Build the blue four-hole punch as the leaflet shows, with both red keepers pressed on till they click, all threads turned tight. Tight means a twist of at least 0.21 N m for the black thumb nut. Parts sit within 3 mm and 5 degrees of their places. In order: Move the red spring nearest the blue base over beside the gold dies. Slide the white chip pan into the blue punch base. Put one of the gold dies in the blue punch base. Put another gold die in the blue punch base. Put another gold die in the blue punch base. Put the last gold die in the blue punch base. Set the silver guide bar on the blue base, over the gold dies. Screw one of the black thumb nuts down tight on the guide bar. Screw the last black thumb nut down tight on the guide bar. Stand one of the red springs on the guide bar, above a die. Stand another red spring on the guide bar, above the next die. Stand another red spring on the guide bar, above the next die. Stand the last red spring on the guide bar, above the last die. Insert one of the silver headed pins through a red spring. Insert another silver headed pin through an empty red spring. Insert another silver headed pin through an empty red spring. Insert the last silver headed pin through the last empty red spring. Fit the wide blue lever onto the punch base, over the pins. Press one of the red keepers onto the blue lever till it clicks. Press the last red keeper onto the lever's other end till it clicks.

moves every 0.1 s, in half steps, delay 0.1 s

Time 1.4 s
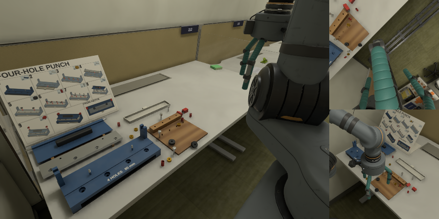C532 R568553386500600500572501569128e553461333

hold
R500506500
R500520500e500518500
R500536500e500536500
R500546500e500544500
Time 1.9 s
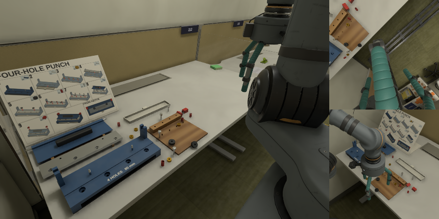C532 R568556386499600500572501569128e553462333

R500546500e501542502
R500542500e500542500
R500530500e499540496
hold
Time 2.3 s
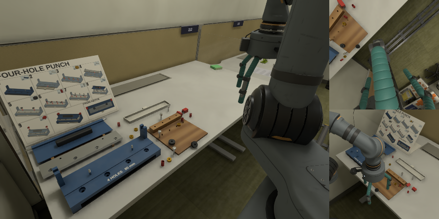C532 R568566386500600500572501569128e553471333

hold
hold
hold
hold
R493478498
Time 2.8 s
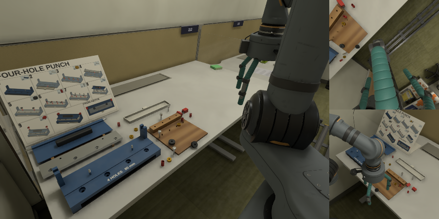C532 R568566386500600500572500569128e553474333

R481462493500500500460
R453484485500498500460
R427522478500494500460
R414544476500492500460
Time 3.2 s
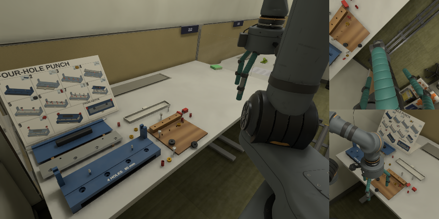C532 R563562384499600500572500569122e551474329

R413552474500492500460
R414552473500490500460
R414552473500490500460
R413554474500492500460
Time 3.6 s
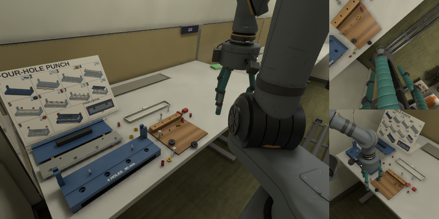C532 R545572379500600500567500574087e543474326

R413554474501492502460
R414554473500492503460
R414552473500492503467
R413552474501490502500
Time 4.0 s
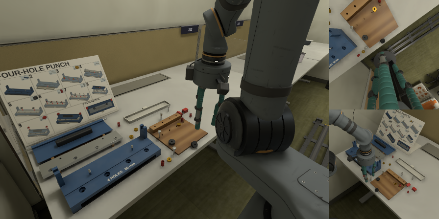C532 R526584373500600500563500578051e534474328

R413552474501490502500
R414554473501492502500
R416554475501492502500
R424556478501490502500
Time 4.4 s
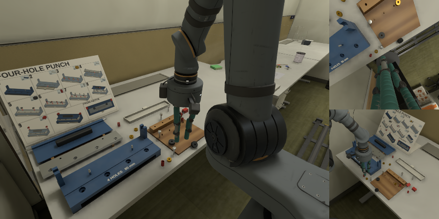C532 R508596367501600500558500582027e522477333

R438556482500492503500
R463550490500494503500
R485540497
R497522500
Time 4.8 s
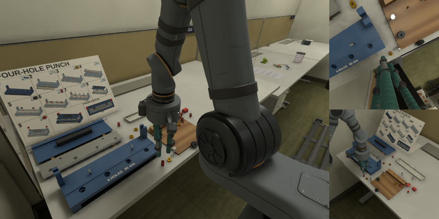C532 R495608363501600500553500585027e509482340

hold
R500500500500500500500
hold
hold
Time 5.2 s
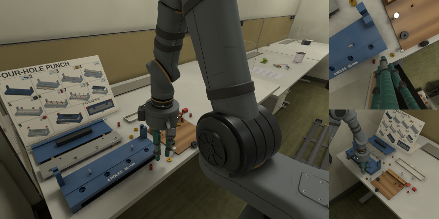C532 R494611363500600500552500585027e507483342

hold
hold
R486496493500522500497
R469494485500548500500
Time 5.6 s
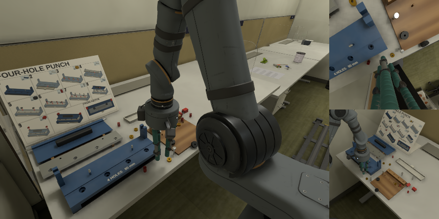C532 R493611362500600500557500582026e507483341

R452500475500568500500
R449508470500578500500
R458512475500576500500
R472512482501566502500
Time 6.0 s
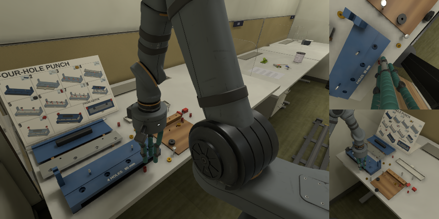C532 R484611357501600500588500547024e501484337

R485508492501540502500
hold
R500500503500502500500
R501500502
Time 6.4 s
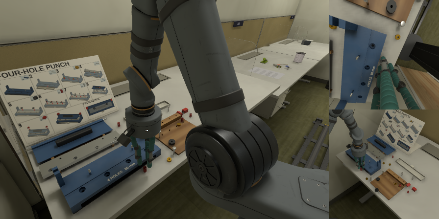C532 R482613356500600500597500524024e497486335

hold
hold
hold
R497518497500500500496
R495536494
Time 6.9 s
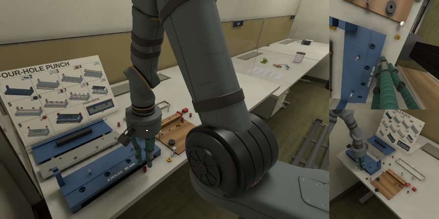C532 R482613356500600500597500524024e497486335

R496540495
R497534500
R500520500
hold
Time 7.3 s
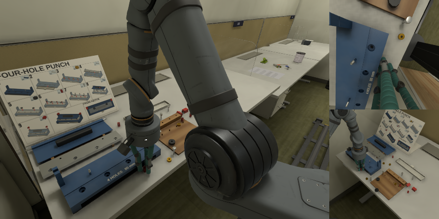C532 R481621355501600500597499524020e493491340

hold
hold
R498500501500500500480
hold
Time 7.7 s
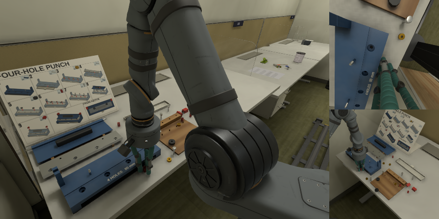C532 R481621355500600500597500524020e492491340

R500500500
hold
hold
hold
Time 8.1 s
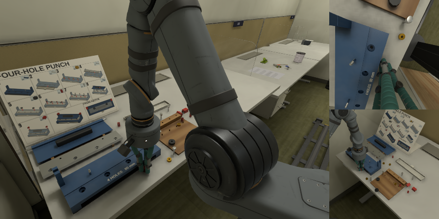C532 R481621355500600500597500524011e492491340

hold
hold
R500488500
R500474500500498500500
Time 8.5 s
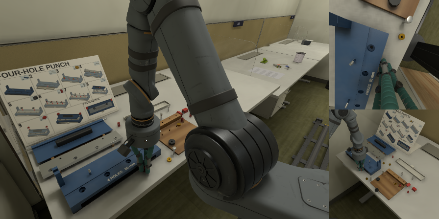C532 R481621355500600500597500524010e492491340

R500456500500484500500
R498440504500470500500
R488428523500464500500
R476430546497462500500
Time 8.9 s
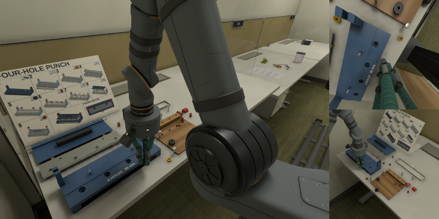C532 R480610356500600501593500538010e497485335

R463454574497462500500
R453484593500462500500
R448508599500462500500
R446518601501462502500
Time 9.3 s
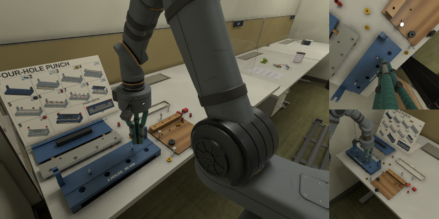C532 R472602372501600499578500563010e499485338

R449522598501462502500
R449524598503462503500
R449528598503462503500
R451534594501462502500
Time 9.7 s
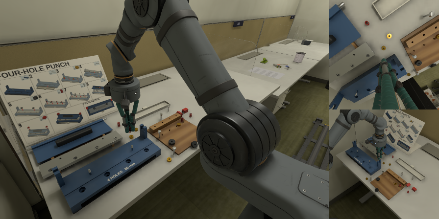C532 R461607392501600499557501582010e493498354

R459548579501462502500
R470558557503464503500
R483552533503472503500
R493540514504482502500
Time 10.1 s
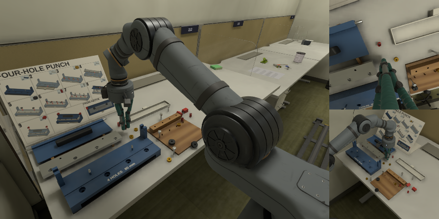C532 R453617407501600498533501594010e488518366

R497524503
R499508498
R500500500500500500500
hold
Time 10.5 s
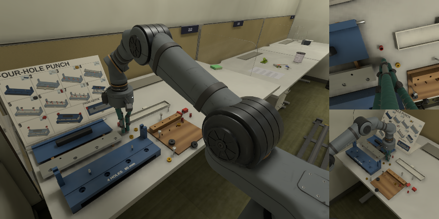C532 R452621408500600500528500596010e487521367

hold
hold
R500500500500500500511
hold
hold
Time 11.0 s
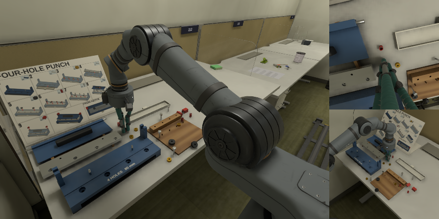C532 R453621408500600500528500596012e487522368

hold
hold
hold
R500486500
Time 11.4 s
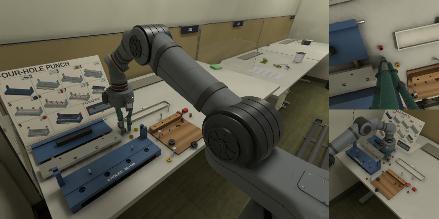C532 R453621408500600500528500596021e487522368

R501472502501506502524
R505462512504536505500
R509464526506568510500
R515470552507586515500
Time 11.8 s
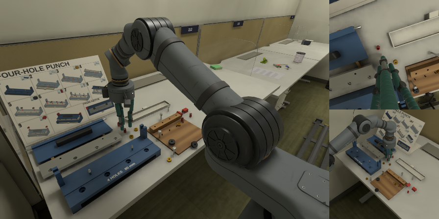C532 R453614410497600503552499586035e489516366

R526480575506588516500
R531486586506588519500
R532488591504588520500
R532486591502588521500
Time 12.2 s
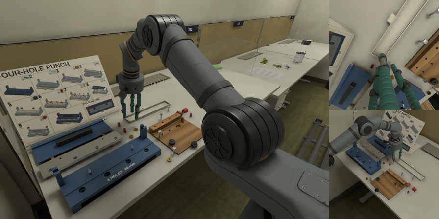C532 R459611425490599511590505543045e495516370

R531486592501586523500
R532486593501586526500
R532488591498584528500
R529492583496584529500
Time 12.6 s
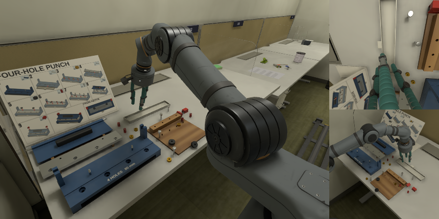C532 R465608445482597519596521480045e502523378

R522500573495580531500
R512516548496562527500
R505526525498544520500
R498518507499522508500
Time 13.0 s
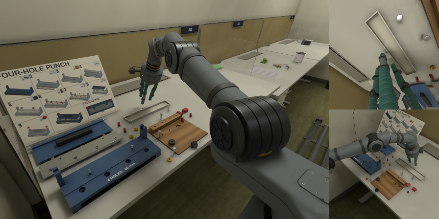C532 R470609458475593526567536435045e509533384

R498504501501506502500
R500500500
hold
hold
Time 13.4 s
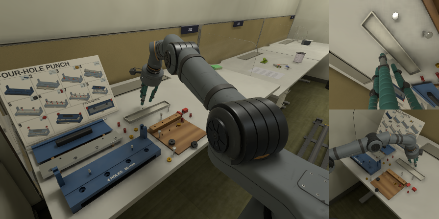C532 R470611458475593528562537431045e508534383

hold
hold
R493520501
R484540500500498500500
R486548502
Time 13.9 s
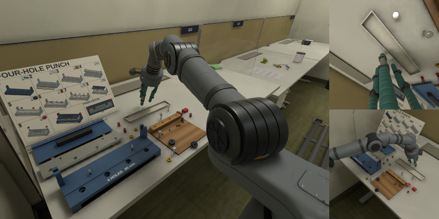C532 R469612458475593528562538431045e508535383

R493540504500498500492
R500522503
R502510499
R502502499
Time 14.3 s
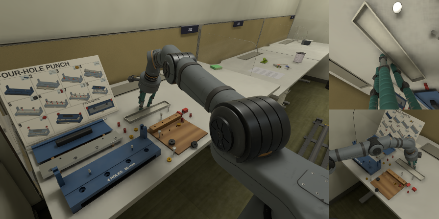C532 R467620459475593527563537432038e508542385

hold
hold
R500500500500500500493
hold
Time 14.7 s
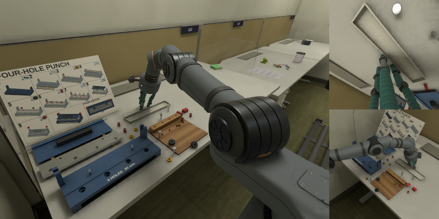C532 R467620459475593527563537432037e508542385

hold
hold
hold
hold
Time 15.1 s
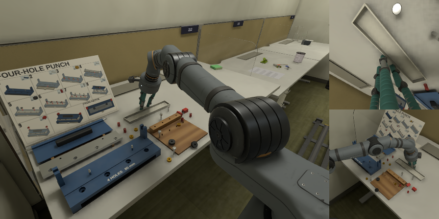C532 R467620459475593527563537432033e508542385

R500482500500500500507
R500462500500498500500
R500454500501484492500
R502462499501472486500e516536518
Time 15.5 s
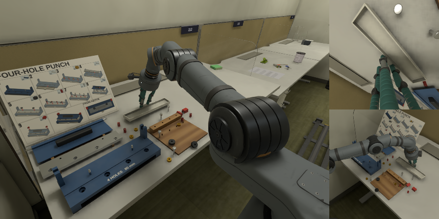C532 R467615459475593527565537433033e508539384

R503478497501478492500
R503494497500490497500
R500498497
hold
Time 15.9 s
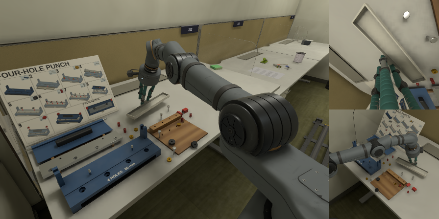C532 R467611458477594525575533443033e510543387

hold
hold
hold
hold
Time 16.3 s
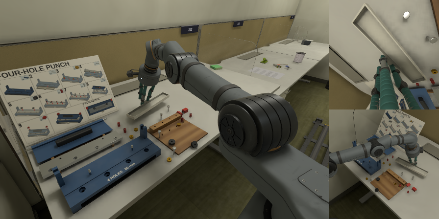C532 R468611458477594525575533443033e509542386

hold
R500484497498500501500e502474496
R501468492498500504500e502440493
R502458487e505428490
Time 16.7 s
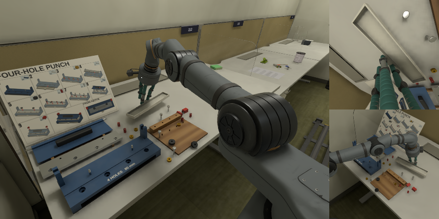C532 R467609458476594525575534443033e509540386

R504450471498484504500e513418484
R503436448497462505500
R504438421497444505500
R501454399495432504500
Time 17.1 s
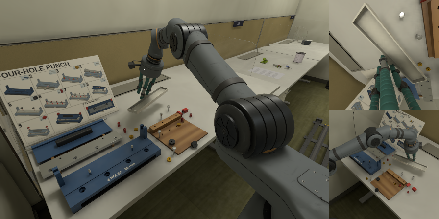C532 R468598450469593519583537457033e512522383

R499474391494426502500
R498486386494424500500
R498492386496424498500
R497494382497424500500
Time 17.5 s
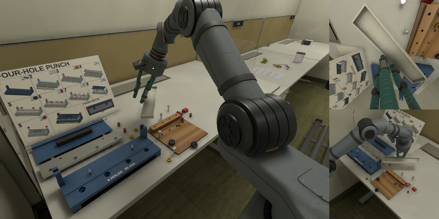C532 R468592427463593499593537505033e516506377

R498494383497424500500
R500494385496424498500
R501494387497424497500
R501496387497424497500
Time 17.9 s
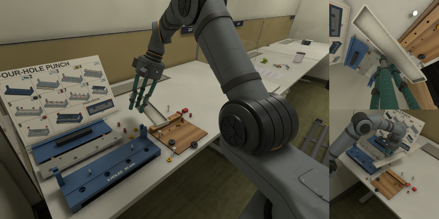C532 R468591403469593479576537553033e516499371

R501494387499424498500
R501494387499424498500
R502494388497424497500
R501494389497424497500
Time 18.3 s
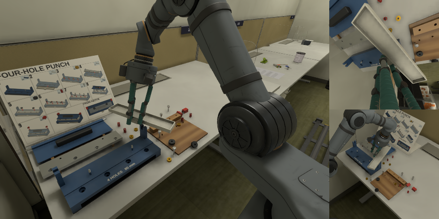C532 R468589379485593467537537585033e511494362

R499496388497424497500
R501500389499424498500
R502512394499424498500
R501528399499424498500
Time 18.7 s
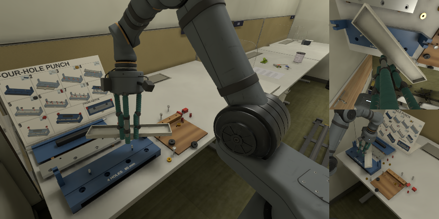C532 R469589355505593463486537592033e504490351

R501550423499426498500
R501570455499428498500
R502570480500448500500
R500556494501474502500
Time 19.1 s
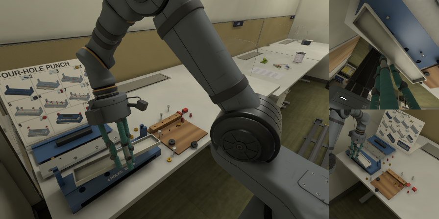C532 R470601341525592471441538571033e491492342

R502532499
R500512500
hold
R500498500500500500500
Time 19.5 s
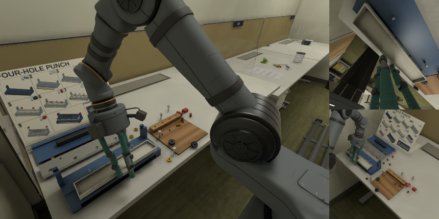C532 R470607341526593473436537567033e487496342

R500498500
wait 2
R501512502
R501524502
R500528503
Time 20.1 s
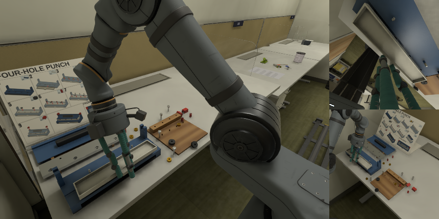C532 R470608341526593473436537567033e486497342

R500522503498498501500
R498512501
R500504500
hold
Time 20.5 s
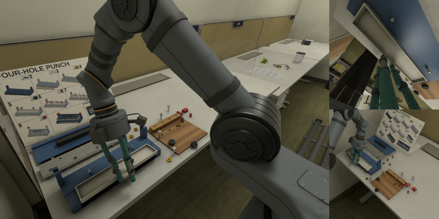C532 R470612341526593473435538566033e484499344

hold
R500500500500500500510
hold
hold
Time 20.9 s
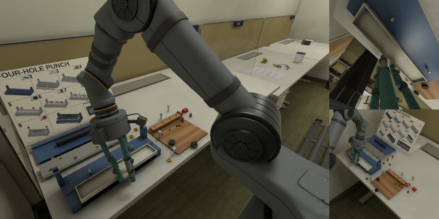C532 R470612341526593473435538566034e485499344

hold
hold
R497488503505500503500
R497478503511500509500
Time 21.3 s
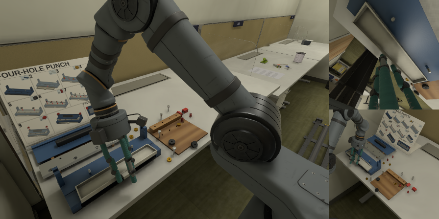C532 R470612341526593473435538566043e485499344

R500470500517500517500
R503466497521500522500
R505466493524500522500
R506474492522500520500
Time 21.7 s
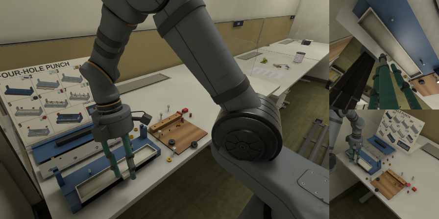C532 R470607341515598484432522570043e493489337

R503492495520500517500
R502506499514500514500
R500506500506500508500
R500502500503500503500
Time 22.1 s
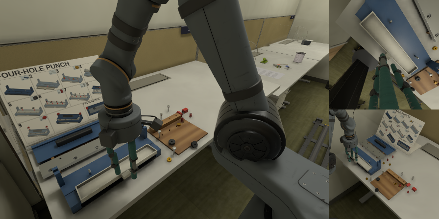C532 R471604340501600499430502572043e502482330

hold
hold
hold
hold
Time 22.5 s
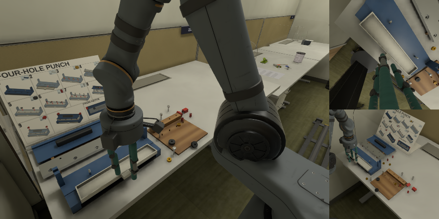C532 R471604340500600500430500572043e502482329

hold
R501518502
R500536503
R500540503
R498534501500502500493
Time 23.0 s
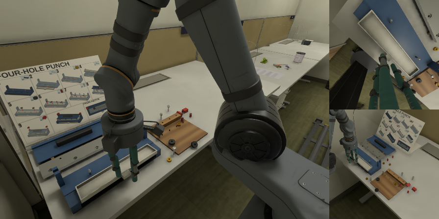C532 R471608340500600500430500572043e499484331

R498518501
R497506503500500500500
hold
hold
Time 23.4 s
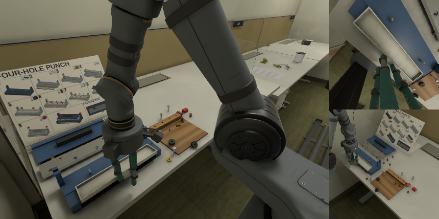C532 R470613341500600500431500572036e495486332

hold
R500498500500500500494
hold
R500500500
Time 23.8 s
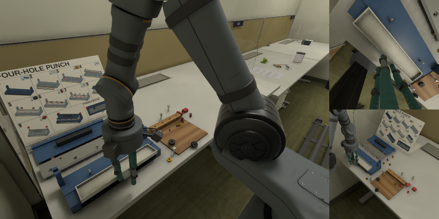C532 R470613341500600500431500572034e495486332

hold
hold
hold
R506478495500498500507
R514458486
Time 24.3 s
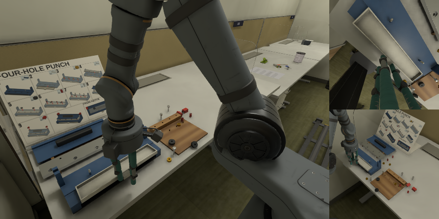C532 R470613341500600500431500572033e495486332

R534460466500498500500
R551482452500496500500e546480474
R542524459e512504492
R525558477499496498500e471530509
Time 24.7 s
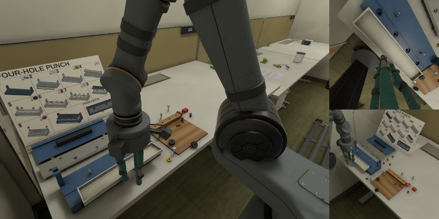C532 R478606333499600501429499570033e505481327

R509562492e458542515
R500546497497498500500e469534513
R502524499498498501500e488516508
hold
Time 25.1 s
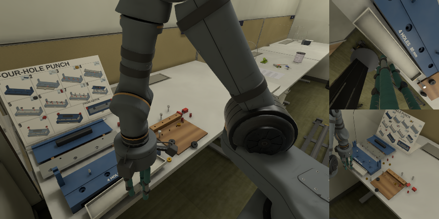C532 R480617331501600500428501569033e498487329

hold
hold
hold
hold
hold
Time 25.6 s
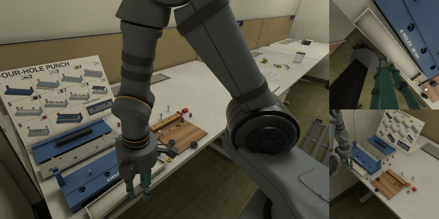C532 R480618331500600500427501569033e498488329

R498506501
R498512501
R498514501e495514504
R500512500e501508502
R500506500501502502500e502506499
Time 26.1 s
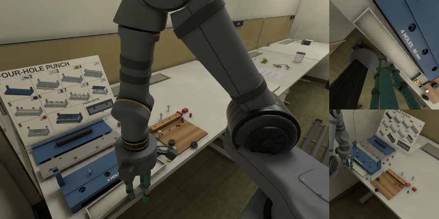C532 R480620332501600500427501569033e496490330

hold
hold
hold
hold
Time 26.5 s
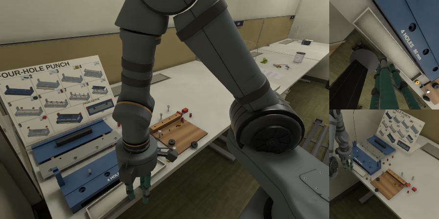C532 R480621332500600500428500569033e497491330

R500498500
R500494503
R497490503
R495492504
R494498505e511504504
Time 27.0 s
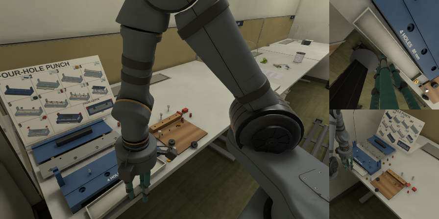C532 R480620332500600500428500569033e498490330

R495502507e507506505
R498504504
R495502504
R495500504
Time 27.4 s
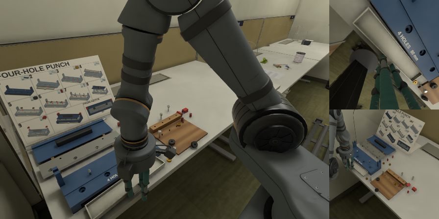C532 R479620333500600500428500569033e498491330

R494498505500502500500
R493498504500504500500
R493498504500504500500
R493500504500504500500
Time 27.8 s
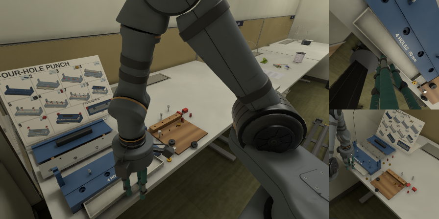C532 R477620334500600500429500571033e498491331

R495500504
hold
hold
hold
R491500508
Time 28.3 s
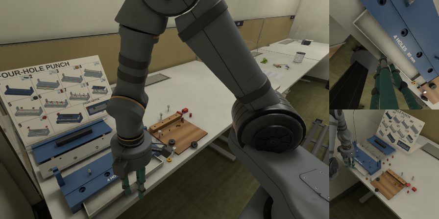C532 R477620334500600500430500572033e498491331

R484500516500502500500
R480500520
R478500521
R478500521
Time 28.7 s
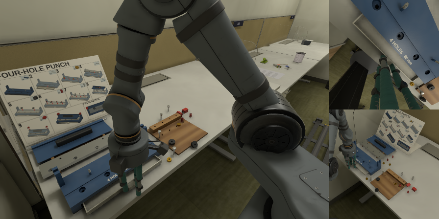C532 R474620337501600500431501572033e497492333

R481500521
R483500520
R484500519
R491500511
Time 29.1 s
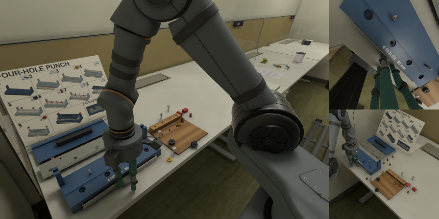C532 R470620341500600500431501572033e495494335

hold
hold
R500500500500500500510
R502500499
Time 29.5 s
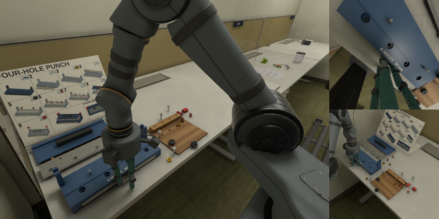C532 R468620342500600500431500572033e495494336

R503500497
hold
hold
R498486501
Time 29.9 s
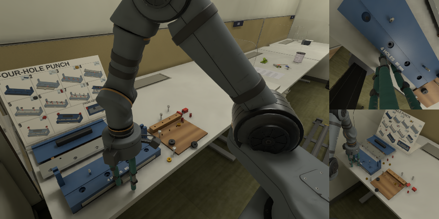C532 R469620342500600500431500572043e495494336

R498472501
R498464501
R503462503501504502487
R516466513501522502500
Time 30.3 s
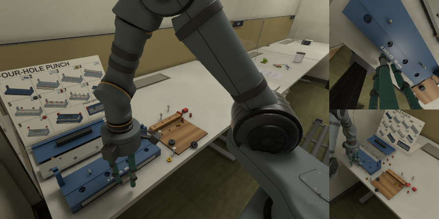C532 R469615342501600499431501572043e498491335

R536470527501540502500
R560482546500550500500
R577490560500552500500
R587496565500550500500
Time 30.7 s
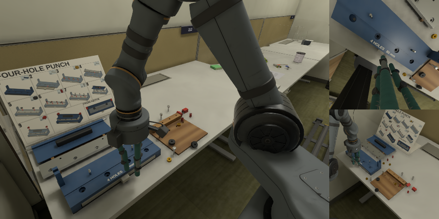C532 R476609348500600500451500587030e507486337

R588498567500550500500
R585502564499550498500
R575506557499548498500
R552518540502540499500
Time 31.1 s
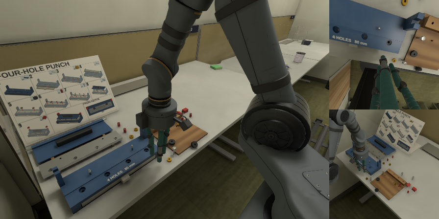C532 R494609362500600500487500599030e520484346

R528528521502532499500
R509520508502518499500
hold
R500500500
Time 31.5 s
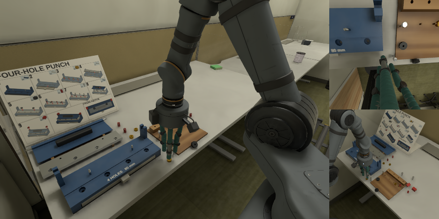C532 R502613368500600500511500599030e522486351

hold
hold
hold
hold
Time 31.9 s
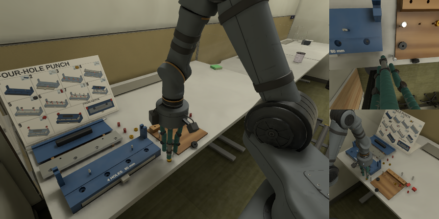C532 R502613368500600500511500599030e522486351

R500522500
R501542502
R501548502
R498540501
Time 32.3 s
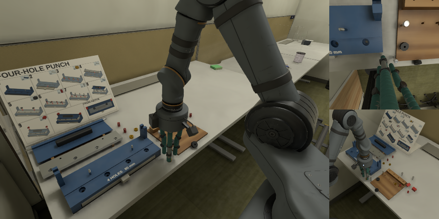C532 R502618368500600500510500599030e519489354

R500522500
hold
hold
hold
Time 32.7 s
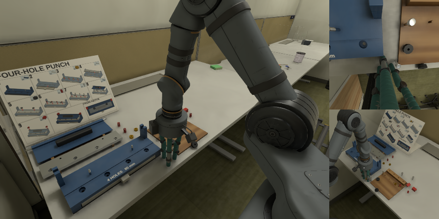C532 R502623368500600500511500599030e516493357

hold
R500498500
R500492500500500500490
R500492500500500500492
hold
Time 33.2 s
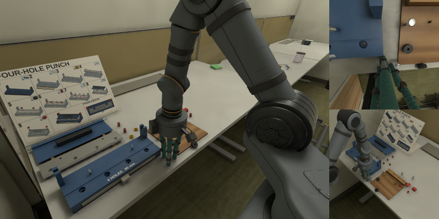C532 R502622368500600500510500599029e517492356

hold
hold
R500500500500500500477
hold
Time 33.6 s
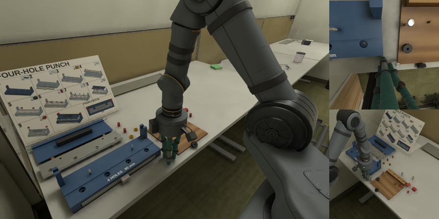C532 R502622368500600500511500599022e517492356

hold
hold
hold
hold
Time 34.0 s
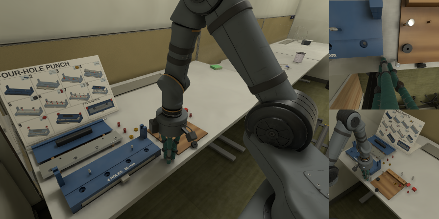C532 R502622368500600500511500599016e517492356

hold
hold
hold
hold
R496476498
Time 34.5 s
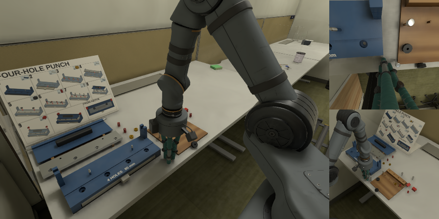C532 R502622368500600500511500599016e517492356

R489452493
R468448480
R440458467
R418472456
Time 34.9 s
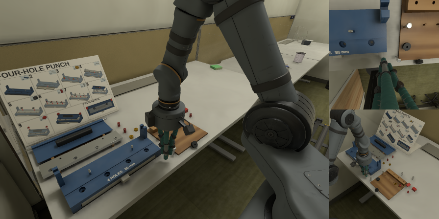C532 R497613365500600500511500599016e519487351

R412484451
R411490450
R413492450
R411492450
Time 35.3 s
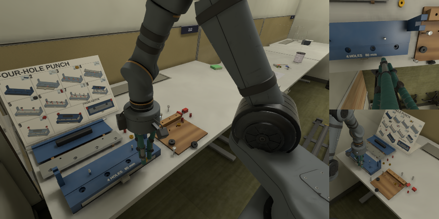C532 R476609353501600500511500599016e506486340

R412492451
R412490451
R412490451
R413492450
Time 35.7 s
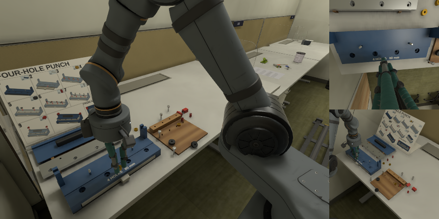C532 R460607344501600500511500599016e497488334

R413492450
R419498453
R431506462
R454520476
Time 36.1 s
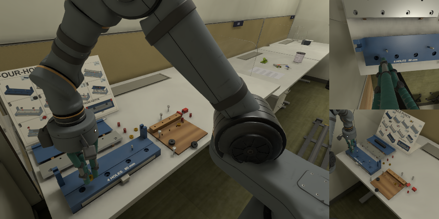C532 R442606333501600500511500599016e486492327

R478528490
R495520497
hold
hold
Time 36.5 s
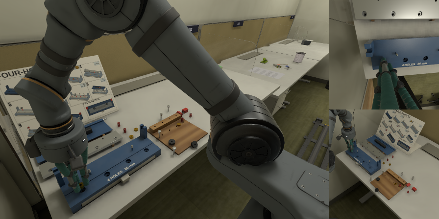C532 R437611331500600500511500599016e479496325

hold
hold
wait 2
R500506500509500508500
R502512499516500516500
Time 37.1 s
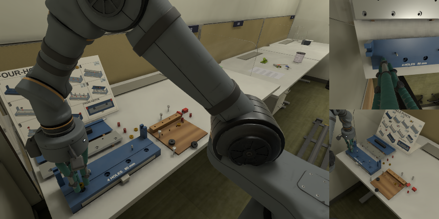C532 R437611331500600501511499599016e480496325

R502514496514500514500e516494484
R502512496508500509500
R503508497504500505500
R503504497
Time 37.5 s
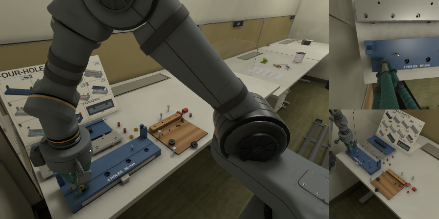C532 R438613331491599510511491599016e482495322

R503502497497500497500
R503502497495500494500
R501502502492500491500
R501502502488500489500
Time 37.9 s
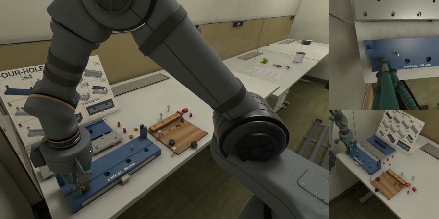C532 R438614330493599507511493599016e482495322

R500502503489500491500
R500500503494500492500
R498500501496500495500
hold
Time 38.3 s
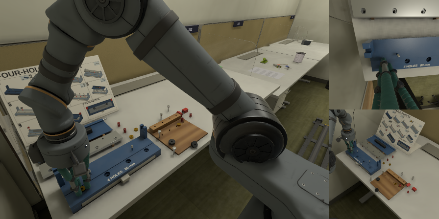C532 R438614331500600500510500599016e479498325

hold
R500500500501500502510
R500500500500500500509
hold
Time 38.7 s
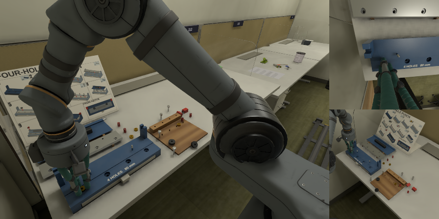C532 R438614331500600500510500599018e479498325

hold
hold
hold
R500478503
R502454509500500500506
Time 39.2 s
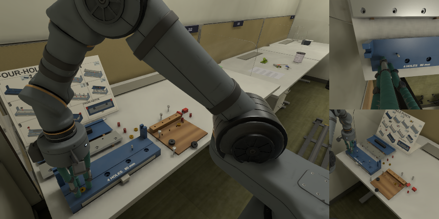C532 R438613331500600500510500599025e480497325

R512446532
R521452558
R529474583
R532496591
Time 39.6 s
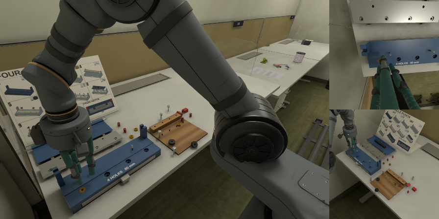C532 R440604337500600500511500599031e485493328

R533508595
R533512595
R535514597
R533512595
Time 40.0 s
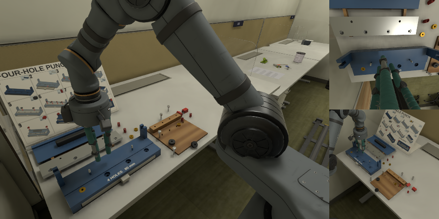C532 R447604358500600499510501599031e490494340

R533512595
R533512595
R533512595
R533514595
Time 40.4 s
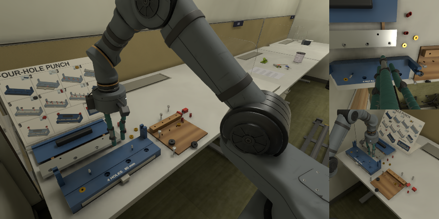C532 R454607378500600499510501599031e494499352

R530520585
R524526572503500500500
R515532545
R506532519
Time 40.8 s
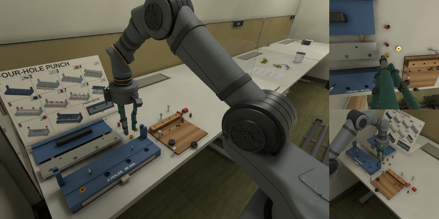C532 R460611397500600499510501599031e497506363

R501522504
hold
R500500500
hold
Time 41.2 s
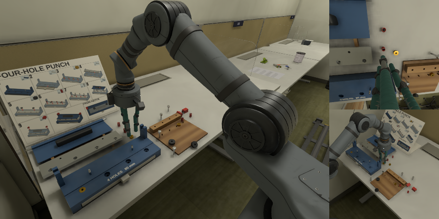C532 R461616399500600500510500599031e497509365

hold
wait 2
R502516499
R503532500
R503536500
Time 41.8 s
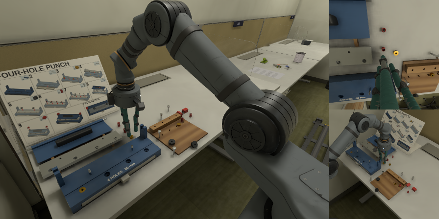C532 R461617399500600500510500599031e496510366

R500528500
R502516499
R500504500
hold
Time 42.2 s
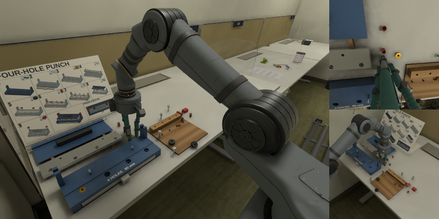C532 R461623399500600500510500599031e495513367

hold
hold
R500496500
R500492500500500500492
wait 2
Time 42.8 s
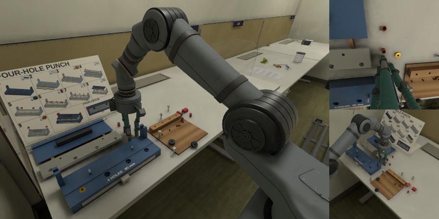C532 R461622399500600500510500599030e496512367

hold
R500500500500500500477
hold
hold
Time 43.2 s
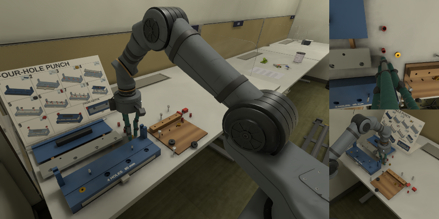C532 R461622399500600500510500599019e496512367

hold
hold
hold
hold
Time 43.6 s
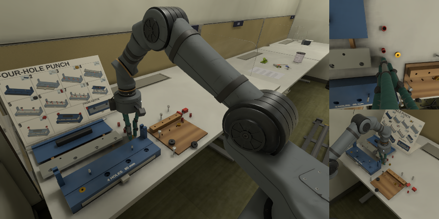C532 R461622399500600500510500599016e496512367

hold
R499474498
R498448491
R493438464
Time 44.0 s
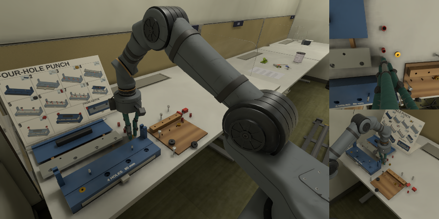C532 R461620399500600500510500599016e496511366

R488444434
R483462412
R483480399
R480492396
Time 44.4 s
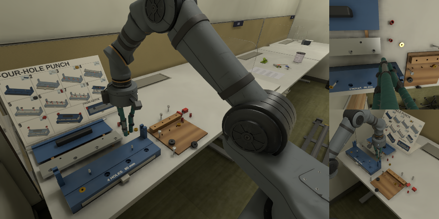C532 R459608387499600501510500599016e497500357

R479494395
R482494395
R482494395
R483498402
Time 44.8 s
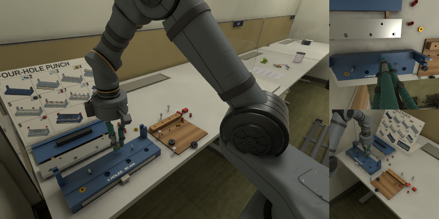C532 R455606364500600501510499599016e494493344

R485504414
R491516442
R495526470
R498522491
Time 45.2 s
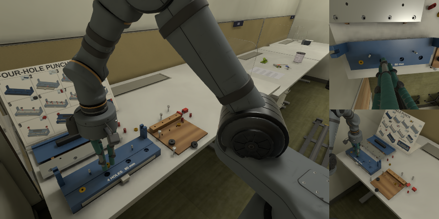C532 R452608346500600501510499599016e491491334

R499508498
hold
hold
hold
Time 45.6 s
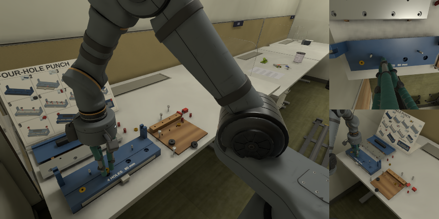C532 R452610345500600500510500599016e489492334

hold
hold
R500506500508500506500
R500514500514500514500
R500516500514500514500
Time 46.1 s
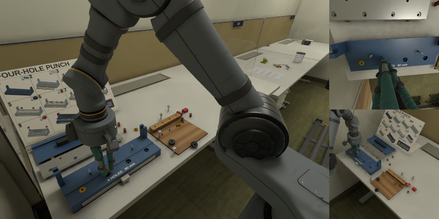C532 R452611345499600502510498599016e490492333

R499512498509500511500
R502508496
R503504495
R505502496497500497500
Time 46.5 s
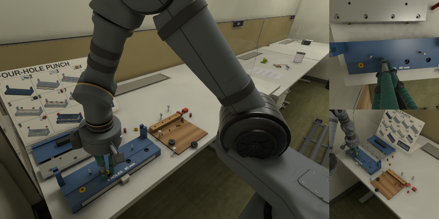C532 R452614345490599510511491599016e490491331

R503502497495500494500
R503502500492500491500
R501502502489500491500
R500502503489500491500
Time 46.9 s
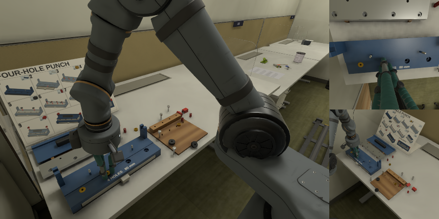C532 R452614344494600506510494599016e489492332

R500500503491500492500
R498500501496500495500
hold
R500500500
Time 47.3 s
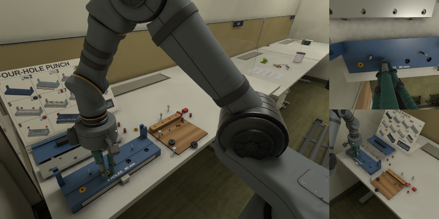C532 R452614345500600500510500599016e487494334

hold
hold
R500500500500500500510
R500500500500500500509
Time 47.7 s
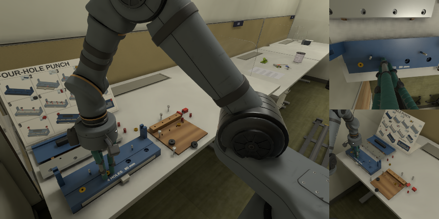C532 R452614345500600500510500599016e487494334

hold
hold
hold
hold
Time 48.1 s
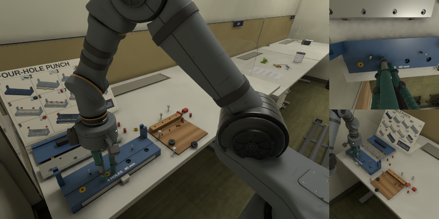C532 R452614345500600500510500599025e487494334

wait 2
R502478509500500500506
R504456523
R511458553
R517474582
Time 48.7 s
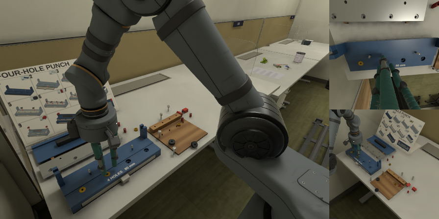C532 R452608348499600500510500599031e490492335

R518488602
R521496608
R521498608
R519498607502500499500
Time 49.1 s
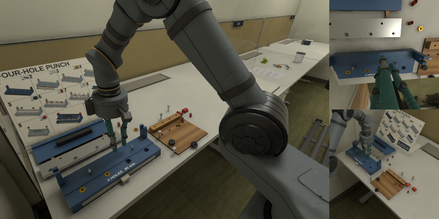C532 R457605370500600499510501599031e495493345

R519498607
R522500607
R522502607
R520506604
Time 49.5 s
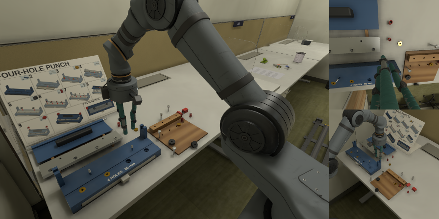C532 R461605393501600499510501599031e498500358

R517522591
R512538573
R506546545
R501544517
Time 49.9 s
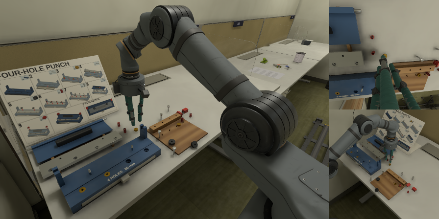C532 R464611411501600499510501599031e499512370

R498526501
hold
hold
hold
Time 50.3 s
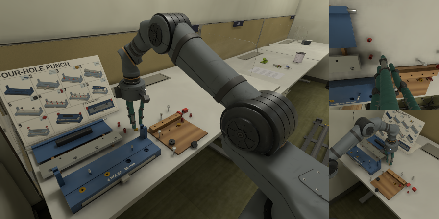C532 R464615412500600500510500599031e498515372

hold
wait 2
R500514500
R500528500
R498530501
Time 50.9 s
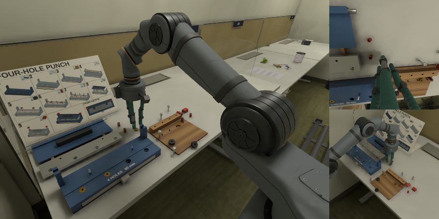C532 R464616412500600500510500599031e498516372

R500524500
R500514500
hold
hold
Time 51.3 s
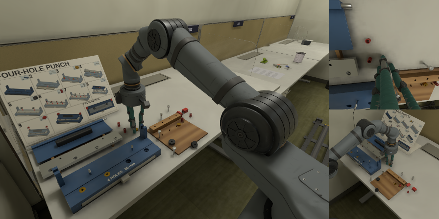C532 R464622412500600500510500599031e497519373

R500498500500500500469
hold
hold
hold
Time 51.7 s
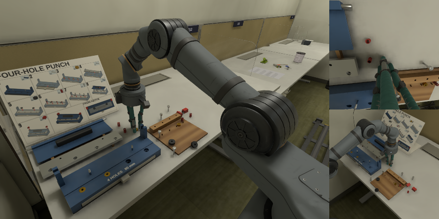C532 R464621412500600500510500599021e498519373

hold
hold
hold
hold
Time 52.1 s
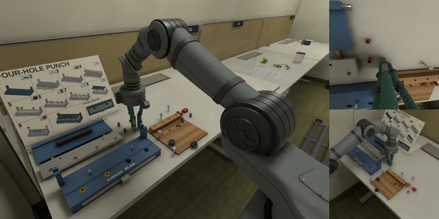C532 R464621412500600500510500599016e498519373

hold
hold
R500474500
R499446498
R501420492
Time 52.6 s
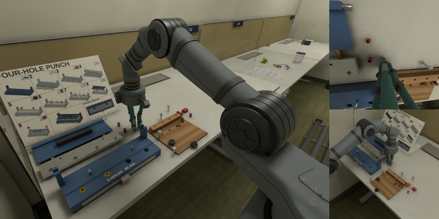C532 R464620412500600500510500599016e498517373

R501410483
R501416457
R503432429
R503460408
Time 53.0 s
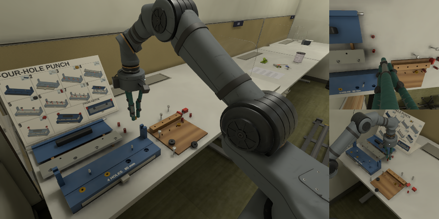C532 R464600405500600500510500599016e502501363

R504484397
R502504394e512460446
R502512394
R503516392
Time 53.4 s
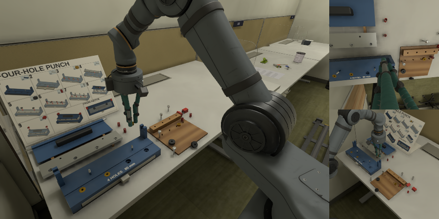C532 R465597383500600501510499599016e504491351

R503520395
R502532407
R502544428
R501548457
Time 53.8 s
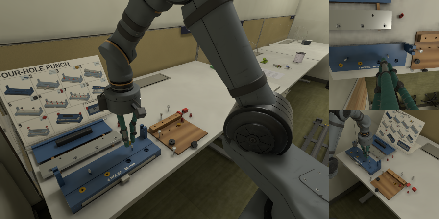C532 R466603362500600501510499599016e502488342

R500542484
R500524497498500501500
R501508502
hold
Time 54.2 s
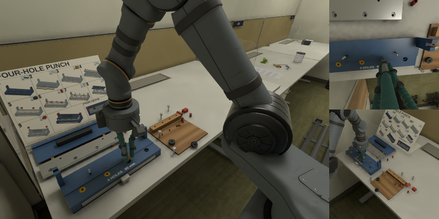C532 R466610359501600500510500599016e499490342

hold
hold
R500500500
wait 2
R500506500509500508500
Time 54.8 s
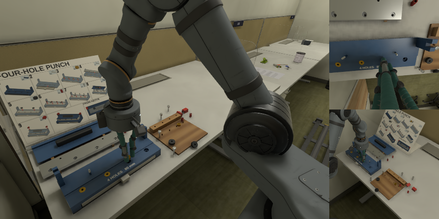C532 R466610359500600500510500599016e499490343

R499514498516500516500
R500514497514500514500
R499512496508500509500
R499508496504500505500
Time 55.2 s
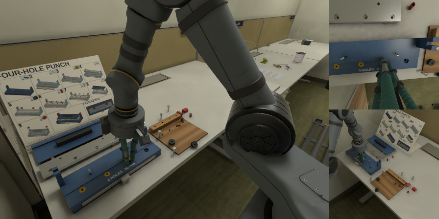C532 R466613359492599509511492599016e500489340

R502504496
R505502496497500497500
R503504497495500494500
R501504502491500489500
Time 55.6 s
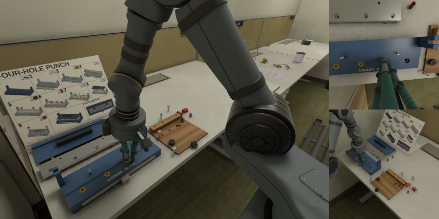C532 R467613358491599509511492599016e500489340

R500502500488500489500
R498502501489500491500
R498500501492500494500
hold
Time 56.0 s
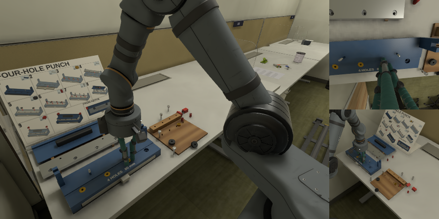C532 R466614358499600501510499599016e497491343

hold
hold
R498500501500500500510
R498500501500500500509
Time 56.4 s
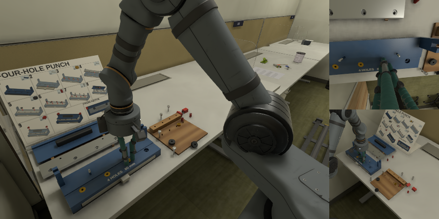C532 R466614358500600500510500599016e497492343

hold
hold
hold
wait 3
R500476500
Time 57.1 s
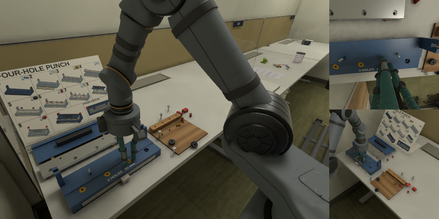C532 R466614358500600500510500599025e497492343

R503448503499500498513
R516428518
R531428534500500500500
R549444558
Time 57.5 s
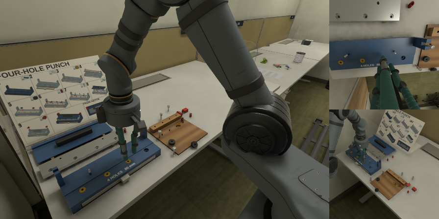C532 R467604360500600500510500599032e503487342

R562466573
R568484581
R570496582
R570502582
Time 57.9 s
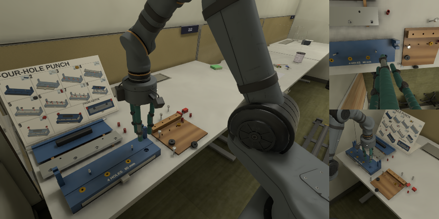C532 R479596374500600500510500599038e515484346

R570502580
R570502580502502499500
R568502581
R570504582
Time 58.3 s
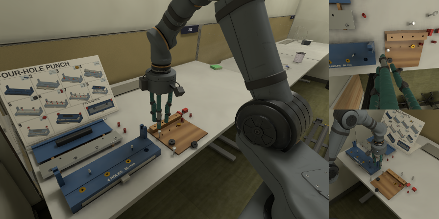C532 R494596392500600499511501599038e524486356

R568508581
R567518579
R562530573
R549550558
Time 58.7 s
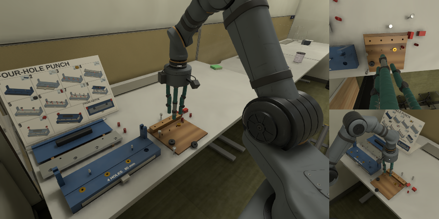C532 R508598409500600499511501599038e531491367

R532564538
R513560518
R504546505502502499500
R500526500
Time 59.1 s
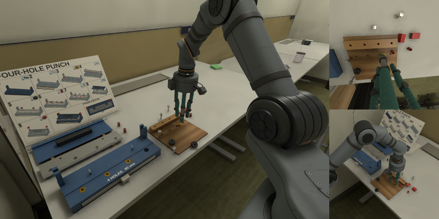C532 R516610418500600499511501599038e534500376

hold
hold
hold
hold
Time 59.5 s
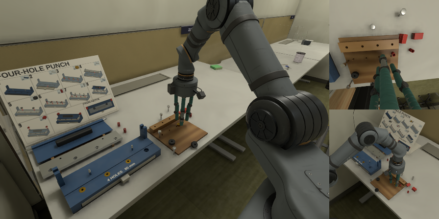C532 R516613418500600500512500599038e533501377

hold
hold
R490514506500500500490
R482530513
R486538512
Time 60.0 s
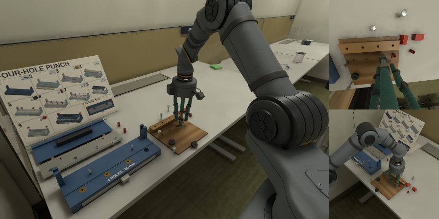C532 R515615419500600500512500599034e533502378

R494532508501500502500
R498518501
hold
hold
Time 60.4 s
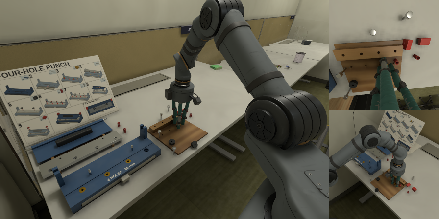C532 R514621421500600500512500599028e531507381

hold
hold
R500496500
R500492500500500500495
R498492501
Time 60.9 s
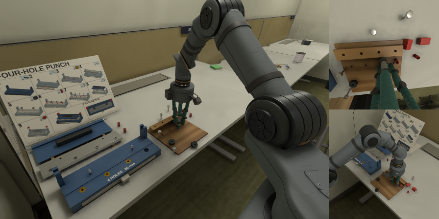C532 R514620420500600500512500599028e531507381

hold
hold
R500500500500500500477
hold
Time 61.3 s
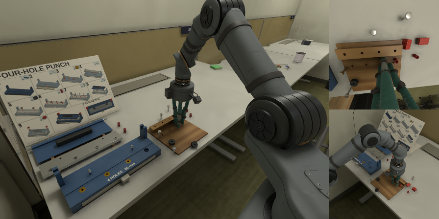C532 R513619421500600500512500599023e531506380

hold
hold
hold
hold
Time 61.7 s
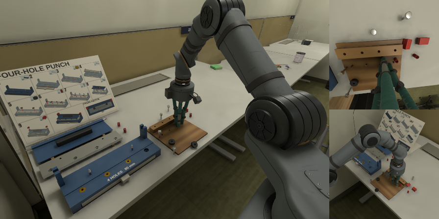C532 R513619420500600500512500599016e531506380

hold
hold
R499474498
R494446492
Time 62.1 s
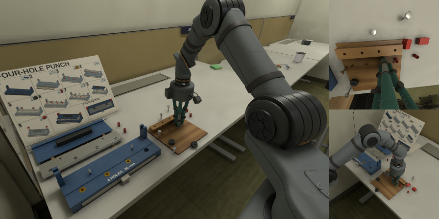C532 R513619420500600500512500599016e531506380

R477436467
R460446440
R444466422
R436484412
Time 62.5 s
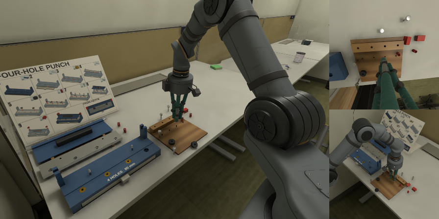C532 R509608414499600501512499599016e530497372

R435496408
R435500408
R437500410
R437498410
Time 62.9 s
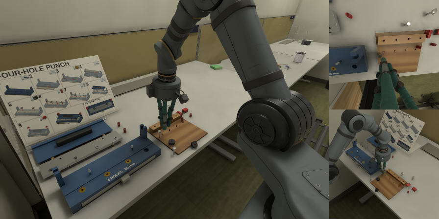C532 R495606395500600501512499599016e521490361

R440500414
R445506423
R465520449
R482530473
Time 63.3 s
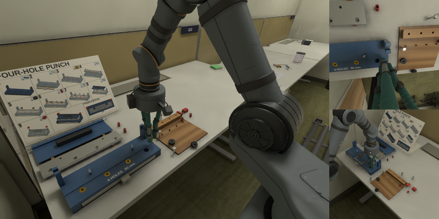C532 R483606376500600501512499599016e512488351

R495522491
R499508498
R500500500
hold
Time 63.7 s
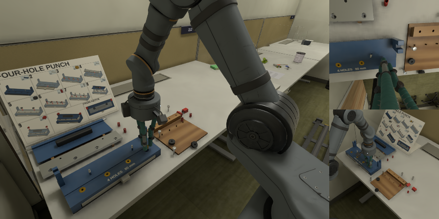C532 R480610372500600500512500599016e508489351

hold
hold
hold
R500506500508500506500
R498514501514500514500
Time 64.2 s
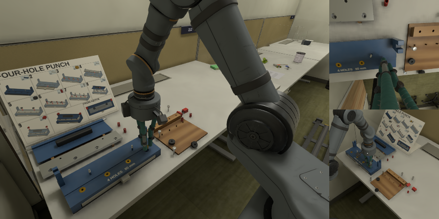C532 R480610373500600500512500599016e508489351

R500514500514500514500
R500512500509498511500
R500508497
R503504495
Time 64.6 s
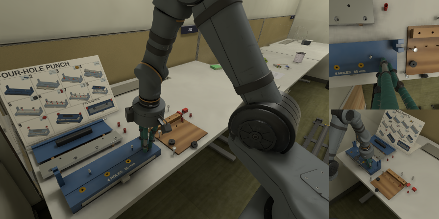C532 R480613373491599509512492599016e510488349

R503500495499500498500
R503500497496500495500
R500502500492500491500
R498502501488500489500
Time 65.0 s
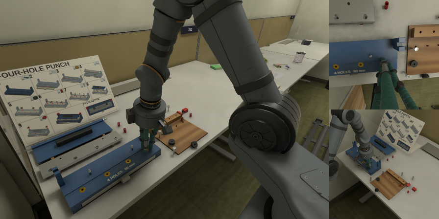C532 R481613372492599508512493599016e510488349

R498502501489500491500
R498502501492502494500
R498500501496500495500
R498500501
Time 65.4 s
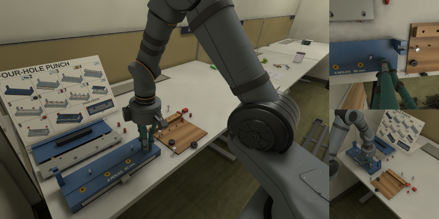C532 R480614372499600500512500599016e507491352

hold
hold
R500500500500502500510
R500500500500500500509
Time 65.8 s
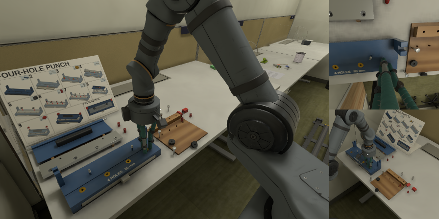C532 R480614373500600500511500599016e506491352

hold
hold
hold
hold
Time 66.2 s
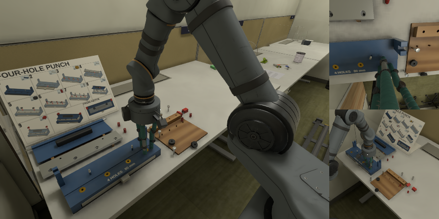C532 R480614372500600500511500599025e507491352

R497476503500502500540
R488452502500502500540
R459448498500504500540
R425460495500508500540
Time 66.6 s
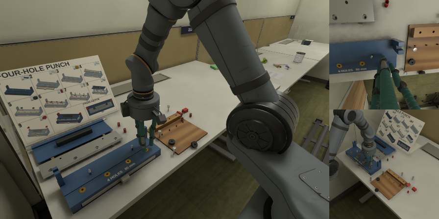C532 R479609373500600500512500599033e509489350

R400482496500508500540
R392500497500508500540
R395508497500510500537
R394510495500510500500
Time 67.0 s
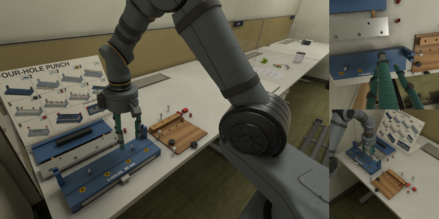C532 R460604372500600500518500598068e498492347

R392510497501508502500
R391512498501508502500
R399514499501508502500
R412518498501508502500
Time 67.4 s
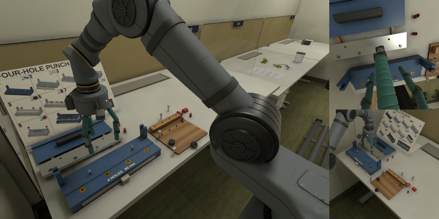C532 R437606371501600499525501597096e482504346

R442526499503508503500
R472532500
R490522503
hold
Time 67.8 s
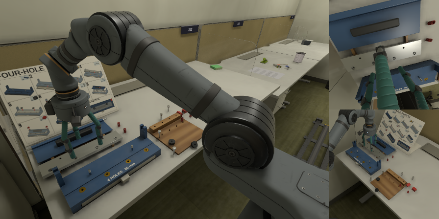C532 R424611370501600500530500595096e472515345

R498500501
hold
hold
hold
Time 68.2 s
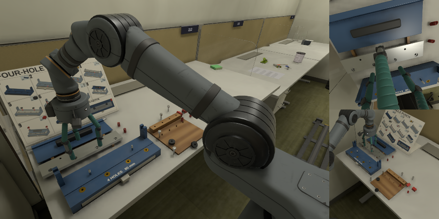C532 R424612370500600500530500596096e472515345

hold
R502516499500500500503
R505532496
R503536497
R500530500500500500485
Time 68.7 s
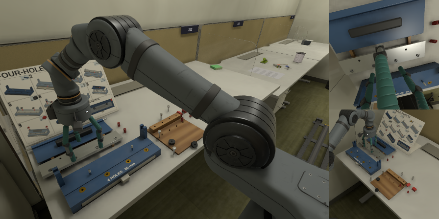C532 R424616370500600500530500596099e471516346

R498516501
R497506503
hold
hold
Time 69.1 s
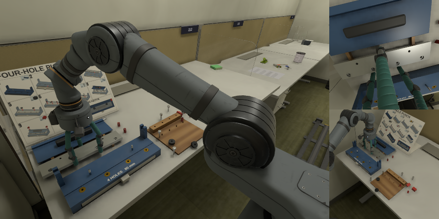C532 R424620370500600500530500596084e470519346

hold
R501500502500500500460
R501500502500500500460
R500500500500500500460
R500500500500500500490
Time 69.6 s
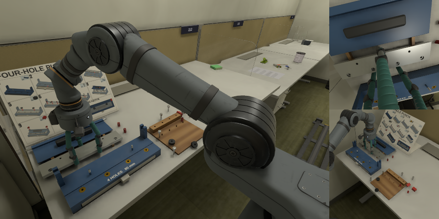C532 R424620370500600500529500596082e470519346

R500500500500500500490
R500500500500500500490
hold
hold
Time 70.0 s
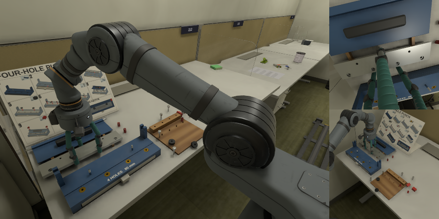C532 R424620370500600500529500596082e470519346

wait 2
R500476500
R501448502
R506420498
R519406489
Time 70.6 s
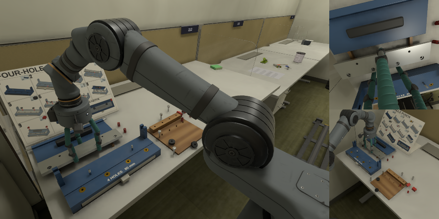C532 R424615371500600500529500596081e471516346

R540410476
R559426468500498500500
R576448459e571426479
R586466453
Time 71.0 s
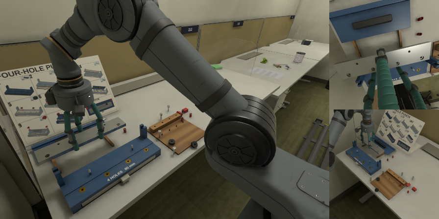C532 R432598366499600500529500596081e481500342

R592484451
R588498452
R571524461
R552546472499498498500
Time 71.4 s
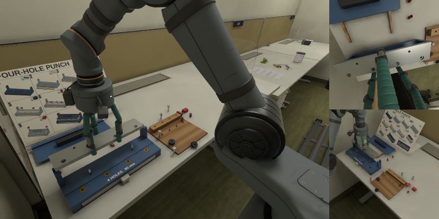C532 R451594356499600501528500596081e496488336

R527550485
R509540495
R500520500
hold
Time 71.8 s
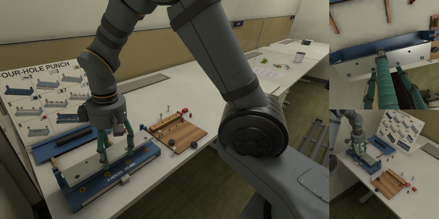C532 R458604353500600500528500596081e496488337

R502496499500500500500
R502496499
hold
hold
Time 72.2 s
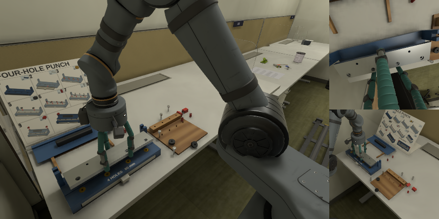C532 R458605353500600500528500596081e496489337

R500496500
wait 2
R502502499501500502500
R503508497503500503500
R503508497
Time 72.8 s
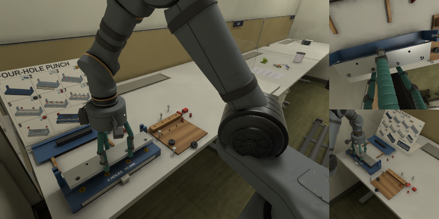C532 R458605353500600500528500596081e496489337

R502506499
R502506499
R502508499
hold
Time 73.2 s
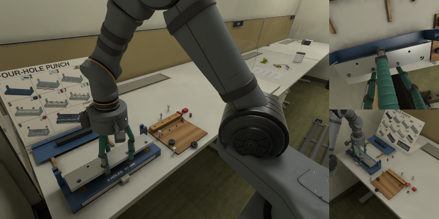C532 R458608352499600501528500596081e495490337

R500498500
hold
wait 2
R500504500
R502510499
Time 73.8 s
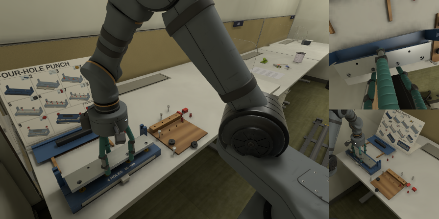C532 R458609352499600501528500596081e494490338

R502512499
R500510500
hold
hold
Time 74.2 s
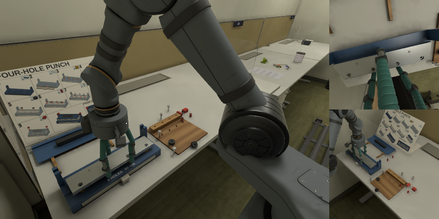C532 R458612352499600501528499596081e493491338

hold
hold
hold
R502504499
R502510499
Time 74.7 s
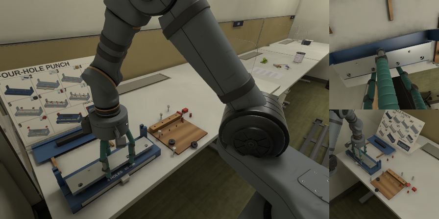C532 R458612352499600501528500596081e493492338

R500508500
hold
hold
R502500499500500500511
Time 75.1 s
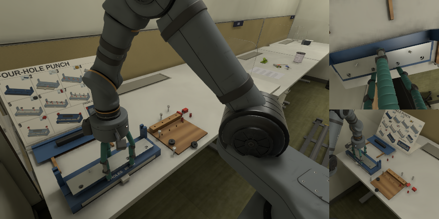C532 R458614352499600501528500596081e492493339

hold
hold
hold
hold
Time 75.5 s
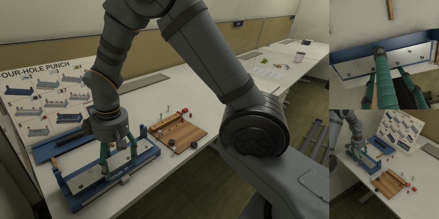C532 R458614352499600501528500596093e492493339

hold
R503476503500500500460
R511452509500500500460
R536446527500496500460
R563454546502494499460
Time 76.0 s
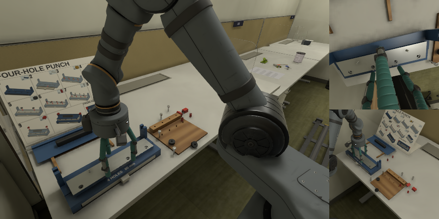C532 R459609353499600501528500596088e495490338

R577464560500494500461
R581472562499492498500
R584476562499492498500
R581476562500494497500
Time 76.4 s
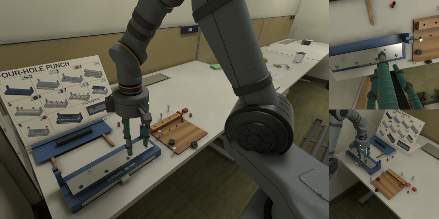C532 R474600364499600501522500597054e510484342

R584478562500494497500
R583484564500494500500
R583500564500492500500
R578520558500492497500
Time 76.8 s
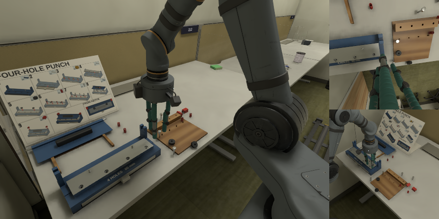C532 R492596378499600500518500598041e524482348

R553550541500494497500
R528570524502494499500
R511566509502494499500
R503548500
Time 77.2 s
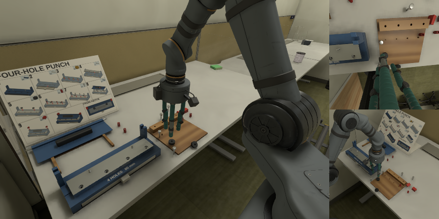C532 R504605387500600500512500599041e528486357

R500524497
R499508498500500500500
hold
hold
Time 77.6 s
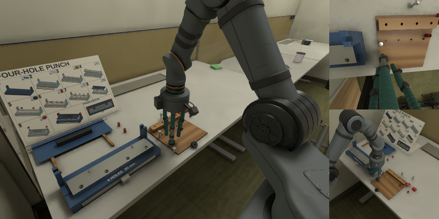C532 R505612388500600500511500599041e525490361

hold
hold
hold
R501516504
R502534509
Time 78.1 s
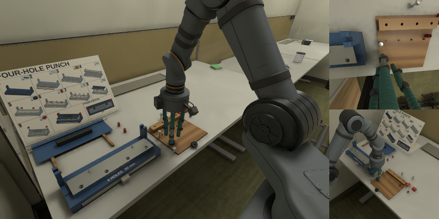C532 R504612388500600500511500599041e525490361

R501540507
R500532503
R500516500
hold
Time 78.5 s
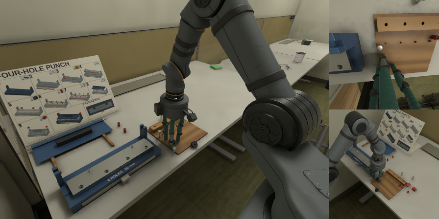C532 R505620389500600500511500599041e523494365

hold
R500500500500500500460
R500502500500500500460
R500500500500500500460
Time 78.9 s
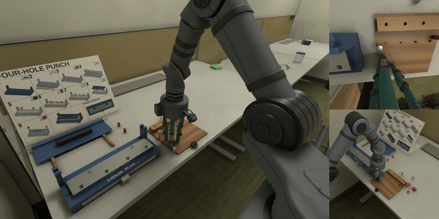C532 R505620389500600500511500599037e523495366

hold
hold
hold
hold
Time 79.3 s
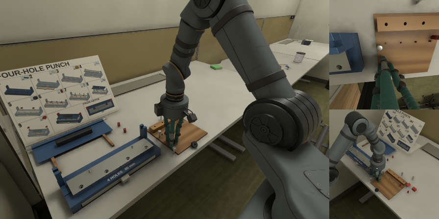C532 R505620389500600500511500599025e523495366

hold
hold
hold
R500474500
R495446497
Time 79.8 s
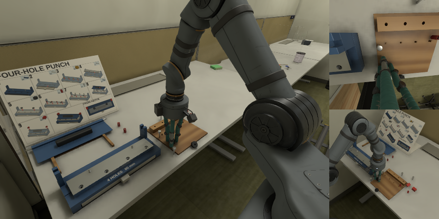C532 R505620389500600500511500599025e523495366

R473432481
R448434463
R425452448
R411470442
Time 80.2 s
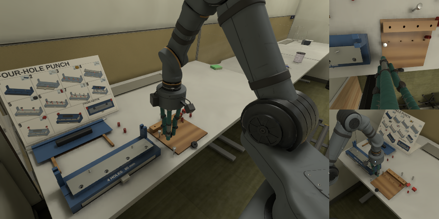C532 R499607385500600500511500599025e524487357

R409484438
R407490437
R407492437
R409492438
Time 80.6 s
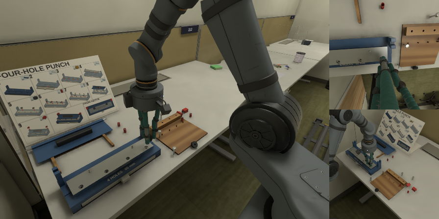C532 R480602372501600500511500599025e512486347

R407490437
R407490437
R409492438
R409492438
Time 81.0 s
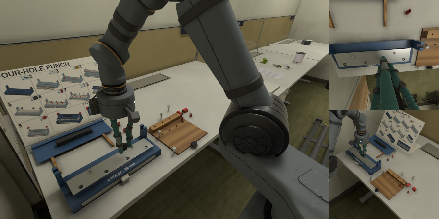C532 R461600358501600500511500599025e500487339

R415498443
R425506448
R450520466
R476530484
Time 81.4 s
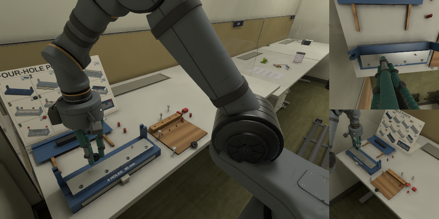C532 R442600346501600500511500599025e487491331

R492522496
R500508500
hold
hold
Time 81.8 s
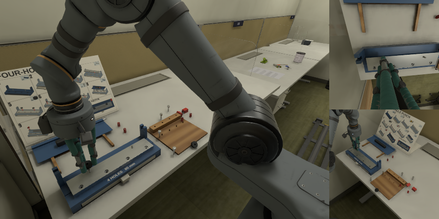C532 R439604344500600500511500599025e483494331

hold
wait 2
R500510500
R500518500
R501518502
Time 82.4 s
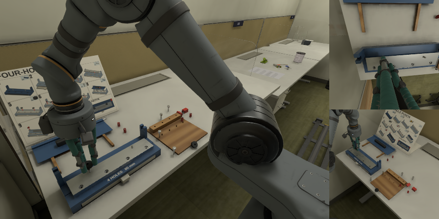C532 R439605343500600500511500599025e483495331

R500510503
R500506500
hold
hold
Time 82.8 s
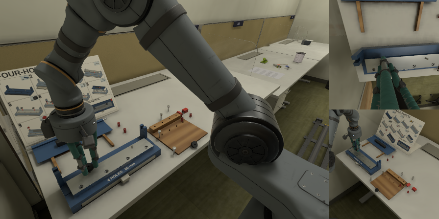C532 R439607344500600500511500599025e482495331

hold
hold
hold
R501502502
R500508500
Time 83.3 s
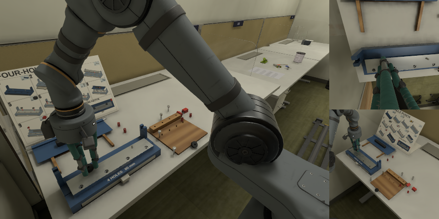C532 R439607344500600500511500599025e482495331

R500508500500522500500
R500506500500562500500
R501502502501592502500
R501502502498602501500
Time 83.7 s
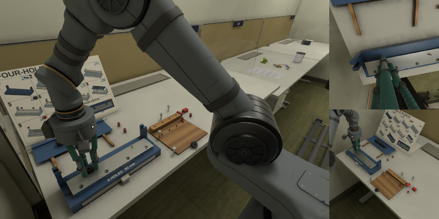C532 R439609344500600500531500595025e481496331

R501502502498602501500
R501504502501600502500
R500502500500602500500
R500502500500602500500
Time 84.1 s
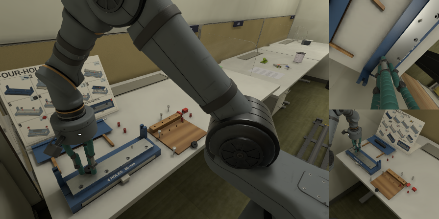C532 R439609344500600500588500547025e480495331

R500502500501602502500
R500504500501600502500
R500502500500602500500
R500502500501602502500
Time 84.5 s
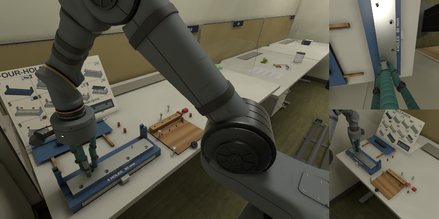C532 R439609344500600500596500474025e479494330

R500502500501602502500
R500502500500600500500
R500504500500602500500
R498502501501602502500
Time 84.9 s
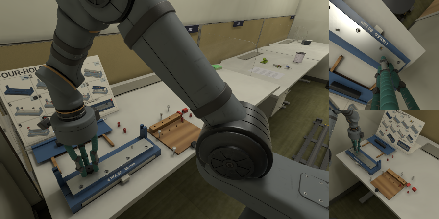C532 R439609343500600500552500414025e478494328

R500502503500602500500
R500502503500598500500
R500502503501564502500
R500502503501524502500
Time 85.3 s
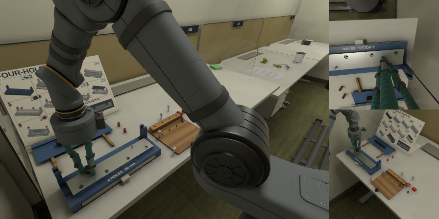C532 R439609343500600500479500402025e477494327

hold
hold
R500504503501500502510
R501506504501492502509
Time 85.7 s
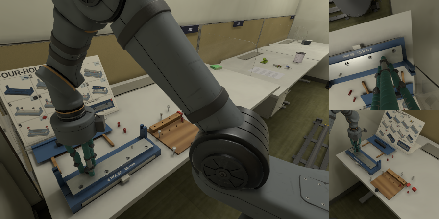C532 R439609343500600500469500405025e477493327

R501506504501452502500
R498504501500410500500
R499500498500390500500
R499498498500388500500
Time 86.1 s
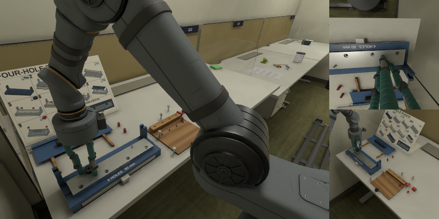C532 R439610344500600500502500400034e477494328

R500498500500388500500
R500500500500388500500
R500502500500388500500
R500500500500388500500
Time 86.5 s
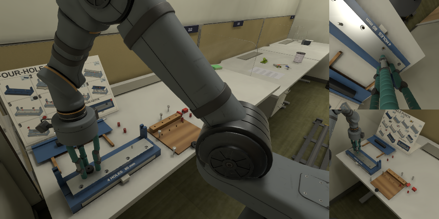C532 R439610344500600500576500435034e478494329

R498500501500388500500
R498500501500388500500
R500500500499388498500
R502500499499388498500
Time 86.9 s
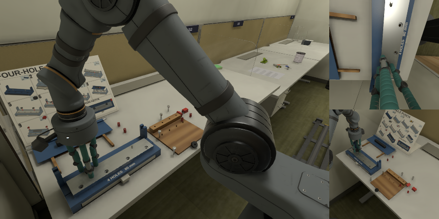C532 R439610344500600500599500512034e479495330

R500500500500388500500
R500500500500388500500
R500500500500388500500
R500500500500388500500
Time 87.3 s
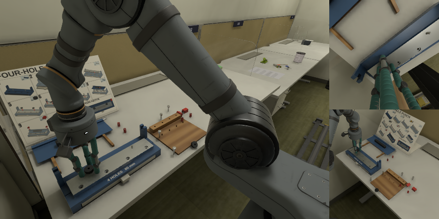C532 R439610344500600500557500582034e480496331

R500500500500388500500
R500500500500388500500
R500500500500388500500
R500500500502388499500
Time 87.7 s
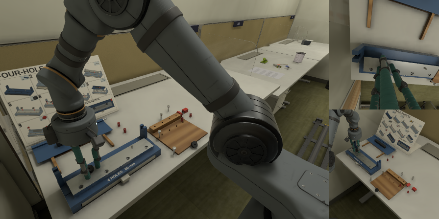C532 R439610344500600500477500597034e481496332

R500500500502388499500
R500500500500388500500
R500500500500388500500
R500500500500386500500
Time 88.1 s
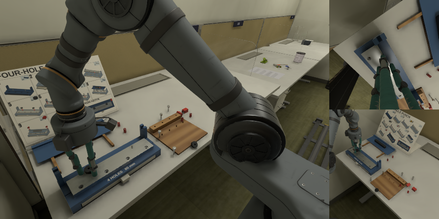C532 R439610344500600501413500549034e482497332

R500500500502388499500
R500500500502388499500
R500500500500388500500
R500500500500396500500
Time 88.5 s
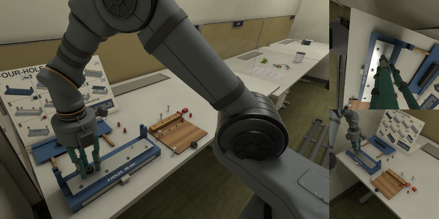C532 R439610344500600501406500467034e483497332

R500500500500436500500
R500500500500476500500
hold
hold
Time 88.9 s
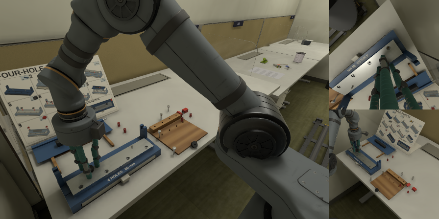C532 R439610344499600500433500426034e484498333

R500500500500502500485
R500500500500510500500
R498500501500548500500
R498500501500588500500
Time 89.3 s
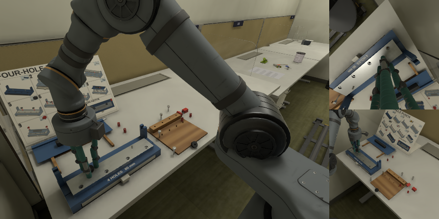C532 R439610344499600500428500431027e484498333

R500500503500608500500
R500500503500612500500
R500500503500614500492
R500500503500614500500
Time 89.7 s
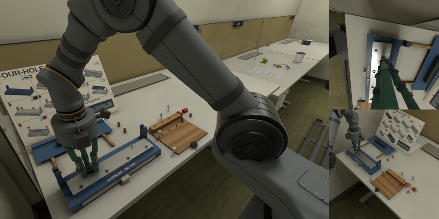C532 R439610343500600500400500503025e482497332

R500500503498612501500
R500500503498612501500
R500500503500612500500
R500500503500612500500
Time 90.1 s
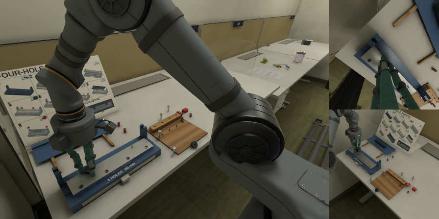C532 R439610343501600500435500576025e481497332

R501500504501612502500
R501500504501614502500
R501500504498614501500
R501500504498612501500e501500504
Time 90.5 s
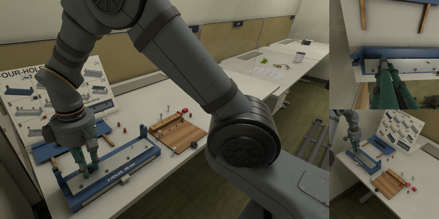C532 R439610343501600500513500599025e480496331

R501500504501612502500
R501500504501612502500
R501500504500612500500
R501500504500612500500
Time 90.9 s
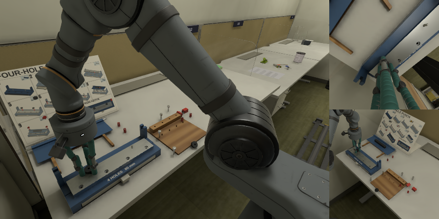C532 R439610343501600499582500557025e480496331

R501498504501614502500
R503498503500614500500
R503498503500612500500
R503498503500612500500
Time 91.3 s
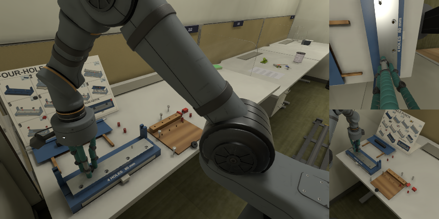C532 R439610343500600499597500476025e479495330

R503498503500612500500
R503498503500612500500
R503498503500612500500
R503498503500614500500
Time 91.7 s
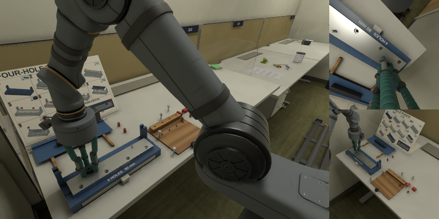C532 R439610344500600499548499412025e478494329

R503498503500614500500
R501498502500604500500
R501498502500564500500
R501498502500524500500
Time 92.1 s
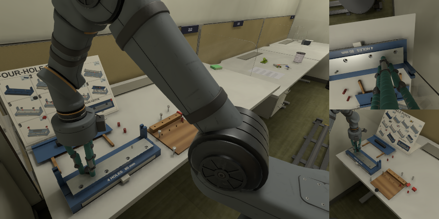C532 R439610344500600500473500404025e477494327

hold
hold
R501498502500454500510
R501498502500406500509
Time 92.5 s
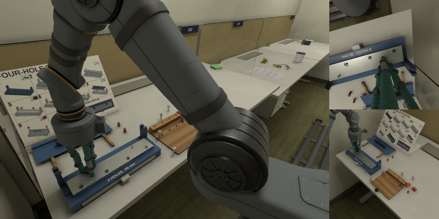C532 R439610344500600500472500404025e476494326

R501498502500386500500
R500500500500386500500
R499500498500388500500
R500500500500388500500e510504512
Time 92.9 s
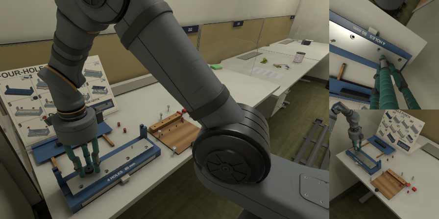C532 R439610344500600500551500414034e477494328

R500500500500388500500
R501500502500388500500
R499500498500388500500
R499500498500388500500
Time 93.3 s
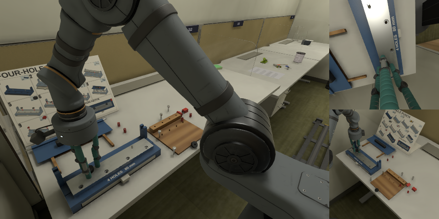C532 R439610344500600500598500480034e479495330

R500500500500388500500
R501500502500388500500
R501500502499388498500
R500500500499388498500
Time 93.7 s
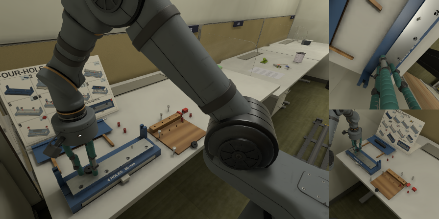C532 R439610344500600500580500560034e480495331

R500502500500388500500
R500500500500388500500
R500500500500388500500
R500500500500388500500
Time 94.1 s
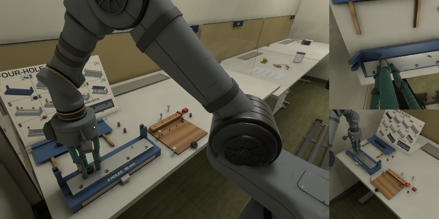C532 R439610344500600500509500600034e481496331

R500500500500388500500
R500500500502388499500
R500500500502388499500
R499500498500388500500
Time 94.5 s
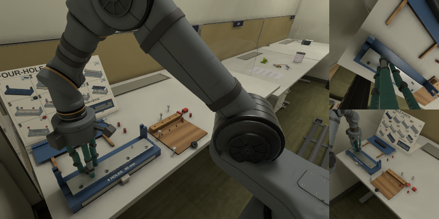C532 R439610344500600501432500573034e482497332

R500500500500388500500
R500500500500388500500
R500500500502388499500
R500500500502388499500
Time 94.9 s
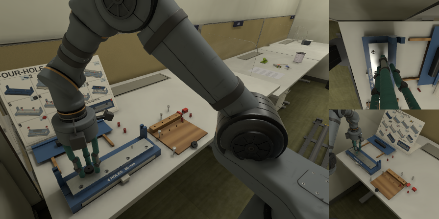C532 R439610344500600501401500488034e483497333

R500500500500388500500
R500500500500396500500
R500500500500436500500
R500500500500476500500
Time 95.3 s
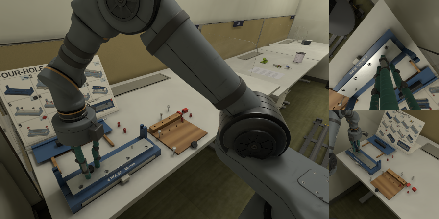C532 R439610344499600500429500429034e484498333

hold
hold
R500500500500502500485
R500500500500510500500
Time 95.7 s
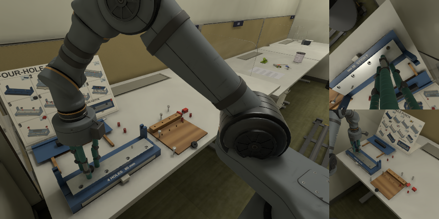C532 R439610344499600500432500427034e484498333

R500500500500548500500
R500500500500588500500
R500500503500608500500
R500500503500612500500
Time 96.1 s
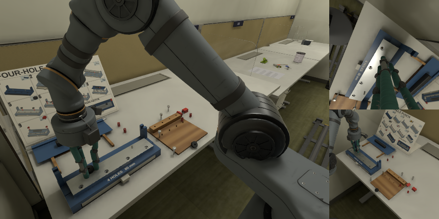C532 R439610344500600500407500463026e483498333

R500500503500612500492
R500500503498612501500
R500498503498612501500
R500498503500612500500
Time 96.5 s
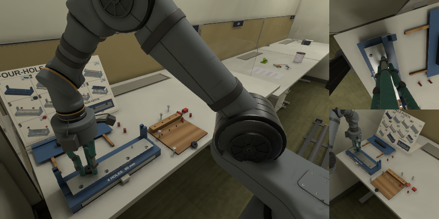C532 R439610344500600501410500544025e482497332

R500498503500612500500
R500498503498612501500
R500498503498612501500
R500498503498612501500
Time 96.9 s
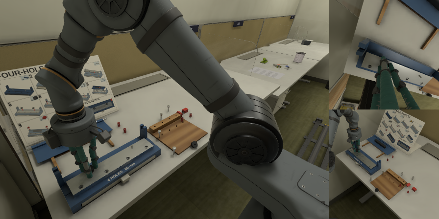C532 R439610343501600500472500596025e481496331

R500498503500614503500
R500498503501612502500
R501498504500612500500
R501498504501612502500
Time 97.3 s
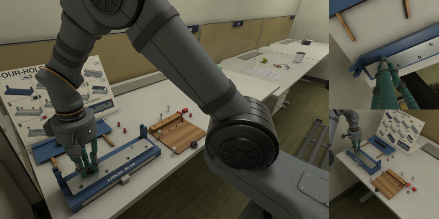C532 R439610343501600500553500585025e480496331

R501498504501612502500
R501498504501612502500e504498502
R501498504501612502500
R501498504501614502500
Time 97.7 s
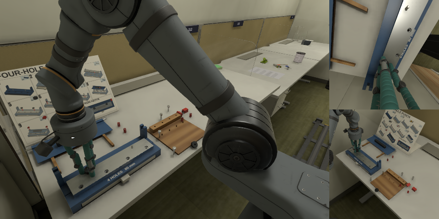C532 R439610343501600499599499517025e479495330

R501498504501612502500
R501498504501612502500
R501498504500612500500
R503498503500612500500
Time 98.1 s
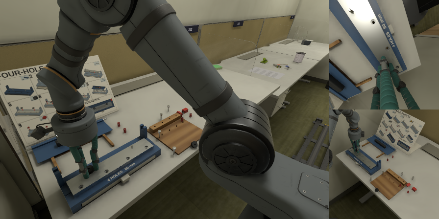C532 R439610343500600499572499431025e478495329

R503498503500614500500
R503498503500612500500
R503498503500612500500
R503498503500606500500
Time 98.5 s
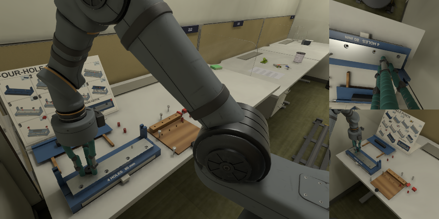C532 R439610343500600500508500400025e478494328

R503498503500568500500
hold
hold
hold
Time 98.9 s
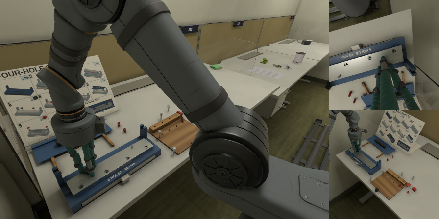C532 R439610344500600500467500406025e477494327

R501500502500500500500
hold
hold
hold
R500500500500500500500
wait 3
R501498502500452500510
R503498503500404500509
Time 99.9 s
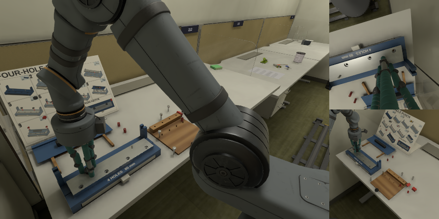C532 R439610344500600500479500402026e477494327

R503498503500388500500
R500498500500388500500
R499500498500388500500
R500500500500388500500
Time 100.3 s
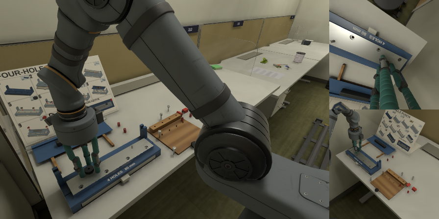C532 R439610344500600500559500419034e478494329

R500500500500388500500
R500500500500388500500
R500500500500388500500
R500500500500388500500
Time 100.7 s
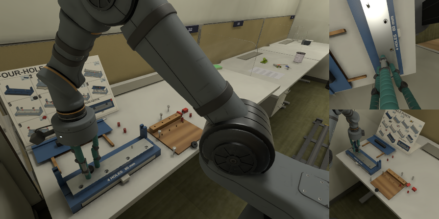C532 R439610344500600500598500479034e479495330

R500500500500388500500
R500500500500388500500
R500500500500386500500
R500500500499388498500
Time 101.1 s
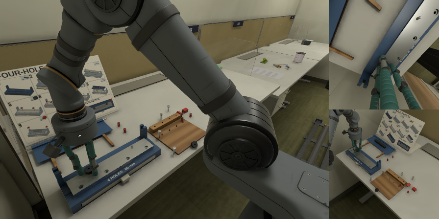C532 R439610344500600500574500567034e480495331

R500500500499388498500
R500500500500388500500
R500500500500388500500
R500500500500388500500
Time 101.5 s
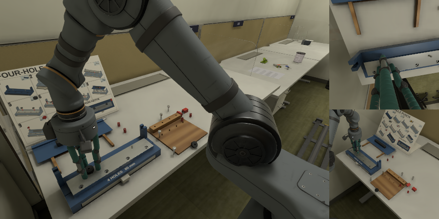C532 R439610344500600500510500599034e481496331

R500500500500388500500
R500500500500388500500
R500500500502388499500
R500500500502388499500
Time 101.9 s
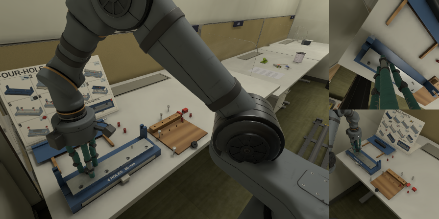C532 R439610344500600500433500574034e482497332

R500500500500388500500
R500500500500388500500
R501500502500390500500
R500500500500388500500
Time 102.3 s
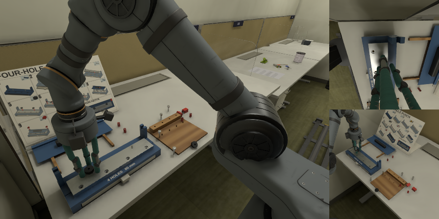C532 R439610344500600501400500499034e483497332

R500500500500388500500
R499500498500396500500
R500500500502436499500
R500500500500476500500
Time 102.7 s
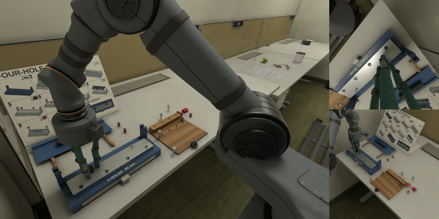C532 R439610344500600500428500430034e483498333

R500500500500496500500
hold
hold
R499500498500502500485
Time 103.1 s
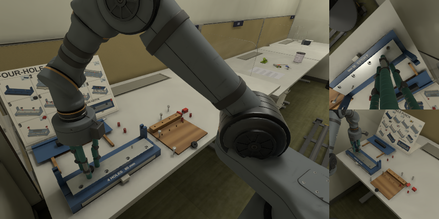C532 R439610344500600500432500427034e483498333

R499500498500510500500
R500500500500548500500
R501500502500588500500
R503500503500608500500
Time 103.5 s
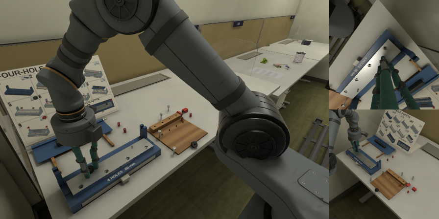C532 R439610344500600500411500454026e483498333

R501500502500612500500
R501500502500612500492
R501500502500612500500
R501500502498612501500
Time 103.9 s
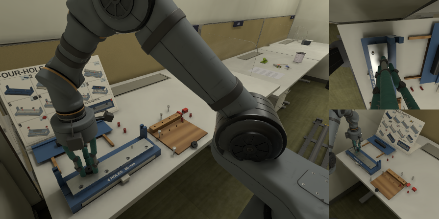C532 R439610344500600501403500525025e482497332

R501500502498614501500
R500500503500614500500
R500500503500612500500
R500500503500612500500
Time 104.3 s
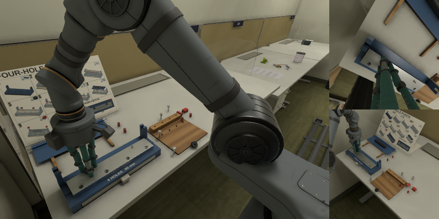C532 R439610344501600500454500589025e481497332

R500500503498612501500
R500500503500612503500
R500500503501614502500
R500500503500612500500
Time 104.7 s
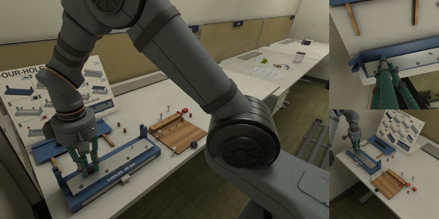C532 R439610343501600500535500594025e480496331

R500500503500612500500e503500503
R500500503501612502500
R501500504501608502500
R501500504501582502500
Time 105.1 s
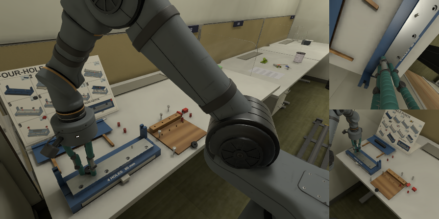C532 R439610343501600499593500537025e480496331

R501500504501554502500
R501500504501540502500
R501500504500538500500
R501500504500536500500
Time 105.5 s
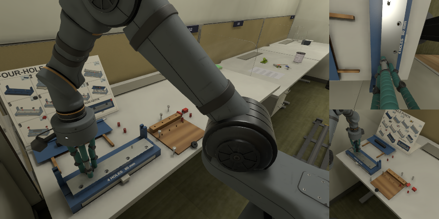C532 R439610343500600499600500496025e479495330

R501500504500542500500
R501500504500568500500
R501498504500594500500
R501498504500608500500
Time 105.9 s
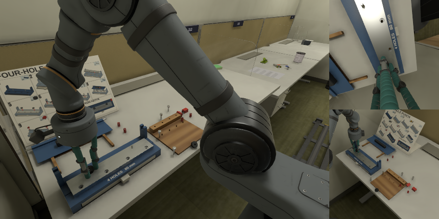C532 R439610343500600499589499455025e479495330

R501498504501612502500
R501498504501614502500
R501498504500612500500
R501498504500612500500
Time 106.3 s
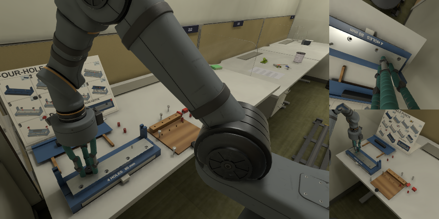C532 R439610343500600500526500404025e478494328

R503498503500604500500
R503498503500566500500
hold
R503498503501504502500
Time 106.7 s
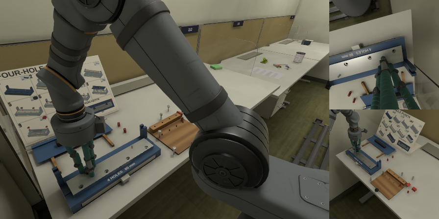C532 R439610343500600500467500406025e477494327

hold
hold
R500500500500500500500
hold
hold
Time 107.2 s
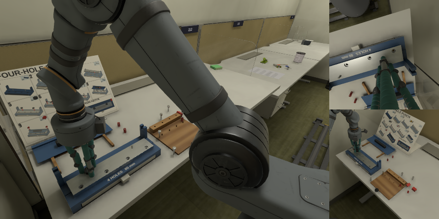C532 R439610343500600500466500406025e477494327

hold
R501498502500452500510
R503498503500406500509
R503498503500388500500
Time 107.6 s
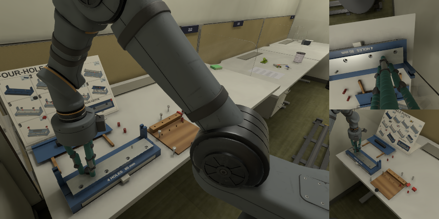C532 R439610344500600500489500401029e477494327

R500500500500386500500
R499502498500388500500
R500500500500388500500
R500500500500388500500
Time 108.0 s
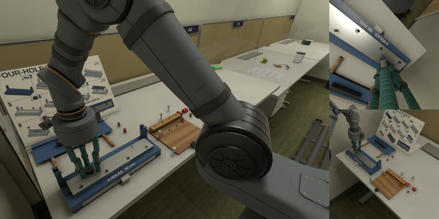C532 R439610344500600500566500425034e478494329

R500500500500386500500
R500500500500388500500
R500500500500388500500
R500500500500388500500
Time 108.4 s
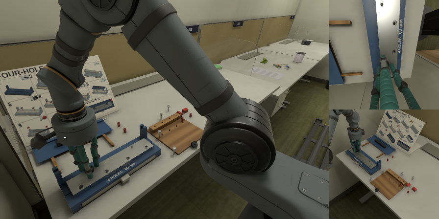C532 R439610344500600500600500499034e479495330

R500500500500388500500
R500500500500388500500
R500500500500388500500
R500500500500388500500
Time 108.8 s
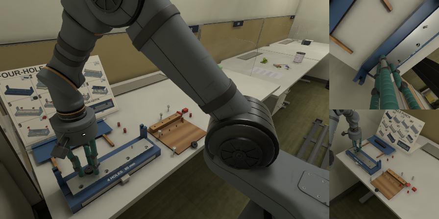C532 R439610344500600500567500574034e480495331

R500500500499388498500
R500500500502390499500
R498500501500388500500
R500500500500388500500
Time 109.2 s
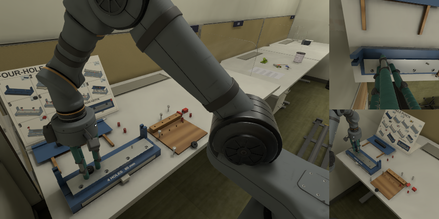C532 R439610344500600500480500598034e481496332

R500500500500388500500
R500500500502386499500
R500500500502388499500
R500500500500388500500
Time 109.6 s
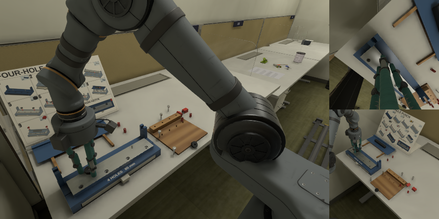C532 R439610344500600501414500550034e482497332

R500500500500388500500
R501500502500388500500
R500500500502388499500
R500500500502388499500
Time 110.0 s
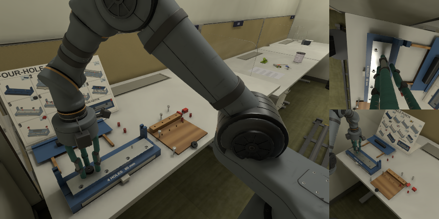C532 R439610344499600500402499480034e483497333

R499500498500396500500
R500500500500434500500
R500500500500476500500
hold
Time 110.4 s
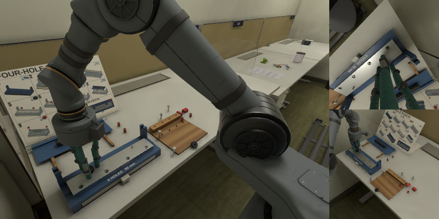C532 R439610344499600500431500428034e483498333

hold
R500500500500502500485
R500500500500510500500
R500500500500548500500
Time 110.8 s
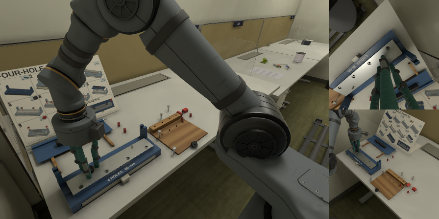C532 R439610344499600500430500428030e483498333

R500500503500588500500
R501500504500608500500
R501500504500608500500
R501500504500582500492
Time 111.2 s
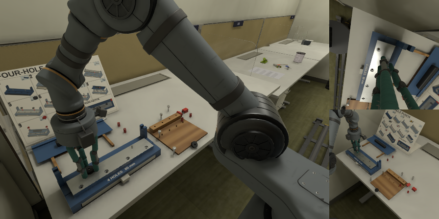C532 R439610343500600500401500483025e483497332

R501500504500556500500
R501498504500542500500
R501498504500538500500
R501498504500538500500
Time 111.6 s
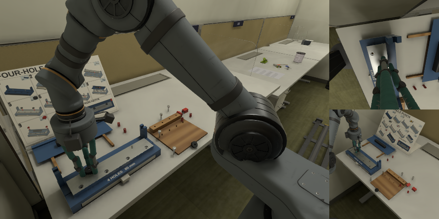C532 R439610343500600501403500525025e482497332

R503498503500542500500
R503498503500568500500
R503498503498596501500
R503498503498610501500
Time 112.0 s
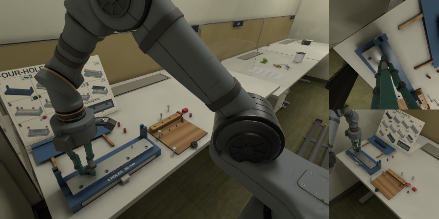C532 R439610343500600501422500563025e481497332

R503498503500614500500
R503498503500614500500
R503498503500614500500
R503498503500612500500
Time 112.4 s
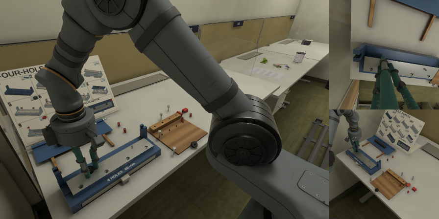C532 R439610344501600500495500600025e480496331

R501498502500612500500
R501498502501612502500e506498500
R501498502501614502500
R501498502500614503500
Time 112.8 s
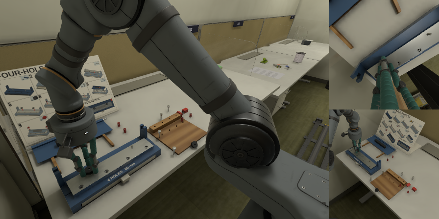C532 R439610344501600500578499563025e480496331

R501498502500612503500
R500498503500610500500
R500498503500612500500
R500498503500614500500
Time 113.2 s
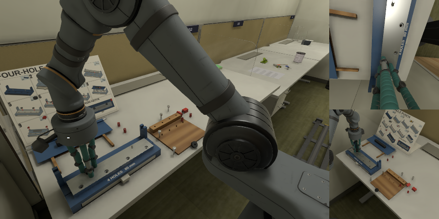C532 R439610344500600499600500495025e479495331

R500498503500608500500
R500498503500582500500
R500498503500554500500
R500498503500540500500
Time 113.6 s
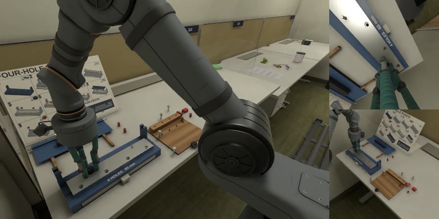C532 R439610343500600499574499433025e478495330

R500498503501536502500
R500498503501536502500
R500498503500542500500
R501498504500568500500
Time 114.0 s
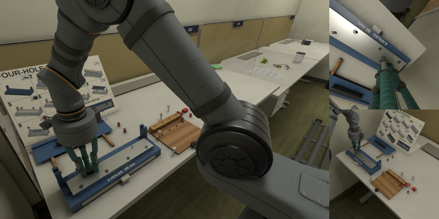C532 R439610343500600499548500413025e478494329

R500500500500496500500
hold
hold
hold
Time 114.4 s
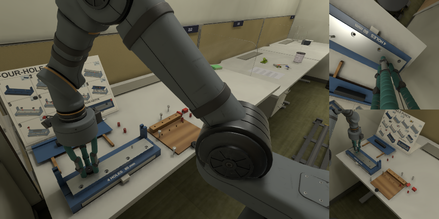C532 R439610343500600499549499413025e478494329

hold
R501500502500508500490
R500500500500516500500
R500500500500520500500
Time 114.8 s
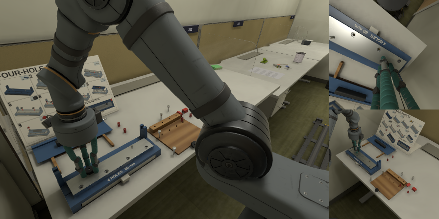C532 R439610343500600499547499412025e478494329

R500500500500520500500
R500500500500514500500
hold
hold
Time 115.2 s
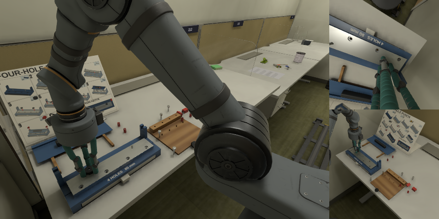C532 R439610343500600499537499407025e478494328

R500500500500508500500
R500500500500512500500
R500500500500510500500
hold
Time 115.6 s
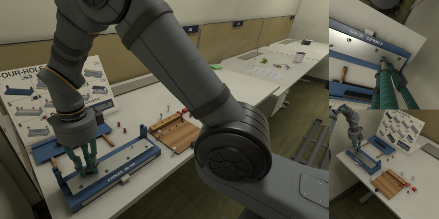C532 R439610343500600499533499406025e478494328

hold
R501500502500508500500
R501500502500512500500
R500500500500510500500
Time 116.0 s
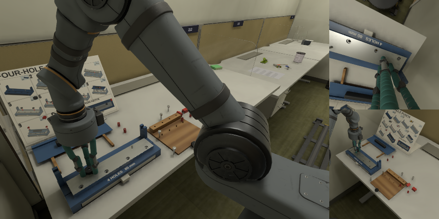C532 R439610343500600499530499405025e478494328

R500500500500506500500
hold
hold
R501500502500502500511
hold
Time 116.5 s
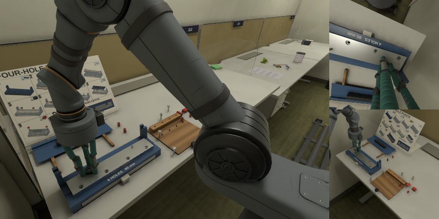C532 R439610343500600499528499404025e477494328

hold
R500500500500502500500
R499500498
hold
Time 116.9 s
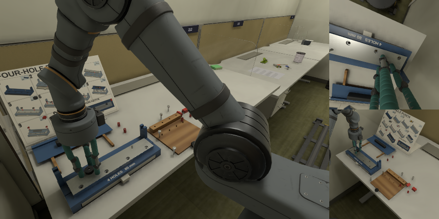C532 R439610344500600499526499404036e478494328

hold
hold
R500486500
R501470502500496500500
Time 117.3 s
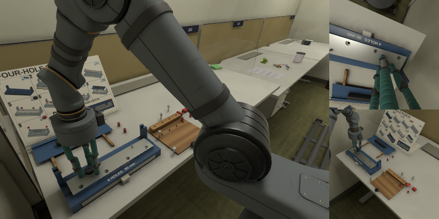C532 R439610343500600499526499403036e477494328

R508456504500484500500
R519452510500468500511
R546464524500460500500
R574480537500460500500
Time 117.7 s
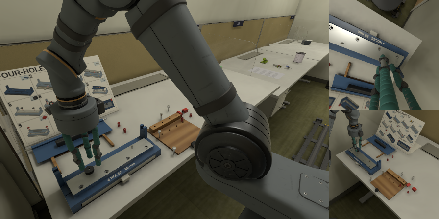C532 R444600346500600500545500411042e486488328

R588492546500462500500
R594500549499460498500
R594506546499460498500
R593506547502460499500
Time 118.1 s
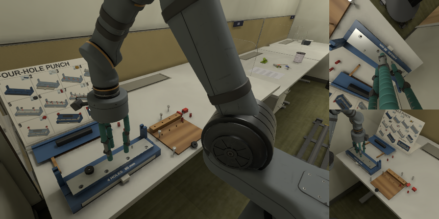C532 R461599355499600499567500425047e496484333

R594506549502460499500
R594506546500460497500
R595506548499460498500
R594504549500460500500
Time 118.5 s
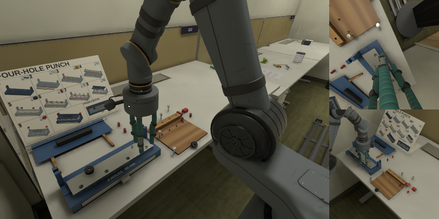C532 R482601365500600500586500449047e509482340

R593504547502462499500
R594506546502460499500
R594506546500460497500
R594506549500460497500
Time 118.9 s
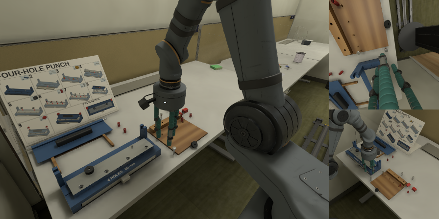C532 R502602376499600500597501476047e522481347

R594506549502460499500
R593508547500460500500
R586516543499460498500
R571526534502462499500
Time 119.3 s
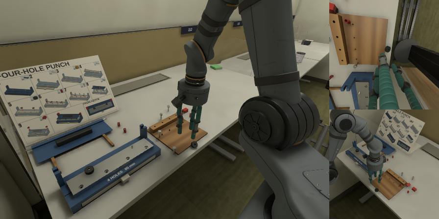C532 R522604386499600499600501505047e536482354

R542536522502474499500
R515536508502488499500
R503524503
hold
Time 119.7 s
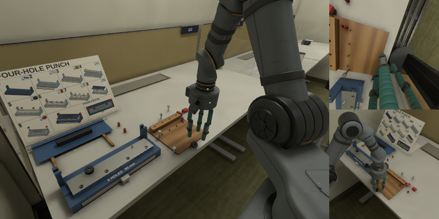C532 R530611390500600500598501521047e541486362

hold
hold
hold
hold
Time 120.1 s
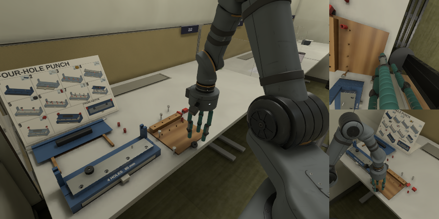C532 R530611390500600500598500521047e541486363

hold
R499504493507502505493
R498508486513504512500
R500508482517506517500
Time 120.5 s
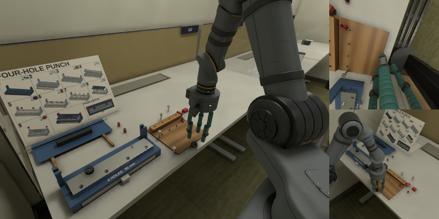C532 R529612389497600503598502520045e541486362

R507508486517506514500
R512512492513504510500
R508512488509502508500
R504512486506502508500
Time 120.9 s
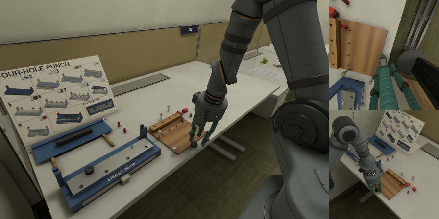C532 R531614387489598515598508517040e549486358

R501512486506502508500
R497514487506502508500
R494520492
R494522500500500503495
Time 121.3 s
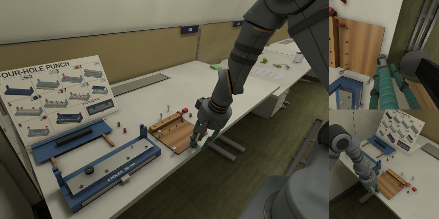C532 R531618383485597520598512516040e556491351

R494514505
R497504503498500501491
R498498501
hold
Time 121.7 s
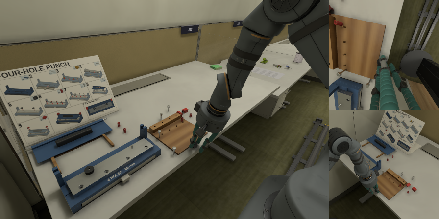C532 R530620384485597520598512516032e556495351

hold
hold
hold
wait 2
R500500500500500500494
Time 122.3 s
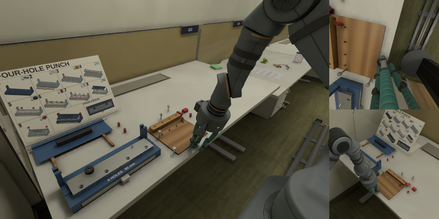C532 R530620384484597520598513516031e556494351

hold
hold
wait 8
R498500501
Re505502496
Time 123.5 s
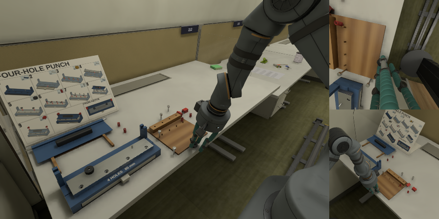C532 R530620384484597520598513516031e556494351

R500498500
R500490500
R500478500500498500500
R493470495500490494500e480464507
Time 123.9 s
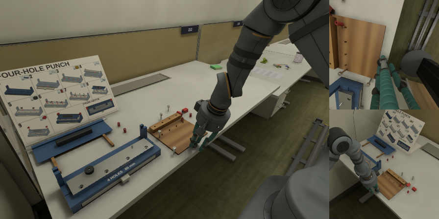C532 R530619384484597520598513516031e556494351

R486466493501480489500e452452517
R474468491500474484500e424450522
R446472480499470480500
R419476466499466477500e475516443
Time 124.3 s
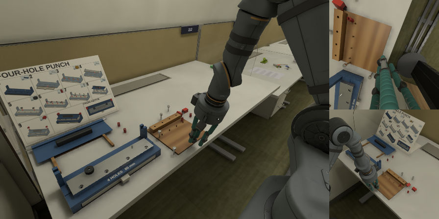C532 R528612384487598518596507528031e550485353

R405484459499464477500e387488454
R388474445494456474500e392494434
R352456424488444471500e380484426
R320456396480436464500e360488424
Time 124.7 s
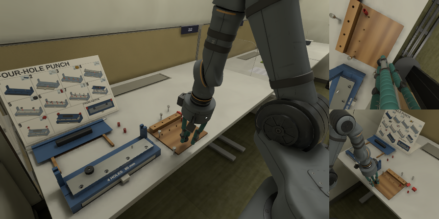C532 R519611384493597522592497540031e536483353

R300464368472428461500e326492412
R288466349464426460500
R289472346460426465500e332510422
R308482366467434470500e339522421
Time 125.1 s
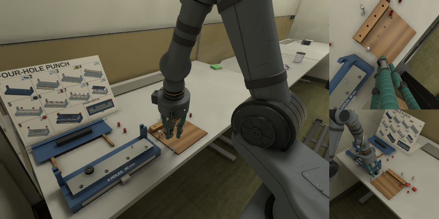C532 R500604380505597522577482561031e517480345

R370486427478454477500e374528434
R408486465481466484500e406530457
R410492468479464481500e413538466
R418504468479472481500e444530480
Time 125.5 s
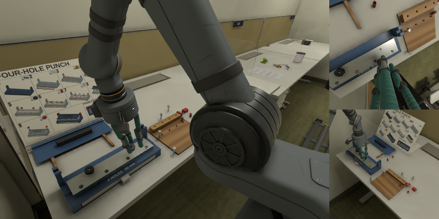C532 R467600360518598514539480590031e479481329

R446518480478482487500e480516501
R475524495478492490500e512502524
R490514503481500493500e557460552
R493504504e570456540
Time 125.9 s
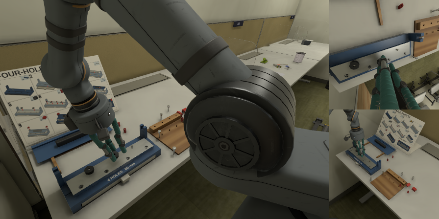C532 R458604356521597513525481595031e470483329

Re575456533
Re574456532
Re572458533
Re572458533
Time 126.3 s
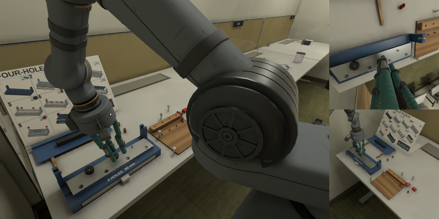C532 R458604356520597513525482595031e470483330

Re572458533
Re572458533
Re572458533
Re572458533
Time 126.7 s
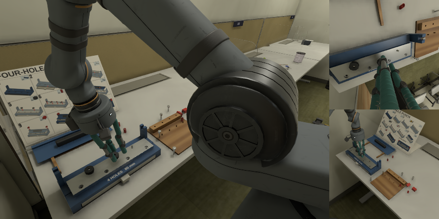C532 R458604356520597513525482595031e470483330

Re572458533
Re572458533
Re572458533
Re499514483
Re489510491
R502500499501500502500
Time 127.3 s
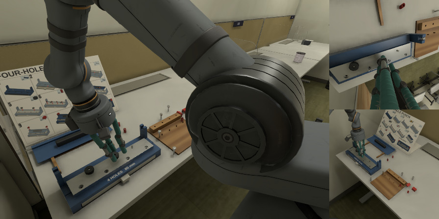C532 R457604356523597512525483595031e467483330

R504500502
hold
hold
hold
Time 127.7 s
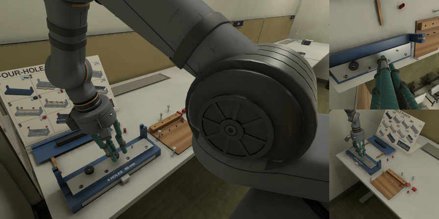C532 R458604356521597513525482595031e468482330

hold
hold
R504484505498500504490
R504482505
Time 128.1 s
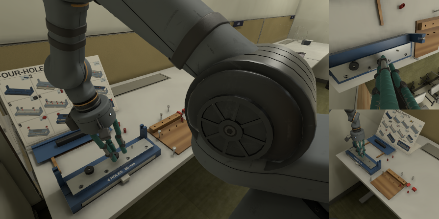C532 R458604356521597513525482595031e468482330

hold
hold
R500500500500500500500
R500500500
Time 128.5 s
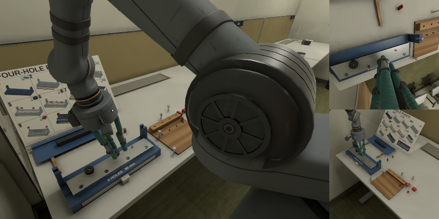C532 R458602357519597512525483595030e469480330

hold
hold
R500496500e500494506
R500484500e500482506
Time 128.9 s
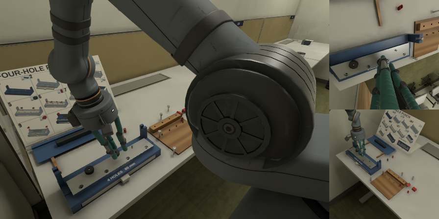C532 R459602357519597512525483595030e470480330

R500468500e500468503
R500454500e503456500
R500448500e504452499
R500452500e503454497
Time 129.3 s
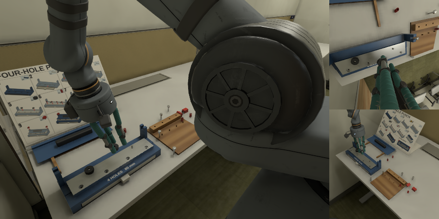C532 R458594357519597512525483595030e470473331

R500458500e500458500
R500462500e498460501
R500458500e500458500
R500460500e500460500
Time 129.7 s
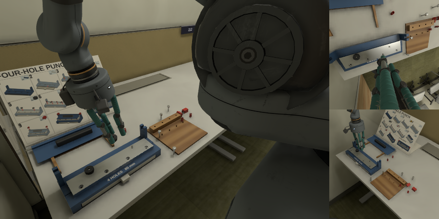C532 R459585357519597512525483595030e470464331

R500466500e498464501
R500480500e495476504
hold
hold
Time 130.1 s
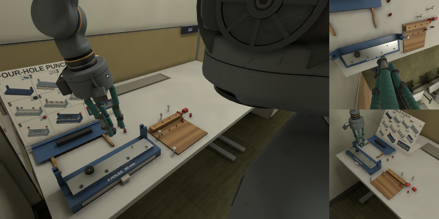C532 R459578357519597512525483595030e470456331

hold
hold
hold
R497480500505504503500
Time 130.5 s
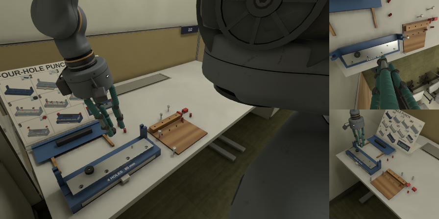C532 R459579357519597512525483595030e470456331

R494458500511508507500
R493438498512510508500
R494430500512510508500
R493430501512508508500
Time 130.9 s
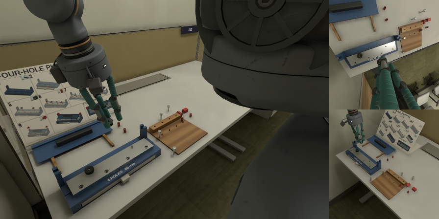C532 R457569357514597518532478592030e473449326

R493434501511508507500
R496446501512510505500
R496460501511510507500
R497478500507506505500
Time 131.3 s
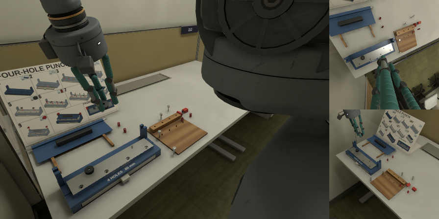C532 R456555357510596527540472587030e481439317

hold
hold
R498500501
R498498501501498502500
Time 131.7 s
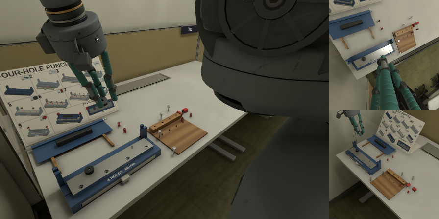C532 R456554357509596527541471587030e481439316

R497498503511496509500
R495500504517494517500
R496498501518490519500
R496498498516484516500e515496461
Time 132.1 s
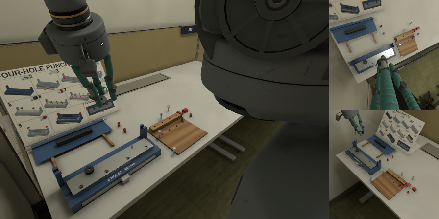C532 R455554358500594535540468586030e483437314

R494498500515478511500
R497498500515474508500
R497498500509476511500
R497498500502480514500
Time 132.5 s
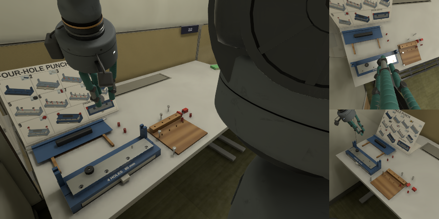C532 R454554357486589543529462588030e487437306

R500500500494484518500
R503500500487488519500
R504500499483490514500
R501500502482492507500
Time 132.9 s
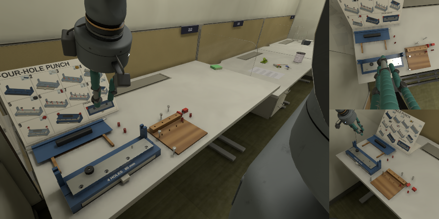C532 R454554357470589535524472593030e496441302

R498502501485498497500
R497504500487500490500e478476542
R500502500490500488500
R502500499490500488500
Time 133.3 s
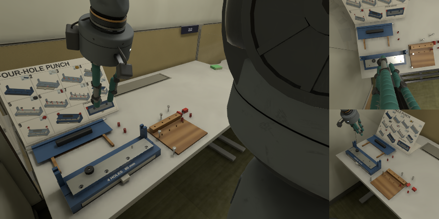C532 R453554356472593525521481596030e495438309

R503498500492500488500
R501500502492502488500e489500512
R500498497493502485500
R502500496492500478500
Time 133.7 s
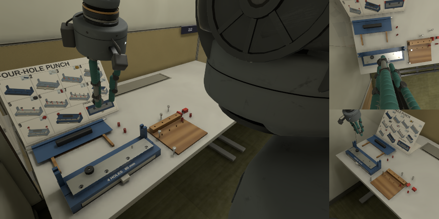C532 R454554356483597518520485597030e491436316

R504502499492502472500
R504502502493504470500
R504500502494504468500
R506500500496506467500
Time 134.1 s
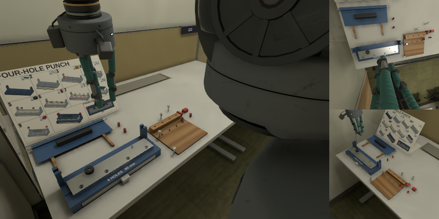C532 R455554356502599513519487597030e486439317

R506500498498508467500
R506500498498510467500
R504500499501510470500
R503500500501506483500
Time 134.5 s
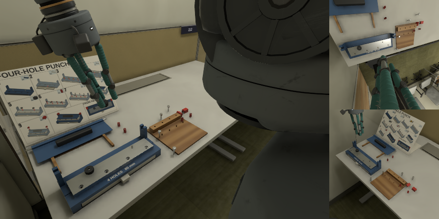C532 R456554356529595511522482596030e473449321

hold
hold
hold
hold
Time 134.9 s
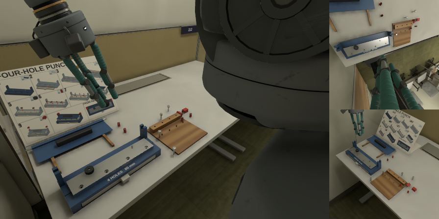C532 R457554356531594511522481596030e472450321

hold
hold
R500500500
hold
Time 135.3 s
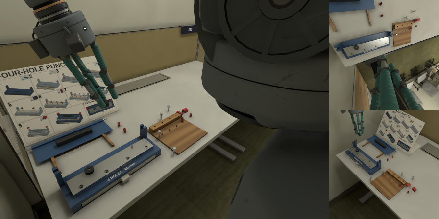C532 R457554356531594511522481596030e473449321

hold
R499502498
R499508498e500510500
R500518500e500520500
R501528502e500530500
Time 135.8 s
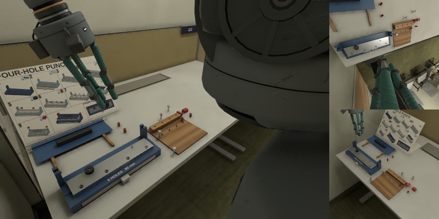C532 R456555356531594511522481596030e472450321

R500540500e498538501
R500550500e497546503
R500552500e497548503
R500548500e498548501
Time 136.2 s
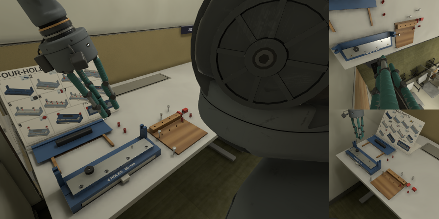C532 R457565356531594511522482596030e472461321

R500548500e500548500
R500544500e500546500
R500542500e500544500
R500542500e500544500
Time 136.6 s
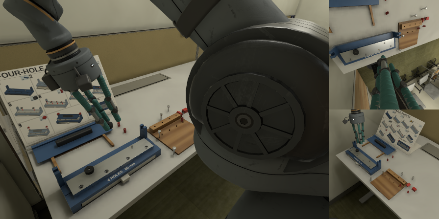C532 R456574356531594511523482596030e472469321

R500546500e498546501
R500546500e498546501
R500544500e500544500
R500542500e500544500
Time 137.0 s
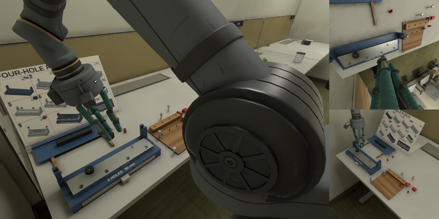C532 R456585356531594511522481596030e472481321

R500542500e500544500
R500544500e500544500
R500544500e500544500
R500542500e500544500
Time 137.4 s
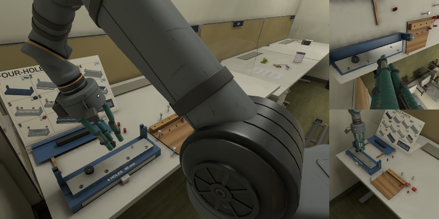C532 R456593356531594511522481596030e472488321

R500540500e500544500
R500534500e503540497
R500522500e503528497
R500510500
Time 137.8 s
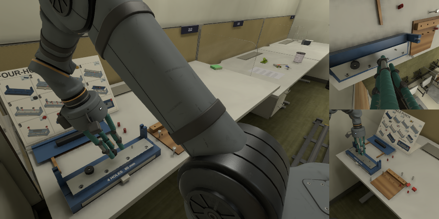C532 R456602356531594511522482596030e472497321

hold
hold
hold
R500510497
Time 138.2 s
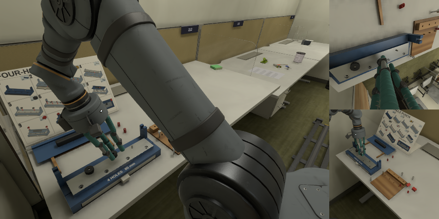C532 R456603356531594511522481596030e472498321

R500518497
R502522499
R500520500
R500512500
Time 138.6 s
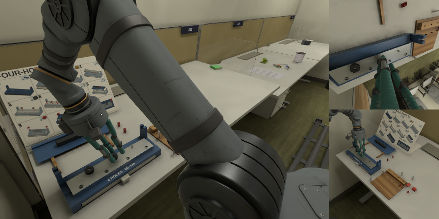C532 R457606356531594511522481596030e471500321

R500504500500500500514
hold
hold
hold
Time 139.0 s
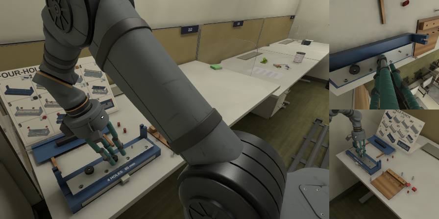C532 R457607356531594511523482596039e471501322

R499502498500500503500
R496506498494500518500
R496512498487500534500
R496512498485500541500
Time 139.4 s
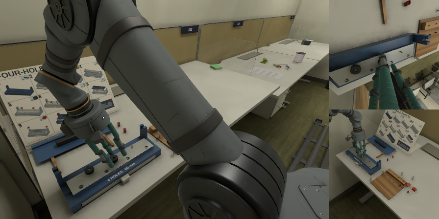C532 R456608355526596509523484596044e473499322

R496508501487500540500
R496504501491502526500
R498502501495502510460
R498500501498500501460
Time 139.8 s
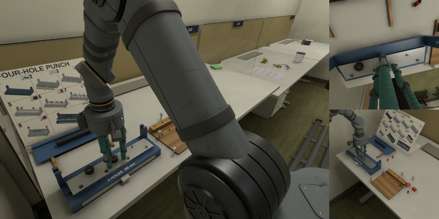C532 R455610355501600500526499597044e483493326

R500500500500500500460
R500500500500500500460
hold
hold
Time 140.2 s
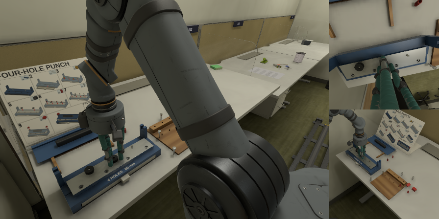C532 R455610355500600500526500597026e483493326

hold
hold
hold
hold
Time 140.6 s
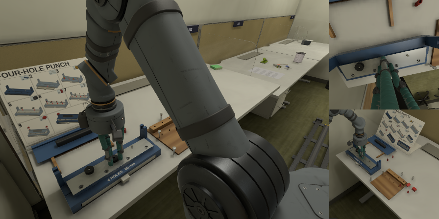C532 R455610355500600500526500597025e483493326

R505482506
R512464514
R528464534
R544476552
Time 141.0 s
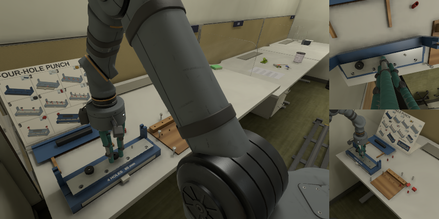C532 R456606357500600500526500597025e485491326

R548486559
R542492556
R529504538
R518514521
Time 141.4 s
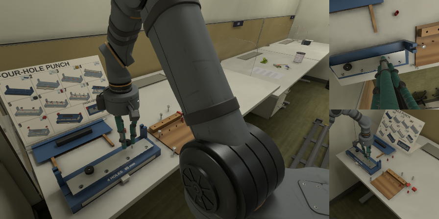C532 R465602368500600499526501597025e491490333

R508512509
hold
hold
hold
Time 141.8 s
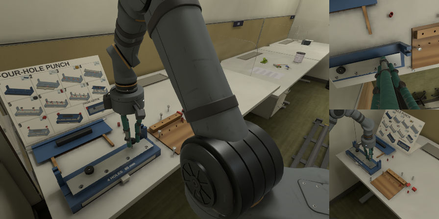C532 R468604371500600500526500597025e492491336

hold
hold
hold
R499510498
R499518498
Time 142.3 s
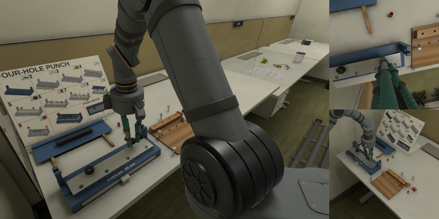C532 R468604371500600500526500597025e492491335

R498518501
R498512501
R498506501
hold
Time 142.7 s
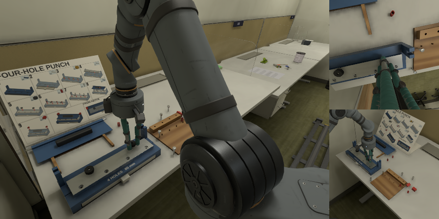C532 R467608371500600500526500597025e491493337

R500502500
hold
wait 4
R500498500
hold
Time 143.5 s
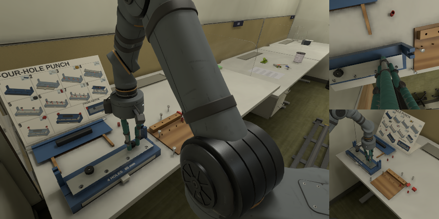C532 R467608371500600500526500597025e491493337

hold
hold
R500502500
R502506499
R502508499500522500500
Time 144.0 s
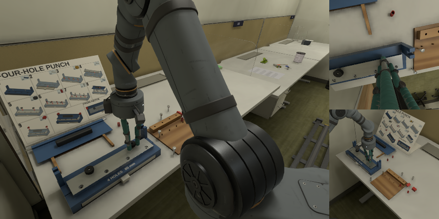C532 R467608371500600500526500597025e491493337

R502506499500562500500
R500504500500592500500
R500504500500602500500
R502502499500602500500
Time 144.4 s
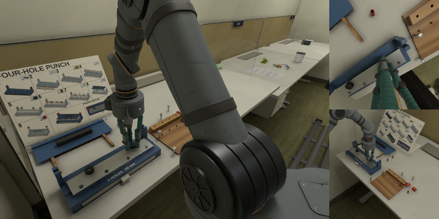C532 R467609371500600500568500573025e490494337

R502502499500602500500
R502502499500602500500
R502504499500602500500
R502504499500602500500
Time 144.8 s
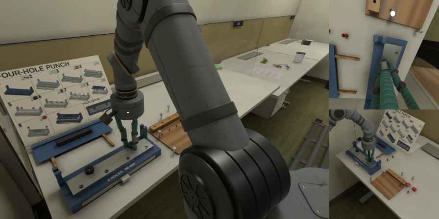C532 R467609371500600500600500496025e490495335

R502502499500602500500
R502502499500602500500
R502502499500602500500
R502502499501602502500
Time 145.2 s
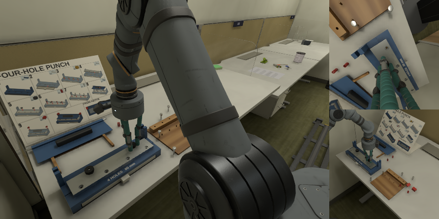C532 R467609371500600500576500435025e490496334

R502502499501602502500
R500504497501602502500
R500502497501602502500
R500502497500602503500
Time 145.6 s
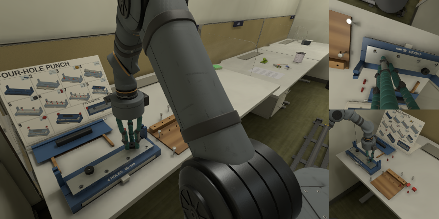C532 R467609371500600500510500401025e490497333

R500502497500602503500
R500504497501602502500
R500502497500600500500
R499502498498572501500
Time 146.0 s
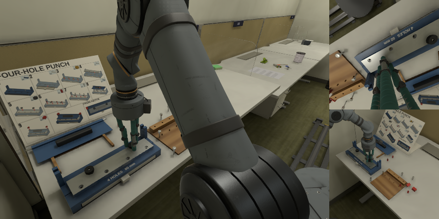C532 R467609371500600500439500421025e490499331

R499502498501532502500
hold
hold
R499504498498498501510
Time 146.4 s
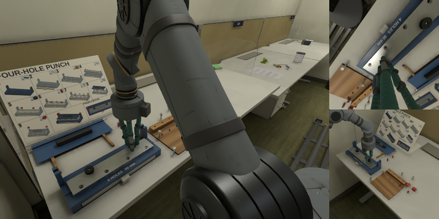C532 R468609371500600501422500437025e490499331

R499506498498490501509
R499506498500452500500
R498502501500410500500
R500500500500390500500
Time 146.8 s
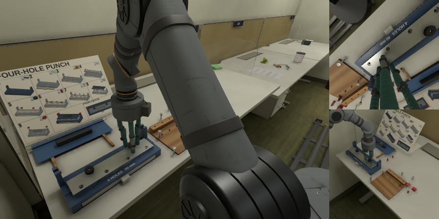C532 R467610371500600500439500421034e490499332

R501500502500388500500
R498498501500388500500
R498500501500388500500
R500500500500388500500
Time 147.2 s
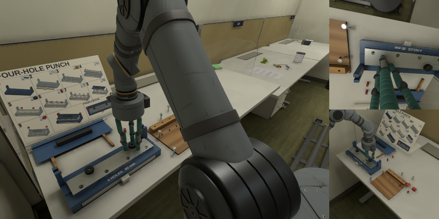C532 R467610371500600500518500402034e490498333

R500500500500388500500
R500500500500388500500
R500500500500388500500
R500500500499388498500e500498503
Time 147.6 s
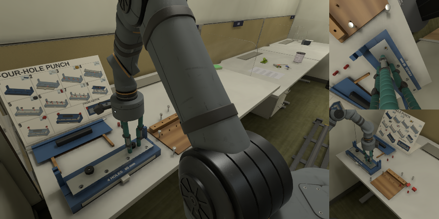C532 R467610371500600500585500448034e490496335

R500500500500388500500
R500500500500388500500
R500500500500388500500
R500500500499388498500
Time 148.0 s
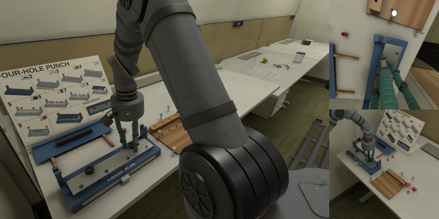C532 R467610371500600500592500538034e490494336

R500500500499388498500
R500500500500388500500
R500500500500388500500
R500500500500388500500
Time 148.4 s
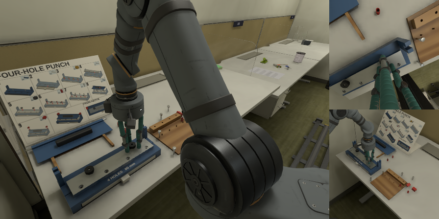C532 R467610371500600500543500590034e490493338

R500500500500390500500
R500500500500388500500
R500500500500388500500
R500500500499388498500
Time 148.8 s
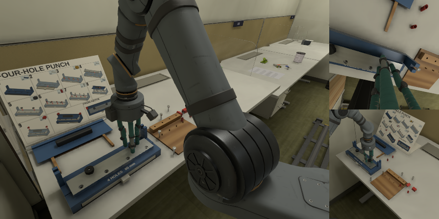C532 R467610371500600501462499592034e491492340

R498500501499388498500
R500500500500388500500
R500500500500390500500e503498503
R500500500500390500500
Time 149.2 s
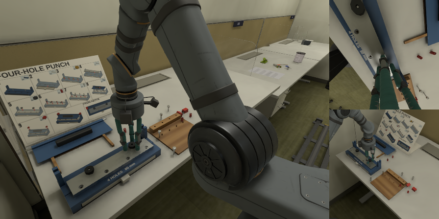C532 R467610371500600500406500534034e492491342

R499500498500394500500
R500500500500434500500
R501500502500478500500
hold
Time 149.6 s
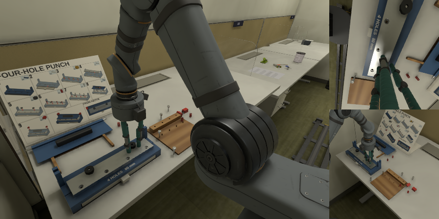C532 R467610371500600500403500474034e493491343

R500500500500500500500
hold
hold
R500500500500502500485
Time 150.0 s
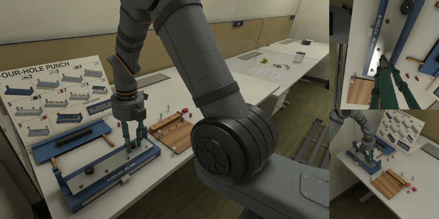C532 R467610371500600500404500474034e493491344

R500500500500510500500
R500500500500548500500
R500500500500588500500
R499500498500608500500
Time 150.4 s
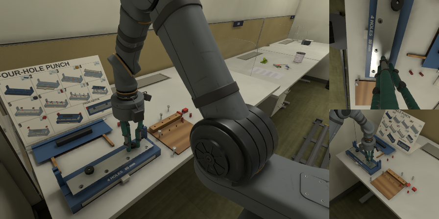C532 R468610371500600500400500498026e493491343

R499500498500612500492
R499500498500612500500
R499500498501614502500
R499500498501612502500
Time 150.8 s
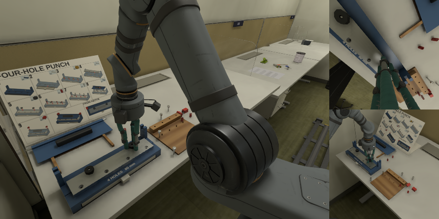C532 R468610371500600500431500573025e492492342

R499500498500612500500
R499500498500612500500e496508485
R499500498501612502500
R499500498501612502500
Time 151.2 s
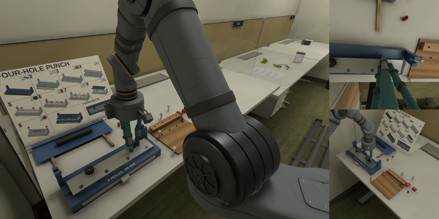C532 R468610371500600500508500600025e491493339

R499500498501612502500
R499500498501612502500
R499500498501612502500
R499498498501612502500
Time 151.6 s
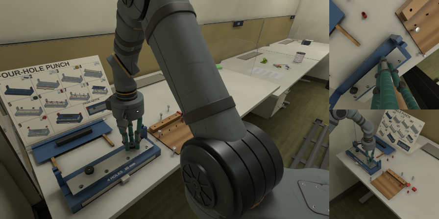C532 R468610371501600500580499561025e490494338

R499498498501612502500
R499498498501612502500
R500498500501610502500
R500498500501612502500
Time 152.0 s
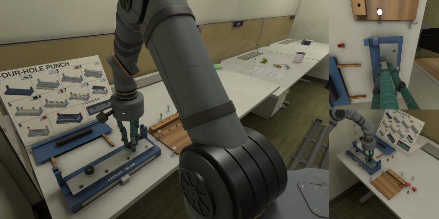C532 R468610371501600499598499482025e490495336

R500498500501612502500
R500498500501614502500
R500498500503608500500
R500498500502582499500e498508486
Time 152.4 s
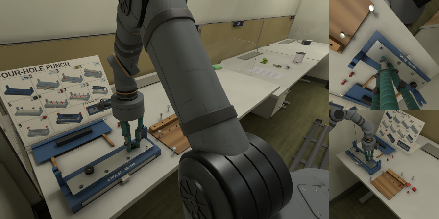C532 R467610371500600499553499415025e490497335

R500498500500554500500
R500498500500540500500
R500498500500536500500
R500498500500536500500
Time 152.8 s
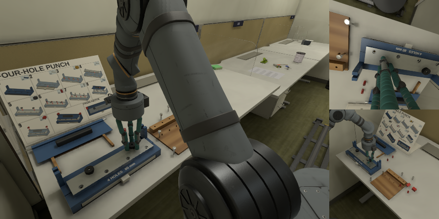C532 R467610371500600499514499401025e490498333

R500498500500542500500
R500498500500568500500
R502498499500596500500
R502498499500608500500
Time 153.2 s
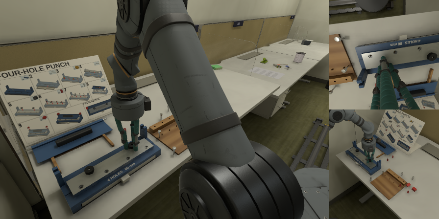C532 R467610371500600499471499404025e490499333

R502498499500604500500
R502498499500566500500
R502498499500524500500
hold
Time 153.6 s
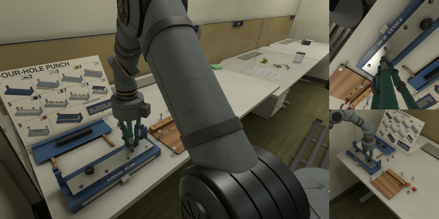C532 R467610371500600499422499437025e490500332

hold
R502498499500454500510
R502498499500406500509
R500498500500388500500
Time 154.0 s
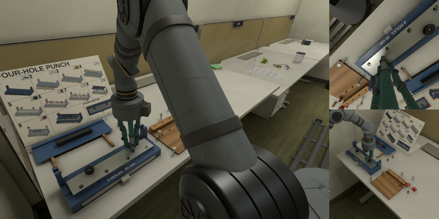C532 R467610371500600499438499421030e490499332

R500500500500388500500
R498500501500388500500
R500500500500388500500
R500500500500388500500
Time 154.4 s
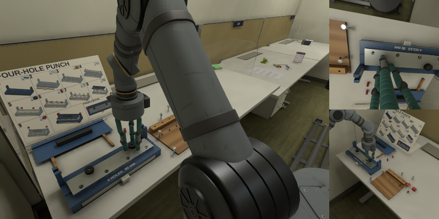C532 R467610371500600500517500401034e490498333

R500500500500388500500
R500500500500388500500e501496502
R500500500500388500500
R499500498500388500500
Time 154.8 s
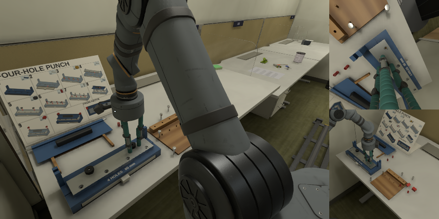C532 R467610371500600500585500447034e490496335

R500500500500388500500
R501500502500388500500
R501500502499388498500
R500500500499388498500
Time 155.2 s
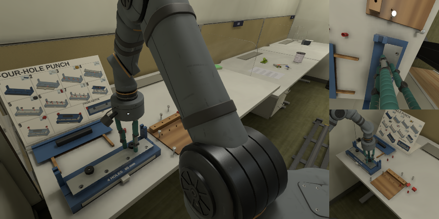C532 R467610371500600500596500527034e490495336

R500500500500388500500
R500500500500388500500
R500500500500388500500
R500500500500388500500
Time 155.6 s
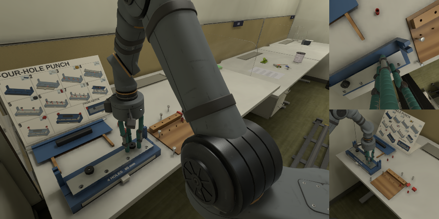C532 R467610371500600501544500590034e491493338

R500500500500388500500
R500500500499390498500
R498500501499388498500e501500504
R500500500500388500500
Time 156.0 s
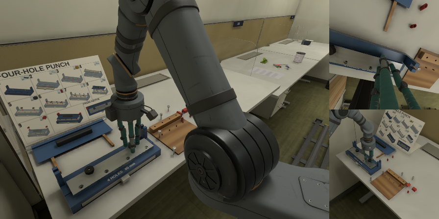C532 R467610371500600500453500588034e491492340

R499500498500388500500
R500500500500386500500
R500502500500388500500
R500500500500388500500
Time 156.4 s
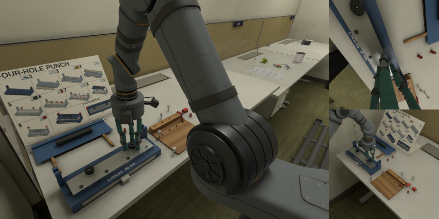C532 R467610371500600500406500534034e492491342

R500500500500396500500
R500500500500436500500
R500500500500476500500
hold
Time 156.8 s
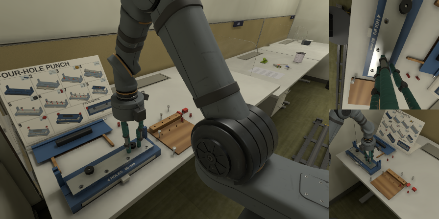C532 R467610371500600500403500475034e493491344

hold
R500500500500502500485
R500500500500510500500
R500500500500548500500
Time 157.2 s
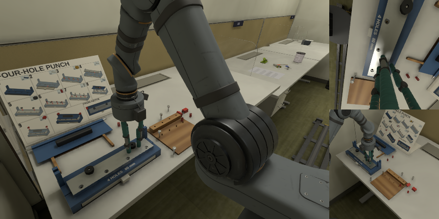C532 R467610371500600500403500476033e493491343

R500500500500590500500
R498500501500608500500
R498500501500610500500
R500500500501612502492
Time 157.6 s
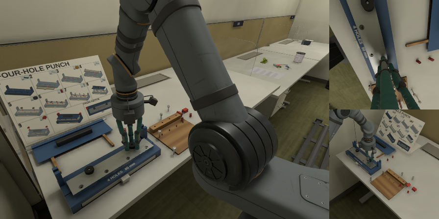C532 R467610371500600500408500539025e492491342

R500500500501614502500
R500498500500612500500
R500498500498612501500e494508484
R500498500501612502500
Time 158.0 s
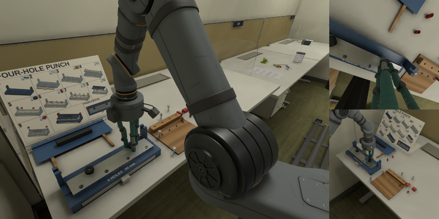C532 R467610371500600500467500595025e491492341

R502498499501612502500
R502498499498612501500
R502498499498612501500
R500498497501612502500
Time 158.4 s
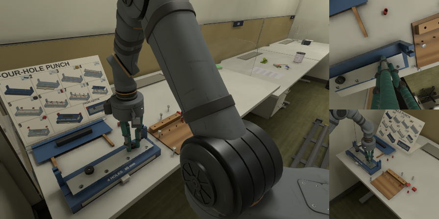C532 R467610371500600500549500587025e490494338

R500498497501612502500
R500498497501612502500
R500498497501612502500
R500498497501612502500
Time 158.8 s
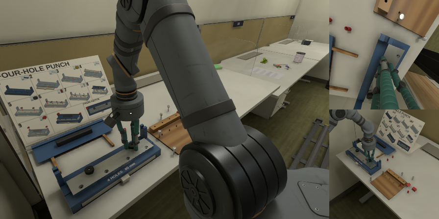C532 R467610371501600500598499522025e490495336

R499498498501610502500
R499498498501612502500
R499498498501612502500
R499498498501612502500
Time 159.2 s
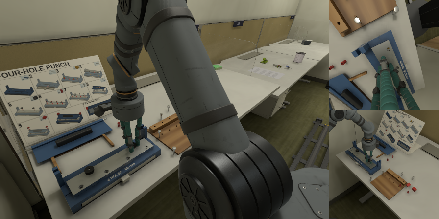C532 R468610371501600499575499434025e490497335

R499498498501612502500
R499498498501612502500
R499498498500612500500
R499498498500610500500
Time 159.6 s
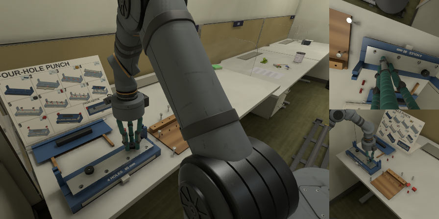C532 R468610371500600499512499401025e490498334

R500498500501612502500
R500498500501614502500
R500498500500604500500
R500498500500566500500e501510492
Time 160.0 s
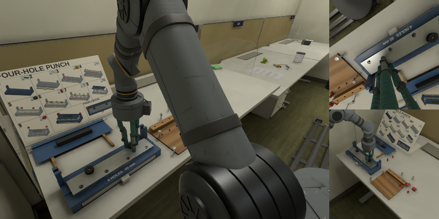C532 R467610371500600499429500430025e490499332

hold
hold
hold
hold
hold
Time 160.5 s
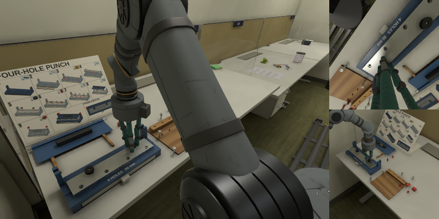C532 R467610371500600499422500438025e490500331

R500496500
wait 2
R500496500500454500510
R500496500500408500509
R500496500500388500500
R500500500500388500500
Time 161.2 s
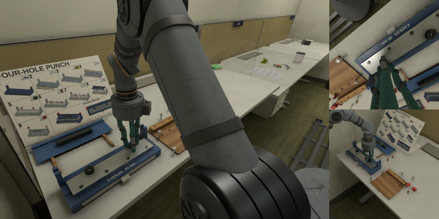C532 R467610371500600500446500416032e490499332

R500502500500388500500
R500502500500386500500
R502500499500388500500
R500500500500388500500
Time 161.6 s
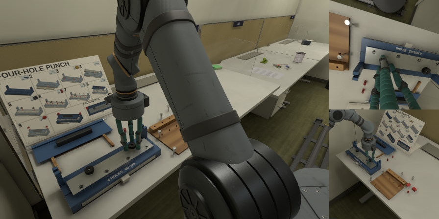C532 R467610371500600500527500404034e490498333

R500500500500390500500
R500500500499388498500
R500500500499388498500
R500500500500388500500
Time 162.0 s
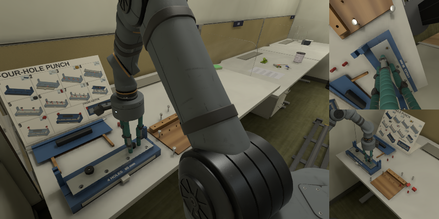C532 R467610371500600500589500455034e490496335

R500500500500390500500
R500500500500388500500
R500500500500388500500e501498504
R501500502500388500500
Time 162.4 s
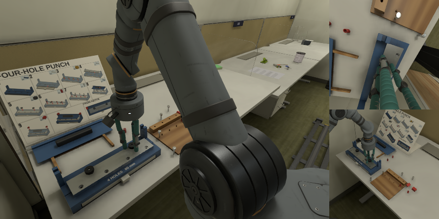C532 R467610371500600500593500536034e490494337

R499500498499388498500
R500500500499388498500
R500500503500388500500
R500500500500388500500
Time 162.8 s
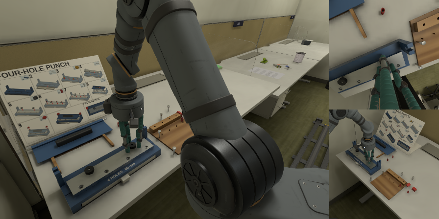C532 R467610371500600500535500594034e490493338

R500500497500388500500
R500500500500388500500
R500500503500388500500
R500500500499388498500
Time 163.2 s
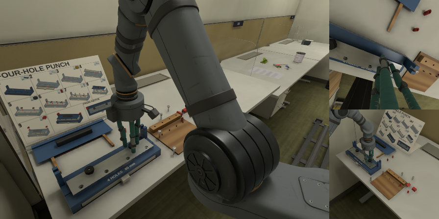C532 R467610371499600501454499589034e491492340

R500500500500388500500
R500500500500390500500
R500500500500390500500
R500500500500396500500
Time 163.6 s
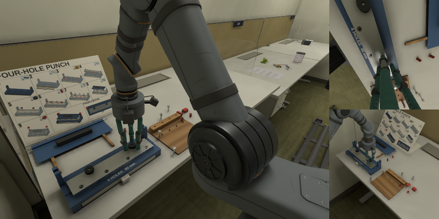C532 R468610371500600500403500525034e492491343

R500500500500434500500e500500497
R499498498500476500500
hold
R500500500
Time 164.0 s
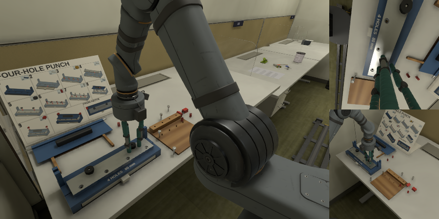C532 R467610371500600500403499475034e493491343

R501502502500500500484
R500500500500502500500
R500500500500510500500
R500500500500548500500
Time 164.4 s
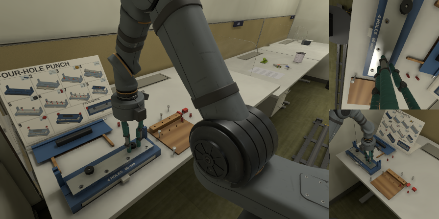C532 R468610371500600500403500476028e493491343

R497500500500588500500
R497500500500608500500
R497498500500614500492
R497498500501614502500
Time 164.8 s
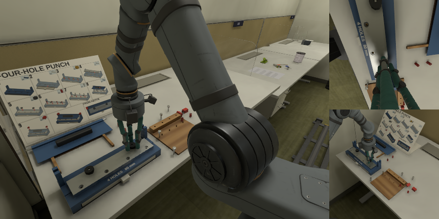C532 R468610371500600500408500539025e492491341

R498498501501614502500
R498498501501612502500
R498498501501612502500
R500498500501612502500
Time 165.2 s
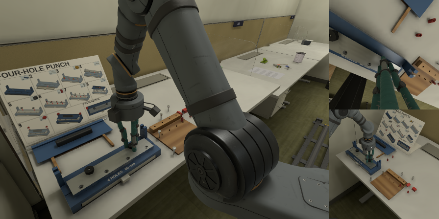C532 R468610371500600500459500591025e491492340

R500498500501612502500
R500498500501612502500
R500498500501612502500
R500498500501612502500
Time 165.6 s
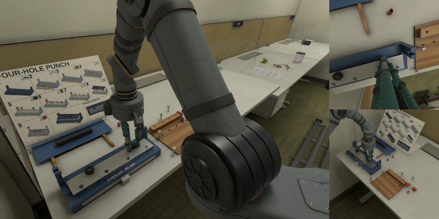C532 R467610371501600500549500587025e490494338

R500498500501612502500
R502498499501612502500
R502498499501612502500e500510484
R502498499501612502500
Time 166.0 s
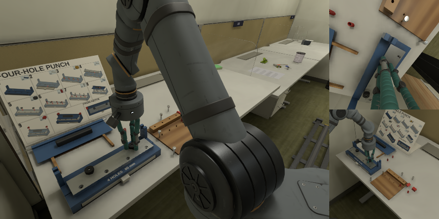C532 R467610371501600499595500532025e490495337

R502498499503612500500
R502498499501612502500
R502498499500612500500
R502498499500612500500
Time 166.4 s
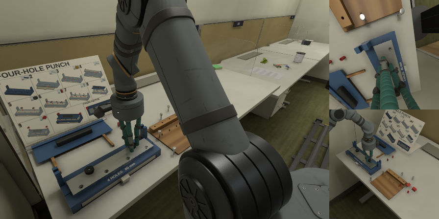C532 R467610371500600500587500451025e490496335

R502498499500612500500
R502498499500612500500
R502498499500612500500
R500498497500612500500
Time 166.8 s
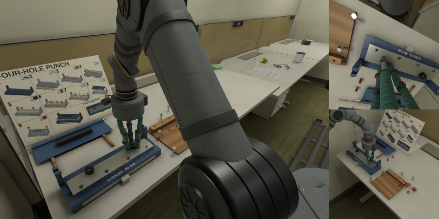C532 R467610371500600499522499402025e490498333

R500498497500612500500
R500498497500614500500
R500498497501604502500
R500498497501566502500
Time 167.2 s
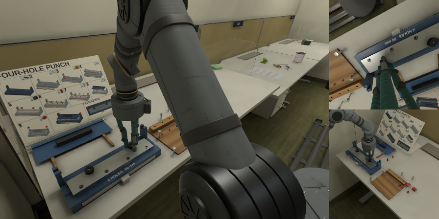C532 R467610371500600499442500418025e490499332

R499498498500524500500
hold
hold
R499498498500454500510
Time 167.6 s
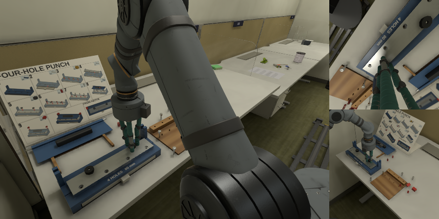C532 R467610371500600500421500439025e490500331

R499498498500406500509
R500498500500388500500
R501498502500388500500
R500500500499388498500e498498504
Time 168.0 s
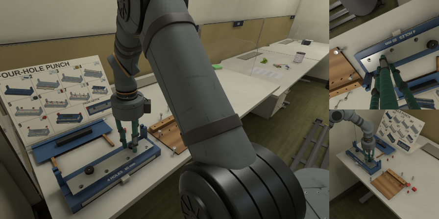C532 R467610371500600500474500404034e490498333

R500500500500388500500
R500500500500388500500
R500500500500388500500
R500500500500386500500
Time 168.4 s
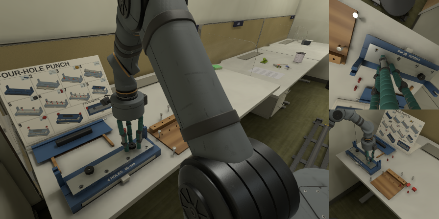C532 R467610371500600500545500411034e490497333

R500500500500386500500
R500500500500388500500
R500500500499390498500
R501500502500388500500
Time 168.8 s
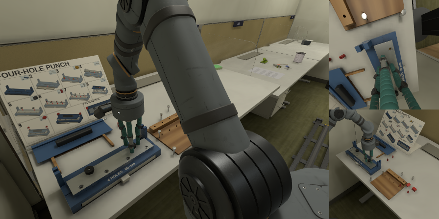C532 R467610371500600500597500474034e490495335

R500500500500388500500
R500500500500388500500
R500500500500388500500
R500500500500388500500
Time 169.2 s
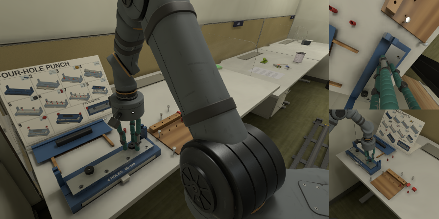C532 R467610371500600500584500555034e490494337

R500500500500388500500e501500502
R500500500499388498500
R499500498500388497500
R500500500500388500500
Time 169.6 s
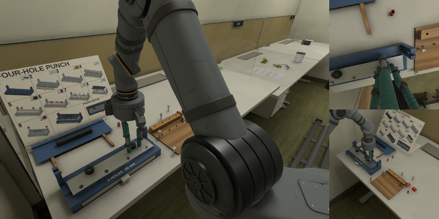C532 R467610371500600500505500600034e491493338

R501500502500388500500
R500500500500388500500
R497500500500388500500
R500500500500390500500
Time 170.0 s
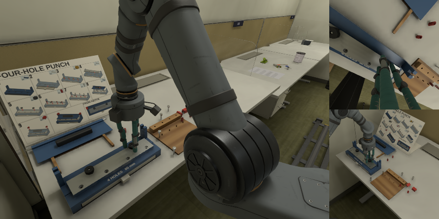C532 R467610371500600500429499571034e492492341

R500500500500388500500
R500500500500386500500
R500500500500394500500
R500500500500434500500
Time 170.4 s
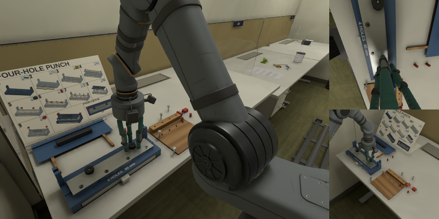C532 R467610371499600500400499506034e493491342

hold
hold
hold
R500500500500500500500
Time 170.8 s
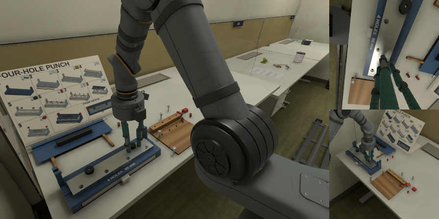C532 R467610371499600500403499476034e493491343

hold
R500500500500500500485
R500500500500502500500
R500500500500528500500
R500500500500570500500
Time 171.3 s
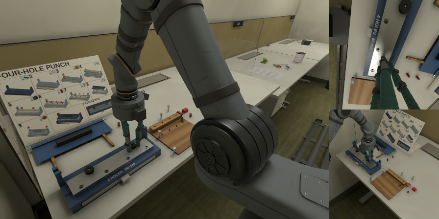C532 R468610371499600500402499479027e493491343

R499500498500600500500
R499500498500612500500
R499500498500614500492
R499500498498612501500
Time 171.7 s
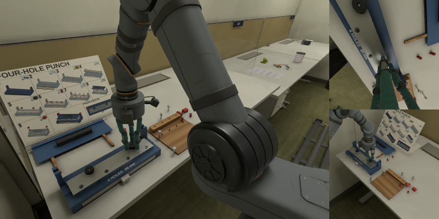C532 R468610371500600500414500550025e492491342

R499500498498612501500e495506488
R499500498500612500500
R499500498500612500500
R499500498501614502500
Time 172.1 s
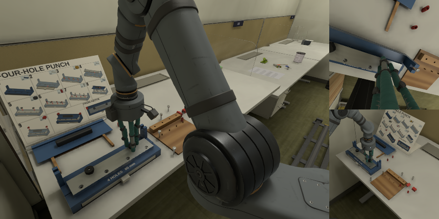C532 R468610371500600500479500598025e491492340

R500500500501614502500
R500500500501612502500
R500500500501610502500
R500500500501612502500
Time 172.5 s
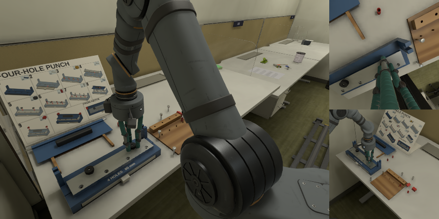C532 R468610371501600500559499581025e490493338

R500500500501612502500
R500498500501612502500
R500498500501612502500
R500498500501610502500
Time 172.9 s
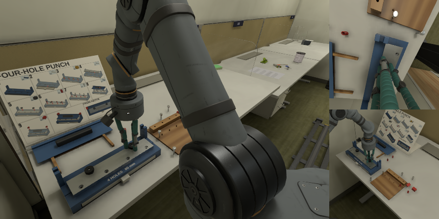C532 R467610371501600499599499510025e490495337

R500498500501596502500e501508486
R500498500503568500500
R502498499503544500500
R502498499501536502500
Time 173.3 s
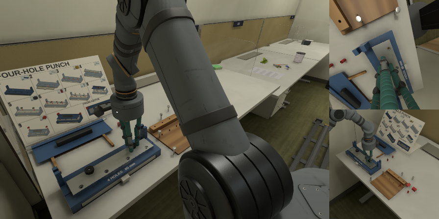C532 R467610371501600499587499451025e490497335

R502498499501536502500
R502498499500538500500
R502498499500554500500
R502498499500584500500
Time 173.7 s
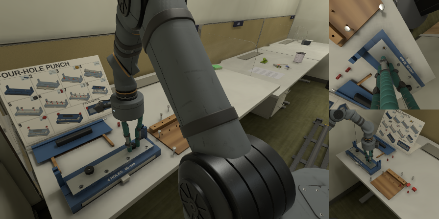C532 R467610371500600500564500424025e490497334

R502498499500604500500
R502500499500486500500
hold
hold
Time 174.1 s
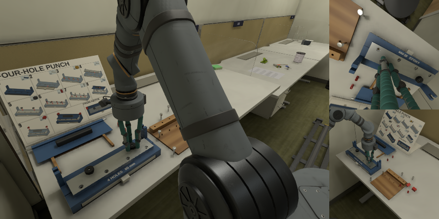C532 R467610371500600500553500415025e490497334

hold
hold
R500500500500508500490
R500500500500516500500
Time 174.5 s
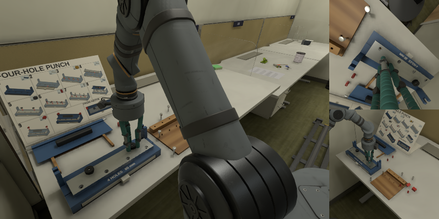C532 R467610371500600500554500416025e490497334

R500500500500522500500
R502500499500524500500
R502500499500516500500
hold
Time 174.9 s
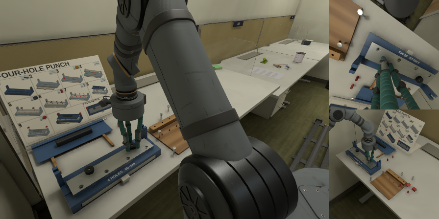C532 R467610371500600500542500409025e490497334

hold
R502500499500502500511
hold
hold
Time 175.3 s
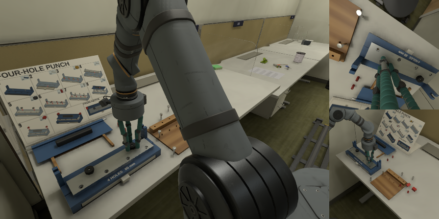C532 R467610371500600500541500409026e490497333

hold
hold
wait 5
R498500501
hold
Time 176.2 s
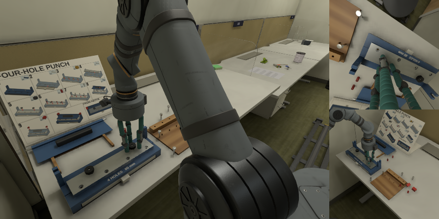C532 R467610371500600500541500409036e490497333

hold
R500502500
hold
R500498500
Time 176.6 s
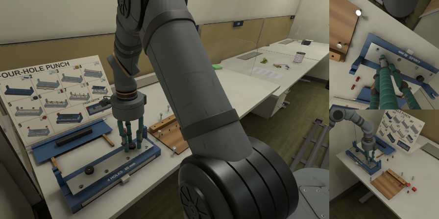C532 R467610371500600500541500409036e490497334

R500484500
R500472500500494500500
R497472505500466500500
R495478512499434498491
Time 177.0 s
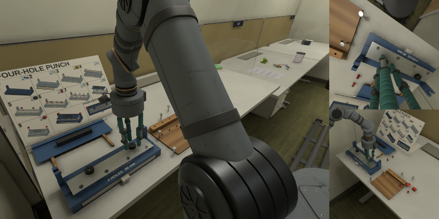C532 R467606371500600500545500411036e491496332

R489484527499418498500
R487492540500416500500
R482498550500416500500
R478500555500414500500
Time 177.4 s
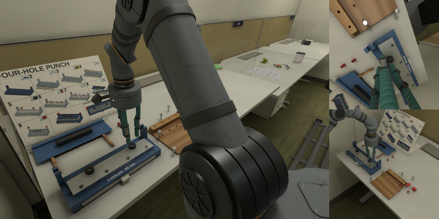C532 R465603378501600500587499452036e490495336

R478500558500414500500
R478500558500416503500
R477500559500416503500
R477500559501416502500
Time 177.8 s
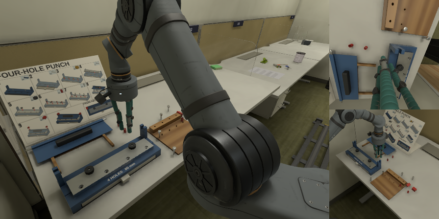C532 R460603390501600500599500513027e489500347

R477504559500414500500
R477508556500416500500
R480516551501416502500
R484522543501416502500
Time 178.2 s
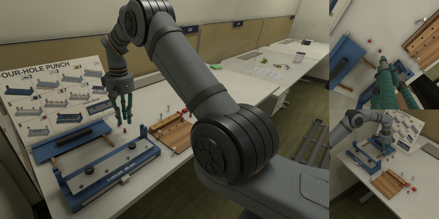C532 R455604402501600500572499569027e487508358

R488528529501414502500
R493530516501418502500
R497528505500440500500
R498522501500466500500
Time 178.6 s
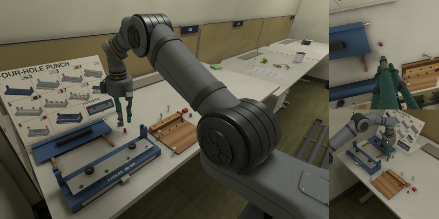C532 R453610408500600500520500598027e487516364

R500510500501486502500
R500504500
hold
R500500500500500500500
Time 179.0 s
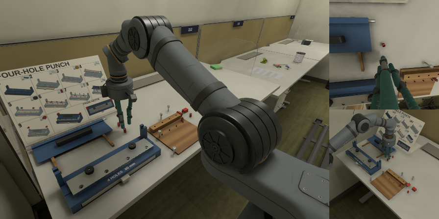C532 R453613408500600501510499600027e487517365

hold
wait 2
R499518498
R499536496
R499540496
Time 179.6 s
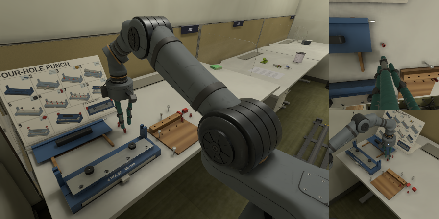C532 R453615407500600500509500600027e486519365

R500532500
R500520500
hold
R500500500
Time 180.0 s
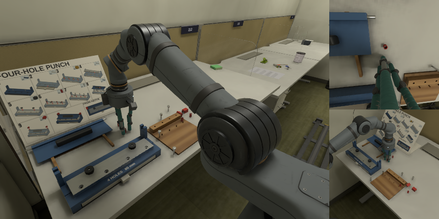C532 R452621407500600500510500600027e486521366

R502500499500500500473
hold
hold
hold
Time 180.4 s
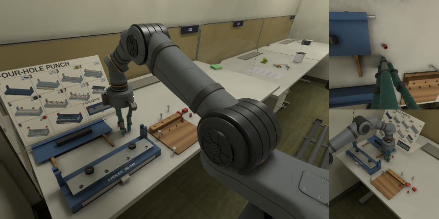C532 R453621407500600500510500600020e486521366

hold
hold
hold
hold
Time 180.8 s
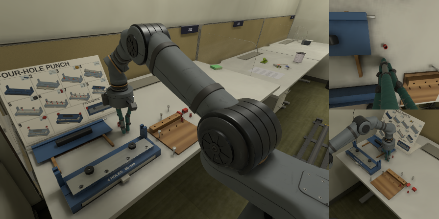C532 R453621407500600500510500600011e486521366

hold
hold
R500472500
R498446494
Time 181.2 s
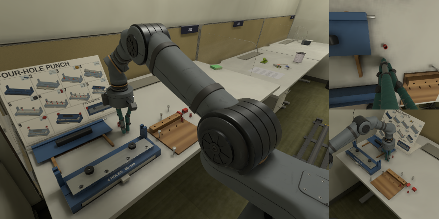C532 R453621407500600500510500600010e486521366

R494432468
R488436439e490440448
R482452413499500498500
R476470397
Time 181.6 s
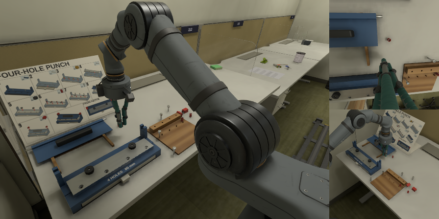C532 R451607399499600501510499600010e486510359

R478484393
R478490393
R478492393
R476492392
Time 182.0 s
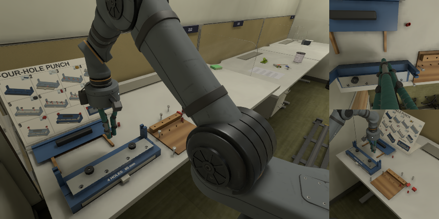C532 R446603376500600501510499600010e483499343

R478492393
R478492393
R476494394
R476494394
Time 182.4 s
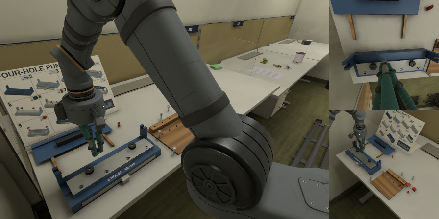C532 R441602353500600501510499600010e480492328

R480498402
R482506413
R488520442
R492530472
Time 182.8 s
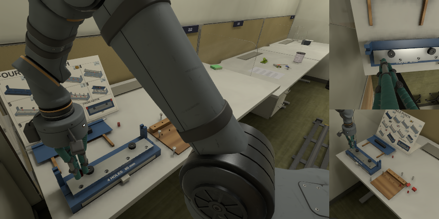C532 R437602333500600501510499600010e477489314

R498524491
R502510499498500501500
hold
hold
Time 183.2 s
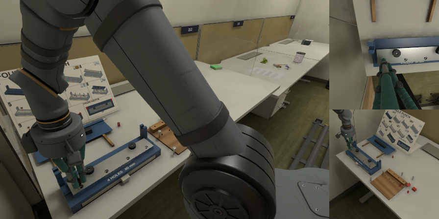C532 R437606331500600500510500600010e475491313

hold
R498500501
hold
hold
R503506500512500511500
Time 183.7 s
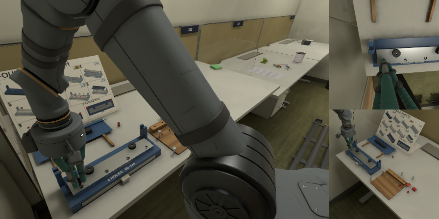C532 R437606331500600500510500600010e475491313

R504512502521500519500
R506512498521500519500
R502510496513500512500
R500508497505500506500
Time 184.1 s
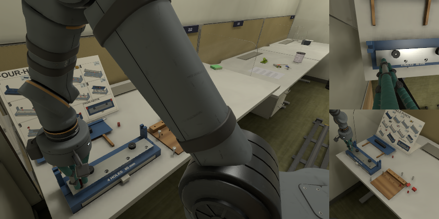C532 R438608331489599511510490599010e477488308

R503504497
R505502496497500497500
R503500497494500492500
R500502503487500488500
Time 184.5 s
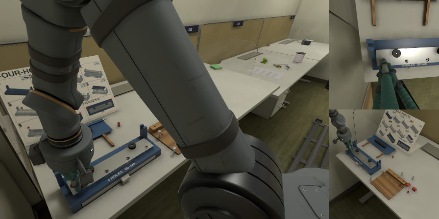C532 R438609330488598513510488599010e477488307

R498504504484500484500
R497504505487500488500
R495502504489500491500
R498500501493500495500
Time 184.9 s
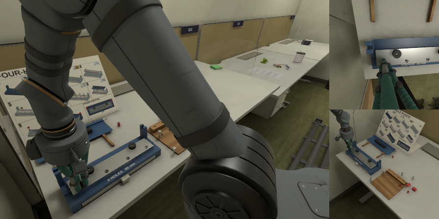C532 R438610331498600503510497599010e474491313

hold
R500500500
hold
hold
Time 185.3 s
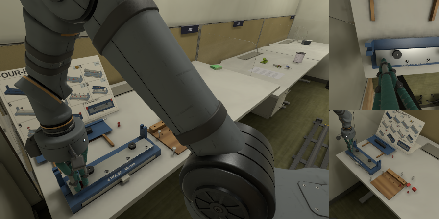C532 R438610331500600500510500600010e473492314

R498500501500500500511
R500500500
hold
hold
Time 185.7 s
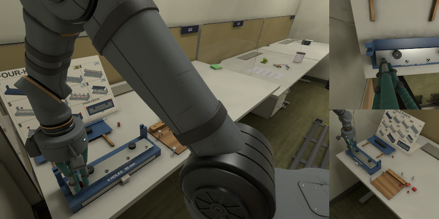C532 R437610331500600500510500600018e473492314

hold
hold
R500474503
R501452510500500500505
R504448539500502500500
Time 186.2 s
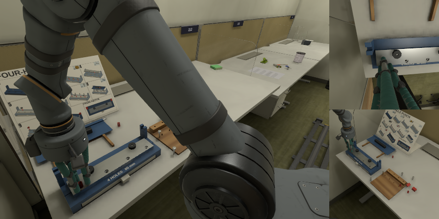C532 R437608331500600500510500600021e474491314

R507460570500506500500
R506480594501508502500
R508498603501508502500
R510506604501508502500
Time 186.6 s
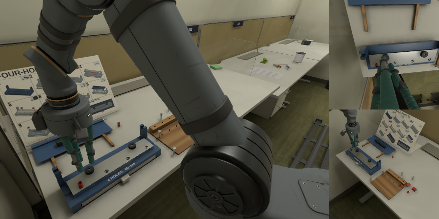C532 R438599344499600501513499599027e479489320

R508508603503508503500
R508510606504508502500
R508510606504508502500
R507508604503508503500
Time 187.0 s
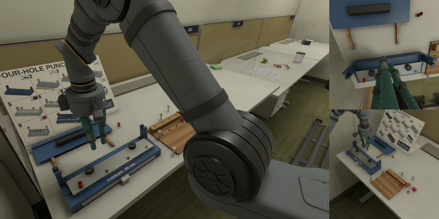C532 R440601367498600502519499598027e480495335

R508508603504508505500
R508508603504508505500
R508508603504508502500
R508510603504508502500
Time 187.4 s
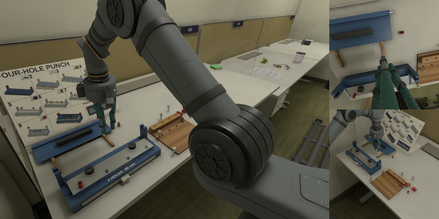C532 R442603389496600503525498597027e482504349

R507512601503508503500
R508516596504508505500
R504524583504508505500
R500532550503506503500
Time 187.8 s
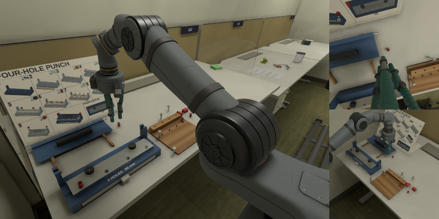C532 R444606413496600505532496595027e485523366

R498536523
R495522507
hold
hold
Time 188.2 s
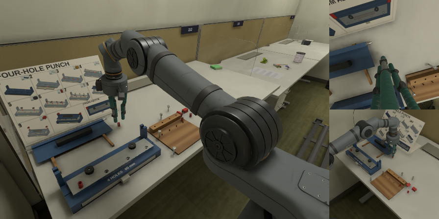C532 R444612417495600506533496594027e485529368

hold
hold
hold
hold
R498520501
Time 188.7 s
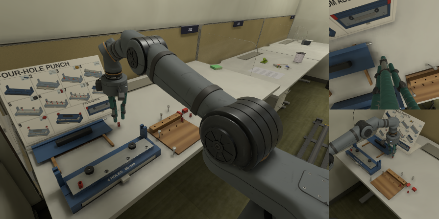C532 R444612417495600506533496594027e485528368

R497540503501500502500
R497544505
R497536503
R498520501
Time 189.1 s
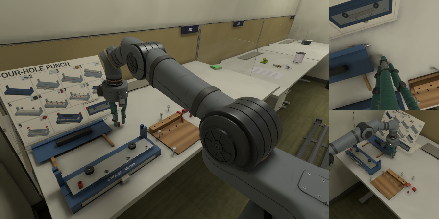C532 R443619418494600507534496594027e484532369

hold
hold
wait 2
R500500500500500500473
hold
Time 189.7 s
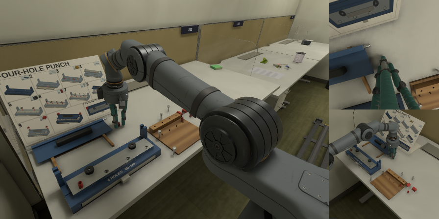C532 R443621418494600507533496594027e484533369

hold
hold
hold
hold
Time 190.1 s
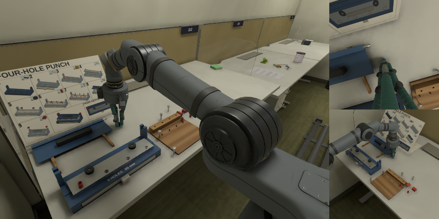C532 R443621418494600507533496594011e484533369

hold
hold
hold
hold
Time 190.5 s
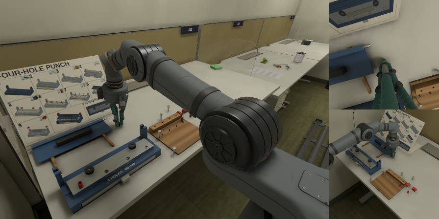C532 R443621418494600507533496594010e484533369

R500476497
R501454489
R503446461499500498500
R507454431497500497500
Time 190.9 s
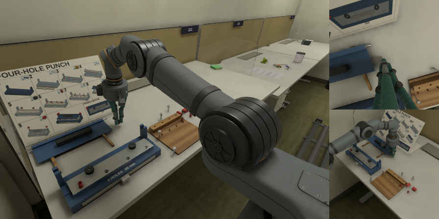C532 R443616417494600507533496594010e484529368

R509466411497500497500e493412436
R513478400496500495500
R513486397
R514488399496500495500
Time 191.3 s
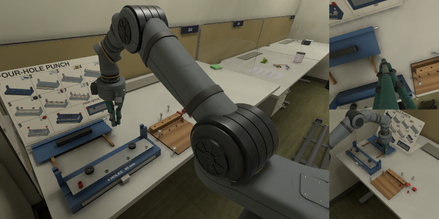C532 R445608400495600506533496594010e483510355

R514488399495500497500
R511486399495500497500
R511486399496500495500
R511486399496500495500
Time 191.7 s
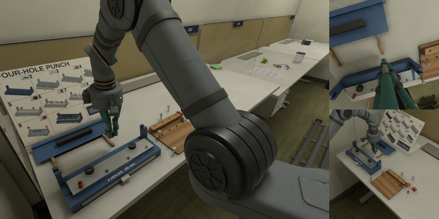C532 R448605379496600504533497594010e484497341

R511486399496500495500
R511488402495500497500
R512494409495500497500
R509502421
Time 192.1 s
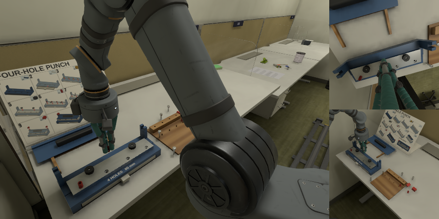C532 R450602357498600502533498594010e485489327

R507516449497500497500
R503528476
R500522494
hold
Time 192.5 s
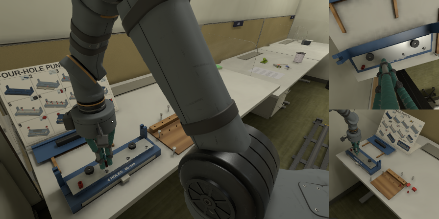C532 R452605345500600501533499594010e484488321

hold
hold
hold
hold
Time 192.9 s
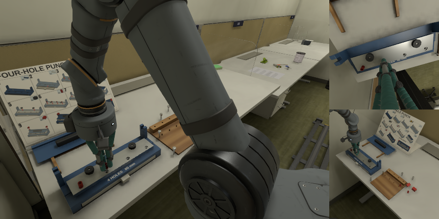C532 R452606345500600501533500594010e483488321

hold
R500506497511500509500
R500512497520500520500
R500514494520500520500
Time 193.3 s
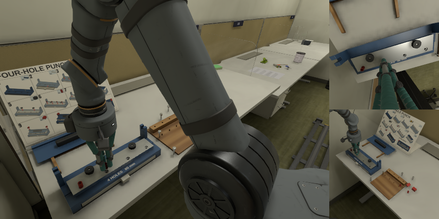C532 R452607345497600503533498594010e484488320

R500510497513500512500
R502508499
R503504497
R505502496497500497500
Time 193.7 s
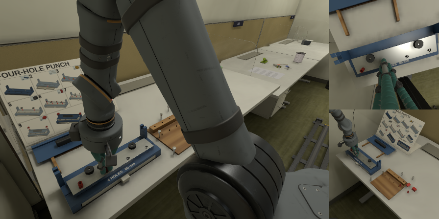C532 R452609344487598513534492594010e486486316

R503502497494500492500
R500502500487500488500
R497504503484500484500
R497504503485500489500
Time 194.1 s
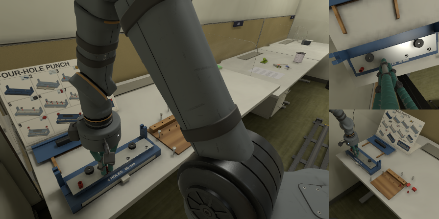C532 R452609344493599508533495594010e484487318

R497502503489500491500
hold
hold
hold
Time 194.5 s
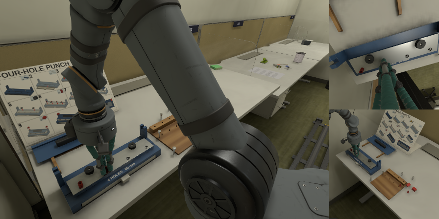C532 R452610345500600500533500594010e481490322

hold
R498500501500500500512
R498500501
hold
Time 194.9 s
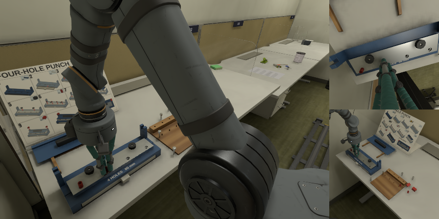C532 R452610345500600500533500594012e481490322

hold
hold
hold
R501472502
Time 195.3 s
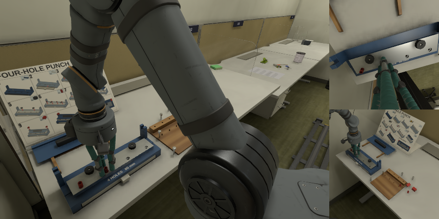C532 R452610345500600500533500594022e481490322

R505444506500500500505
R525434529
R545442553
R560464575499496498500
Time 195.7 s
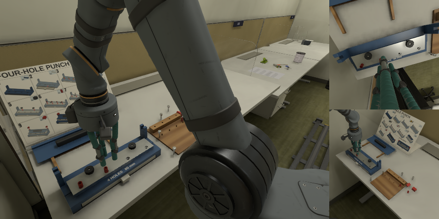C532 R455599349500600501533499594027e487486321

R568486584499494498500
R572498586499494498500
R574502587500494500500
R572504588500494500500
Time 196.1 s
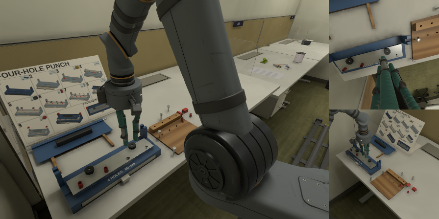C532 R469595366500600500529500596027e497484330

R572504588500494500500
R570504585502494499500
R570504585502494499500
R572504586502494499500
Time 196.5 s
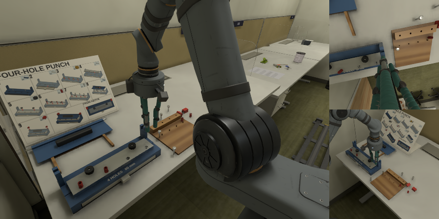C532 R484596385500600500525500597027e505485344

R572504586500494500500
R571502587500494500500
R571502587502494499500
R570504585502494499500
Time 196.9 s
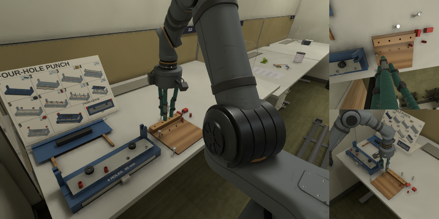C532 R500597404500600499520501598027e515490357

R570504585503494500500
R571504587503496500500
R572506586500496500500
R571512587500494500500
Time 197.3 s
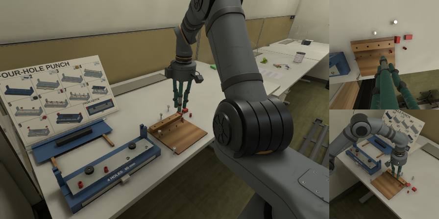C532 R515598423500600499516501599027e524496370

R567520582503494500500
R557538570503494500500
R544554555503494500500
R524556532
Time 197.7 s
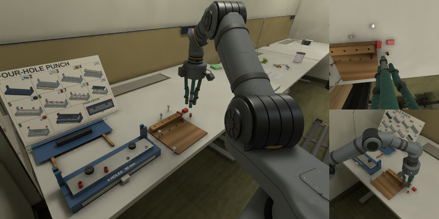C532 R528604439500600499512501599027e535509384

R505548512
R496526501
R496508498
hold
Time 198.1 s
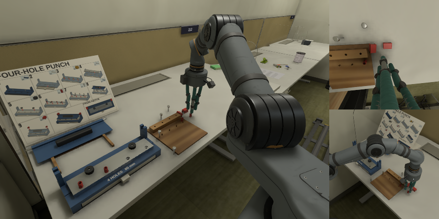C532 R530612442500600500511500599027e536516388

R500500500
hold
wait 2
R500518503
R498536504
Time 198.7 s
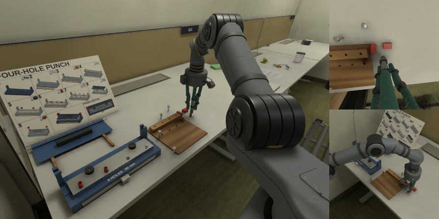C532 R530612442500600500511500599027e536516388

R497542503
R498534501
R500520500
hold
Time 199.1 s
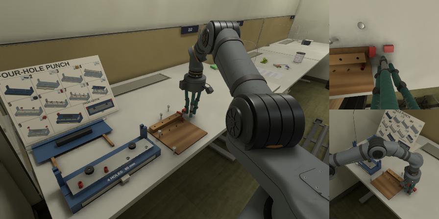C532 R530620442500600500511500599027e536521390

hold
hold
R500500500500500500473
hold
hold
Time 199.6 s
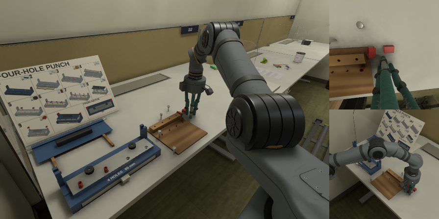C532 R530621442500600500511500599027e536521390

hold
hold
hold
hold
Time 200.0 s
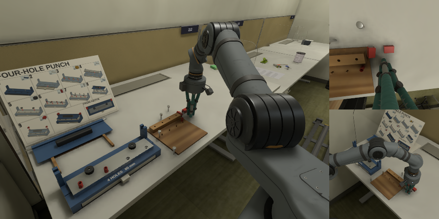C532 R530621442500600500511500599011e536521390

hold
hold
hold
R499474498
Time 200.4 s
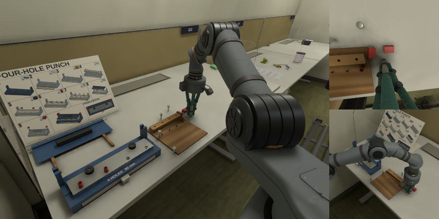C532 R530621442500600500511500599010e536521390

R496446495
R485428479e485450473
R469428461e474440459
R452442441e463434450
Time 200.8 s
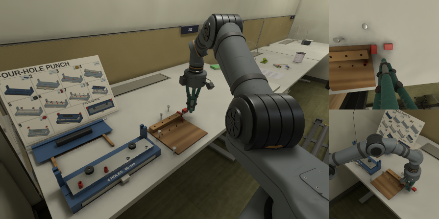C532 R529611441500600501511500599010e535514386

R442460426
R437476417
R435486414
R433490415
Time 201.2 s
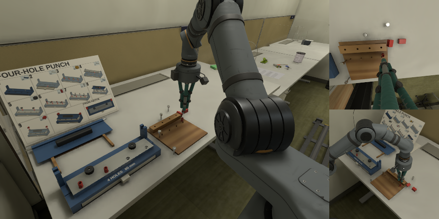C532 R517602426500600501511499599010e526500374

R435490416
R435490416
R435490416
R433490415
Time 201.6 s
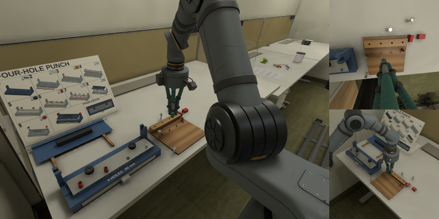C532 R503600407500600501511499599010e517492361

R436490415
R435490416
R435490416498500501500
R433490415
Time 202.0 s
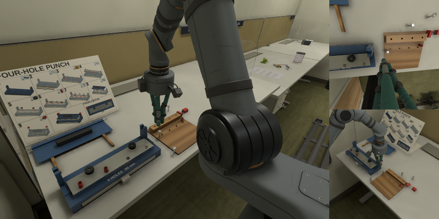C532 R489597389501600501511499599010e508486348

R435492416
R435496416
R436504418
R445522429
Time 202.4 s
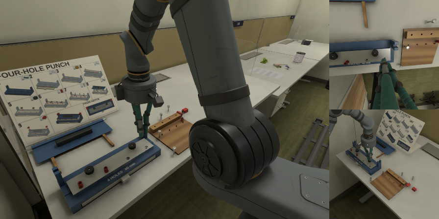C532 R475596371500600501511499599010e501483335

R456540445
R477548470
R492544491
R500524500
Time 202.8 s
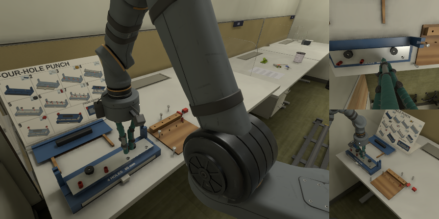C532 R466603359501600500511500599010e493485330

hold
hold
R500500500
hold
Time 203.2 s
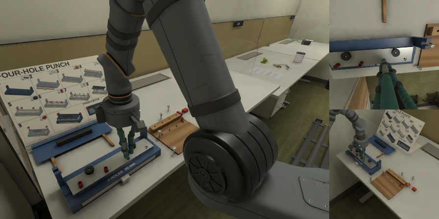C532 R466606359500600500511500599010e492487332

hold
hold
R502506499510500512500
R500514497520500520500
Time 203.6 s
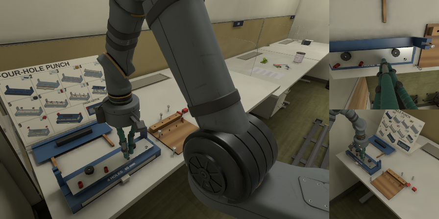C532 R466606359500600500511500599010e491487332

R502514496521500519500
R502510499513500512500
R502508499507500505500
R504504499
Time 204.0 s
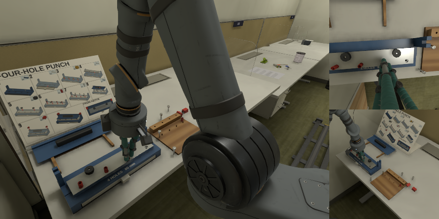C532 R466609358487598513512489599010e494484329

R503502495496500498500
R500502497492500494500e494508502
R500502503486500486500
R500502503484500484500
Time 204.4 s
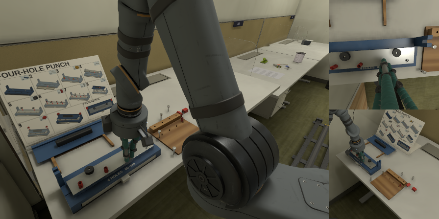C532 R467609358489599511511490599010e494485329

R498502504487500488500
R497502503491500492500
R498502501496500495500
R498500501499500498500
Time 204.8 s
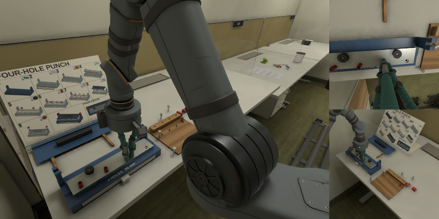C532 R466610358499600500511500599010e490488333

hold
hold
hold
R500500500500500500512
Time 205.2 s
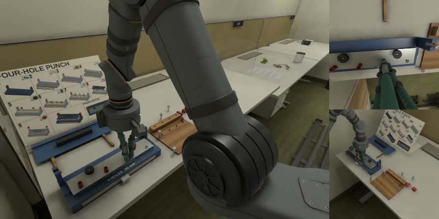C532 R466610359500600500511500599010e490489333

hold
hold
hold
hold
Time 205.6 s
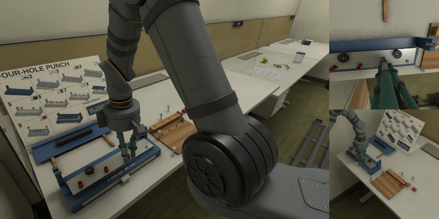C532 R466610359500600500511500599022e490489333

hold
R500474500
R504446505500498500505
R519430526500490500500
R537434550500480500500
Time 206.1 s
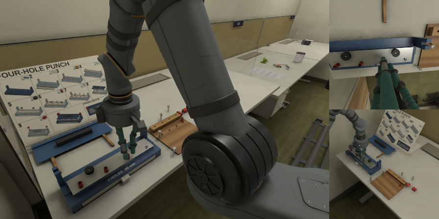C532 R466604359500600500510500599022e493486331

R554456573500476500500
R564480585499472498500
R569498588499470498500
R568504589500470500500
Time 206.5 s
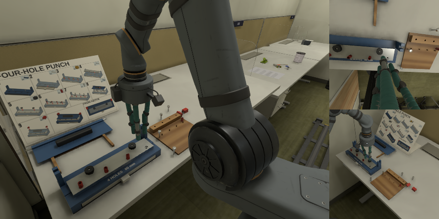C532 R478594375500600500490500600027e505483339

R568506589500472500500
R568506589502472499500
R568508589502470499500
R566508588500470500500
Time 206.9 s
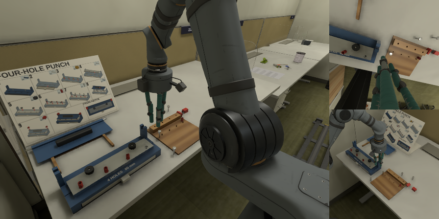C532 R491595392500600499472501596027e511486350

R568506589501472502500
R568506589503472500500
R566510588502472499500
R564518585502470499500
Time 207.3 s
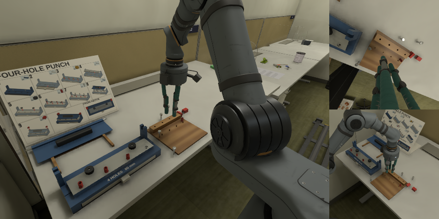C532 R505597411500600499451501587027e521492364

R556536576501470502500
R545550559501472502500
R526552533503482500500
R508546512503490500500
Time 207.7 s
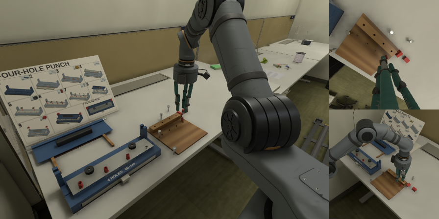C532 R517604427500600499434501575027e529502378

R497526500
hold
hold
hold
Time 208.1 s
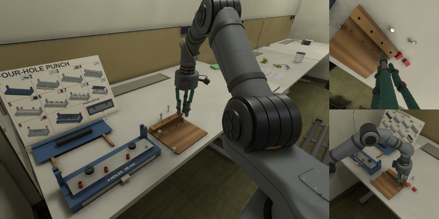C532 R518610429500600499431500572027e529505380

hold
hold
hold
R498518501
R496534501
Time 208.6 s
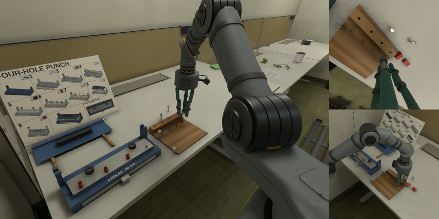C532 R518610429500600500431500572027e529505380

R496538501
R498530501502500499500
R500516500
hold
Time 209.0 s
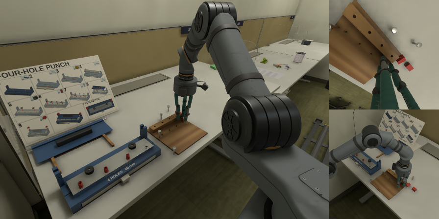C532 R518618429500600500431500572027e528509382

hold
hold
R500500500500500500473
hold
hold
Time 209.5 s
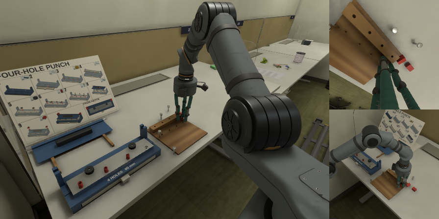C532 R518618429500600500431500572026e528509382

hold
hold
hold
hold
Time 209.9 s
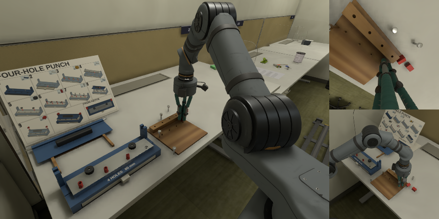C532 R518618429501600500431500572011e528509382

hold
hold
hold
R497476497
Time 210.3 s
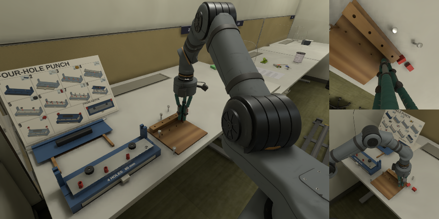C532 R518618429501600500431500572010e528509382

R492452488500502500500
R475448461500510500500e478458461
R457458437500518500500
R443472420499522498500
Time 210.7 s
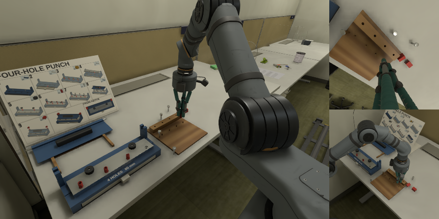C532 R514609424500600501434499575010e526503378

R440482414497524500500
R442486413497524500500
R442486413497522500500
R439486410497522500500
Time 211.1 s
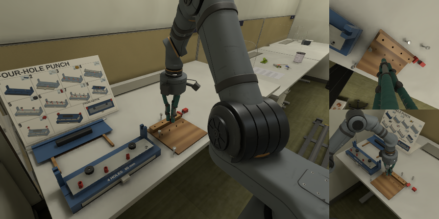C532 R502605405500600501448500586010e517494364

R441488411500524500500
R442488413500524500500
R443488414497522500500
R444492419497522500500
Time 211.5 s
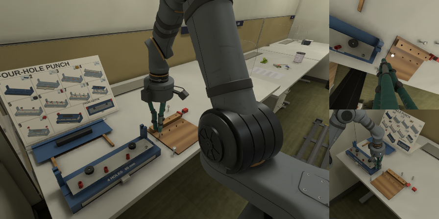C532 R489602386500600501464499593010e509487350

R451500429498522501500
R467516452498518501500
R485526476498510501500
R495522494498506501500
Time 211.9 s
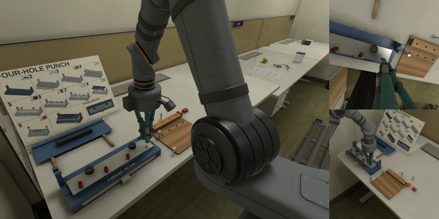C532 R481604373501600500478500598010e502485341

R500508500500502500500
hold
hold
hold
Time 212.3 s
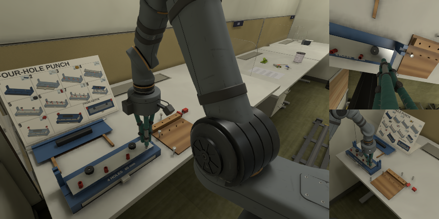C532 R480605373500600500479500598010e501486341

hold
hold
R500504497510500512500
R500510494520500520500
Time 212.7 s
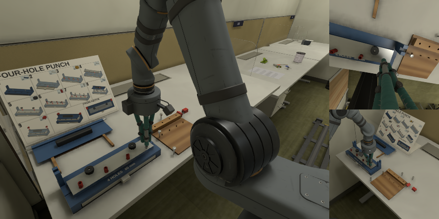C532 R480606373499600501479499598010e501486341

R500510494520500520500
R500510497513500512500
R503508500507500505500
R504504499
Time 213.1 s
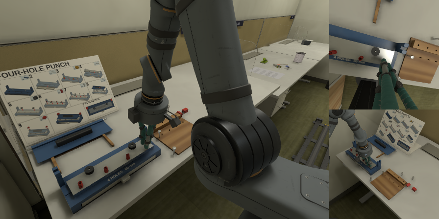C532 R481608372487598513480484597010e504483339

R502502496496500498500
R500500497492500494500
R500502500487500488500
R497504503484500484500
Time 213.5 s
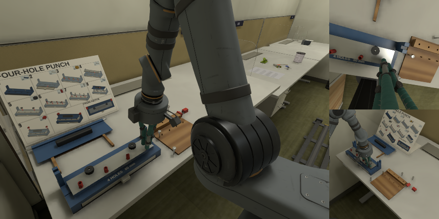C532 R481608371490599510480489597010e504484339

R497504503486500486500
R497502503491500489500
hold
R498500501499500498500
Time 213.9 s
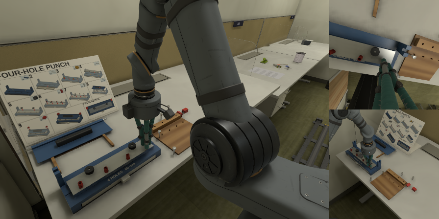C532 R480609372500600500479500598010e500487343

hold
hold
hold
R500500500500500500512
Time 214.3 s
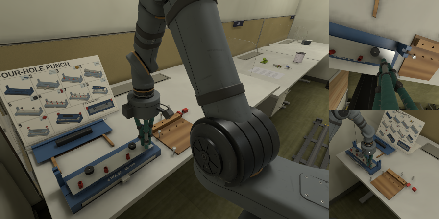C532 R480609372501600500479500598010e500488343

hold
hold
hold
hold
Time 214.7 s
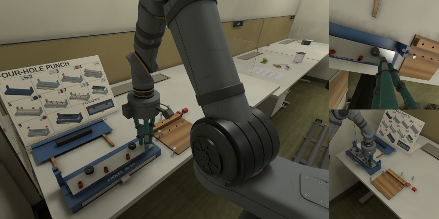C532 R480609372501600500479501598022e500488343

hold
R500472500500504500507
R502444506500508500500
R514430525500514500500
R527436551500518500500
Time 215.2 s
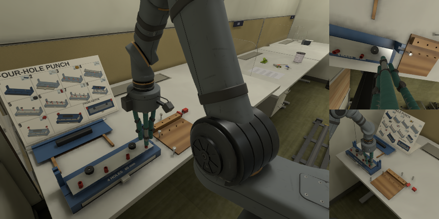C532 R481601373500600500483500599029e502485340

R537468578500520500500
R543504594500522500500
R542534590500522500500
R535548572500520500500
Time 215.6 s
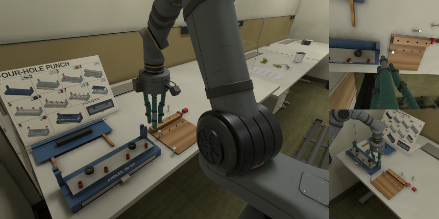C532 R488596390500600500498500600029e508485347

R521550543500516500500
R509544516503514500500
R501526504503508500500
hold
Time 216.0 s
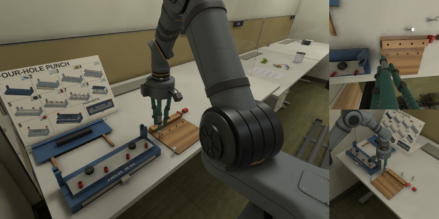C532 R492606398500600499510501599029e509493358

hold
hold
hold
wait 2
R499518498
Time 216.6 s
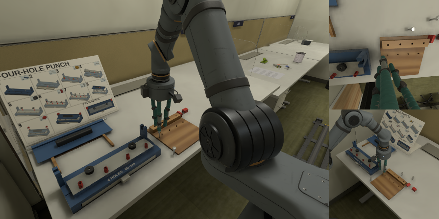C532 R492606398500600500510500599029e509493358

R497536500
R497540500
R498532501
R500518500
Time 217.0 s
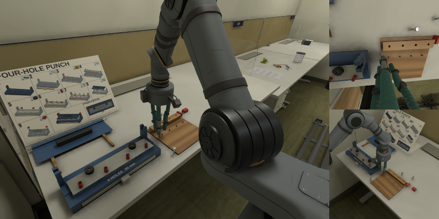C532 R491612398500600499510501599029e507496361

hold
hold
R500498500500500500471
R500500500
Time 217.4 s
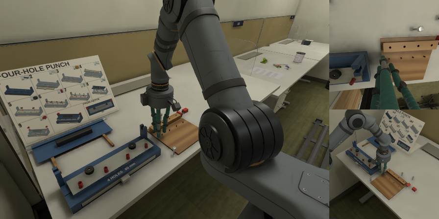C532 R491615398500600500510500599029e507497362

hold
hold
hold
hold
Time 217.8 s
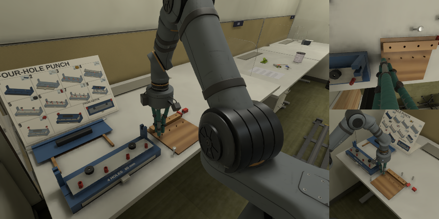C532 R491615398500600500510500599013e507497362

hold
hold
hold
hold
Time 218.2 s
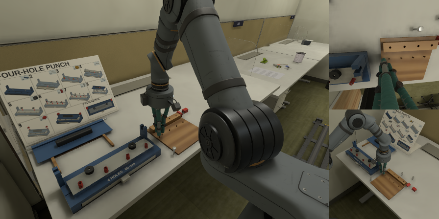C532 R491615398500600500510500599012e507497362

R500472500
R499440498
R494416490
R483408477e502458443
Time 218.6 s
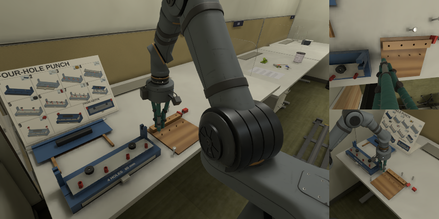C532 R491604397500600500510500599012e509491356

R463418456
R444438434
R433466421
R430486415
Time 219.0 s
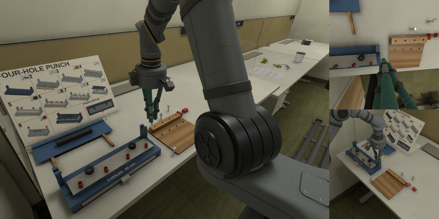C532 R482590387500600500510500599012e507485345

R429498413
R426502413
R426504413
R426502413
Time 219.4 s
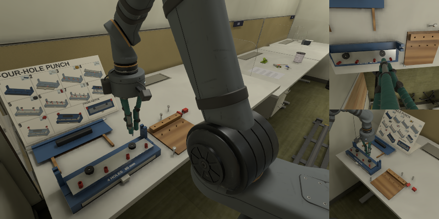C532 R467590368501600500510500599012e499483333

R428502412
R428502412
R429504413
R428504414
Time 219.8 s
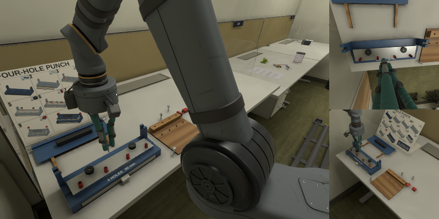C532 R452590349501600500510500599012e491483321

R432508419
R442516428
R463528453500500503500
R482536479
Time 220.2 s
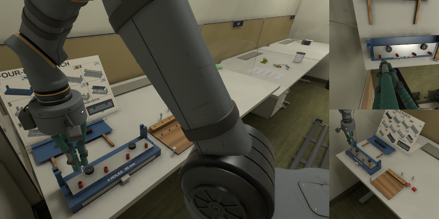C532 R438593332501600500510500599012e482485312

R495526494
hold
hold
hold
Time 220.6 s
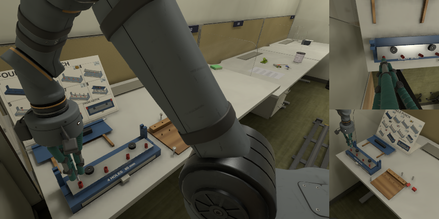C532 R437598331500600500510500599012e479487311

hold
hold
hold
R501510502
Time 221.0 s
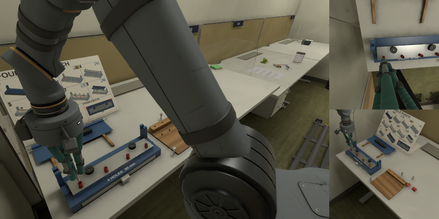C532 R437597331500600500510500599012e479487311

R503518500
R501516502
R498510501
R500506500
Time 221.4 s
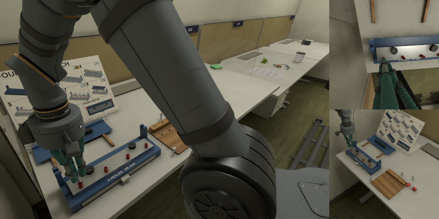C532 R437600331500600500510500599012e478488312

R500504500
hold
hold
hold
R502512499
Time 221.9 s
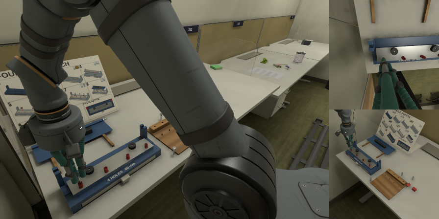C532 R437601331500600500510500599012e477488312

R502522499
R500526500
R500522500
R500512500
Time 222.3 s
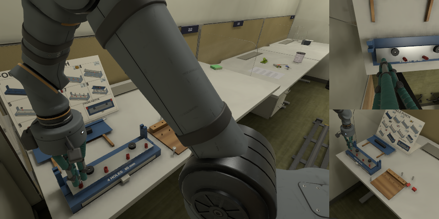C532 R438605331500600500510500599012e475490313

hold
hold
hold
R497504500
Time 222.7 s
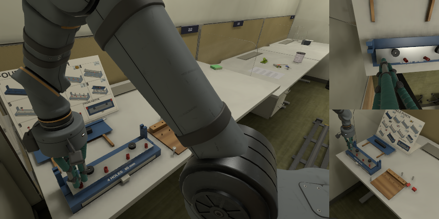C532 R438606331500600500510500599012e475490313

R496502498
R497502497
R499500496
R503498497
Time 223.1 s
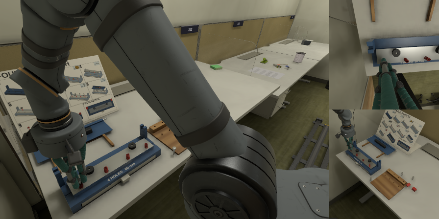C532 R437606330500600500510500599012e475491313

R504500499
R504502502
R504502502
R503502503
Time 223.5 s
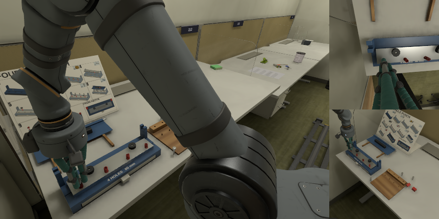C532 R438606331500600500510500599012e475490313

R502502506
R500502506
R498502507
R497502505
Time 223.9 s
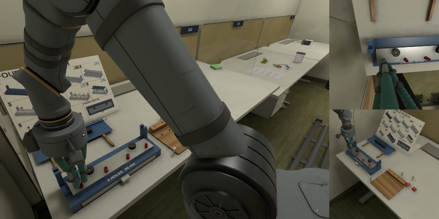C532 R438606331500600499510501599012e475491313

R497502503
R497502500
hold
R500500500
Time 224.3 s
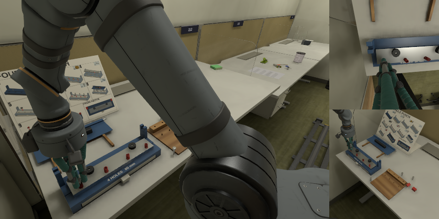C532 R437606331500600500510500599012e475491313

hold
hold
R501500502
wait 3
R500502500
hold
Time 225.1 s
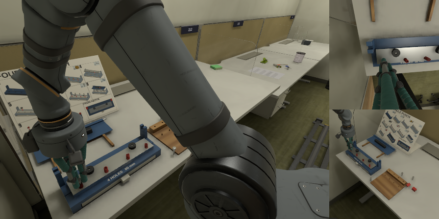C532 R437606331500600500510500599012e475491313

hold
hold
R500502500
R500504500500500500512
hold
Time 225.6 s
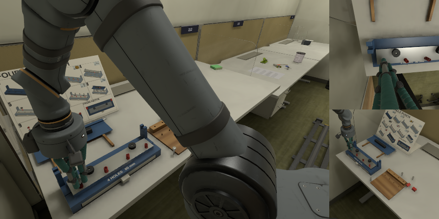C532 R437607331500600500510500599012e475491313

hold
hold
hold
hold
R505474503
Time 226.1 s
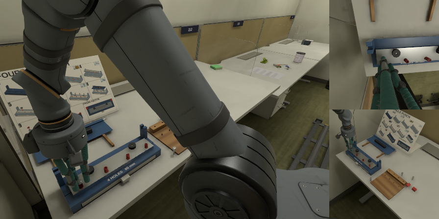C532 R437607331500600500510500599024e475491313

R515450508500500500505
R545450528
R573468546
R587488560
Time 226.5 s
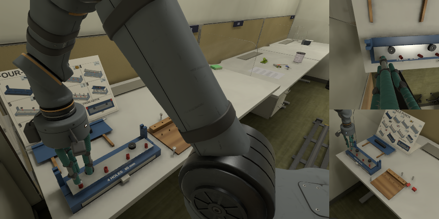C532 R442599333500600500510500599029e481486313

R594502562
R596508560
R596506560
R596506560500500497500
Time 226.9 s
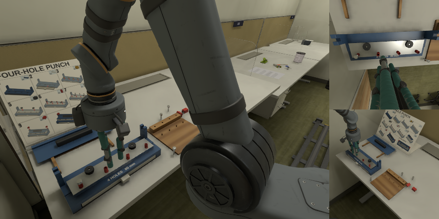C532 R461598346499600500510500599029e493482321

R594508562
R594508562
R594506562
R596506560
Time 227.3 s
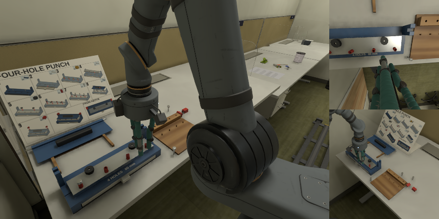C532 R482600360500600500510500599029e504480330

R594508559
R588514554
R578522549
R550532531
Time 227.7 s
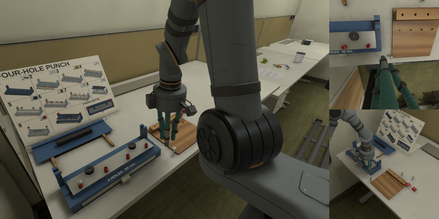C532 R501602372500600500510500599029e515480341

R521538516
R504526505
hold
hold
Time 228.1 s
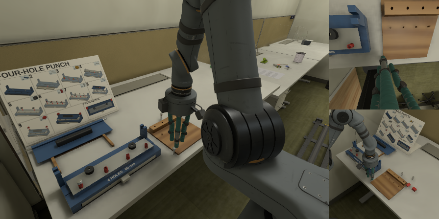C532 R508609377500600499510501599029e518484349

hold
hold
hold
hold
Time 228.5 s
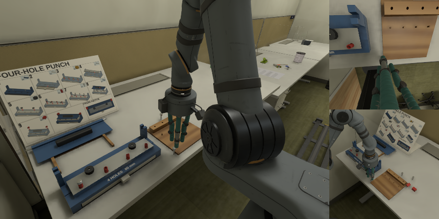C532 R508608377500600500510500599029e517484349

R493518495
R489534493
R490538495
R496532498
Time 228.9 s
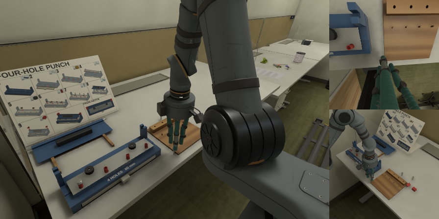C532 R507612376500600500510500599029e516486352

R500518500
R500506500
hold
hold
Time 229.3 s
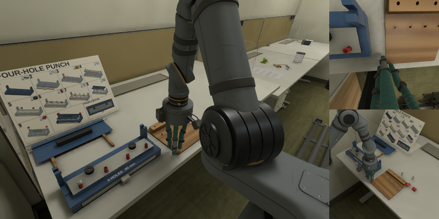C532 R507617376500600500510500599029e514488355

R500500500500500500471
hold
hold
hold
hold
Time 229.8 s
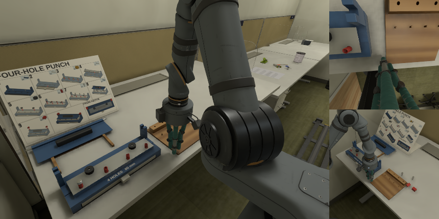C532 R507617376500600500510500599016e514488355

hold
hold
hold
hold
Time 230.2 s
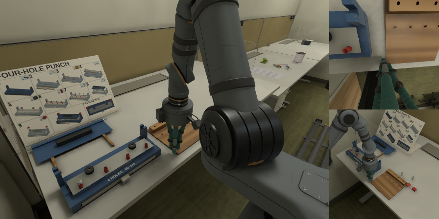C532 R507617376500600500510500599012e514488355

hold
R496476498
R489452493
R466446479
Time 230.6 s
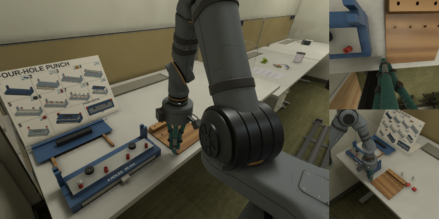C532 R506613376500600500510500599012e515485350

R440452467
R423462458
R415472452
R413476450
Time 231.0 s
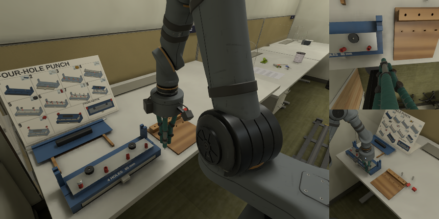C532 R495604370501600500510500599012e510482340

R412476451e456498445
R413476453
R413476450
R413476450
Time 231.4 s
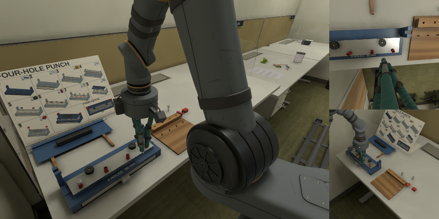C532 R477599359501600500511500599012e501481329

R416478453
R421484457
R430492460
R452508475
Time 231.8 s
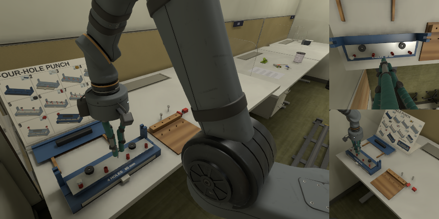C532 R459594348501600500511500599012e492482321

R476522487
R492518496
hold
hold
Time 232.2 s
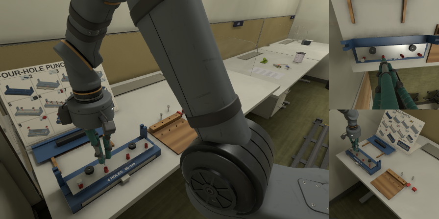C532 R452597345501600500510500599012e487484320

hold
hold
hold
hold
R500512500
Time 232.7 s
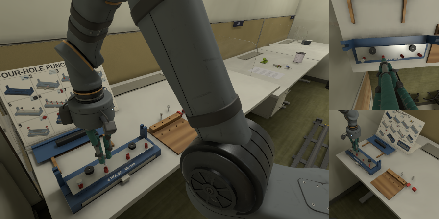C532 R452597345500600500510500599012e488484320

R499520498
R497518500501500502500
R498510501
R500506500
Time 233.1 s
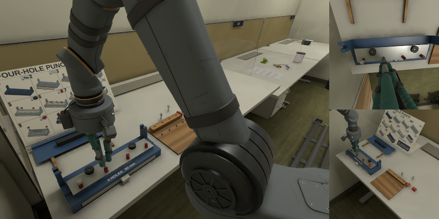C532 R452601345500600500511500599012e486485320

R500504500
hold
hold
hold
R500512500
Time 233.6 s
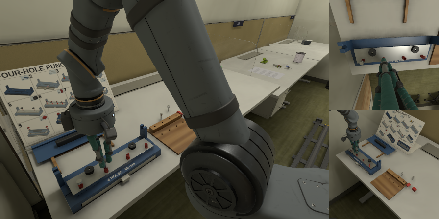C532 R452601345500600500510500599012e486485321

R500524500
R500526500
R500520500
R502512499
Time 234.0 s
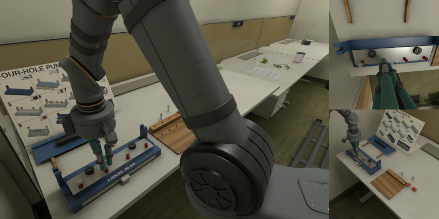C532 R452605345500600500511500599012e484487322

hold
hold
hold
R500504500
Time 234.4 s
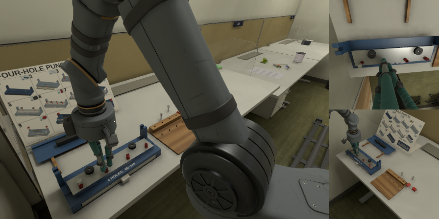C532 R452606345499600501511499599012e483487322

R499502498
R497502497
R499502496
R502502496
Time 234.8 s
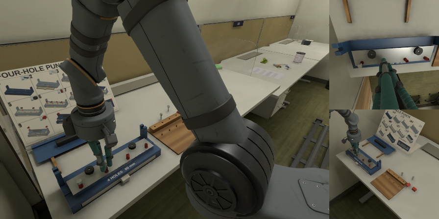C532 R452606345500600500511500599012e483488322

R505502496
R504500499
R504500502
hold
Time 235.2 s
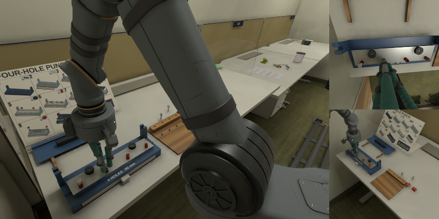C532 R452606344499600501510499599012e484487322

R501502504
hold
R500502506
R497502505
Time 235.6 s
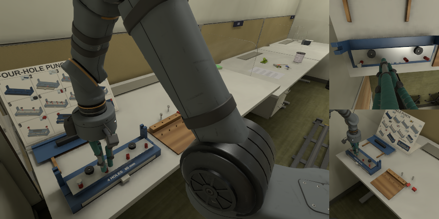C532 R452606344500600500510500599012e484487323

R495502504
R496500501
R496500498500500500500
R499500498
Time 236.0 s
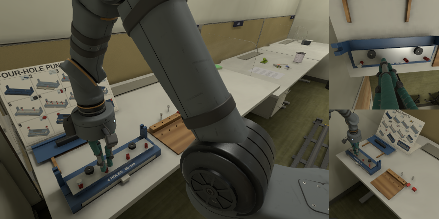C532 R452606345500600500511500599012e483488323

R503502500
hold
hold
hold
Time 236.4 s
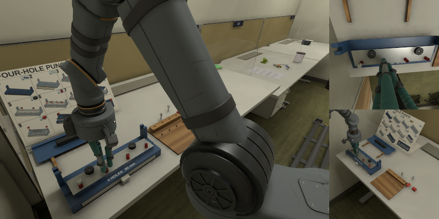C532 R452606345500600500510500599012e483488323

hold
R500502500
hold
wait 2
R500502500
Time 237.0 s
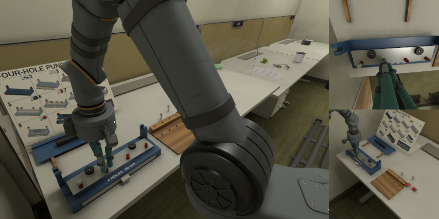C532 R452606345500600500511500599012e483488323

R500504500500500500512
hold
hold
hold
hold
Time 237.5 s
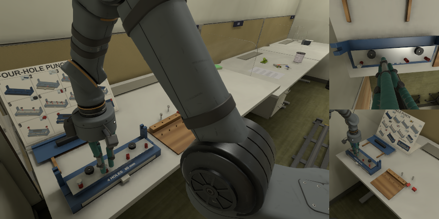C532 R452607345500600500511500599023e483488323

hold
hold
hold
R500474503
R503450510500500500505
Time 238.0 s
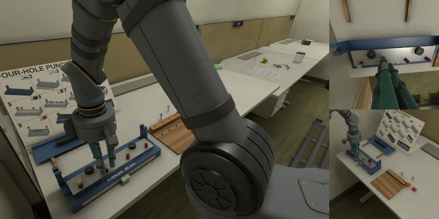C532 R452607345500600500511500599024e483488323

R518446537
R533456567
R541476589
R545492596
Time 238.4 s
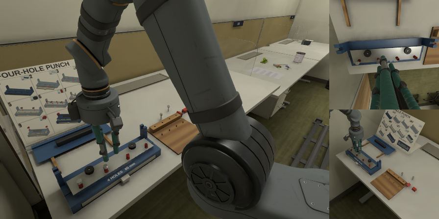C532 R455597352500600500510500599029e490484324

R545500596
R546500597
R546500597502500499500
R546502597
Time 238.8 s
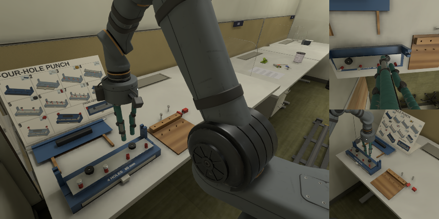C532 R465595373500600499510501599029e496486338

R545502596
R546502597
R546500597
R546500597
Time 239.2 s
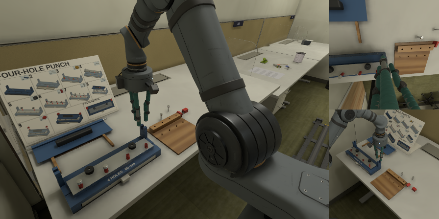C532 R474596394501600499510501599029e501491352

R545502596
R545504596
R545508596
R542514593
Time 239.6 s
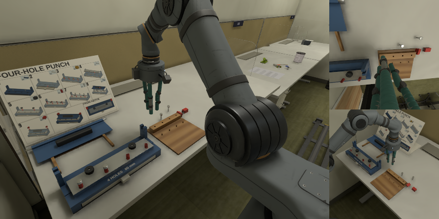C532 R484596415501600499510501599029e508500367

R536532580
R526548562
R514550535
R503542513
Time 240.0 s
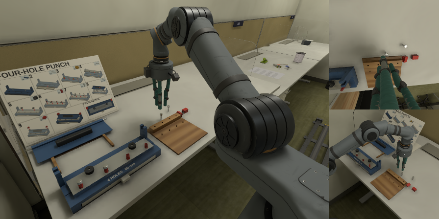C532 R492603432501600499510501599029e513514380

R498524501
hold
hold
hold
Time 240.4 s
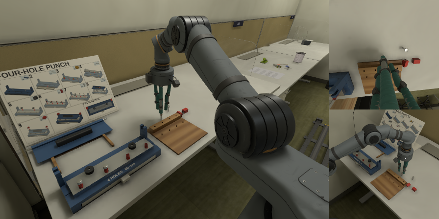C532 R492608433500600500510500599029e513517381

hold
hold
hold
R498518504
R497534505
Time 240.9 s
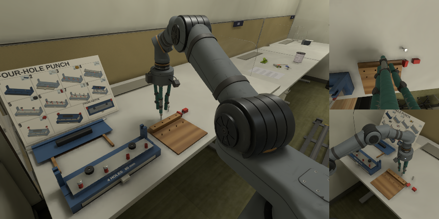C532 R492609433500600500510500599029e513517381

R497540505
R498532504
R500518500
hold
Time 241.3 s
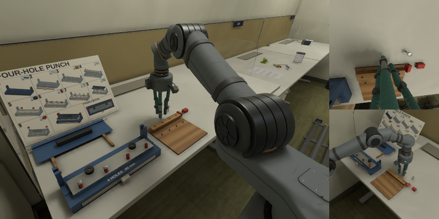C532 R492616434500600500510500599029e512522383

hold
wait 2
R500500500500500500471
hold
hold
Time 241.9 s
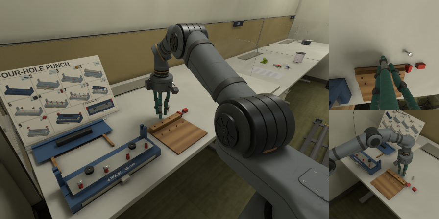C532 R492617434500600500510500599028e512522383

hold
hold
hold
hold
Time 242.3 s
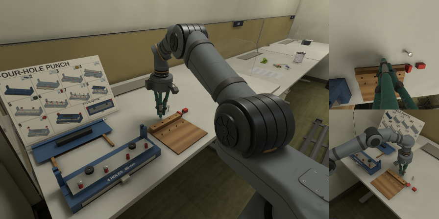C532 R492617434500600500510500599013e512522383

hold
hold
hold
R500474500
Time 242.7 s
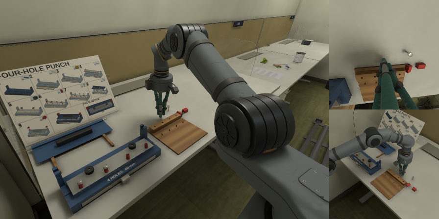C532 R492617434500600500510500599012e512522383

R498446494
R491428474
R483426449
R475438427
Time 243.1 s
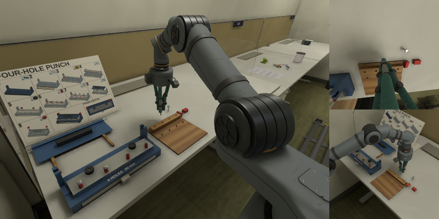C532 R491607432500600500510500599012e512515380

R469454411
R467466402e472438424
R466472401e472446424
R464474399
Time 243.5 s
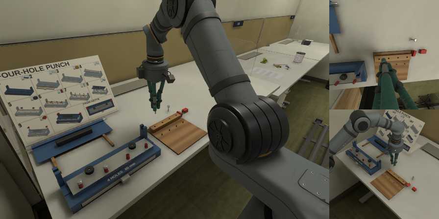C532 R485596415500600501510499599012e508498365

R464474399
R467474399
R467474402
R466476401
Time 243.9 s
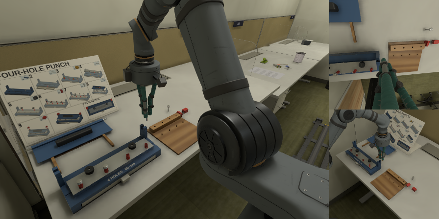C532 R478590393500600501510499599012e504488348

R464478399
R464484399
R465498403
R471526422
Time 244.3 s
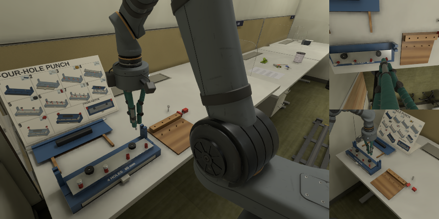C532 R471586371500600501511499599012e502481332

R479550444
R490556472
R498546491
R503526500
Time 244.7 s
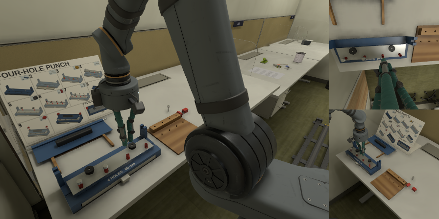C532 R466594359501600500510500599012e497482327

hold
hold
hold
hold
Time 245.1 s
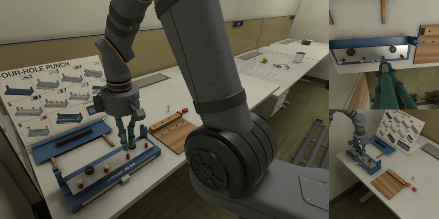C532 R466597359500600500511500599012e496483329

hold
hold
R499510498
R499518498
R497518500
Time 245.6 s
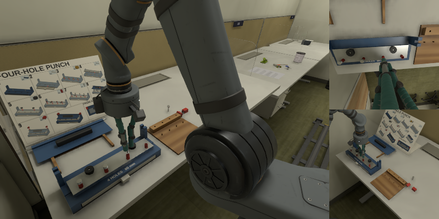C532 R466599359501600500510500599012e495483329

R498510501
R498506501
hold
R500502500
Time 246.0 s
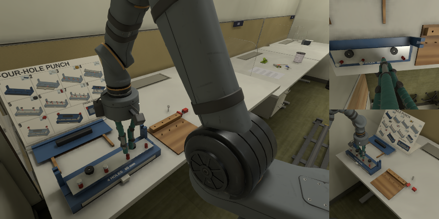C532 R466601359501600500511500599012e494484330

hold
hold
hold
R500512500
R499522498
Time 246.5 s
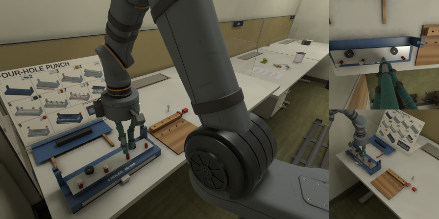C532 R466601359501600500511500599012e494484330

R499526498
R500520500
R502512499
hold
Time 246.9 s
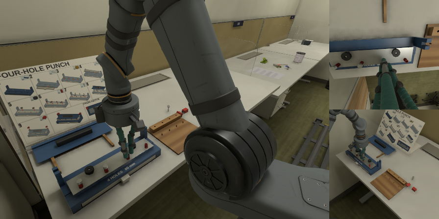C532 R466606359501600500510500599012e492486332

hold
hold
R500502500
R500504500500500500512
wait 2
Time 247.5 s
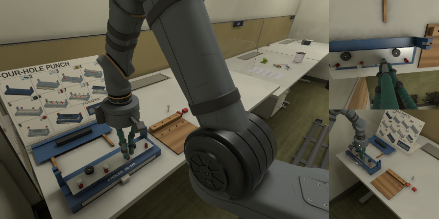C532 R466607358500600500511500599013e491487333

hold
hold
hold
R503474503
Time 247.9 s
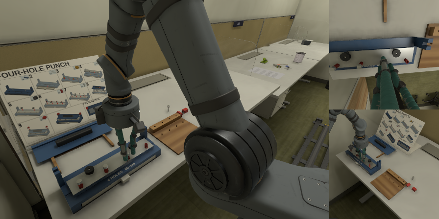C532 R466607358501600500511500599024e491487333

R505450512500500500505
R515446537500506500500
R527456566501512502500
R535474591501514502500
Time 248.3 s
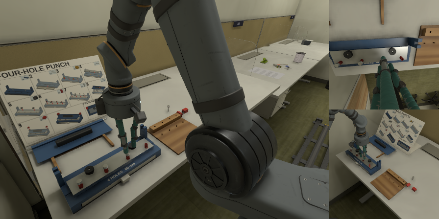C532 R467599362500600500512500599028e496484331

R540490600503518500500
R540500600503520500500
R540502600503518500500
R540500600503518500500
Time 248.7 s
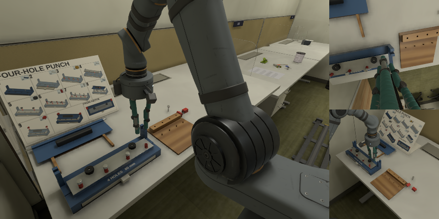C532 R476596385500600502526499596029e503487346

R539500598504518502500
R539500598504520502500
R539500598504520502500
R540500600504518502500
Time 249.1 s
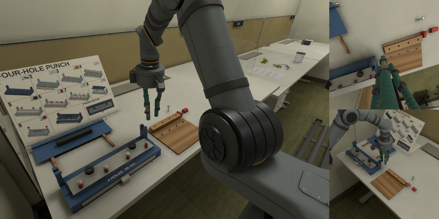C532 R484595406499600503540497592029e508494360

R540502600504518502500
R539502598504518502500
R539502598503518503500
R538506601504518505500
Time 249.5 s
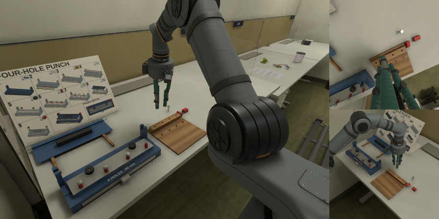C532 R492596425499600505551496586029e512501370

R539514598505518503500
R531530584505520503500
R521546566505518503500
R511548538504510502500
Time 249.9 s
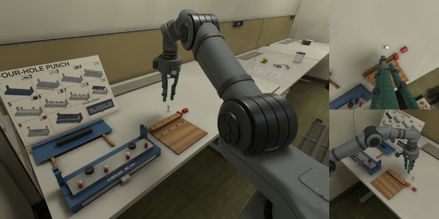C532 R500599445498600506562497578029e519518385

R503542516503504500500
R495524504503502500500
hold
hold
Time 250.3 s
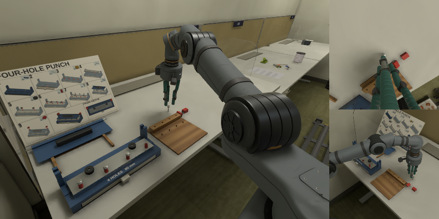C532 R501608449498600507567496574029e520527388

hold
hold
hold
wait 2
R500518506
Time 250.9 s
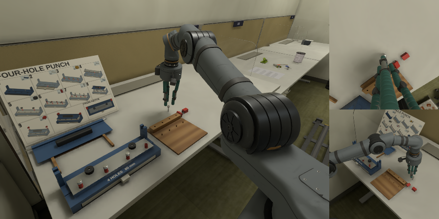C532 R501608449498600508567496574029e520527388

R498536510
R496542508
R500534506501500502500
R500520503
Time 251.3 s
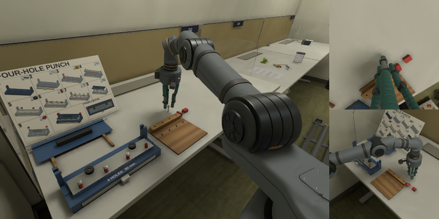C532 R501614451498600508567496574029e520533389

hold
hold
R500498500500500500471
hold
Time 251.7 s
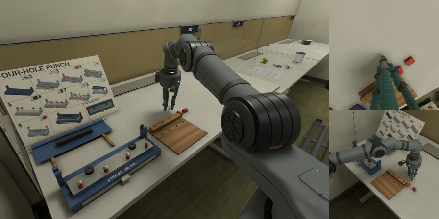C532 R500617451497600508567496575029e520534390

hold
hold
hold
hold
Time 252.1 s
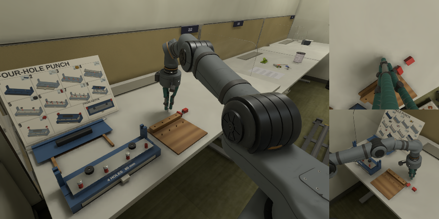C532 R500617451497600508566496575014e520534390

hold
hold
hold
hold
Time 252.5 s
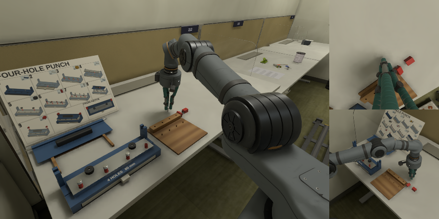C532 R500617451497600508567496575013e520534390

R499474496
R497448487
R489442459499496498500e477428464
R482450429497492497500
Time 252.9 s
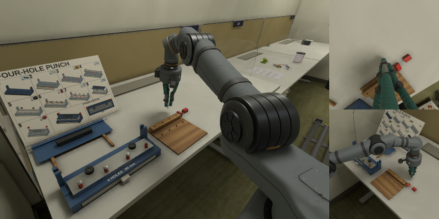C532 R500610449497600509566496575013e520528388

R472462405497490497500
R472472395495488497500
R474480391495488497500
R474482391495488497500
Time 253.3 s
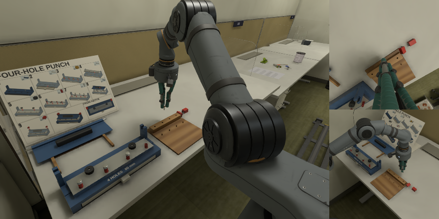C532 R495602430497600507560496580013e513509374

R472480393495488497500
R471480391495488497500
R472480393495490497500
R471480394493490498500
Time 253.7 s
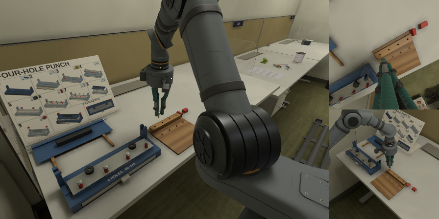C532 R489598406498600505553496585013e508495358

R472480395493488498500
R472482395493488498500
R473488400496488498500
R475496409496488498500
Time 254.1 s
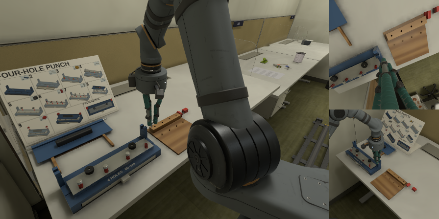C532 R483593384499600502546498589013e505486341

R482512439496492498500
R493528470496496498500
R498526491
R499510498
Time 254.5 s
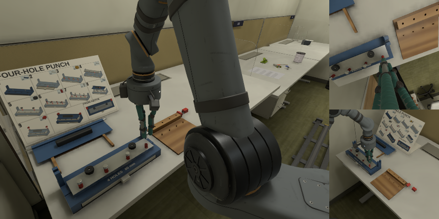C532 R481597372501600500541500591013e502484334

hold
hold
hold
hold
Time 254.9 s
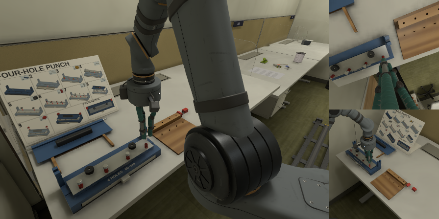C532 R480597372500600500541500591013e502484334

hold
R500510500
R499520498
R497518500
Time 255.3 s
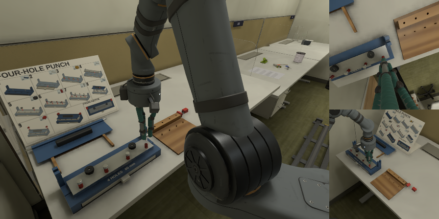C532 R480599372500600500541500591013e501485335

R498510501
R500506500
R500504500
hold
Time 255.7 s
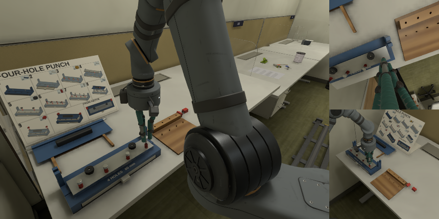C532 R480601372500600500541500591013e500486336

hold
hold
R502512499
R502524499
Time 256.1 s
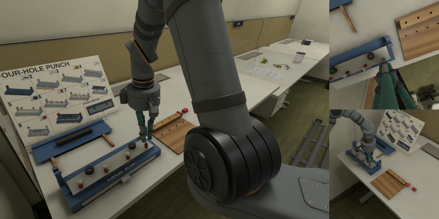C532 R480601373500600500541500591013e500486336

R500526500
R498520501
R500516500
hold
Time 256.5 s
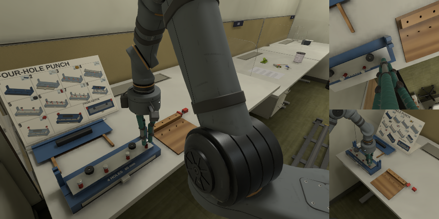C532 R480605372500600501541499591013e499487338

hold
hold
R497510500
R496506501
R496504498
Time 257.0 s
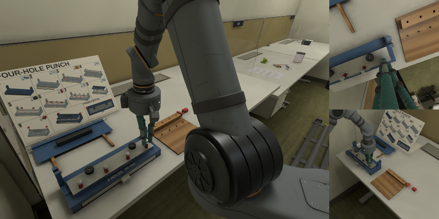C532 R480605372500600501541499591013e499488338

R497502497
R499502496
R502500496
R503502497
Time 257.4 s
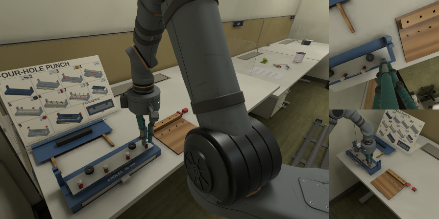C532 R480605372500600501541499591013e499487337

R504502499
R504502502
hold
R500502503
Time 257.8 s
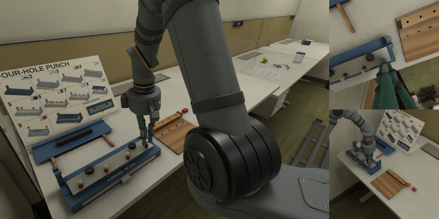C532 R480605372500600500541500591013e500487338

R498502504
R497500503
R496500501
R496502498
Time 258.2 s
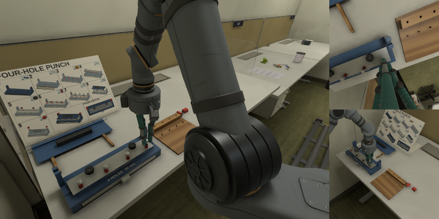C532 R480605373500600500541500591012e499488338

R497502497
hold
R502502499
hold
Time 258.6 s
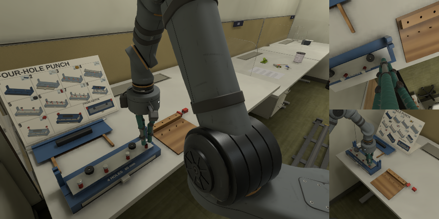C532 R480605373500600500541500591012e499487338

hold
R504508499
R504516499
hold
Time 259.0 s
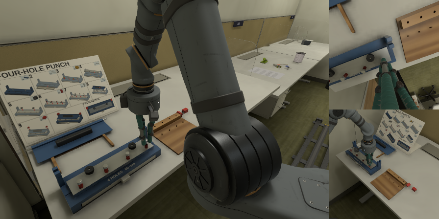C532 R480605373500600501541500591012e499487338

R503516497
hold
R500514497
hold
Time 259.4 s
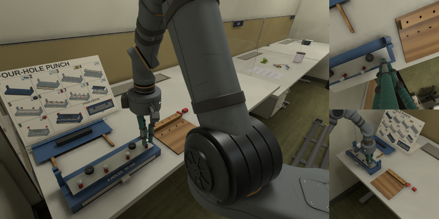C532 R480605373500600501541499591012e499488338

hold
R500512497
R497508497
R497504497
R498504494
R499502493
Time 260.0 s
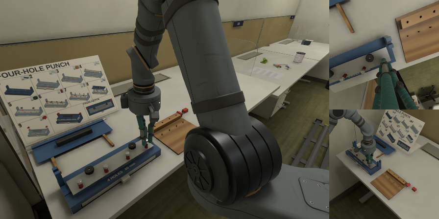C532 R480605373500600501541499591012e499488338

R502502493
R505502493
R506502495
R506502498
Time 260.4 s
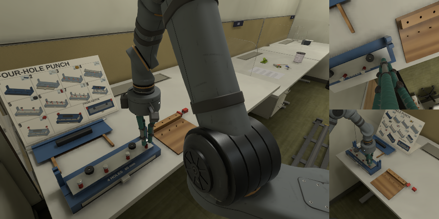C532 R480605373500600501541499591012e499487337

R506502500
R503502500
R500502500
R498502501
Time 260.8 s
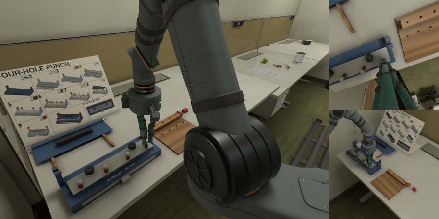C532 R481605373500600500541500591012e500487338

R496502501
R494502500
R495502497
R497502497
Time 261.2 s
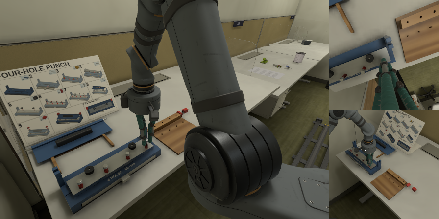C532 R480605373500600500541500591012e499488338

R503502497
hold
hold
R505508496
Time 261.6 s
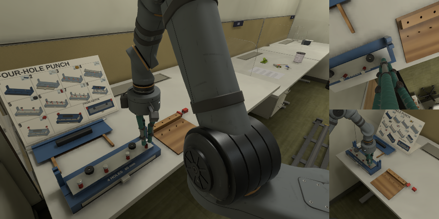C532 R480605373500600501541499591012e499487338

R505514496
hold
hold
R502514496
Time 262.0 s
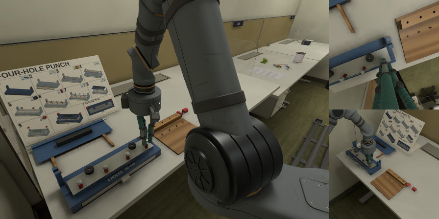C532 R480605373499600501541499591012e499487338

hold
hold
R499512496
R497508497
R496504495
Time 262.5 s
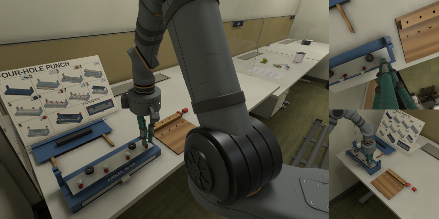C532 R480605373500600501541499591012e499488338

R496504493
R498502491
R499502490
R502502490
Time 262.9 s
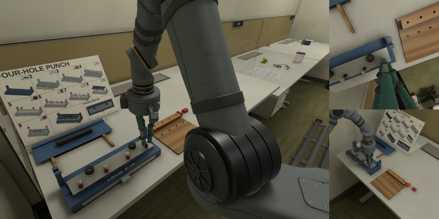C532 R480605373500600502541499591012e499487337

R505502490
R508502494
R509502495
R507504496
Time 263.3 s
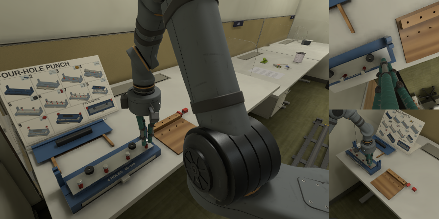C532 R480605373499600502541499591012e499487337

R506504498
R506502500
R504502502
R501504504
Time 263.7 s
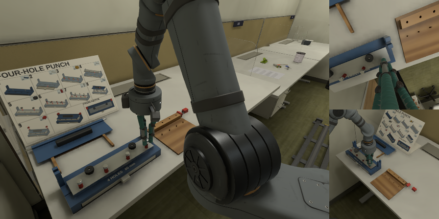C532 R481605373500600500541500591012e500487338

R500502506
R497502505
R495502504
R496502501
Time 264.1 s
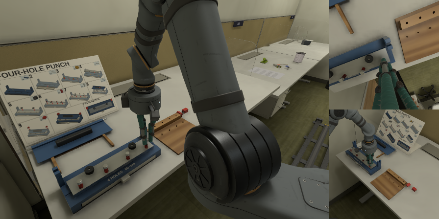C532 R480605374500600500541500591012e499488339

R493502498
R493500498
R493500495
R499502496
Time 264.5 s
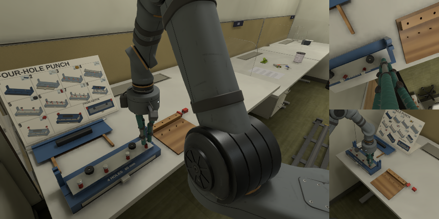C532 R479605374500600500541500591012e499488339

R506502495
hold
R506502495
hold
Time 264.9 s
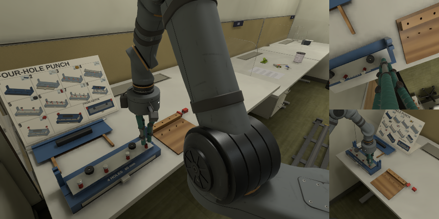C532 R480605373499600501541499591012e499488338

hold
R508506491
R510510487
R510512487
hold
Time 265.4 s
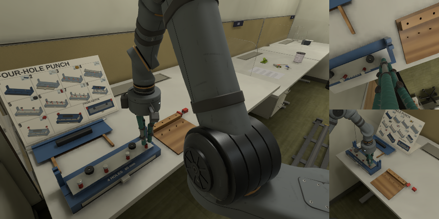C532 R480605373499600502541498591012e499487338

hold
hold
R504508492
R504506492
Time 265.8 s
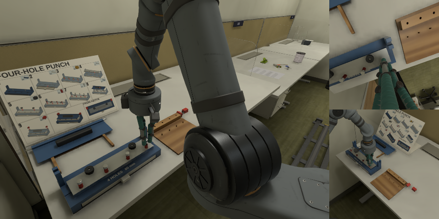C532 R480605373499600502541498591012e500487338

R502504490
R504504489
R507504489
R508504491
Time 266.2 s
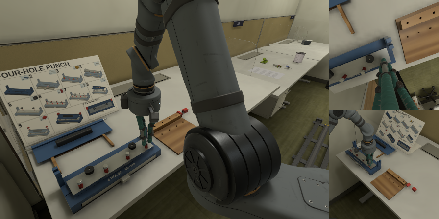C532 R480605373499600502541498591012e499487338

R508502494495500497500
R507502496
R506504498
R504504499
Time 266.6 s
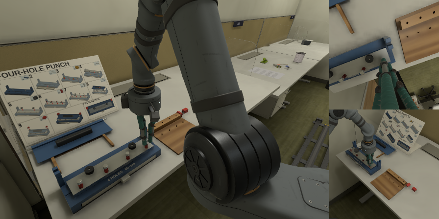C532 R480605373500600501541499591012e499488338

R502502499
R500502500
R497502500
R496502498499500498500
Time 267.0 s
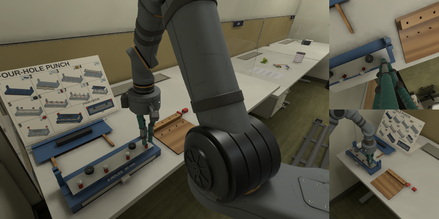C532 R480605373501600500541500591012e499488339

R496502495
R498502494
R500502494497500500500
R503502495496500498500
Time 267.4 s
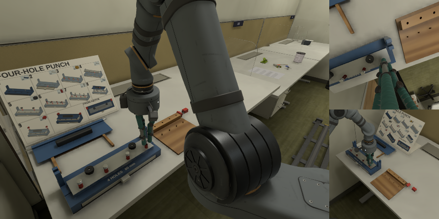C532 R480605373501600500541499591012e499488339

hold
hold
R505508490
R507512486
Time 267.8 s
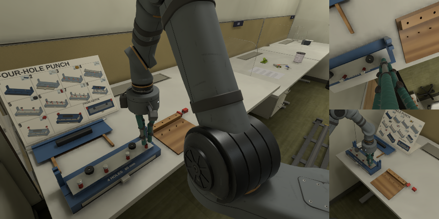C532 R480605373501600500541499591012e499488339

hold
R505512488
hold
hold
R504510489
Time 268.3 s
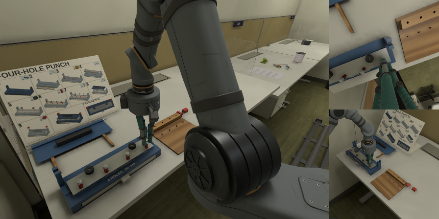C532 R480605373501600501541499591012e499488338

R501506492
R501504492
R501504489
R504504489
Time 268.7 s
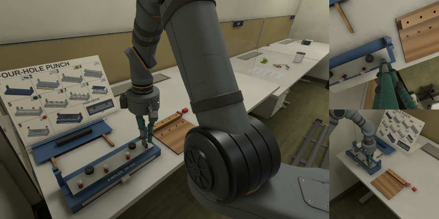C532 R480605373502600500541499591012e499488338

R505502490
R508502494
R507502496
R506504498
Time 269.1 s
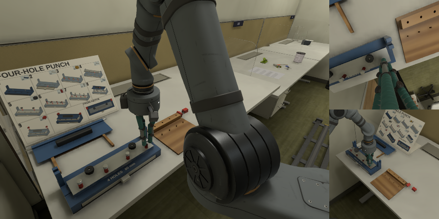C532 R480606373501600500541499591012e499488338

R504502499
R504502502
R501502502
hold
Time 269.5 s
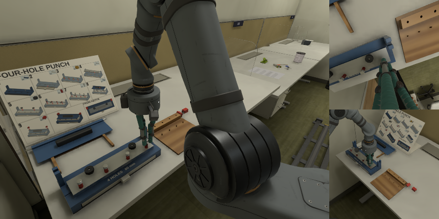C532 R480605373502600499541500591012e499488339

R498502501
R497502500
R496502498
R499502496
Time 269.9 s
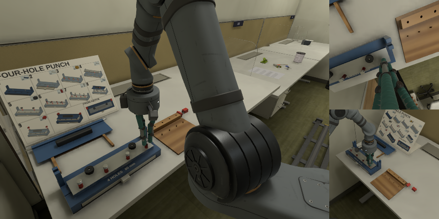C532 R480606373502600499541500591012e498489340

R502502496
R503502497497500500500
hold
hold
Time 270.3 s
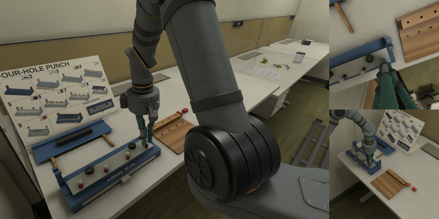C532 R480605373502600499541500591012e499488339

R505506493
R505510490
hold
R504510492
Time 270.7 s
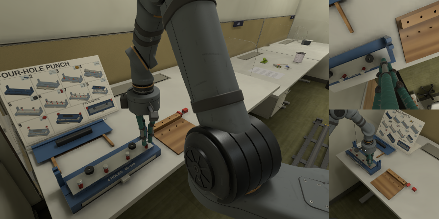C532 R480606373501600500541500591012e499488339

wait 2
R502508493
R499506493
R496504493
R495504491
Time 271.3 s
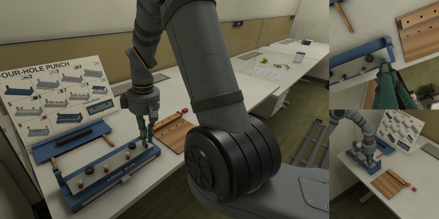C532 R480606373502600499541500591012e499488339

R498502488
R501502489
R505502490
R508502491
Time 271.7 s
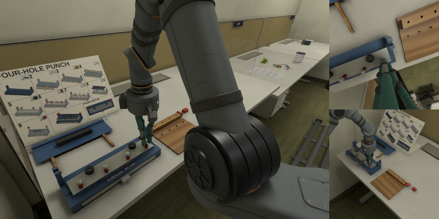C532 R480606373502600500541499591012e498488338

R509502492
R510502497
R509502498
R506502500
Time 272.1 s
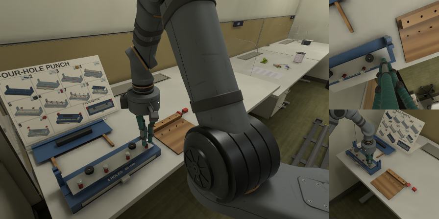C532 R481606373501600499541500591012e499488339

R501502504
R501502507
R499502508
R498502507
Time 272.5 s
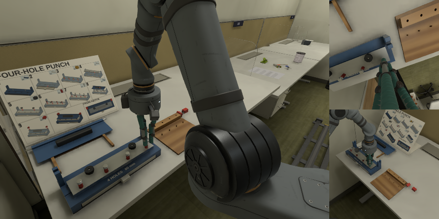C532 R481606373502600498541501591012e499488340

R495502504
R494502502497500500500
R493502501
R494502500
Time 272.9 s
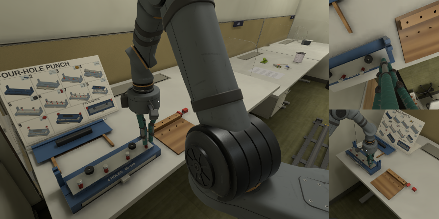C532 R481606374503600497541502591012e499489341

R495500497
R493500495
R496502493497500500500
R501502492
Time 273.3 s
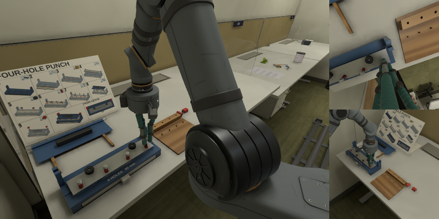C532 R480606374503600497541501591012e498489341

R504502492
hold
hold
hold
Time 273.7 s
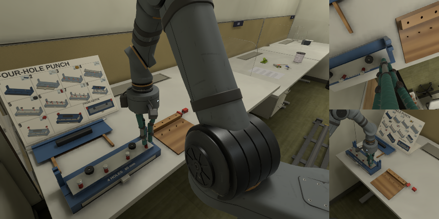C532 R480606374503600497541502591012e498489341

R502500496
R503498500
R501488502498500501500
R498476501501500502500
R500470500504500502500
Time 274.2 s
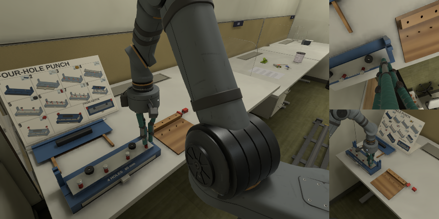C532 R480604374502600496541503591012e499488340

R500472497
R499480490503500503500
R500490484
R501496486
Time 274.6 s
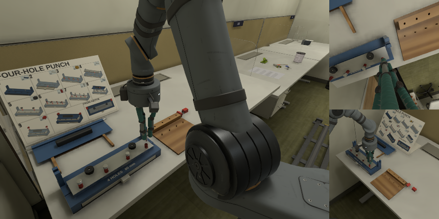C532 R480599373501600498541501591012e501485337

hold
hold
hold
hold
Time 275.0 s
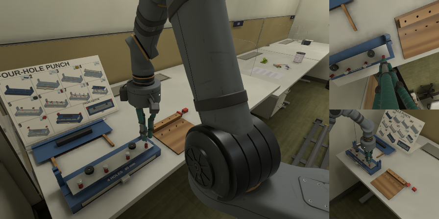C532 R480599371501600498541501591012e501485335

hold
hold
R500510503503500500500
R498518504504500502500
R498516504
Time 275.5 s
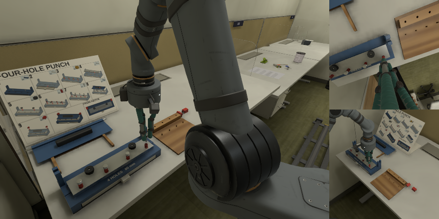C532 R480599372500600499540501591012e501485336

R498510504
R500506503
R500504500
hold
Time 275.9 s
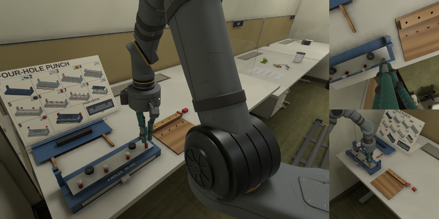C532 R480602373500600500540500591012e500486337

hold
hold
R500512500
R500524500
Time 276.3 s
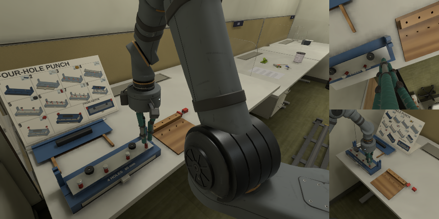C532 R480602372500600500541500591012e500486337

R500526500
R500522500
R500512500
hold
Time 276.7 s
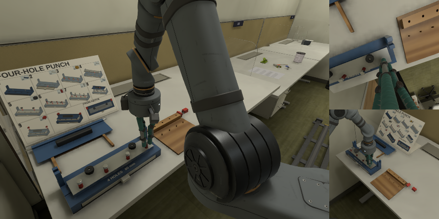C532 R480607372500600500541500591012e499488339

hold
hold
R497504500
R497502500
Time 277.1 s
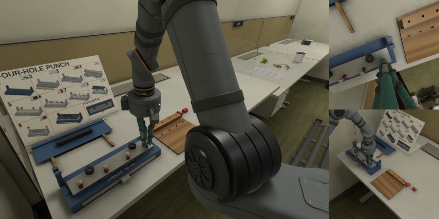C532 R480607372500600500541500591012e499488339

R497502497
R499502496
R502502496
R504500499
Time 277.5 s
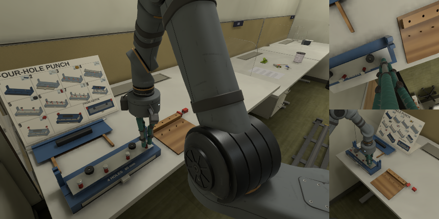C532 R480607372500600500541500591012e499488339

R504500502
R504500505
R501502504
R500502506
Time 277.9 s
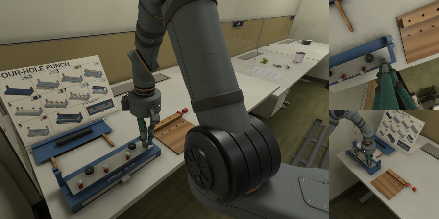C532 R481607372500600500540500591012e499488339

R498502507
R498500507
R497500505
R495502504
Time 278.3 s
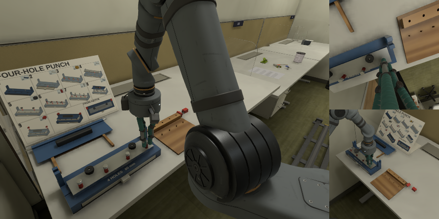C532 R480607372500600499541501591012e499488340

R494502500
hold
R500502500
hold
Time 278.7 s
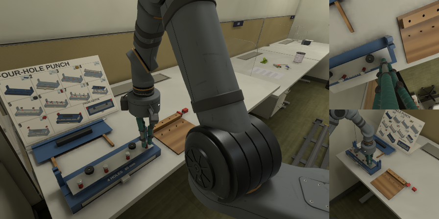C532 R480607372500600500541500591012e499488339

R501500502
hold
hold
hold
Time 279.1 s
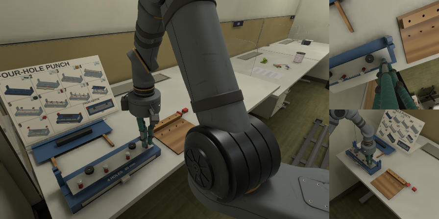C532 R480607372500600500541500591012e499488339

R500502500
R500504500
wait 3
R500502500
R500504500500500500512
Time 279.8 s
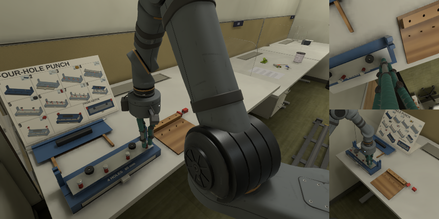C532 R480608372500600500541500591012e499488340

hold
hold
hold
hold
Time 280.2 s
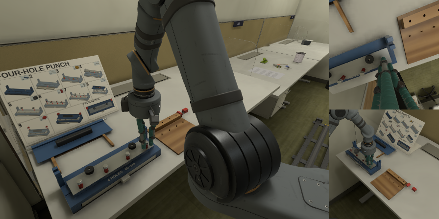C532 R480608372500600500541500591023e499489340

hold
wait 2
R498476501
R494452502500500500527
R470442507501498502500
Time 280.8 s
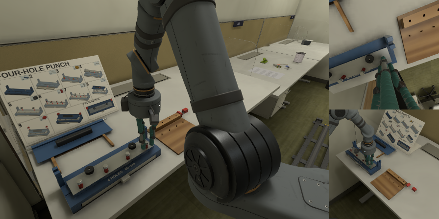C532 R480606372500600500541500591024e499488339

R439448512503496503500
R413472518504496505500
R402494523507496505500
R397510524507496505500
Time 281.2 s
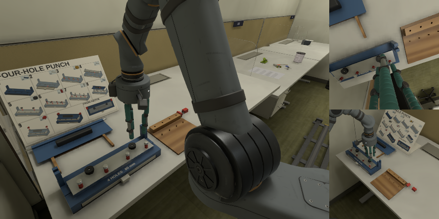C532 R469596375498600502539499592045e497486335

R396514523505496506500
R397516524505496506500
R397516524505496506500
R397516524508496506500
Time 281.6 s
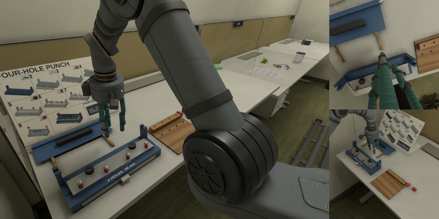C532 R447598380495600506536496593051e485495339

R397514524508494506500
R396514523506494508500
R397518524506496508500
R406524525508496506500
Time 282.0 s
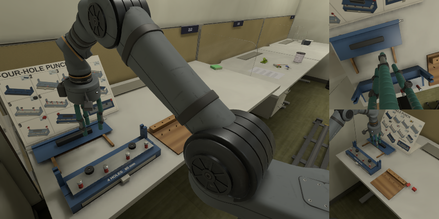C532 R425601384492599510533494594051e474508342

R420528520508496506500
R448534513505496506500
R475536508
R491524505
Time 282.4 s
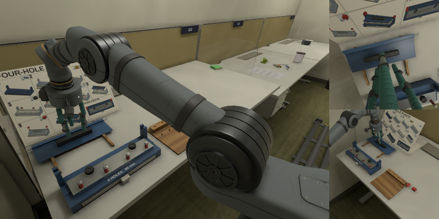C532 R409607388488598513530491595051e465525345

hold
hold
hold
hold
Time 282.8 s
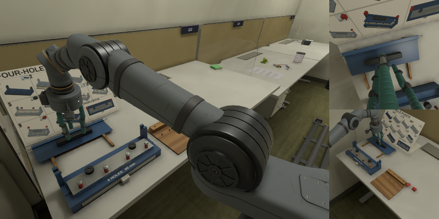C532 R408610388487598514530491595051e465527345

hold
hold
R498518501
R494534502
R494538502
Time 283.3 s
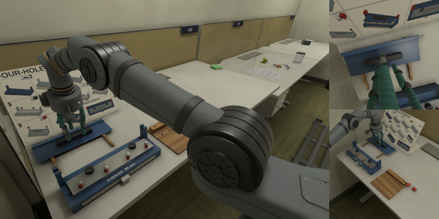C532 R407612388487598514530491595051e465528346

R494530505501500502485
R497516505
R498504504
hold
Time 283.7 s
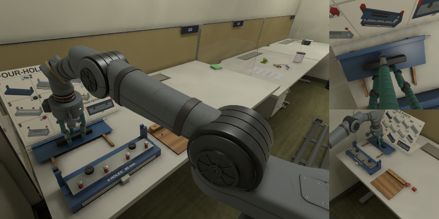C532 R406618389487598514530491595043e464533346

hold
hold
R500500503500500500490
R500500503500500500490
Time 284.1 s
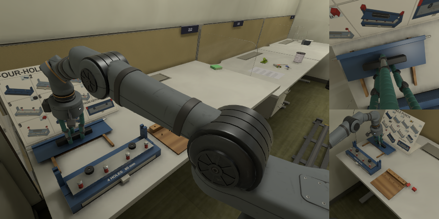C532 R406618389487598514530491595038e464534346

R500500503502500499490
R498500501
hold
R498502501501500502500
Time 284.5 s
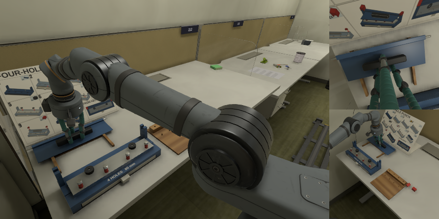C532 R406617389488598513530491595037e464535347

R498502501
hold
hold
R498476501
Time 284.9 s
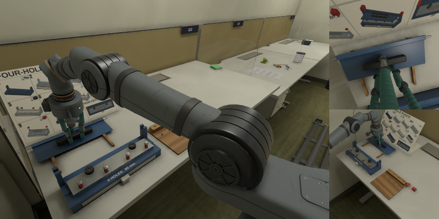C532 R406617389488598514530491595036e464535347

R503448497
R520426486500500500490
R543418467497498497490
R563426454496498495490
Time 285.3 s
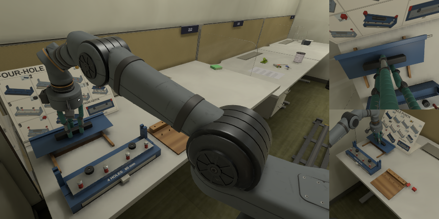C532 R409607387488598513530491595034e465526345

R577444443495500494500
R586458438495500494500e544406453
R588464436492500494500e547422450
R586466435494500492500e549432453
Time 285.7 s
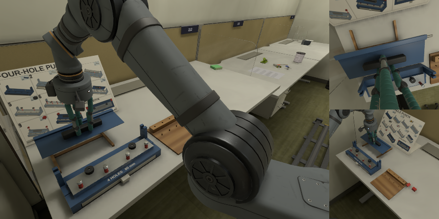C532 R426596376491599509529494595033e475502336

R588466436494500492500e552436453
R589468438495498494500
R586472438495498494500
R580488440494500492500
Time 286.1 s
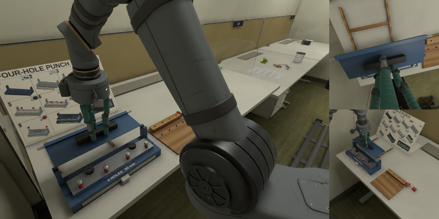C532 R445589362494600506528496596033e486488326

R570508449494500492500
R544528468493500495500
R517536489
R503526500497500497500
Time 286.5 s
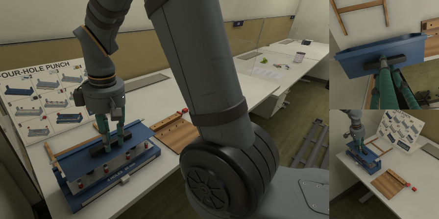C532 R457592353498600502528499596033e493482320

R500508500
hold
R502496499501500502500
hold
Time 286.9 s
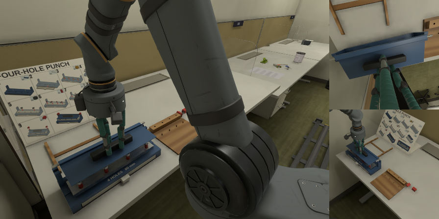C532 R457595353499600501528499596033e491484322

R500498500
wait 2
R502498499
R502502499
R502506499
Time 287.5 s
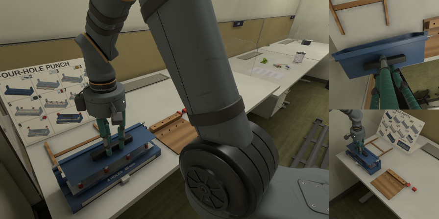C532 R457595353499600501528499596033e491483322

R502506499
R502508499
R500510500
R500510500
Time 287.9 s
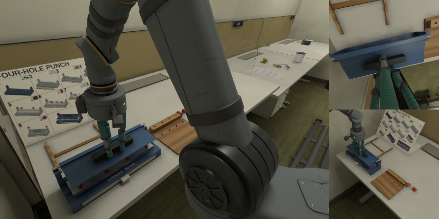C532 R458597353499600501528499596033e491484322

R500510500
hold
hold
hold
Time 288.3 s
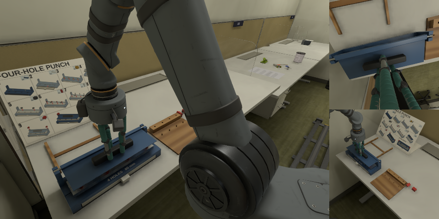C532 R457599353499600501528499596033e490485323

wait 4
R502504499
R502510499
R500508500
hold
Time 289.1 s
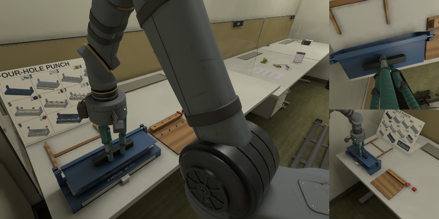C532 R458601353499600501528499596033e489485324

hold
hold
R500500500502500499514
hold
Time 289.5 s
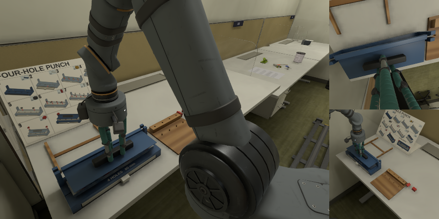C532 R458601353499600501528499596033e489486324

hold
hold
hold
hold
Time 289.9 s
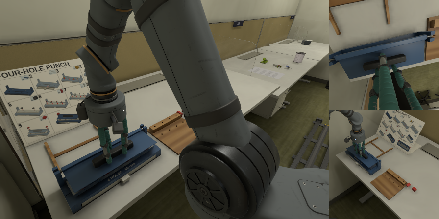C532 R457601353499600502528498596047e489486324

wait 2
R500488500
R502476499
R500470500
R501468502500502500500
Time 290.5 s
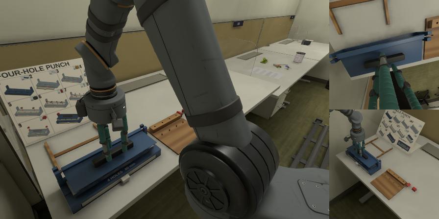C532 R458598353499600502527498596047e490485323

R505458509500516500500
R514452520500532500493
R533464548498538501500
R550484575498538501500
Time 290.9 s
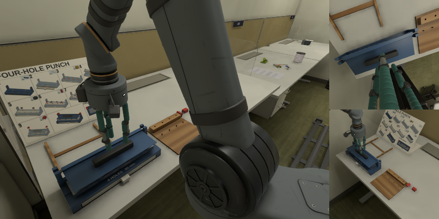C532 R460589356499600502542498591046e494482321

R562502592500540500500
R562512595501540502500
R562516592501538502500
R563518590503538500500
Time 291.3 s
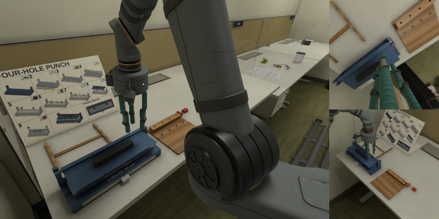C532 R472589375499600502567499575040e500483331

R563518593503538500500
R563518593501538502500
R563516593501538502500
R563516593501538502500
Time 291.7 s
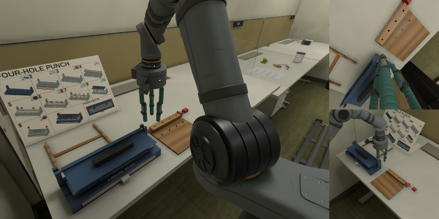C532 R486593396499600502585499552040e505488346

R562516592503538500500
R562518592503538500500
R562518592503538503500
R563518593503538503500
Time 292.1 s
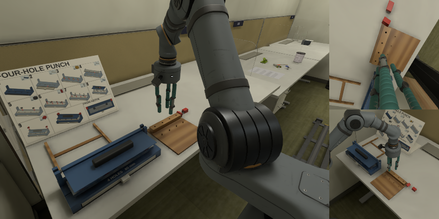C532 R499597416500600503597500526040e512495361

R563516593504538502500
R560516593503538500500
R560518593501540502500
R560522593503540503500
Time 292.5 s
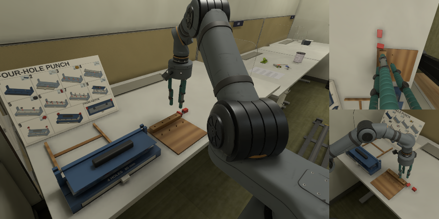C532 R512600436500600503600500497040e521507376

R555530584503538503500
R547538571504534502500
R527544545504522502500
R510542521
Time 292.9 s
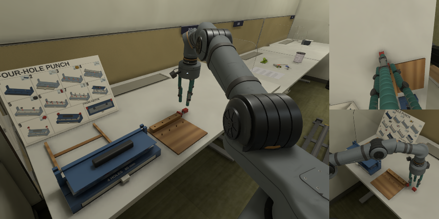C532 R524608452500600504595501470040e532526390

R498526507
hold
hold
hold
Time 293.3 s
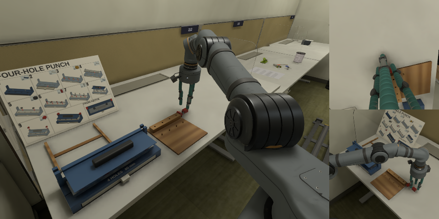C532 R524612453499600505595502469040e533531392

hold
hold
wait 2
R500518503
R500534503500498500500
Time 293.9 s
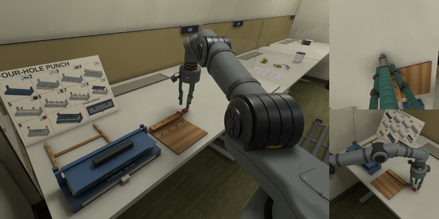C532 R524612454499600505595502469040e533531392

R500538503500496500500
R500530503
R501516502
hold
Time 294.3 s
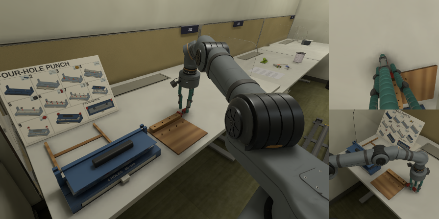C532 R524619454499600505596502471040e533536393

hold
hold
R498500501500500500460
hold
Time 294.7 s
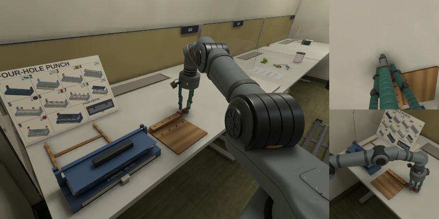C532 R524620454499600505596502471039e533536393

R500500500
hold
hold
hold
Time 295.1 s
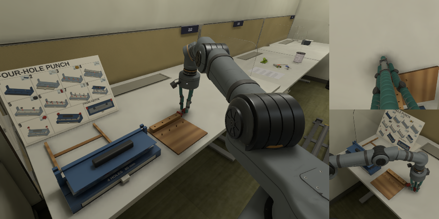C532 R524620454499600505596502471025e533536393

hold
hold
hold
hold
R500486500
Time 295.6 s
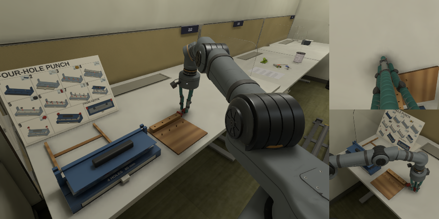C532 R524620454499600505596502471024e533536393

R500468500500498500500
R499450498500488500500
R498440494499478498500
R483430480497472497500
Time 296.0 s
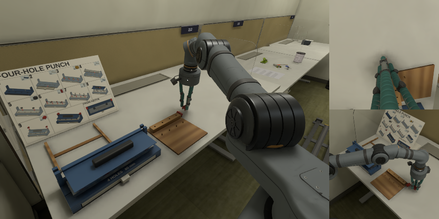C532 R524614454499600505597502474024e533532393

R464428460497472497500
R446440439499472498500
R434458425499470498500e446418439
R429476419497470497500
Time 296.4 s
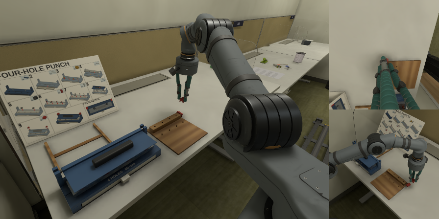C532 R517600447499600505600501495024e529516386

R426486419497472497500
R426490419497472497500
R429490419497472497500
R427490417497472500500
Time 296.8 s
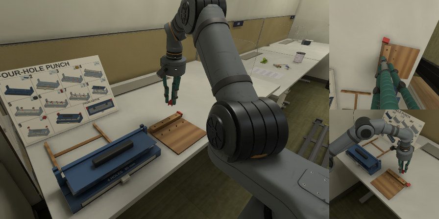C532 R502596429499600504599500517024e517503372

R425490417497472500500
R426490419499472498500
R426490419499472498500
R427490417497472500500
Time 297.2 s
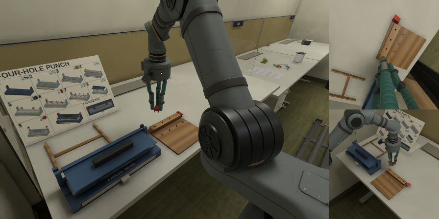C532 R486593411500600504593499537024e507495359

R427490420496472498500
R427492420497470497500
R426492419499470498500
R426490419498472501500
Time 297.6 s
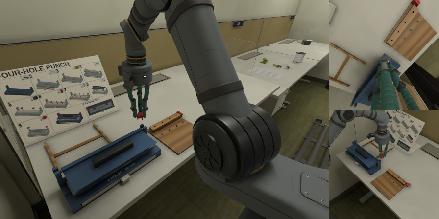C532 R468591391500600503581498559024e497490345

R426488419497472500500
R429490419497472500500
R427492420497472500500
R426492419497472500500
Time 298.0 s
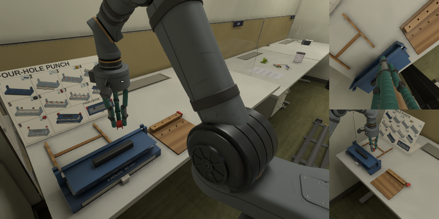C532 R455589376500600502569499573024e491488337

R426490419500472500500
R426490419500472500500
R426490419498472501500
R426492419497470500500
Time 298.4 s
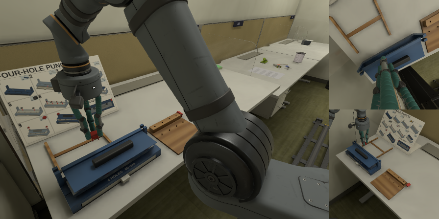C532 R437587356500600501549499587024e481489325

R428496422498472501500
R434512428498476501500
R446526439498480501500
R467538465500488500500
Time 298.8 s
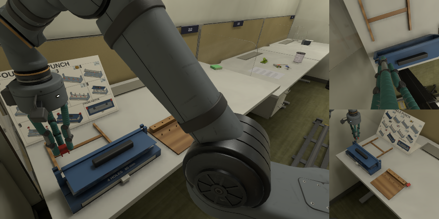C532 R424587341500600500533500594024e474492319

R487540488
R499526498
R501508502
hold
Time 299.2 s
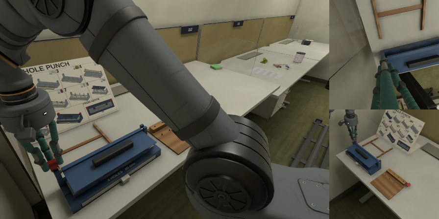C532 R419594336501600500528499596024e469496317

hold
hold
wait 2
R500504500500498500500
R500510500
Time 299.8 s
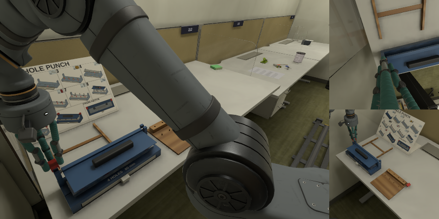C532 R419594336500600500528500596024e469496317

R500512500500498500500
R500510500
R499512498
R500516497
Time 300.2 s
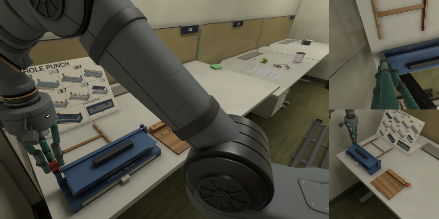C532 R419596336500600500527500596024e469497317

hold
R500504500
hold
hold
R500506500
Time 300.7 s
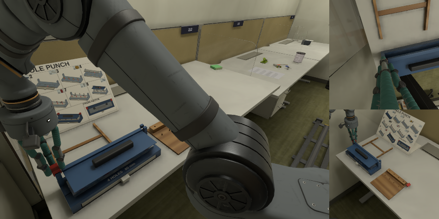C532 R419598336500600500527500596024e468497317

R500512500
R500518500
R500524500
hold
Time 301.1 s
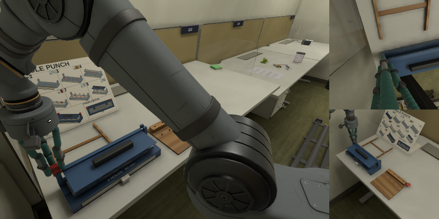C532 R419599336499600501527500596024e468498317

hold
hold
R500514500
R500506500
R500502500
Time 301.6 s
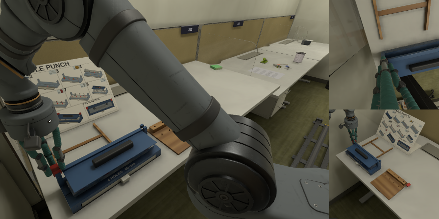C532 R420599336500600500527500596024e468498317

R500498500
hold
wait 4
R500498500500500500514
hold
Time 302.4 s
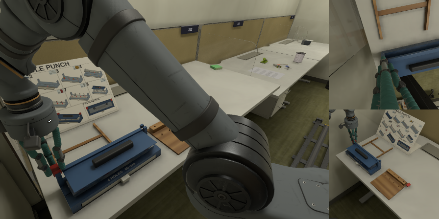C532 R420599336500600500527500596024e468497317

R500498500
hold
hold
hold
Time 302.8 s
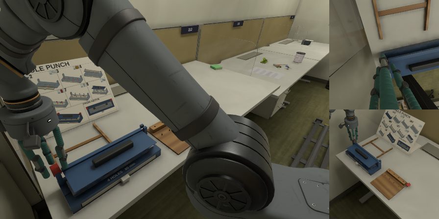C532 R419599336500600500527500596038e468497317

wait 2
R500474500
R504446505500500500513
R521434524
R542442546499498498500
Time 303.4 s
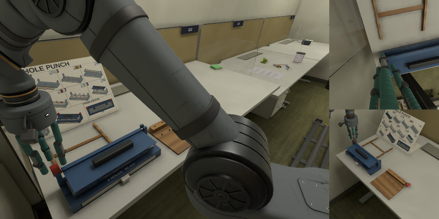C532 R420593336500600500527500596038e470495317

R558464566499494498500
R566488578499490498500
R570506582502488499500
R570512582502488499500
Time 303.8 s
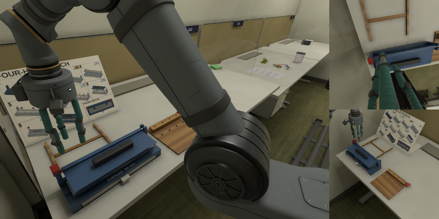C532 R431585349500600500523500597051e479490324

R570514580499488498500
R571514581499490498500
R573516583500490500500e533502545
R570514580500488500500
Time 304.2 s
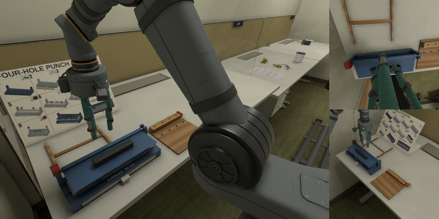C532 R446588367500600500514500599051e488489334

R570514580502488499500
R570514582502488499500
R571514584502490499500
R571514581500490500500
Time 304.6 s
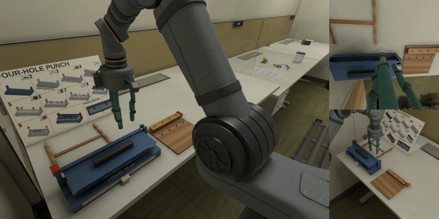C532 R461591385500600500505500600051e495490345

R570514580500488500500
R568514581502488499500
R568514581502488499500
R570514580500490500500
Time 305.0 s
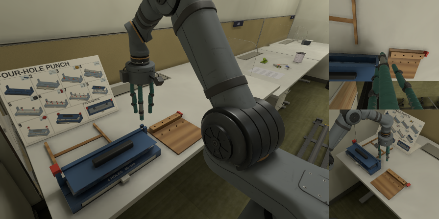C532 R476594402500600500496500600051e504494358

R571514581501490502500
R571514581501488502500
R571514581502488499500
R570514582502490499500
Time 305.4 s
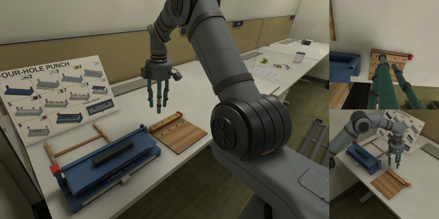C532 R491597420500600499488501599051e513500371

R568516581500490500500
R570520580501488502500
R561532572503488500500
R548542556503492500500
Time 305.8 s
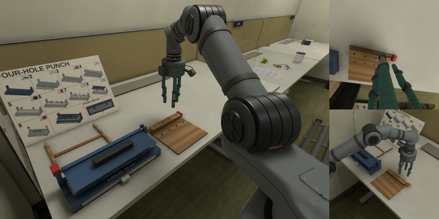C532 R506600437500600499479501598051e523513383

R526548533
R510542515
R498524504
R498508501
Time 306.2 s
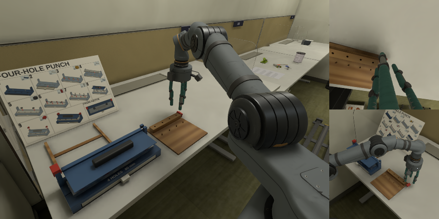C532 R513611445500600499476501597051e528525390

hold
R500498500500500500500
R498500501
R498500501
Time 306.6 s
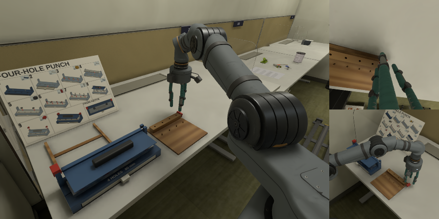C532 R513611445500600500476500597051e527525390

hold
hold
R513508500500512500500
R525516502500522500500
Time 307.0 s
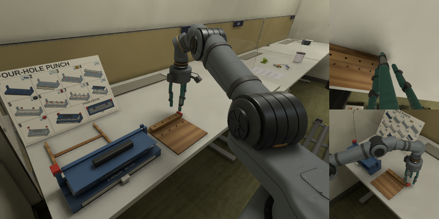C532 R513611446500600500476500597051e527525390

R529526504500524500500
R527532504500520500500
R515532503500512500500
R506524500500504500488
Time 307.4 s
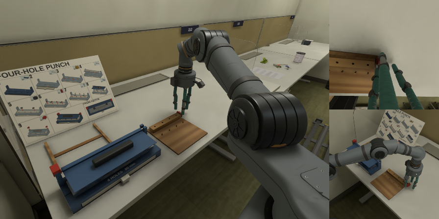C532 R519617446500600499493501600051e530527391

R497512500
R495504497
hold
hold
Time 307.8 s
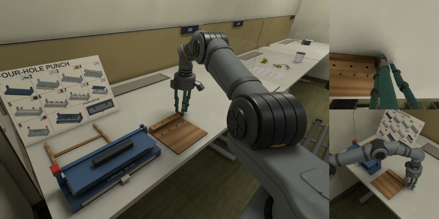C532 R518619446500600500493500600039e530528391

hold
R500500500500500500494
R499500498
hold
hold
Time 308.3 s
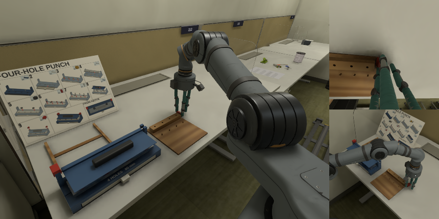C532 R518619446500600500493500600036e530528391

hold
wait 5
R499476498
R496448495
R486432478505498496500
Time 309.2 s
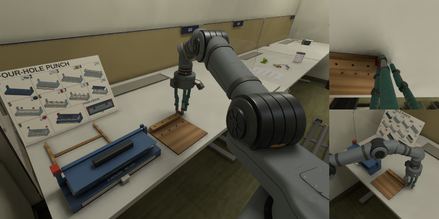C532 R518616446500600500493500600036e530526391

R476432453506496492500
R462444430508494491500
R454460418508494491500
R452474412507494489500e443432420
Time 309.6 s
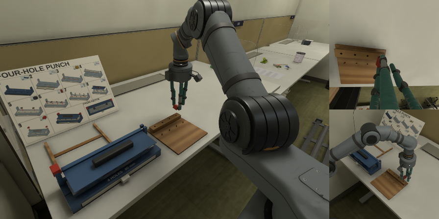C532 R512603434504600505490495599036e524508381

R452480409507494489500
R450482406505494488500
R451482408505494488500
R452482409507494489500
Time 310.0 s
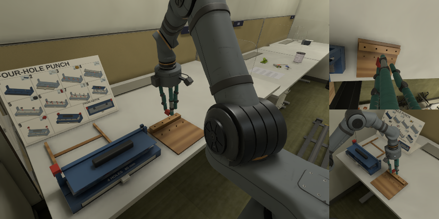C532 R502599415512599512485490598036e513494363

R452484409507494489500
R451484411505496488500
R451484411505496488500
R451484411507494489500
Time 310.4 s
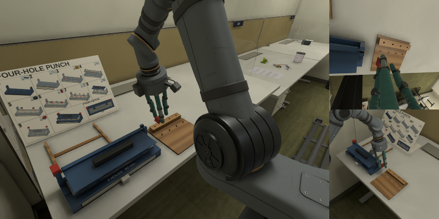C532 R491595395519597518480486597036e503487346

R451484411507494489500
R455490415505494488500
R461500429504496489500
R476518453502498493500
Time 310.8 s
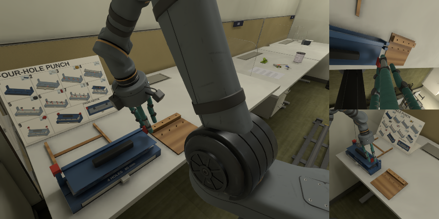C532 R481592375526593525474482595036e493484327

R489532478502498496500
R498524494
hold
hold
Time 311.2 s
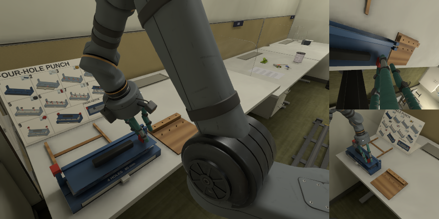C532 R479597372528592526473482594036e489486326

hold
hold
hold
hold
R498506501
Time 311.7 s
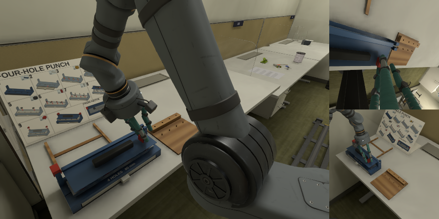C532 R479597372528592526473482594036e489485327

R498512501
R498514501
R499512498
R499508498
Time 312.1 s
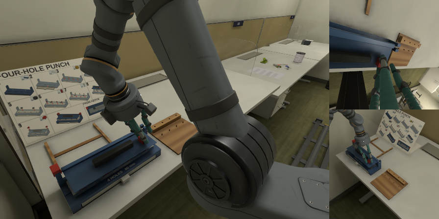C532 R479599372528592526473482594036e488487328

R500502500498500501511
hold
hold
hold
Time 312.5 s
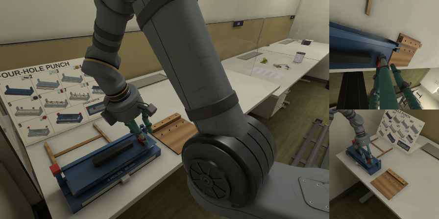C532 R479599372527593525473482595044e488487328

R497502500500504503500
R496502498496518514500
R496504498491536526500
R497504497486544533500
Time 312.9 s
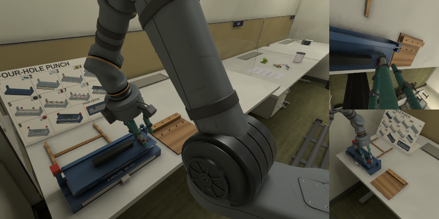C532 R478600372523595521483483597047e489487329

R497504497483546533500
R495504497482546531500
R493502498482544528500
R497500500487528519500
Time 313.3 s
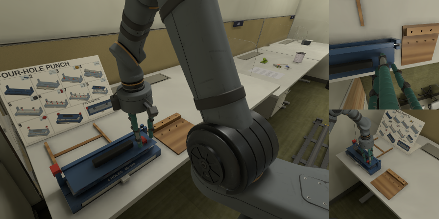C532 R477601371503600503523497597047e499485336

R500500500494510508460
R499502498498502501460
R499502498500500500460
R500500500500500500460
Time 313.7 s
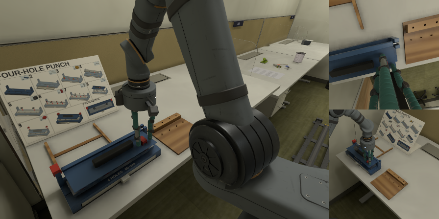C532 R477601371500600500528500596034e500485338

R502498499500500500466
R500500500
hold
hold
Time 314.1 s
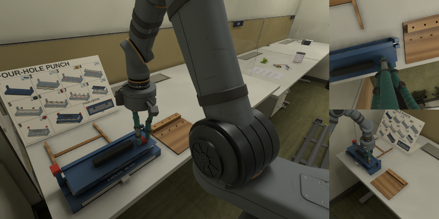C532 R477601371500600500528500596024e501484338

hold
hold
R501480507
R500464518
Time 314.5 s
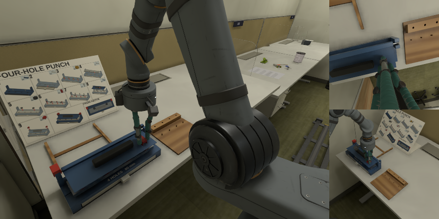C532 R477601371500600500528500596024e500484338

R499462543
R497474565
R495484572
R496490569500500500500
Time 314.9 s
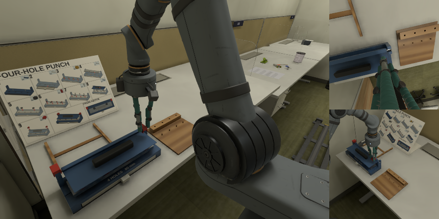C532 R476593382500600500528500596024e503485341

R496502548
R499512527
R499512511
hold
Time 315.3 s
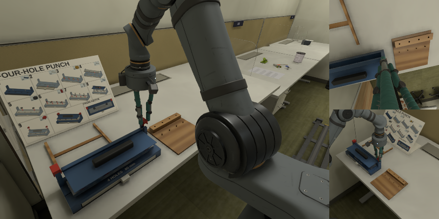C532 R476594391500600500528500596024e502489348

R500500500
hold
hold
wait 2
R500506500
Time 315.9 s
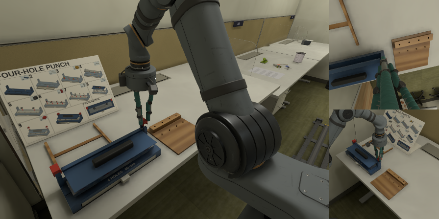C532 R476594391500600500528500596024e502489349

R499510498500498500500
R499512498
R500510500
R500512500
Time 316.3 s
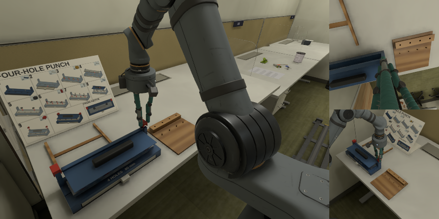C532 R475596391500600500527500596024e502490349

R500516500
hold
R500504500
hold
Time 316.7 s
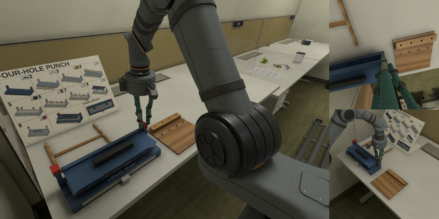C532 R475599391500600500527500596024e501491350

hold
R500508500
R500514500
R500522500
R500526500
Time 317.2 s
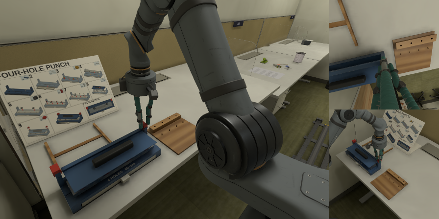C532 R475599391500600501527500596024e501491350

R500526500
hold
hold
R500518500
R500510500
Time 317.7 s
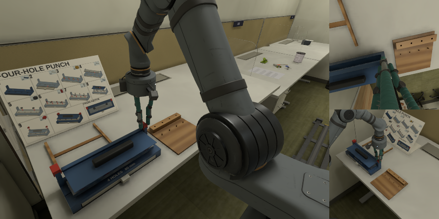C532 R475599391499600501527499596024e501491350

R500504500
R500498500
hold
hold
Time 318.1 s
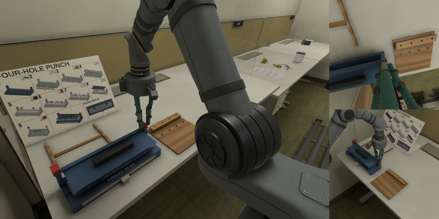C532 R475599391500600500527500596024e501491350

hold
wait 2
R500498500500500500514
hold
hold
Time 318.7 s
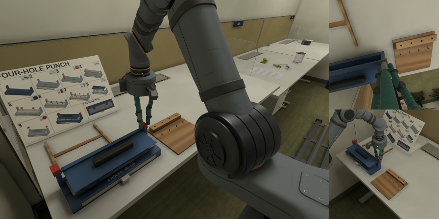C532 R475599391500600500527500596026e501490350

hold
hold
hold
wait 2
R500474500500500500540
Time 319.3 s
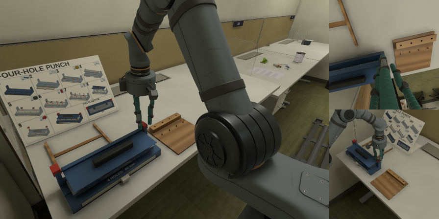C532 R475599391500600500527500596038e501490350

R502448493500500500540
R508430472500500500540
R514426449499500498540e521462438
R520434428499500498540e523458422
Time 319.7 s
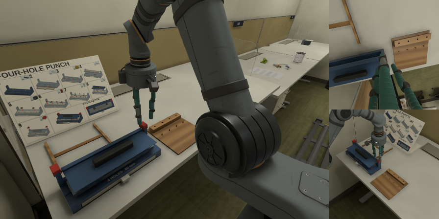C532 R476589388500600501527500596050e504486345

R524446414e528460416
R526454407
R529458405
R528462406
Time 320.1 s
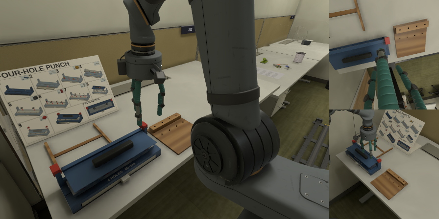C532 R481577371499600501527499596085e511477327

R524466411
R521480429496502498500
R516494450
R508502475
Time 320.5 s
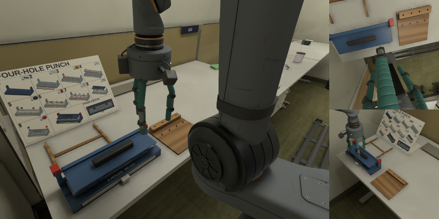C532 R487570353499600501527499596090e519473309

R502502490499500498500
hold
hold
hold
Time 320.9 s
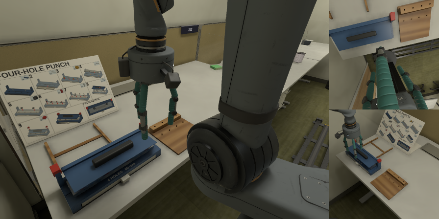C532 R488570350500600500528500596090e520473306

hold
hold
hold
hold
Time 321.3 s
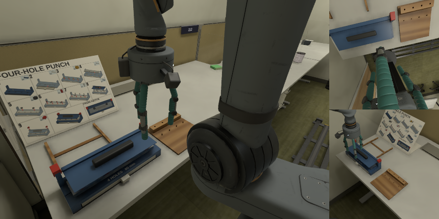C532 R488570350500600500528500596090e520473306

hold
hold
hold
hold
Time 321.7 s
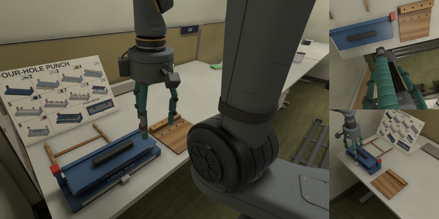C532 R488570350500600500528500596090e520473306

done
